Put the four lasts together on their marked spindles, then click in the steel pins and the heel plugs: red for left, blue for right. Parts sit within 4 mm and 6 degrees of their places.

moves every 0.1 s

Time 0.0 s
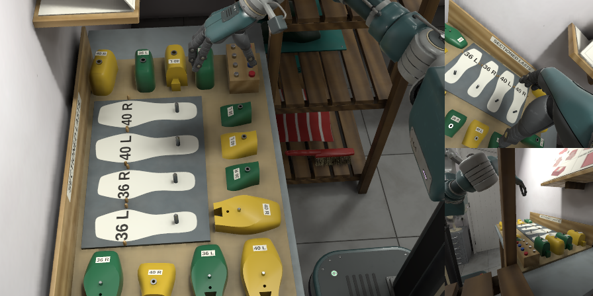C553 R502705462499600500400499492096t515488623i521606624m504606625r487607622l472604602e558694532

R501499499
R501500499
R502501497499499499500
R503504494497499498500
R504506490494498496500
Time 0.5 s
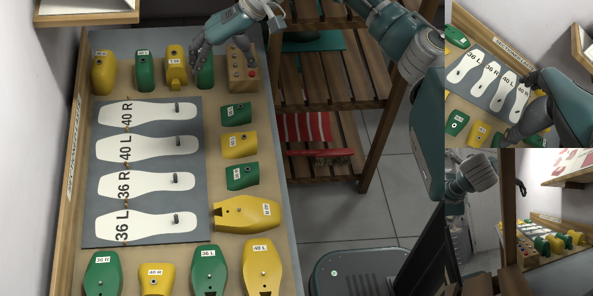C553 R502706460501600497400501491096t515488623i521606624m504606625r487607622l472604602e558694532

R505509486491497494500e504502503
R507510483489497492500e505501504
R508511480486497491500e506503505
R510511477483497489500e505505504
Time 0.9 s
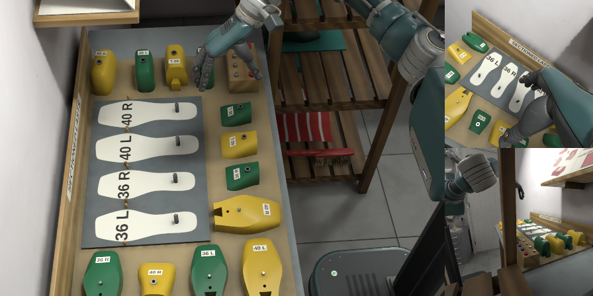C553 R505710453513597481402511486096t515488623i521606624m504606625r487607622l472604602e559695533

R511510474479498487500e506507505
R512507472476500485500e506508505
R513502469473502482500e507507506
R513494468470505480500e507505505
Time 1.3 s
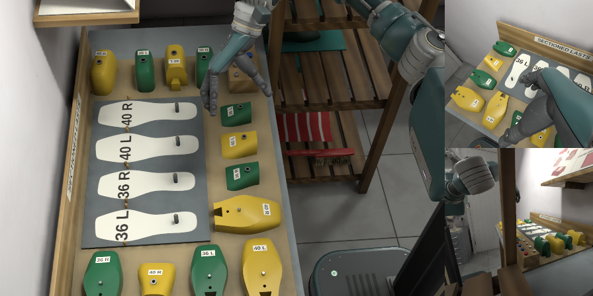C553 R511712441534580451406527479096t515488623i521606624m504606625r487607622l472604602e561697534

R511484467466508477500e508505506
R508474467463512474500e508505506
R503464470461516469500e507505505
R497455475459519464500e507505505
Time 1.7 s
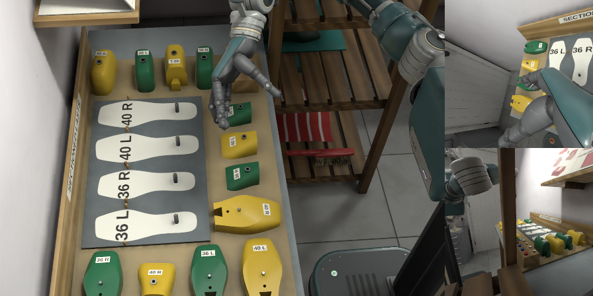C553 R513699427543530415417550475096t515488623i521606624m504606625r487607622l472604602e563699536

R489448483457521459500e507506505
R480447493456522455500e508503505
R470451505456523451500e508504505
R460458517455523447500e509502505
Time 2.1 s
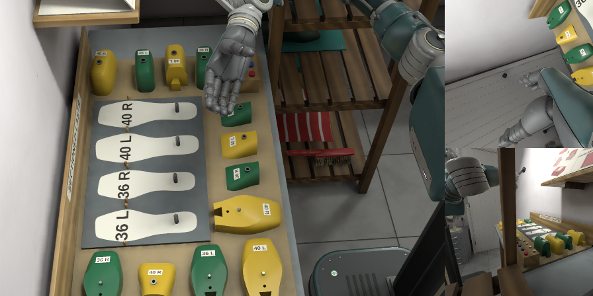C553 R503675425509456411449575457096t515488623i521606624m504606625r487607622l472604602e565700538

R452469528454522444500e508503505
R448481537452522442500e507504504
R452492540452520441500
R463501536453516444500
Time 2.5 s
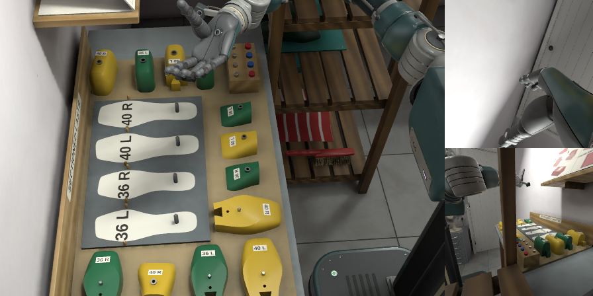C553 R480668441439433458490559420096t515488623i521606624m504606625r487607622l472604602e568700539

R476503527455511450500
R486505517458507455500e501499501
R493508510459505458500e500497500
R498513504461504460500e499496499
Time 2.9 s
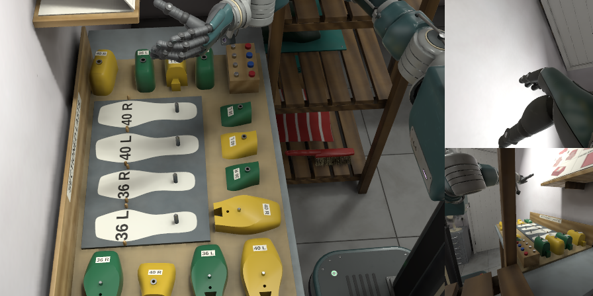C553 R473672450404472495503506400096t515488623i521606624m504606625r487607622l472604602e568699539

R501522500462504461500e499500500
R502528498463504462500e498500499
R503535497464506462500e497500498
R504541498466508461500e497501498
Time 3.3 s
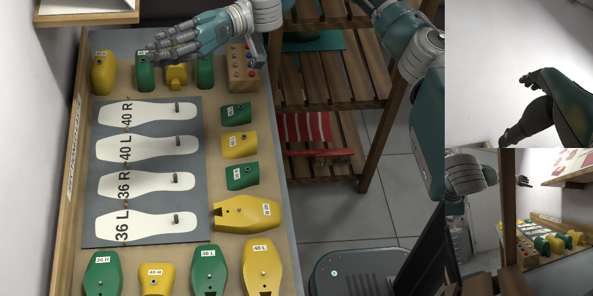C553 R473686450403526502487459410096t515488623i521606624m504606625r487607622l472604602e567699539

R505547501468511461500e498503499
R507553507470515461500e501506502
R510560515473519461500e504507503
R513565524477523461500e508505505
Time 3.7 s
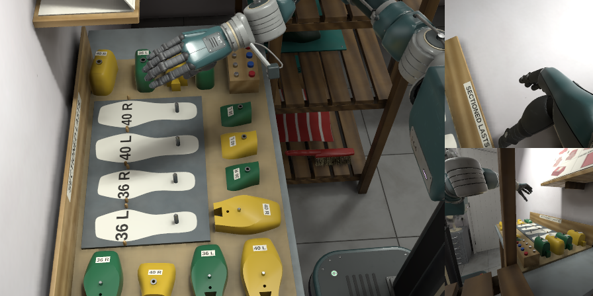C553 R476710454432573500443446438096t515488623i521606624m504606625r487607622l472604602e567700539

R517566530482525462500
R521560532487525465500
R524554531491523469500
R524546528494521474500
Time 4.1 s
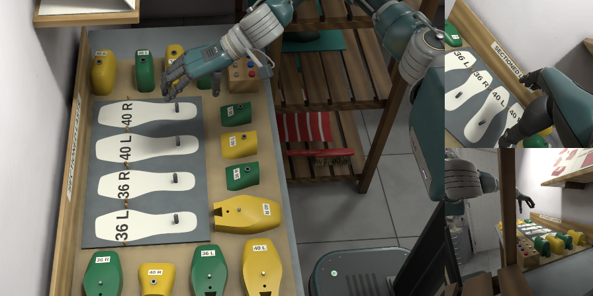C553 R485735467473596501408474471096t515488623i521606624m504606625r487607622l472604602e570703541

R524538524496518478500e509502504
R522530519497515482500e507501503
R518522514498512486500e507498503
R514516510499509490500e504501502
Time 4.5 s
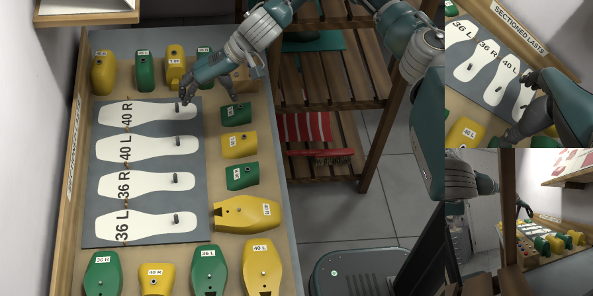C553 R493747475496600499401496491096t515488623i521606624m504606625r487607622l472604602e573703542

R509509505500505494500
hold
hold
R501499499
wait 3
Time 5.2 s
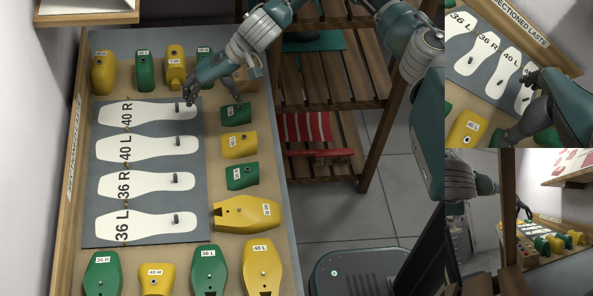C553 R495749476500600499400500494096t515488623i521606624m504606625r487607622l472604602e574704542

hold
R502499498
hold
hold
R501499499
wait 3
Ri501500500r500495501
Rm501500500r500472499l501485506
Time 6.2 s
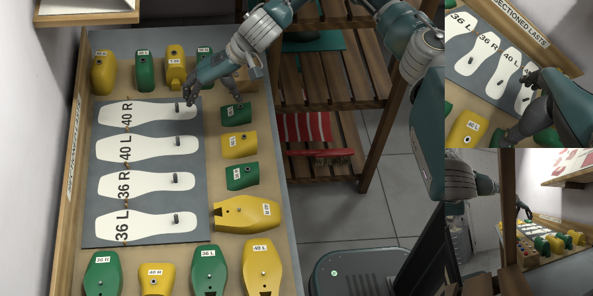C553 R495749476500600499400500493096t515488623i521606624m504606625r487606622l472604602e574704542

Ri502500500m502500500r501440477l505454502
Rr502442452l507437477
Rr505467448l506453454
Rr503493468l504482458
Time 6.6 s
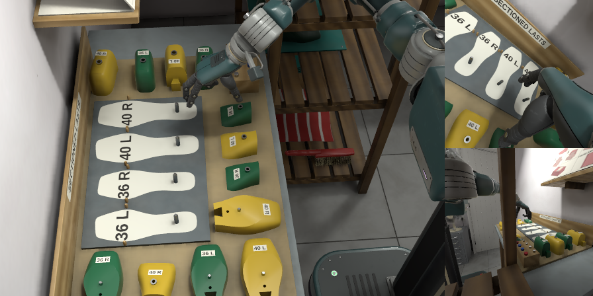C553 R495749476500600499400500493096t515488623i523606624m506606625r490540578l478539582e574704542

Rr500499492
Rr500500498l501500496
R500498502t500504501i501493501m500496500r499500498l501500497
R497495509t500510501i501487501m500490500
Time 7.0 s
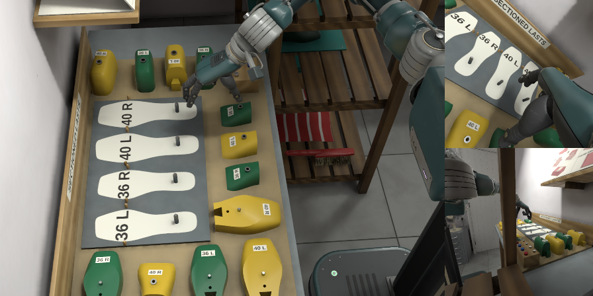C553 R495749476500600500400500493096t515489623i523604625m506606625r490540568l479538562e574704542

R492494520t500511501i500486501m500488500l500501498
R486499533t500513500i500488500m500488500
R481505543t500512500i500496500m500488500
R478509550t500506500i500496500m500495500
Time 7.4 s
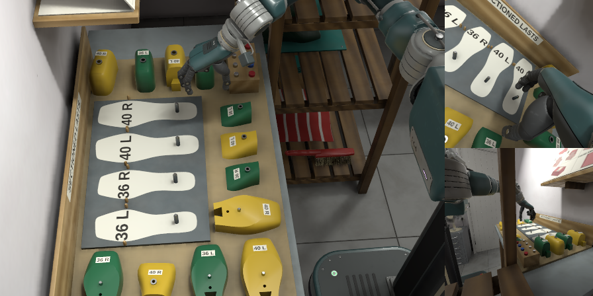C553 R490748488500600500400500493070t515504624i524588626m506590625r490540566l479539560e578704544

R477510554t500505500i500497500m500495500
R477512555t500507500r500500499
R477512555t500501500i500500499m500499500r500500499
R477513552t499500500i500499500m501499500r501500500
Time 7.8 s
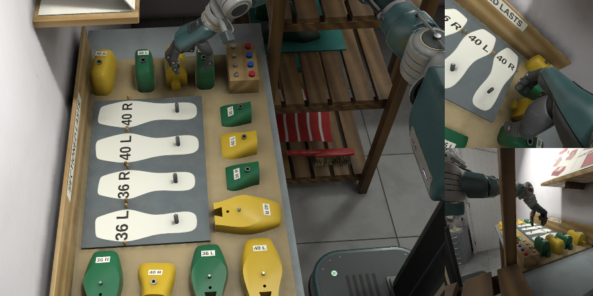C553 R480753510500600500400500494060t515511624i524585625m506586625r490540566l479539560e581706545

R478512548t500498500r500500501
R482512542m500499500
R486510534
R491510523
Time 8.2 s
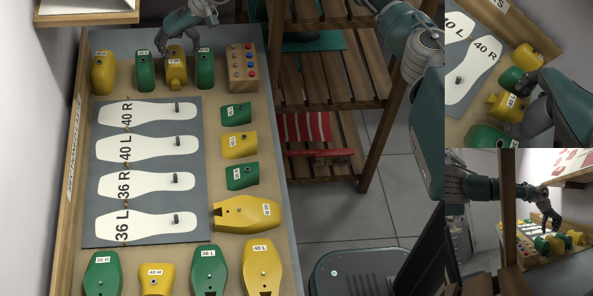C553 R471758528500600500400500494061t515509624i524584626m506585625r490540567l479539560e578707544

R494508514e493498498
R498505506
hold
hold
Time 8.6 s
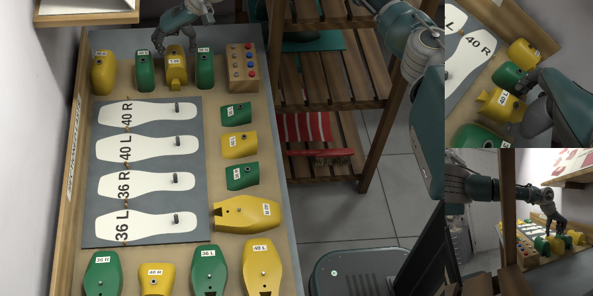C553 R469761532500600500400500494061t515509624i524584626m506585625r490540567l479539560e576707543

hold
R498504497t500502500i500499500m500498500
R496510496499500501500t500504500i500498500r500500499
R496516496t500512499i500494499m500494499r500500497l500500498
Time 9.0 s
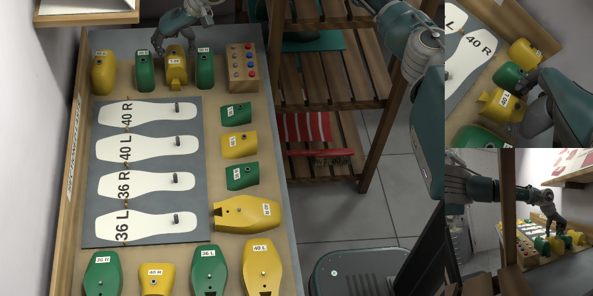C553 R468763531499600500400499494058t515510624i524584626m506584625r490540566l479539560e575707543

R498518498500500501500t500504500i500498500m500498500r500500499l500500499
R500517498t500497500i500501500m500501500r500500501l500500501
R501513499l500500501
R502507499
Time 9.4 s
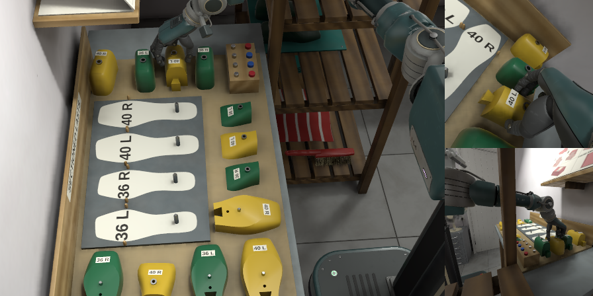C553 R467770531499600499400499494055t515512624i524582625m506583625r490540566l478539559e574709542

hold
hold
hold
Rt500506500i500495500m500495500
hold
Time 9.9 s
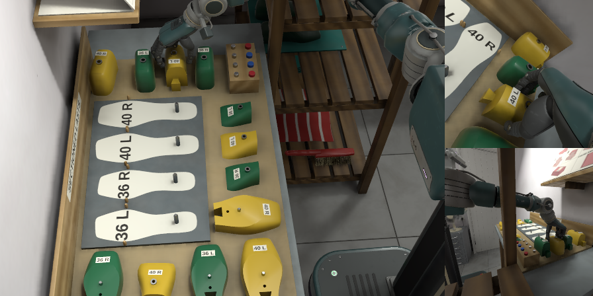C553 R468771531499600499400499494055t515512624i524582625m506582625r490540566l478539559e574709543

Ri500495500m500495500
Rt500504500i500499500m500501500
Rt500507499i500497499m500497499r500500499
Rt501522496i499489499m500489498r500500497l501500498
Rt503535490i498482497m500482495
Rt504538488i498480496m500480494r500500497l501501497
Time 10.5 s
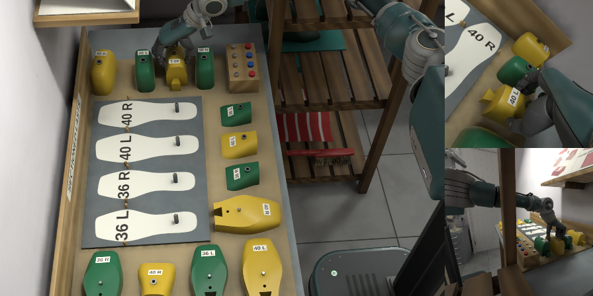C553 R468771531499600499400499494045t515518624i524577625m506578625r490540564l479539558e574709543

R501493498t504539487i498479495m499479494r500500497
R501483496500502500500r500500497l501500498
R501472488500507500500r500500497l500500498
R501467477500516500500r500500497l500500498
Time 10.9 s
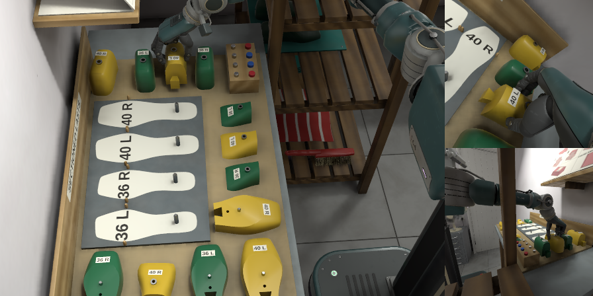C553 R468766529499600499400499497044t515518624i523577625m506578625r490540561l479540555e575708543

R501470465500524500500
R501479457501530500500r500501497l500501498
R501487454501533500500
R501493453501534500500
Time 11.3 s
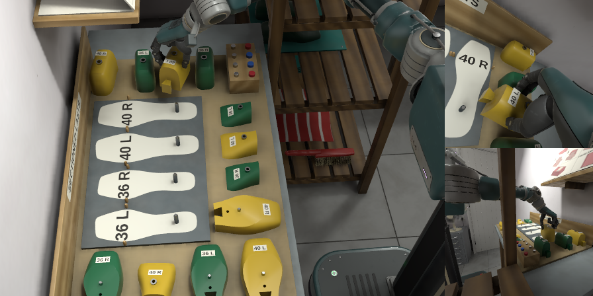C553 R468757514499600499406499534044t515518624i523577625m506577625r490540558l478541553e569706540

R501496453500535500500r500501499l500501498
R501498452500535500500
R502498452501534500500
R502498452501534499500t503539486r499501499
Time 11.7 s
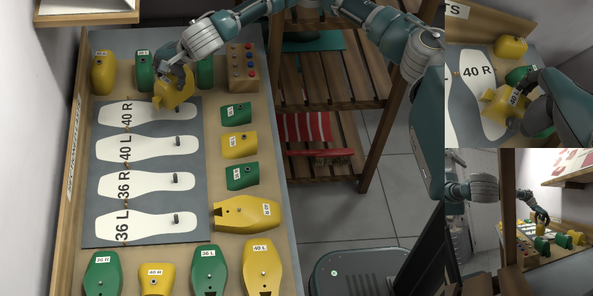C553 R468756496498600499432499573044t515518624i523577625m506577625r490541557l478542551e553707530

R502498452500534499500
R501499454500533499500
R502499457500530499500
R502499463501526500500
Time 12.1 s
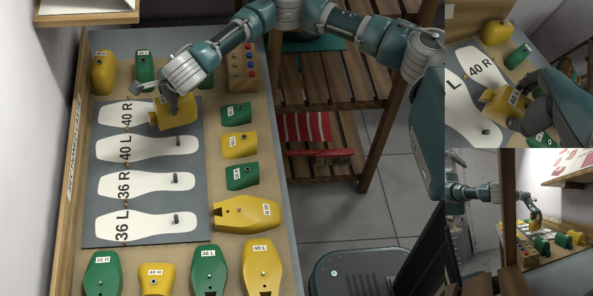C553 R468756478499600499470501596044t515518624i523577625m506578625r490542556l478542551e538709512

R502500471500521500500
R501501479500515500500
R502501486500510500500
R502500493
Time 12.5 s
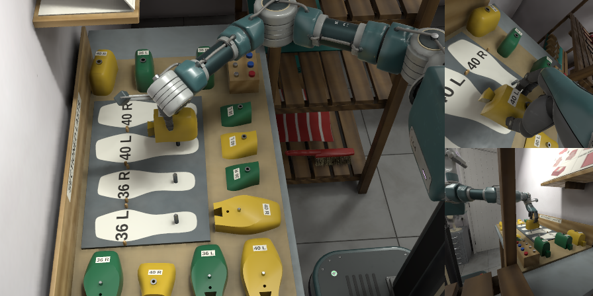C553 R469757469499600499493501600044t515518624i523577625m506578625r490542556l478542551e532710501

Re497463494
hold
hold
hold
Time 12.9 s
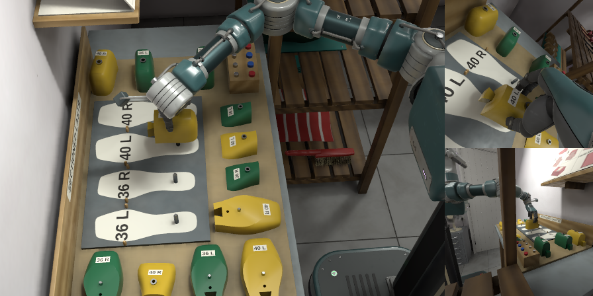C553 R469758468499600500494500600044t515518624i523577625m506578625r490542556l478542551e531700500

R500506499499498497500e499495496
R500513498498497496500e498494494
R500518498498497497500e498502496
R501519499e498509498
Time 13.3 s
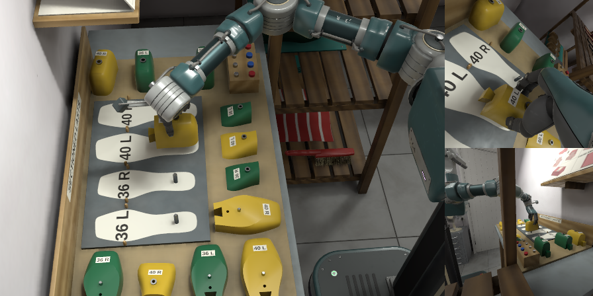C553 R469762468503600498491503600044t515518624i523577625m506578625r490542556l478542551e531699499

R502520500e498511498
R502517499e498510497
R502509499e498505497
R502502499t502539486m500480493r500501500
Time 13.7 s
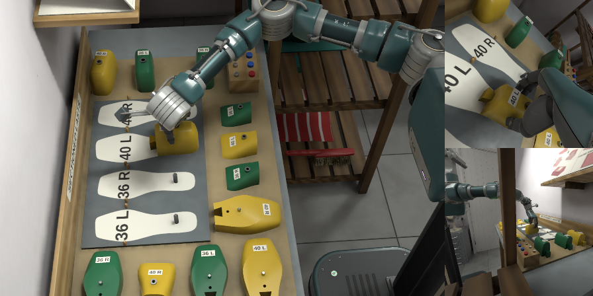C553 R469769468503600497491503600044t515518624i523577625m506578625r490542556l478542551e530702498

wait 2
R502501499t500521496i499489499m500490498
Rt500501500i500500501m499500500r500499500
Rt500499500i500501500m500501500
Rt500499500i500501500m500501500
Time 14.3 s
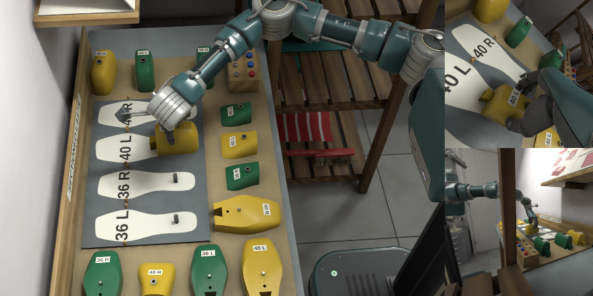C553 R469769468503600497491503600048t516516625i524578626m506579626r490542556l478542551e530702498

Rt500499500i500502500m500502500
Rt500498500i500502500m500503500
Rt500494500i500506500m500505500r500500503l500499503
Rt499495500i500504500m500503500r500499504
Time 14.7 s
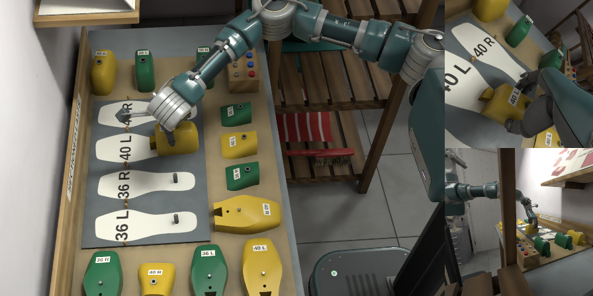C553 R469770468503600497491503600054t516513625i524582626m506582625r490542557l478541551e530702498

Rt499498500i500501500m501500500r500499507l501498506
Rt499501500i500498500m500498500l500499504
Rt500502500i500497500m500498500r500500504l500500503
Rr500500502l500500502
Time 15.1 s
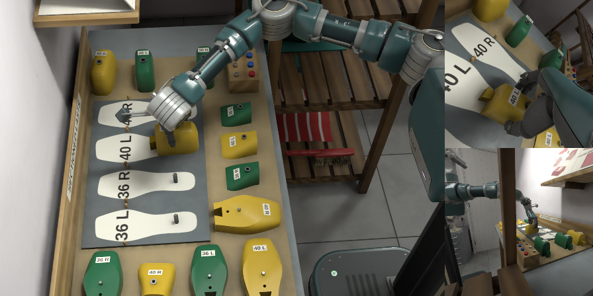C553 R469770468503600497491503600055t515512625i524582626m506582626r490541564l478540557e530702498

Rr500500502
R501498500t500498500i500502500m500502500
R501488500l501500501
R500476501500498500500
R498462508500493500500
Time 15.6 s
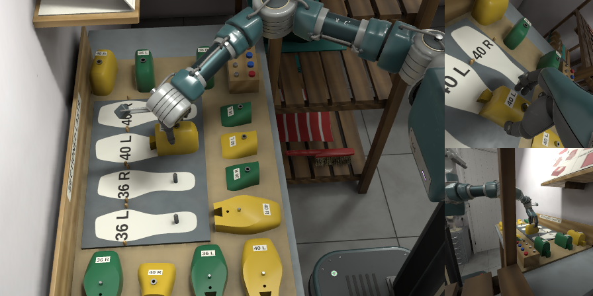C553 R469765468503600497490503599058t515510625i524583626m506584625r490541566l479540559e531701499

R494457518500487501500l500499501
R490464532499478501500
R486477542499470501500e524488538
R484492547499466501500e528495541
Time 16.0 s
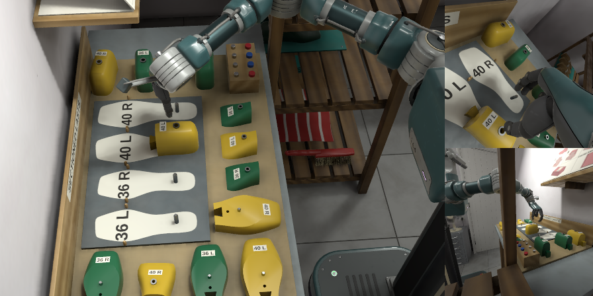C553 R465752479503600498463503593059t515510625i524583626m506584625r490541566l478539560e538694510

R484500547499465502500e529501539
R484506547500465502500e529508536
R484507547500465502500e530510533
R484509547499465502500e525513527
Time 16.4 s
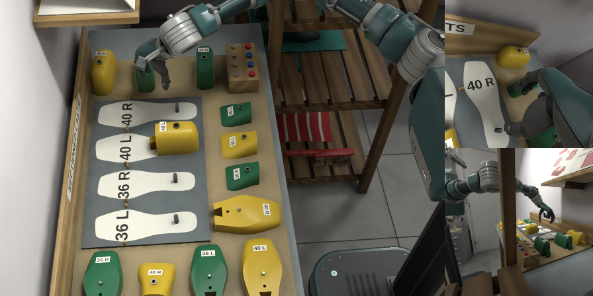C553 R457753499502600499424502565059t515510625i524583626m506584625r490541566l478539560e549695525

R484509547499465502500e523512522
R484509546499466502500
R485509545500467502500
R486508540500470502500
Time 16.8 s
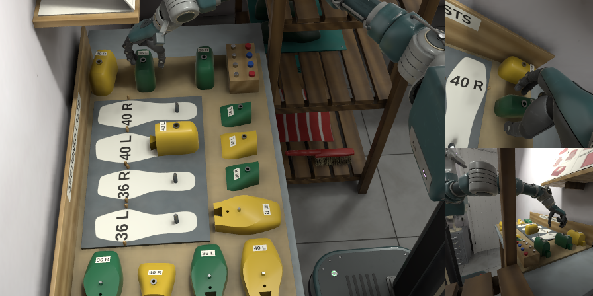C553 R451756517501600499403501524059t515510625i524583626m506584625r490541566l478539560e556700531

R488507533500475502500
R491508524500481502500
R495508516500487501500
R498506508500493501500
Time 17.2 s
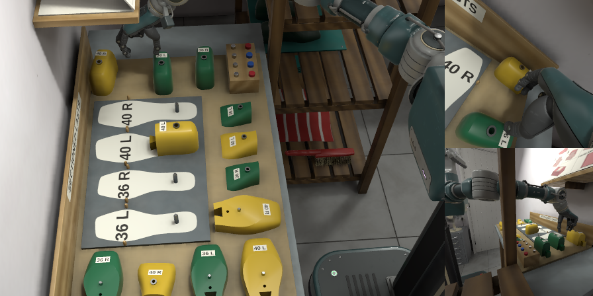C553 R446760529499600499400499496059t515510625i524583626m506584625r490541566l478539560e554705530

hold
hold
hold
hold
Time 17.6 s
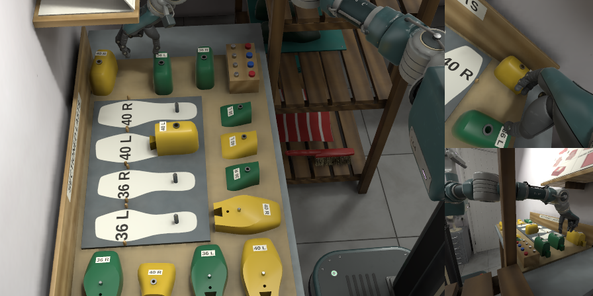C553 R446760530498600499400498494059t515510625i524583626m506584625r490541566l478539560e554706530

R508493497
R516488496
R526490495501500500500
R531499493
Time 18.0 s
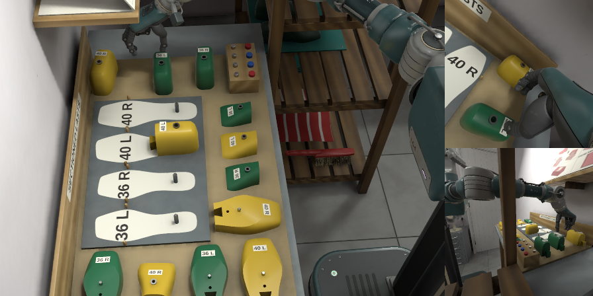C553 R452758528498600500400498494059t515510625i524583626m506584625r490541566l478539560e559704534

R527507493
R519509495e514500508
R510507497
R504502498
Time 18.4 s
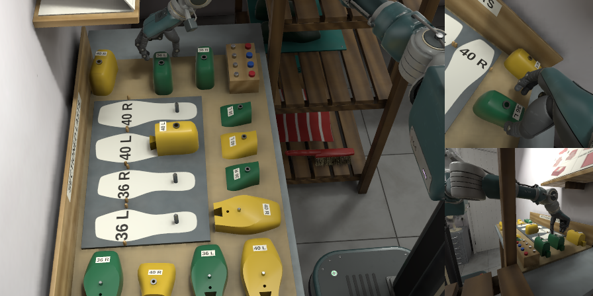C553 R459761527498600500400498494059t515510625i524583626m506584625r490541566l478539560e566704539

hold
hold
hold
R501510499t500501500m500499500
R501520499499500500500t501512499i500494499m500494499r500500499l501501499
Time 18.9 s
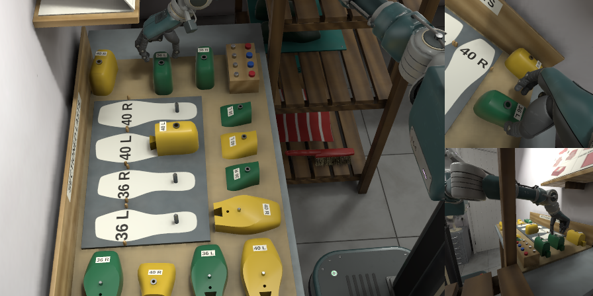C553 R459763527499600500400499494058t515511625i524583626m506583625r490541566l478539560e566704538

R501525499t500502500i500498500m500498500r500500501l501500500
R501520499t500510499i500495499m500494499r500499500
R501512499t500497500i500501500m500500501r500500501
hold
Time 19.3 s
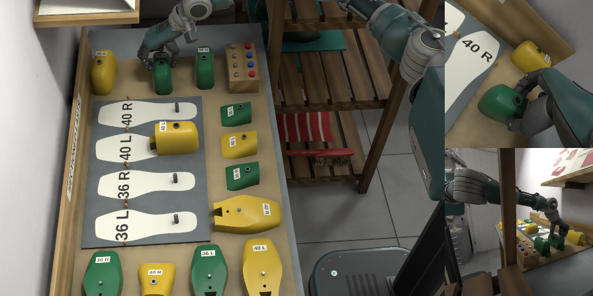C553 R458771527499600499400499494047t515517624i524579625m506579625r490540566l479539560e565707538

Rt500495500m500502500
Rt500498500
hold
Rt500505500i500495500m500495500
hold
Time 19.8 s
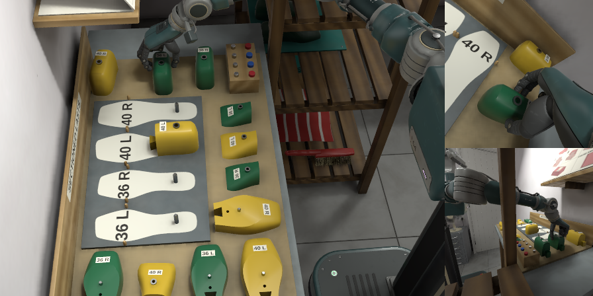C553 R458771527499600499400499494047t515516624i524578625m506578625r490540566l479539560e565707538

Rt500505500i500495500
Rt500504500i500495500m501500500
Rt500499500i500499500
Rt501513498i499494499m500493498r500500499l500501499
Rt502528493i499487497m499486496r500500497l500500498
Rt503539487i498481496m499481494l501500497
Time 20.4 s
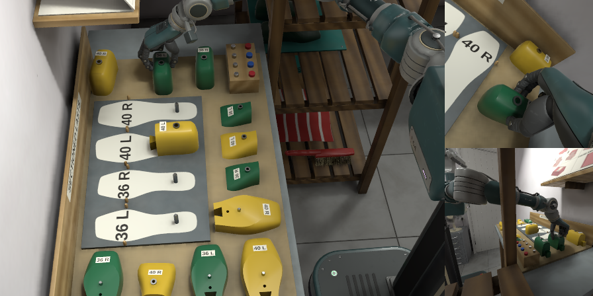C553 R458770527499600499400499494040t515520624i524574625m507575625r490540564l479539558e565707538

R501493497i498481495r500500497l501500497
R499482493500498500500t504538486i498479495m499480493r500500497
R494473481500493500500r500500497l500500497
R487471463500487500500r500500497
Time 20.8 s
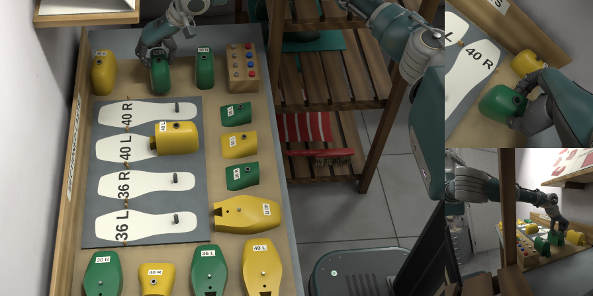C553 R457764523499600499401499488039t515520624i524574625m506575625r490540561l479539555e564706537

R480477448500481500500t504538486r500500497l500500498
R475484439500477500500m499480494r500501497l500501498
R474492435500475500500e461500468
R475495433500475500500e461501463
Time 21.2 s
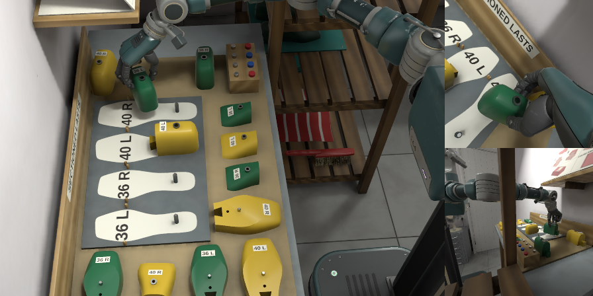C553 R447759499500600499409499458039t515520624i524574625m506575625r490541558l479540552e552706528

R478495433500475501500r500501498l500501499e460504459
R482495432500474501500e463507456
R490496431500473501500e469508457
R500496430500473501500r499501499l500501499e473506461
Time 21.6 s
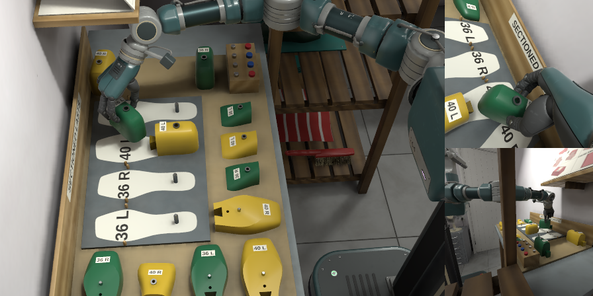C553 R441758472499600499430499429039t515520624i524574625m506575625r490542556l478541552e538707512

R511496431500473500500e482505468
R522496433500474500500e487503477
R530496435499474500500e492502484
R536496438499475500500e493502487
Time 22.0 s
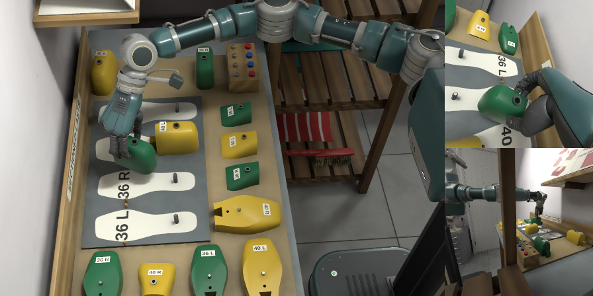C553 R449757445499600499460499408039t515520624i524574625m506575625r490542556l478542551e532708503

R538496440500476500500e493502486
R539497440500476500500e492501483
R536498445500478500500
R532498451500481499500
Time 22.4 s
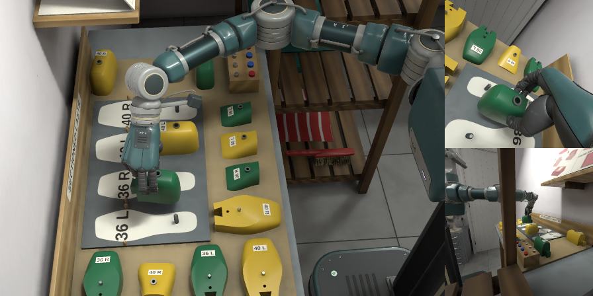C553 R464757423499600499491499400039t515520624i524574625m506575625r490542556l478542551e530708497

R525499462500485500500
R519501471500488500500
R512501482499492500500
R507500491
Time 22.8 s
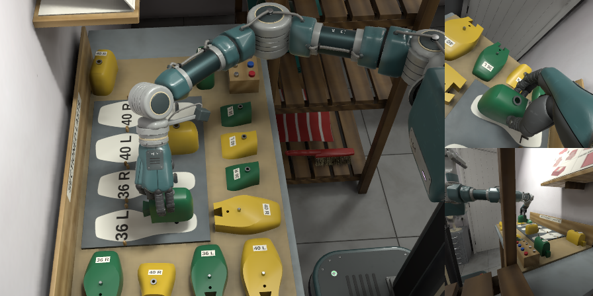C553 R471757412499600499506499400039t515520624i524574625m506575625r490542556l478542551e528710491

hold
hold
hold
R502506499501500499500
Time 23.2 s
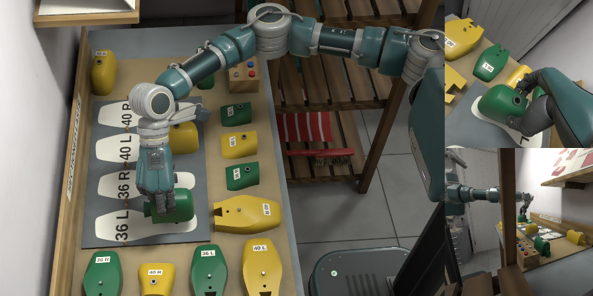C553 R471757412500600499506499400039t515520624i524574625m506575625r490542556l478542551e528710491

R503513498
R504519498501499499500e499506496
R503520499
R501519500
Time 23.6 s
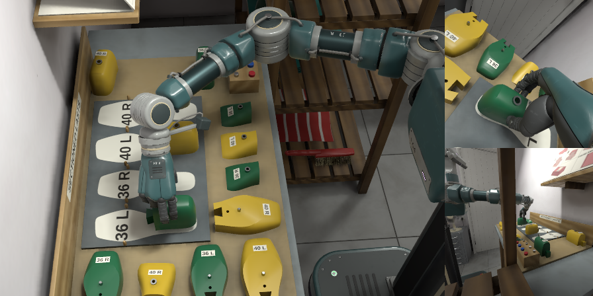C553 R472765412501600500507500400039t515520624i524574625m506575625r490542556l478542551e528712491

R501516500
R501509499
hold
hold
R501501499t501520495i499489498m500490497
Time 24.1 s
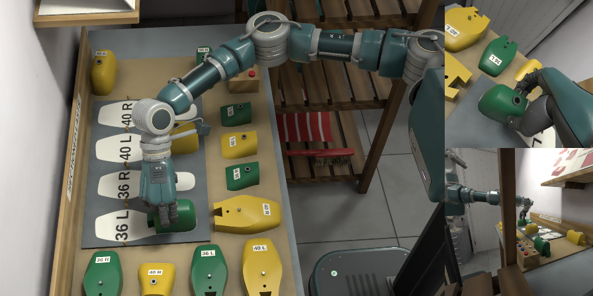C553 R472769412501600499507499400040t515519624i524574625m506575625r490542556l478542551e528715490

Rt500501500i500499500m500499500
Rt500499500i500501500m500501500
Rt500499500i500502500m500502500
Rt500499500i500502500m500502500
Rt500498500i500503500m500503500
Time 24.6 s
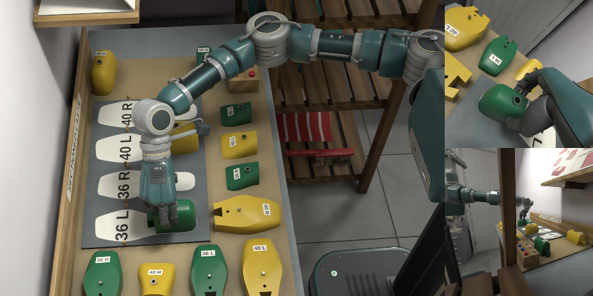C553 R471769412501600500507500400045t515517624i524577625m507577625r490542556l478542551e528715490

Rt500495500i500505500m500505500r500500503l500499503
R502499499t500497500i500504500m500503500r500499504
Rt500499500i500501500m499500500r500498507l501498506
Ri500498500m500498500l501499503
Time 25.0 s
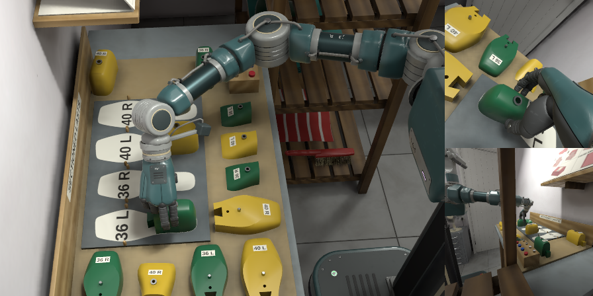C553 R472769412501600500507500400051t515514624i524580626m506580626r490541561l478540556e528715490

Rr500500504l500500503
Rt500501500r500500502l500500502
Rr500500502
R501497499t500497500i500503500m500503500r500500502
R501488499500501500500t500492500i500509500m500508500r500500502l501500501
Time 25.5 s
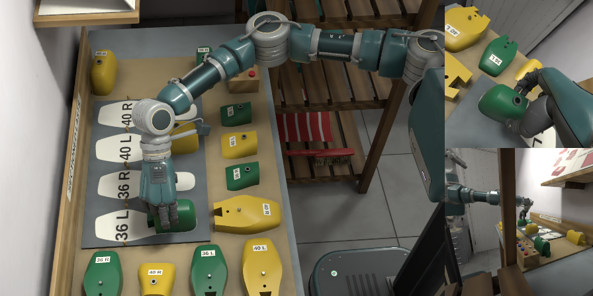C553 R472768412501600500507500400052t515513624i524580626m507581626r490541565l478540558e528715490

R502476498500502500500t500486500i500514500m500514500
R505465493501509500500t500483500i500516500m500517500
R509462486501517500500t500484499i500512500m500516499l500499501
R512474480501526501500i500508500
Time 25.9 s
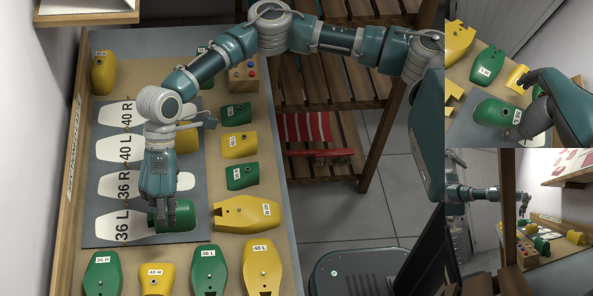C553 R474755409501600500491500400090t515494624i524599626m507600625r490541566l479539559e528708493

R515492476501532501500i500505500m500505500e503476508
R518506475501534501500t500498500e502474503
R520510475500533501500e500474496
R525512477500532501500e499480492
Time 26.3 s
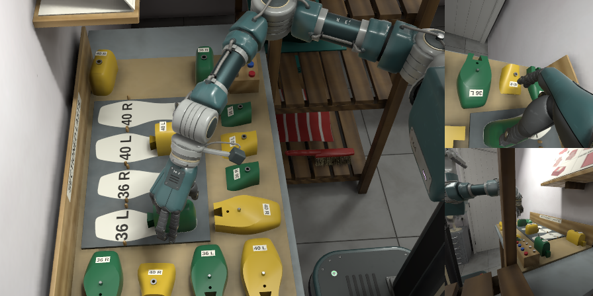C553 R481757399500600500449500414096t515491624i524601626m507603625r490540566l478539560e529698494

R529512478500531500500e497495490
R535512478500531500500e494514486
R543512476500533501500e492518479
R549512476500535502500e490515467
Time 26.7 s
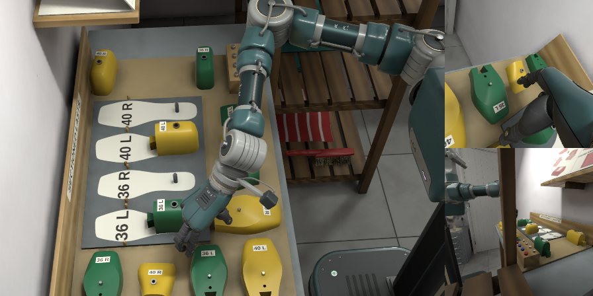C553 R496762391500600500418500443096t515491624i524601626m507603625r490540566l478539560e527700489

R554512475500535502500e490509457
R554512477500532501500
R549514481501528501500
R539510485501522501500
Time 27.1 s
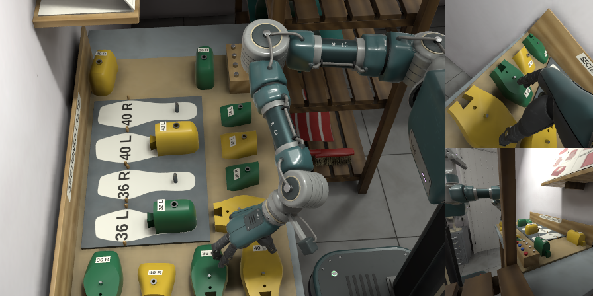C553 R516767383499600499402499482096t515491624i524601626m507603626r490540566l478539560e524704471

R528512490501516500500
R518511494501510500500
R508506497
hold
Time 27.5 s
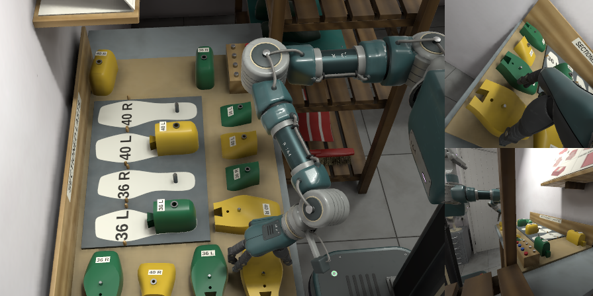C553 R522771380499600500400499494096t515491624i524601626m507603626r490540566l478539560e523708461

hold
hold
R503509497498500499500t500502501
R505518496497500499500t500509502i500499500m500497500r500500499l501500499
R505523497t500502501i500501500m500498500r500499500l501500500
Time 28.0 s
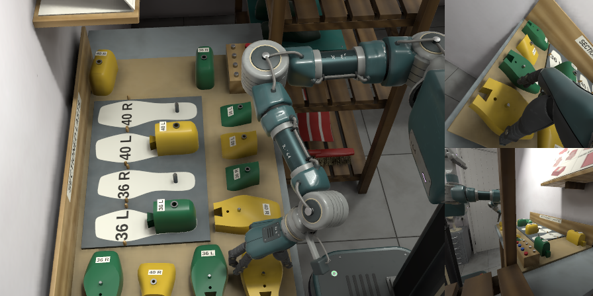C553 R523774380500600498400500494093t515493625i524600626m507603626r490540566l478539560e523710461

R502519498t500506501i499500500m500497500r500500499
R501512499t500514502i500496501m500493501r500500497l500501498
Rt500525502i499490502m500488500l501500497
Rt500520501i500492501m500491500r500500497l501500497
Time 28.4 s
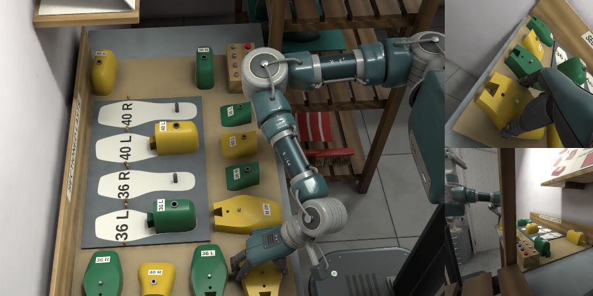C553 R523779379500600497400500494081t515502627i523597627m507598626r490540564l479539558e524714461

R501500500t500509501i500497501m500495500r500500497l501501497
Rt500506501i500499500m500498500l500500498
Rt501503500i500502499m500501500r500500497l500500498
Rt501501500i500504499m500502500r500501497l500500498
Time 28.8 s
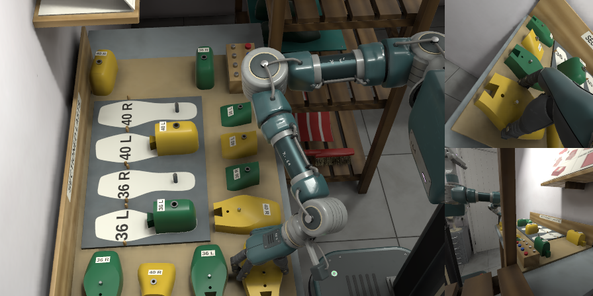C553 R523779379500600497400500494082t515499626i523596627m507597626r490540561l479539555e524714461

R501501500t501501500
Rt500501500l500501499
Rt499499500r500501500
Rr500501501l500501501
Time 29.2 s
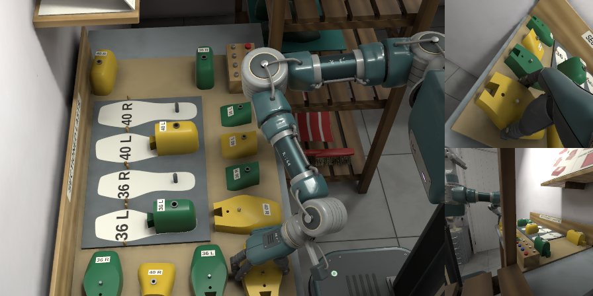C553 R523779379500600497400500494086t515498626i523600626m507599626r490541559l478540553e524714461

Rt500498500m500501500r500500502
Rt500502500i500499500m500499500
Rt500516501i500493501m499493500l501500501
Rt500496499i500503499m500499500r500499506l501498506
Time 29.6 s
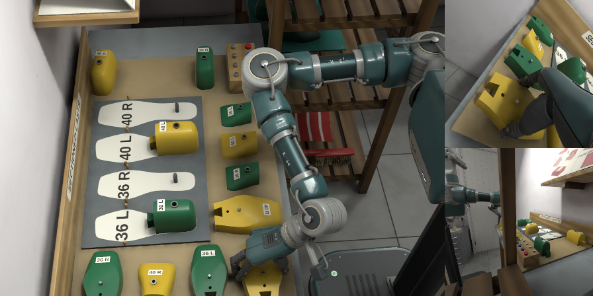C553 R523779379500600497400500494082t515500626i523597627m506597626r490541561l479541555e524714461

Rt500499500i500504499m500498500
Rt500521501i500494501m500489499r500500502l500499502
Rt502543498i499482503m499478498r500500497l500500498
Rt503551493i499477502m499474496r500500497
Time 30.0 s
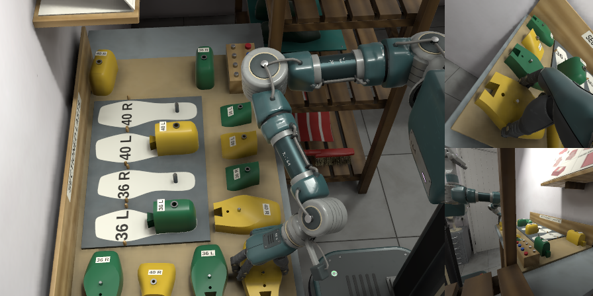C553 R523779379500600497400500494079t516502626i523596627m506597625r490540563l479539557e524714461

R500493501t502549493m499473497r500500497l501501497
R500482502t502549492i499478501m500473496r500500497e499487504
R500470508l501501498e499481510
R500463517r500500497l500500498e499478520
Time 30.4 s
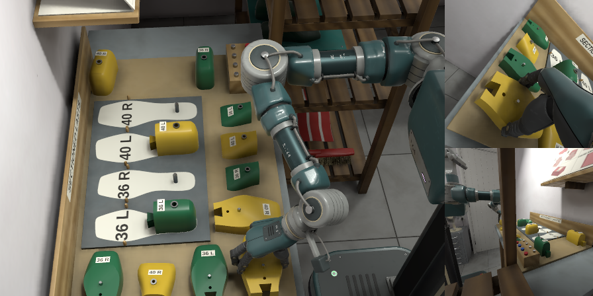C553 R523772382500600497400500494078t516503626i524595627m507596625r490540560l479540555e523710462

R500469523500500499500
R499481522r500501497l500500498
R500493515
hold
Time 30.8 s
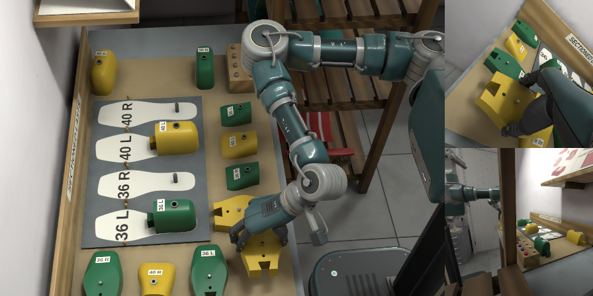C553 R522765390501600497400501494078t516503626i524595627m507596625r491541557l479540552e524705472

Rm499472497r499501499l500501499
hold
hold
R501499500m499472496r500501499l500501499 B501500500
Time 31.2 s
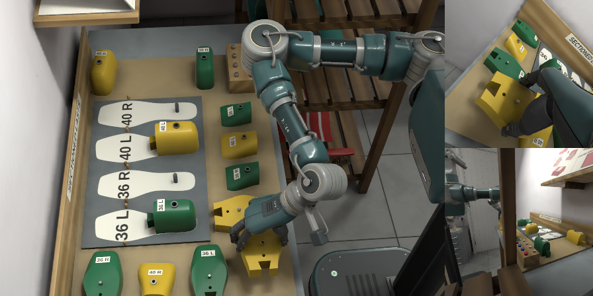C553 R522765389501600497400501494078t516503626i523595627m506596625r490542557l478541552e524705472

B507501500
B519504500
B532506500
B541508500
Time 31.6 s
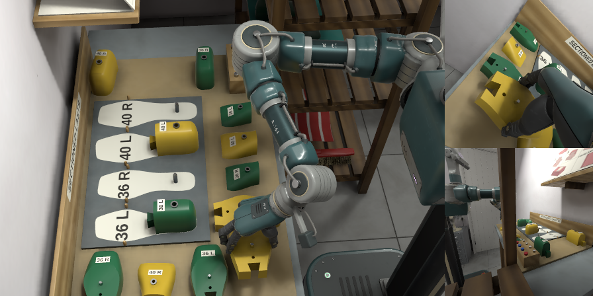C553 R515765387501600497400501494078t516503626i523595627m506596625r490543556l478542551e518705471

B544508500
B540508499
B530506499
B516503500
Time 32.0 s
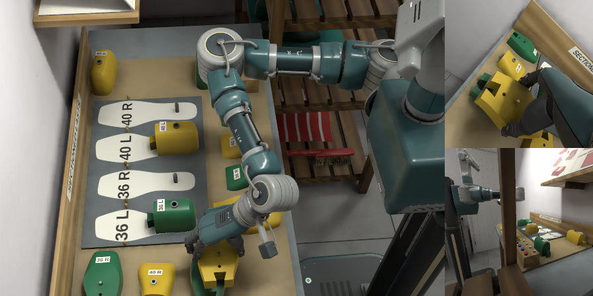C553 R499766383501600497400501494078t516503626i523595627m506596625r490543556l478542551e502705467

hold
hold
hold
hold
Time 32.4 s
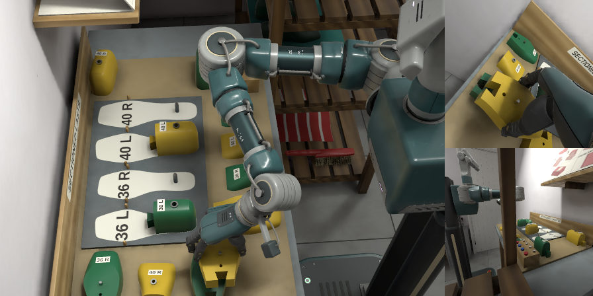C553 R500765384501600497400501494078t516503626i523595627m506596625r490543556l478542551e501705466

Rt501548492i499479502
hold
hold
hold
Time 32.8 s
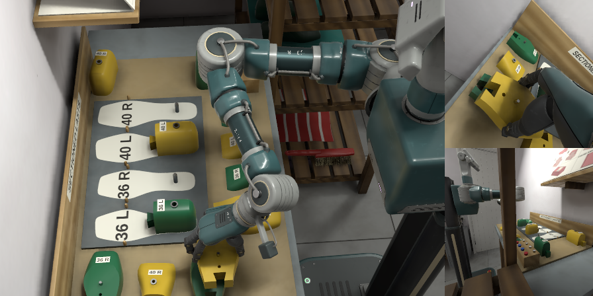C553 R499765383501600497400501494078t515503626i523595627m506597625r490543556l478542551e501705466

R499486500500499500500
R494474503500498500500
R481466513500493500500
R467469523500487500500
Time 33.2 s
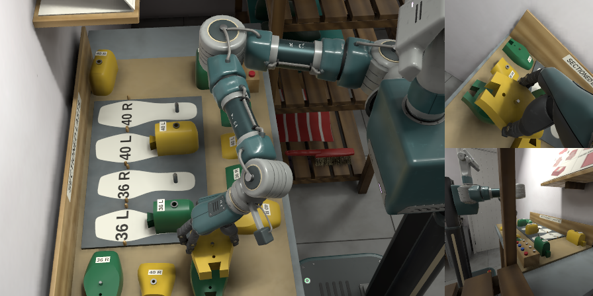C553 R494756387501600498401501487078t515503626i523595627m506597625r490543556l478542551e502701471

R452479533500481500500e515491559
R444490538500478500500e519498559
R441500540500477500500e521504555
R441503540499477501500e520510545
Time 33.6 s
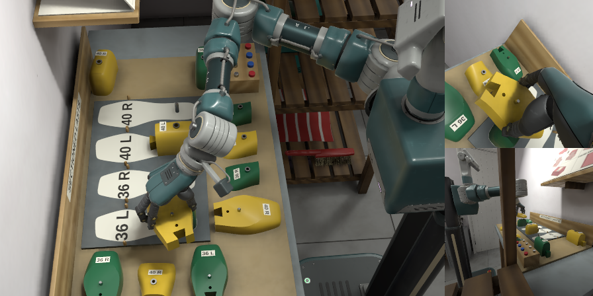C553 R472753402502600498409501459078t515503626i523595627m506597625r490543556l478542551e508699493

R442504541499476501500e517510534
R444504542500475501500e513510524
R450504545500474501500
R458504547499473501500
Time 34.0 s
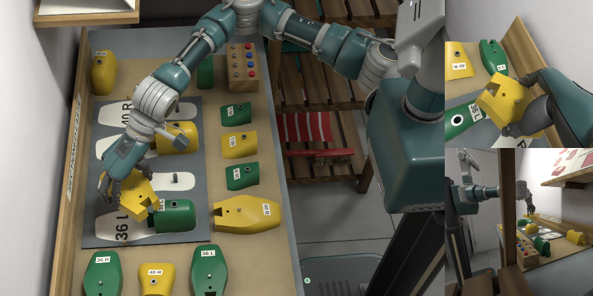C553 R450754419501600499428500431078t515503626i523595627m506597625r490543556l478542551e514703504

R469505552499471501500
R477505555500469502500
R486505559500466502500e505524505
R494506563500464501500
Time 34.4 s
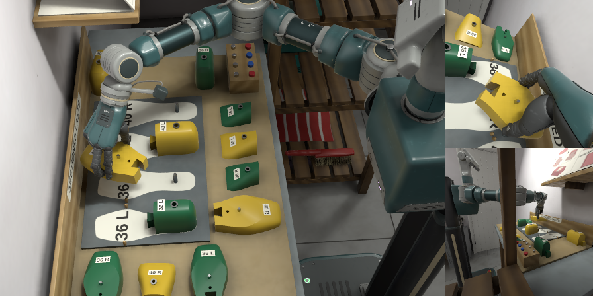C553 R440757442500600498463499407078t515503626i523595627m506597625r490543556l478542551e517711508

R500509563500465501500
R503512556500469501500
R503515543500475501500
R503518526501483500500
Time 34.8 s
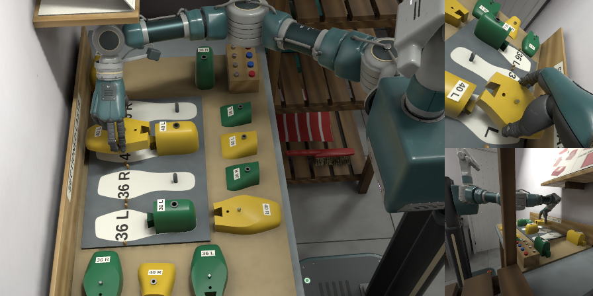C553 R440763464500600498501498400078t515503626i523595627m506597625r490543556l478542551e517716507

R502515512502491500500
R502508504
hold
hold
hold
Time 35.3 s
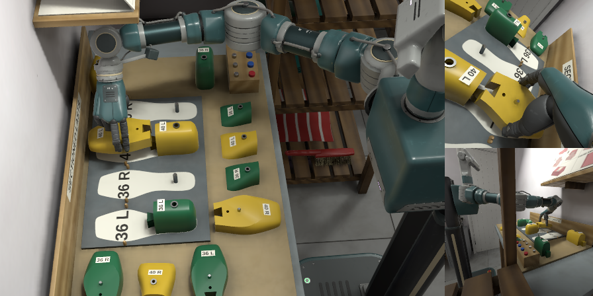C553 R440767466500600500505500400078t515503626i523595627m506597625r490543556l478542551e516718505

R501498498
hold
hold
R502497498
hold
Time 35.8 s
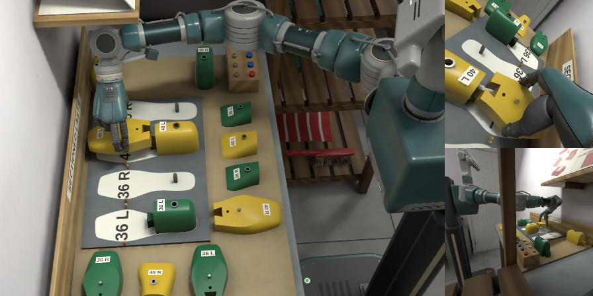C553 R440767466500600500505500400078t515503626i523595627m506597625r490543556l478542551e515718505

R502498498
hold
hold
R507503501499500502500
R512506503499500504500
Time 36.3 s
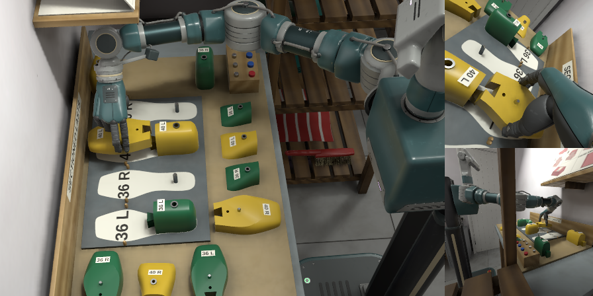C553 R441767465499600499505500400078t515503626i523595627m506597625r490543556l478542551e516718506

R512505504499500504500
hold
hold
hold
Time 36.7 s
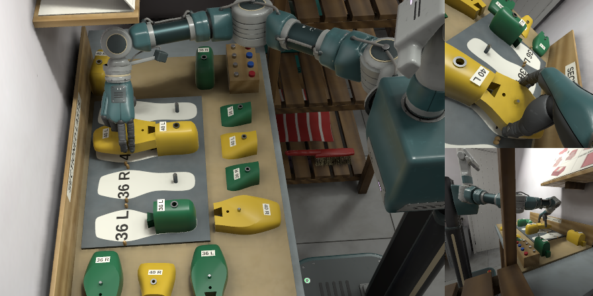C553 R443769467496600498505499400078t515503626i523595627m506597625r490543556l478542551e520720511

R501501498
R501504499
R501506499e497501497
R501505499e496500497
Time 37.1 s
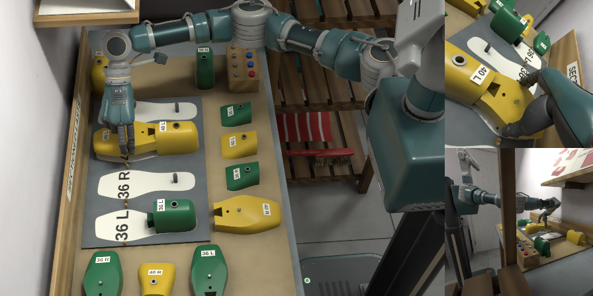C553 R443771467496600498505499400078t515503626i523595627m506596625r490543556l478542551e520720510

R501502499500500500500
Ri498479502m500472497
R502498499
hold
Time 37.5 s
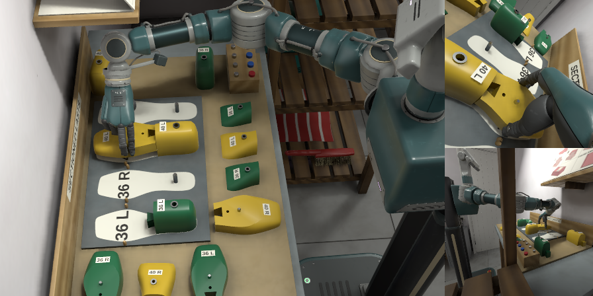C553 R443771466496600498506499400078t515503626i523596627m507597626r490543556l478542551e519720510

hold
R501505499500501500500
R501511500
R501515500500501500500
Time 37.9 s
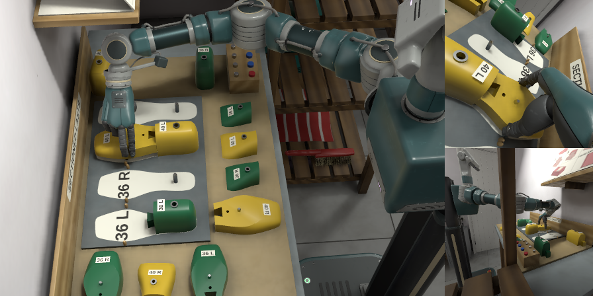C553 R443774467496600498505499400078t515503626i523596627m507597626r490543556l478542551e519721510

R501513500
R502508499
hold
hold
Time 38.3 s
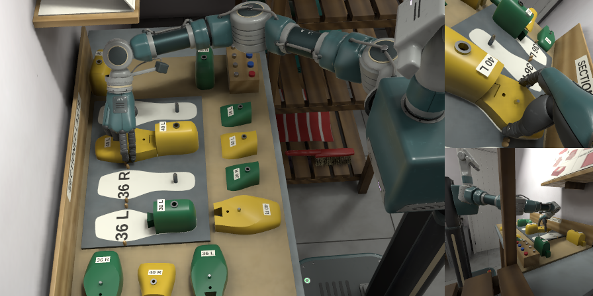C553 R443778467496600498504499400078t515503626i523596627m507597626r490543556l478542551e520723510

hold
R501501500t501525500i499490502m500485500
Rt499500500i500499500m500499500
Rt500499500i500501500m500501500
Rt500499500m500502500
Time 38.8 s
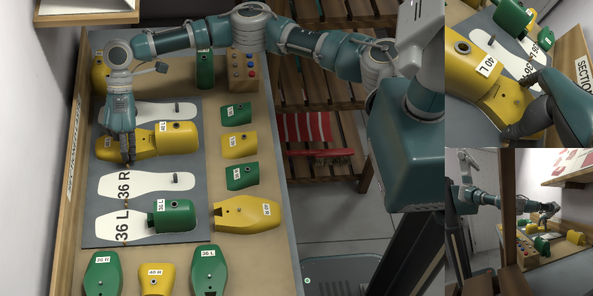C553 R443778467496600498504498400083t515499626i523597627m507598626r490543556l478542551e519723509

Rm500502500
Rt500499500m500503500
hold
R502500499
Rm500502500
Rt500501500
hold
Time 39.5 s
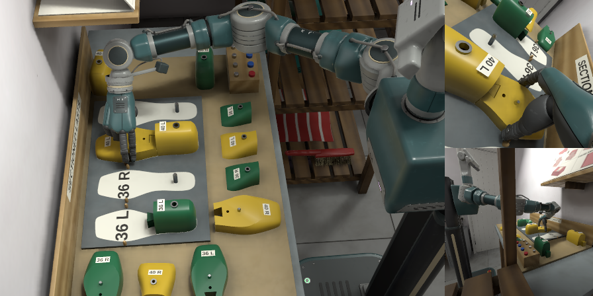C553 R443778467496600498504498400086t515498626i523597627m507602626r490543556l478542551e520723510

Rm500499500
hold
Ri500501500
hold
hold
Rt500501500
hold
Ri500499500
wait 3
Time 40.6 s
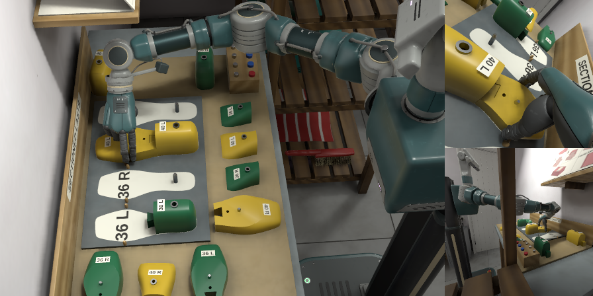C553 R443778467496600498504498400085t515499625i523597627m507601626r490543556l478542551e520723510

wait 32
R501499500
hold
hold
hold
hold
hold
hold
hold
Rm500498500
hold
hold
hold
hold
hold
hold
hold
Rm500497500
Rm500497500
Rm500497501
hold
hold
hold
hold
hold
hold
hold
hold
hold
hold
Rm499497500
hold
hold
hold
hold
Rm500497500
hold
hold
hold
hold
hold
Rm500496500
hold
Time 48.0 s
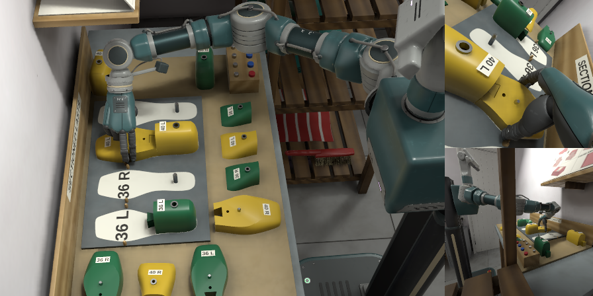C553 R443778467496600498504498400085t515499625i523597627m507600626r490543556l478542551e520723509

hold
hold
Rm500499500
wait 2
Rm500500501
hold
Rm500501501
R502499499t500497499i501502499m500499500r500498510l501497509
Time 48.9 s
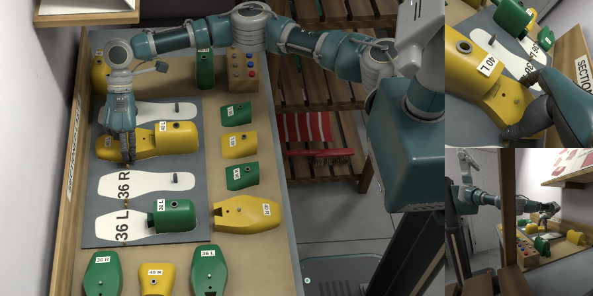C553 R443778467496600498504498400084t515499625i523597627m506599626r490542556l478542551e520723510

R502490499t500503499i501497499m500494499
R502479500500501500500t500508499i501492499m500490499
R507468508500507500500t500510499i500491499m500502499
R515466519500514500500t500504500i500490500e524484530
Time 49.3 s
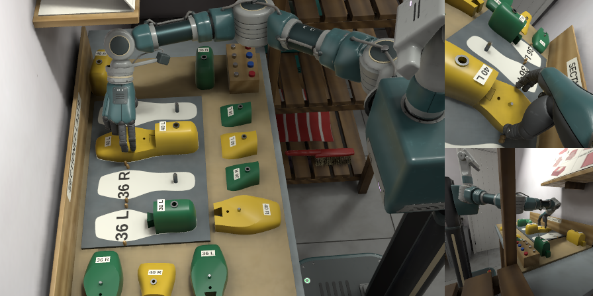C553 R444769469496600498498498400070t515507624i524589625m506595625r490541566l479539560e521720512

R526474534500524499500t500504500i500496500
R533485543499531499500t500506500i500497500m500495500
R537493549499534499500t502527497i499489500m500483500r500500498l500501498
R537494549499535499500t500501500i500498500m500496500r500500501l500501500
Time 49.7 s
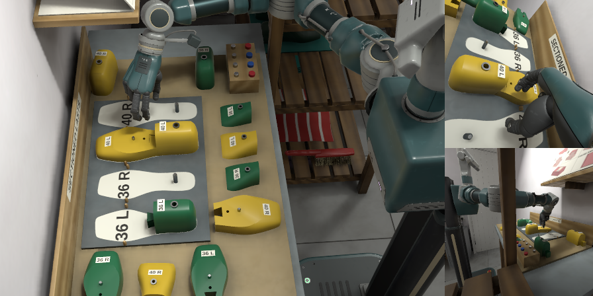C553 R457763487497600499458497409047t516522624i523580626m506588625r490541565l479539559e542715531

R536494548499535499500m500497500r500500501
R536494548499535499500m500496500l500500501
R536494548500535499500
R536494549500535498500
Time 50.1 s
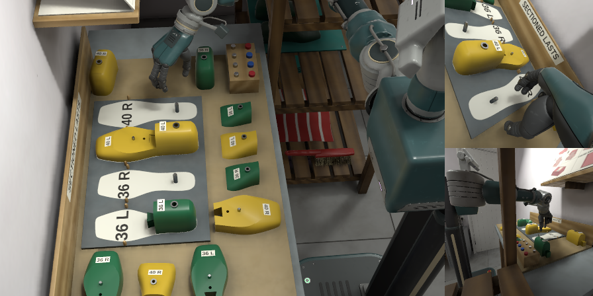C553 R471761507497600499421497439058t515511624i524583626m506584625r490541566l479540560e567709542

R536494548500534498500
R535494547500533499500
R531495541500530499500e542488501
R526497534500526499500e534492499
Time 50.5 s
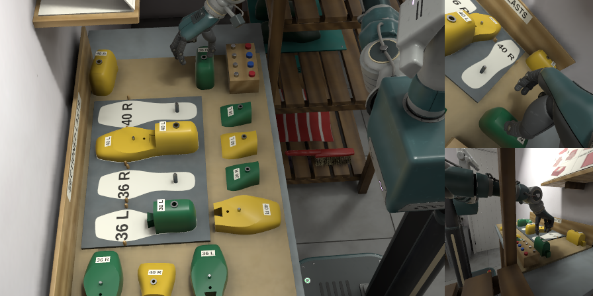C553 R483759525498600499402498478058t515510624i524583626m506584625r490541566l478539560e588702543

R519501525500519499500
R514506518500513499500
R508506509
R503503502501502500500
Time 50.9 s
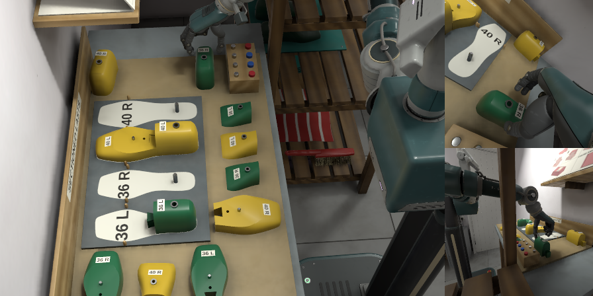C553 R488761532499600498400499494058t515510624i524583626m506584625r490541566l478539560e595701543

hold
hold
hold
hold
R500505501t500503500i500498500m500498500
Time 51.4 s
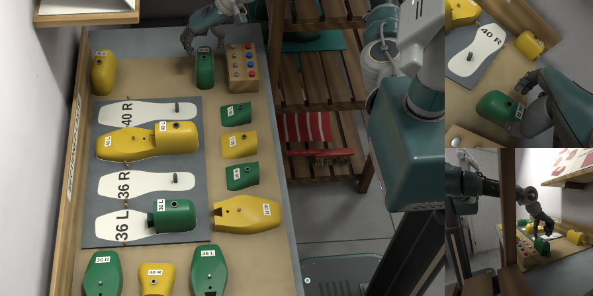C553 R488761532499600499400499494058t515510624i524583626m506584625r490541566l479539560e595700543

R499511502t500505500
R499518502t501517498i499492499m500492499r500500498l500500498
R500520500t500504500i500498500m500498500r500499500l500499500
R501518500t500497500
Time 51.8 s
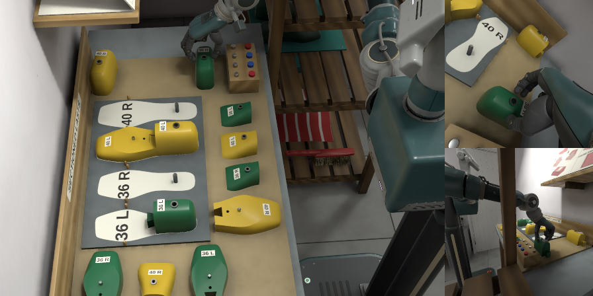C553 R487768533499600499400499494043t515520624i523578625m506579625r490540566l478539559e593701543

R501512499r500500501
R501506499t500495500
hold
R501500499
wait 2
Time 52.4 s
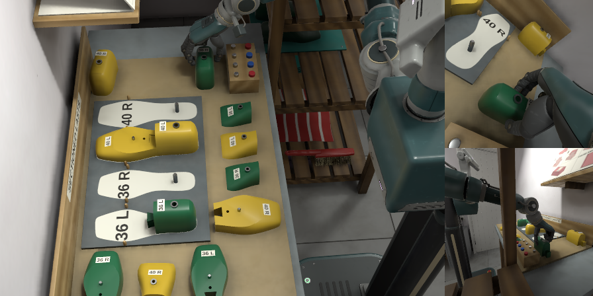C553 R487771533499600499400499494052t515513624i524580626m506580625r490540566l478539560e592701543

Rt500506500i500495500m500495500
hold
Ri500495500m500495500
Rt500504500i500500499m500498500
Rt501507499i500496499m500497499
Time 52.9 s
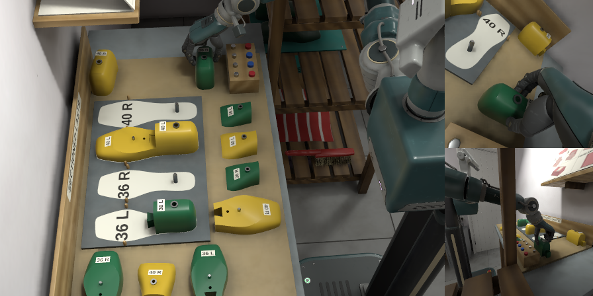C553 R487771533499600499400499494043t515518624i524577625m506576625r490540566l478539560e592701543

Rt502522495i499489498m500490497r500500497l501501498
Rt503535489i498481496m499483494
Rt504538487i498480496m499481494r500500497l501501497
R501492498t504538486i498479495m499481493r500500497l501500497
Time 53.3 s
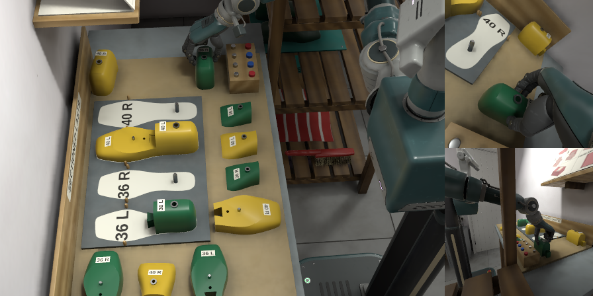C553 R487771533499600499400499494039t515520624i524575625m506574625r490540563l479540557e592701543

R500481498r500500497
R499466493500497501500r500500497l500500498
R497453484500492501500r500500497l500500498
R494450469500485500500
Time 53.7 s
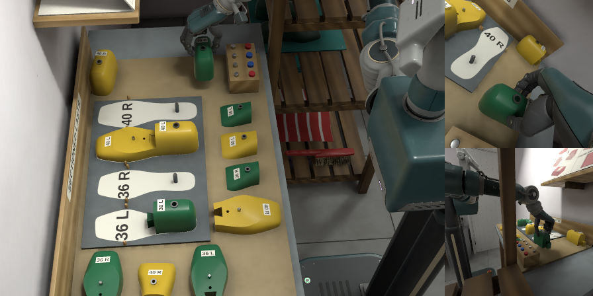C553 R487757529498600499401498487039t515521624i524575625m506574625r490540559l479540554e594700543

R491457454500478500500r500501497l500501498
R488471441500472500500
R486483434500469500500
R485491432500467500500r499501499l500501499
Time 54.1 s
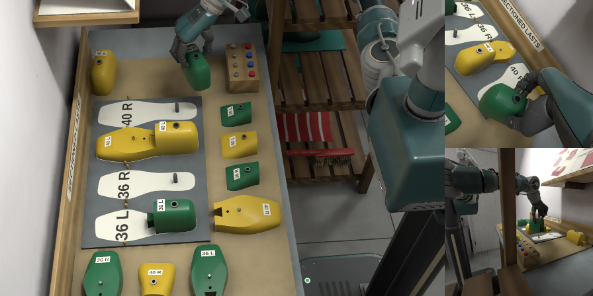C553 R482747506498600500413499451039t515521624i524575625m506574625r490541557l479541552e584703544

R486495431500467500500
R487496431500467500500
R487496431500467500500r500501499l500501499e443511488
R486496432499467500500
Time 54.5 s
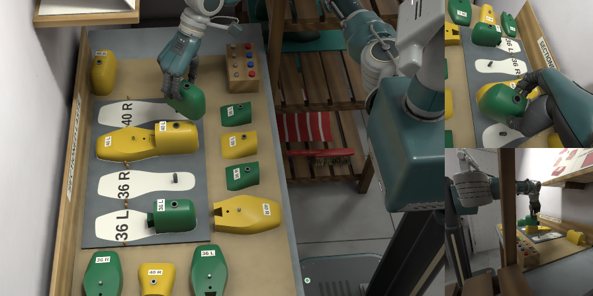C553 R476746479499600500444499417039t515521624i524575625m506574625r490542556l478542551e563709540

R486495431500467500500
R487499432500467500500
R488503433500468500500e439509463
R489511441499471500500e450510464
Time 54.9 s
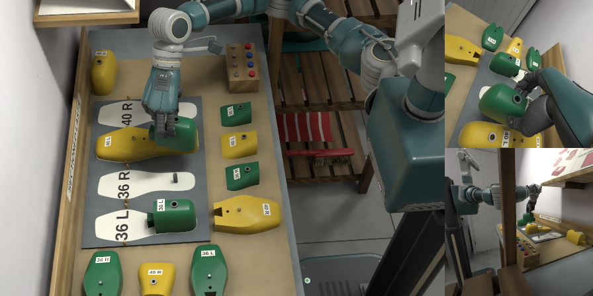C553 R471746452499600500486500401039t515521624i524575625m506574625r490542556l478542551e538713528

R492518452500477500500e460509467
R495524469500485500500
R499524484500492500500
R501518494
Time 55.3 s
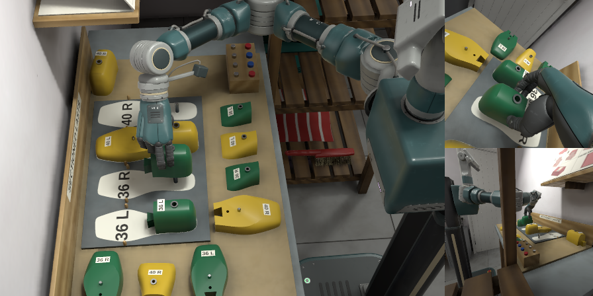C553 R469756441500600500505500400039t515521624i524575625m506574625r490542556l478542551e526717518

R501509498
hold
hold
hold
R502505500500500499500
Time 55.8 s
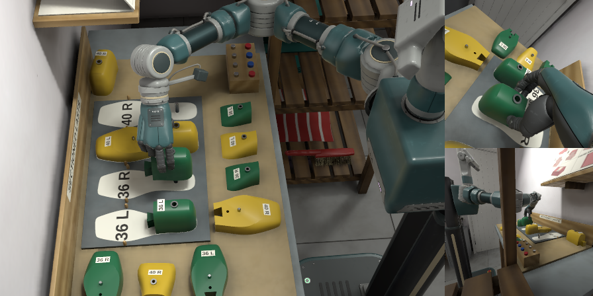C553 R469757441499600500505500400039t515521624i524575625m506574625r490542556l478542551e526718518

R503512500501500498500
R503519500
R502520499
R501520499
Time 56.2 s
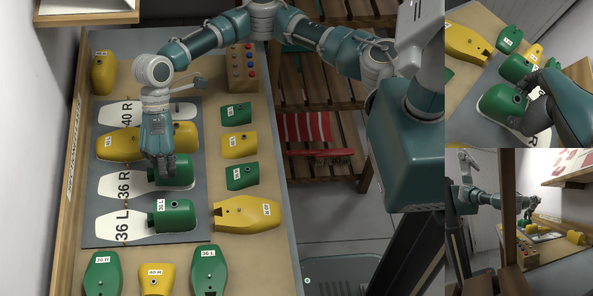C553 R469765441501600500505500400039t515521624i524575625m506574625r490542556l478542551e526721518

R501516499
R501509499
hold
R501499499500501500500
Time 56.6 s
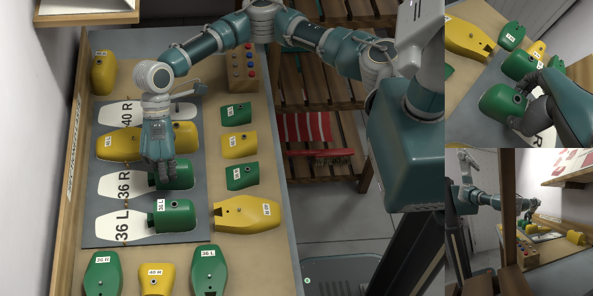C553 R469769441501600500505500400039t515521624i524575625m506574625r490542556l478542551e527722518

hold
hold
Rt501520495i499489498m500490497
Rt499500500i500499500m500499500
Rt500499500i500501500m500501500
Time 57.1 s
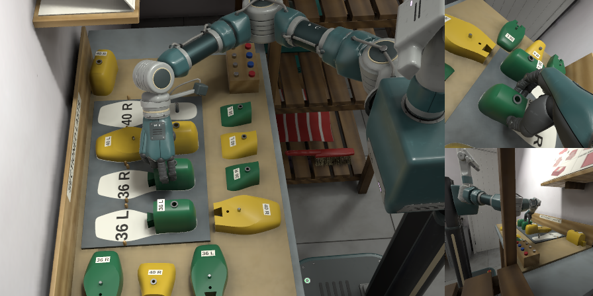C553 R469769441501600500504500400041t515519624i524575625m506575625r490542556l478542551e527722518

Rt500499500i500502500m500502500
Rt500499500i500502500m500502500
Rt500498500i500503500m500502500
Rt501495500i500504500m500504500r500500503l501498502
Rt501497500i500502500m500503500r500499504l500499503
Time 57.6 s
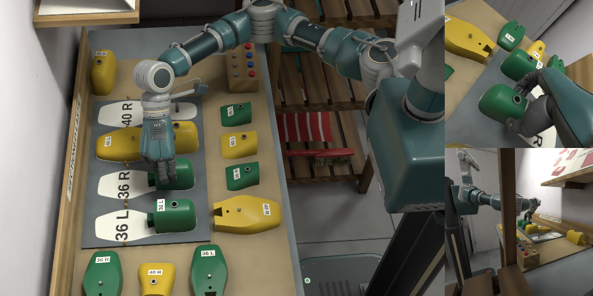C553 R469768441501600500504500400048t515516624i524579625m506578625r490542556l478542551e527722518

Ri500499500m500501500r500498507l501498505
Rt500501500m500499500l500499503
Rr500500504
Rm500499500r500500502l500500502
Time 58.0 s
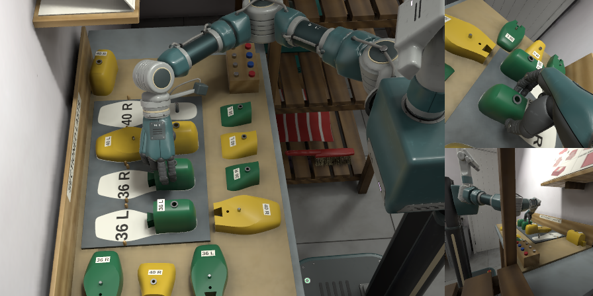C553 R469769441501600500504500400049t515515624i524578625m506579625r490541564l478540556e527722518

Rr500500502
R501498499t500497500i500503500m500503500r500500502
R501488499t500491500i500509500m500508500l500500502
R502475498t500486500i500514500m500514500r500500501
R507462492500505500500t500483500i500517500m500516500e500482504
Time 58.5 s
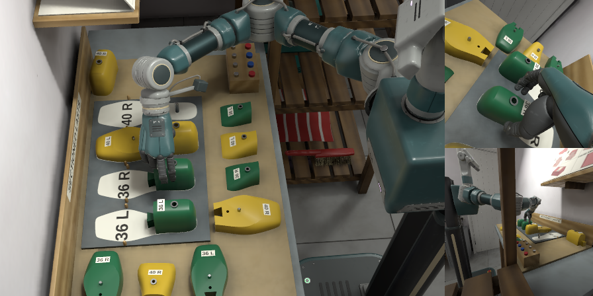C553 R469764441501600500504500400065t515507625i524587626m506587625r490540566l478540559e526721518

R515458483500511500500t500487500i500513500m500513500l501499501
R527472470501521501500
R537493459501530501500
R541507454501533500500
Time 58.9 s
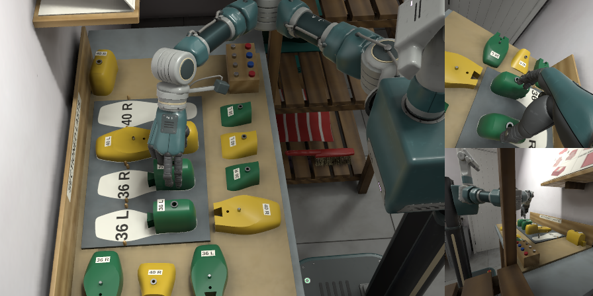C553 R478754431501600501478501402091t515494624i524600626m506599625r490540566l479539560e528715521

R540511455500533500500
R535513455500532500500e484510482
R530514453500533501500
R520514451500535501500
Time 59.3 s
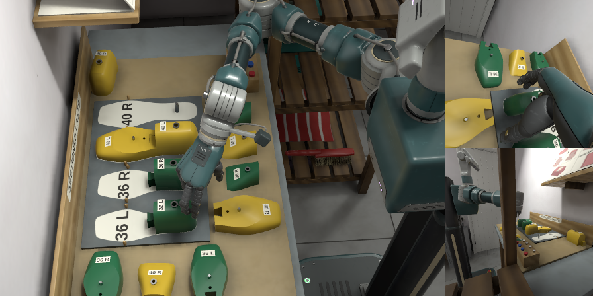C553 R493758413501600500439501421091t515494625i524600626m506600625r490540566l479539560e522718514

R511514449500536502500
R503513448500536502500
R499513449500535501500
R497513453500533501500
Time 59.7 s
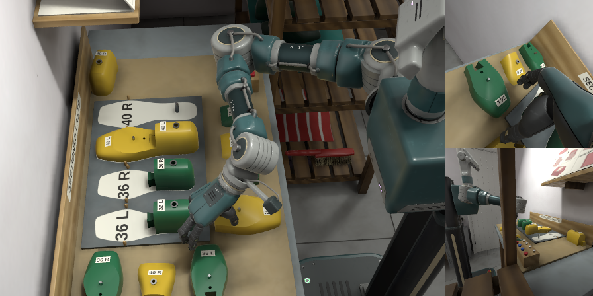C553 R495764392501600499409500458091t515494625i524600626m506600625r490540566l479539560e508725487

R498513459500528501500e486511435
R498513468500522501500
R499513478500516501500
R500510487500509501500
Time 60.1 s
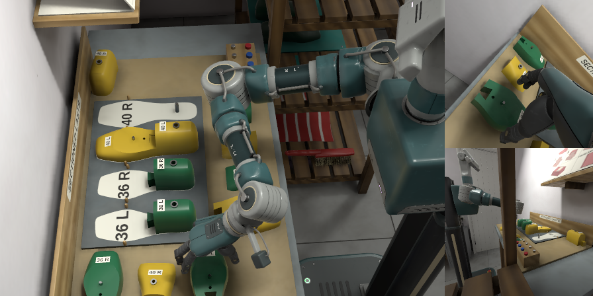C553 R494769379500600498401500489091t515494625i524600626m506600625r490540566l479539560e504730465

R501505494
R500501499500501500500
hold
hold
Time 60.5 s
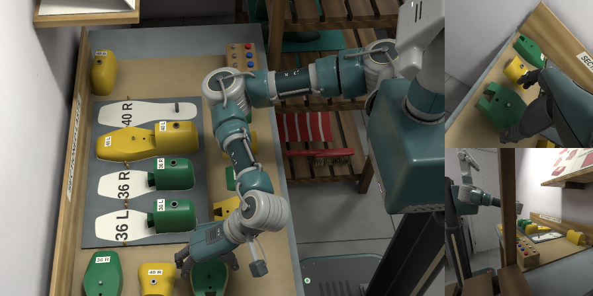C553 R494771378500600498400500493091t515494625i524600626m506600625r490540566l479539560e504731463

hold
hold
Re498492500
Re494476500
Re492465500
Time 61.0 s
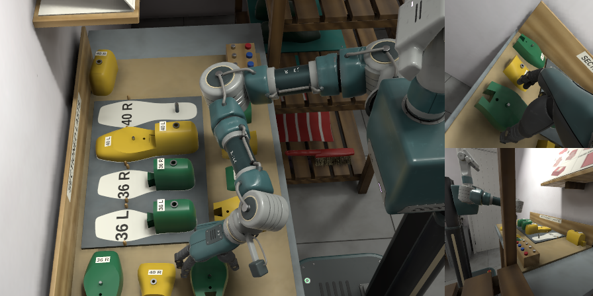C553 R494771378500600498400500493091t515494625i524600626m506600625r490540566l479539560e503727463

R500499499e493462498
Re495462496
R500498499e496459496
Re498471496
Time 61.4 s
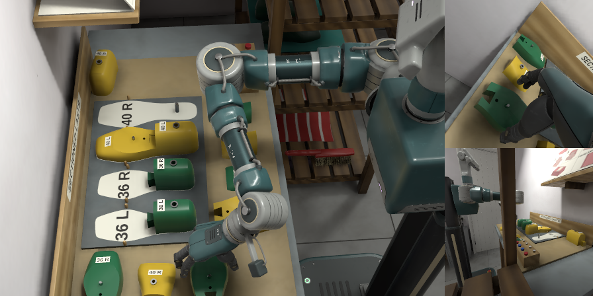C553 R494771378500600498400500492091t515494625i524600626m506600625r490540566l479539560e501711462

R501499500
hold
hold
hold
R501509499500501501500t500503500i500497500m500497500
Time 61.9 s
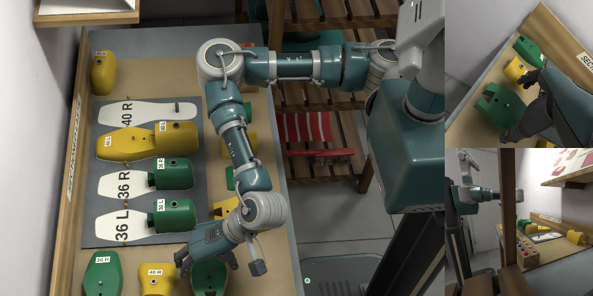C553 R494771378500600498400500492091t515494625i524600626m506600625r490540566l479539560e501708461

R501518499t500505501e500509498
R501523499t500521502i499490502m500489500r500500498l500501498e500510498
R501519499t500502500i500499500m500498500r500500499l500501500
R501511499t500514501i499493501m500493500r500500498l500500499
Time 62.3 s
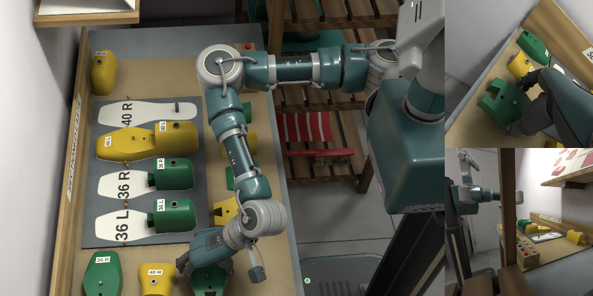C553 R494778378500600498400500493073t515505626i524593627m506592625r490540565l479540558e501712460

R500504499t500492498i500503499m500505500r500500501l500500501
Rt500492498i500503499
Rt500491498m500505500l500500501
Rt500496499m500501500
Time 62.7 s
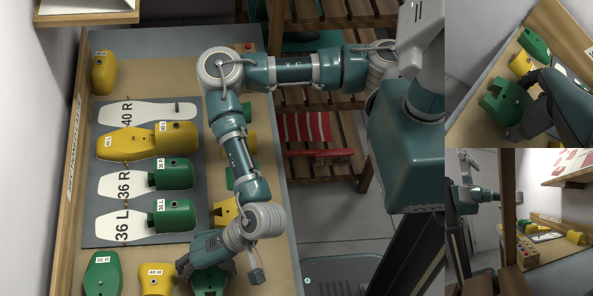C553 R494779378500600498400500493084t515497624i524596626m506597625r490540566l478539559e501712460

Rt500506500i500496500m500495500
Rm500495500
Rt500507500i500495500m500495500
Rt500506500i500496500m500495500
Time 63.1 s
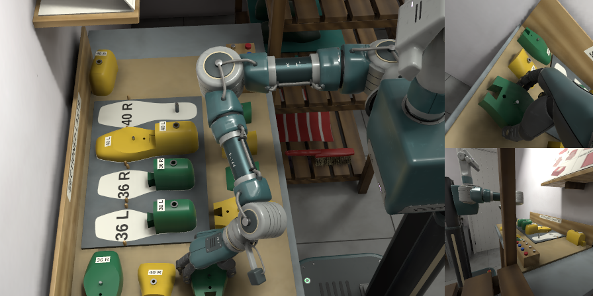C553 R494779378500600498400500493073t515503624i524591625m506592625r490540566l478539560e501712460

Rt500502500i500496500m500495500
Rt500503501i501500500m500499500
Rt501522499i499491500m500491499r500500499l501500499
Rt502542493i499481499m500481497r500500497l501500497
Rt504554486i498473498m499474495
Rm499474495r500500497l501500497
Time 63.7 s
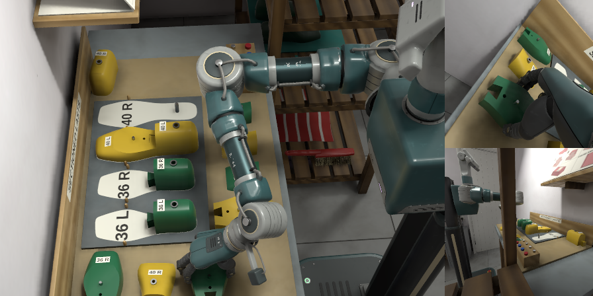C553 R494779377500600498400500493069t516506625i524589625m506591625r490540563l479539557e501712460

R500494500t504553485i498472497m499472494r500500497l500500498
R500483500l500500498
R497468501499498500500r500500497l500500498
R491454503499494500500
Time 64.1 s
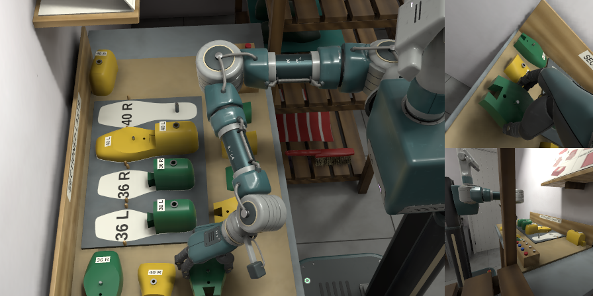C553 R493771378500600497400500492068t516507625i524589626m506591625r490540560l479540554e501709461

R478450509500487500500r500501497l500501498e503468529
R464454514500479500500e506471541
R451466520500473500500e510480550
R444479523500468500500r500501498l500501498e512492549
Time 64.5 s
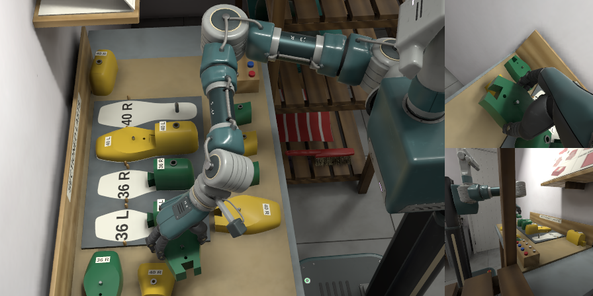C553 R478755384500600498407499463068t516507625i524589626m506591625r490541558l478541553e503699476

R445488525500465500500
R449490525500464500500
R456492525500465501500t503552484m500472494r499502499e508503523
R463493524500466501500e505507514
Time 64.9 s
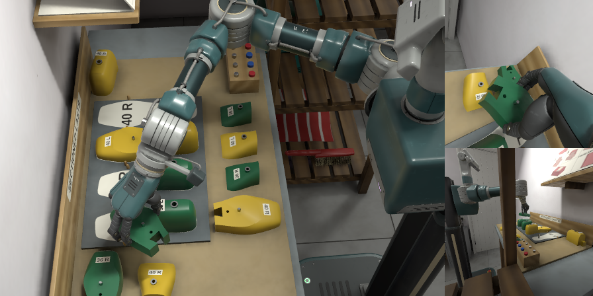C553 R458751394500600499435499424068t515507625i524589626m506591625r490542556l478541551e507699489

R470493524499466501500e502512507
R477493525499465501500
R482497526500464501500
R486507526500464501500
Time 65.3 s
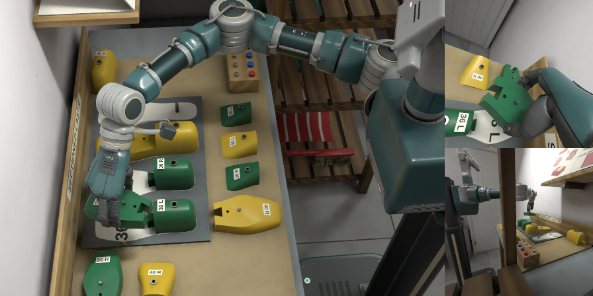C553 R448750405499600499477499403068t515507624i524589626m507591625r490543556l478541551e507705491

R489520521500469501500
R493532515500478501500
R497536508501487501500
R500532504e498513493
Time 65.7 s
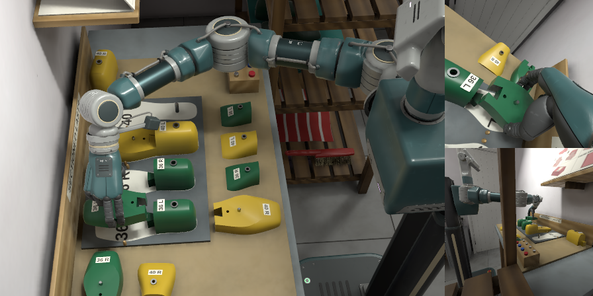C553 R444763411499600499504499400068t514507624i524589626m507591625r490543556l478541551e506714486

R501520500
R502509499
hold
Rt505552485i497472497
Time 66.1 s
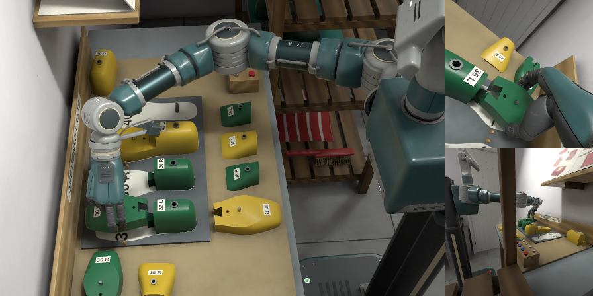C553 R444767411499600499504499400068t515507624i524589626m507591625r490543556l478541551e506716486

hold
hold
R507501499500500501500
R513503499500500502500
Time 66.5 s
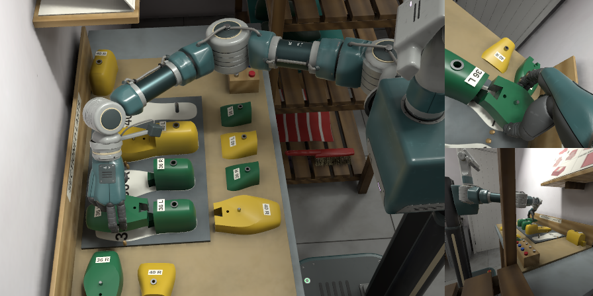C553 R446767411498600499504499400068t515507625i523589626m506591625r490543556l478541551e506716487

R513503500
R507500500
hold
hold
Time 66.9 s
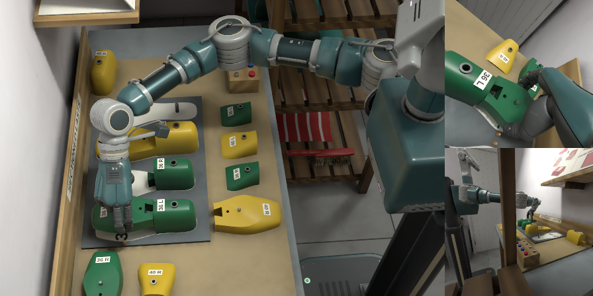C553 R448768411497600499504499400068t515507625i523589626m506591625r490543556l478541551e507717490

hold
R502501499
R502504499
R502506499
R501505499
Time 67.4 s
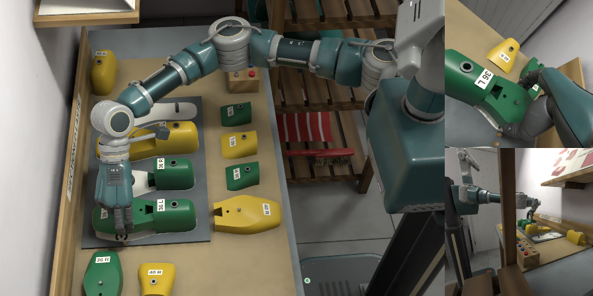C553 R448770411497600499504499400068t515507625i523589626m506591625r490543556l478541551e507718489

hold
R501500499
hold
hold
R502505499500499501500
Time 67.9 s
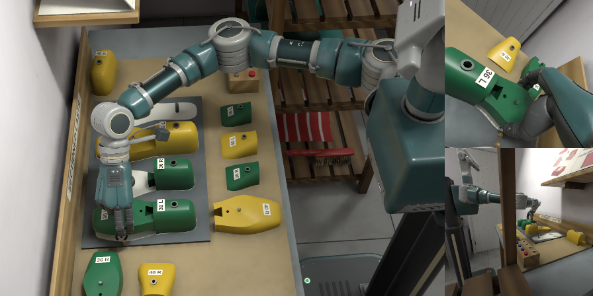C553 R448770411497600499504499400068t515507625i523589626m506591625r490543556l478541551e507718489

R502512498
R502516498
R501514499
R501508499
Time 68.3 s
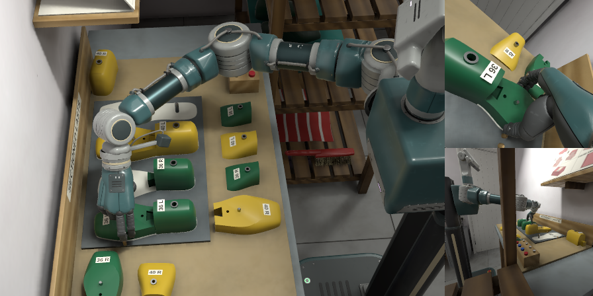C553 R448776411496600499505499400068t515507625i523589626m506591625r490543556l478541551e507721489

hold
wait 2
R501500499t502528497i499485500m500485499
Rt499500500i500499500m500499500
Rt500499500i500501500m500501500
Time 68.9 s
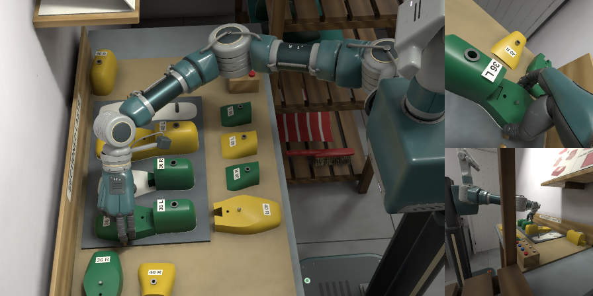C553 R448777411496600499505499400070t515505625i523590626m506591626r490543556l478541551e507722488

R502500500t500499500i500502500m500502500
Rt501500500i500502500m500502500
Rt500499500i500503500m500502500
Rt501493499i500508500m500508500r500498504l500500502
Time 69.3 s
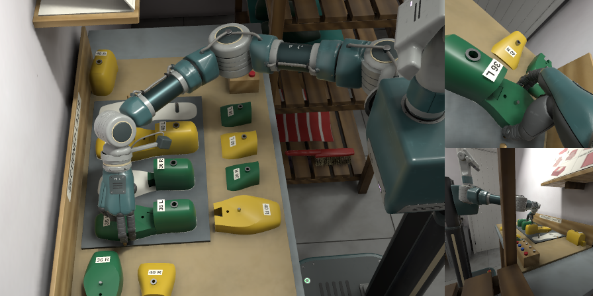C553 R448777411496600499505499400075t515503624i524592626m506594625r490543556l478541551e508722489

Rt500489499i500508500m500511500r500499504l500499503
Rt500493500i500507500m500508500r500498507l501498506
Rt500498501i500502500m500502500
Ri500499500m500498500r500500503l500500503
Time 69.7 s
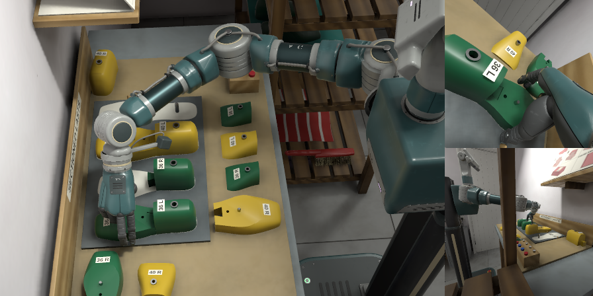C553 R448777411496600499505499400094t515494624i524602626m506603626r490541563l479539556e508722489

Rt500502500i500497500m500496500r500500502l500500502
Ri500497500m500495500r500500502
hold
Rr500500502l501500501
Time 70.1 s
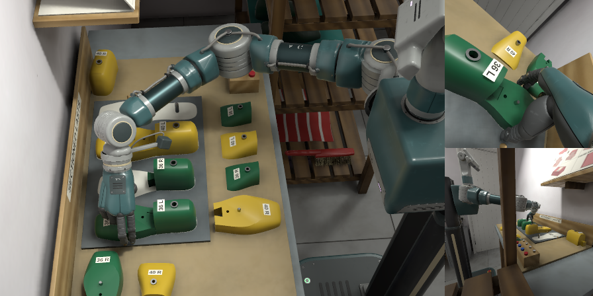C553 R448777411496600499505499400087t515496624i524598626m506598626r490541565l478539558e508722489

R501497499t500498500i500502500m500502500
R500487497500502500500m500502500
R500476494500506500500
R498472486500516500500e499482503
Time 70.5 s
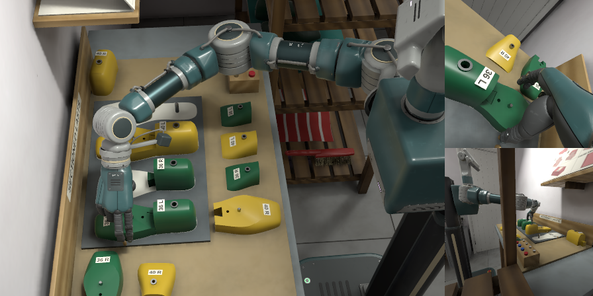C553 R448771409496600499499499400091t515494624i524600626m506600626r490541566l479539559e507720489

R497476478499526499500r500499500e497479500
R495485472499534499500
R495493470499537499500
R495499469499538500500
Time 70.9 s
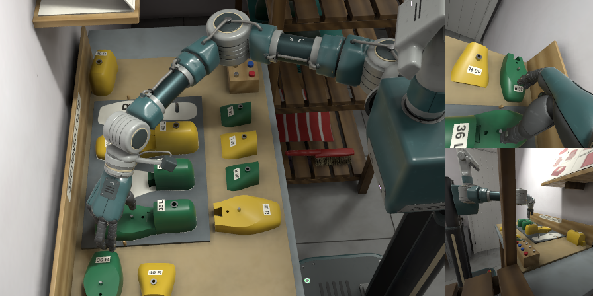C553 R446766399498600499455498411091t515494624i524600626m506600626r490540566l479539559e506711488

R495501469499538500500
R495502469499538500500
R495502469500538499500e491488463
R494503470500538499500e491493456
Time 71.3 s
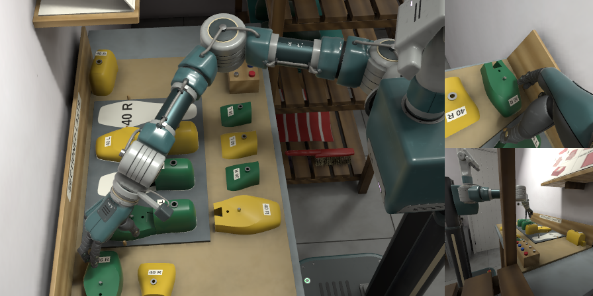C553 R444767386499600499417499444091t515494624i524600626m506600626r490540566l479539559e503705477

R494502470500537500500e493495452
R496503473499533500500
R497504477500528500500
R498507483500522500500
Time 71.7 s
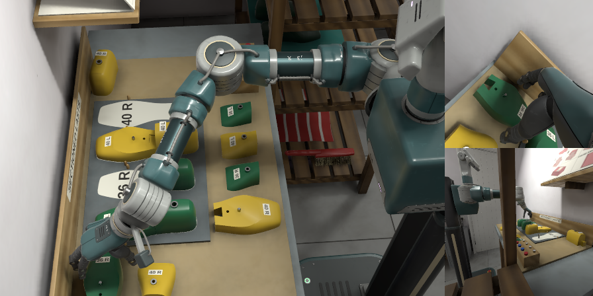C553 R442769376500600498401500483091t515494624i524600626m506600626r490540566l479539559e501705459

R499507487500515500500
R500505494500508500500
R501502498
hold
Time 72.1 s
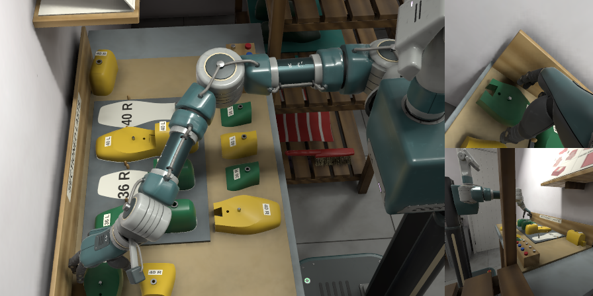C553 R441771374500600498400500494091t515494624i524600626m506600626r490540566l479539559e501706453

hold
hold
R495502498t500502500i500498500
R491506497t500512502i500495501m500495500r500500499
R492513497t500502500i500499500m500498500r500501500
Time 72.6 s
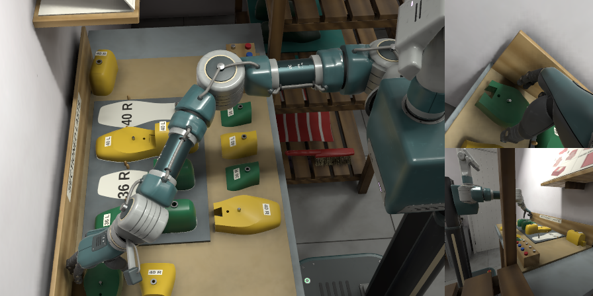C553 R439772374500600498400500493086t515497625i524598626m506599626r490540566l479539559e501707451

R497518499500500501500t500507501i500498500m500497500
R499518500t501520500i499490501m500491500r500501498l500500498
R501513500t500498500i500501500m500500499r500499500l500500501
R501507499t500492499i500502499m500502500r500499500
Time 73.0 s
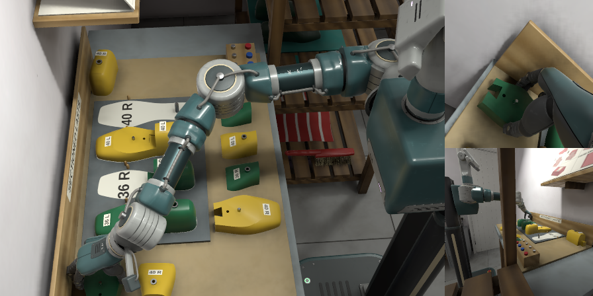C553 R438778373499600498400499493071t515507626i523592627m506593625r490541565l479539558e501711450

Rt500489498i501505498l500500501
Rt500495499i500501499m500501500
R502499500
hold
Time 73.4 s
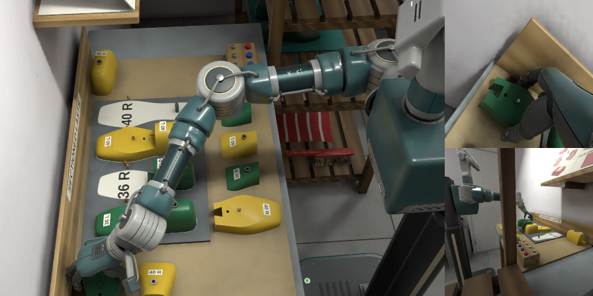C553 R438779373499600498400499494085t515497624i524596625m506597625r490540566l478539559e501712449

hold
Rt500505500i500494500m500495500
hold
Ri500495500m500495500
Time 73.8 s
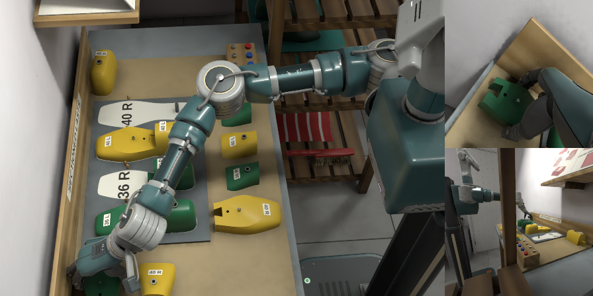C553 R438779373499600498400499494076t515501625i523591625m506594625r490540566l478539559e501712450

Rt500504500i500494500m500501500
Rt500504500i500494500
Rt500501500i500499500m500502500
Rt501518500i500491501m500489500r500501499l501500499
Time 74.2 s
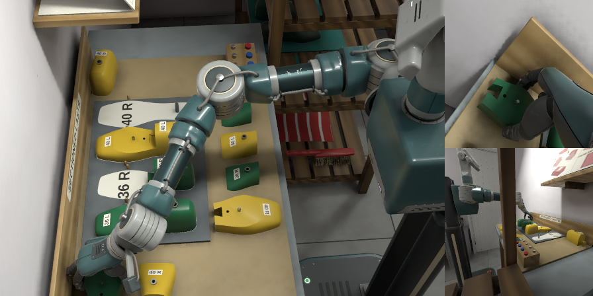C553 R438779373499600498400499494074t515502624i524589625m506595625r490540566l478539559e501712450

Rt502538495i499481499m499479498r500500497l501500497
Rt504553487i498472497m499473495
Rr500500497
R501494499t504552486i498471496m500473495r500500497l500500498e500494498
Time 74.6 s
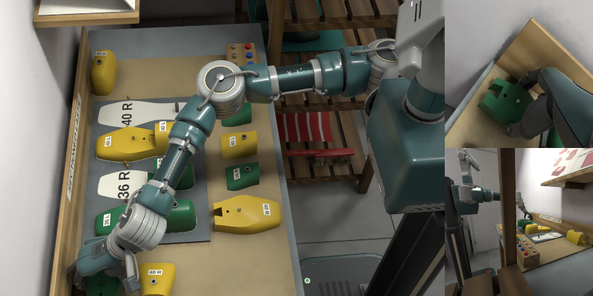C553 R438779373500600498400499494069t515506625i524588626m506591625r490540562l479539556e501712450

R501483499l500500498
R501467499r500500497l500501498
R501452500
R502445506500496500500r500501497l500501498
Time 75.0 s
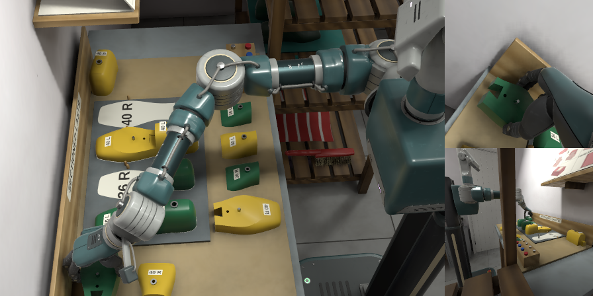C553 R438765373499600498400499493068t515506625i524588626m507591625r490540559l479540554e501706451

R502445517500488500500e500472529
R504460530500479500500e501478545
R504482542500471500500r500501499l500501498
R506502549500467499500
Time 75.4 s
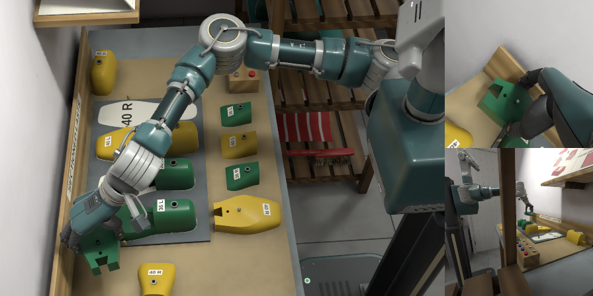C553 R439753386499600499407499463068t515506625i524588626m507591625r490541557l478541552e502697468

R505511551500465499500
R506512549500465500500r499501499
R507512548500465500500
R507511548500465500500
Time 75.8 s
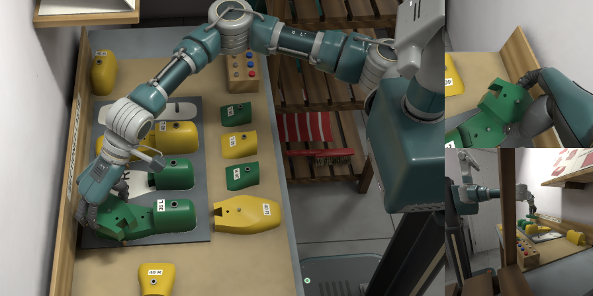C553 R441757407499600499434499425068t515506625i524588626m507591625r490542556l478542551e507705490

R506511549500464500500e513522528
R506511549500465500500e511520521
R506510548500465500500e508518513
R506510543500468500500e503516505
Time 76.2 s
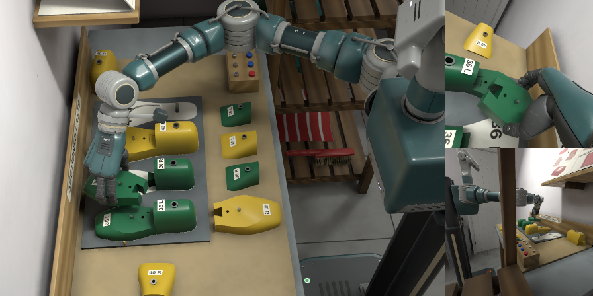C553 R442762427499600499476499403068t515506625i524588626m507591625r490542556l478542551e512713500

R504507537500472500500e500510499
R504507529501478500500e500508497
R504507522501483501500e498506496
R503505514500489500500e498502496
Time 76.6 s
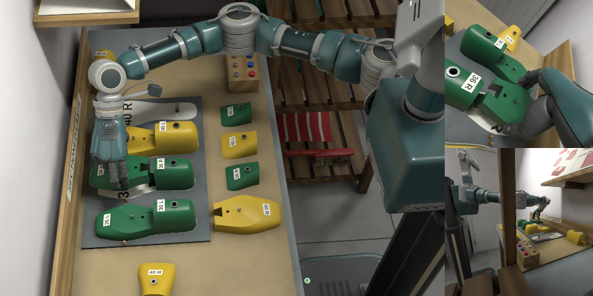C553 R443766438499600499504499400068t515506625i524588626m507591625r490542556l478542551e512716500

R502503506500495500500e497501496
hold
hold
hold
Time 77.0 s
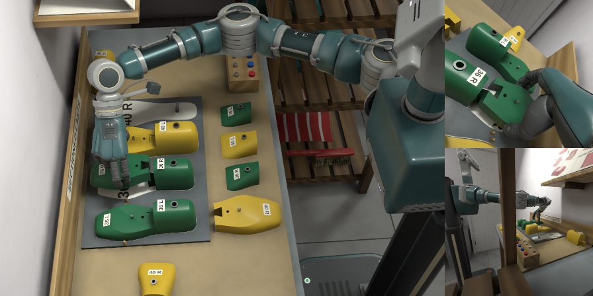C553 R443767439499600499506499400068t515506625i524588626m507591625r490542556l478542551e512716500

R506501499501500502500
R511504499502500504500
R510504499
Rt505552485r500501499
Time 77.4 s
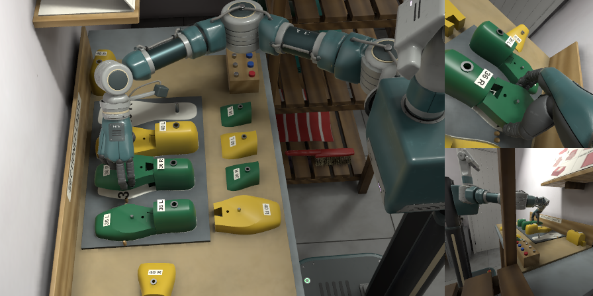C553 R446768439496600501506501400068t515506625i524588626m507591625r490542556l478542551e514717503

hold
hold
R502499499
R503500499
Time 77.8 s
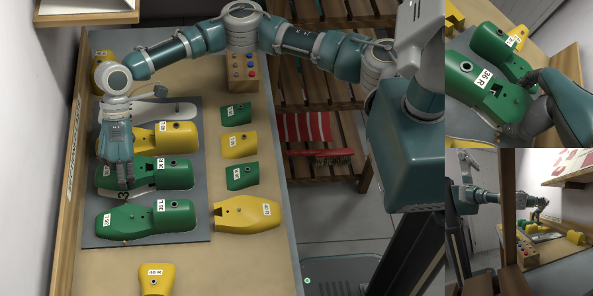C553 R446768439496600501506501400068t516506625i524588626m507591625r490543556l478542551e514717503

R503502499499499501500
R502504499
R501506499
R501504499
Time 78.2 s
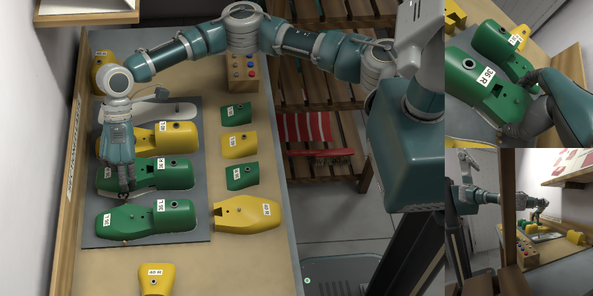C553 R446770439495600500507500400068t516506625i524588626m507591625r490543556l478542551e514718503

hold
hold
R502505499
R502511499499501501500
R502516499
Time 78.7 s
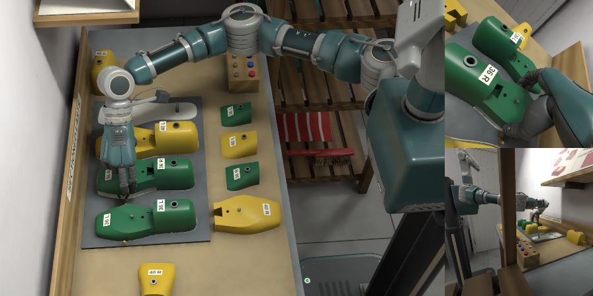C553 R446773439495600499507500400068t516506625i524588626m507591625r490543556l478542551e515720503

R502514500500500501500
R501508499
R501503499
hold
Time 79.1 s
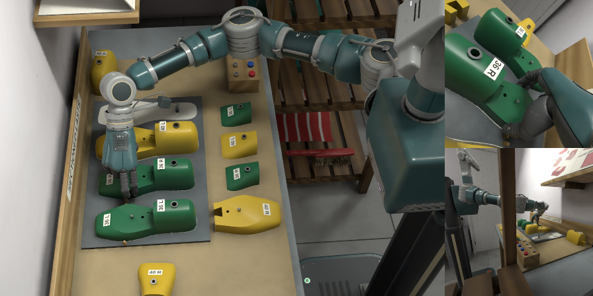C553 R446777439494600499507500400068t516506625i524588626m507591625r490543556l478542551e515722503

hold
Rt502528497i498485499m500486498
Rt500499500i500499500m500499500
Ri500501500m500501500
Rt500499500i500502500m500502500
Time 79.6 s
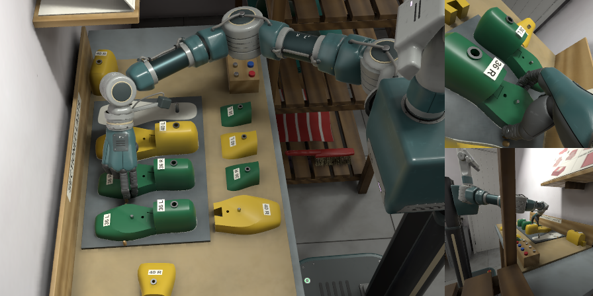C553 R446777439494600499507500400073t516503625i524589625m507592625r490543556l478542551e515722503

Rt500499500i500502500m500502500
Ri500503500m500503500
Rt500492499i500508500m500508500r500499504l500499503
Rt500491499i500511500m500510500r500499503
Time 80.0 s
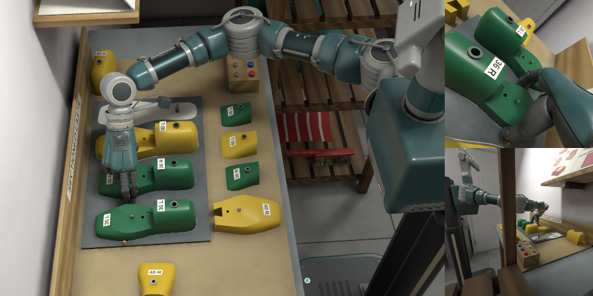C553 R446777439494600499507500400084t516498624i524596626m507599625r490542558l478541552e515722503

Rt499494500i500507500m499506500r500498507l501498506
Rt499499500i499501500m499501500r500499504l500499503
Ri499497500m500497500l500500503
Rt500502500i500497500m500496500r500500502l500500502
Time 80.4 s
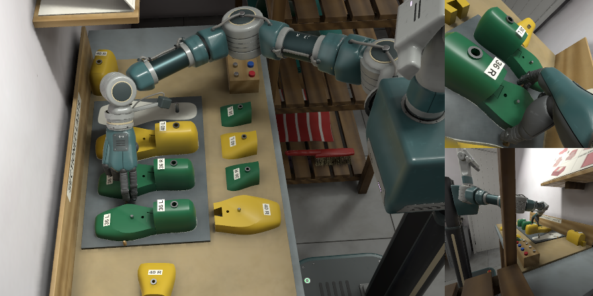C553 R446777439494600499507500400089t515495624i524598626m506601625r490541562l478540557e515722503

Rm500496500r500500502
Rr500500502
Rr500500502l501500501
R501497499t500504500i500498500m500498500l501499501
R501488499t500506500i500496500m500495500
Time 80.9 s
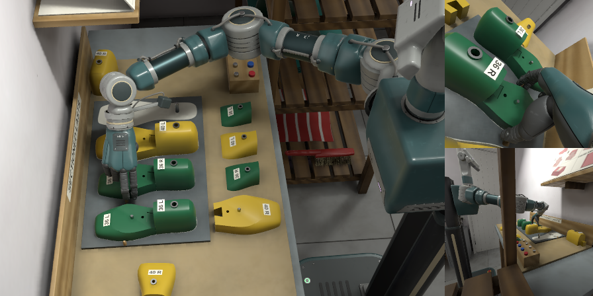C553 R446777439494600499507500400083t515498624i524596626m506597625r490540566l479539559e515722503

R503475499t500506500
R510462499t500505500i500496500m500495500e504482510
R520457500500500499500i500496500m500495500e508479516
R539467502e520485529
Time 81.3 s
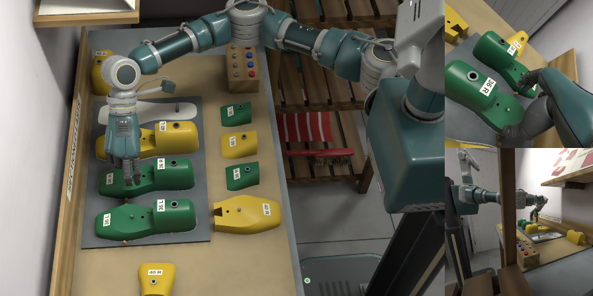C553 R451762439494600499507500400071t515504624i524591626m506590625r490540566l479539559e516715507

R556484504t500504500i499500500m500499500e528494536
R567498505500501499500t500512500i499496500m500496499r500500498l500501499e536498540
R569504504500501498500t499500500i500498500m500499500r500500501l500500501e537498536
R569507503t500497500r500500501l500500501
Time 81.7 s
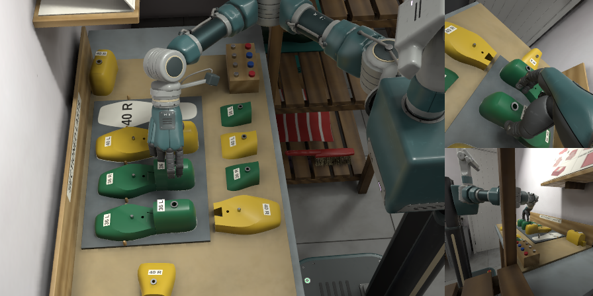C553 R477761441495600499506500400063t515509624i523588626m506588625r490540565l479539559e530713522

R568507503500500498500t500494500
R567508504500500498500i500501500
R565510505500500498500
R557511504500500498500
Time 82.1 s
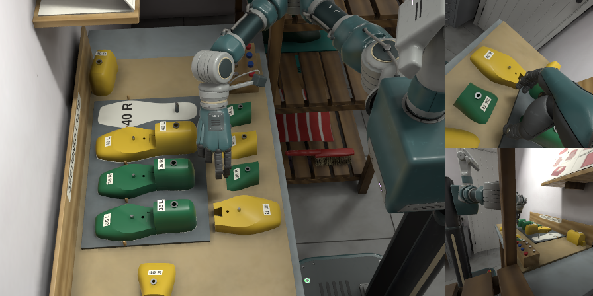C553 R503765444497600499506499400068t515505624i524589626m506588625r490540566l478539560e545713533

R547512503500500497500
R534513502
R523513502
R512508501
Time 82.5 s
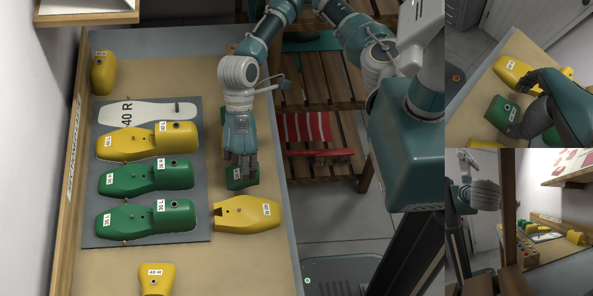C553 R515770445499600499506499400068t515505624i524589626m506588625r490540566l478539560e555713537

hold
hold
hold
hold
R500507500t500501500i500499500m500498500
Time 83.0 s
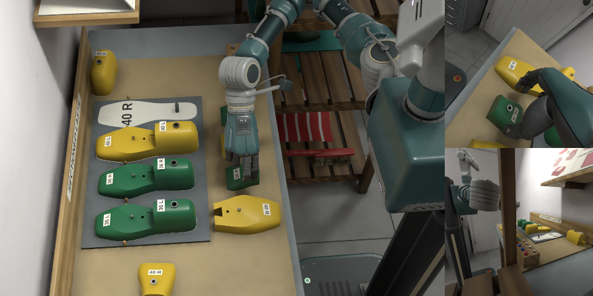C553 R515770445499600499506499400068t515505624i524589626m506588625r490540566l478539560e555713538

R500515502t500504500l501500499
R501523502t501512500i500495500m500494499r500500498l501500498
R501525501t500502500i500501500m500499500r500499500l501500500
R502522499t500497500i500500499m500501500r500500501l500500501
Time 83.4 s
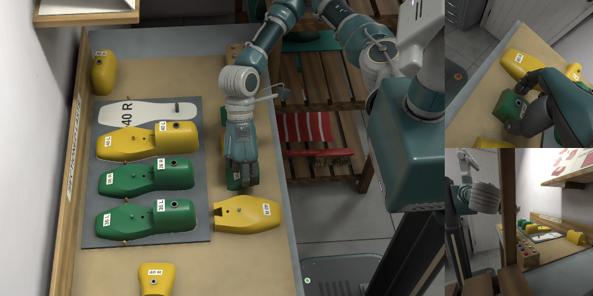C553 R515779446500600499506499400059t515512624i524587626m506585625r490540566l479539559e555715537

R501516499i500501500r500500501l500500501e498501499
R501509499
R501503499
hold
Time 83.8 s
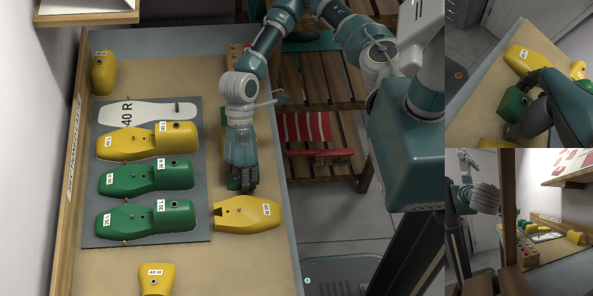C553 R515783446500600499506499400065t515507624i524587626m506587625r490540566l479539560e554716537

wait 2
Rt500505500i500497500m500495500
hold
Rt500505500i500496500m500495500
Rt500499500i500496500m500501500
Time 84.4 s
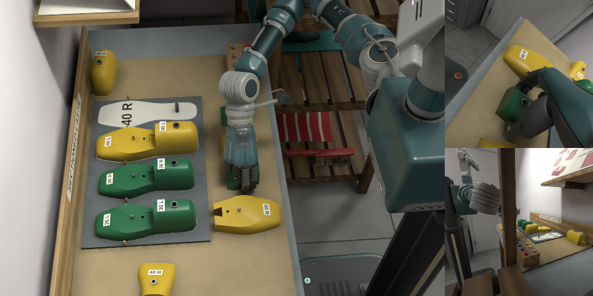C553 R515782446499600499506499400059t515510624i523584626m506584625r490540566l479539560e554716537

Ri500496500
Ri500496500
Ri500495500
Rt500501500i500500499
Rt501515499i500494499m500493499r500500498l500500499
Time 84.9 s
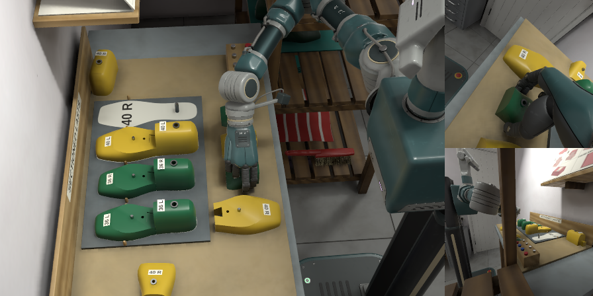C553 R515782446499600499506499400059t515508624i524579626m506585625r490540566l479539560e554716537

Rt502530495i499488498m500486497r500500497l500500497
Rt503538491i498481497m500482496r500500497l501500497
Rr500500497
R501494499t503537490i498478496m499480495r500500497l501501497
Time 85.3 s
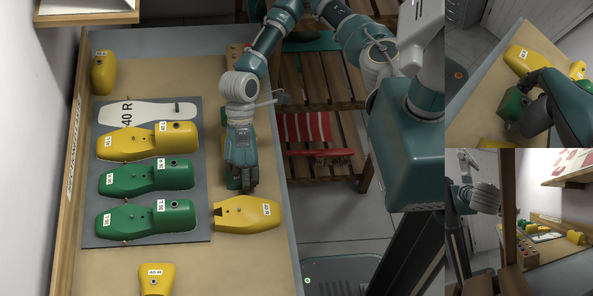C553 R515782446499600499506499400053t515513624i523579625m507583625r490540563l479539557e554716537

R500483499r500500497
R496469498r500500497l500500498
R492458498t502538490r500500497l500500498
R481453497
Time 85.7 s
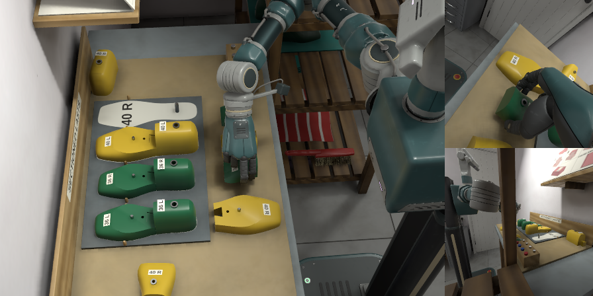C553 R514772446499600499506499400053t516513624i523579625m506582625r490540559l479540554e554713537

R467454496
R453463495r500501498l500501498
R443475495e463496481
R439487495e461498477
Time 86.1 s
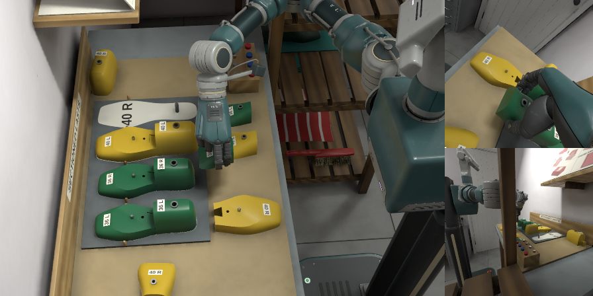C553 R497757444500600499506499400053t515513625i523579625m506582625r490541557l478541552e543712532

R437494495r499501499l500501499e461501474
R437498494e462503471
R436499494e463502468
R437498494r500502500e463501464
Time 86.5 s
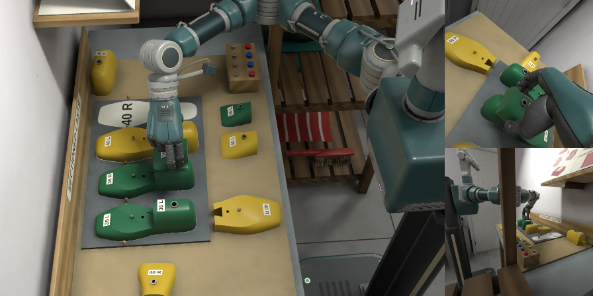C553 R471755442500600499506499400053t515513625i523578625m506582625r490541556l478542551e528712520

R439497493e465500461
R453506494
R474522495
R492533498
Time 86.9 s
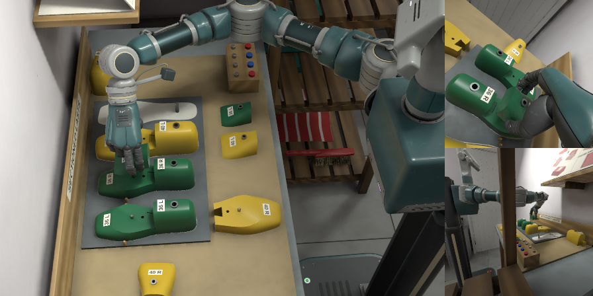C553 R451758440500600499506499400053t515513624i523578625m506582625r490543556l478542551e516713507

R500530500500501501500
R501519499
R502509499
hold
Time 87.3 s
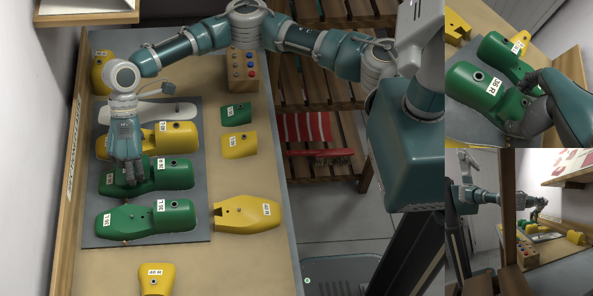C553 R451767440500600499505499400053t515513624i523578625m506582625r490543556l478542551e517718507

hold
hold
R506502499501499500500
R510505498501498500500
R510504498501498500500
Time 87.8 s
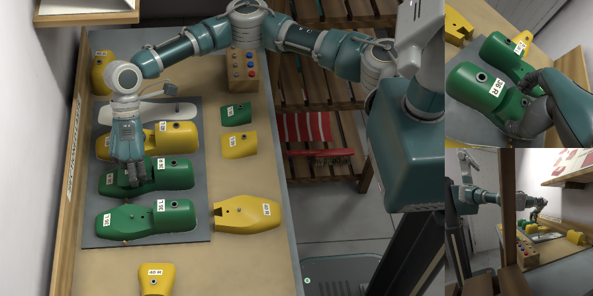C553 R453768440500600500506500400053t515513624i523578625m506582625r490543556l478542551e517718508

hold
hold
hold
R501503499
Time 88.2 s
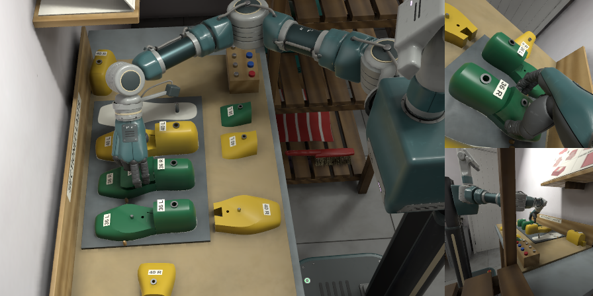C553 R454769440500600500507500400053t515513624i523578625m506582625r490543556l478542551e517718508

R501506499500500501500
R501509499e499501499
R501507499
R501504499
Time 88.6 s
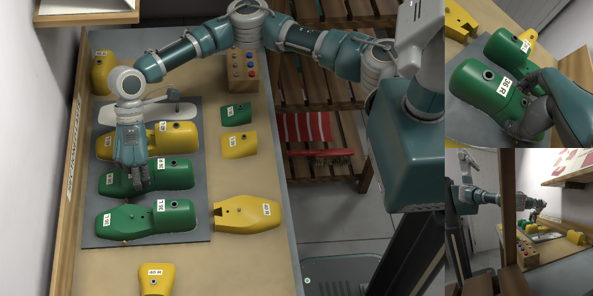C553 R454772440499600500507500400053t515512625i524578625m506582625r490543556l478542551e518719508

R501501498
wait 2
R501501499t501529494i499485497m500486497
Rt500510499i500495499m500495499
Rt500499500i500501500m500501500
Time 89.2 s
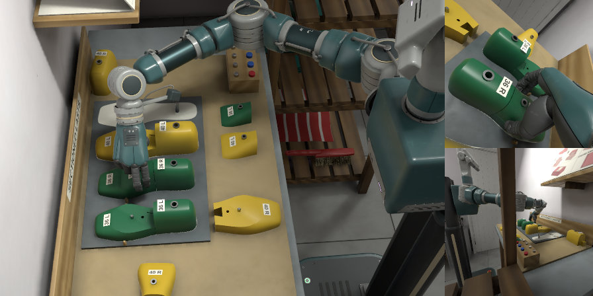C553 R454772439499600500507500400054t515511624i524579625m506582625r490543556l478542551e517719508

Rt500499500
Rt500499500i500502500m500502500
Rt500499500i500502500m500502500
Rt500495500i500506500m500506500r500499501l500499501
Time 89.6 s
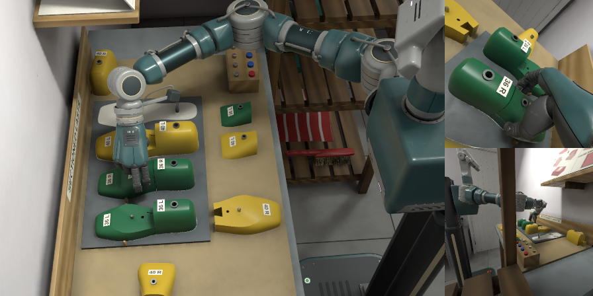C553 R454773439499600500507500400059t515509624i524582625m506585625r490543556l478542551e517719508

Rt500494499i500506500m500506500r500500503
Rt500497500i500504500m500504500r500498505l500499504
Rt500501500i500501500m500499500r500499503l501498505
Rm500497500r500497504l501499506
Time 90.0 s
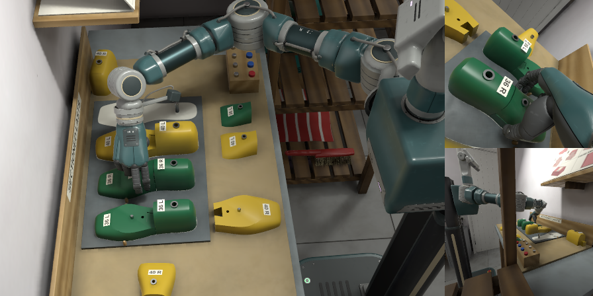C553 R454773439499600500507500400067t515505624i524586625m506589625r490541561l478539555e517719508

Rt500502500r500498504l500500503
Rl500500503
Rt500501500r500500502
hold
Rr500501501
R502493499t500495500i500506500m500505500r500501501
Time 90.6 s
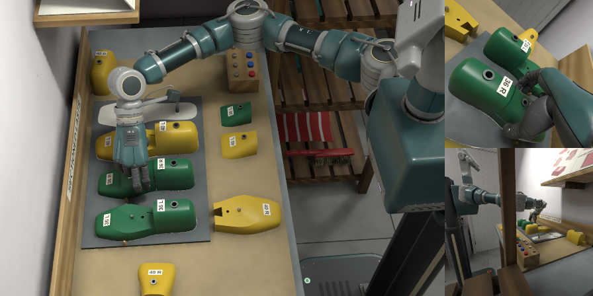C553 R454773439499600500507500400065t515507624i524586625m506587625r490540565l478539559e517719508

R502482499t500493500i500507500m500507500
R507469501
R516459504
R531460509
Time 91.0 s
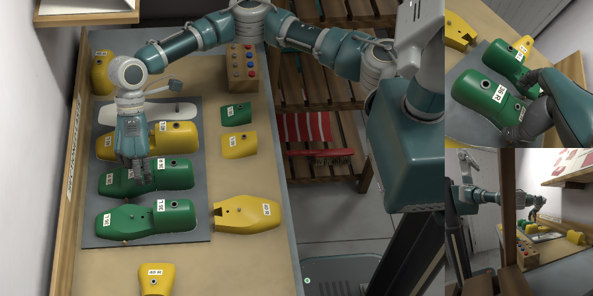C553 R456762440499600500507500400078t515500624i524593625m506593625r490540566l478539559e519715511

R547471515e529485534
R559487519
R563500521
R563509522
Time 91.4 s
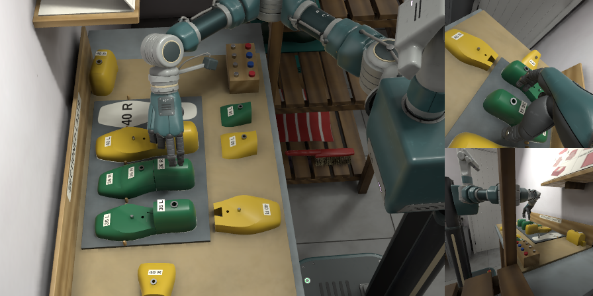C553 R477755448498600500507500400078t515500624i524593625m506594625r490540566l478539559e534711526

R562513523
R560515525
R557517528500501499500
R549518529
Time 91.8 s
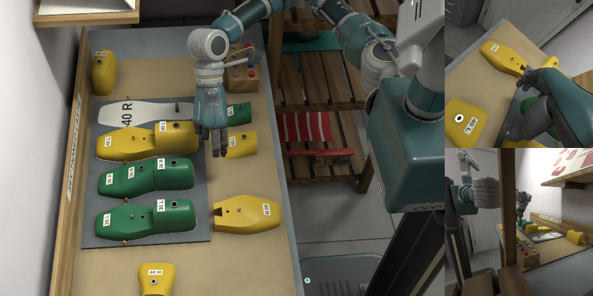C553 R500761458498600500506500400078t515500624i524593625m506594625r490540566l478539559e556711538

R540518528
R529518522499500499500
R520517515
R511513509
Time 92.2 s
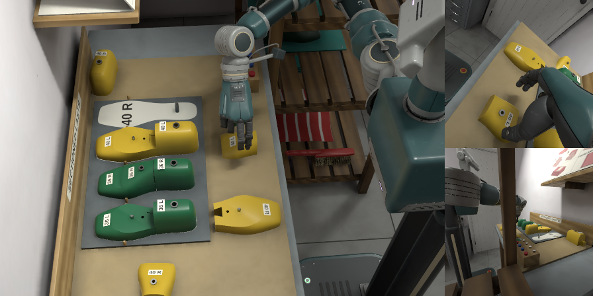C553 R513768468499600499506499400078t515500624i524593625m506594625r490540566l478539559e572708542

R505506503
R502502500
R501500499
hold
hold
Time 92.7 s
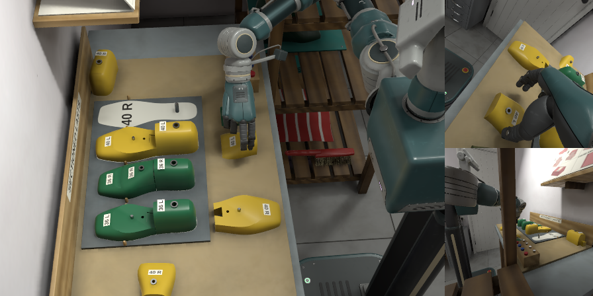C553 R514770469499600500506500400078t515500624i524593625m506594625r490540566l478539559e573708543

hold
R500507500t500504500i500498500m500498500
R500515501t501516501i499492501m500492500r500500498l501500499
R501523502501499500500t500505500i500497500m500497500r500500501l501500500
R501524501t500515500i500491500m500492500r500500499l501500499
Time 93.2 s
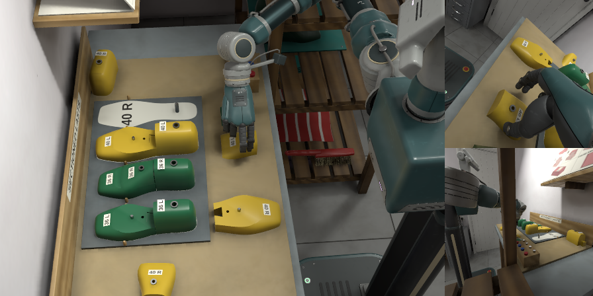C553 R514775470499600500506500400063t516510625i523588626m506588625r490540565l479539559e572709542

R501521499t499494499i500502499m500502500r500500501l500500501
R501516499i500503500
R501509499t500490499
Rt500495500
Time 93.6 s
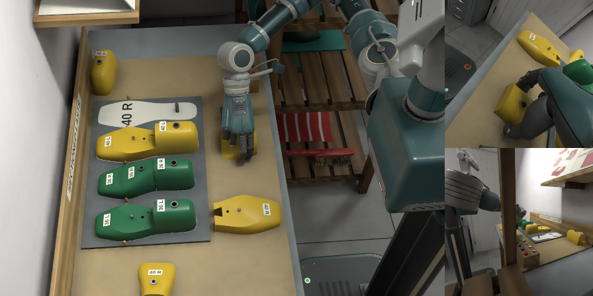C553 R514782470499600500507500400070t515505624i524590625m506590625r490540566l479539560e570710542

R501500499t500499500
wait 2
Rt500506500i500496500m500495500
Rt500506500
Rt500506500i500496500m500495500
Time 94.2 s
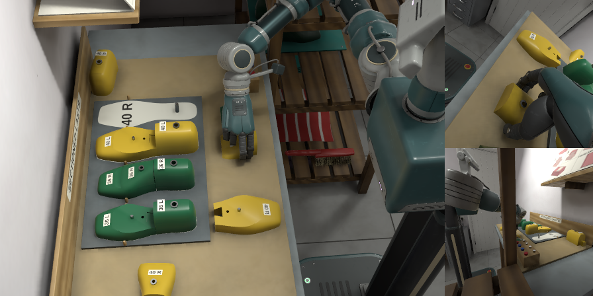C553 R514783470499600500507500400065t515507624i524587626m506588625r490540566l479539560e570710542

Rt500501500i500496500m500501500
Ri500496500
Ri500501500m500499500
Rt501516500i500495500m500492500r500500499l500500499
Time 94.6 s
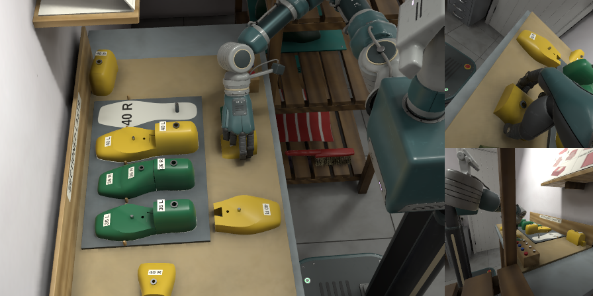C553 R514782470499600500507500400065t515507624i524585626m506588625r490540566l479539560e570710542

Rt502530496i499488499m500485498r500500497l500500497
Rt503539492i499481498m500481496l501500497
Rr500500497
R501494499t503538491i498479498m499479496r500500497l501501498
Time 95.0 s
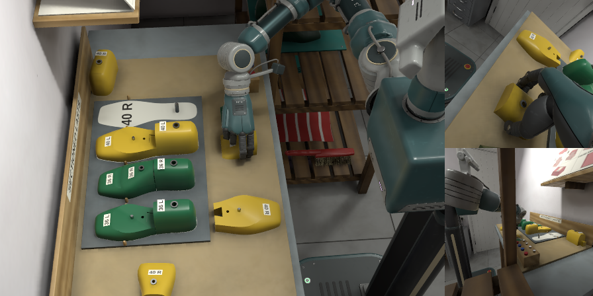C553 R514782470499600500507500400060t515511624i524585625m507586625r490540563l479539557e570710542

R500483499l501501498
R497469498i498480497r500500497l500500498
R492457498r500500497l500500498
R481452497
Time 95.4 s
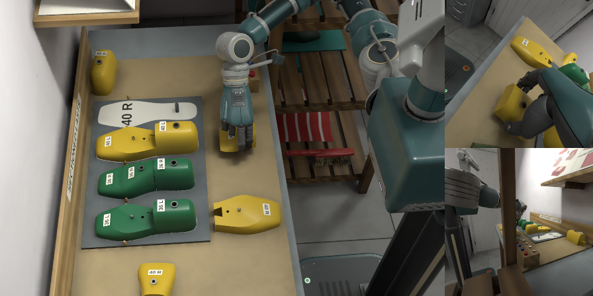C553 R512772470499600500507500400059t515510625i524584625m506585625r490540560l479540554e571709542

R467453497t502539490r500501497l500501498
R453463496e461501491
R443476496e453502486
R438487496r499501499l500501499e449503481
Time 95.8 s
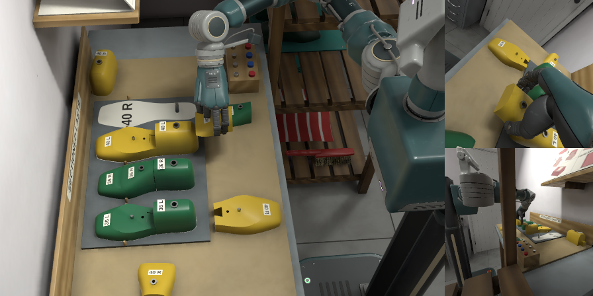C553 R495757469499600500507500400059t515511625i524584625m506586625r490541557l479541552e557709539

R437495496e449506477
R436497496e450505473
R436498496r500502499e451503469
R437497497e452500465
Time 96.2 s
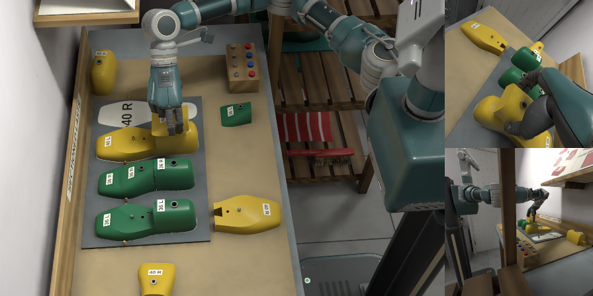C553 R469755467500600500507500400059t515511625i524584625m506586625r490542556l478542551e537711528

R439497498
R451506499
R472522500
R491532501
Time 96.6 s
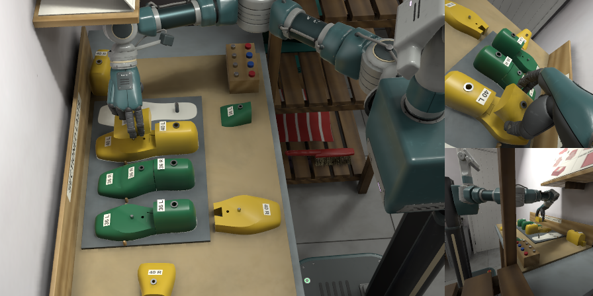C553 R449758466500600500507500400059t515511625i524584625m506586625r490543556l478542551e522713515

R500530502
R502519500
R502509499
hold
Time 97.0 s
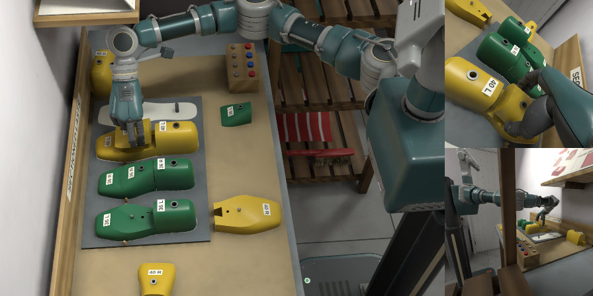C553 R449767467500600500506500400059t515511625i524584625m506586625r490543556l478542551e522716514

R501499499
hold
R502500499
R507503499501500502500
R511506499502499503500
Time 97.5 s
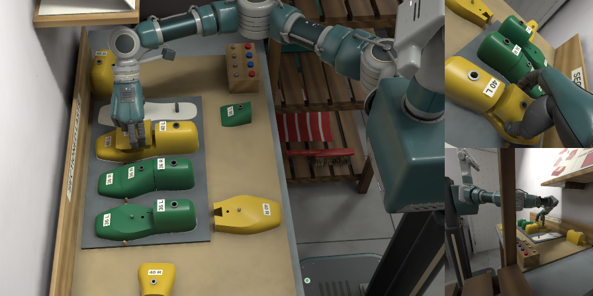C553 R450768467498600501507501400059t515511625i524584625m506586625r490543556l478542551e523717515

R510504500
hold
R501499499
hold
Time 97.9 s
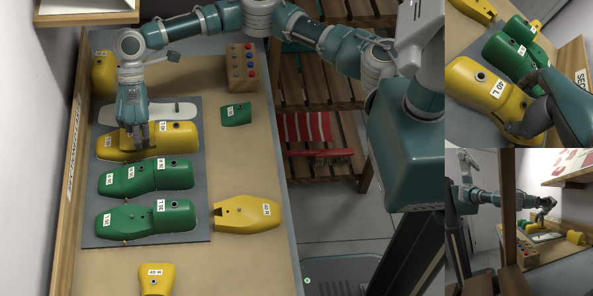C553 R452769467497600502507502400059t515511625i524584625m506586625r490543556l478542551e525717517

Rt501538490m500480495
R501500499
R501503499e497498498
R501507499
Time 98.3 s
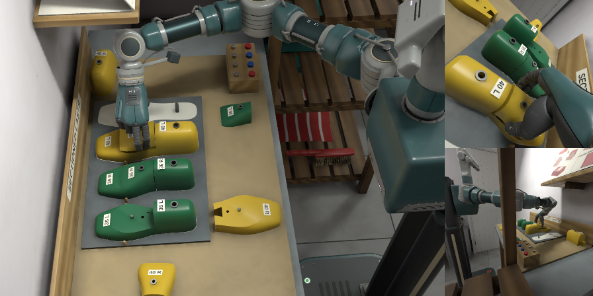C553 R451770467497600502507502400059t513510624i524584625m506586625r490543556l478542551e525717517

R501508499500500500500
R501507500
hold
R501500499
Rt504539491m500481496
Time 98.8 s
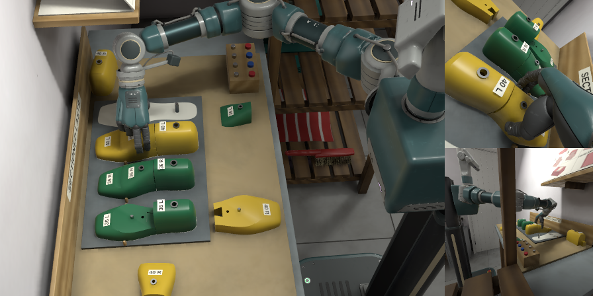C553 R451772467497600501507502400060t514510624i524583625m507585625r490543556l478542551e525717517

hold
Rt503530495i499486499m500485498
Rt500510499i499495500m500495499
Rt499500500i500501500m499500500
Rt500499500i500501500m500501500
Rt500499500i500502500m500502500
Rt500499500i500502500m500502500
R501500499t500495500i500506500m500506500r500499501l500499501
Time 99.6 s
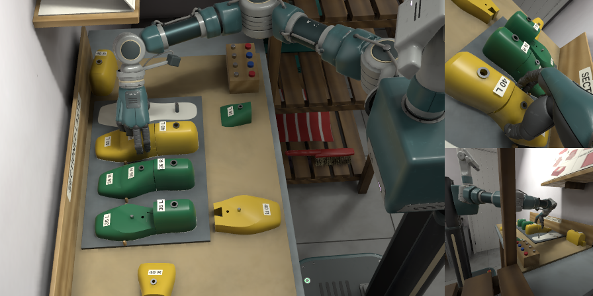C553 R452772467497600502507502400065t513507624i524586625m506588625r490543556l478542551e525717517

Rt501493500i500506500m500507500r500499502l500498504
Rt501496500i500503500m500504500r500498506l500499503
Rt501500500i500499500m500499500r500499504l501499505
Rt501502500m500497500r500497504l501499504
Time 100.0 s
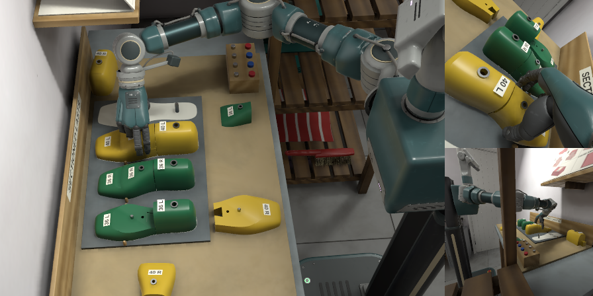C553 R451773467497600502507502400075t514502624i524591625m506593625r490541561l478540555e525718517

Ri500499500m500497500r500498504l501499504
Rm500498500l500500502
Rt500501500l500500502
Rr500501501
Rr500501501
Rr500501501
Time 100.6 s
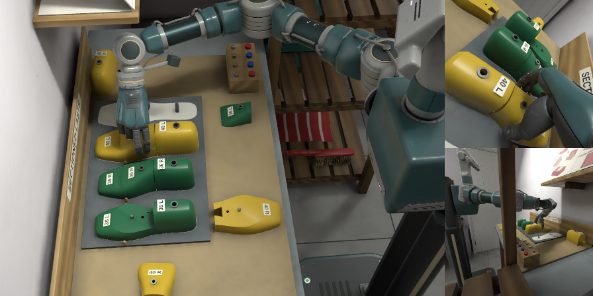C553 R451773467497600502507502400071t515503624i524590625m506590625r490540565l478539560e525718517

hold
R501493499499500500500t500495500i500506500m500505500
R501481500498500500500t500489500i500511500m500511500
R499469505495504500500t500485499i500514499m500515500
R497463514493512501500
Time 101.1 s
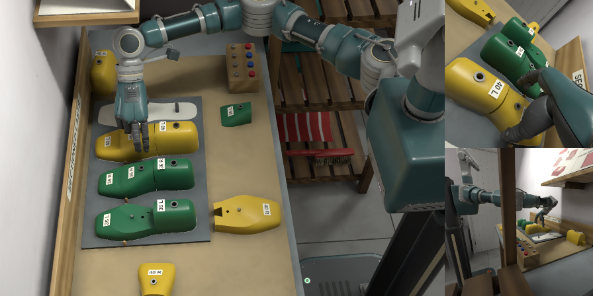C553 R451766467497600499506499400093t515493624i524601625m506601625r490540566l478539560e525716518

R494467524491521502500i500505499
R492477532490528503500m500502500
R490487537490532502500e528498523
R489491539490534501500e530496522
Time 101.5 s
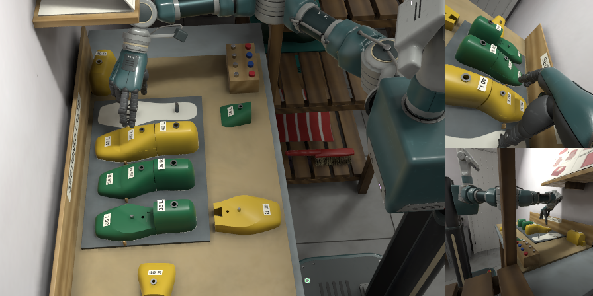C553 R447756479492599487472485405096t515488623i524606624m506606625r490540566l478539560e535714526

R486489541491534501500
R484487547493535501500
R480484553497535501500
R479484557499535501500
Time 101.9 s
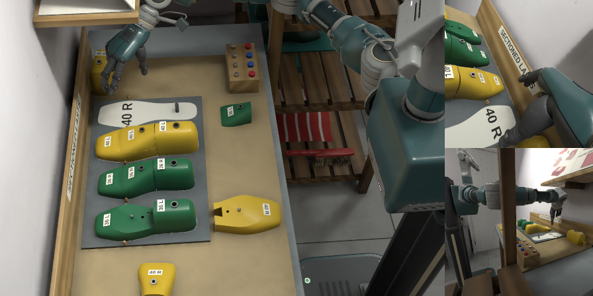C553 R440751498484597482432476431096t515488623i524606624m506606625r490540566l478539560e544712533

R475485558501534500500
R470489557502535500500
R466495553503534498500e479492489
R464501549503534497500e471491483
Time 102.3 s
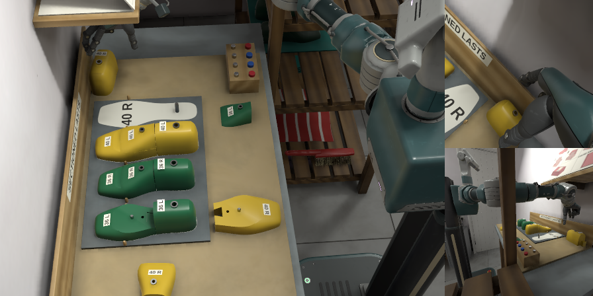C553 R428747521479597492407477470096t515488623i524606624m506606625r490540566l478539560e543710532

R471512535503529493500e467494478
R483526515503522488500e467500476
R494532499501514486500e473501478
R500529492500509488500e478503482
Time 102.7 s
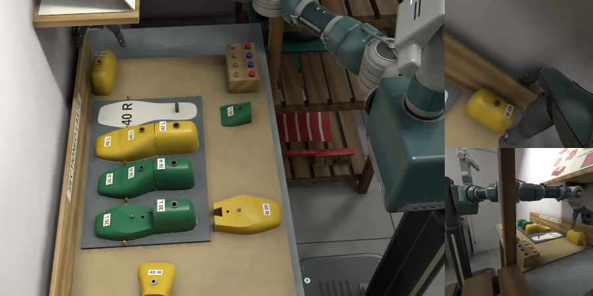C553 R419755530491600498400491500096t515488623i524609623m506608625r490540566l478539560e531708524

R503521494501505491500e485505486
R505513496i499493503
R505511498501500496500i499492503
Ri499490504
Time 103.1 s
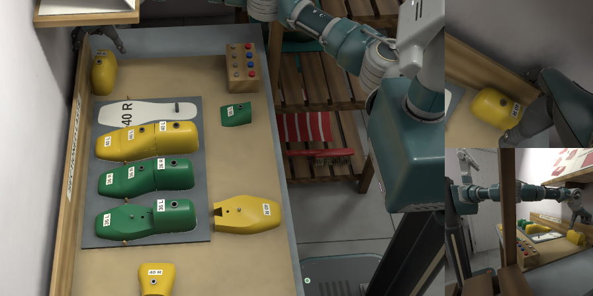C553 R419758529495600498400495505096t515488623i524612622m506607625r490540566l478539560e528708521

Ri499489504m500499500
Ri499488504
R506507499501499497500i500487505
R505498499501499499500i500487505
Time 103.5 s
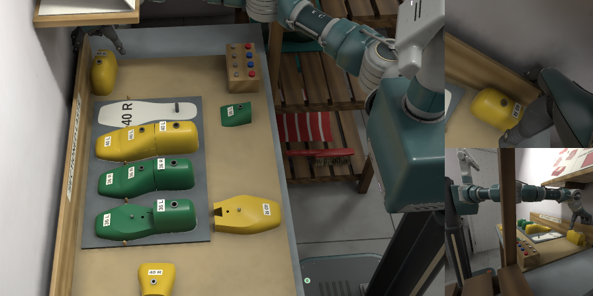C553 R419759529496600498400496505096t515488623i524611622m506606625r490540566l478539560e528708521

R505488499501499502500i500486505
R506480499500499506500i499485505m500501500
R511475500500499509500
R516479503500500509500m500503499
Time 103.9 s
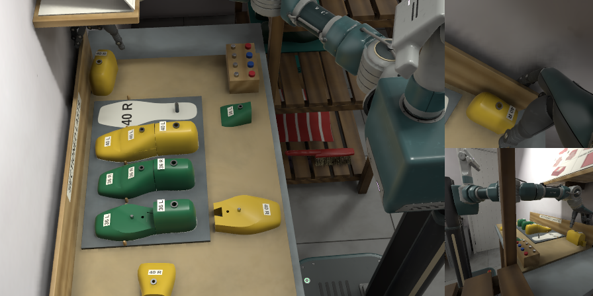C553 R419752529488599498401488505096t515488623i524602625m506607625r490540566l478539560e533707525

R520488505500500506500
R521497506i500505498m500499500
R519506505500499497500i500509497m500499500
R513515504500500492500i500509497
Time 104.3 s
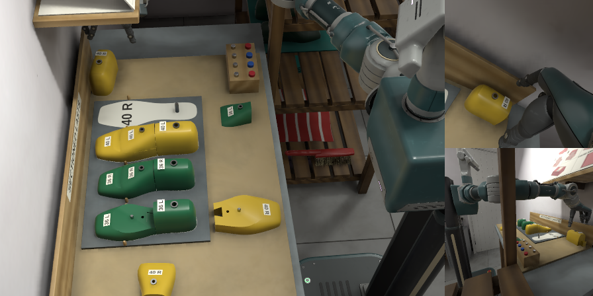C553 R427750533484599498401484505096t515488623i523598627m506606625r490540566l478539560e542707532

R505520501500500490500
R501521500501500490500i501506498
R500516499501500492500
R501508499501500495500
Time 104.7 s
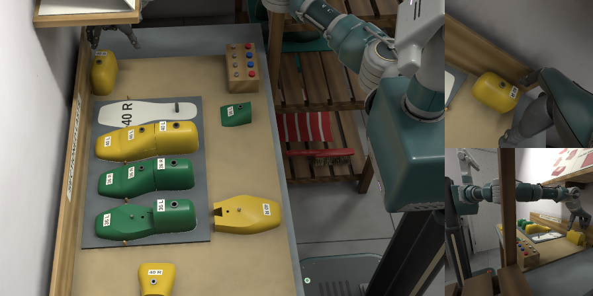C553 R428759533497600498400497505096t515488623i524602626m506606625r490540566l478539560e537708528

hold
hold
hold
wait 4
R500505499
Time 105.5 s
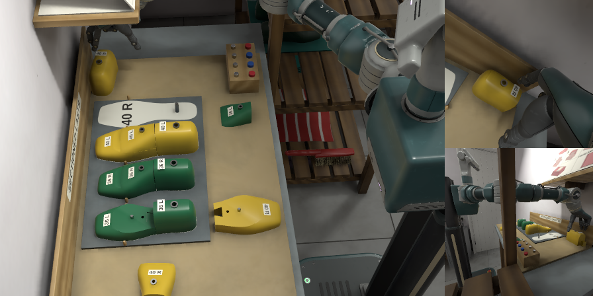C553 R428759533499600499400499505096t515488623i524602625m506606625r490540566l478539560e536708528

R499510499500500501500e496502497
R503513498
R508509498
R514506498
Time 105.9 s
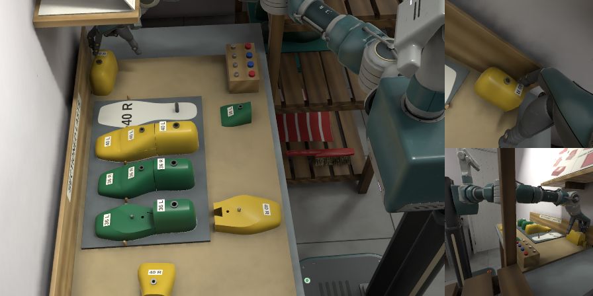C553 R428764533498600499400498505096t515488623i524602625m506606625r490540566l478539560e537709528

R516502499
R518500498
R518500498
R517500498m500499501
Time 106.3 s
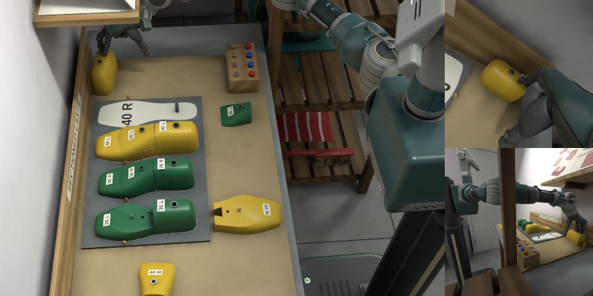C553 R435764533498600499400498505096t515488623i524602625m506607625r490540566l478539560e543709532

R516500498
R511500498
hold
R501499498
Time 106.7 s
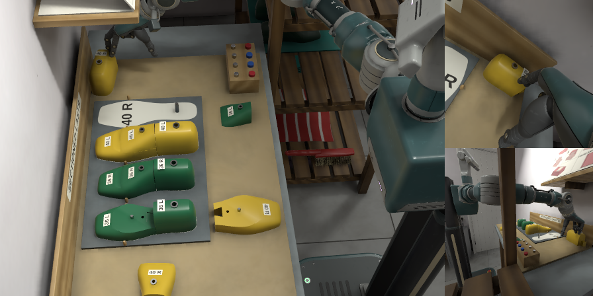C553 R439764533498600499400498505096t515488623i524602625m506606626r490540566l478539560e547709534

hold
hold
hold
R499494498501501504500
R496490496501503507500
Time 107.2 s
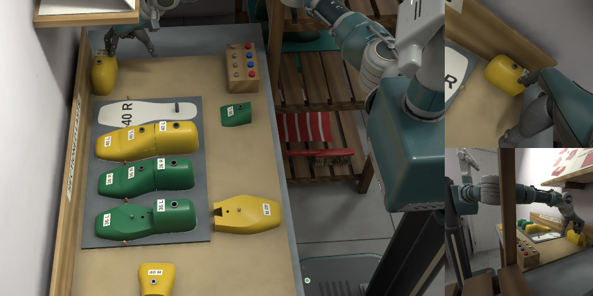C553 R438764533497600499400497506096t515488623i524602625m506606626r490540566l478539560e547709535

R490493495501505510500
R484499493502506511500
R480504492502506512500
R479505491502505512500
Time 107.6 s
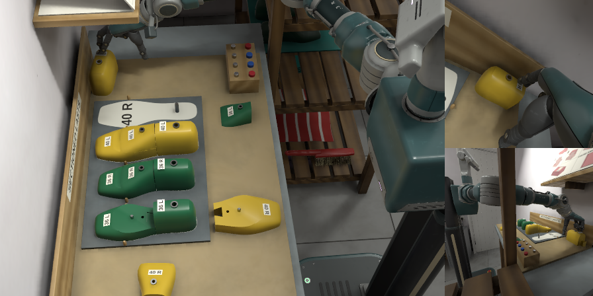C553 R432763531482598501402482513096t515488623i524602625m506606626r490540566l478539560e547710534

R483508493501504510500
R487512495501503508500
R492513497
R497513498501501502500
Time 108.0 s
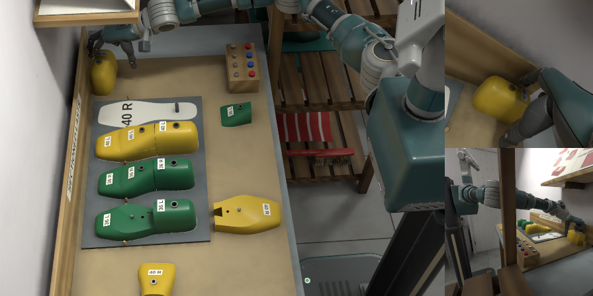C553 R425767529472596503406472517096t515488623i524602625m506606626r490540566l478539560e544712533

R501507498
R502503499
hold
hold
hold
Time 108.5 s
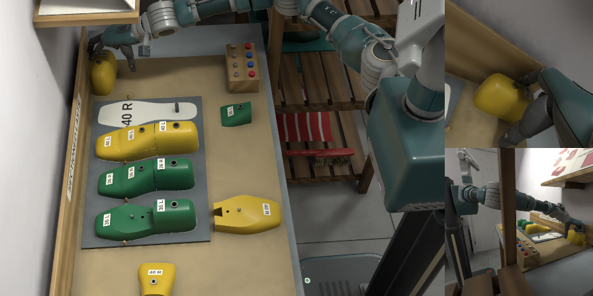C553 R425770529471596504406471517096t515488623i524602625m506606626r490540566l478539560e544713532

R506500499499500499500
R510500498499500497500
R512499499499501495500e503494502
R512498498499501493500i500502499
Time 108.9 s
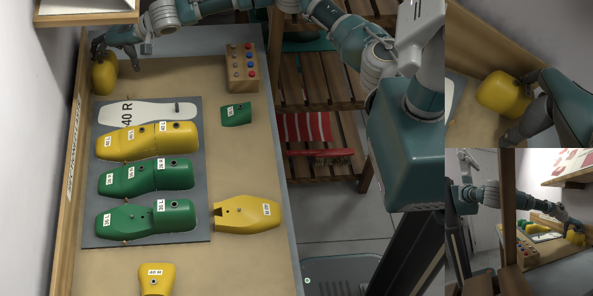C553 R428769528475597503405475518096t515488623i524605624m506607625r490540566l478539560e545712533

R512498497498501492500
R512499497498501491500m500498500
R512500497498502491500
R513501497498502490500i500498501
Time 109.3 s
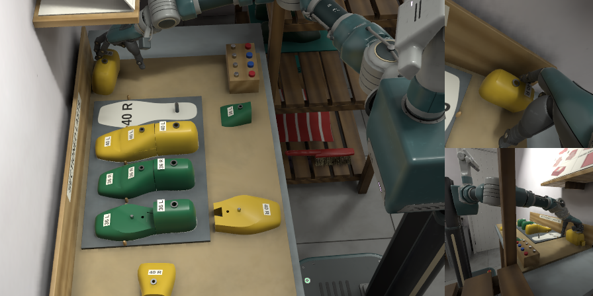C553 R431767528485599501403485520096t515488623i524609623m506611624r490540566l478539560e545710533

R513502497498502490500m500494501
R512504498499501490500i499496502m500492502
R510506498i499493502m500489502
R507507499i499492503m500487503
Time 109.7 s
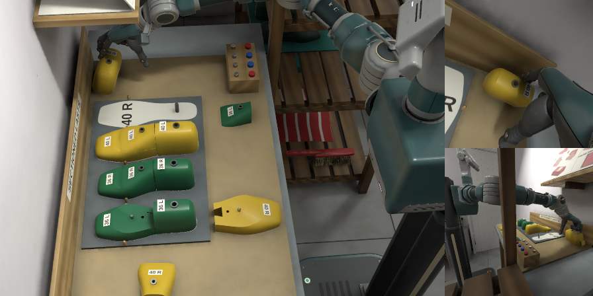C553 R434766527491600500403491522096t515488623i523611622m506613623r490540566l478539560e545709533

Ri500491503m500486503
Ri500490503m500486503
Ri500490503m500486503
R503509500t500505501i500492503m500493502
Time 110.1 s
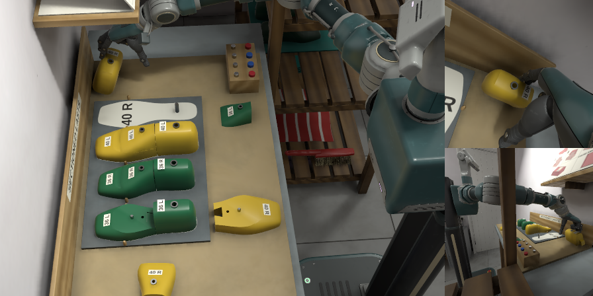C553 R434765527490600500403491522096t515488623i524607623m506609624r490540566l478539560e545709533

R501508500500500498500t500511501i500494502m500496501
R498507501500499501500t500508501m500497501
R497505501501499503500t500506500i500494502
R496504502502499505500t500501500i500493502
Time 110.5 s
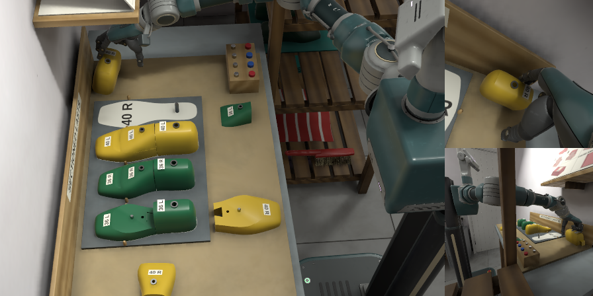C553 R432766528486599501403486520094t515498624i524606624m506608624r490540566l478539560e545710533

R496504501502499507500t500507501i499491503m500493502l500500499
R496505501502499508500r500500498l501500498
R497504501502499509500t500507501i499492502m500495501
R497505501502499509500r500501498l500501498
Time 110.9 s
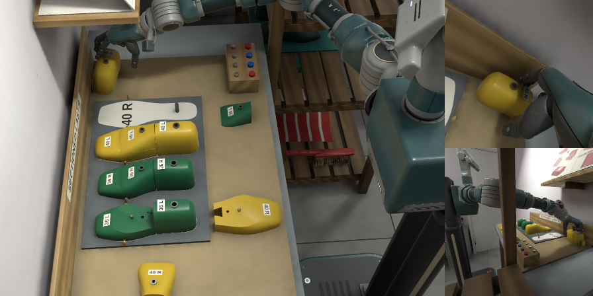C553 R429768529474597503405474518081t515505625i524600626m506602626r490540564l479539558e547711534

R499505501502499508500t500503500m500497500r500501498
R501504500502499506500i499495500m500498500
Rt500502500m500498500
Rt500502500i499494501m500497500l501500499
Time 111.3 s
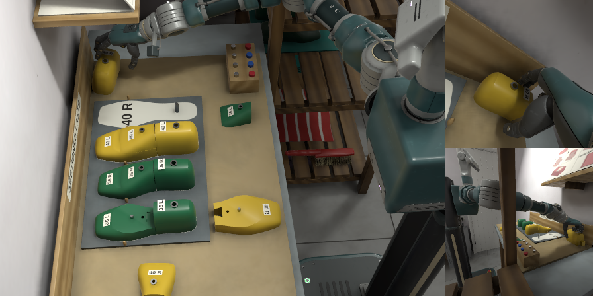C553 R429769529468595504407467517077t515507625i524598625m506600626r490541562l478540557e548712535

Rt500502500i500494501m500497500
Rt500502500
hold
R501501499500501501500m500498500
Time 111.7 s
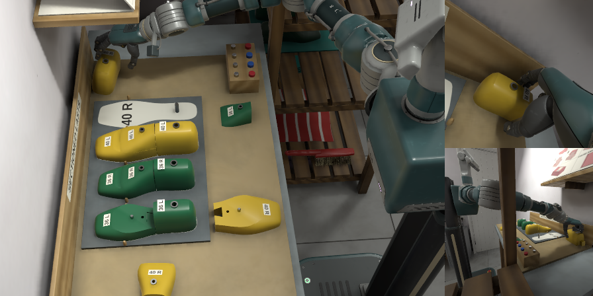C553 R429768529467594504407467517074t515509625i524597626m506599626r490541562l479540556e548712535

R501502500501501504500
R500503500501501506500t500502499i499494500m500497500
R500504499502501508500
R500504499502502508500t500502499i499494500m500497500
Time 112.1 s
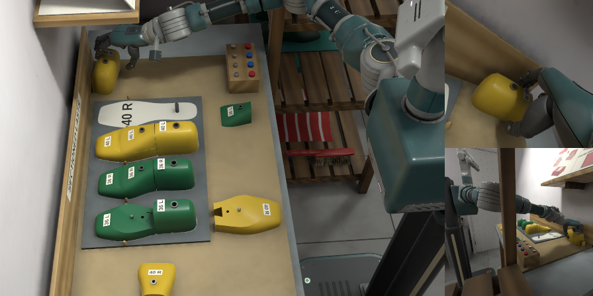C553 R428770529459591506411459517070t515511624i524595625m506597626r490541562l479540556e550714535

R500504498502502509500t500504500i499492501m500495500
R499503499502502509500
R499502499502501507500t500504500i499492500m500495500
R500502499501500504500i499493500
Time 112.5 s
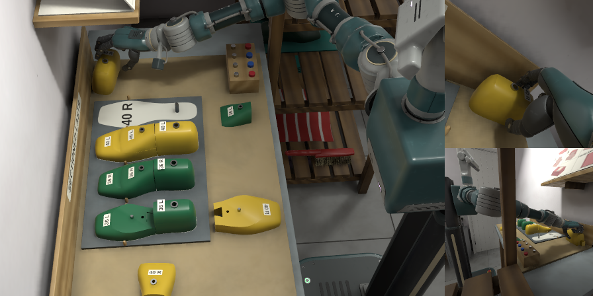C553 R427770529450586509416449518061t515515624i524591625m507593625r490541562l479540556e551718535

R500500499500500502500t500502500m500497500
R500500499t501505499i499492500m500495499
Rt501506499i499491500m500494499r500500499
R500500499t500507499i499490500m500494500l500500499
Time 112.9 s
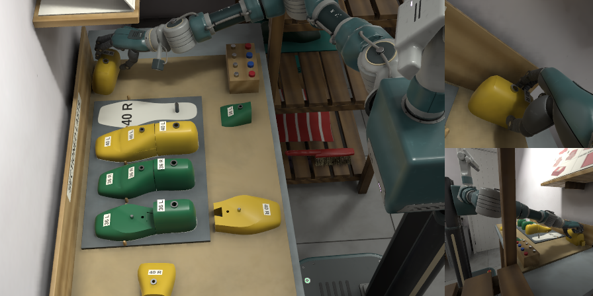C553 R426770529449586508416448518053t516521624i524588625m506589625r490541562l479540556e551719535

Rt500507499i499490500m500493500
Rt500507499i499489500m500493500r500500499l500500499
Rt500506499i499489499m500493499
hold
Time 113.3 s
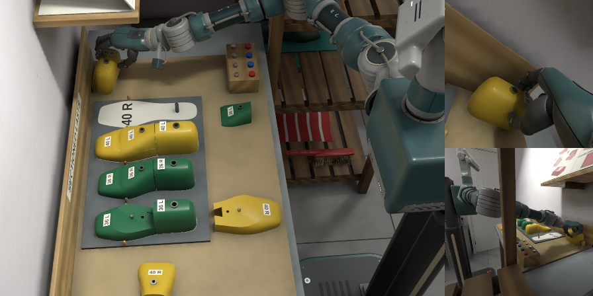C553 R426770529449585508416448518045t515525623i524584625m506586625r490541561l479540555e551719535

R502502499i499491500r499501499l500500499
Rm500495500
hold
R502500499
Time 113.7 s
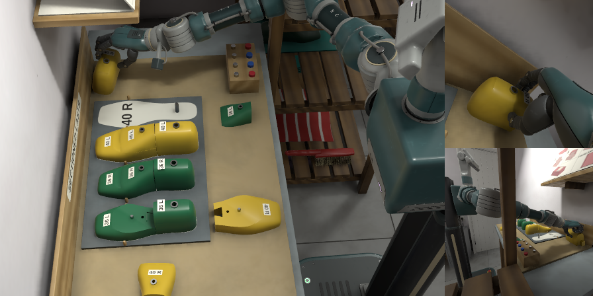C553 R426770529449585508416448518045t515526623i524585625m506586625r490542560l478540554e551719535

R502497499
R503495499500500497500e500490500
R506495499500499494500t501507499i500490499m500494499
R509496499499499491500
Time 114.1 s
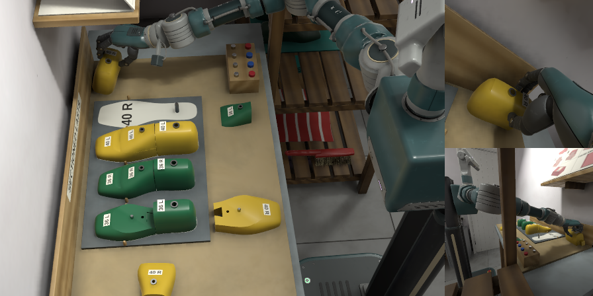C553 R427768529453588508414452517041t515526623i524582625m507582625r490542560l478540554e551716535

R510499498499499490500t501509498
R510502499499499489500t500504499i499493500m500498500
R510506499499499489500t500500501i499494500r500500501l501500501
R508510499500499491500t500497501i499493500r500499501
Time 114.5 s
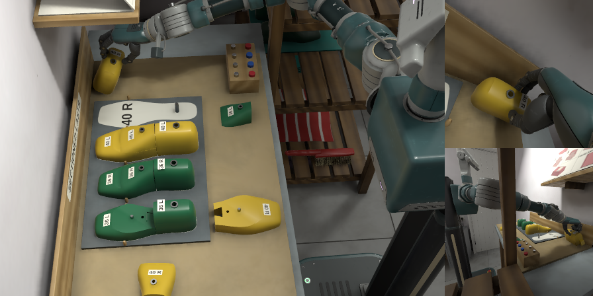C553 R430767529463593506409463517040t516529623i524583625m507584625r490542560l479540555e551712536

R506513499500500494500r500499502
Rt500499500l500500501
R504514500
Rm500494500
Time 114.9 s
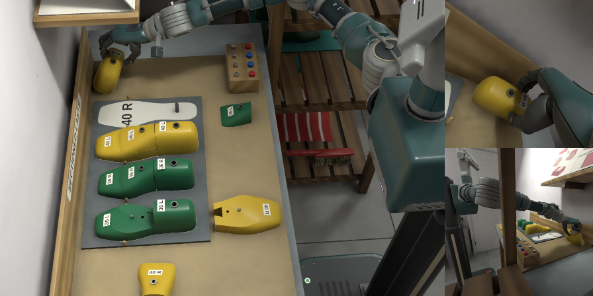C553 R430767529464593506408463517044t516527623i524586625m507586625r490541562l478540556e550712536

hold
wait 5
R502508499499500498500t500499500i499490500
R499504499498500500500t500493501i500493500m500496500r500500502l501500501
R498503499499501503500t499485501i500498500m500499500l500500502
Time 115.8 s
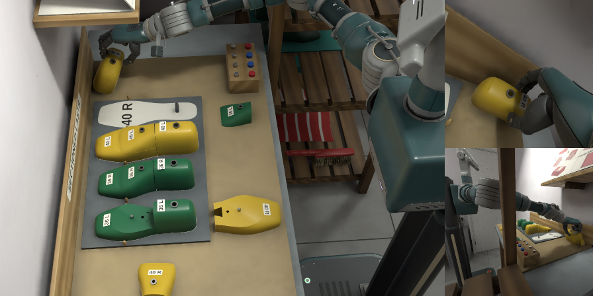C553 R429767529462592505409462517046t516523624i524584625m507584625r490541563l479540557e550712536

R498504499501501507500t499483500i500502500m500501500r500499503
R498505499502501510500t500487500m500502500r500500502l500500502
R498505499503501511500i499501500m499501501r500500502
R497504498502501511500
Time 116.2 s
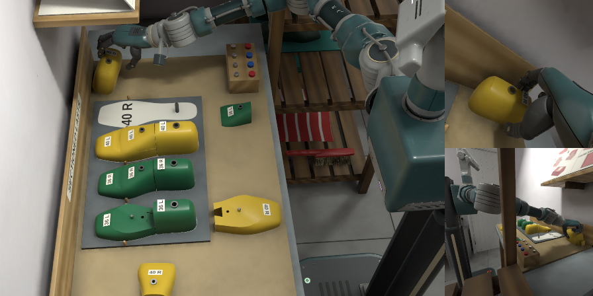C553 R428769529451587508415450517064t515508624i524587625m506588625r490540566l478540559e552716536

R496504498502501510500i499499500m499499500l501499501
R497503498502501508500m500498500
R499502499502501505500i500498500
R500500498501500503500m500497500
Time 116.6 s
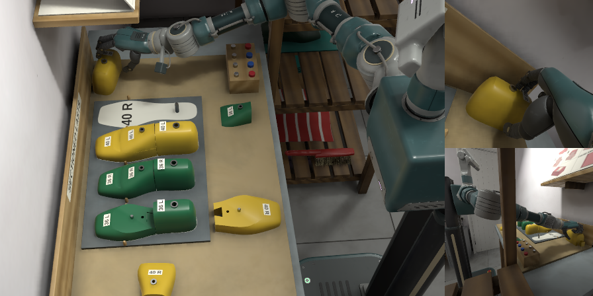C553 R426770529443582510420442518064t515507624i523587625m506587626r490540566l479539560e552721535

hold
hold
hold
hold
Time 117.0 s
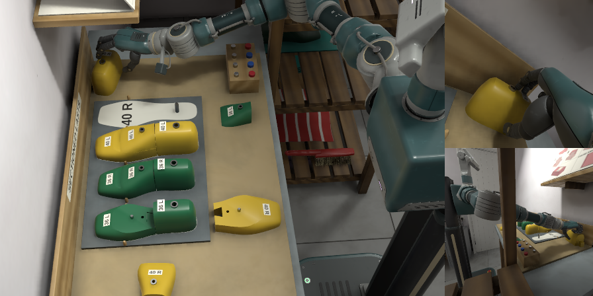C553 R426770529443581510421442517063t515507624i523586625m506585626r490540566l479539560e552721535

R498495501499499495500m501499499
R495491502498499490500
R491491503497498487500
R491495502497497486500m500501500e479475492
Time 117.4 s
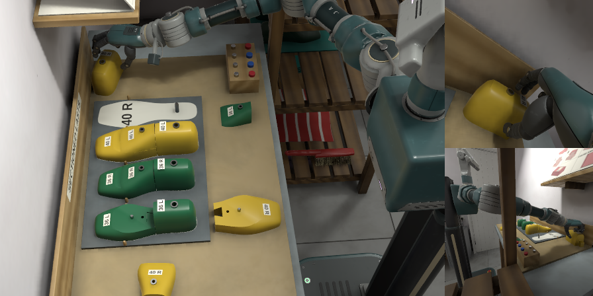C553 R423768530453588506413453517063t515507624i523585625m507585625r490540566l479539560e549716534

R493502502497497486500e477477490
R497507500497498486500e479482489
R500512499498499490500e485493491
R501511498e491499494
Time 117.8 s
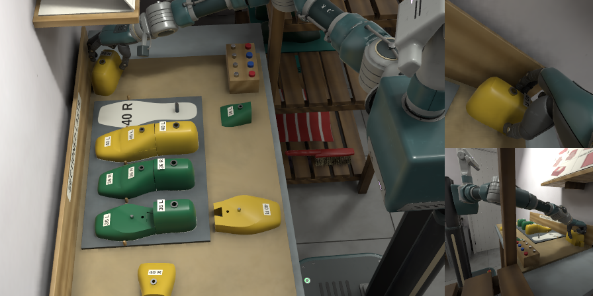C553 R422772530468595503407468515063t515507624i523585625m507585625r490540566l479539560e541709531

R502509498e494500496
Re497501498
hold
hold
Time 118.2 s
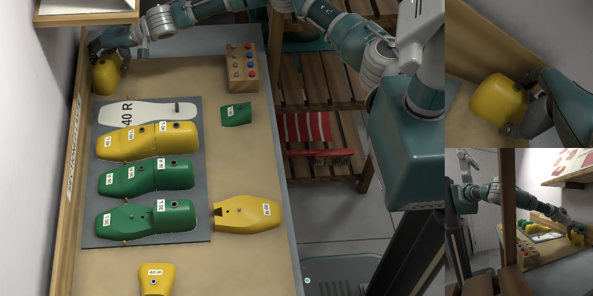C553 R422773530468595503407468515063t515507624i523585625m507585625r490540566l479539560e540709530

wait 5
Rt500505500i500495500m500495500
R502499498
Rt500505500i500495500m500495500
Rt500505500i500501500m500501500
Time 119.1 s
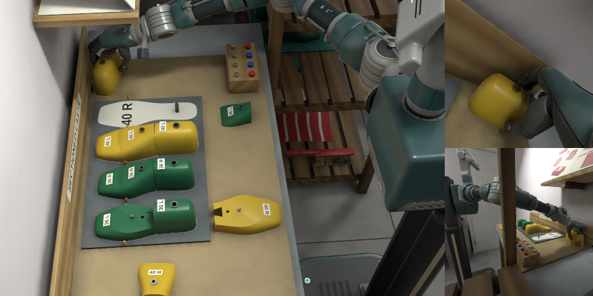C553 R422773530468595503407468516056t515511624i523582625m507581625r490540566l479539560e540709530

Rt500501500i500499500m500500501
Rt500517498i500491500m499492499r500500498l500500499
Rt502533493i499481498m499483496r500500497l500500497
Rt504544486i498475495m499478493l501500497
R502495498r500500497
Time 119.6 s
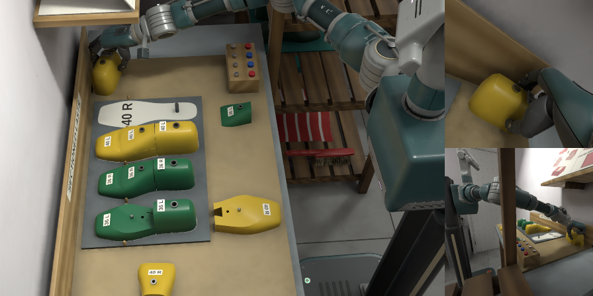C553 R422773530468595503407468516050t515515624i524581625m506580625r490540564l479539557e540709530

R503488498t504544485i498474495m500477493r500500497l501501497
R503481498500500500500
R504478499t504545484r500500497l500500498
R505482498t505546483i498477495r500501497l500500498
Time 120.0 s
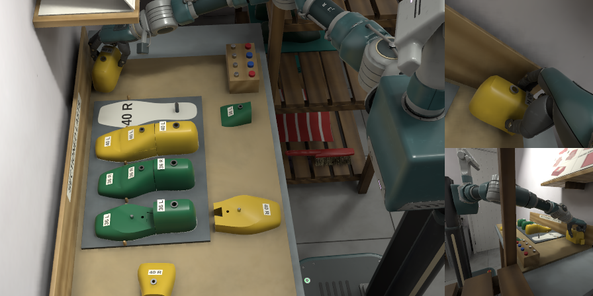C553 R423768530468595503406468516049t515514625i524579625m507578625r490540561l479540554e542707531

hold
hold
Rm499479494r500501498l500501498
hold
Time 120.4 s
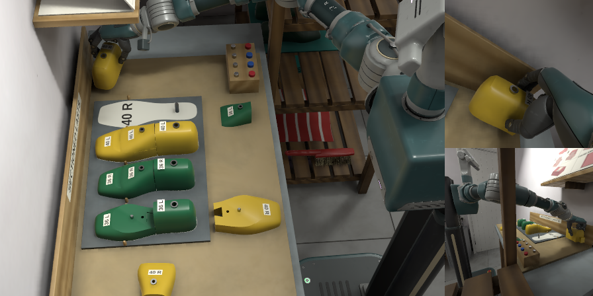C553 R423766530468595503406468516049t515514625i524579625m507578625r490541558l479540552e543707532

R502498498500499500500
R503497494500494498500r500501499l500501499
R504495490501488497500
R505494486502482496500
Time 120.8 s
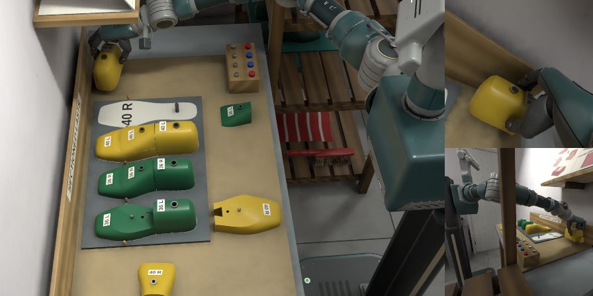C553 R424765529470596501405470508049t515514625i524579625m507578625r490542556l478541551e542706532

R505493484502479495500
R506493481502475495500
R508491477501470494500
R511491475501465494500
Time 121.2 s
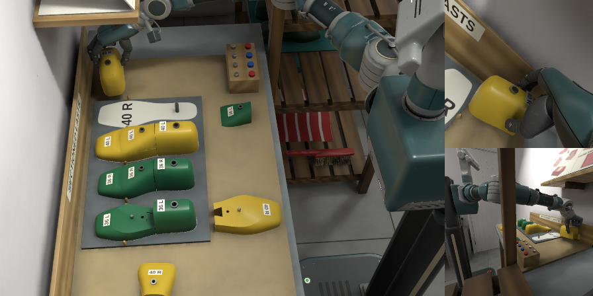C553 R426764523478598496405478476049t515514625i524579625m507578625r490542556l478542551e541708531

R515489474500463495500
R519490475499463496500
R525490476498464496500t506546483r499501499
R530491476497464496500
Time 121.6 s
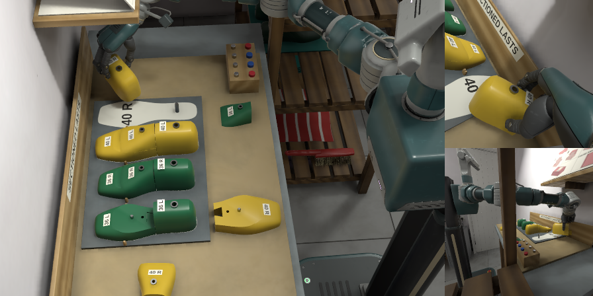C553 R433761513488599488427483434049t515514625i524579625m507578625r490543556l478542551e536711527

R536491477496464497500
R541492477495464497500
R545493479495464498500
R546494480494466498500e500500499
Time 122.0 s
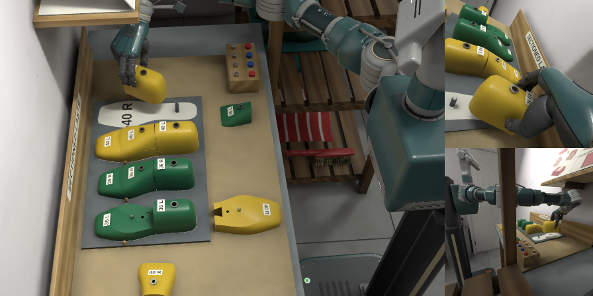C553 R448758504499598480467480408049t515514625i524579625m507578625r490543556l478542551e534713526

R542496482494470499500
R535499485495476499500
R526505489496482499500
R518507493498488499500
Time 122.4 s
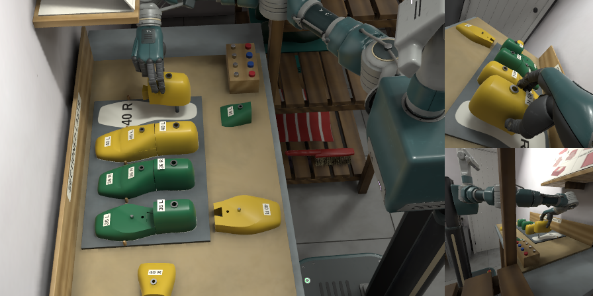C553 R462758498507596474500474403049t515514625i524579625m507578625r490543556l478542551e536713527

R509505496499494499500
hold
R502499499
hold
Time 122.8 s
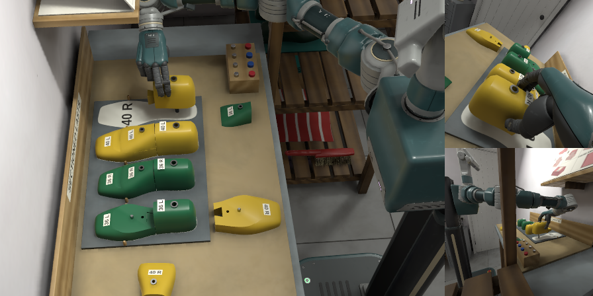C553 R464760497509596473505473404049t515514625i524579625m507578625r490543556l478542551e536714527

hold
R502504499
R503511499501499499500t507546483m499480494
R503517499
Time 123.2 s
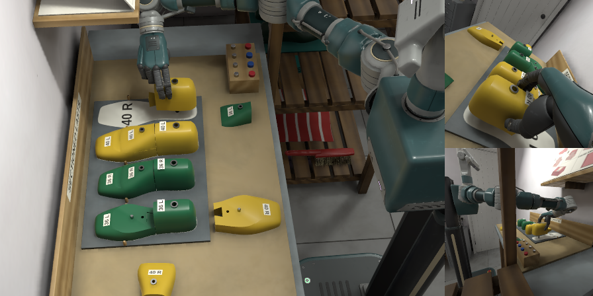C553 R464763497510596474505474404049t516514625i524579625m507578625r490543556l478542551e536715527

R502520499501499500500
R502522500
R504526500t503545484m499478493
R506525500
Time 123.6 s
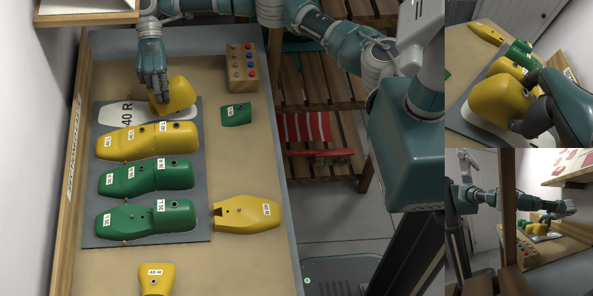C553 R462767497508596473506473404049t508516624i523580625m506581625r490543556l478542551e534717525

hold
hold
Rt513543486
hold
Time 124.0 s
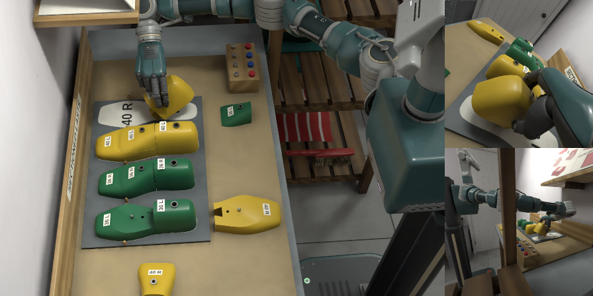C553 R462768496508596473506473404048t504518623i523580625m506582625r490543556l478542551e533718525

R509509504
R509502504
R509496504
R508492503
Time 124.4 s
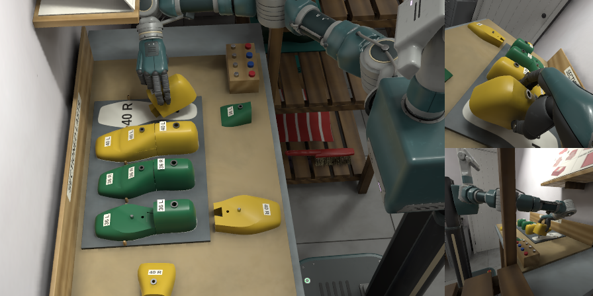C553 R464766497509596474505473404048t506517623i524579625m506581625r490543556l478542551e535717526

R506491502e502493501
Rt511544485m499477494
R502495498
Rt506545483i498478495m499479494
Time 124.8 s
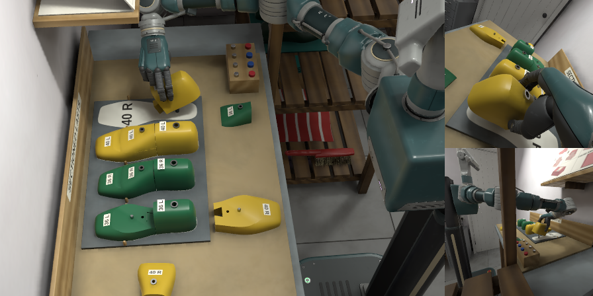C553 R465765498509596475505474404049t510515624i524579625m506579624r490543556l478542551e536715527

hold
Rt505545484
hold
R502498499501501502500
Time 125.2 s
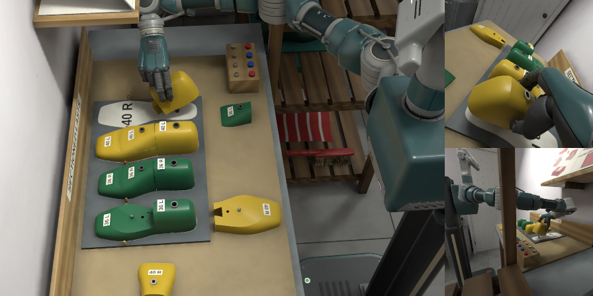C553 R464765498509596475506474404048t506516624i525578625m507580624r490543556l478542551e535715526

R503498499502504507500
R505497499502507512500
R506497499502508516500
R506496498502509517500
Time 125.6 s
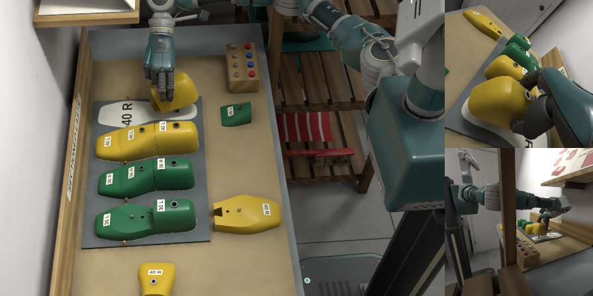C553 R465764498491597477501477403048t506516623i525578625m507580624r490543556l478542551e545714533

R506497498502509517500
R505496498502509517500
R505497498501507515500
R504497499500506511500
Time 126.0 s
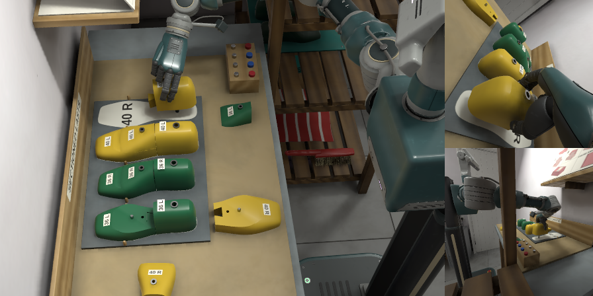C553 R466763497468593482495479402048t506516623i525578625m507580625r490543556l478542551e559712539

R503498499500503506500
hold
hold
hold
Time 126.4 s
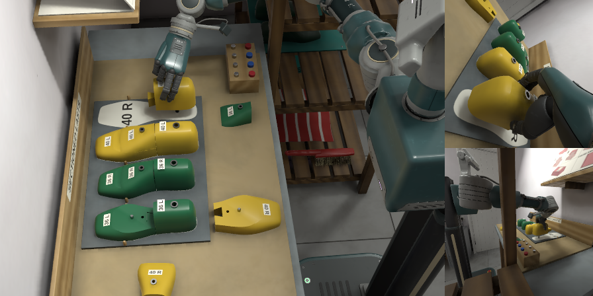C553 R466763497464592482494479403048t506516623i525578625m507580625r490543556l478542551e562711540

Rt507544484
hold
hold
R501499500
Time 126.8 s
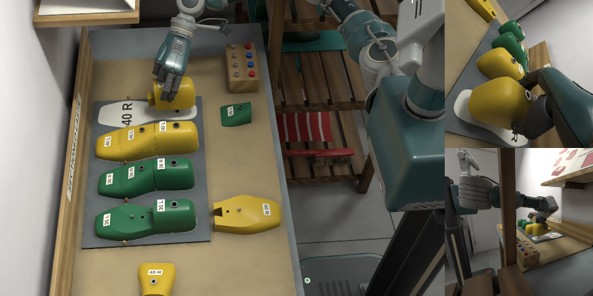C553 R466763497464592482494479403048t504516623i525577625m507580625r490543556l478542551e562711540

hold
hold
hold
R502500499498504499500
R503504498495507499500
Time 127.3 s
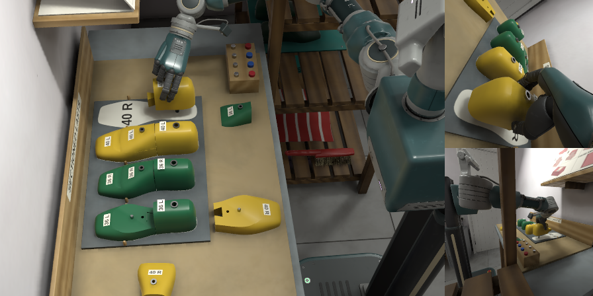C553 R466764498464592482491477403048t503516623i525577625m507580625r490543556l478542551e562711540

R504512499496506499500
R503518499t511544485i497480495
R501519499
R501516499
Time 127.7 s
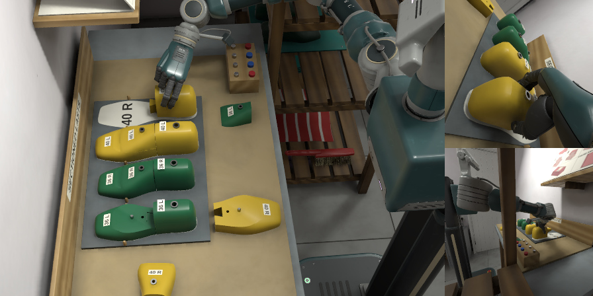C553 R466771497464591480487474404048t504516623i524578625m507580625r490543556l478542551e563712540

R501509499
hold
hold
hold
R501499499t505524495i499490498m500489498
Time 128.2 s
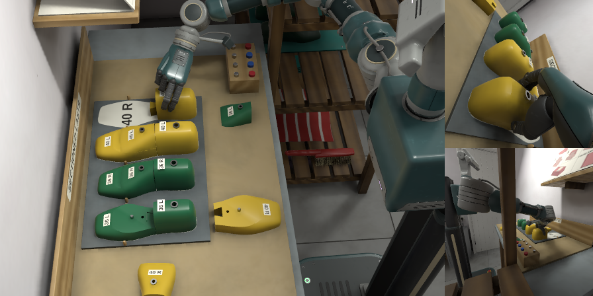C553 R466773497464591480487474404048t504516623i524578625m507580625r490543556l478542551e562713540

Rt499500500i500499500m500499500
Rt500499500i500501500m500501500
Rt500499500i500502500m500501500
Rt500499500i500502500m500502500
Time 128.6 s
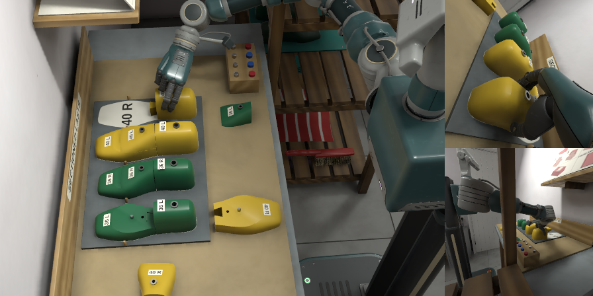C553 R466773497464591480487474404053t504513623i525580625m507582625r490543556l478542551e562713540

Rt500499500i500503500m500503500
Rt505492500i499507500m499508500r500498504l500499503
Rt508495501i499505500m499506501r500499504
Rt508498501i499501500m499502501r500498507l501498506
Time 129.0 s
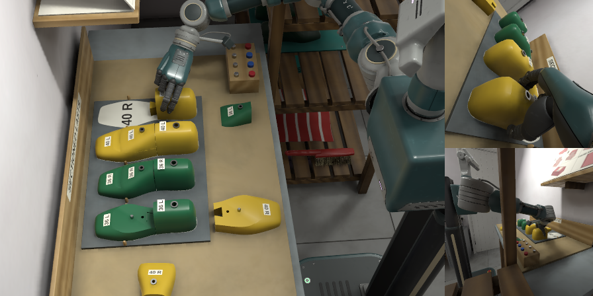C553 R466773497464591480487474404065t510507624i524585625m506589625r490542559l478541553e562713540

Rt506502501m500498500r500500504l501499503
Rm500496500r500500504
Rm500496500r500500502l500500502
Rt501501500r500500502
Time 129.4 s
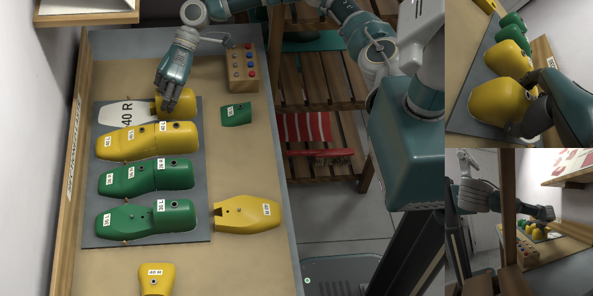C553 R466773497464591480487474404060t514509624i524584625m506585625r490541564l478539557e562713540

Rr500500502
Rl501500502
Rr500499501
hold
R501497499t501497500i500503500m500503500
R501488499t501493500i500506500m500506500
R502477499m500506500
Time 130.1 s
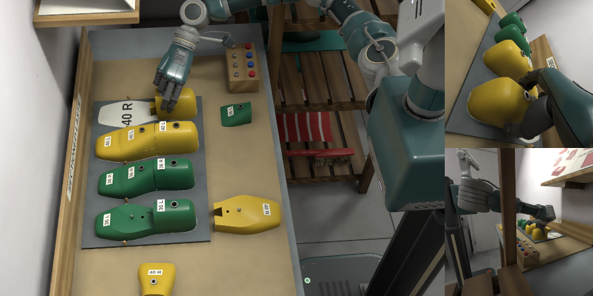C553 R466771497464591480487474404065t515507624i524587625m506587625r490540566l479539559e562713540

R504463499t500497500
R509456498501499498500
R526465496504497494500
R543482495508494491500
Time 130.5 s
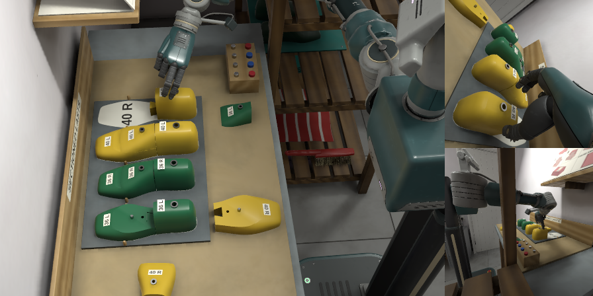C553 R470757497467593482488477404071t515503624i524590625m506590625r490540566l479539559e566709541

R555502494509492489500
R558513494509491487500
R558521494508491486500
R554520494508492487500
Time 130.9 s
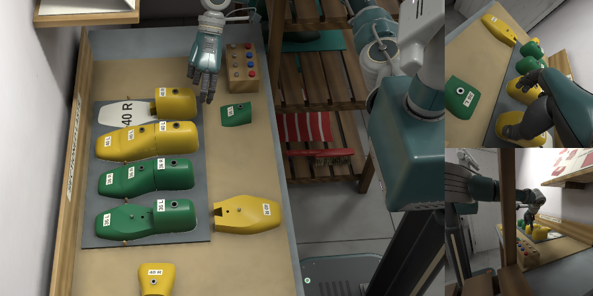C553 R493761496484598491496491401071t515503624i524590625m506590625r490540566l479539559e577705543

R548519494507493489500
R540516495505494491500
R529515497503495493500
R519514498502497495500
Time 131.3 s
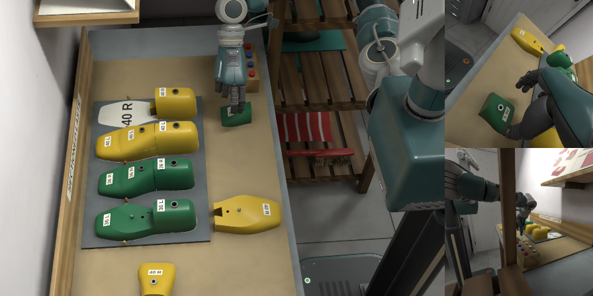C553 R510768494497600498504498400071t515503624i524590625m506590625r490540566l479539559e582703543

R509509498
hold
hold
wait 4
R500499500
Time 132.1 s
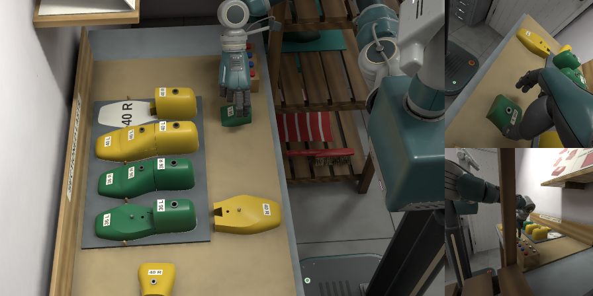C553 R512770494499600499505499400071t515503624i524590625m506590625r490540566l479539559e582703543

hold
hold
hold
R501507499501499500500t500502500m500499500
R502515500502499501500t500512500i500494500m500494499r500500499l500500499
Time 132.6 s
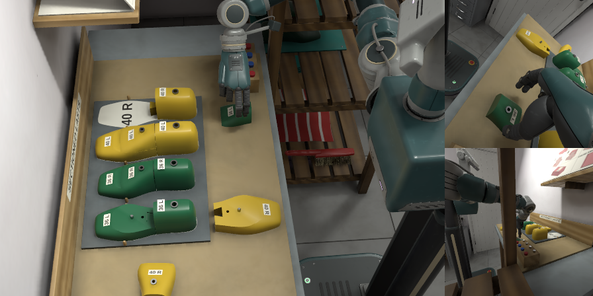C553 R511771494499600499505499400071t515504624i524590625m506590625r490540566l479539559e582703543

R502523500t500502500i500498500m500498500r500500501l500499500
R502525500t500510500i500494500m500495500r500500499l500500499
R501522499t500497500i500501500m500501500r500500501l500500501
R501516499t500497500i500501500
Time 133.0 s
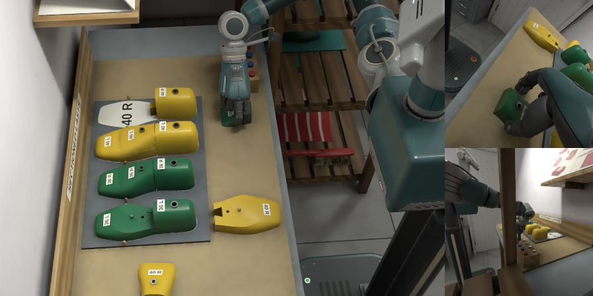C553 R512781495499600501506501400058t515512625i523585625m506585625r490540565l478539559e580705543

R501508499i500502500
R501503499
hold
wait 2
Rt500504500i500495500m500495500
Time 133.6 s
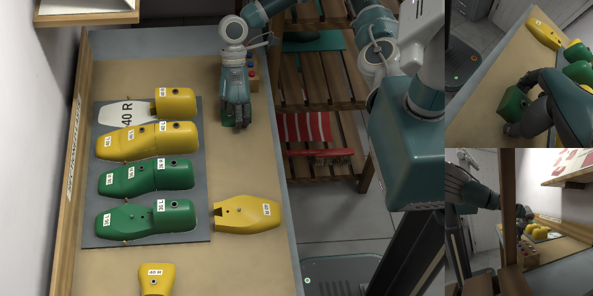C553 R512783495499600501506501400065t515507625i524587625m506587625r490540566l478539560e579705543

hold
Rt500504500i500495500m500495500
Rt500504500i500495500m500501500
Rt500499500i500495500m500501500
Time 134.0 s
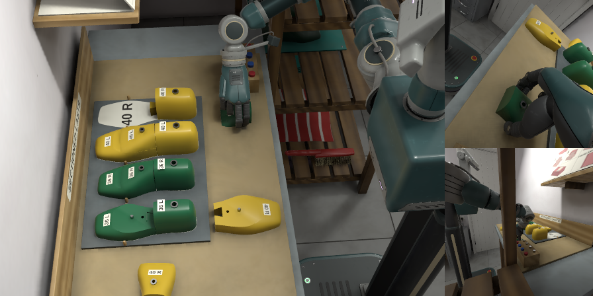C553 R512783495499600501506501400058t515510625i524581626m506583625r490540566l478539560e579705543

Rt500505500i500498500m500497500
Rt501520498i499491499m500489499r500500497l501500498
Rt503535493i499485498m500483497
R500493498t503538491i498482497m500483496r500500497l501500497
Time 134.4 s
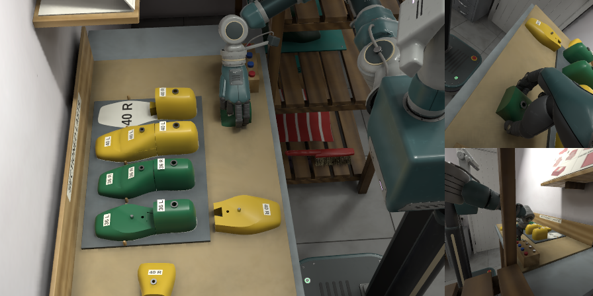C553 R512783495499600501506501400054t515512625i524580626m506582625r490540564l479539558e579705543

R499482495t503538490i498480496m499480495r500500497l501500497
R496471485t503538490i498479496r500500497
R491465470r500500497l500500498
R485465455r500500497l500500498
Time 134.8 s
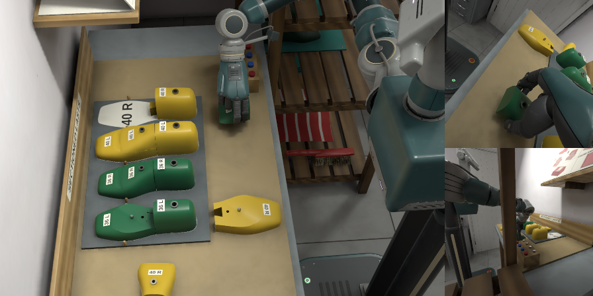C553 R510773489498600501506501400053t516513625i523580625m506581625r490540561l479539555e579705543

R480469445
R477473440r500501497l500501498e454512492
R474476439e446509486
R471477440501500500500
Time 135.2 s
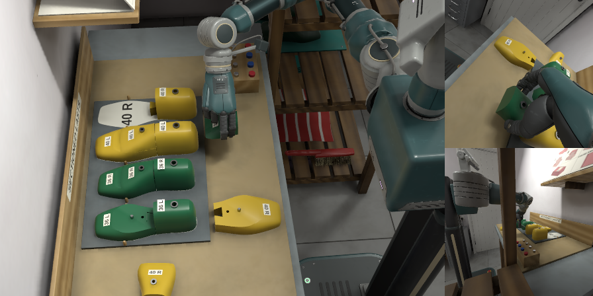C553 R501762467499600501506501400053t516513625i523580625m506581625r490541558l479540553e561710540

R468480442m500480495r500501499l500501499
R464480444
R460481447
R456482449t502538490r500501499l500501499e446499461
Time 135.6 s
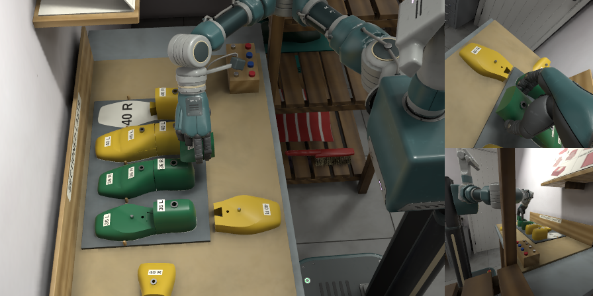C553 R487754444500600501506501400053t516513625i523579625m506581625r490541557l478541552e537712528

R454483451e449497456
R453484451e454495454
R452487452e457495449
R454499455e463500448
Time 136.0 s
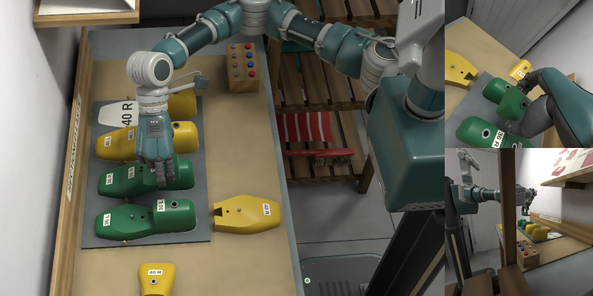C553 R468748425500600501506501400053t515513625i523579625m506581625r490542556l478542551e517711509

R457515458e470507449
R468532468e480514460
R480542480e490520474
R491540492e497519488
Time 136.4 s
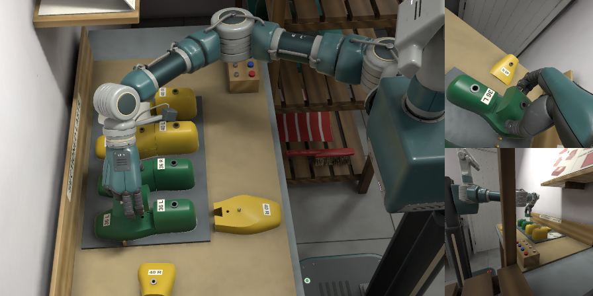C553 R454758411500600501506501400053t515513625i523579625m506581625r490542556l478542551e508715492

R498534498
R501522500
hold
R501502499
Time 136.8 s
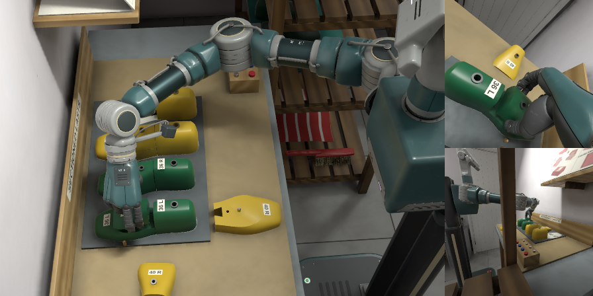C553 R453768410500600501506501400053t515513625i523579625m506581625r490542556l478542551e508719491

hold
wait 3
R507501500500500501500
R512503500500500502500
R511503500
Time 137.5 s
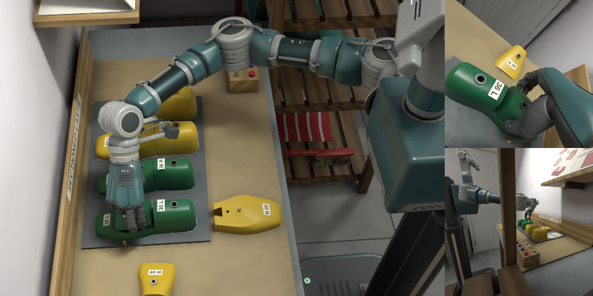C553 R455769410498600500506501400053t515513625i523579625m506581625r490542556l478542551e509720493

hold
hold
R501499498
hold
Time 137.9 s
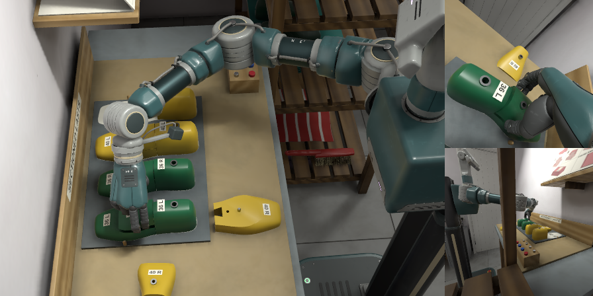C553 R456769410498600500506501400053t515513625i523579625m506581625r490542556l478542551e509720493

hold
R501502499500500501500
R501505499
R501508499
R501508500
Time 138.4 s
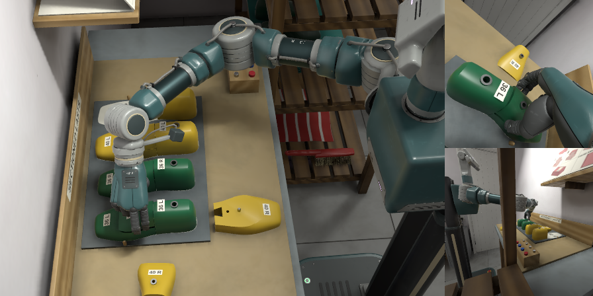C553 R456771410497600500506501400053t515513625i523579625m506581625r490542556l478542551e510721493

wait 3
R501500499
hold
hold
R502501499
hold
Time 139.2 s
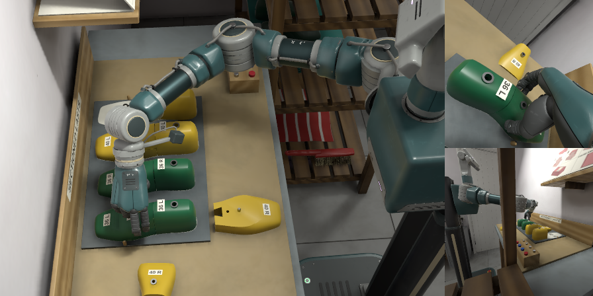C553 R456772410497600500506500400053t515513625i523579625m506581625r490542556l478542551e510722493

R502501499500501500500
hold
hold
Rt501529494i499485498m500485497r500501500
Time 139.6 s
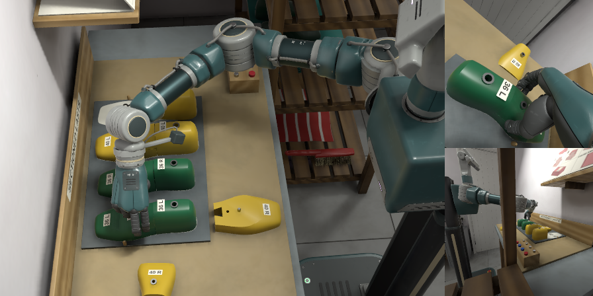C553 R456772410497600500505500400053t515513625i523579625m506581625r490542556l478542551e510722494

Rt500510499i500495499m500495499
Rt500499500i500501500m500501500r500499500
Rt500499500r500499500
Rt500499500i500502500m500502500
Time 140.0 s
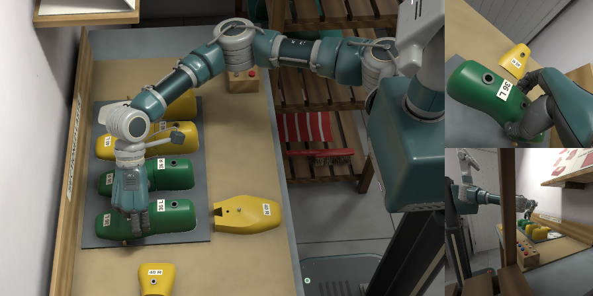C553 R456772410497600500505500400057t514509625i524581625m506583625r490542556l478542551e510722494

Rt500499500i500502500m500502500
Rt501495500i500506500m500506500r500500501l500499501
Rt501494500i500506500m500506500r500498503
Rt500497500i500503500m500503500r500499506l501498505
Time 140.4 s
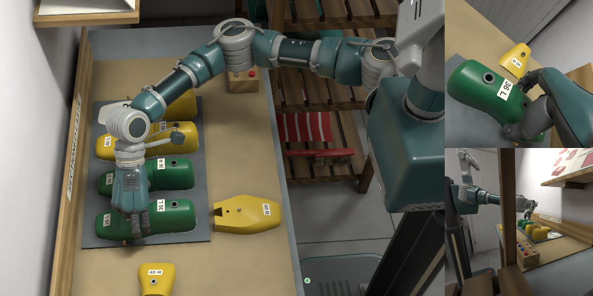C553 R456773410497600500505500400068t515505625i524587625m506589625r491541558l478541552e510722494

Rt500501500m500499500l501499503
Rm500497500r500500503l501499506
Rt500502500r500500502
Rr500500502l500499504
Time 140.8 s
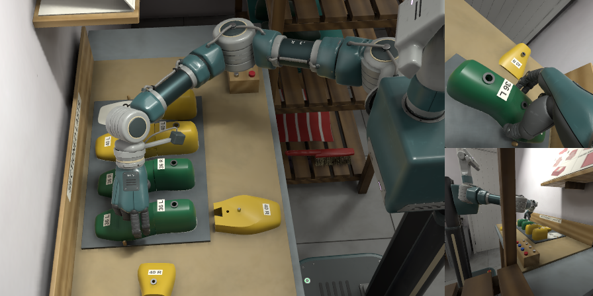C553 R456772410497600500505500400065t515506625i524587625m506586625r491541563l479539559e510722494

hold
Rr500500502
Rt500501500
R501499499r500500502
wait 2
R503488499t500494500i500506500m500506500
R506476500t500488500i500512500m500512500
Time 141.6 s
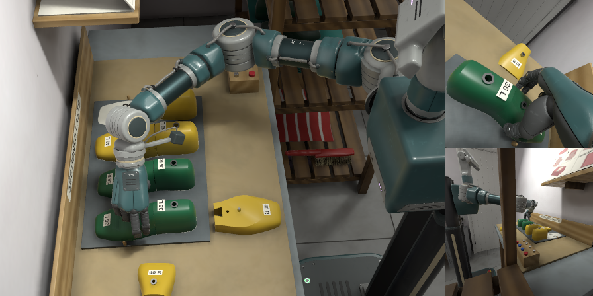C553 R456771410497600500505500400066t515506625i524588626m506587625r491541566l479539560e510721494

R519467501t500484499i500514500m500517500e504483514
R534468502500499500500t500488499e509483522
R550477504i500506499e515487530
R560490505
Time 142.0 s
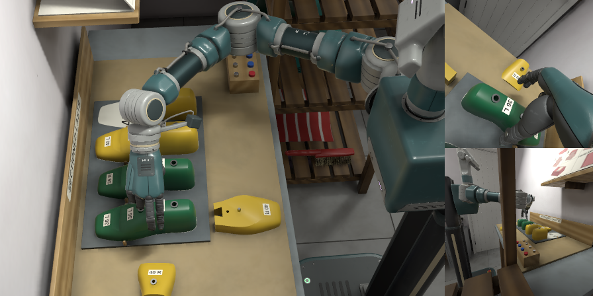C553 R468759411496600500506500400096t515490624i524602625m506604625r491541566l479539560e513715502

R566501505
R567505504
R566509505500499498500
R562511506e521503523
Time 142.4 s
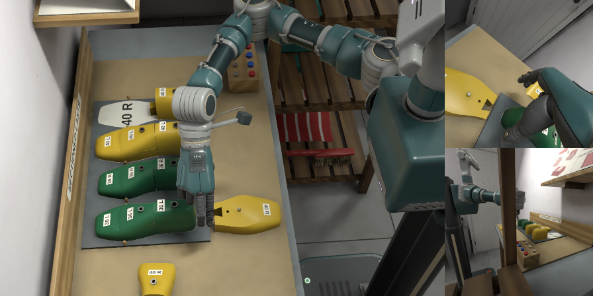C553 R494761414497600500506500400096t515490624i524604625m506604625r491541566l479539560e522716514

R553513505499499498500e519501520
R544516505
R528519503
R515519501
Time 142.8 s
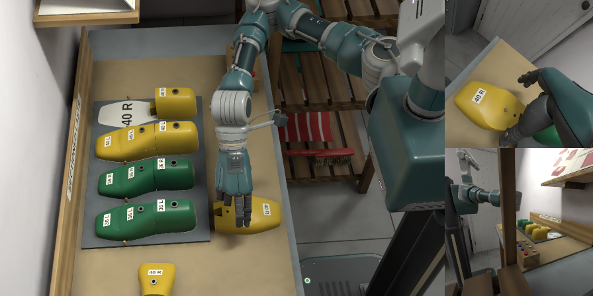C553 R511767417498600499507499400096t515490624i524604625m506604625r491541566l479539560e528717520

R506513499
hold
hold
hold
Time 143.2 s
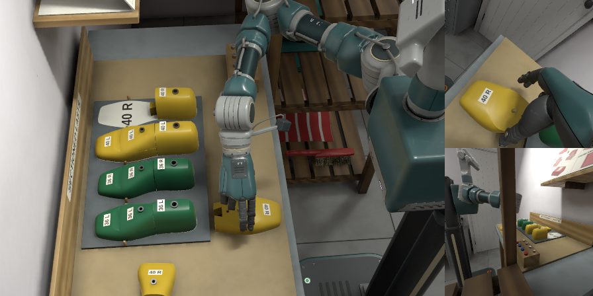C553 R513770417499600499507499400096t515490624i524604625m506604625r491541566l479539560e529719520

R501509500501499499500t500504501i500497501
R502518500t500509502i500495501m500497500r500500499l500500499
R502522500t500502501i500497501m500498500r499500500l501500500
R502518500t500505501i500498500m500498500
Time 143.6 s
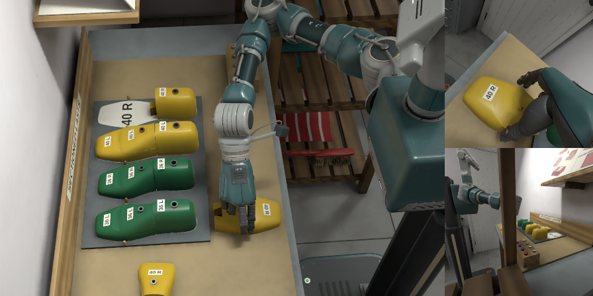C553 R513777417500600500508500400092t515495625i524600626m506602625r490540566l479539559e529721520

R501511500t500497500i500501500m500499500
hold
Rm500499500
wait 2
Rt500505500i500497500m500495500
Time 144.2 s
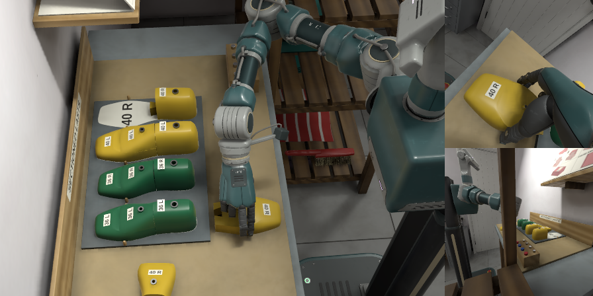C553 R513779417500600500508500400093t515493624i524601626m506601625r490540566l479539560e529723520

hold
Ri500497499m500495500
Rt500504500i500497500m500495500
Rt500505500i500496500m500495500
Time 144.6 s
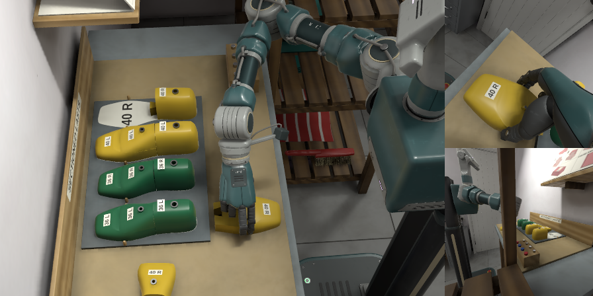C553 R513779417500600500508500400083t515498624i524597625m506595625r490540566l479539560e529723520

Rt499500500i500495500m500501500
Rt500510501i500496501m500496500r500500499
Rt501531499i499487501m500485499r500500497l500500498
Rt503550493i498477501m500476497
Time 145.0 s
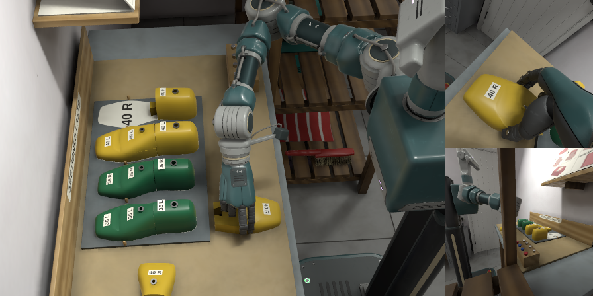C553 R513779417500600500508500400079t515501625i524595626m506594625r490540564l479539559e529722520

Rt504554490i498473500m500474496r500500497l501500497
R501494498t504554488i498472499m500472495r500500497l501501497
R501482499
R498466500500502500500t504553488r500500497l500500498
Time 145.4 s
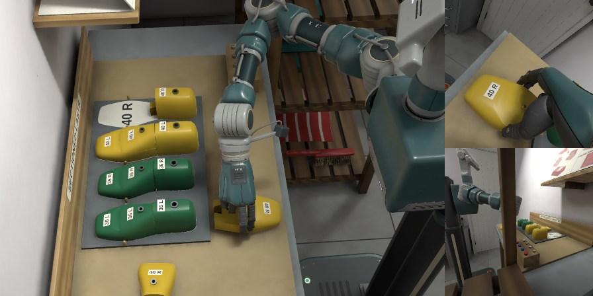C553 R513775417500600500508500400077t515502625i524595626m506594625r490540561l479540555e529722520

R494452502500505500500i498472499l500500498
R484446507500511500500r500501497l500500498e504473509
R471448514500519500500
R459460521500528501500r500501497l500501498
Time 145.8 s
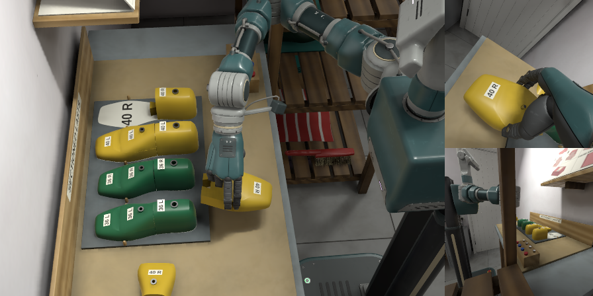C553 R504755421500600499489499401077t515502625i524595626m506594625r490541558l479540553e530712523

R452476526500533501500
R449489528500535500500
R448497528501536500500r500501499l500501499
R448501528501536501500
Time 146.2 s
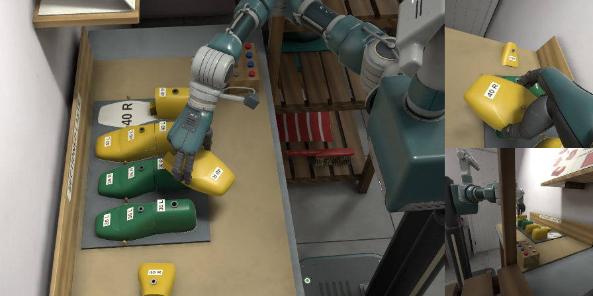C553 R484751433500600499444500417077t515502625i524595626m506594625r490542556l478541551e535709526

R448503528501536501500
R449503528500536501500e496499497
R450503528501536501500e491498493
R453502528501536501500e489498491
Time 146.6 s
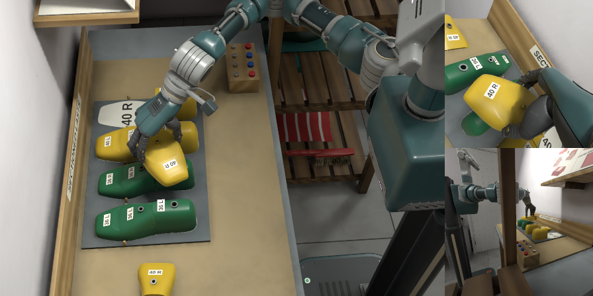C553 R463752444500600499411499454077t515502625i524595626m506594625r490542556l478541551e533709525

R458502528501535501500e488500490
R464502528501535501500e489500491
R469503529501536501500
R474501529501536501500
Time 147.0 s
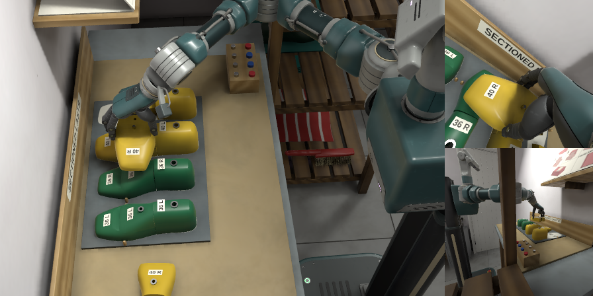C553 R448753456499600499400499502077t515502625i524595626m506594625r490542556l478541551e528709521

R480501529501536501500
R486501530501536501500
R491502530501536500500
R494502531500535500500e491498491
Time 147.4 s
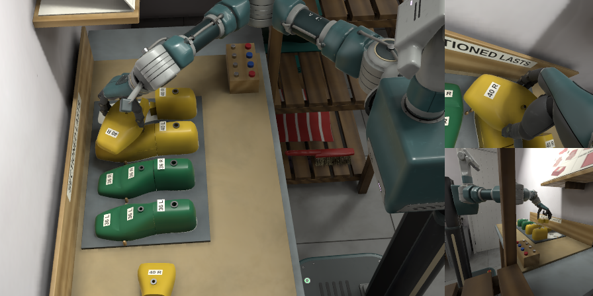C553 R442754468499600499413500549077t515502625i524595626m506594625r490542556l478541551e524709517

R495502530500535500500
R495500530501536500500
R496500529501536500500
R496503530500535500500
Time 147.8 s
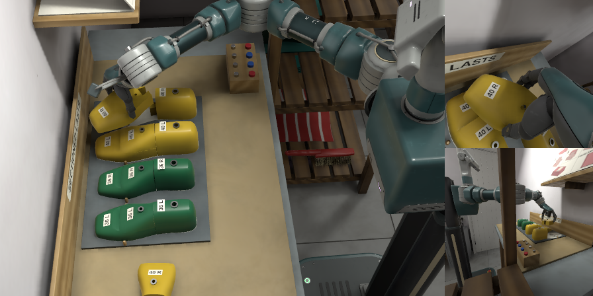C553 R439755481499600499447500585077t515502625i524595626m506594625r490542556l478541551e520709513

R496505530500534500500
R496509528500532500500
R497514523501528500500e489505484
R498519517501521500500
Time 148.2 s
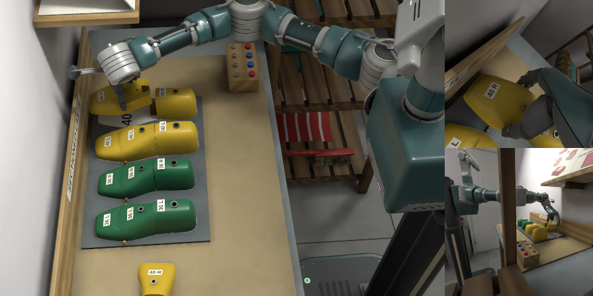C553 R437761492499600498486501599077t515502625i524595626m506594625r490542556l478541551e517712508

R499520510501512501500
R501518504500505501500
hold
R501500499500500500500
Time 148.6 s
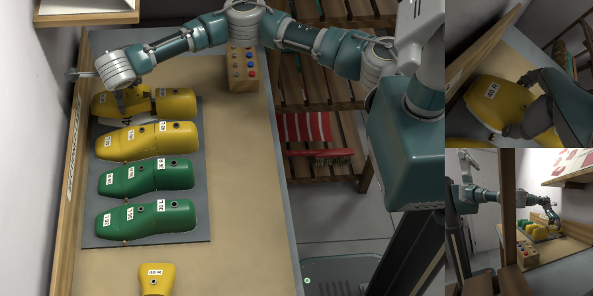C553 R437767494498600498494502600077t515502625i524595626m506594625r490542556l478541551e516714506

hold
hold
R507501501501499503500
R513503502501499505500
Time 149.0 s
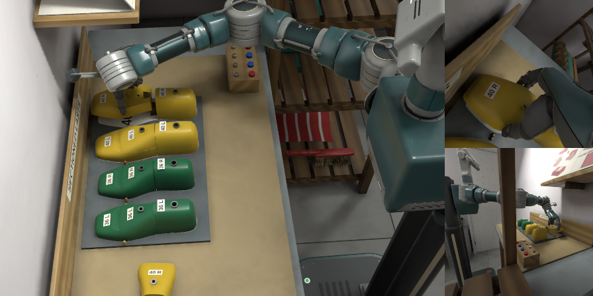C553 R438767494496600499493501600077t515502625i524595626m506594625r490542556l478541551e516715507

R512502502
R506499500
hold
hold
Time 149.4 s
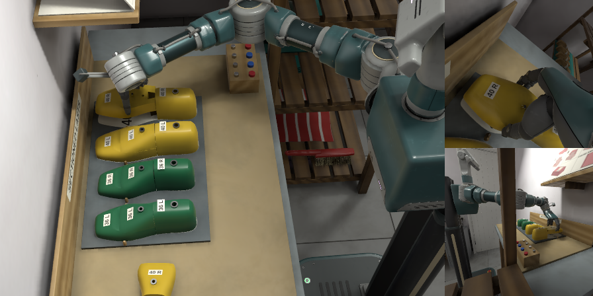C553 R440768495494600499493501600077t515502625i524595626m506594625r490542556l478541551e519715510

hold
R502501500500499501500
R502504500
R502506499
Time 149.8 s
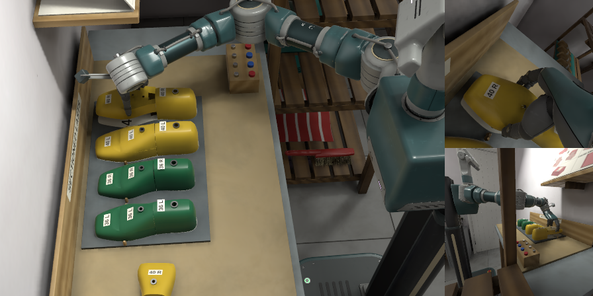C553 R440769495494600499492501600077t515502625i524595626m506594625r490542556l478541551e519716510

R501504499
R501502499
hold
hold
hold
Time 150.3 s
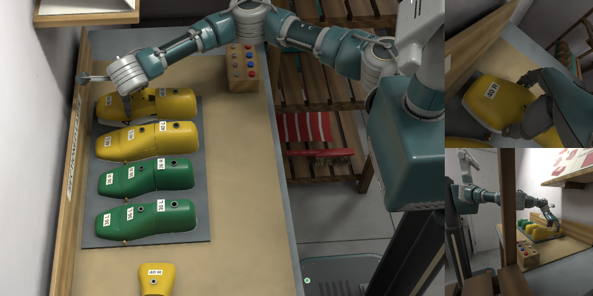C553 R440771495494600499492501600077t515502625i524595626m506594625r490542556l478541551e519717510

R501505499
R502511499500499501500
R502515499
R502513499
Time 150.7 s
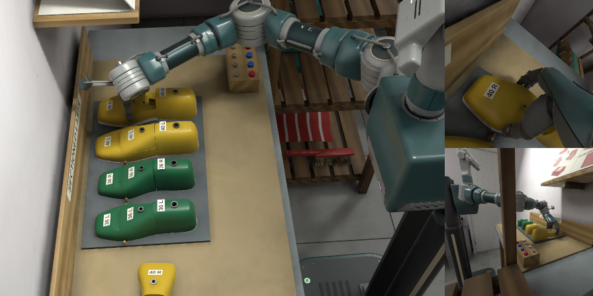C553 R440775495493600499491501600077t516502625i524595626m506594625r490542556l478541551e519718510

R501508499
R501503498
R501500498
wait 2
Rt501527498i499486501m500485499
Rt500501500i500500501m500499500
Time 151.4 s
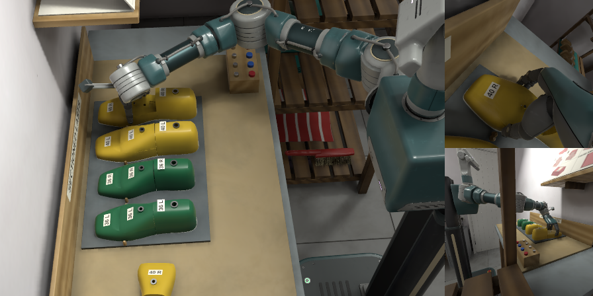C553 R440777495493600498491501600078t516502625i524595626m506594625r490542556l478541551e519720510

Rt500499500i500501500m500501500
R501500499t500499500i500501500m500502500
Rt500499500i500501500m500502500
Rt500499500i500502500m500502500
Rt500494500i500506499m500505500r500500503l500500502
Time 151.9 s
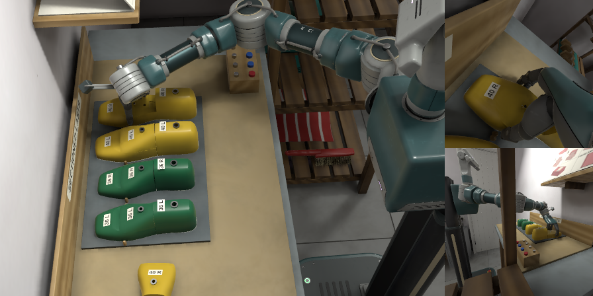C553 R440777494493600499491501600085t515498624i524598626m506598625r490542556l478541551e519720510

Rt500493500r500499504l500499503
Rt500495500i500502500r500497505l501498506
Rr500499506
Rl500500503
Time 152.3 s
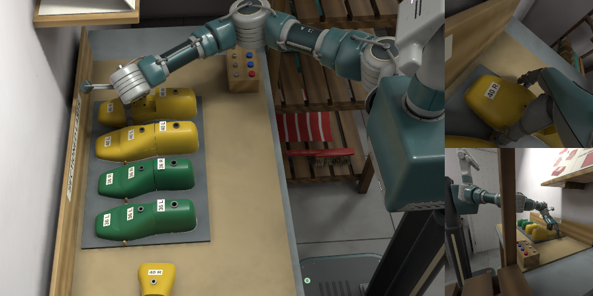C553 R440777495493600499491501600095t515492624i524603625m506602625r490540562l478539556e519720510

Rr500501503l500500502
Rr500500502l500500502
hold
hold
R501487499t500505500i500495500m500495500
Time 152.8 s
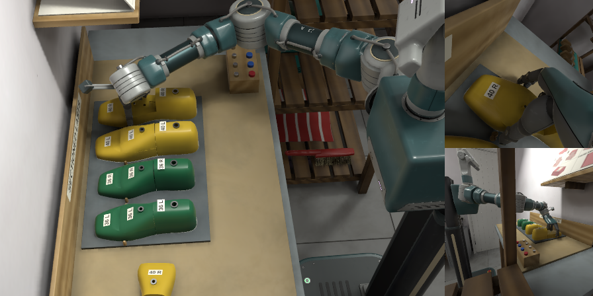C553 R440777495493600499491501600095t515492624i524602625m506602625r490540566l478539559e519720510

R502473497e498488501
R503458490500497500500i500496500m500495500e498481502
R505455479500493499500t500504500i500496500m500496500e497480500
R509465459501486499500t500512501i500494501m500494500r500500499e495485496
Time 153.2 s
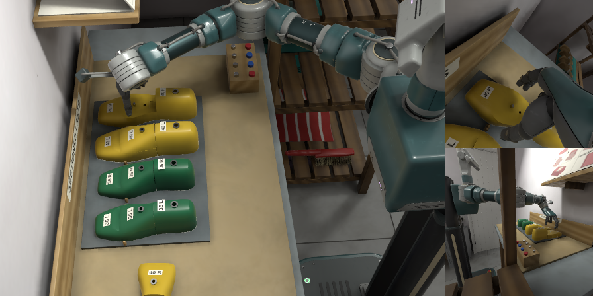C553 R441761489493600498485501599081t515499625i524595626m506595625r490540566l478539559e519713511

R512481442501480499500t500502500i500499500m500498500r500500501
R514493432502477499500t500507500i500497500m500496500r499500500
R514498430501476499500t500496499i500501499m500501500r500500501
R515500430501476498500e487502480
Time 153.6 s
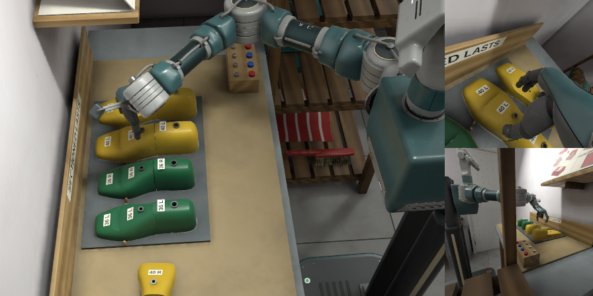C553 R447759463495600499455499589074t515503625i524593625m506592625r490540566l478540559e515712506

R515501431501476498500e485500476
R514500430501476499500e485499474
R515500430500476499500e485502471
R515500430500476499500e486501470
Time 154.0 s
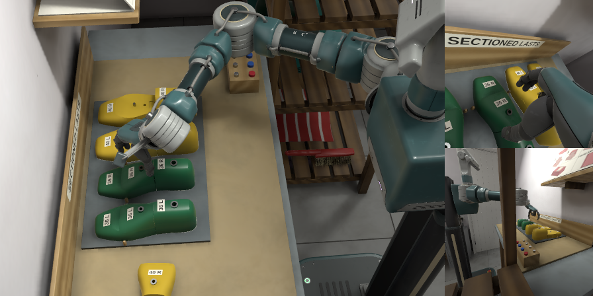C553 R453759435497600499428498570078t515501624i524594625m506594625r490540566l478540559e509712495

R515501431500476499500e486500467
R514500431500475499500e487498466
R514500431500476499500e488499463
R514500430500476499500e490501462
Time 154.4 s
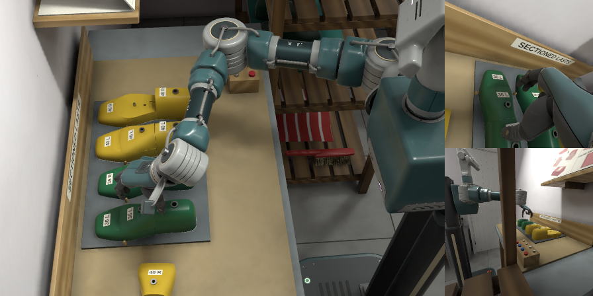C553 R458759408498600499409499542078t515501624i524594625m506594625r490540566l478540559e504712481

R514500430499476499500e491500458
R514501431499476499500
R514504435499477499500
R512513446499481500500
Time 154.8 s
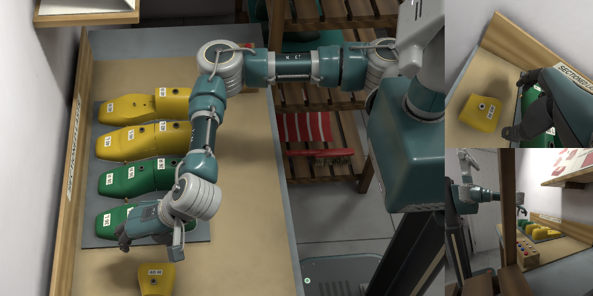C553 R464760381500600498401501510078t515501624i524594625m506594625r490540566l478540559e501712465

R509522460500486500500
R506527478500492500500e501512485
R503524490e501509492
R501515498e501507499
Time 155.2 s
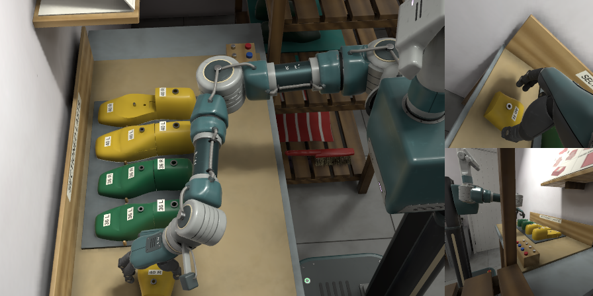C553 R466770373501600499400501501078t515501624i524594625m506594625r490540566l478540559e501716457

R501506500
R501500500
hold
hold
R500507500t500503500i500498500m500499500
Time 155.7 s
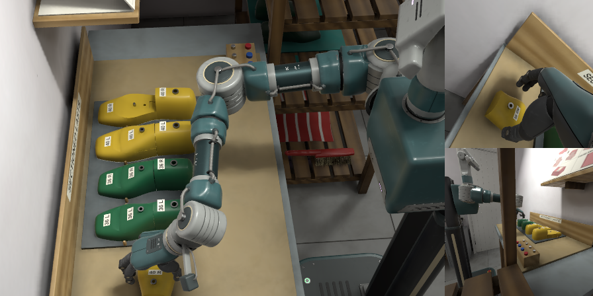C553 R466771373500600498400500501078t515501624i524594625m506594625r490540566l478540559e501718457

R500514500499499501500t500510501i500495501m500496500r500500499
R501522500t500502500i500497500m500498500r499500500
R502523500t500507500i500496500m500497500r500500499
R501521499t500497500i500500499m500499500r500500501
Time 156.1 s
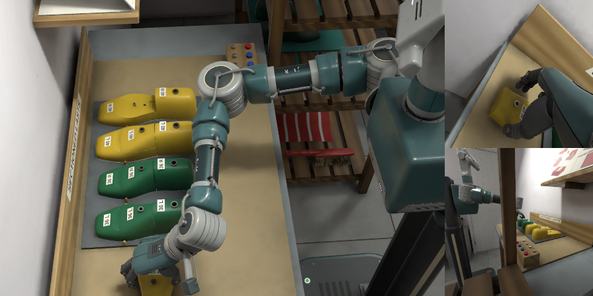C553 R466778373500600497400500500069t515506625i524589625m506591625r490540566l478540559e502722458

R501515499i500501500
R501508499
hold
R501500500
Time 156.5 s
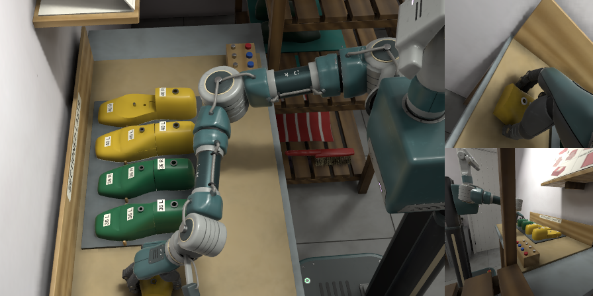C553 R466782373500600497400500500071t515504625i524590625m506590625r490540567l478540559e503724457

Rr500500499
hold
Rt500503500i500495500m500495500
hold
Ri500495500m500495500
Rt500499500i500495500m500501500
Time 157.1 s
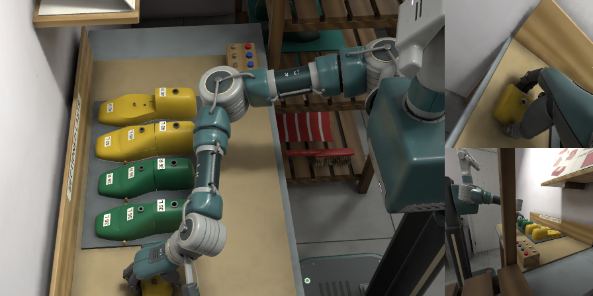C553 R466782373500600497400500500066t515505625i524586625m506587625r490540566l478540559e503724458

Ri500495500
Ri500495500
Rt500507500i500498500m500496500
Rt501523498i499492499m500489498r500500498l501500498
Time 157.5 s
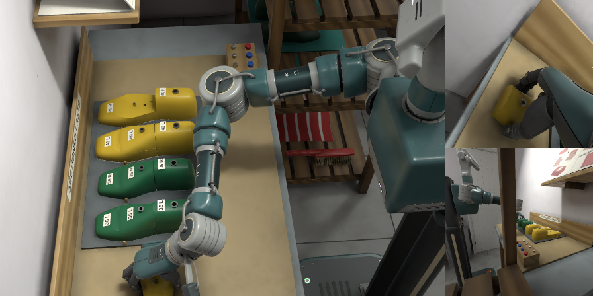C553 R466782373500600497400500500065t515504625i524582625m506587625r490540566l478540559e503724458

Rt502536495i498485498m500483497r500500497
Rt502538493i498482497m500482496r500500497l501500497
R501494499t503539492i498479497m500480496r500500497
R501483499r500500497l500500498e498489501
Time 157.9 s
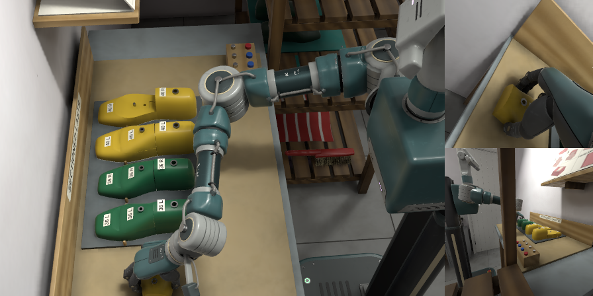C553 R466782373500600497400500500060t515508625i523582625m506585625r490540562l479540556e503724458

R500467500r500500497l500500498e496479502
R499452503500499500500r500500497l500501498
R497445512499495501500
R492444524498491502500r500501497l500501498
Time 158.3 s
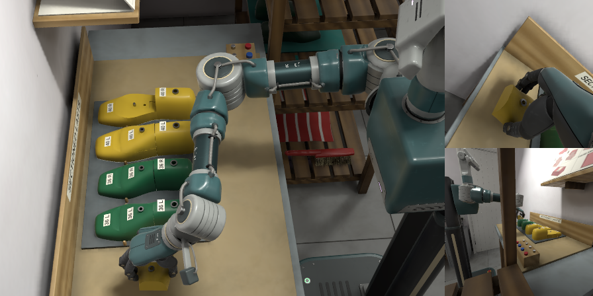C553 R465765374499600497400499497060t516508625i523582625m506584625r490540559l479540554e501715461

R486455540497485504500e505480556
R481471552496480505500e512487569
R479487561495477506500t502538492r500501499l500501498
R478498563495476507500
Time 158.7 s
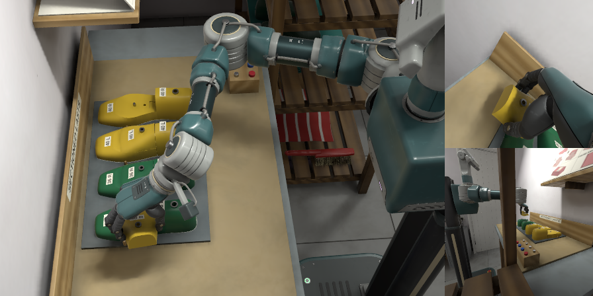C553 R457752394494599491404491473060t515508625i523582625m506584625r490541557l478541552e505710487

R478503563496476508500
R479506563497476508500r499501499e536504560
R482506561498476508500e535500550
R485504558499477507500e531496539
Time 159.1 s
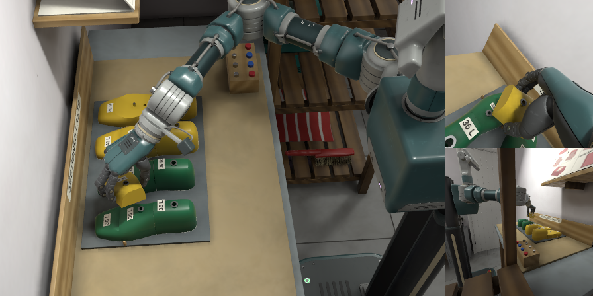C553 R448754419487598484420480444060t515508625i523581625m506584625r490542556l478542551e519711511

R489505555500478505500e527498530
R492503554501479504500e523504523
R495504553501479503500e519513517
R498503555502478503500
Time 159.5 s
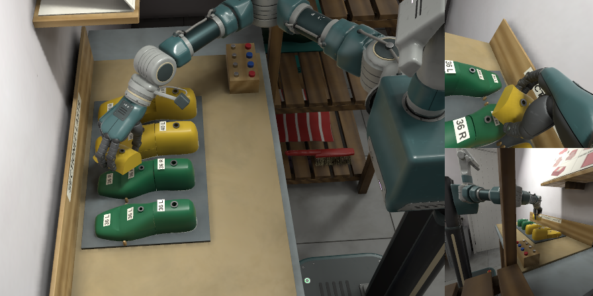C553 R444756441485597481440476424060t515508625i523581625m506584625r490542556l478542551e529713521

R502504560503476501500
R505503564504474500500
R506503565504473499500
R507504564504473499500
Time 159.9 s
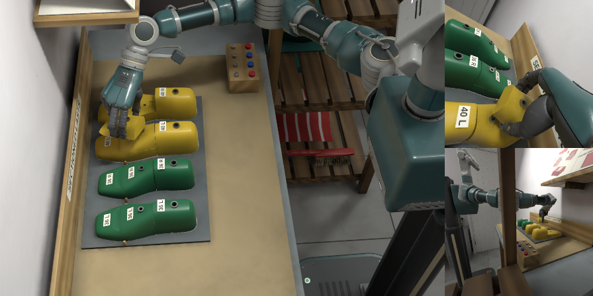C553 R444758467491598482468480407060t515508625i523581625m506584625r490542556l478542551e532717523

R507506562505474498500e483497485
R507509556507477498500e479494482
R506511547508480498500e476494478
R505515533510486498500
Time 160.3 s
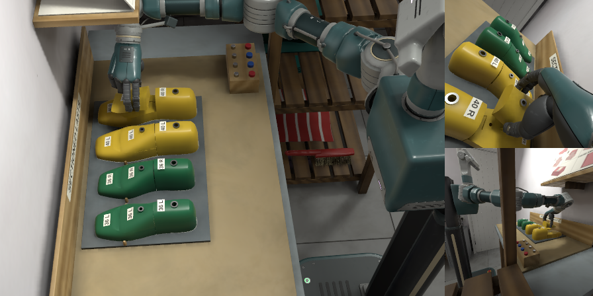C553 R446762491497599487498487401060t515508625i523581625m506584625r490542556l478542551e526716518

R504516518512491498500
R503512506510495499500
R503505501506498500500
R502500500
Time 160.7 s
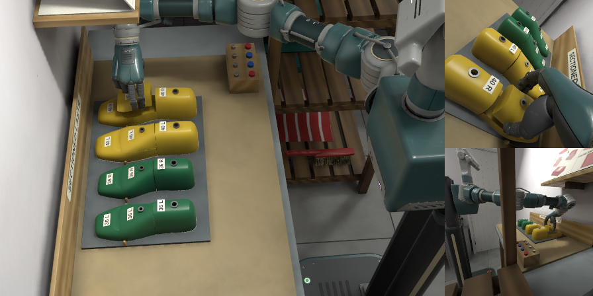C553 R447767496499600499506499400060t515508625i523581625m506584625r490542556l478542551e523715515

R502499499
hold
R502500498
R506504497501499501500
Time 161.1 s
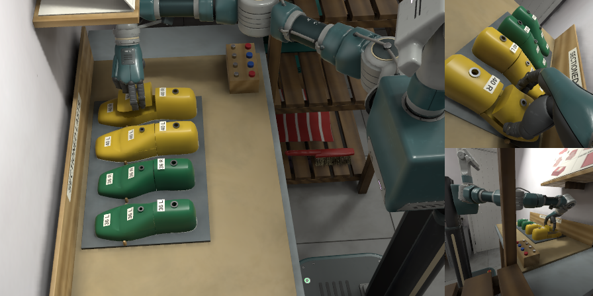C553 R447767496499600499506499400060t515508625i523581625m506584625r490542556l478542551e523715515

R509507496502499501500
R508505496
hold
hold
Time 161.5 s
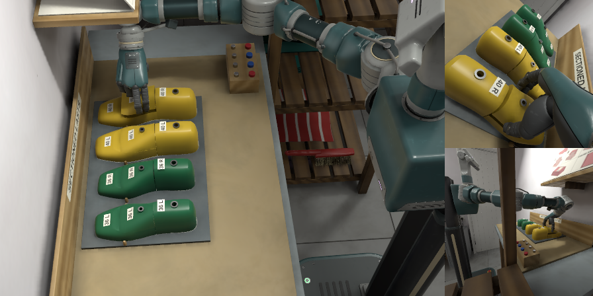C553 R449770496498600501507501400060t515508625i523581625m506584625r490542556l478542551e526716518

hold
R502502499
R503505499501499501500
R503507499
R502506499
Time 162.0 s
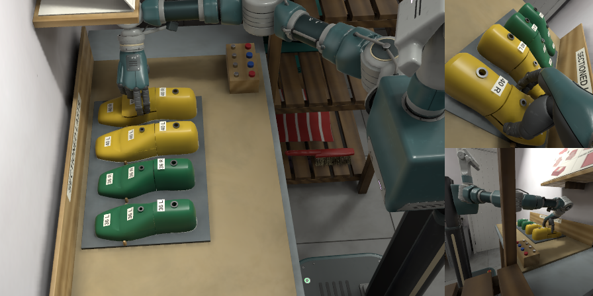C553 R449772496498600502508502400060t515508625i523581625m506584625r490542556l478542551e526717518

R501504499
hold
hold
Rt500520498i500490499m499490499
Rt500501500i500499500m500499500
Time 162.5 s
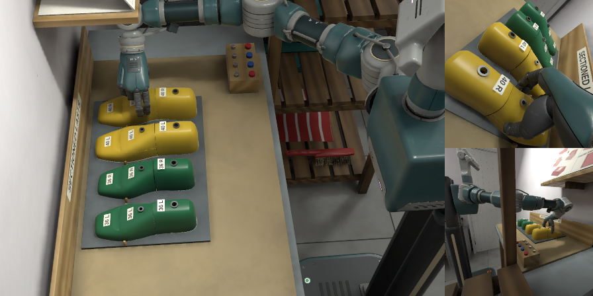C553 R449773496498600501508502400060t515508625i524581625m506584625r490542556l478542551e526718518

Rt500499500i500501500m500501500
Rt500499500i500502500m500502500
Rt500499500i500502500m500502500
Rt500499500i500503500m500503500
Rt500496500i500506500m500505500r500500503l500499503
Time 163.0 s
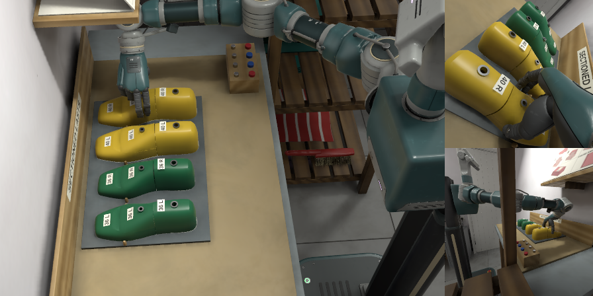C553 R449773496498600502508502400067t515504625i524584625m506587625r490542556l478542551e526718518

Rt500498500m500504500r500499503
Rt500500499m500501500r500498507l501498506
Rt500502500r500499505l500499503
Rr500500504l501498503
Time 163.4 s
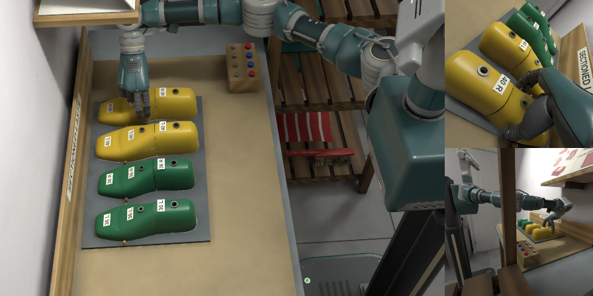C553 R449773496498600502508502400072t515503624i524589625m506590625r490540562l478540556e526718518

Rr500500502l501499503
Rr500500502
R502497499r500500502
R502489499496500500500l500500501
R502478500492500500500r500500501
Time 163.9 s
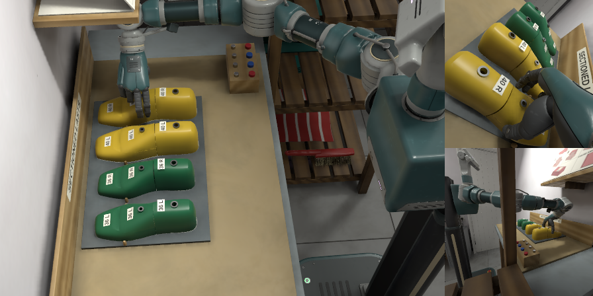C553 R449771496498600500508500400071t515504625i524589625m506590625r490540565l479539559e526717518

R503466500488500499500
R506458497485500499500
R516458488484500499500e511494511
R528466480488500499500e525494523
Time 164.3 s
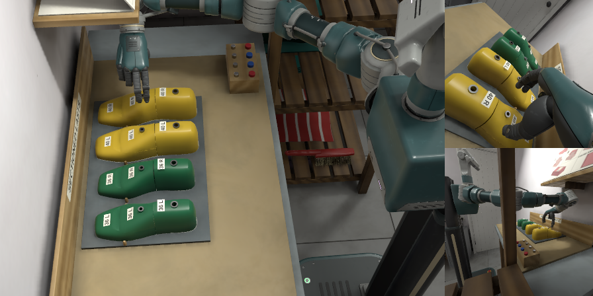C553 R452757494499598481508481402071t515504625i524589625m506590625r490540566l479539559e528715520

R538481471497500499500e533496528
R542494466506500500500
R540502466513500501500
R533505471515500501500
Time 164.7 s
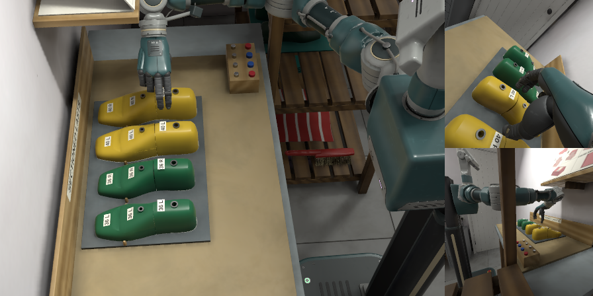C553 R467752482498599486508486401071t515504625i524589625m506590625r490540566l479539559e541713531

R523507479514500500500
R513508487511500500500
R506506495507500500500
R503502498
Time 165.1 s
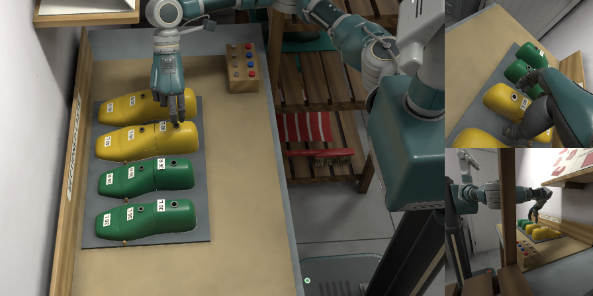C553 R473755477498600502508502400071t515504625i524589625m506590625r490540566l479539559e543712532

hold
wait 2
Ri500501500m500499500
Rt500496500i498505500m499487497
Rt500490500i495511500m499466482
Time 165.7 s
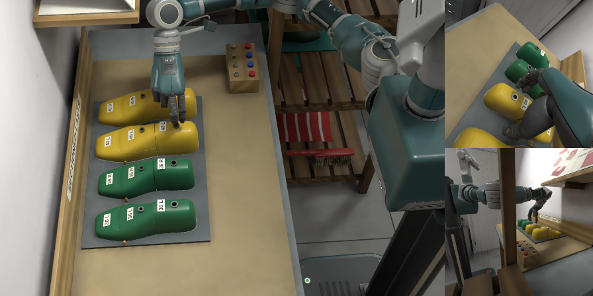C553 R473755477498600502508502400071t515503625i523591625m506587625r490540566l479539559e543712532

Rt500486499i493514499m499460463
Rt500488498i494510498m501469459
Ri498505499m501487472
Ri498502499
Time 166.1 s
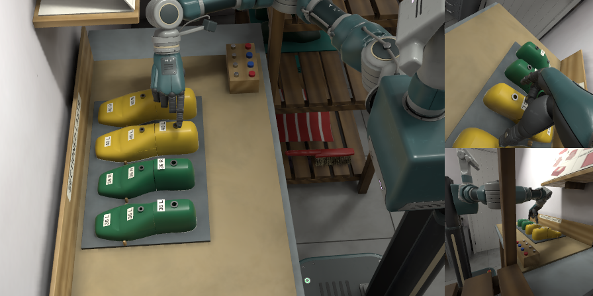C553 R473755477498600502508502400071t515489623i516605624m506544582r490540566l479539559e543712532

Rm500499494
Rm500500495
hold
R502499500500501501500t500508502i500497501
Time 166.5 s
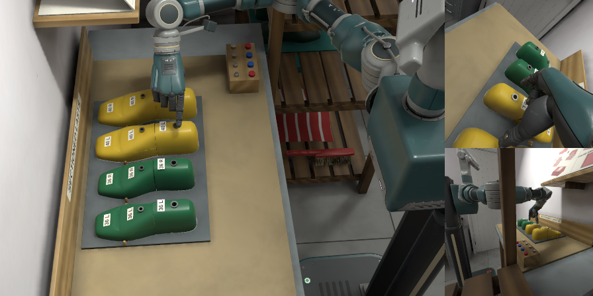C553 R473755477498600502508502400071t515488623i515603625m506544575r490540566l479539559e543712532

R507496502500506501500t500514502i500492501
R513493506500511500500t500515500i500488500
R522494512499519500500t500512496
R528499517499525500500t500510490
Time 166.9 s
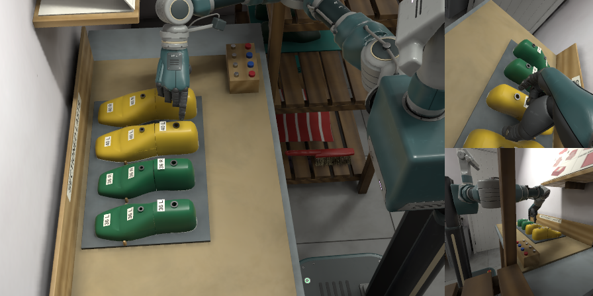C553 R477753480498600502494501400048t515504623i515590626m506544574r490540566l479539559e551711536

R534503521499531501500t501511484i500494490
R536505521499533501500t501509486i501489482
R537507522499534500500t501511491i501490484
R535508522499534500500t501511497i501491491e563484506
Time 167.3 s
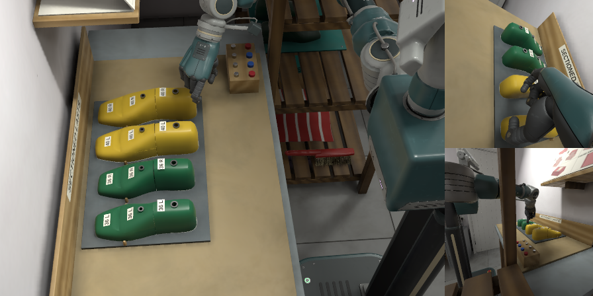C553 R491755489498600501451499413029t517517607i516578609m506544574r490540566l479539559e576705543

R532508522500535500500t500506499i501490498e560485501
R528507521500535500500i500495500
R525507521499535500500i501495500
R521508521499535500500i500497500
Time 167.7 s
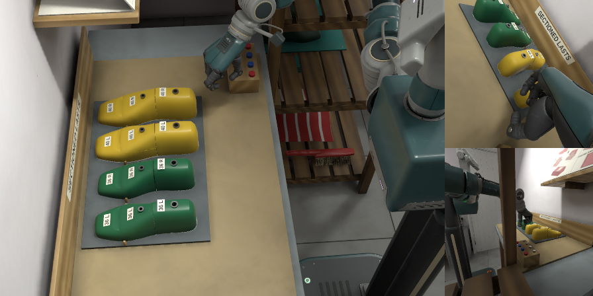C553 R502759498498600500417498445019t517523606i517570608m506544574r490540566l479539559e598698542

R517508522499535500500t500501500
R513508521500535500500i500498499e523491494
R509508521500535500500t501508498i501492497m500500498r500500498l500501499e516498496
R506508521500535500500t500501500i500499500m501500500r500499500l500501500e508503498
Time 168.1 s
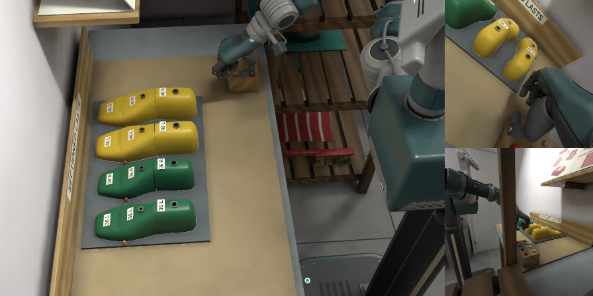C553 R508762507498600500401498489014t517526606i518566607m506544574r490540565l478539559e608694540

R505509521499534499500t501506499i501495499m500500499r500500499l501500499e504505500
R504509519500533500500t500498501i499504502m500500501r500500501l501500501
R503508517500529500500
R502508514500525500500l500500501
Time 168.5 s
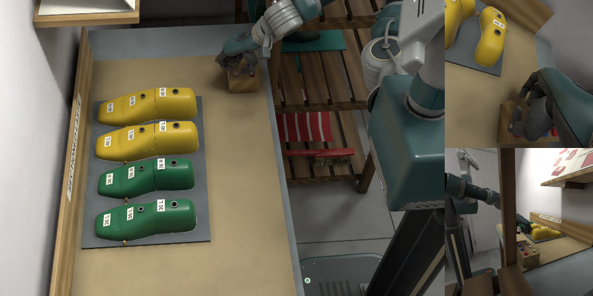C553 R509766515498600499406498533012t517527606i517566608m506544574r490540566l479539559e608696540

R502509510500519499500
R501509507500514500500
R501506503
hold
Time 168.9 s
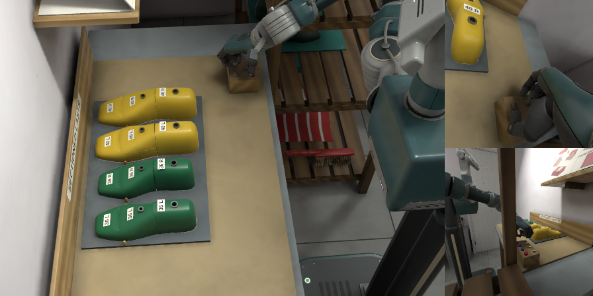C553 R510769519498600498414499552014t517526606i517567608m506544574r490540566l479539560e605697541

hold
hold
R499505501501500499500
R499511502
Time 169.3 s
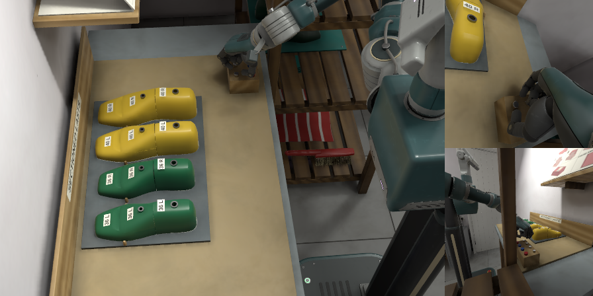C553 R509770519498600499414499551014t517526606i517567608m506544574r490540566l479539560e605698541

R499514502
R500511500
R500506499
hold
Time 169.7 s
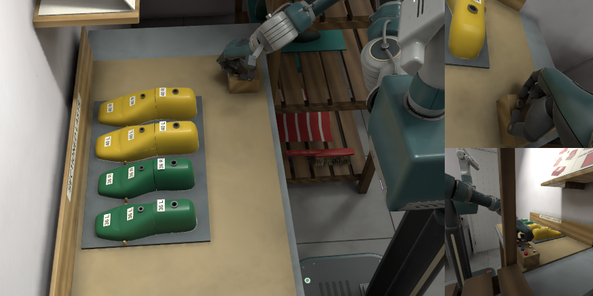C553 R509774519499600499414499551014t517526606i517567608m506544574r490540566l479539560e603698542

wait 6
Rt501505500i501495500
R500500499
Ri501495500
Rt500502500i501495500
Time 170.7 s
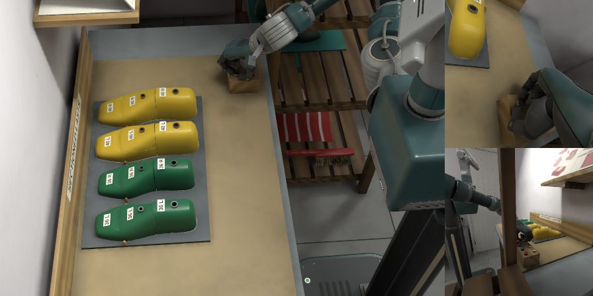C553 R509774519499600499414499551007t518531606i518563608m506544574r490540566l479539560e603698542

R500499499i500495500
Rt500502500i500495500
Rt500503500i500495500
Rt500504500i501495500
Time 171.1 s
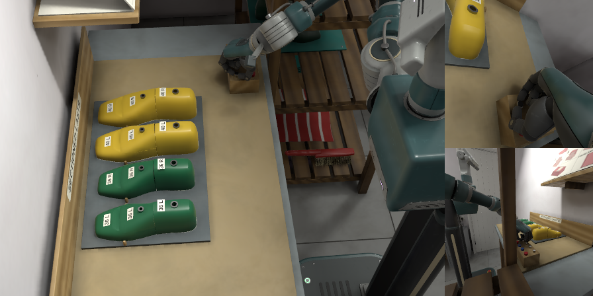C553 R509774519499600499414499551003t518533607i518557609m506544574r490540566l479539560e602698542

Rt500501499i501498498
Rt500505497i501494496m500500498r500500498l500500498
Rt501509494i502491493m500500497r500500497
Rt501510495i502490494m500500497l501500497
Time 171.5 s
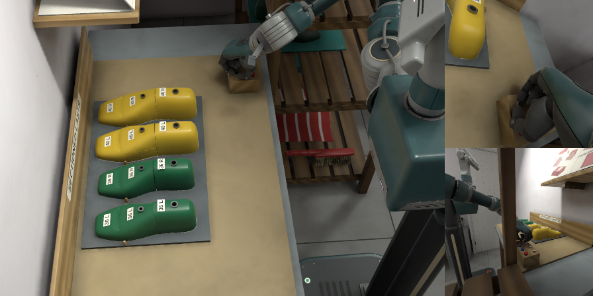C553 R509774519499600499414499551002t518534606i519557608m506544572r490540564l478539558e602698542

R501494499m500500497r500500497
R501483498t500506498i500493497m500500497r500500497l501501497
R500468498t501504498i500494497m500500497
R500454498i500494497m500500497r500500497l500500498e513500496
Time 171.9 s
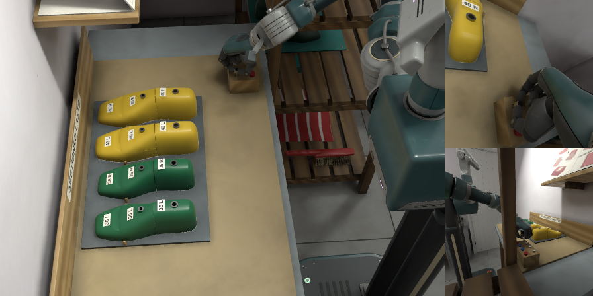C553 R509768519499600499414499552001t518534606i519557609m506544568r490540561l479540555e605697541

R496447493t501506497i501493496m500500497l500500498e507505499
R489445483i501492495m500500497r500501497l500500498
R478457470t500508496i501491494m500500497l500501498
R469477457t501509496i502490494m500501498r500501498
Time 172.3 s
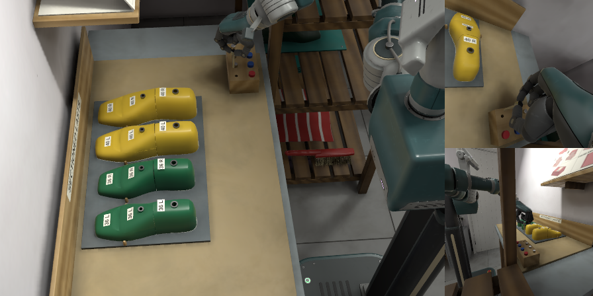C553 R505748514498600499414499552001t518534606i518557609m506544565r490541558l479540552e601700542

R462494449501500500500t501510495i502489493m500501498r500501499l500501499
R460501445501500501500t501509496i502490494r500501499l500501499
R461503445t501505498i501493496
R463503445501500501500t500504498i501494497r499501499l500501499
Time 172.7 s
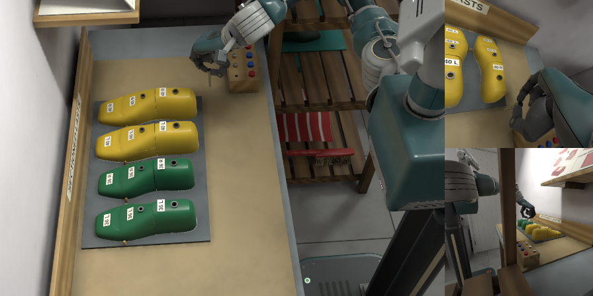C553 R490747493498600500414498552002t518534606i519557609m506545563r490542557l478542551e569706542

R463502445
R462502445501500501500r500501499
R462502445501500502500
R463502445e441508460
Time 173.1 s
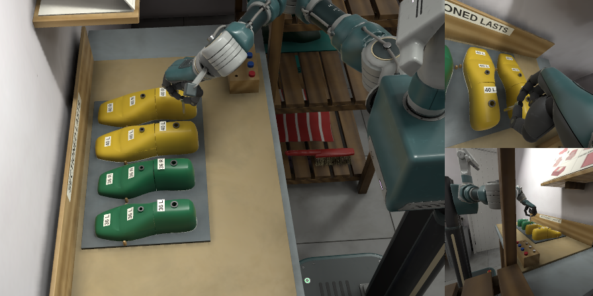C553 R475748471497600501415497552002t518534606i518557609m506545563r490543556l478542551e540713530

R464502446e447504457
R464502448e454503457
R467502452500500502500t500505498i501493496
R472502458t501506497i502492495
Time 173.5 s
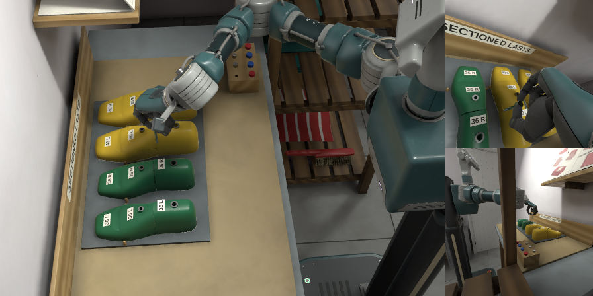C553 R460749450496600501415496552002t518534606i518557609m506545563r490543556l478542551e520714512

R478503466t501507497i502491495
R484504475t501508496i502490494
R490504484501499501500t500505498i501493496
Rt500504498i501494496
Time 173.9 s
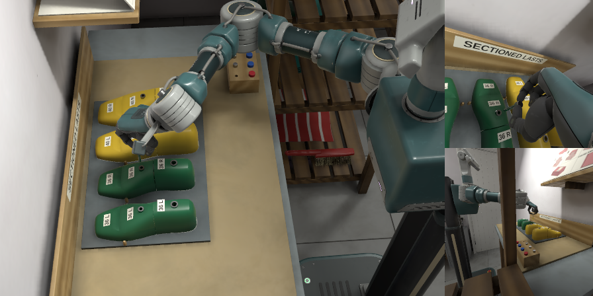C553 R453751440495600501415495552002t518534606i518557609m506545563r490543556l478542551e513715501

hold
hold
hold
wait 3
R502499499
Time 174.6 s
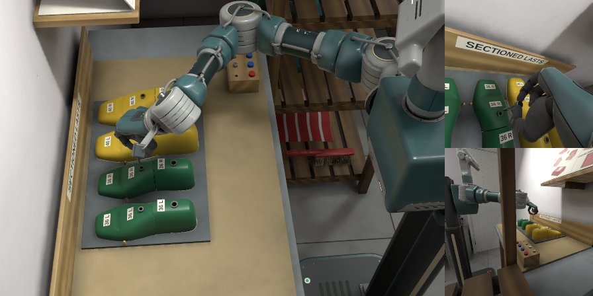C553 R453751439495600502414495551002t518534606i518557609m506545563r490543556l478542551e513716501

hold
hold
hold
R502504499499501500500
R503508498
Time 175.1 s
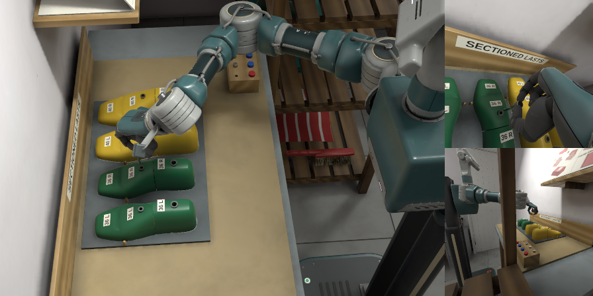C553 R453752439495600501415495552002t518534606i518557609m506545563r490543556l478542551e513716501

R503510498
R502507498499500500500
R502505499
hold
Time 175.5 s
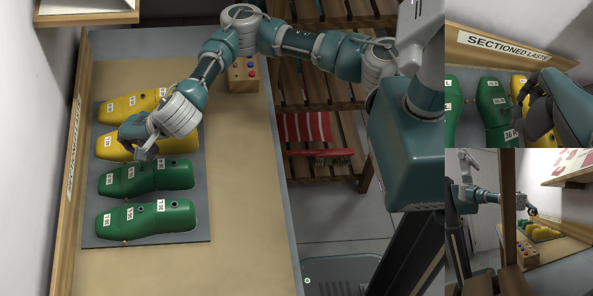C553 R453755439495600500415496552002t518534606i518557609m506545563r490543556l478542551e513718501

hold
hold
R501501499502500500500
R501503499504500500500
R501504498
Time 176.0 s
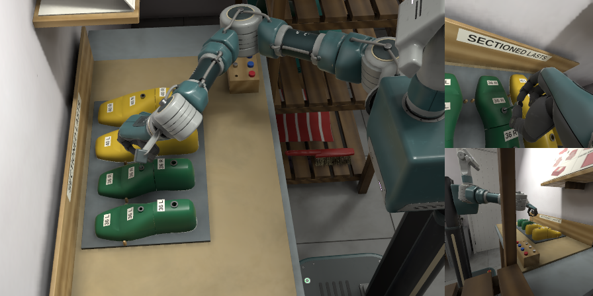C553 R453756439495600502415495552002t518534606i518557609m506545563r490543556l478542551e513718501

R501503498
R501502500
hold
hold
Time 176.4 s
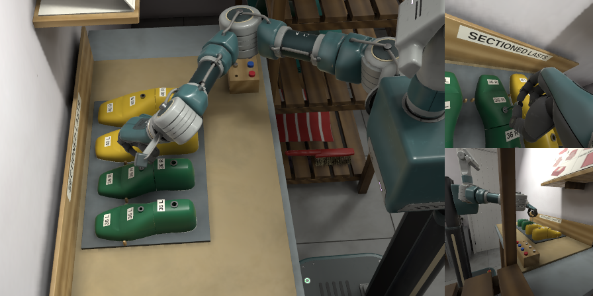C553 R453757439495600503415494552002t518534606i518557609m506545563r490543556l478542551e513718501

hold
R501504498t500505498i501492495
R501509499t501506498e501502501
R502513499e501502501
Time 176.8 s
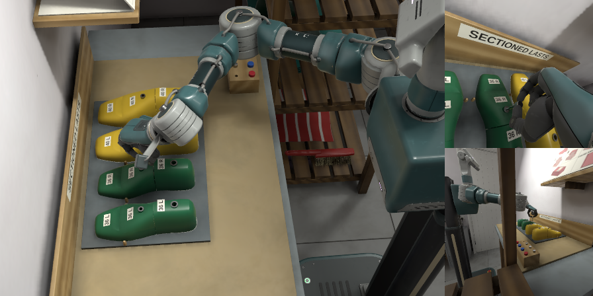C553 R453759439495600503415494552002t518534606i518557609m506545563r490543556l478542551e513719500

R501511500i502491495
R502507499t500506497
Rt500508497i502491495
Rt500509496i502490494
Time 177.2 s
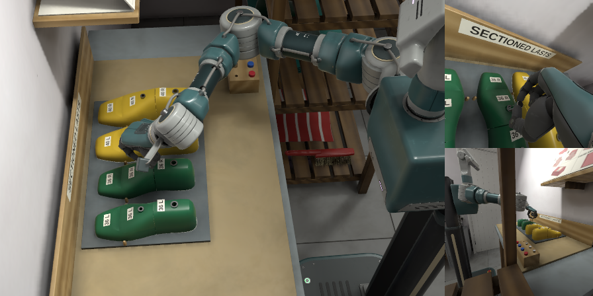C553 R453761439495600503415494552002t518533607i519556608m506545563r490543556l478542551e513719501

R501503499t501511495i502488493
Rt501512494i502487492
Rt501506497i501493496
Rt501500500i500499500
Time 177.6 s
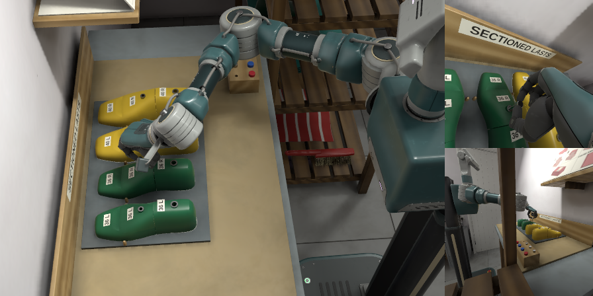C553 R453761439495600503415494552002t518534606i519557608m506545563r490543556l478542551e513719501

Rt500499500i500501500
Rt500498500i500502500
Rt500497501i500503500
Rt500496500i500503500
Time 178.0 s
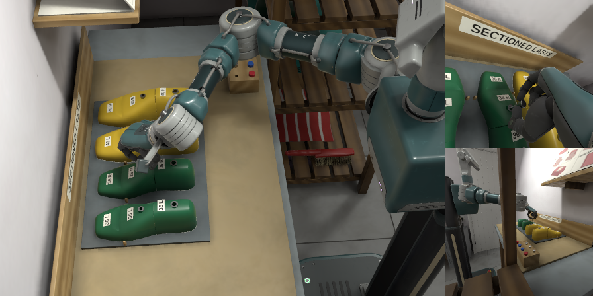C553 R453762439495600503415494552005t518532607i519559608m506545563r490543556l478542551e513720501

Rt499493500i499509500m500499504r500499504l501498503
Rt499495500i498508500m500498507l500499503
Rt499498500m500498507r500498507l501498505
Rm500500506r500499504l500499503
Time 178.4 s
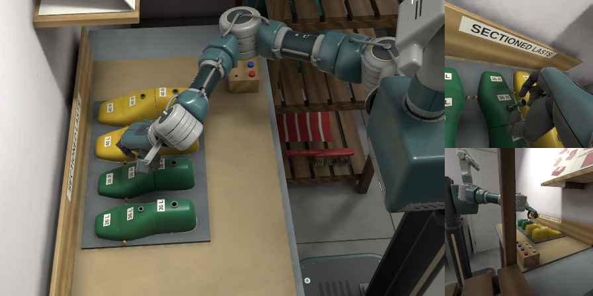C553 R453762439495600503415494552014t517526607i518567608m506543569r490541560l478541554e513720501

R501496499m500501505l501498503
R501489499r500500502l501499503
R498485501499500500500
R492488504498500499500r500500502l500500502
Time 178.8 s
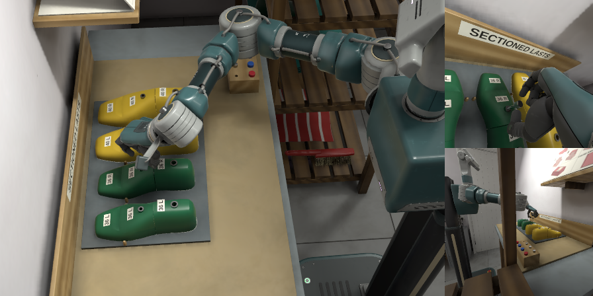C553 R453758439495600503415495552015t517526607i517568608m506544574r490541564l479539558e513718501

R488495507497500498500r500500502
R488502507496500497500l500500501
R492509505
R497515502499500499500
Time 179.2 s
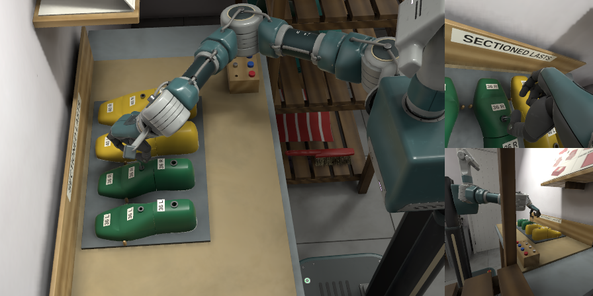C553 R448758442498600498415500552014t517526606i517568608m506544574r490541566l479539559e514718502

R502518499
R503521499
R503519499
hold
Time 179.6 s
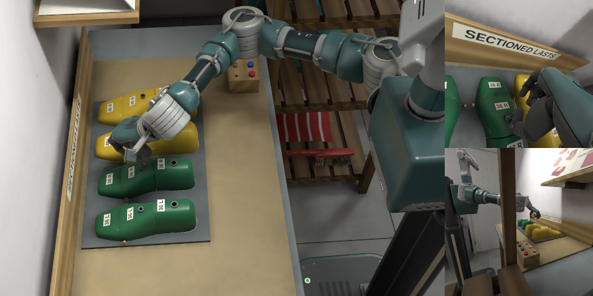C553 R449762441498600497414500552011t516529602i517568608m506544574r490541566l479539559e514720502

R501516501t502496505
Rt502495506
Rt503495507
Rt503494508
R502515500t503493508
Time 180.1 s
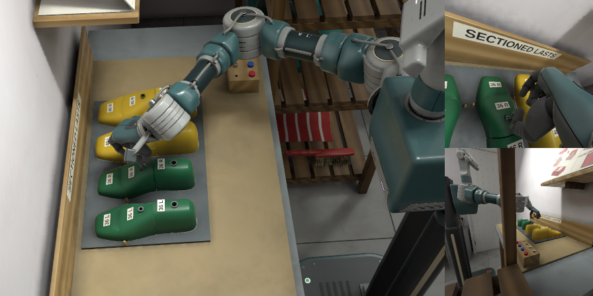C553 R449762441499600497414500552012t516529602i517568608m506544574r490541566l479539559e514721502

Rt503493508
R501513499t502493507
R501506498t501495506
R502505499
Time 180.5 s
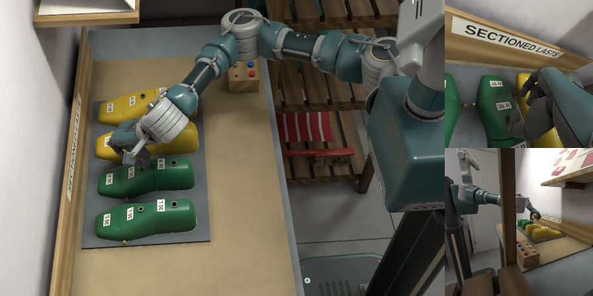C553 R448764442499600498415501552016t518525608i517568608m506544574r490541566l479539559e514721502

R502505500t501496504
R503506501t501497503
R504506501t501497502
R504505499t500497502
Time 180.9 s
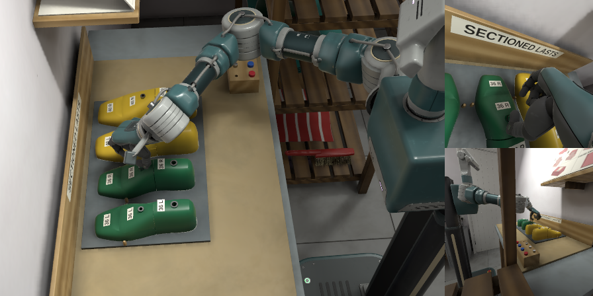C553 R448764442499600498415500552015t519525609i517568608m506544574r490541566l479539559e514721502

R503505498t500497501
Rt499498501
hold
Rt500498501
Rt500498501
Rt499498500
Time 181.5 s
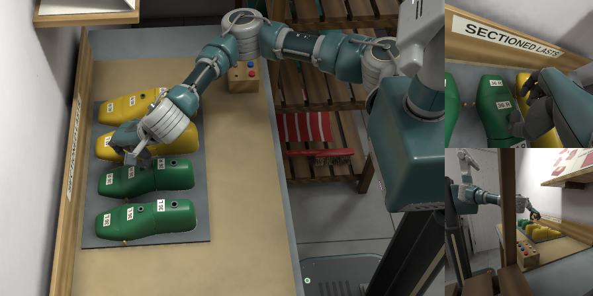C553 R448765442499600498415500552015t518526607i517568608m506544574r490541566l479539559e514722502

R502506499
R502511499
R503515500
R503518500
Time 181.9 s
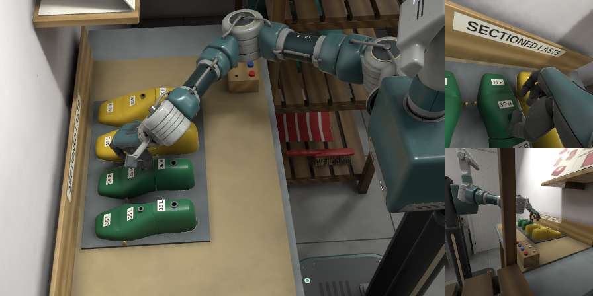C553 R449766441499600497415500552015t517526605i517568608m506544574r490541566l479539559e514722502

R502517500e501504500
hold
Rt501497505
hold
Rt502497505
R502513502
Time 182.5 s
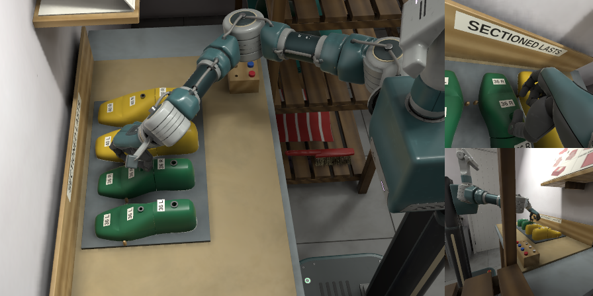C553 R449767441499600497414501552014t516527603i517568608m506544574r490541566l479539559e514722502

R501503502
R502489503t502497505
R508471509501502501500
R517458518500503501500t500500501
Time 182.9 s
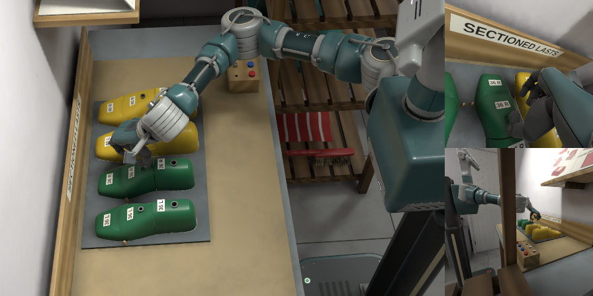C553 R449763443500600498415501553016t518524608i517568608m506544574r490541566l479539559e515720503

R529467535500506501500t499502499e520484532
R538488549501509500500
R542504557501510500500
R543508557500510500500t500501499
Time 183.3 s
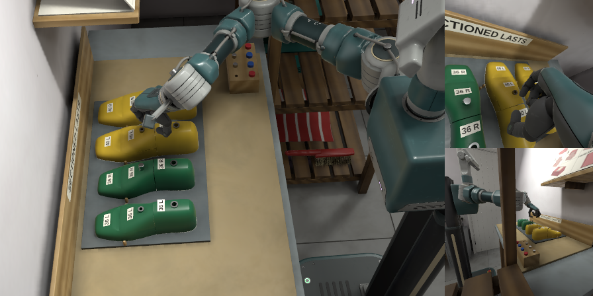C553 R462755461498600498421500561015t517526607i517568608m506544574r490541566l479539559e526716518

R543510556500510499500
R543509556500511499500
R543509557501510499500
R543509557501510500500
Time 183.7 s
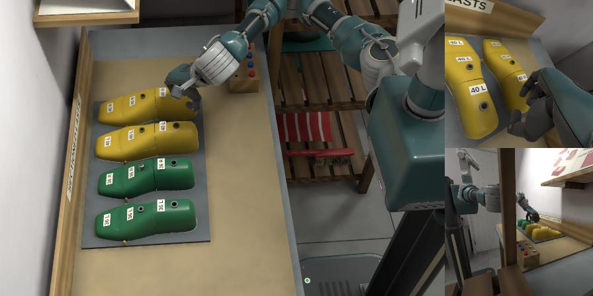C553 R478759484498600498430500572014t517527606i517568608m506544574r490541566l479539559e547715534

R542509557500510500500
R542509556500511500500
R542509556500510499500
R541509554500510499500
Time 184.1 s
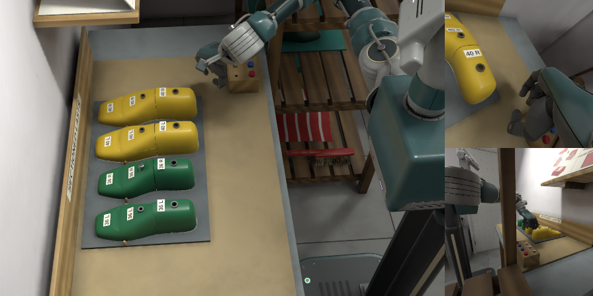C553 R495763507498600498441500581014t517527606i517568608m506544574r490541566l479539559e574706543

R537508549500509500500e557479503
R532508542501508500500e547484499
R523509530500505500500e534488498
R516511520500504499500
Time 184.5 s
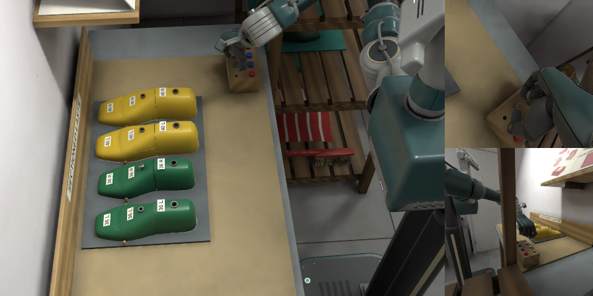C553 R507767525498600499450500587014t517527606i517568608m506544574r490541566l479539559e593699543

R508507510500502500500
hold
hold
hold
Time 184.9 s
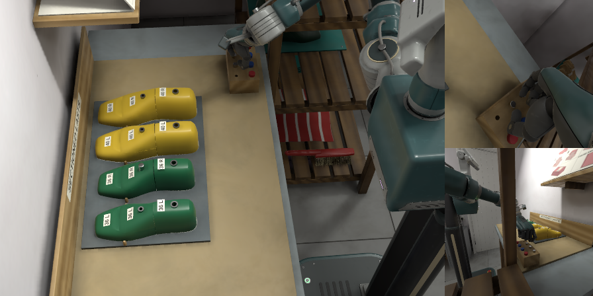C553 R509769528498600498451501587014t517527606i517568608m506544574r490541566l479539559e595698543

hold
hold
R499500499
hold
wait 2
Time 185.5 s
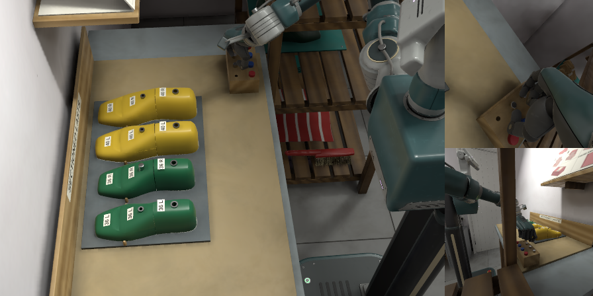C553 R509769528498600498451501587014t517527606i517568608m506544574r490541566l479539559e595698543

R501506500
R500512501501500500500
R500515501
R500513499
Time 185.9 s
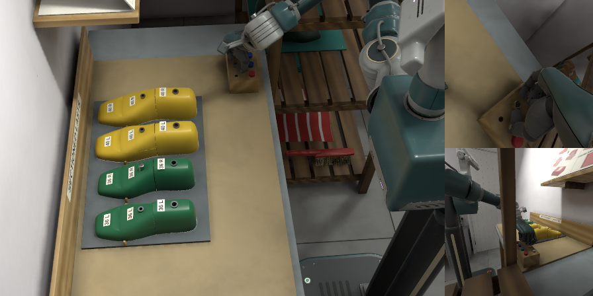C553 R509773528499600499452500587014t517527606i517568608m506544574r490541566l479539559e593698543

R501508499
R501503499
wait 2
Rt500504500i500495500
hold
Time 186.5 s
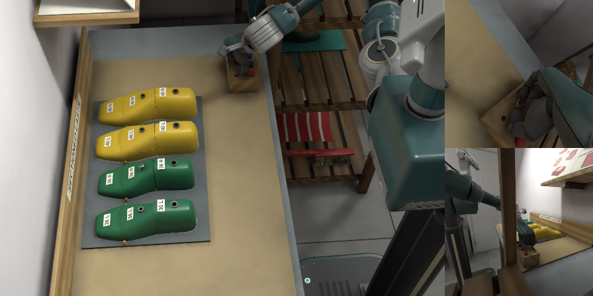C553 R509775528498600499451500587013t517527606i517567608m506544574r490541566l479539559e592699543

Rt500504500i500495500
Ri500495500
Rt500502500i500495500
Rt500502500i500495500
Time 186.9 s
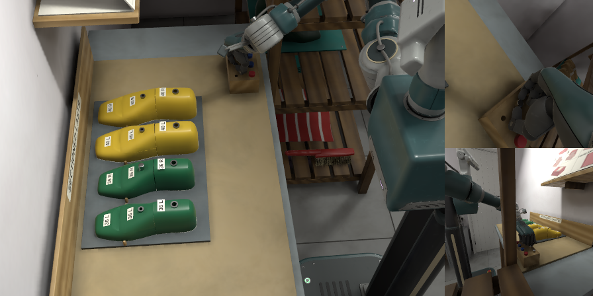C553 R509775528498600499452500587005t517532606i518560608m506544574r490541566l479539559e592699543

Rt500503500i500495500
Rt500503500i500499500
Rt500499499i500499499
Rt501502498i501495497m500500499r500500499l500500499
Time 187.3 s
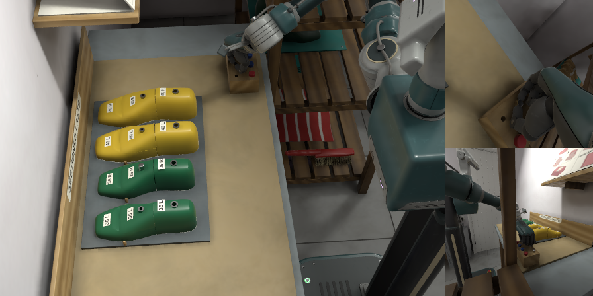C553 R509775528498600499452500587003t517534607i518559608m506544574r490541566l479539559e592699543

Rt501506496i502491495m500500497r500500497l500500498
Rt501510495i502490494l501500497
R500493499t501508497i502492496m500500497r500500497
R500482498i502491496m500500497r500500497l501501497
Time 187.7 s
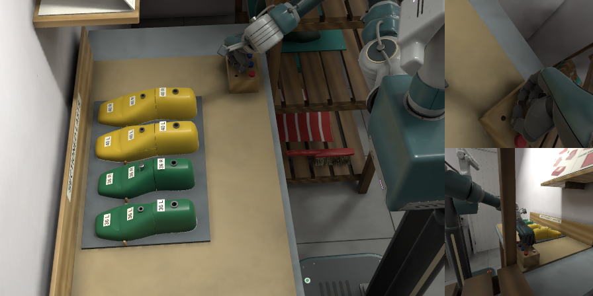C553 R509774528499600499451500587001t518534606i519557607m507544571r490541563l479539557e593698543

R500468498t501508496m500500497
R500455498t501509496i501490495m500500497r500500497l500500498
R496448493t501510495i501489494m500500497r500500497l500500498
R488445485m500500497l500500498
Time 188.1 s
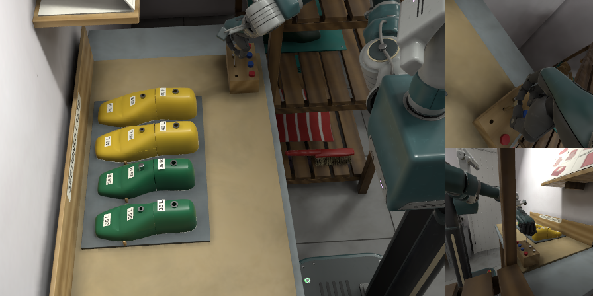C553 R508758528498600500452499588001t518534606i520557609m507544567r491540559l479539554e596697543

R476457473500499500500t501511495i501488493m500500497r499501498l500501498
R464476463500498500500
R456493455501498500500t502511495m500501498r500501498l500501499
R453501452501498501500
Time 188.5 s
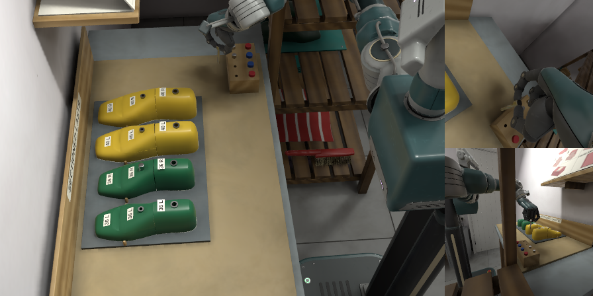C553 R496747515498600500450499587000t516535606i525555608m507544564r490541557l479540552e577704543

R454503451502498501500t504509496i496491494r500501499l500501499
R456503452501498501500t504506497i495493495e433520478
R456502452501498501500t504505498i495494496r499501499e436516472
R456502452501498501500e441511469
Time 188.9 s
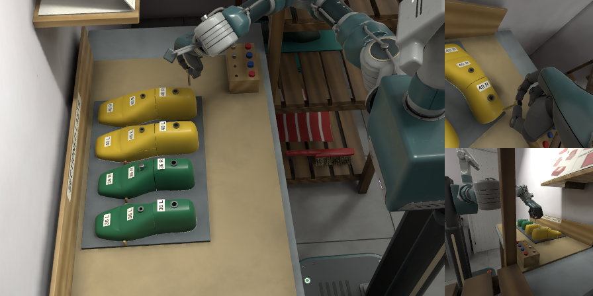C553 R477748496497600501448498585002t519534606i520557609m507545563r490542556l478541551e548713535

R456503452502497501500i500494497
R457502453i501495497r500501500
R461502457501498501500t500506497e459499466
R466502463i501494497e466494468
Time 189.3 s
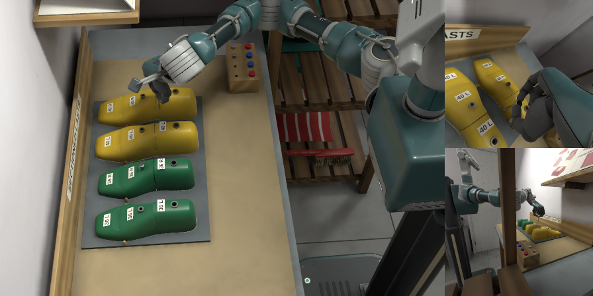C553 R460749477497600502445496584002t520534607i519557609m507545563r490543556l478541551e527715519

R474502471501499502500t500507497i501494496e475495474
R481504479i501493496
R489504487500499501500
R495502494
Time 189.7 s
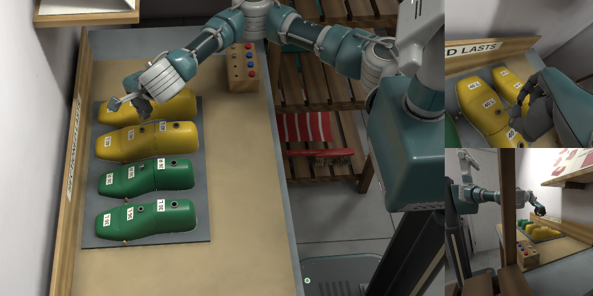C553 R451750468496600503445495583002t519534607i518557608m507545563r490543556l478541551e519714511

R500500498t500507497
hold
hold
hold
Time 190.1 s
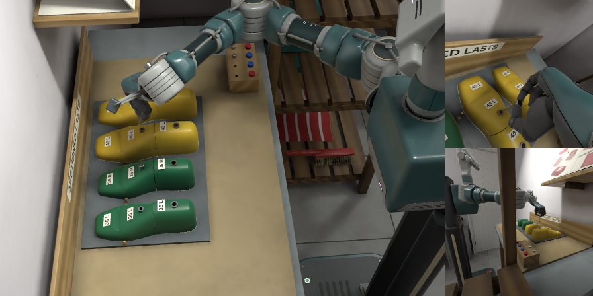C553 R451751468496600503444495583002t519534606i518557608m507545563r490543556l478541551e519714511

hold
R502499499
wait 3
R501504500
R502508500500500499500
R502510500
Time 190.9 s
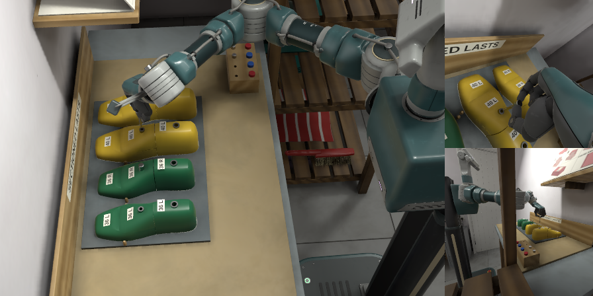C553 R451753468496600503444496583002t519534606i518557608m507545563r490543556l478541551e519715511

R501508500500500499500
R501505499
R501502499
hold
hold
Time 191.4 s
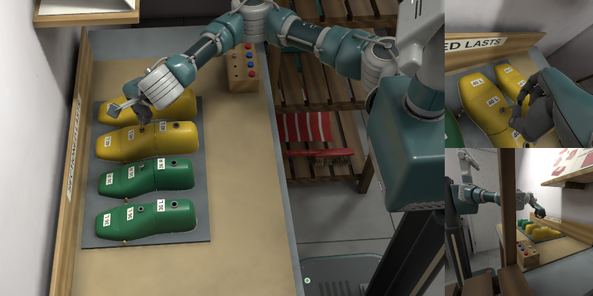C553 R451755468497600503444496583002t519534606i518557608m507545563r490543556l478541551e519716511

R501501499501500500500
R501503499502500500500t499507497
R501505499502500500500
R501505499
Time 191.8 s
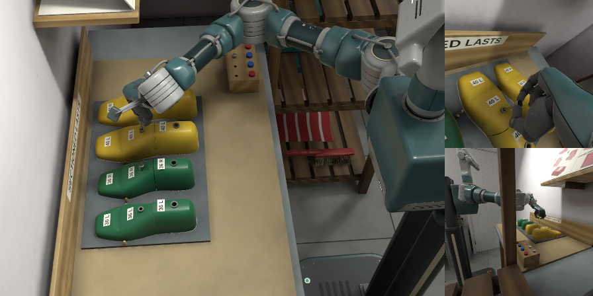C553 R451756468497600505444495583002t518534606i518557609m507545563r490543556l478541551e519717510

hold
hold
hold
R502504499t500508496i502491495
R502509499t500509496i502490494
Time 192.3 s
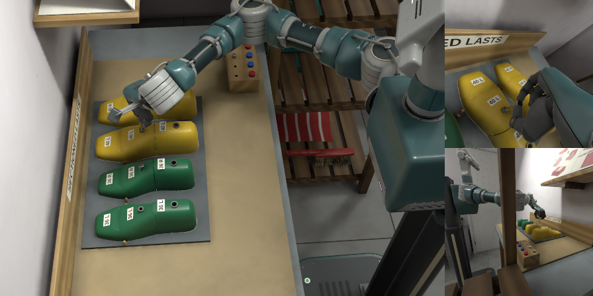C553 R451757468497600505444495583002t518534606i518557609m507545563r490543556l478541551e519717510

R501512499
R501511499
R501507499
Rt501510495i502489493
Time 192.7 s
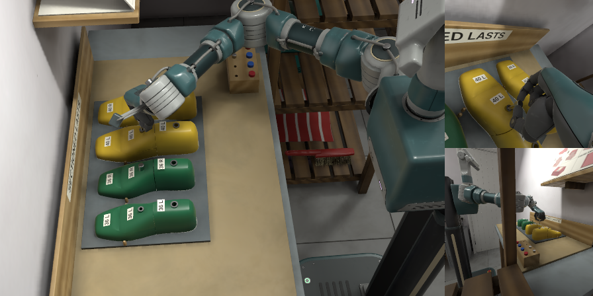C553 R451761468497600505444495583002t517534606i518557608m507545563r490543556l478541551e519719510

Rt502512494i503488492
Rt502514493i503486491
Rt502515492i503485490
Rt501508497i502492496
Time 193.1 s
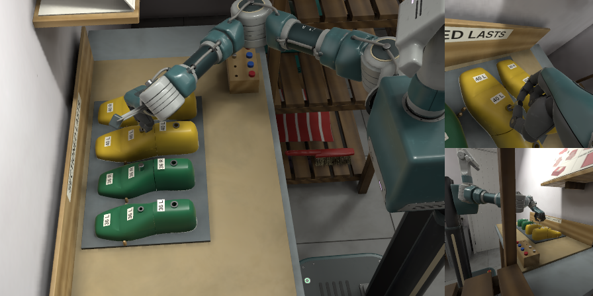C553 R451762468497600505444495583002t517534606i519557608m507545563r490543556l478541551e520719510

Rt499500500i499500500
Rt500499500i499501500
Rt500498500i499502500
Rt501497500i500502499
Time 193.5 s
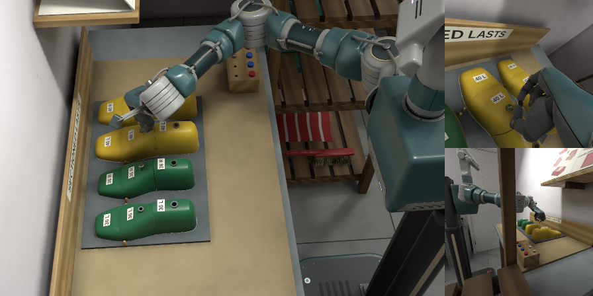C553 R451762468497600505444495583004t517533606i518558609m507545563r490543556l478541551e520719510

Rt500496500i499503500
Rt500492501i499509499m500499504r500498503l500500502
Rt500495500m500498507r500497504l500499503
Rt500498500m500498507r500498506l501498506
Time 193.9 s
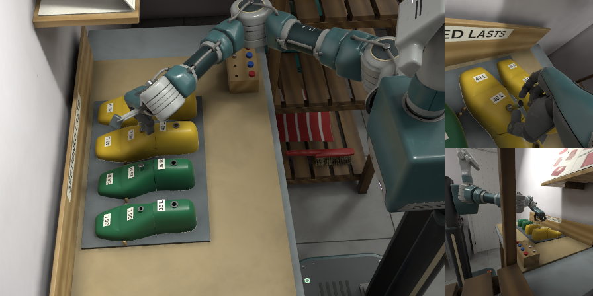C553 R451762468497600505444495583014t517526607i517566608m507543567r490541558l478541553e520719510

Rm500500506
R501496499m500501504l500500503
R501490500m500501503r500500502l500500502
R499487503499500500500r500500502l500500502
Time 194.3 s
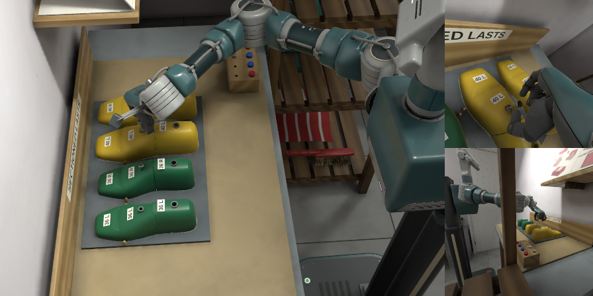C553 R451761468497600505444495583014t517526607i517568607m507544573r490541563l478540557e519719510

R495490508497500500500r500500502l501499502
R493497511495500499500r500500502
R493503512495500500500
R495508508497500500500e504500505
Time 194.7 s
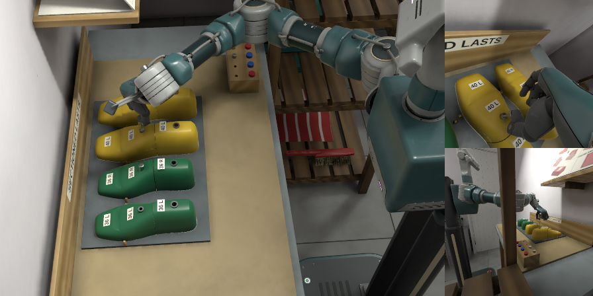C553 R448759472498600499444499583014t517526607i517568607m507544574r490540565l479539559e521718513

R499513502
R501515498
R503518498
R502518499t501497503
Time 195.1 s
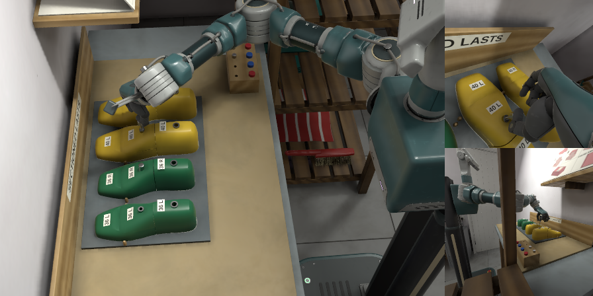C553 R448762472497600498444500583011t516529603i517568607m507544574r490540566l479539559e522719513

hold
R501511500t502496504
R502505499t502496504
Rt502496504
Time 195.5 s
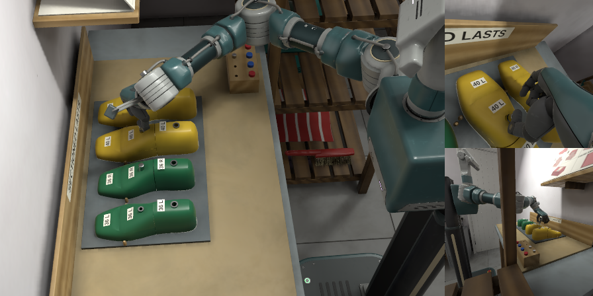C553 R448765472498600498444501583014t517527605i517568607m507544574r490540566l479539559e522720513

hold
R502505499
R502509499
R502513498
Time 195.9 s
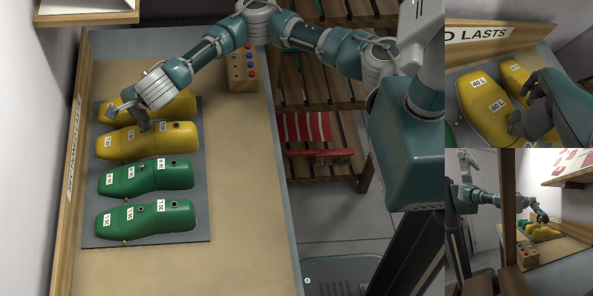C553 R448766473498600498444501583015t517526606i517568607m507544574r490540566l479539559e522720513

R502516498
R502518499
hold
R501517500t503496506
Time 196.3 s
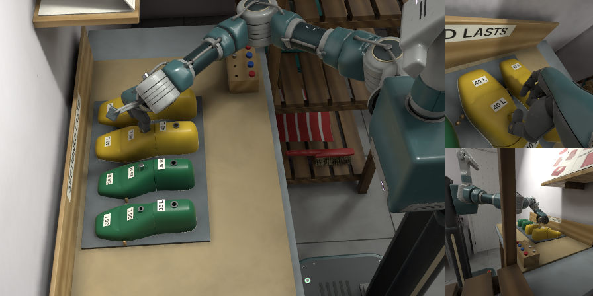C553 R448767472497600497444501583013t516528603i517568607m507544574r490540566l479539559e522721513

Rt503495507
hold
R502516500
R502507500t504494508
R502495500
R506479505
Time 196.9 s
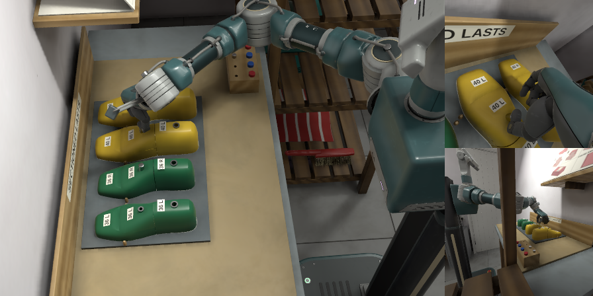C553 R448766473498600497444502583014t518527608i517568607m507544574r490540566l479539559e522721513

R514463511501501500500e508481513
R528464525t499501498
R542482539501502501500t498503496
R549502549501502500500t498504495
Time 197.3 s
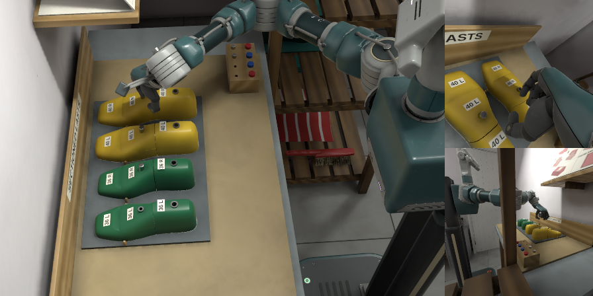C553 R457755482498600498445500584017t519524609i517568607m507544574r490540566l479539559e530715522

R550509550500502500500
R549511549500502499500
R549511549500502499500
R549510549500502499500
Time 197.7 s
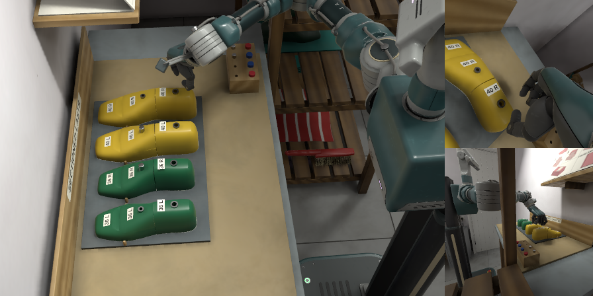C553 R476759503498600498448500585015t518526606i517568607m507544574r490540566l479539559e554712537

R549510549500502500500
R549510549500502500500
R548510549500502500500
R544510544500502500500
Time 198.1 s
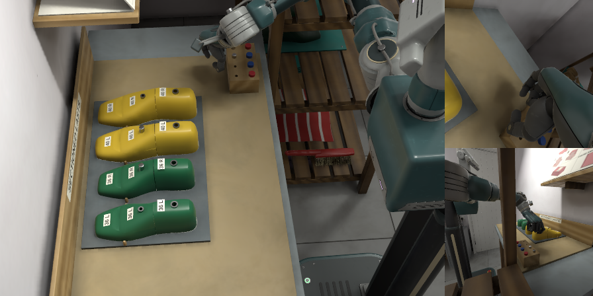C553 R495764523498600498450500586015t518526606i517568607m507544574r490540566l479539559e582703543

R538510538500502500500e551481498
R529511528
R520511520500501500500
R512509511
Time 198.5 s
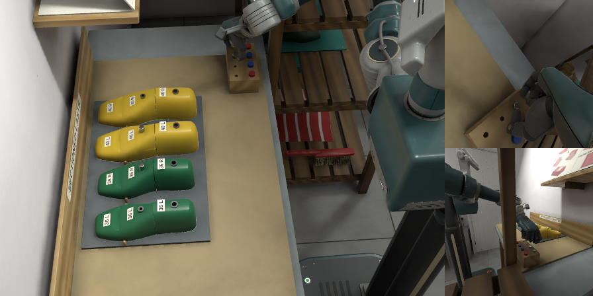C553 R507768536498600498451500587015t518526606i517568607m507544574r490540566l479539559e597697542

hold
hold
hold
hold
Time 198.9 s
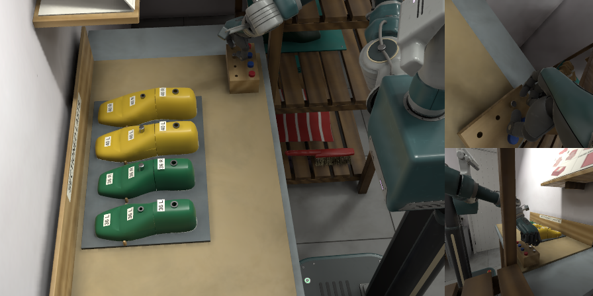C553 R508769537498600498451500587015t518526606i517568607m507544574r490540566l479539559e598696542

hold
R500500499
R499500499
hold
hold
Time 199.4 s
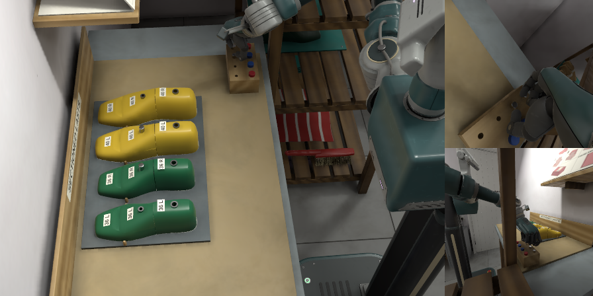C553 R508769537498600498451500587015t518526606i517568607m507544574r490540566l479539559e598697542

hold
R501505500
R501511500501500500500
R500514500
R500512499
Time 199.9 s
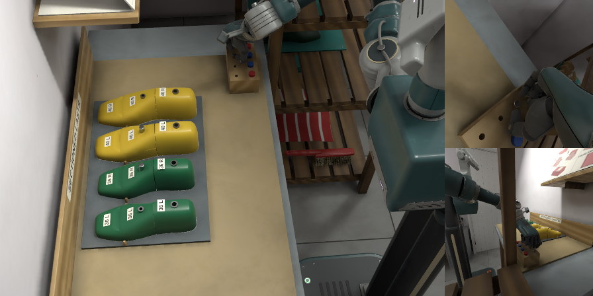C553 R508773537498600499451500587015t518526606i517568607m507544574r490540566l479539559e597697542

R500507499
hold
hold
hold
Rt500503500i501495500
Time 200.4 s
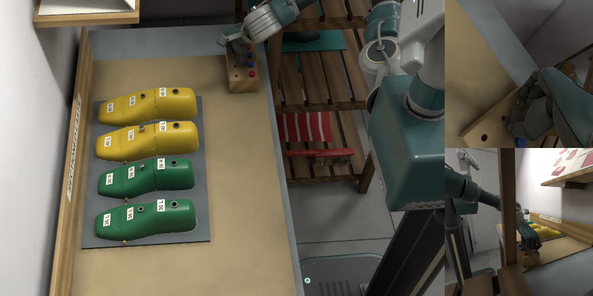C553 R508775537498600499451500587014t518526606i517568607m507544574r490540566l479539559e596697543

hold
Rt500503500
Rt500503500i500495500
hold
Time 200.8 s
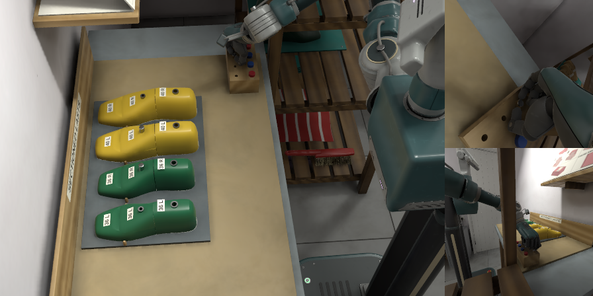C553 R508775537498600499451500587007t518530606i518561608m507544574r490540566l479539559e596697543

Rt500503500i500496500
Rt500503500i501495500
Rt500503500
Ri500498500
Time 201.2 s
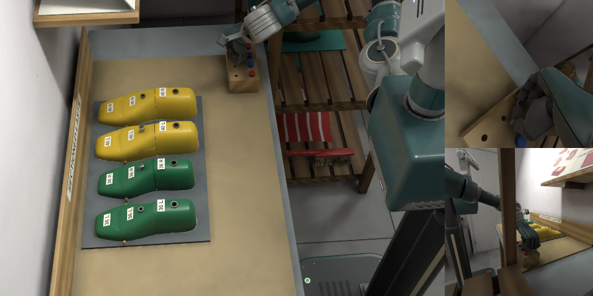C553 R508775537498600499451500587002t518533607i519557608m507544574r490540566l479539559e596697543

Rt500502498i500497498
Rt501506497i501493496m500500497r500500497l500500498
Rt501509495i502490494l501500497
R501493499m500500497r500500497
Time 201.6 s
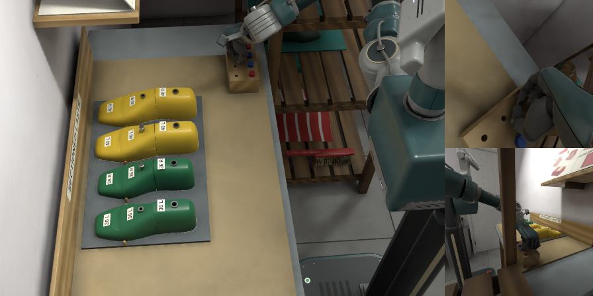C553 R508775537498600499451500587002t518534606i518557608m507544571r490540563l479539557e596697543

R501481499t501511495i502489494m500500497r500500497l501501497
R500464498m500500497
R500450497m500500497r500500497l500500498
R497444489m500500497r500501497l500500498
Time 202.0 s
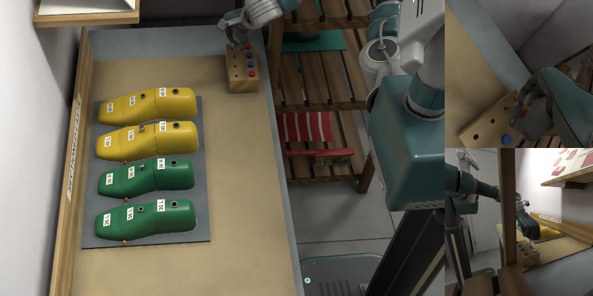C553 R508760537498600499451499587001t518534606i518557608m507544568r490540560l479539554e599696542

R490446474499498500500
R482460458500496500500t501510495m500500497r500501497l500501498
R475480444500494500500
R472496436501493500500
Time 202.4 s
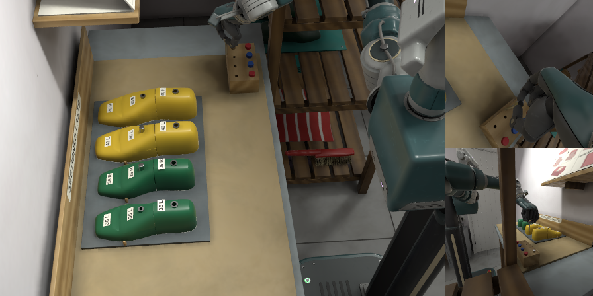C553 R501746520497600499447499585001t518534606i518557608m507544564r490541557l479540552e590699543

R471502434501493500500m500501498r500501499l500501499
R472502434501493500500t501508496i502490494
R473502434500494500500t501507497i502491495r499501499l500501499e429524484
R473502434500494500500t500504499i501494497r499501499l500501499e429519476
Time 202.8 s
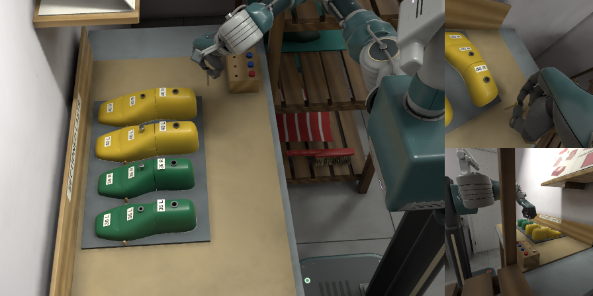C553 R490747494497600499439499580002t518534606i519557608m507545563r490542556l478541551e561710540

R472501434501493501500t500504498i501494496
R473502434501493501500e436509465
R474502433500493501500e442495463
R473501434500494501500e446480459
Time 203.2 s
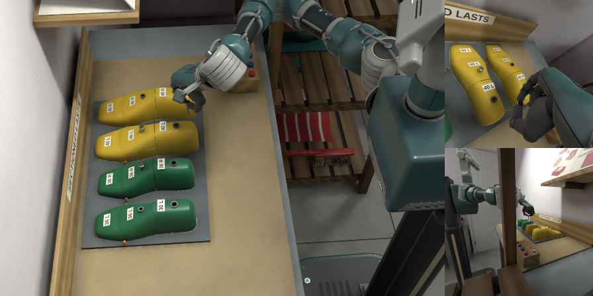C553 R479748467497600500432498573002t518534606i518557608m507545563r490543555l478542551e534713526

R473501435500494501500t501506498i502492496e450470456
R473501435500493501500t501507497i502491495
R473501435500493501500t501508496
R473501435500494501500t501509495i502490493
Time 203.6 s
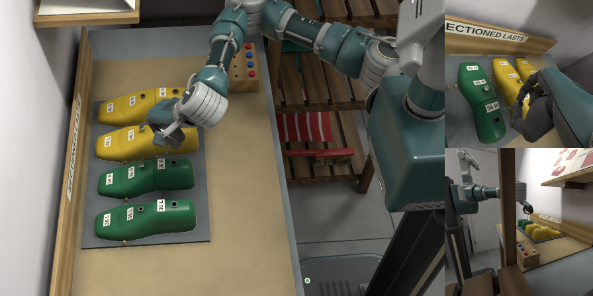C553 R468749441496600500426497567002t518534606i519557608m507545563r490543555l478542551e515706506

R474501436501494501500t501510495i502489493
R476501441501494501500
R479501448500494501500
R483502458500496501500
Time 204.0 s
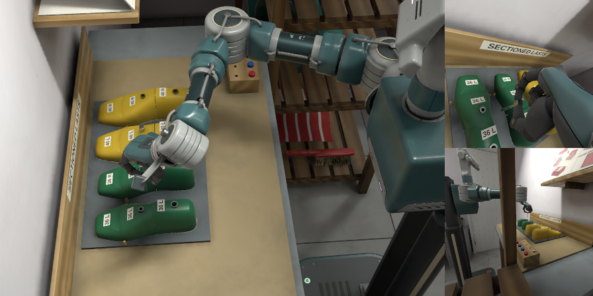C553 R458749418496600501421496561001t517534606i524556608m507545563r490543555l478542551e505707485

R488504469500497501500
R493504481500498501500
R497502491t503510495i497489492
hold
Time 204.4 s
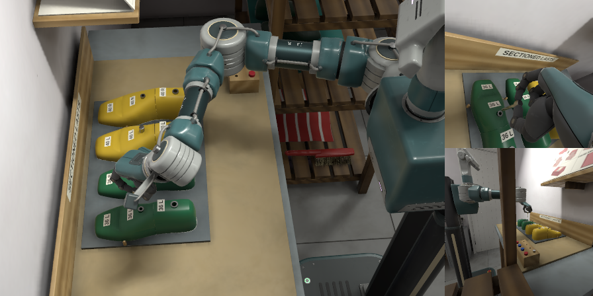C553 R455750412495600501420495559001t517534606i522557608m507545563r490543555l478542551e502707476

hold
hold
hold
R502500499
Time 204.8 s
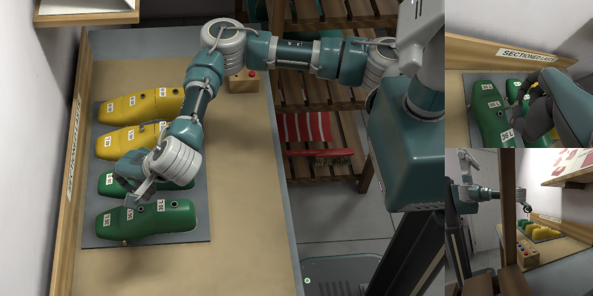C553 R455750412495600501420495559002t518534606i521557608m507545563r490543555l478542551e503707476

R503500499
hold
hold
hold
R502504499500500499500
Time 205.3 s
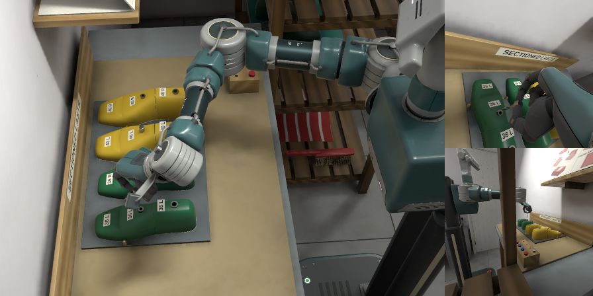C553 R455751412495600501420495559002t518534606i521557608m507545563r490543555l478542551e503708476

R502509499501499498500t503510495e500499500
R502511499501499497500e499494497
R501508499501500498500e498493499
R502505499
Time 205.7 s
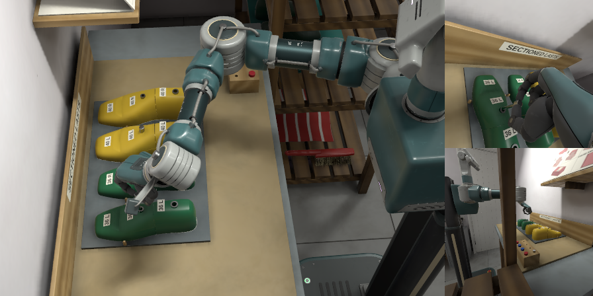C553 R456755411498600502419497559002t520534606i521557608m507545563r490543555l478542551e502706476

hold
hold
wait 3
R500499499
hold
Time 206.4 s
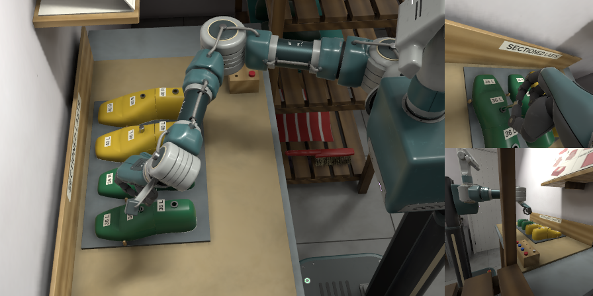C553 R456755412498600502419497559002t520534606i521557608m507545563r490543555l478542551e502706476

hold
hold
R502499499503500499500
R502498499506500499500
R502498498507499498500
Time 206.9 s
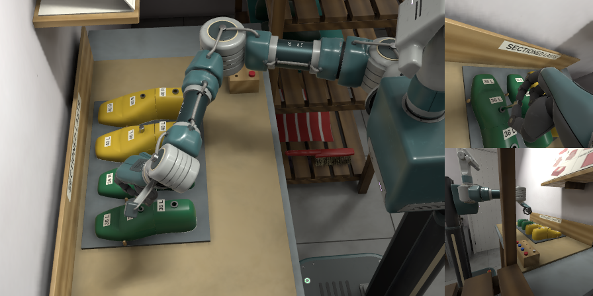C553 R456755412499600506419496559002t520534606i521557608m507545563r490543555l478542551e502706474

R501499499506499499500
R501500500504500499500
Re500486496
hold
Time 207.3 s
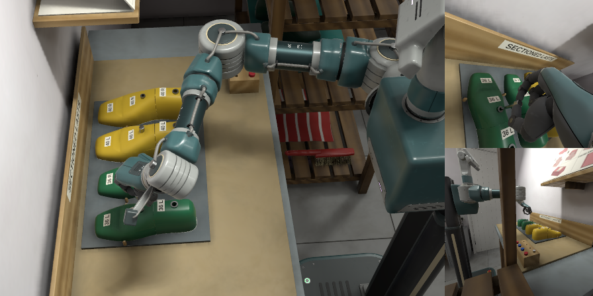C553 R456755412501599511419494558002t520534606i521557608m507545563r490543555l478542551e502704472

R501498499
hold
hold
R501500499498500500500
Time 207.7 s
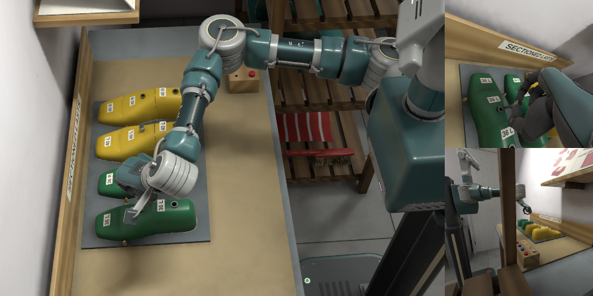C553 R456755412501599511419494558002t520534606i521557608m507545563r490543555l478542551e502701472

R501501498496500500500
hold
hold
hold
R501501499501501500500e500496498
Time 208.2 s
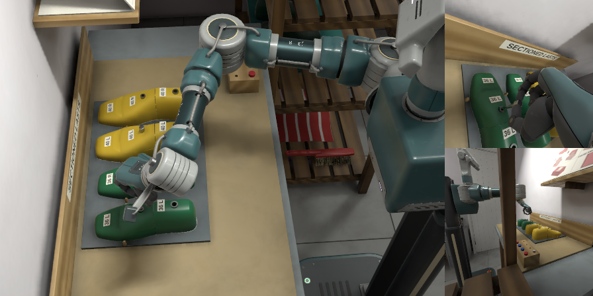C553 R456755411501600508419496558002t520534606i521557608m507545563r490543555l478542551e502702473

R501503499502501499500e499494493
R501504499e499494493
R501504499501500500500e500496498
R502504500e500498499
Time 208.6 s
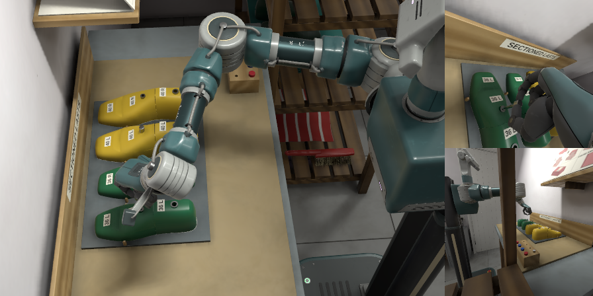C553 R456756411501600510419495559002t520534606i521557608m507545563r490543555l478542551e502699471

hold
hold
hold
R501499499
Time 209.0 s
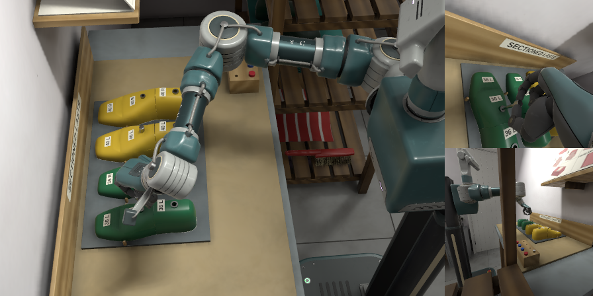C553 R456756411501600510419495559002t520534606i521557608m507545563r490543555l478542551e502699471

R501496499
R501495499
hold
hold
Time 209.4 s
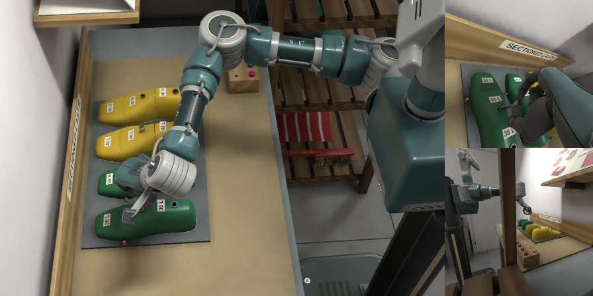C553 R456755411501600510419495559002t520534606i521557608m507545563r490543555l478542551e502698471

hold
hold
R501502500
R501504500
R501505500501500499500
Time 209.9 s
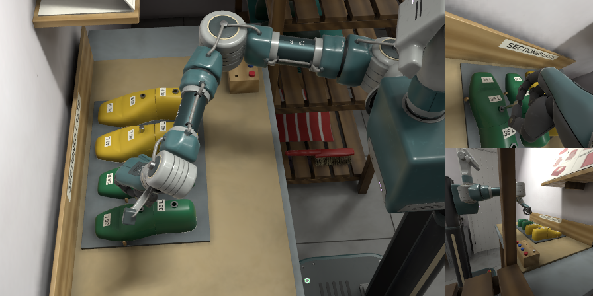C553 R456756412502600510419495559002t520534606i521557608m507545563r490543555l478542551e502699471

R501504500
R501503499
hold
hold
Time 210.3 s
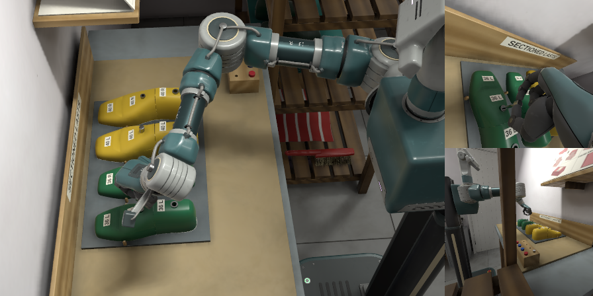C553 R456757412502599511419496559002t520534606i521557608m507545563r490543555l478542551e502700471

hold
R501504499t501513494i501485490
R501509499t501514493i501485489
R502513499
R502511499
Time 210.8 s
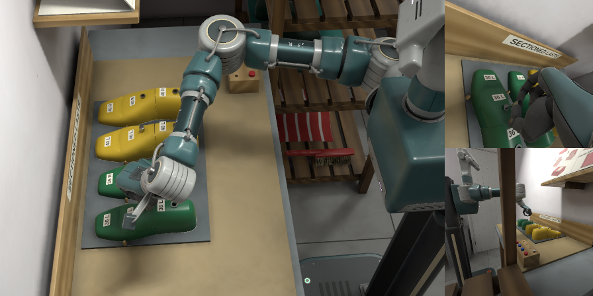C553 R456760412502599511419496559002t520534606i519557608m507545563r490543555l478542551e502701471

R502507499
hold
hold
hold
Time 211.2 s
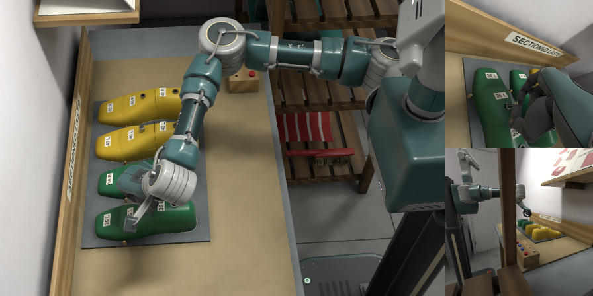C553 R456762412502599511419496559002t520534606i519557608m507545563r490543555l478542551e501702471

Rt501511495i502488492
Rt500504499i500496498
Rt500499500i501500500
R501500500t500498500i501501500
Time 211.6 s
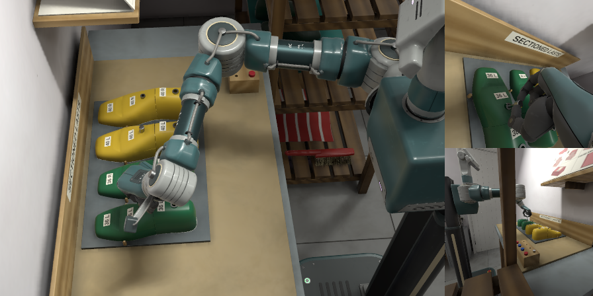C553 R456762412502599511419496559002t520533606i519557608m507545563r490543555l478542551e501702471

Rt500498500i500502500
Rt500497500i500503500
Rt499494501i499508500m500500502r500499502l500499501
Rt498494500i499509500m500499506l501497503
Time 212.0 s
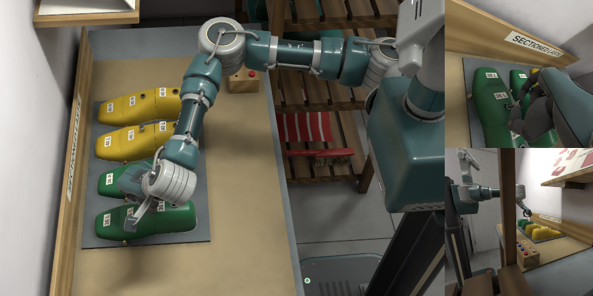C553 R456762412502599511419496559009t520529606i519561608m507545563r490542556l478542551e502702471

Rt498497500m500498507r500500505l500499504
Ri499503500m500499507r500499504l501498504
R501498499m499500506r500499507l501499506
R501493499t499500500l501499504
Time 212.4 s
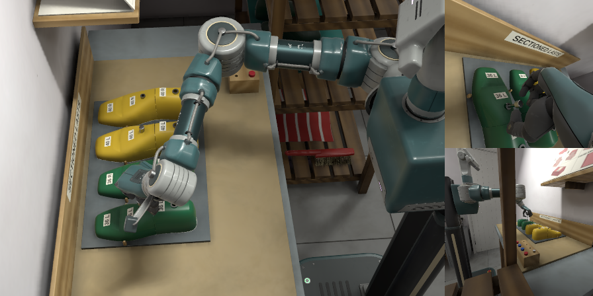C553 R456762412502599511419496559014t518526607i518568608m507543572r490541562l478539556e502702471

R500487500499500501500r500499504
R495488503496500501500m500500501r500500502l500500501
R491494507493500502500r500500501
R488501509491500502500
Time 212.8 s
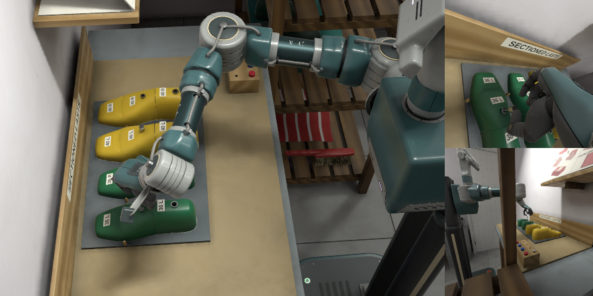C553 R454758413501600506419497559014t517526606i518568608m506543574r490540566l478539559e502701474

R490506507492500503500e503502515
R494511503495500502500e502504509
R500515500
R503517498
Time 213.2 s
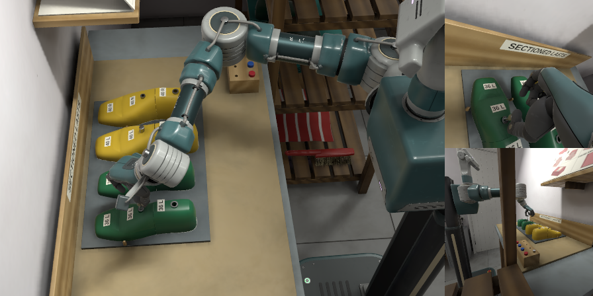C553 R451761415498600498419500559013t517527605i518568608m506543574r490540566l478539559e503703478

R503518498
R502516499t501498503
hold
Rt501497504
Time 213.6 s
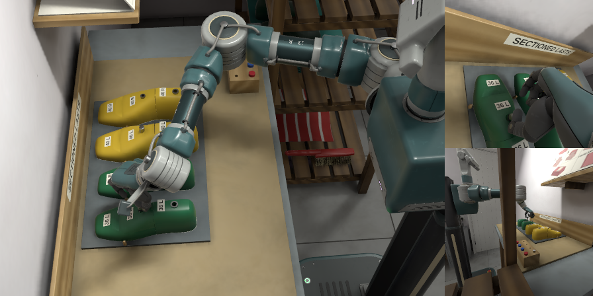C553 R451765414499600497419501559013t517528605i518568608m506543574r490540566l478539559e503705478

Rt501497503
hold
Rt501497503
R502507499t501496503
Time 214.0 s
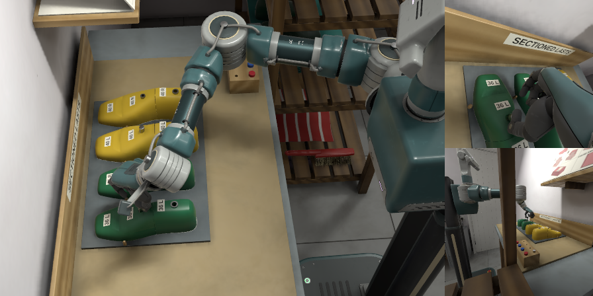C553 R451765414499600497419501559013t517527606i518568608m506543574r490540566l478539559e503705478

R502512499
R502516499
R503518499
R502519499
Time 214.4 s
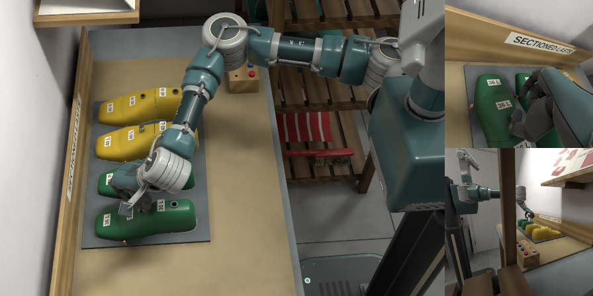C553 R451767414498600497419500559013t516528604i518568608m506543574r490540566l478539559e503706478

Rt502495505
Rt503494507
hold
Rt504493508
R502512501
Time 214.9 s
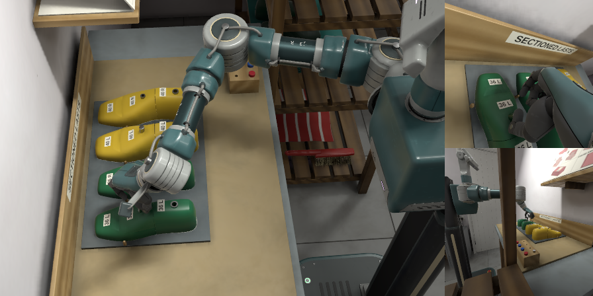C553 R451767414499600496419501559013t516528603i518568608m506543574r490540566l478539559e503707478

R502501501t504492509
R503486503t504492508
R507469510e503482511
R514460523501502501500t501497501e508477525
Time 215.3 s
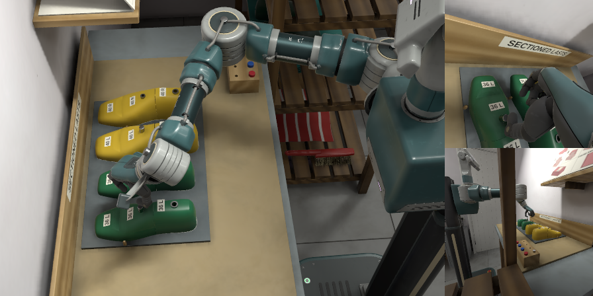C553 R452759417499600498419501559020t520520611i518568608m506543574r490540566l478539559e503704480

R523470542501504501500t498504497e515482542
R528490557500506500500t497506496e521494551
R529502563500507500500t498505496
R529506563500506499500
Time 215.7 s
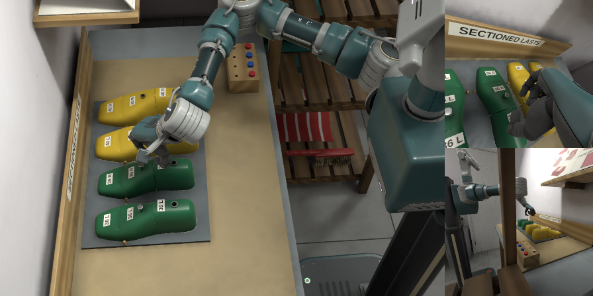C553 R462755440498600497424500566015t518526607i518568608m506543574r490540566l478539559e511699499

R529508562501506499500
R529507562501506499500e541503552
R530507563501506500500e546503549
R530506563500506500500e551503546
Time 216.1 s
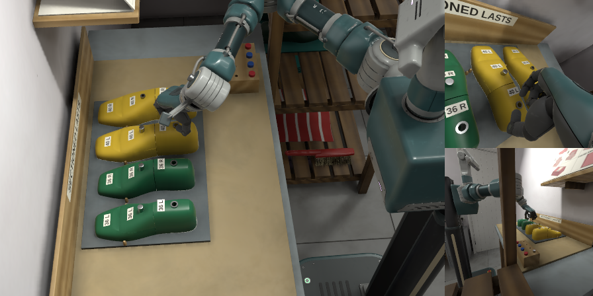C553 R473758465498600498430500571014t518526606i518568608m506543574r490540566l478539559e527701520

R529507562500506500500
R529507562500507499500
R529507562500506499500
R529506562500506500500
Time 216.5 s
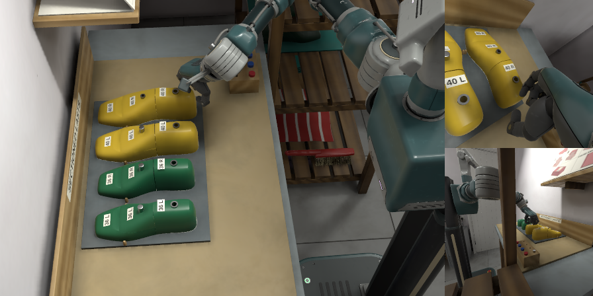C553 R484761491498600498436501577014t518526606i518568608m506543574r490540566l478539559e550704536

R529507562500506500500
R529507562501507500500
R529507562501506500500
R529507562500506500500
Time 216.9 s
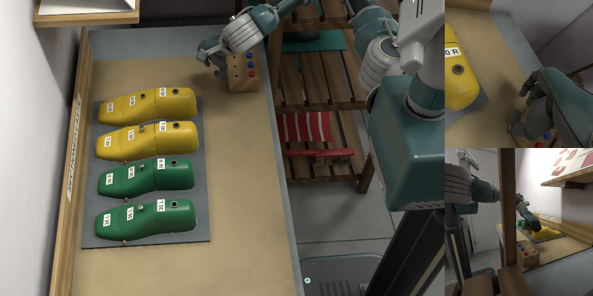C553 R495764517498600499443500582014t518526606i518568608m506543574r490540566l478539559e577706543

R529506561500506500500e559505501
R527506558500506500500e552505497
R524506551500505500500e542504496
R519507541500504500500e531501496
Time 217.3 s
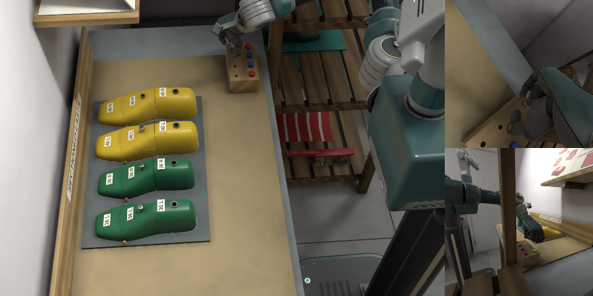C553 R505766540498600498449501586014t518526606i518568608m506543574r490540566l478539559e597708543

R514510529501503500500e520501497
R509509518501502500500
R504505508
hold
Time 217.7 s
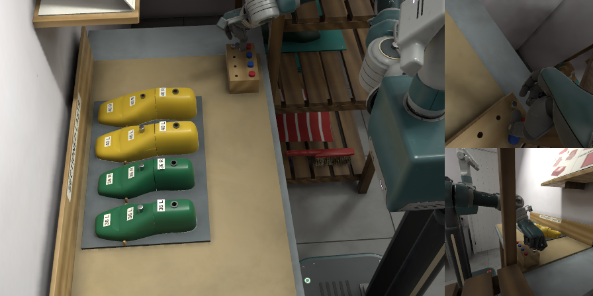C553 R508769547498600499451500587014t518526606i518568608m506543574r490540566l478539559e603708542

hold
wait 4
R500500498
hold
hold
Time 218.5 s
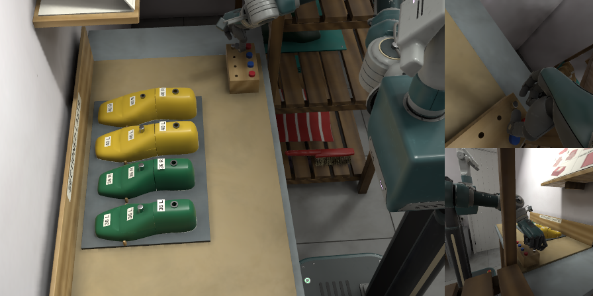C553 R507769546498600499451500587014t518526606i518568608m506543574r490540566l478539559e603708542

hold
R500504500500501501500
R499509501
R499512501
R500510500
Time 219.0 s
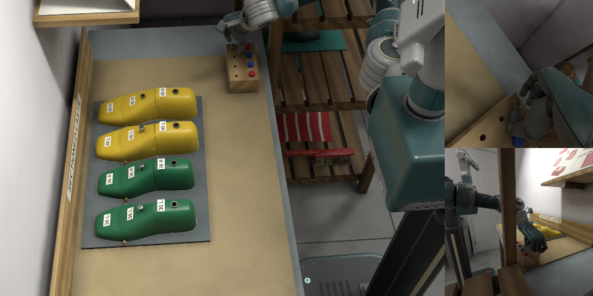C553 R507772547498600499452500588014t518526606i518568608m506543574r490540566l478539559e602708542

R501506499
hold
hold
Ri500497500
Rt500503500i500495500
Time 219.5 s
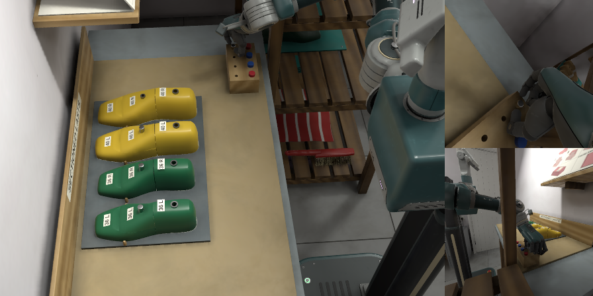C553 R507774547498600499452500588014t518527606i518567608m506543574r490540566l478539559e601708542

Ri500495500
Rt500504500i501495500
Rt500503500i501495500
Rt500503500i501495500
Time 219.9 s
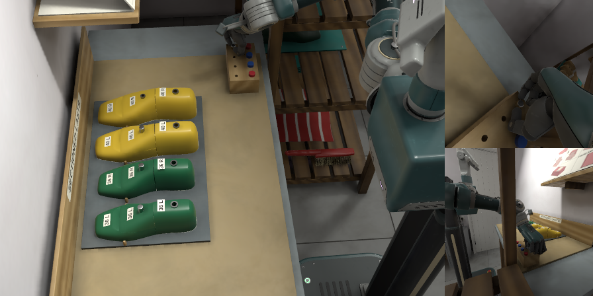C553 R507774547498600499452500588007t518531607i518561608m506543574r490540566l478539559e601708542

Rt500503500i500495500
Rt500503500i500495500
Ri500497500
Rt501502498i501496497m500500499r500500499
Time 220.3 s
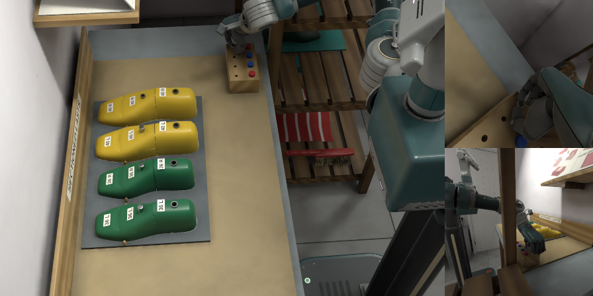C553 R507774547497600499452500588002t517533607i518557609m506543574r490540566l478539559e601708542

Rt501506496i502493495m500500497r500500497l501501498
Rt501510494i502490493
R500497499m500500497r500500497l501501497
R500487499t501510495i502488494m500500497r500500497
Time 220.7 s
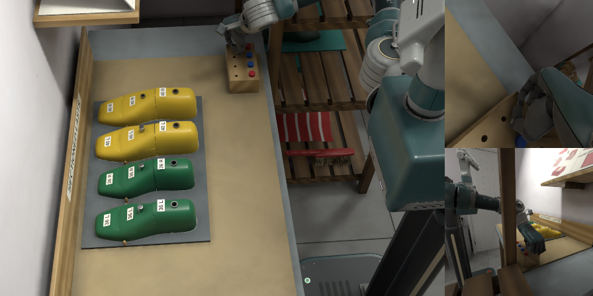C553 R507774547498600499452500588001t518534606i518557608m506543571r490540563l479540557e601708542

R500474499m500500497l500500498
R501458498t500507497i501491496m500500497r500500497l500500498
R498448496500499500500i499491494m500500497l500500498e502504499
R488449487500496500500t501509496i500490494m500500497r500501497l500501498e490503502
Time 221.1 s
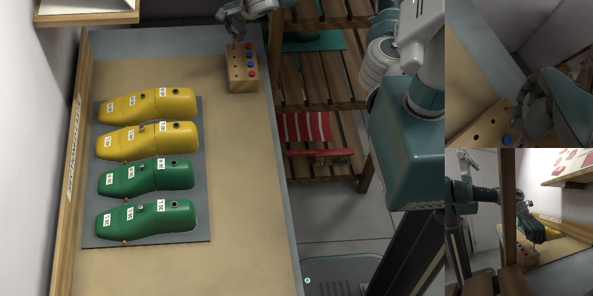C553 R507760547497600499452499588001t518534606i518557609m506543567r490540560l479540554e603708542

R474459477500493500500t501510495i502489493m500500497r500501497l500501498e474499505
R460477465501490500500i502488492l500501498e459495506
R451491459501488501500m500501498r500501498l500501498e449494504
R447499455501487501500t501509495i501490493
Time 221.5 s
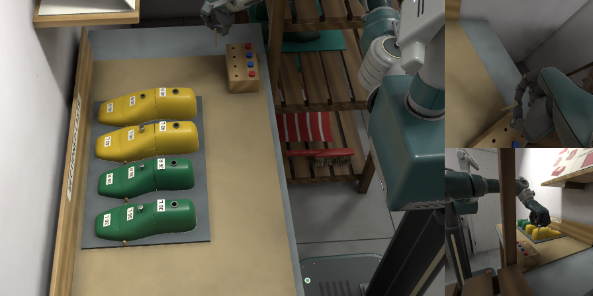C553 R493748535497600500441498581000t517534606i526554608m506544564r490541557l478541552e589707544

R448500454501487501500i495492494m500501499r500501499
R448500454501486501500t503509495m500501499r500501499
R449500455501486502500
R450500456501487502500i500489493
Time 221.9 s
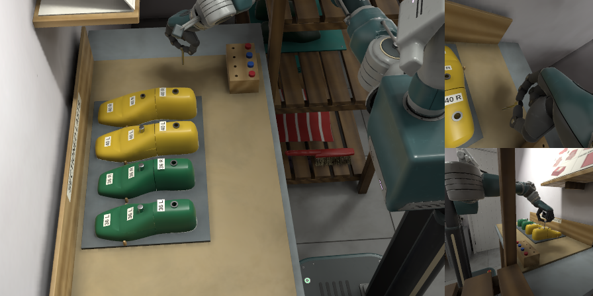C553 R472749516496600500427497568002t518534606i520557609m506545563r490543556l478542551e566705541

R452499457501488502500t502510495i500488492e451493483
R457499461501488501500
R463499467501490501500
R473502475501493501500
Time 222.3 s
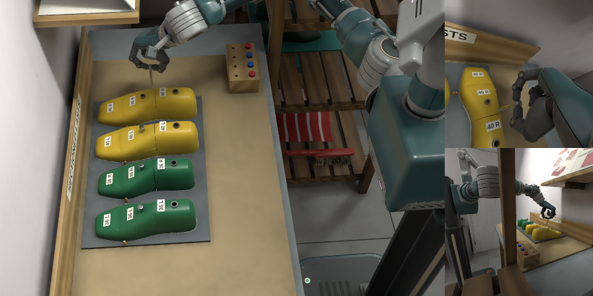C553 R454749501495600501417496556000t517534606i527554608m506545562r490543556l478542551e547702534

R481503482501495502500
R492502491500497501500
R498500496t504510494i495489492
hold
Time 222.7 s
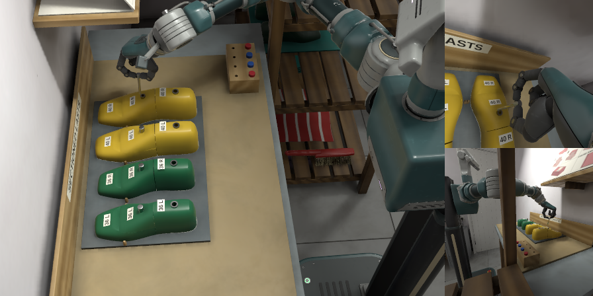C553 R449750496494600501415495552001t517534606i525555608m506545562r490543556l478542551e542703532

hold
Ri502489493
Rt500509496i502491494
R501502499501500499500
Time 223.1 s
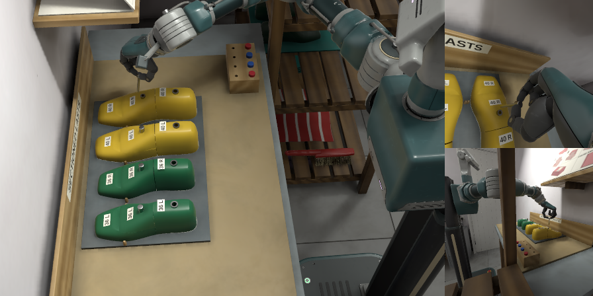C553 R449750496494600501415494552002t521534607i518556609m506545562r490543556l478542551e542703532

R502507499502500495500
R502510498502500492500
R501510497502500492500
R501507498502500494500
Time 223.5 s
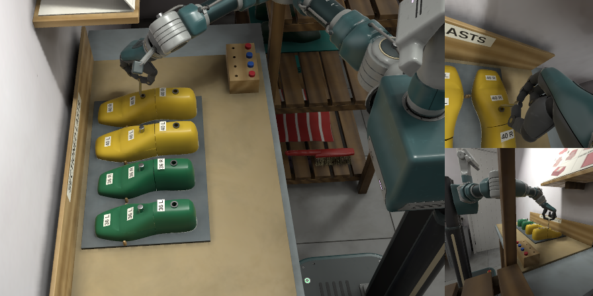C553 R449753496502600503414500552002t520534607i518556609m506545562r490543556l478542551e539703530

Rt500510495i502490493
hold
hold
hold
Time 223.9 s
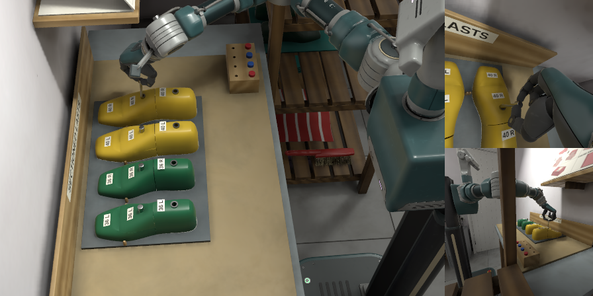C553 R449755496505600504414502552002t520534607i518556609m506545562r490543556l478542551e538703529

R501499499503500500500
R501499499505500499500
R501499499506500499500
R501499499505500499500
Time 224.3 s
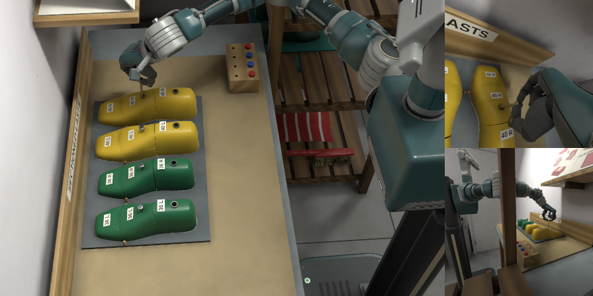C553 R449755496506599509414500552002t520534607i518556609m506545562r490543556l478542551e537703528

R502499499504500499500
hold
R501499499
hold
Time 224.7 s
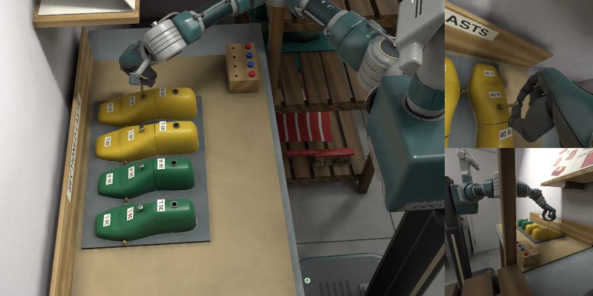C553 R449755496507599513414499552002t520534607i518556609m506545562r490543556l478542551e536702527

Rt499510495i502489493
R501501499
R501503499
R501504499
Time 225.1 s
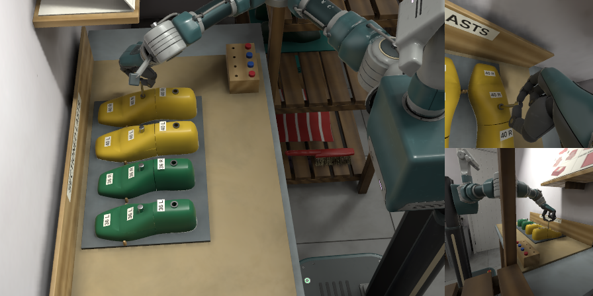C553 R449755496507599513414499552002t519534607i518556609m506545562r490543556l478542551e536703527

R501505499
R501504499
Ri503488492e501498501
hold
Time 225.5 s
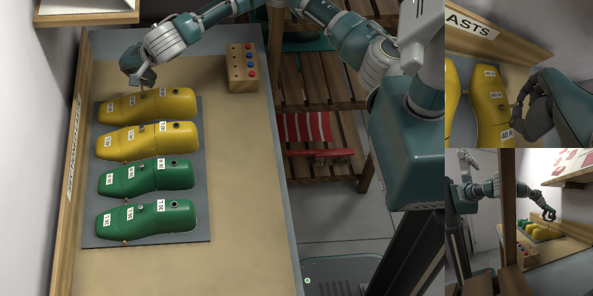C553 R449756496507599513415499552002t518534606i518557608m506545562r490543556l478542551e535703527

hold
R502500499
R502496499
hold
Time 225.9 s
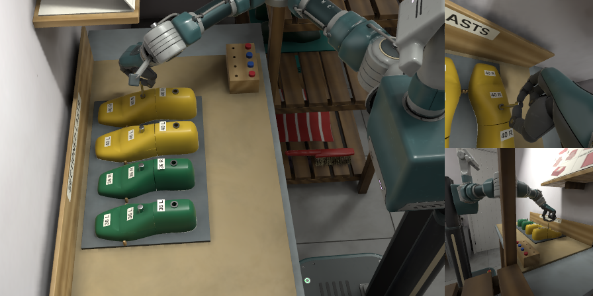C553 R449755496507599513414500552002t518534606i518557608m506545562r490543556l478542551e535702527

R501496499t500507497i502491494
Rt499504499i501494496
hold
Rt500504498
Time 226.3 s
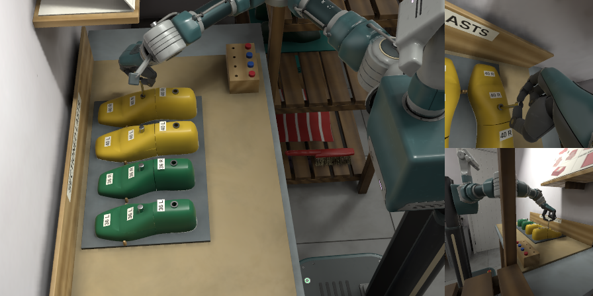C553 R449755496507599513414499552002t517533607i518556608m506545562r490543556l478542551e536702527

R501500499500499501500
R502502499501499503500
R502504499501499504500
R502504499
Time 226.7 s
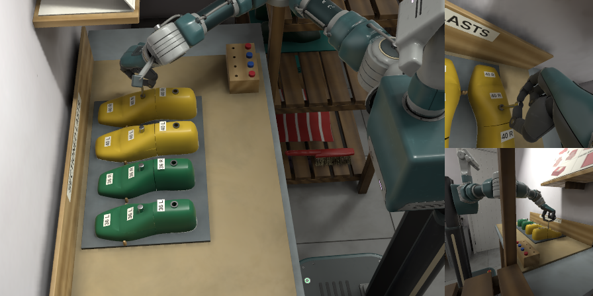C553 R449756496503599513414496551002t518534606i518557608m506545562r490543556l478542551e536703528

R501503500
Rt500505498i501492495
Rt501506498i502491495
Rt501507497i502490494
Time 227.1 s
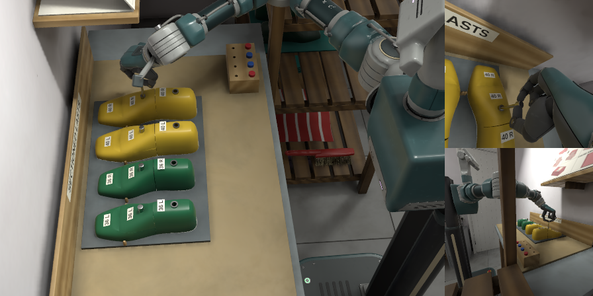C553 R449756496503599513414496551002t518534606i518557608m506545562r490543556l478542551e537703528

Rt501508497i502489494
Rt501510496i503488493
R502498499
R502495499t501510495
R501495499
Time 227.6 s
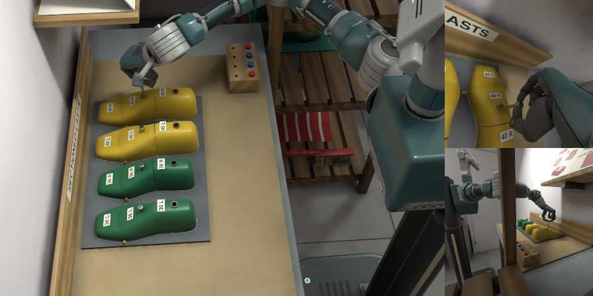C553 R449755496503599513414496551002t518533607i518556608m506545562r490543556l478542551e537703528

Rt501507497i502491495
Rt500504498i501494496
hold
hold
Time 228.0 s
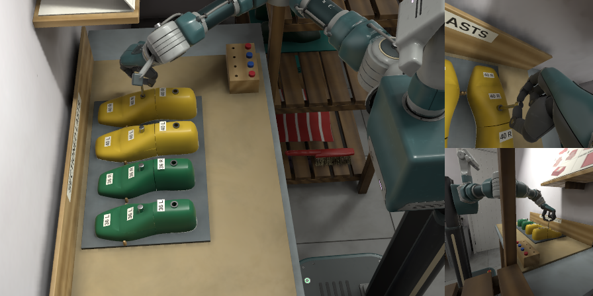C553 R449755496503599513414496551002t518533607i518556608m506545562r490543556l478542551e537703528

hold
hold
R502498499
hold
hold
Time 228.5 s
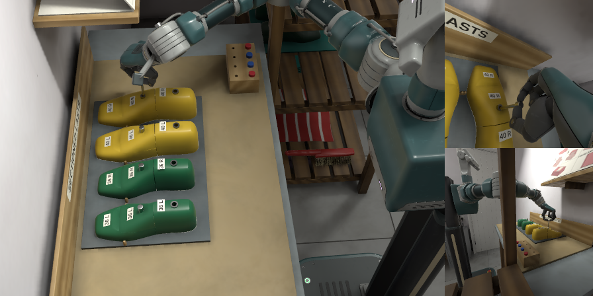C553 R449754496503599513414496551002t518533607i518556608m506545562r490543556l478542551e537703528

hold
R501500498502501501500
R500500498502501502500
R500500498502500502500
hold
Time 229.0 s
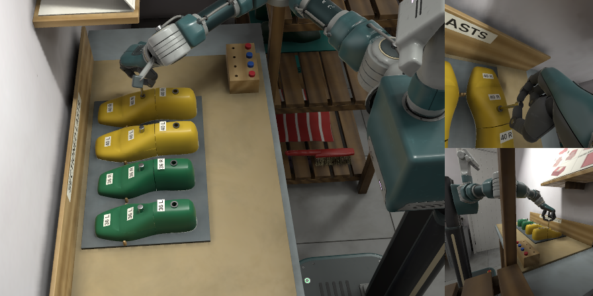C553 R449755496501599515414493551002t518533607i518556608m506545562r490543556l478542551e537703528

hold
hold
hold
R502501500
R502503500
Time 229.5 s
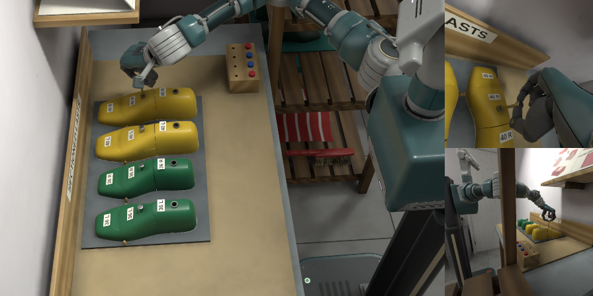C553 R449755496501599516414493551002t518533607i518556608m506545562r490543556l478542551e537703528

R502505500
R501505500
hold
hold
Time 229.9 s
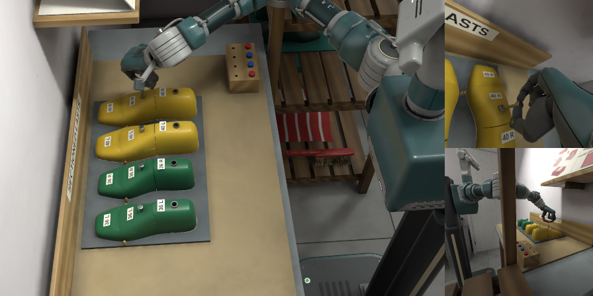C553 R449757496501599516414493551002t518533607i518556608m506545562r490543556l478542551e537704528

hold
R501504498t500505498i501493496
R501509498t501506497i502492495e499500499
R501512498
R501510498
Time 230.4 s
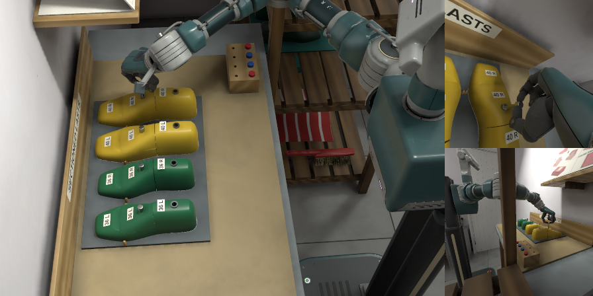C553 R449760496501599516414493551002t518533607i519556608m506545562r490543556l478542551e536704528

Rt500506497
R502503499t500508496i501490494
R501502500t500510495i501489494
Rt501511494i502488493
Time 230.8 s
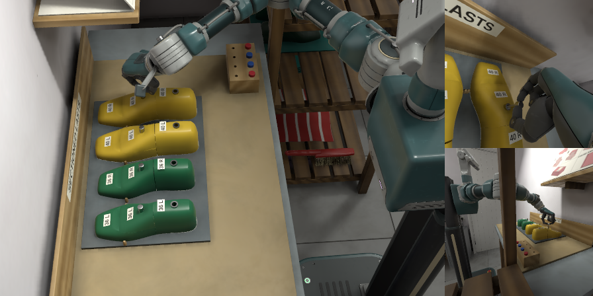C553 R449762496501599516414493551002t517533607i518556608m506545562r490543556l478542551e536704528

Rt501513493i503486491
Rt501507497i502493496
Rt499500500i499500500
Rt500499500i499501500
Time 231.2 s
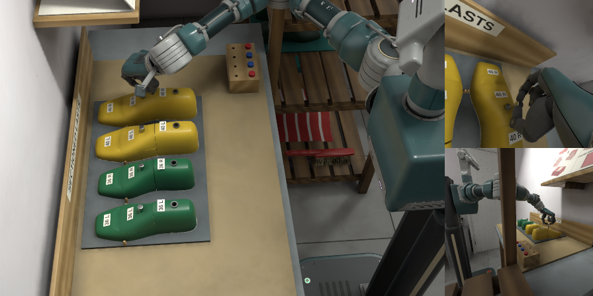C553 R449762496501599516414493551002t517533607i520557608m506545562r490543556l478542551e536704528

Rt500498500i499502500
Rt500497500i499502499
Rt500496500i499503500
Rt500493500i499509500m500499504r500500503l500499503
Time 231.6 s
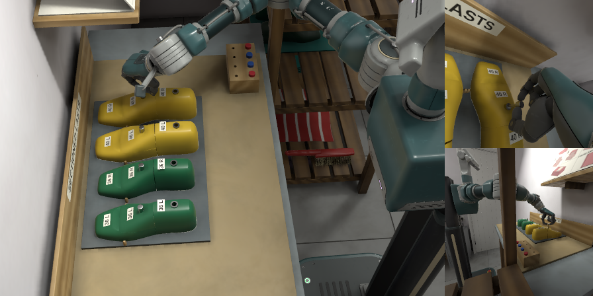C553 R449762496501599516414493551007t517530607i518559608m506545562r490543556l478542551e536704528

Rt500495500m500498507r500499503
Rt500498500m500499508r500498507l501498506
Rm500500506r500499504l500499503
R501495499m500500505l500500503
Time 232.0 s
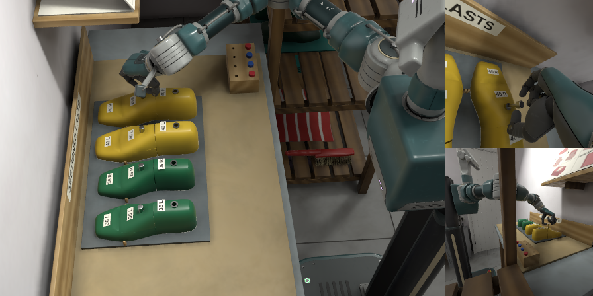C553 R449762496501599516414493551015t517526607i517567608m506544571r490541562l478540556e536704528

R501489499r500500502l500500502
R498486500497500501500
R492490504492500502500r500500502
R488497507489500502500r500500502l501500501
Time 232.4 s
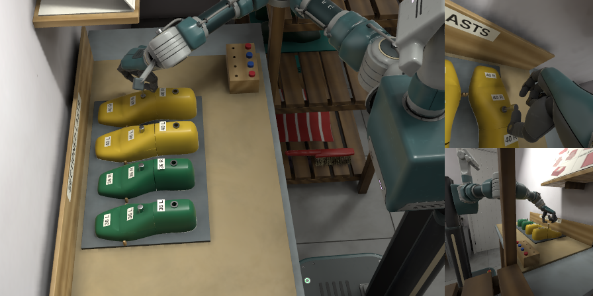C553 R448758497500599511414494551014t517526607i517567608m506543574r490541564l478540558e537704528

R488503508488500502500
R492508505491500502500
R497513502r500499501l500499501
R501516498
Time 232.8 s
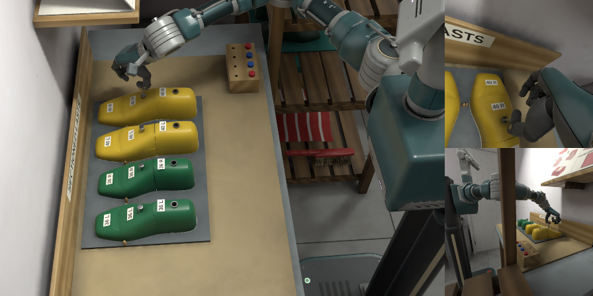C553 R444760499498600499414499552013t517527606i517567608m506543574r490541565l479539559e539705530

R503518498500500500500
R503519499
R503517500t501496504
Rt501496504
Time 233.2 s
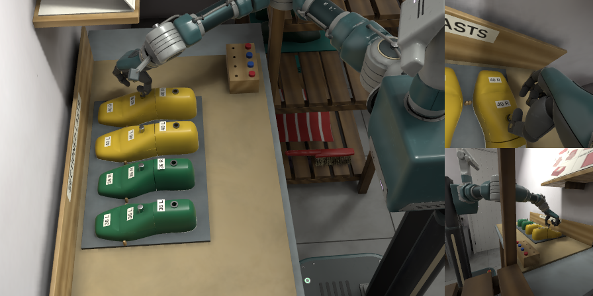C553 R444765498498600498414499552012t517528604i517567608m506543574r490540566l478539560e539707529

Rt501496504
hold
hold
R503508499t500497503
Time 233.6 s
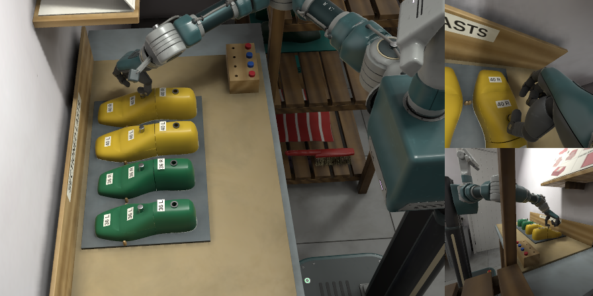C553 R444765498498600498414499552014t518527606i517567608m506543574r490540566l478539560e539707529

R503513499
R503516499
R503518499
R503518500
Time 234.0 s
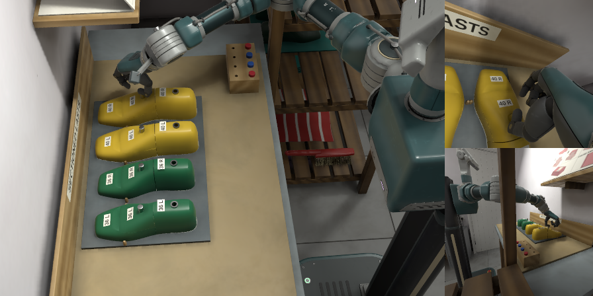C553 R444766498497600497414499551013t516528604i517567608m506543574r490540566l478539560e538707529

Rt501495505
hold
hold
R502505501t501490508i499503500e501497501
R504492502t502489508
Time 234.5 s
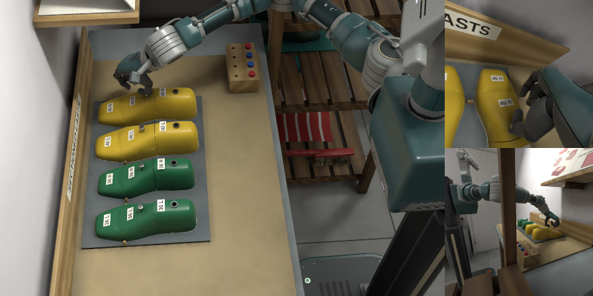C553 R444766498498600497414500551013t517528604i517568608m506543574r490540566l478539560e538707529

R509474504501498500500t501488507
R518460507501495501500t501490504
R534464517501489501500t499501498
R548484526500485500500t499506496
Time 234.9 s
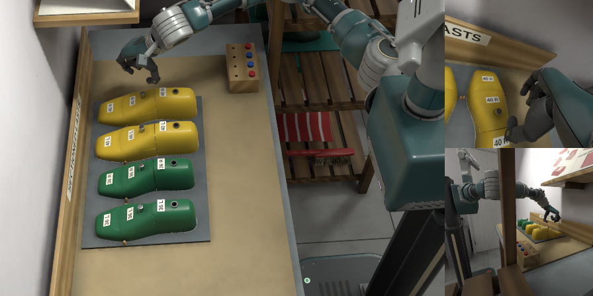C553 R450755502498600499411499545025t518516611i517570608m506543574r490540566l478539560e547704534

R557503531500484500500t499507496
R560511528500485500500
R562513524500486500500t500502499
R564512521500488500500e574504507
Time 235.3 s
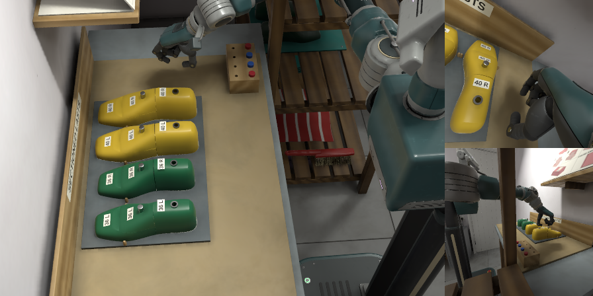C553 R473757514498600499403498526019t517523607i517570608m506543574r490540566l478539560e575706543

R565510520499489500500
R565510519499490499500
R563510518499491499500
R561511516500492500500
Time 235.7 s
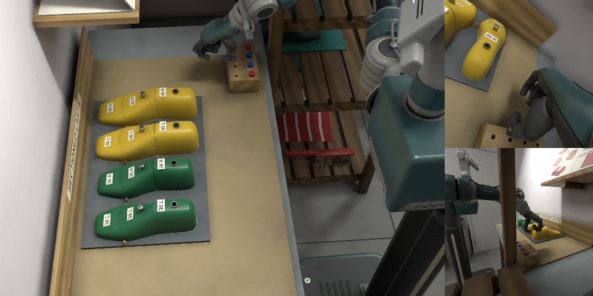C553 R499762522498600499401498512018t517524607i517570608m506543574r490540566l478539560e604705542

R554512514500492500500
R545513512500493500500
R530515509
R519515505500498499500
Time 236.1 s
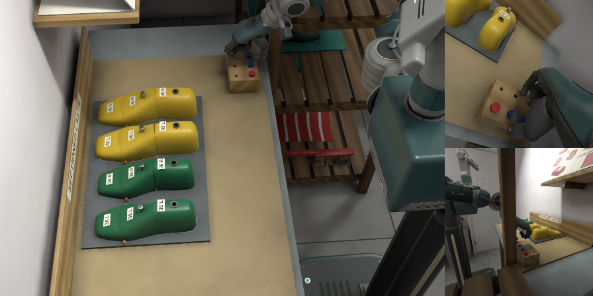C553 R517767528498600499400498503018t517524607i517570608m506543574r490540566l478539560e623702535

R508510502
R502504500500499500500
R500501499
Re503522499
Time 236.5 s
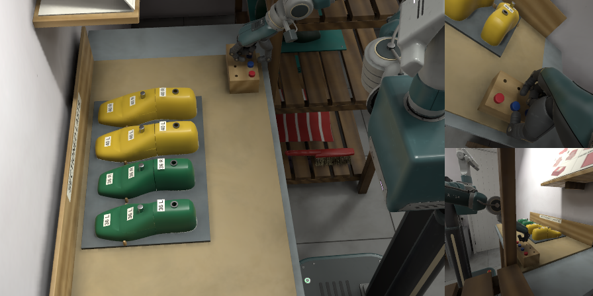C553 R519770529498600499400498502018t517524607i517570608m506543574r490540566l478539560e625701534

hold
Re502519500
Re501516500
hold
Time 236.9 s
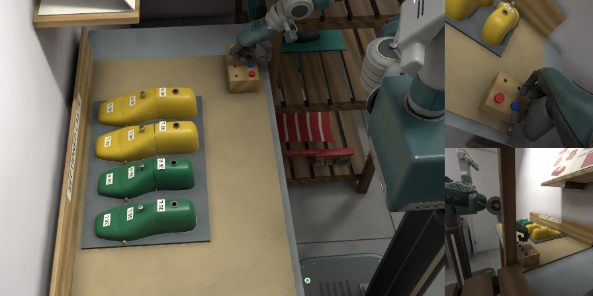C553 R519770529498600499400498502018t517524607i517570608m506543574r490540566l478539560e626705534

Re499506501
hold
hold
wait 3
R499500499
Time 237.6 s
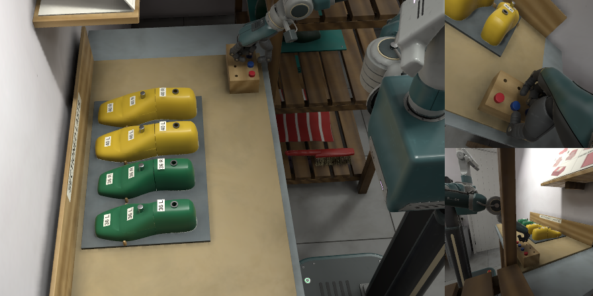C553 R519770529498600499400498502018t517524607i517570608m506543574r490540566l478539560e626706534

R498500499
hold
hold
hold
R501505500
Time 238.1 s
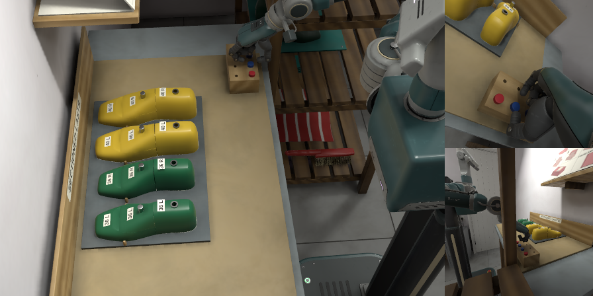C553 R519770529498600499400498502018t517524607i517570608m506543574r490540566l478539560e625706534

R501510501
R501512501
R501511499501500499500
R500506499
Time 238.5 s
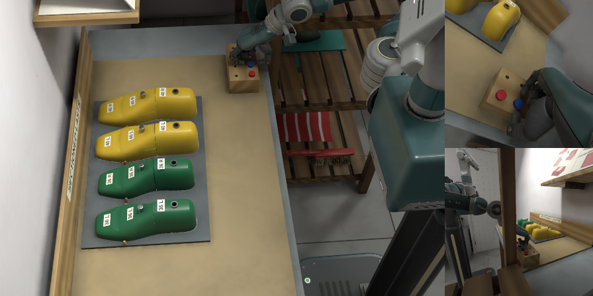C553 R519774530498600499400498502018t517524607i517570608m506543574r490540566l478539560e625706534

Re499503500
hold
hold
hold
Rt500504500i500495500
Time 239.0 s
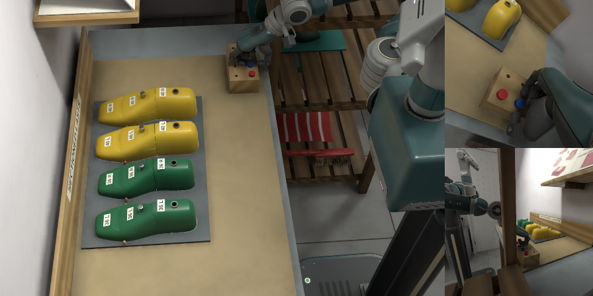C553 R519774530499600500400499502018t517524607i517570608m506543574r490540566l478539560e624707534

hold
hold
Rt501502500i501495500
Rt501502499i501495500
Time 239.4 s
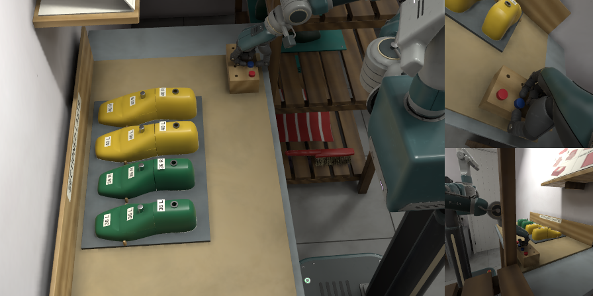C553 R519774530499600500400499502012t517528607i517565608m506543574r490540566l478539560e624707534

Rt500502499
Rt500503500i501495500
Rt499503500i500495500
R501501498t500503500i500495500
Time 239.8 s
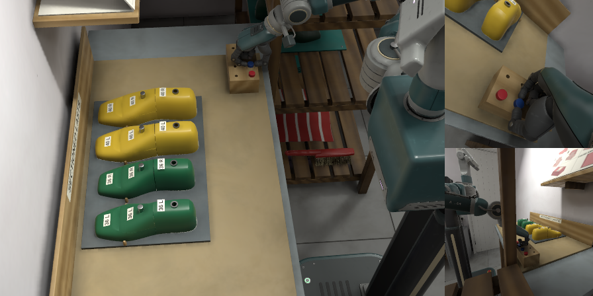C553 R519774530498600500400498502007t518531606i518562608m506543574r490540566l478539560e624707534

R501501498t500503500i500494500
Rt501501499i501497498
Rt501504497i502493496m500500498r500501498l501501498
Rt501509495i502490493m500500497r500500497
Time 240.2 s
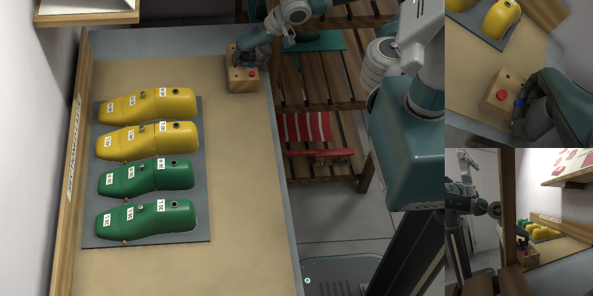C553 R519774530499600500400499502005t518532606i518560608m506543573r490540565l479539559e624707534

Ri502490495m500500497l501500497
R500494498t501510496i502488495m500500497r500500497l501500497
R500484497m500500497r500500497
R495471490i501488494m500500497r500500497l500500498
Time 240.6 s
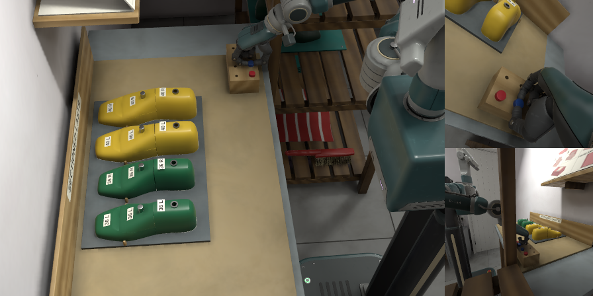C553 R519772530499600500400499502004t518532606i519560609m506543569r491540562l479539556e625706534

R489464478t500507496i500492495m500500497r500500497l500500498e495502503
R480466465t500504498i501494497m500500497l500500498
R473475453m500500497r500501497l500501498
R469487445m500500497l500501498
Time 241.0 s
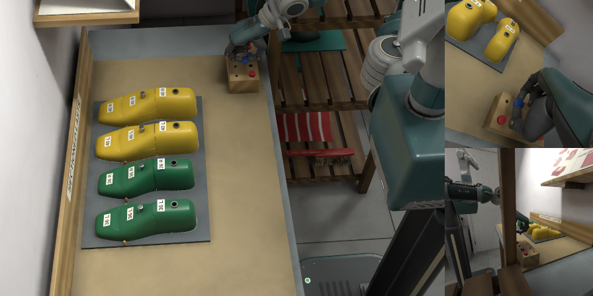C553 R513759517499600500400499502004t518532607i518560609m506543565r491540558l479540553e618706537

R467495441m500501498r499501498
R467499441r499501499l500501499e435502514
R468500441m500501499
R468500441m500501499r500502499l500501499
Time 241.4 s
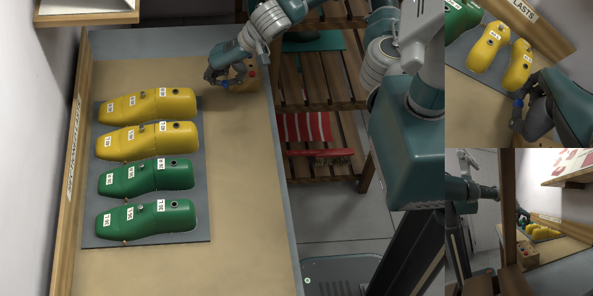C553 R500758494499600499400499502005t518532607i518560609m506544563r490541557l478541551e593706543

R468500440
R468500440
R469500441
R469501442e425498475
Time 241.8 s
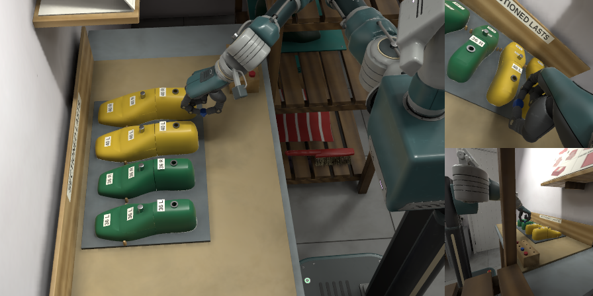C553 R487758470499600499400499502005t518532607i518560609m506545563r490543556l478542551e560706540

R470501442e430498470
R473500446500500501500e439498465
R477501453e451500468
R482501464e464501473
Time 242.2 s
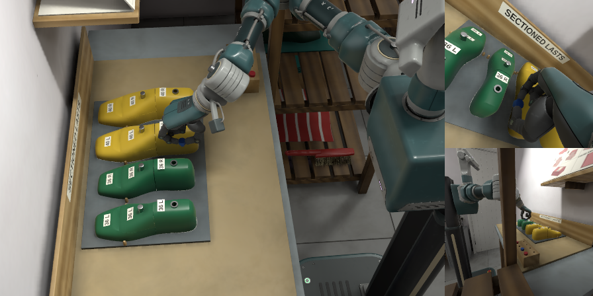C553 R476759449499600498400499502005t518532607i518560609m506545563r490543556l478542551e534705526

R486503473e475501479
R492503483
hold
R501500498
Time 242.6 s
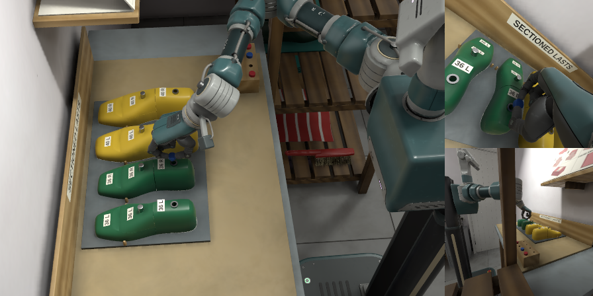C553 R472760441499600498400499502005t518532607i518560609m506545563r490543556l478542551e527705520

hold
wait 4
R502499499
hold
hold
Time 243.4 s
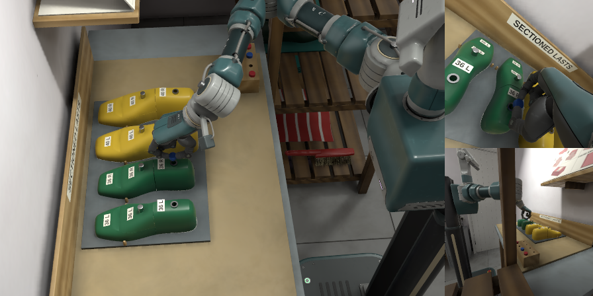C553 R472760441499600498400499502005t518532607i518560609m506545563r490543556l478542551e527705520

hold
R502502499
R502505499
R502508499499500500500
R501507499
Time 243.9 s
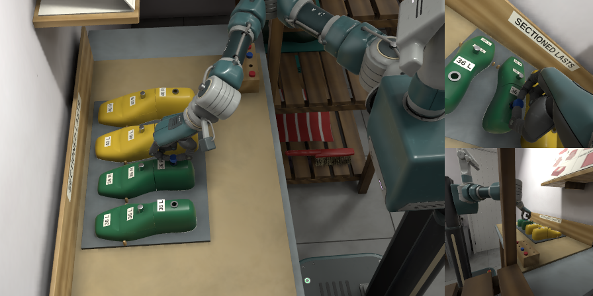C553 R472762441499600497400499502005t518532607i518560609m506545563r490543556l478542551e527706520

R501507500
R501506499
hold
R502501499
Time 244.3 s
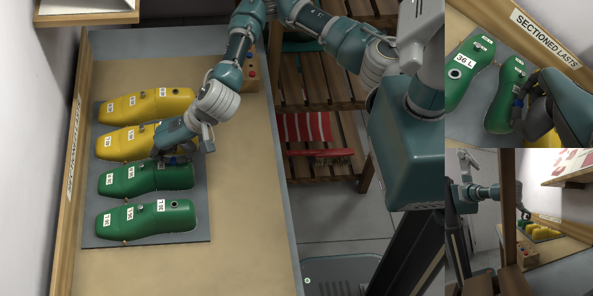C553 R472764441499600497400499502005t518532607i518560609m506545563r490543556l478542551e527707520

hold
hold
Rt499502499i500497498
Rt500499500i500499500
Ri500501500
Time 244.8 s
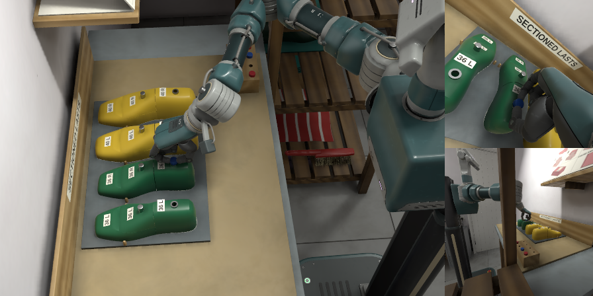C553 R472764441499600497400499502006t518532607i518560609m506545563r490543556l478542551e528707521

Rt500498500i500502500
Rt500497500i500502500
Rt500497500i500503500
Rt499493500i499508499m500499504r500499504l500499503
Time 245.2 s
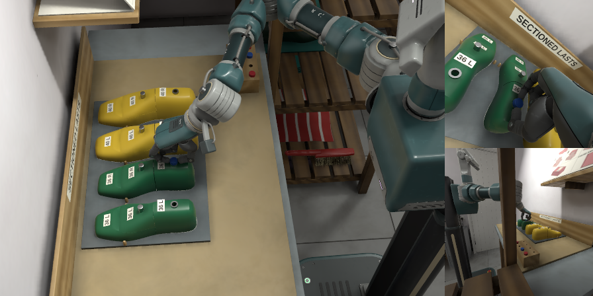C553 R473764441499600497400499502010t518529607i518563609m506545563r490543556l478542551e528707521

Rt499495500i499507499m500498507
Rt499497500m500499508r500498507l501498506
Rm500500506
R500496499m500500505r500501503l500500503
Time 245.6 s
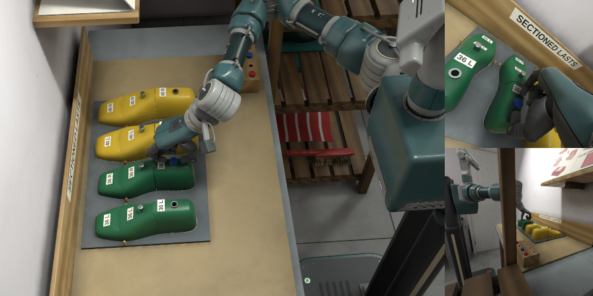C553 R472764441499600497400499502018t517524607i517570608m506544571r490541563l479539557e528707521

R499491499r500500502l500500502
R495489499i500499500r500500502l500500502
R490492499501500500500r500499502
R486497498
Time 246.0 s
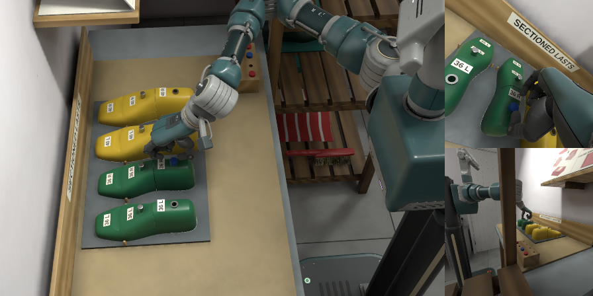C553 R470761441499600497400499502017t517524607i517569608m506543574r490541565l479539559e527706520

R486502498
R490507499
R496512500
R501514500
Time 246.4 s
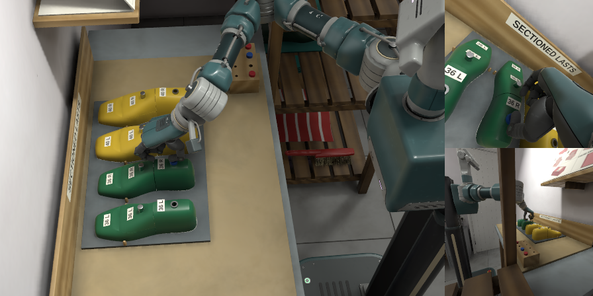C553 R465763441499600498400499502017t517524606i517569608m506543574r490541566l479539559e525707518

R504517499
R504517499
R503516500
Rt502496506
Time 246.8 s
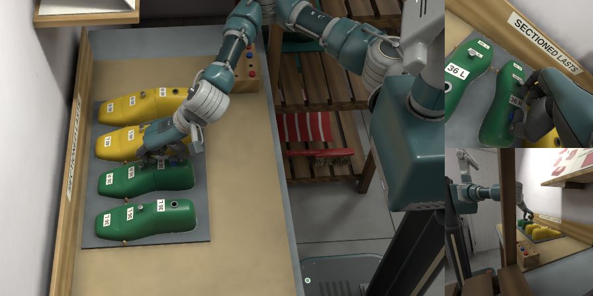C553 R466764440499600497400499502014t515527602i517569608m506543574r490541566l479539559e525708518

R501515501
Rt503495507
R501513501t503493506i499501499e500502499
R501503501t504493507i500501500e501496501
R502490501t504492508i500501500
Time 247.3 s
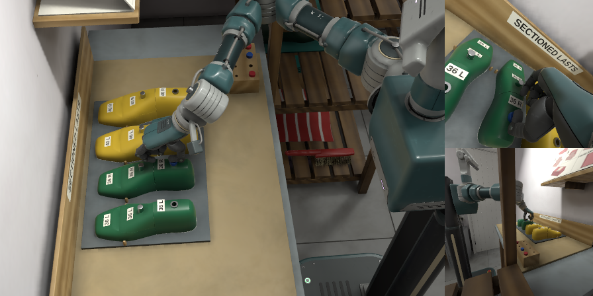C553 R466764441499600498400499502016t516526603i517570608m506543574r490541566l479539559e525707518

R507473506t503492507
R514460514500499501500t501493505
R526468531500498501500t498502499
R535487546500497500500t498504497
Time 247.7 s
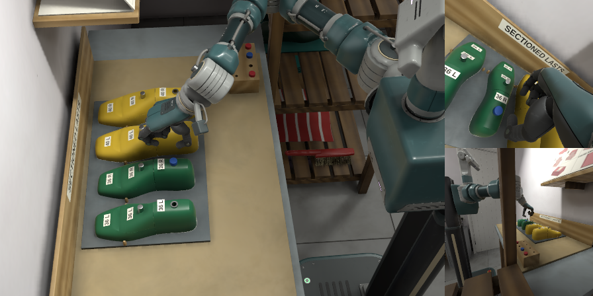C553 R470752447499600498400499501023t519518611i517570608m506543574r490541566l479539559e532703524

R539503554500497500500t498505496
R539508555500496500500
R540510553500496500500
R540510553500496500500
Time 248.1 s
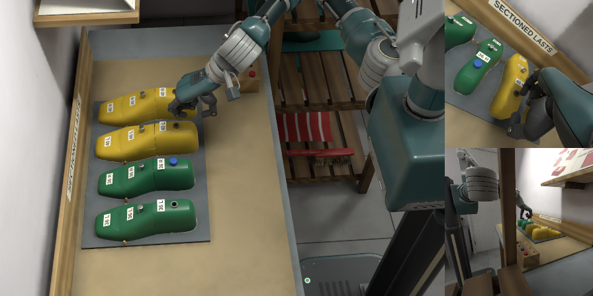C553 R485755469498600498400498496019t517523607i517570608m506543574r490541566l479539559e560705540

R540510553500497500500
R539510554500497499500
R539511554500496499500
R539510554500496500500
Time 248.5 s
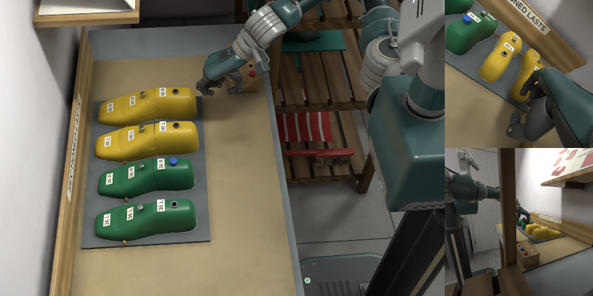C553 R501759491499600498400499491019t517523607i517570608m506543574r490541566l479539559e593705543

R539510553500496500500
R537510551500497500500e564503482
R532512545500497500500e550506482
R526514536e537505485
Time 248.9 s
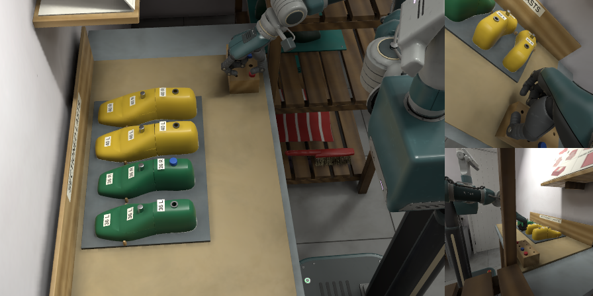C553 R515763512498600498401498487019t517523607i517570608m506543574r490541566l479539559e619706537

R518516524501498500500
R510517514
R504512505
hold
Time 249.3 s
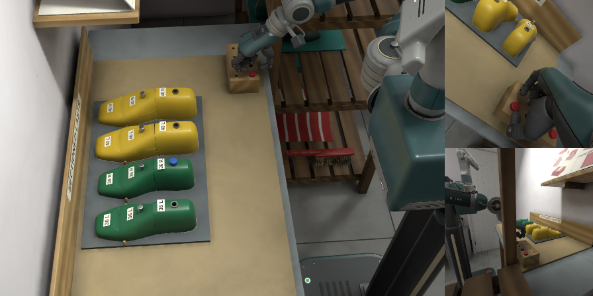C553 R520769520498600499401498485019t517523607i517570608m506543574r490541566l479539559e625705534

R500500499
hold
hold
R499505500
R498510500
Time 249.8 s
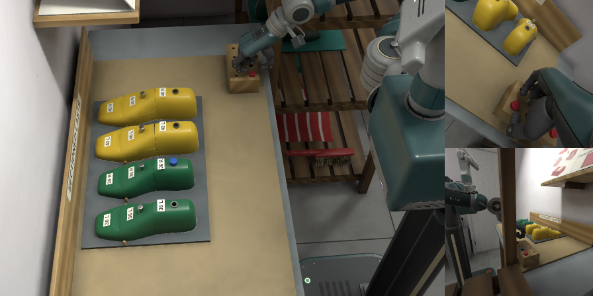C553 R520770520498600499401498485019t517523607i517570608m506543574r490541566l479539559e625705534

R498513500
R499511500501499500500
hold
R500502499
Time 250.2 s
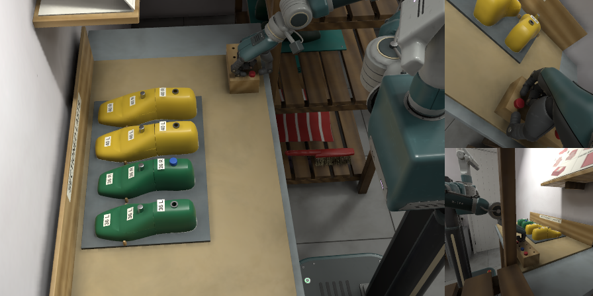C553 R520774521498600500401498484019t517523607i517570608m506543574r490541566l479539559e623705535

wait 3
Ri500501500
R499500499
hold
hold
R499500498i499501500
hold
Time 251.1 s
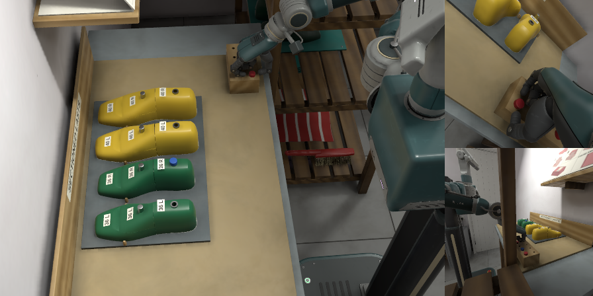C553 R519774521498600500401498484019t517523607i517571607m506543574r490541566l479539559e623705535

hold
Rt501505500i501496501
R500500499
Ri501495500
Ri500495500
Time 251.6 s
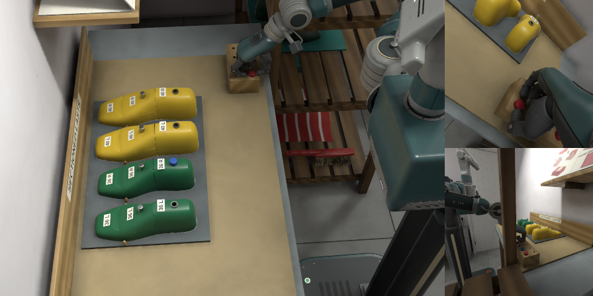C553 R519774521498600500401498484012t518528607i518567608m506543574r490541566l479539559e623705535

Rt500501500i500495500
Rt500501500i501495500
Rt500502500i501495500
Rt500503500i501495500
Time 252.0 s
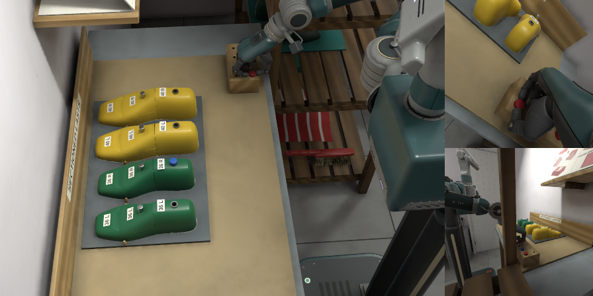C553 R519774521498600500401498484008t518530607i518562608m506543574r490541566l479539559e623705535

Rt500504500i500495500
Rt500501500i500499500
Rt500503498i500496498m500500499
Rt501507496i502493496m500500497r500500497l500500498
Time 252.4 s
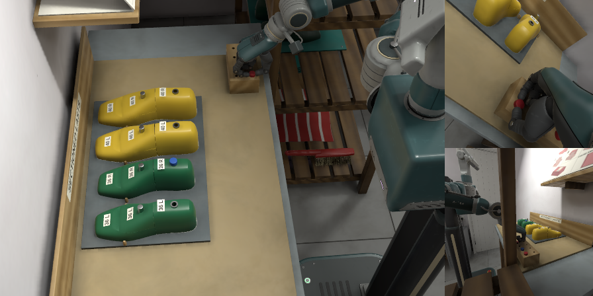C553 R519774521498600500401498484006t518531607i518560608m506543574r490541566l479539559e623705535

Rt501510494i502490494l501500497
Rt501509495m500500497r500500497
R499494498t501511495i502488494m500500497r500500497l501501498
R499483497i502488494m500500497l500500498e503503499
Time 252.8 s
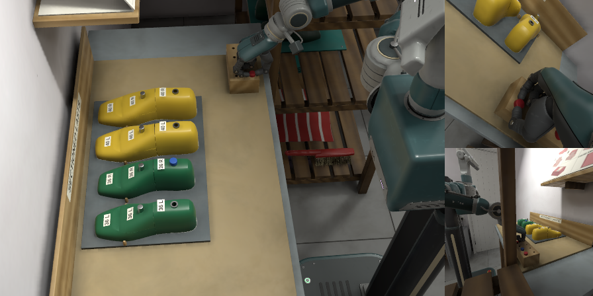C553 R519774521498600500401498484005t518532606i519560608m506543570r490541562l479540556e623705535

R495471489m500500497r500500497l500500498
R490463476
R483466461m500500497r500501497l500501498
R477476449500500499500e464501516
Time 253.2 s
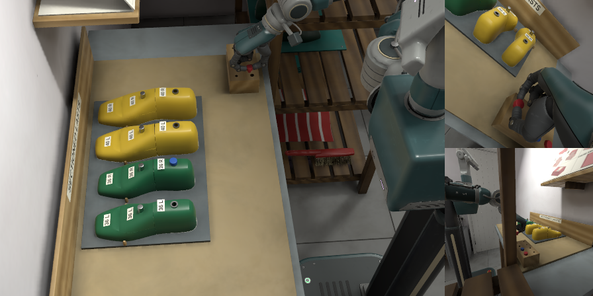C553 R516761513498600500401498484005t518532607i519560608m506543566r490541559l479540554e621705536

R473488441m500500497r499501498l500501498e450503519
R472495438e438503518
R473499437500501500500m500501498r500501498l500501498e429502515
R473500436
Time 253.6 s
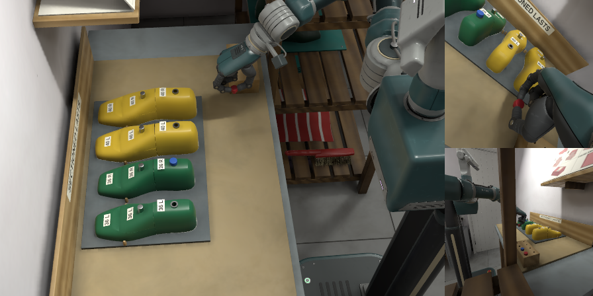C553 R506758489499600499401499484005t518532607i519560608m506544563r490542557l478541552e597706543

R472501436
R473501436
R473500437e413499483
R473500436e415497473
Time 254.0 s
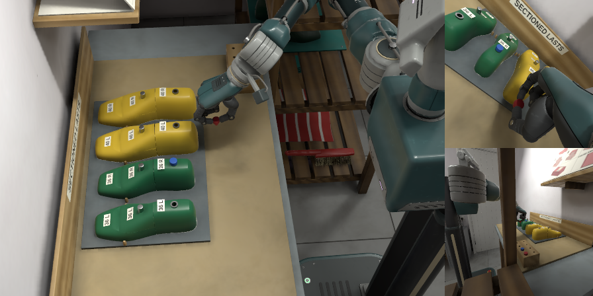C553 R495758463500600499401499485005t518532607i519560608m506544563r490542556l478542551e562706540

R473500436
R474501436
R475500437
R475500438e442499450
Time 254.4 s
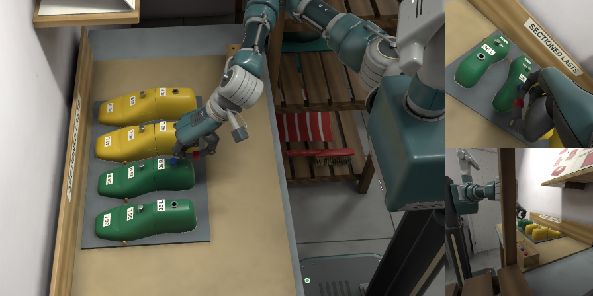C553 R484759438500600498401500485005t518532607i519560608m506544563r490542556l478542551e531706524

R477501443500500501500
R479501450
R485502460
R489503471
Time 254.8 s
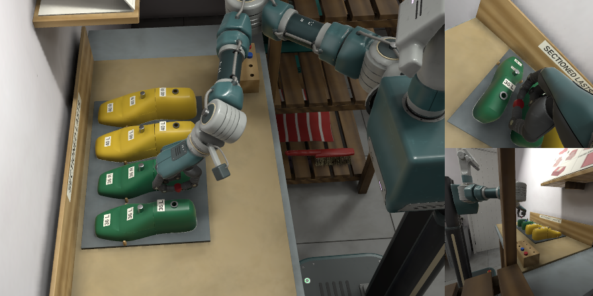C553 R476759417500600498401500485005t518532607i519560608m506544563r490542556l478542551e515706505

R493503482
R497501491
hold
hold
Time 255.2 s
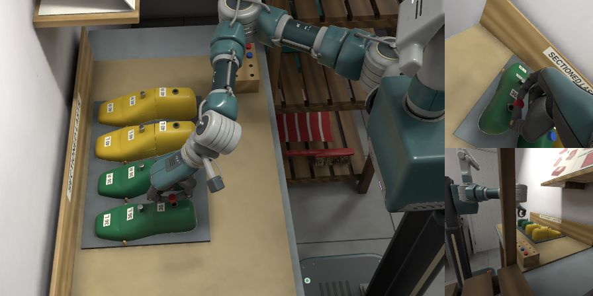C553 R474760413499600498401499485005t518532607i519560608m506544563r490542556l478542551e512707501

hold
hold
hold
R502500499
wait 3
R502502500
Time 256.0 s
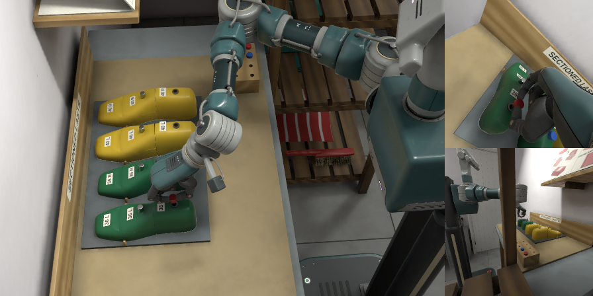C553 R474760413499600498401499485005t518532607i519560608m506544563r490542556l478542551e512707501

R502505500499500499500
R502507499
R501507499
R501506499
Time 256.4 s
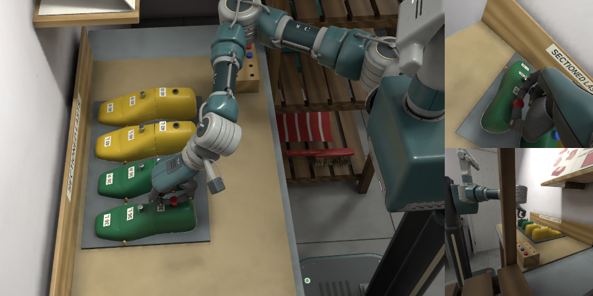C553 R474763413500600497401500485005t518532607i519560608m506544563r490542556l478542551e512709501

R501506499
hold
hold
hold
Rt501508497i501490495
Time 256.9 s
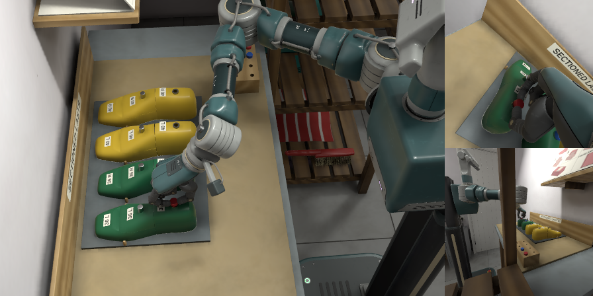C553 R474764413500600497401500485005t518532607i519560608m506544563r490542556l478542551e512710501

Rt500503499i500497498
Rt500499500i500501500
Rt500498500
R501500500t500497500i500502500
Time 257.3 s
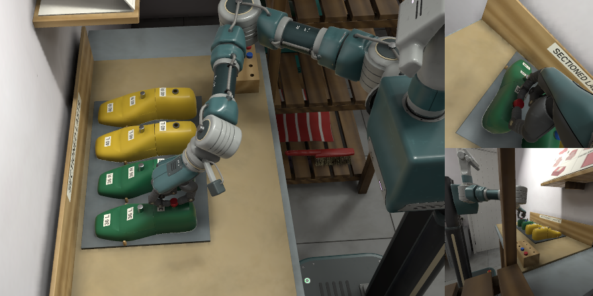C553 R474764413500600497401500485007t518531607i519561609m506544563r490542556l478542551e512710501

Rt500497500i500503500
Rt499495500i499507500m500500502r500499502l500499501
Rt499494500i498508499m500499506r500497503
Rt499497499m500498507r500499506l500499504
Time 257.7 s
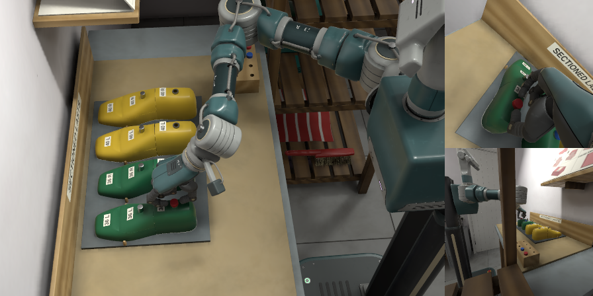C553 R474764413500600497401500485015t517525607i518567608m506544565r491541557l478541551e512710501

Rm500499507r500499504l500499503
R501498499m500500505l501499506
R500493499m500501504r499501504
R499489498i500499500l501499504e499492498
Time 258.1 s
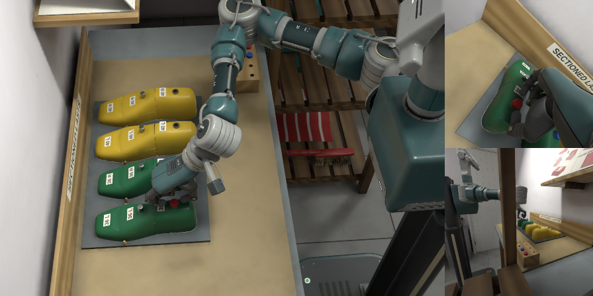C553 R474764413500600497401500485017t517525606i517570608m506543573r490540562l479540557e512710501

R493490497501500501500r500501503l500500502e498491498
R488495496r500500502
R486501496
R488504497501500501500r500499501
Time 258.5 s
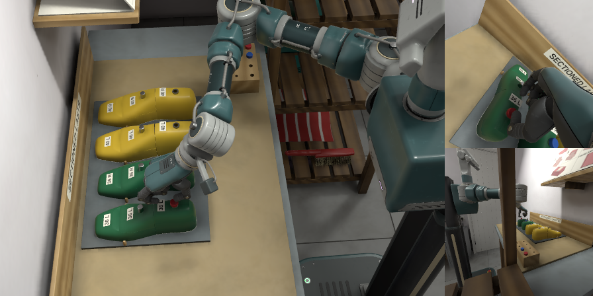C553 R470761412500600498401499485017t517525606i517569608m506544574r490541566l478539559e511707500

R494509498
R500513499
R502515499500500500500
R503518500t501499502
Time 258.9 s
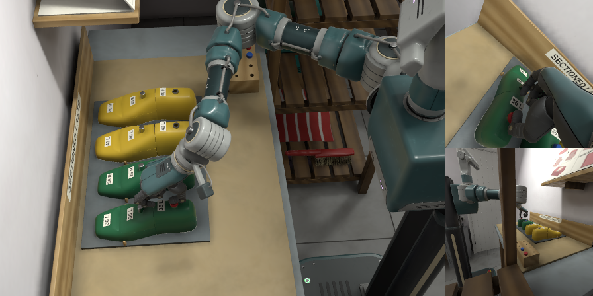C553 R468764412499600498401498484015t516526603i517569608m506544574r490540566l478539559e511709499

R502517500t502497504
hold
Rt503495507
hold
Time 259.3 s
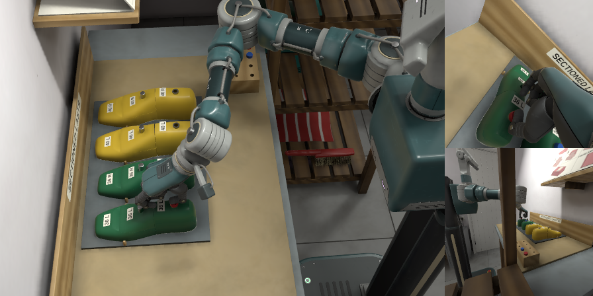C553 R469764411499600498401499484014t516527602i517569608m506544574r490540566l478539559e511710498

Rt503494508
R500509500t503493507i499501500
R500498500t503492507
R503483504t504491508i500501500e503489506
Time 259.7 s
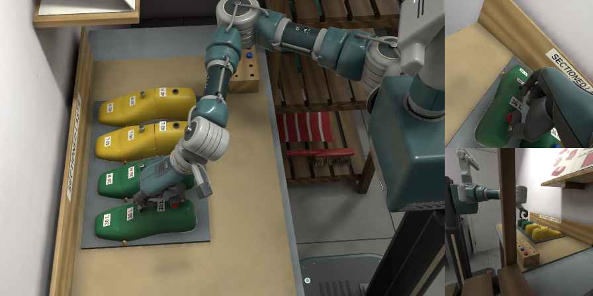C553 R468763412500600499401500484018t517523607i517570608m506544574r490540566l478539559e511709498

R507466511500501501500t503492506
R514461525500503502500t500498501
R521474543500504501500t498504497
R525493556500505500500t498505496e537496549
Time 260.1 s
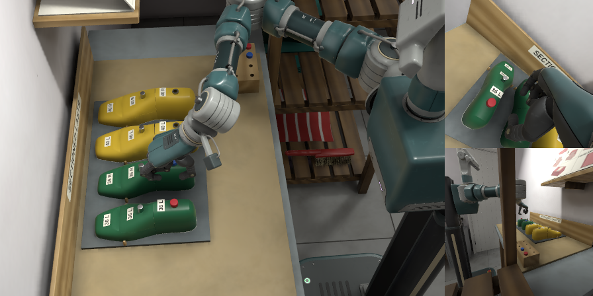C553 R473752424499600499401499488021t518520609i517570608m506544574r490540566l478539559e516703508

R526503561500506500500e545500552
R526507560500506500500e550503549
R527508560500506499500
R527508560500506499500
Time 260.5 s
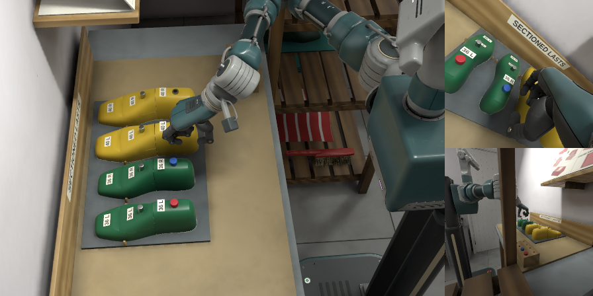C553 R483754449499600498400499497019t517523607i517570608m506544574r490540566l478539559e536704527

R527510561500507499500
R526508560500506500500
R526508560500506500500
R526508560501506500500
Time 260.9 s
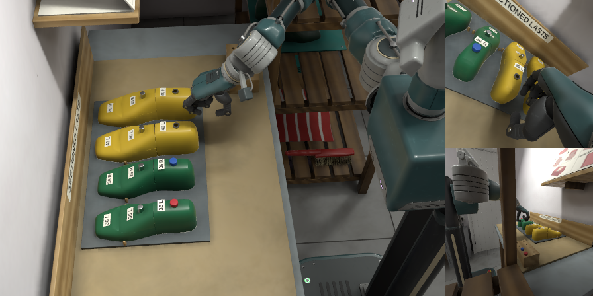C553 R493758474498600498400499505019t517523607i517570608m506544574r490540566l478539559e564706541

R527509561501507500500
R527508560500506500500e578499505
R527508560500506500500e575499498
R526508561500506500500e569499492
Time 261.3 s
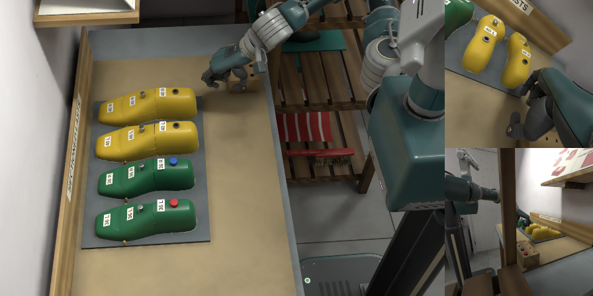C553 R503761499498600499401498514019t517523607i517570608m506544574r490540566l478539559e594705543

R526508561500506500500e563498488
R525508560500506500500
R525508558500506500500
R523509554500506500500
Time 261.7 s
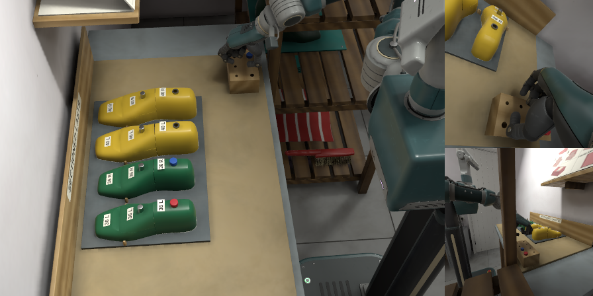C553 R513765523498600499402498522019t517523607i517570608m506544574r490540566l478539559e616704538

R520508547500505500500e525495489
R515509536500504500500e518500492
R511510525500503500500e510501495
R506509514e505501498
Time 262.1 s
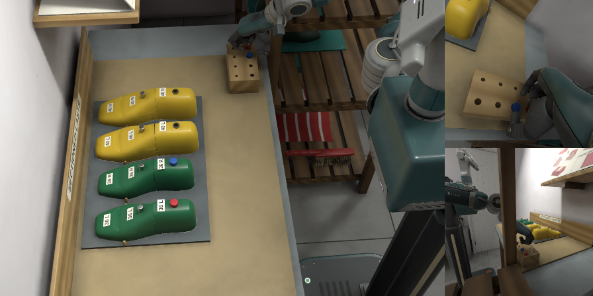C553 R519769538498600499404498527019t517523607i517570608m506544574r490540566l478539559e624703534

R502503506501501500500e499498500
hold
hold
hold
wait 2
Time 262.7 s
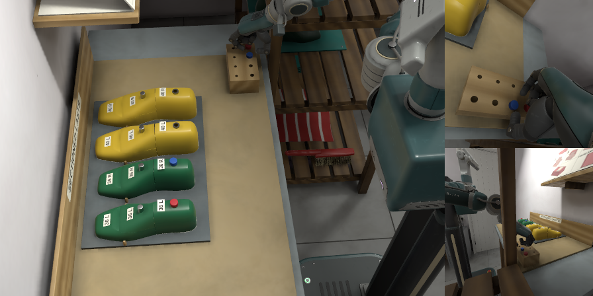C553 R519769539498600499404498528019t517523607i517570608m506544574r490540566l478539559e625702534

R499500498
hold
hold
hold
R499505499
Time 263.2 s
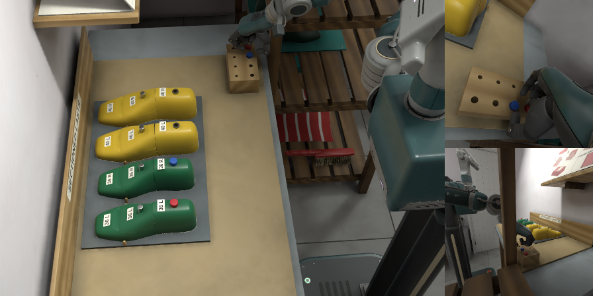C553 R518769538498600499404498527019t517523607i517570608m506544574r490540566l478539559e624702534

R499511500
R500513500
R500512499
hold
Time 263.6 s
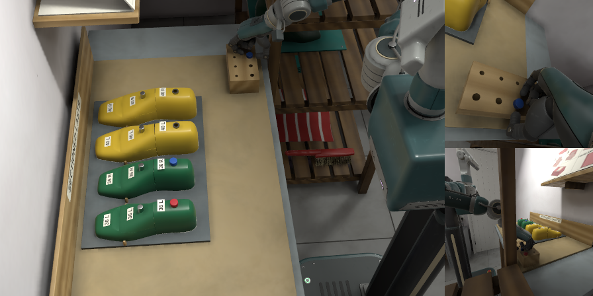C553 R518774539498600499404498527019t517523607i517570607m506544574r490540566l478539559e623703535

hold
R500500499
hold
Ri500501501
Rt500503500i500496501
Rt500504500
Rt500504500i500495500
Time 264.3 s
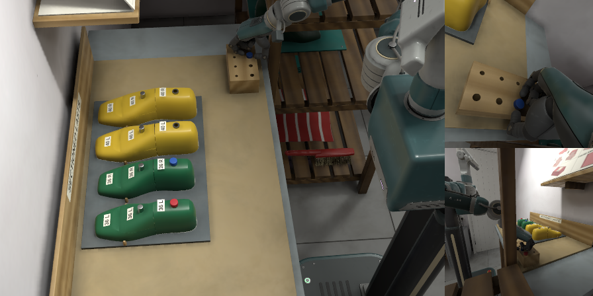C553 R518774539498600499404498527015t517526607i517567608m506544574r490540566l478539559e623703535

Rt500503500i501495500
Rt500503500i501495500
Ri500495500
Rt500503500i500495500
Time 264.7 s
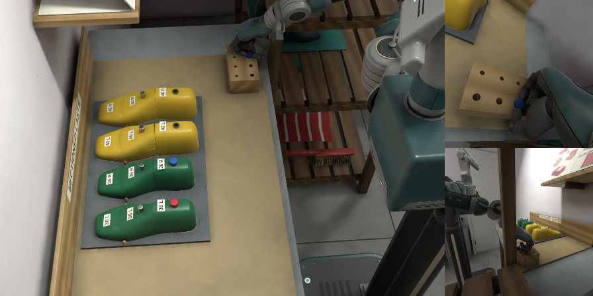C553 R518774539498600499404498527009t517529607i518562608m506544574r490540566l478539559e623703535

Rt500503500i500495500
Rt500503500i500495500
Rt500500499i500498499
Rt501504497i501495497m500500498r500500498l500500499
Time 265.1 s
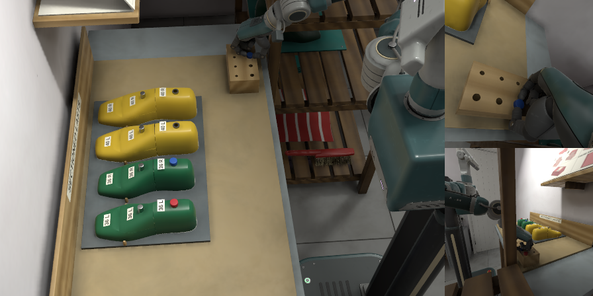C553 R518774539498600499404498527006t517531607i518560608m506544574r490540566l478539559e623703535

Rt501508495i502492495m500500497r500500497l501500497
R500494498t501510496i502490495m500500497r500500497
R499482497t501510496i502489495m500500497r500500497l501501497
R495470489500498500500t501510495i502488494m500500497r500500497e502499499
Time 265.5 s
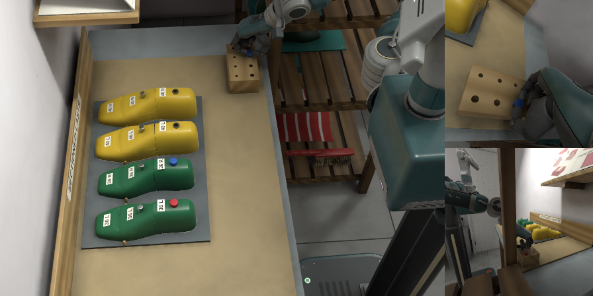C553 R518770538498600499404498527005t518532607i518560608m506544570r490540562l479540556e623702535

R488463475500494500500m500500497r500500497l500500498e496501502
R477468461500490500500m500500497r500500497l500500498
R466481451500487500500
R455493449500487499500m500500497r500501497l500501498
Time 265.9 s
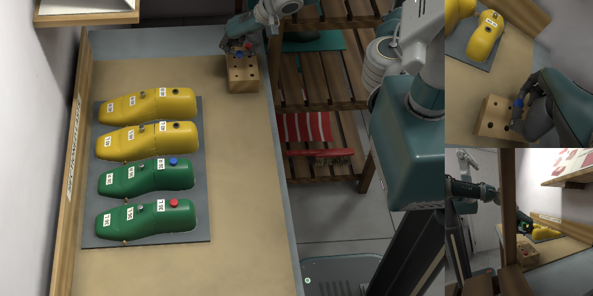C553 R508760523498600499401498514005t518532607i519560608m506544567r490540559l479540554e617702538

R447498453500488500500
R442498458500490500500
R441498463500492500500m500501498r500501499l500501498
R444498467500493500500
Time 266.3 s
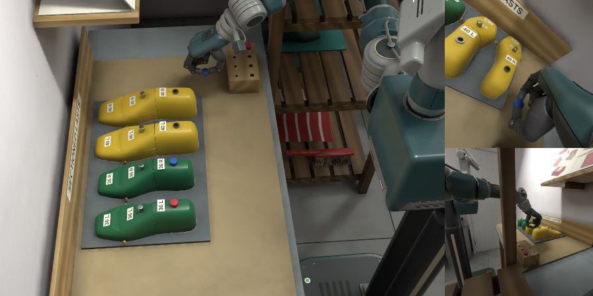C553 R486759506499600499400499500005t518532607i519560608m506544564r490541557l478542551e589704544

R451499472500494501500
R461500477500495501500r499501499
R472501483500496501500
R483502489
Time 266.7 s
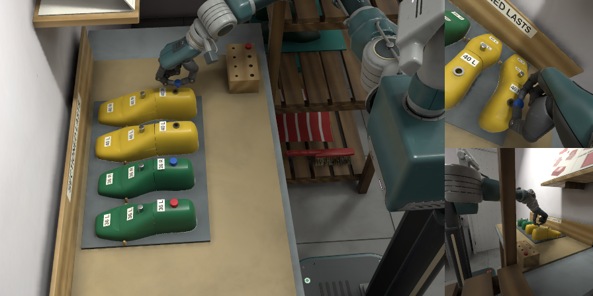C553 R471759498499600498400499494005t518532607i519560608m506545563r490542556l478542551e569706542

R493501495500499501500
hold
hold
hold
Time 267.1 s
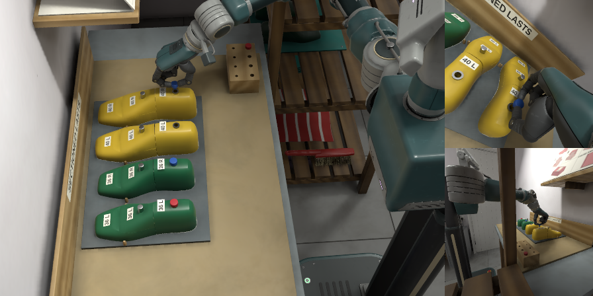C553 R470760497498600498400498493005t518532607i519560608m506545563r490542556l478542551e567707542

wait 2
R502499499
hold
R502499500
hold
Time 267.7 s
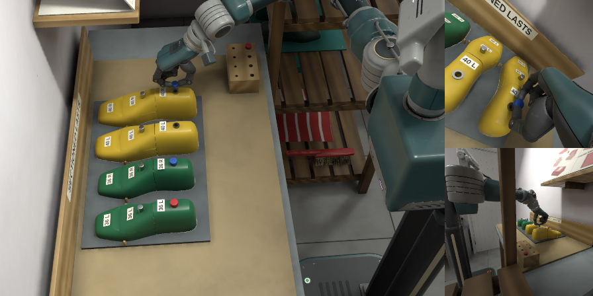C553 R470760497498600498400498493005t518532607i519560608m506545563r490542556l478542551e568707542

hold
hold
R501502498499500499500
R501505498498500498500
R501507499
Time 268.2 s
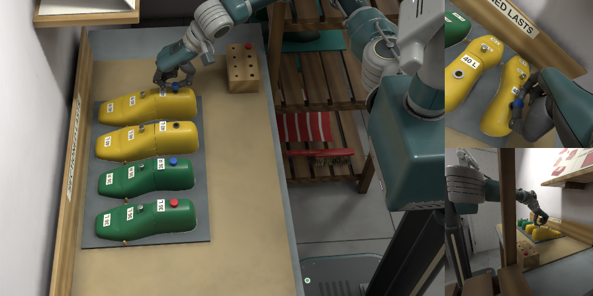C553 R470761497500600496400500493005t518532607i519560608m506545563r490542556l478542551e567707542

R501506499
R502506499
R502506499
hold
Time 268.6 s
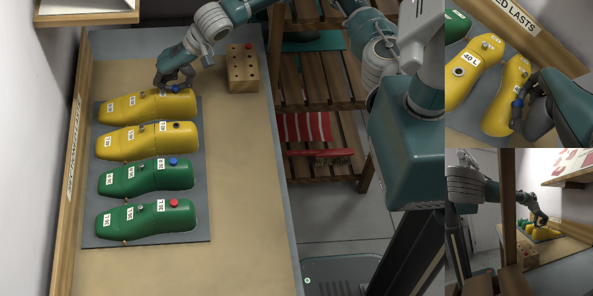C553 R470764497500600496400500493005t518532607i518560608m506545563r490542556l478542551e567707542

hold
hold
hold
Rt500505498i501493497
Rt500500499i500499500
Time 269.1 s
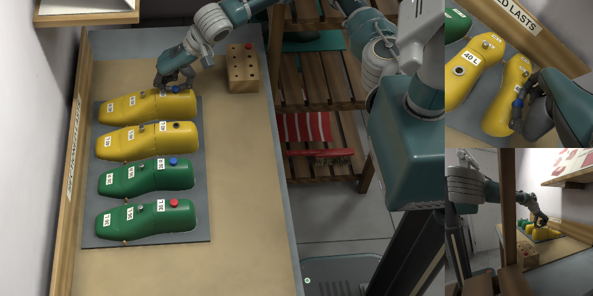C553 R470764497500600496400500493005t518532607i518560608m506545563r490542556l478542551e567707542

Rt500499500i500501500
Rt500498500i500502500
Rt500497500i500502499
Rt500497500i500503500
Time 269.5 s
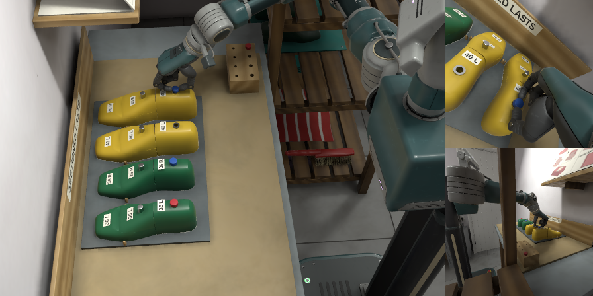C553 R470764497500600496400500493009t518529606i518562608m506545563r490542556l478542551e567707542

Rt499493500i499508499m500499504r500500503l500499503
Rt499495500m500500506r500499504
Rm500500506r501497505l501498506
Rm500500506r500499505l500499504
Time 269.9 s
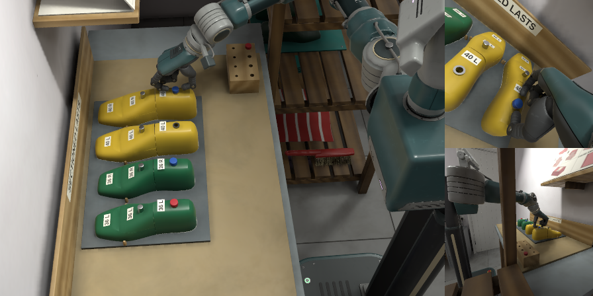C553 R470764497500600496400500493018t517524606i517570607m506544569r490540561l478540555e567707542

R500496498m500499505r500500504l500500503
R499491498r500501503l500500502
R495489498501500500500m500500502r500500502
R490493498502500501500r500500502
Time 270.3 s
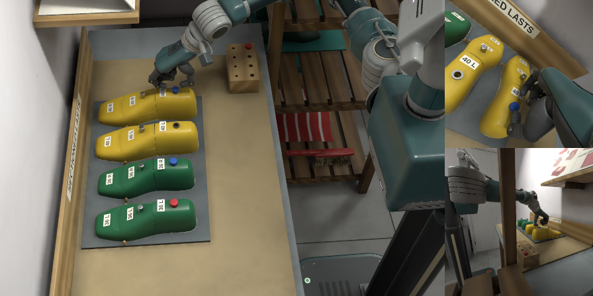C553 R469761497500600497400500493018t517524606i517570607m506543574r490540565l478540558e566707541

R487498497502500501500l501500501
R486502497502500501500e486499497
R491506498e489498498
R496511499501500501500l500499501
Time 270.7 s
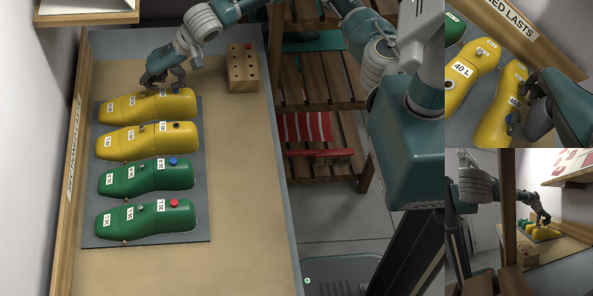C553 R463763496499600499400499493018t517524606i517570607m506544574r490540566l479540559e561707540

R502514499
R504516499
R504517500
R503516500
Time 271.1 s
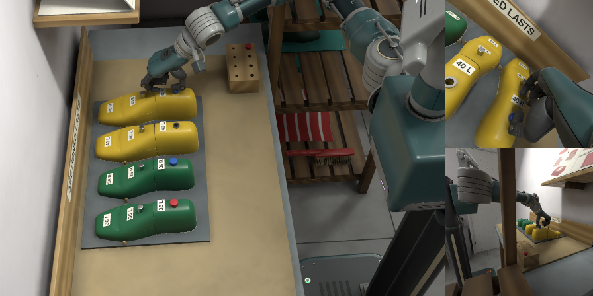C553 R464764496498600499400498493015t515527602i517570607m506544574r490540566l479539560e561707540

Rt502497504
Rt502496505
Rt503496506
R501512500t503493507
R501502500t503493508
R503489501500501500500t503492508
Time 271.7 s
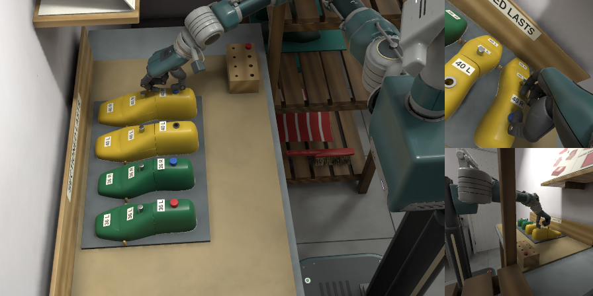C553 R464764496499600499400499493016t516526604i517570607m506544574r490540566l479539560e561707540

R510472507500504500500t503492507
R521461515500509501500t501494504
R536472528500516501500t499502498
R547494539500522501500t498504496
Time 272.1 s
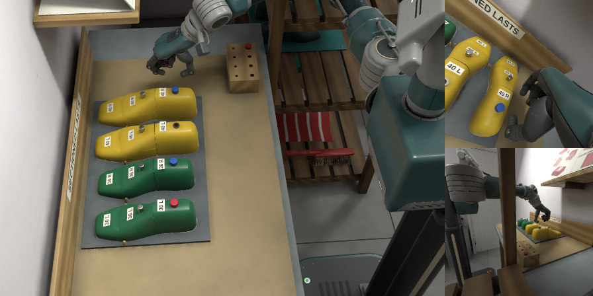C553 R471753502498600499400498505023t519519611i517570607m506544574r490540566l479539560e570706542

R552510546500526500500
R552515546500526500500t499502498
R552517545500526499500e554498499
R552516545500526499500e552499495
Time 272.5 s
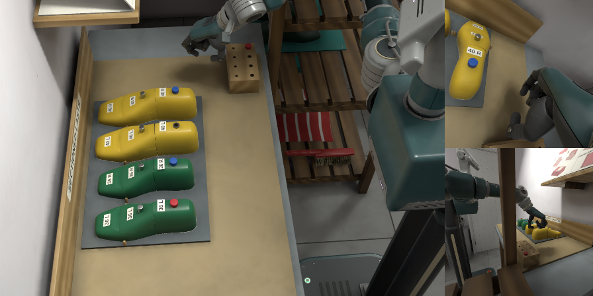C553 R491758522498600499408498539019t517523607i517570607m506544574r490540566l479539560e593704543

R551516545500526500500e549499492
R550515544500525500500e547497490
R545515538500522500500
R538514532500518499500
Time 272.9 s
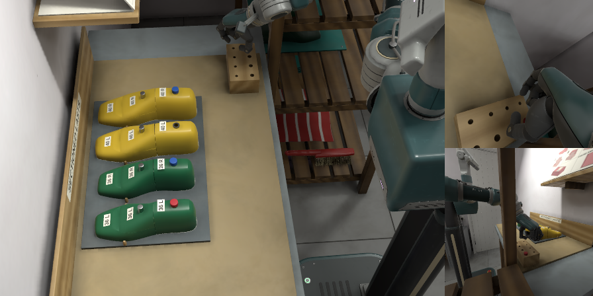C553 R510764539497600499427499568019t517523607i517570607m506544574r490540566l479539560e611703540

R527514523500513499500
R517513516501509499500
R508509508501505500500
R503503502
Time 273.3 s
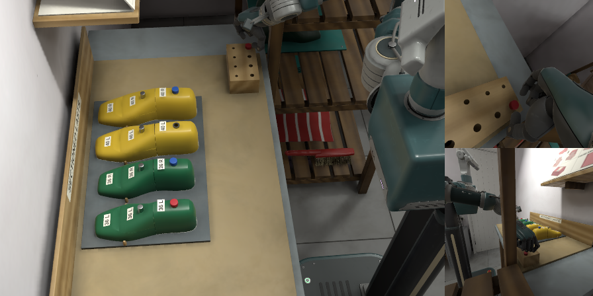C553 R518770547498600499437499578019t517523607i517570607m506544574r490540566l479539560e617702538

hold
hold
hold
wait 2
R499500499
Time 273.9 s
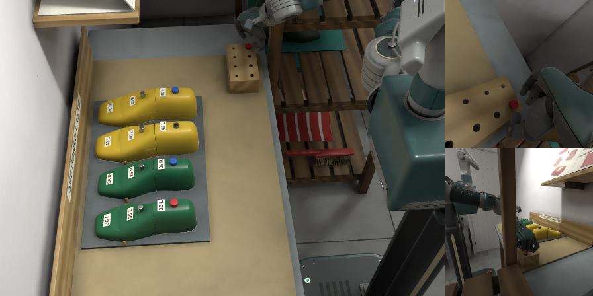C553 R518769547498600499437499578019t517523607i517570607m506544574r490540566l479539560e617702538

hold
hold
hold
R500505499
R499510499
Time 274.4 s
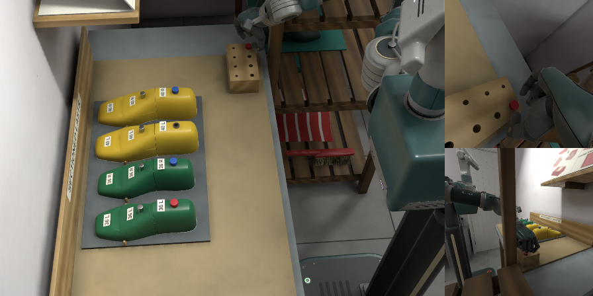C553 R518770547498600500437499578019t517523607i517570607m506544574r490540566l479539560e617703538

R499513499
R500511499
hold
R500502499
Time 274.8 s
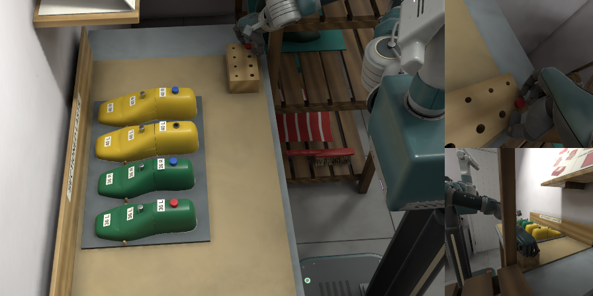C553 R518774547498600499437499578019t517523607i517570607m506544574r490540566l479539560e615703538

R500500499
Ri499501501
hold
Rt500505500i500496501
hold
Rt501504500i501495500
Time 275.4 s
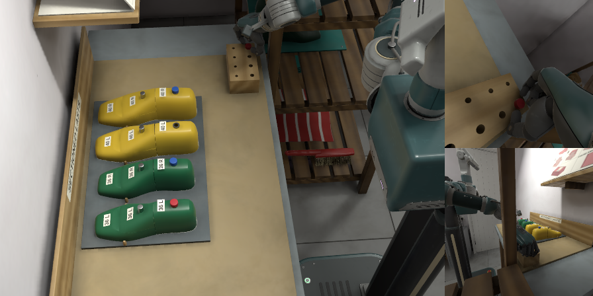C553 R518774547498600500437499578014t517526607i517568608m506544574r490540566l479539560e615703538

Rt501502500i501495500
Ri501495500
Rt500502500i500495500
Rt500503500i500495500
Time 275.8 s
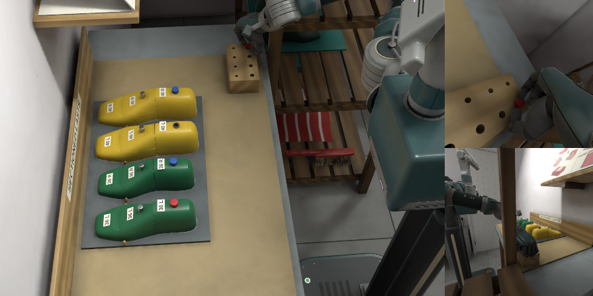C553 R518774547498600499437499578009t518529607i518563608m506544574r490540566l479539560e615703538

Rt500503500i501495500
Rt500503500i501495500
Rt500500499i500498499
Rt500505497i500496497m500500498r500500498l500500498
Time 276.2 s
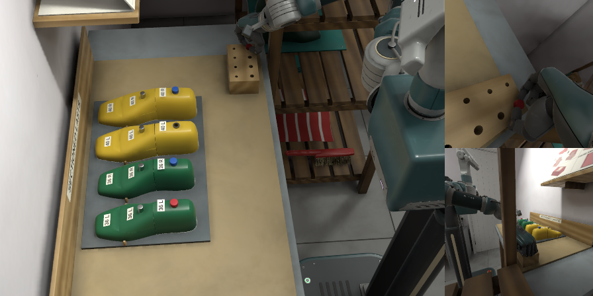C553 R518774547498600499437499578006t518531607i518559608m507544574r490540566l479539560e615703538

Rt501509495i502492495m500500497r500500497l501500497
R500494499t501511495i502491495m500500497
R499483498t501511495i502489495m500500497r500500497l501501497e504502499
R494471490m500500497r500500497
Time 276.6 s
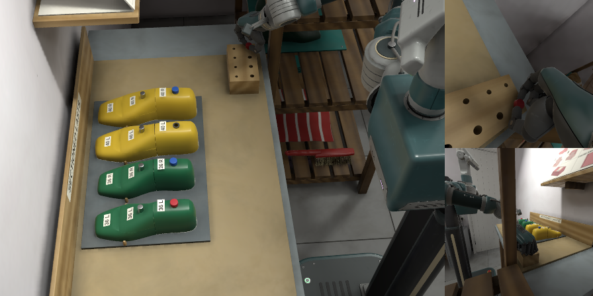C553 R518772547498600500437499578005t518532607i519560608m507544571r490540563l479539556e616703538

R486463477500499500500m500500497l501500498
R478466462m500500497r500500497l500500498
R470475451500498499500e460505511
R465487444m500500497r500501497l500500498e445507513
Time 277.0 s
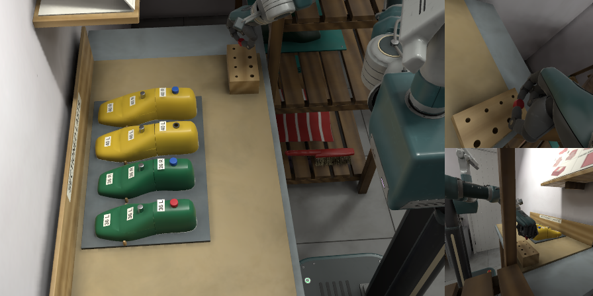C553 R510759534498600500436499577005t518532607i519560608m507544567r490540559l479540554e608703541

R464496441500498499500
R464498440500498500500m500500497r500501498l500501498
R465500440500498500500
R465501440500498500500
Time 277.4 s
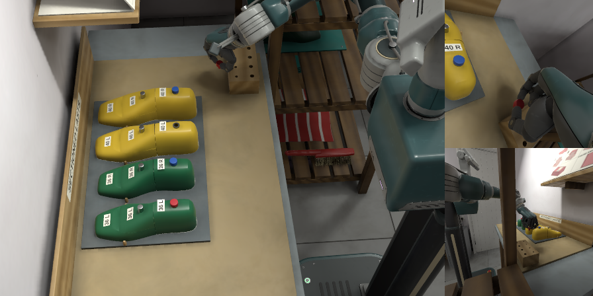C553 R496758511498600499434500575005t518532607i519560608m507544564r490541557l478541552e580705543

R465501440500498500500m500501499r499501499l500501499
R465500441500498500500
R466500442500498500500e432502475
R469501446500498500500e440499473
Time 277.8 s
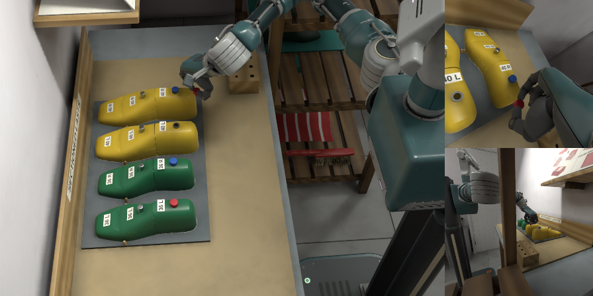C553 R482759487499600499432500574005t518532607i519560608m507545563r490542556l478542551e550707536

R473501452500498501500
R479502462
R485502472
R491503482500499500500
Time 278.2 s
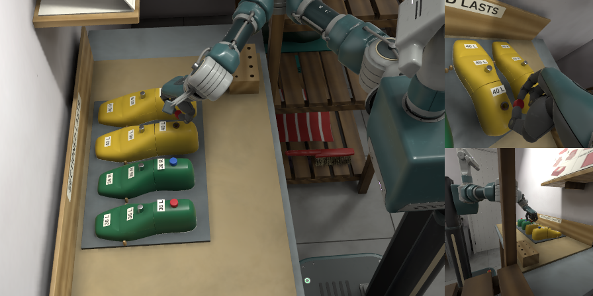C553 R473760471499600499431500572005t518532607i519560608m507545563r490542556l478542551e533708526

hold
hold
hold
hold
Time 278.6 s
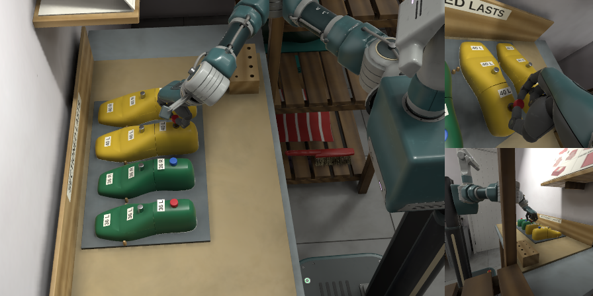C553 R472760469499600498431500572005t518532607i519560608m507545563r490542556l478542551e532708524

hold
hold
hold
R502499499
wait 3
R501502499498500501500
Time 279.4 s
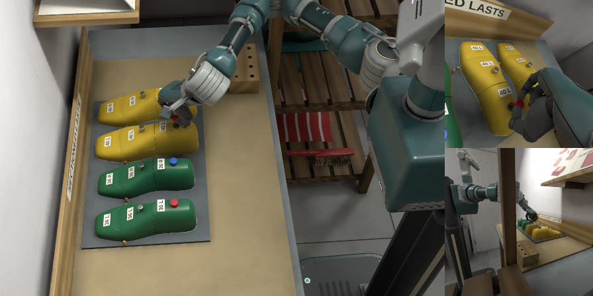C553 R472760469499600498430500572005t518532607i519560608m507545563r490542556l478542551e532708524

R501505500497500502500
R501507500
R501507499
R501507499
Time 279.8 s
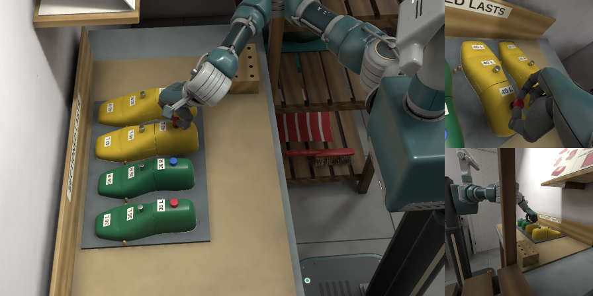C553 R472763469497600495430501572005t518532607i519560608m507545563r490542556l478542551e533709525

R501506499
R501504499
hold
hold
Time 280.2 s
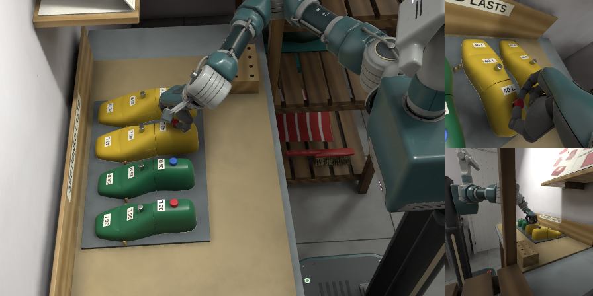C553 R472764469497600496430501572005t518532607i519560608m507545563r490542556l478542551e533710525

Ri502488493r500501500
hold
Rt500505498i501494497
Rt500500499i501500500r500499500
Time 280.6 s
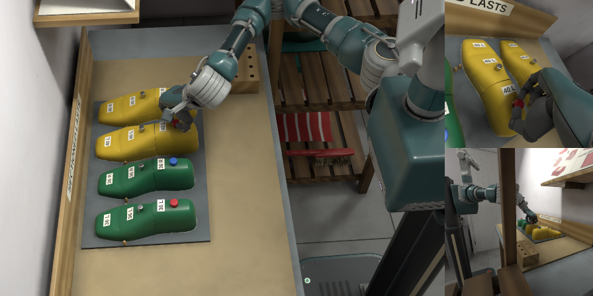C553 R472764469497600496430501572005t518532607i518560608m507545563r490543556l478542551e533710525

Rt500499500i500501500
Rt500498500i500502500
Rt500497500i499502500
Rt500496501i500503500
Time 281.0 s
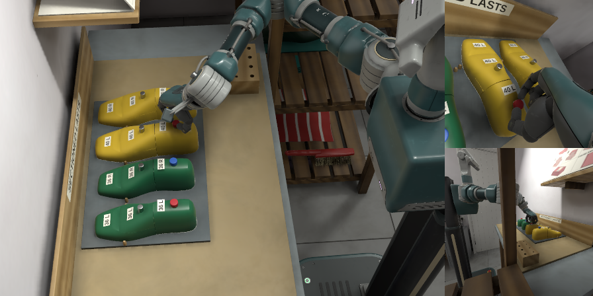C553 R472764469497600496430501572009t518529607i518562609m507545563r490542556l478541551e533710525

Rt499493500i499508499m500499504r500500503l501498502
Rt499496499m500499506r500499503l501498505
Rt499498499m500500507r500499507l500499504
Rm500500506l500499503
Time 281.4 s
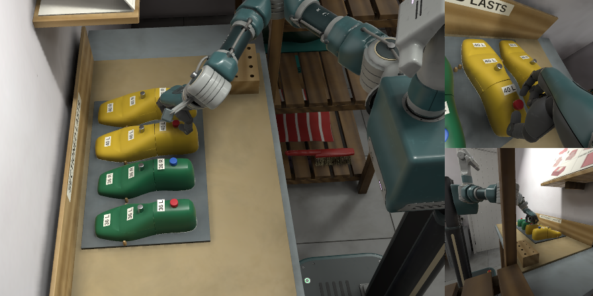C553 R472764469497600496430501572017t517524606i517569608m507544569r490540561l478540555e533710525

R501496500m500500505l500501503
R500490500r500500502l500500503
R497488503m500500502r500500502
R493492507501500500500r500500502
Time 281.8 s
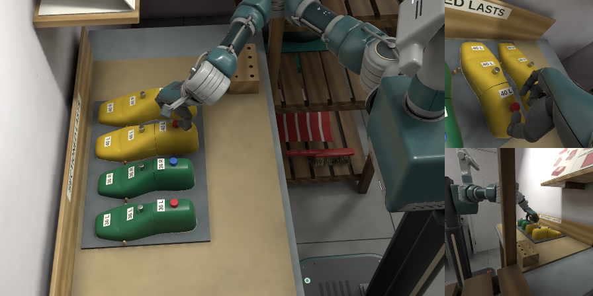C553 R471761470497600496430501572017t517524606i517570608m507544574r490540565l478540558e533709525

R491498510502501500500l501500501
R491503510502500499500l501500501
R494507506
R498512502501500500500
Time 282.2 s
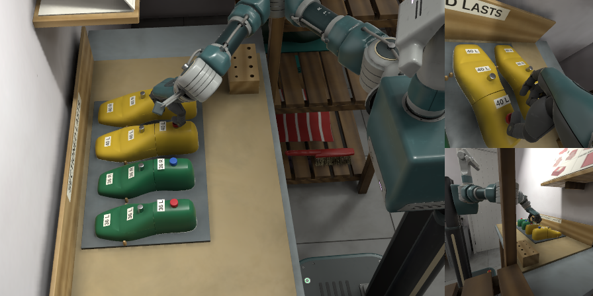C553 R468763473498600498430501572017t517524606i517570608m507544574r490541566l479539559e534709526

R501514499
R503516498
R503517499
R502516500t502497504
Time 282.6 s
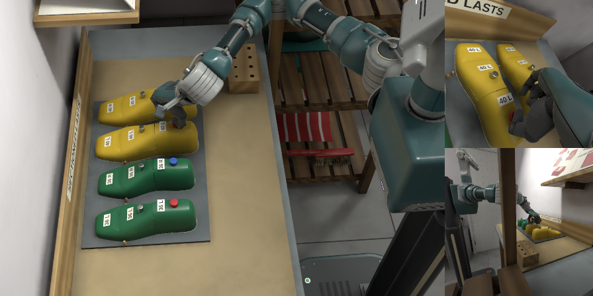C553 R468765473497600497431500572014t515528602i517570608m507544574r490541566l479539559e533710525

Rt502496506
Rt502495507
Rt503494508
R501513501t503493508
R502503501t503493508e500496500
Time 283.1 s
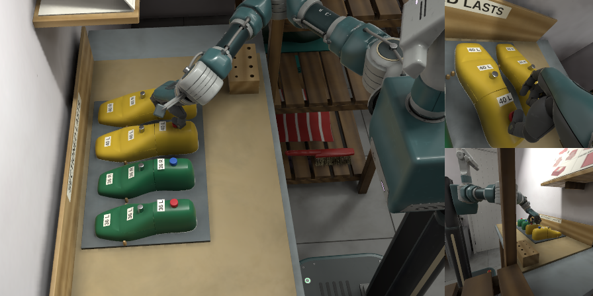C553 R468764473498600497431501572015t516527602i517570608m507544574r490541566l479539559e533711525

R504491500t503492508
R510473499t502493507
R519455498t501494504
R531446499t499502498
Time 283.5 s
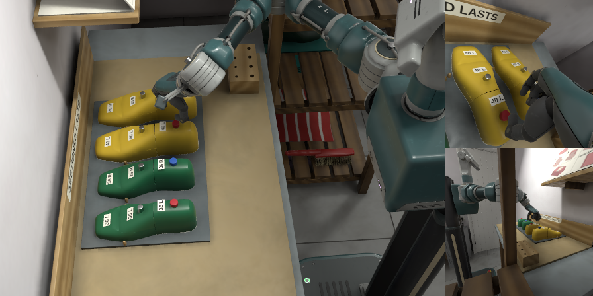C553 R471755473498600498431500572022t519519611i517570608m507544574r490541566l479539559e535706527

R540450500500500500500t498504496
R541460501t498505496
R538470501
R531482501e515491508
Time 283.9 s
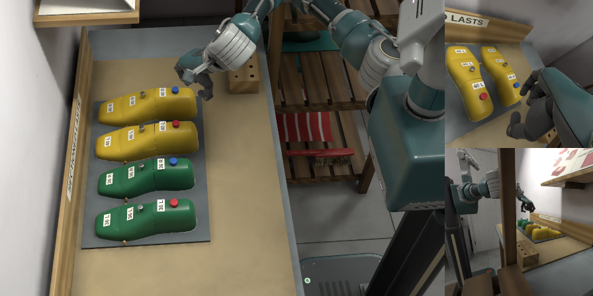C553 R486739474497600498431500572018t517524607i517570608m507544574r490541566l479539559e541702531

R524490500
R513496499
R505499499
R501500499
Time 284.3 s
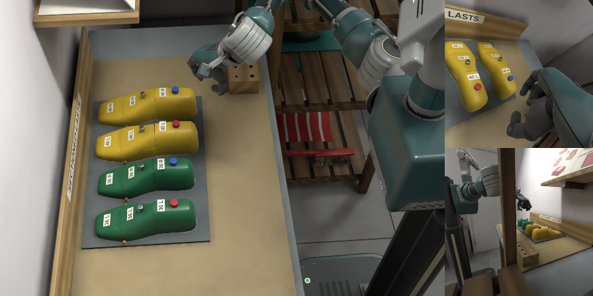C553 R492736475498600498431500572018t517524607i517570608m507544574r490541566l479539559e544700533

hold
hold
hold
hold
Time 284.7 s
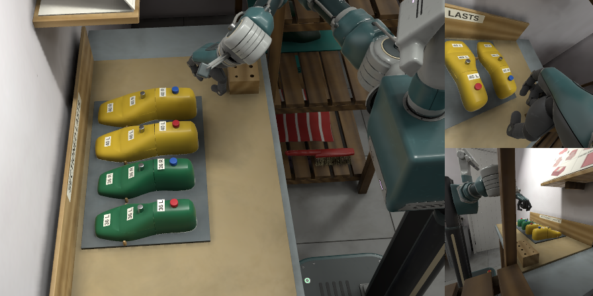C553 R492736475498600498431500572018t517524607i517570608m507544574r490541566l479539559e544700533

hold
hold
hold
hold
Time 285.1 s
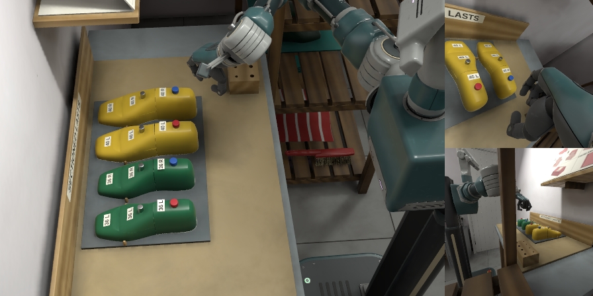C553 R492736475498600498431500572018t517524607i517570608m507544574r490541566l479539559e544700533

done
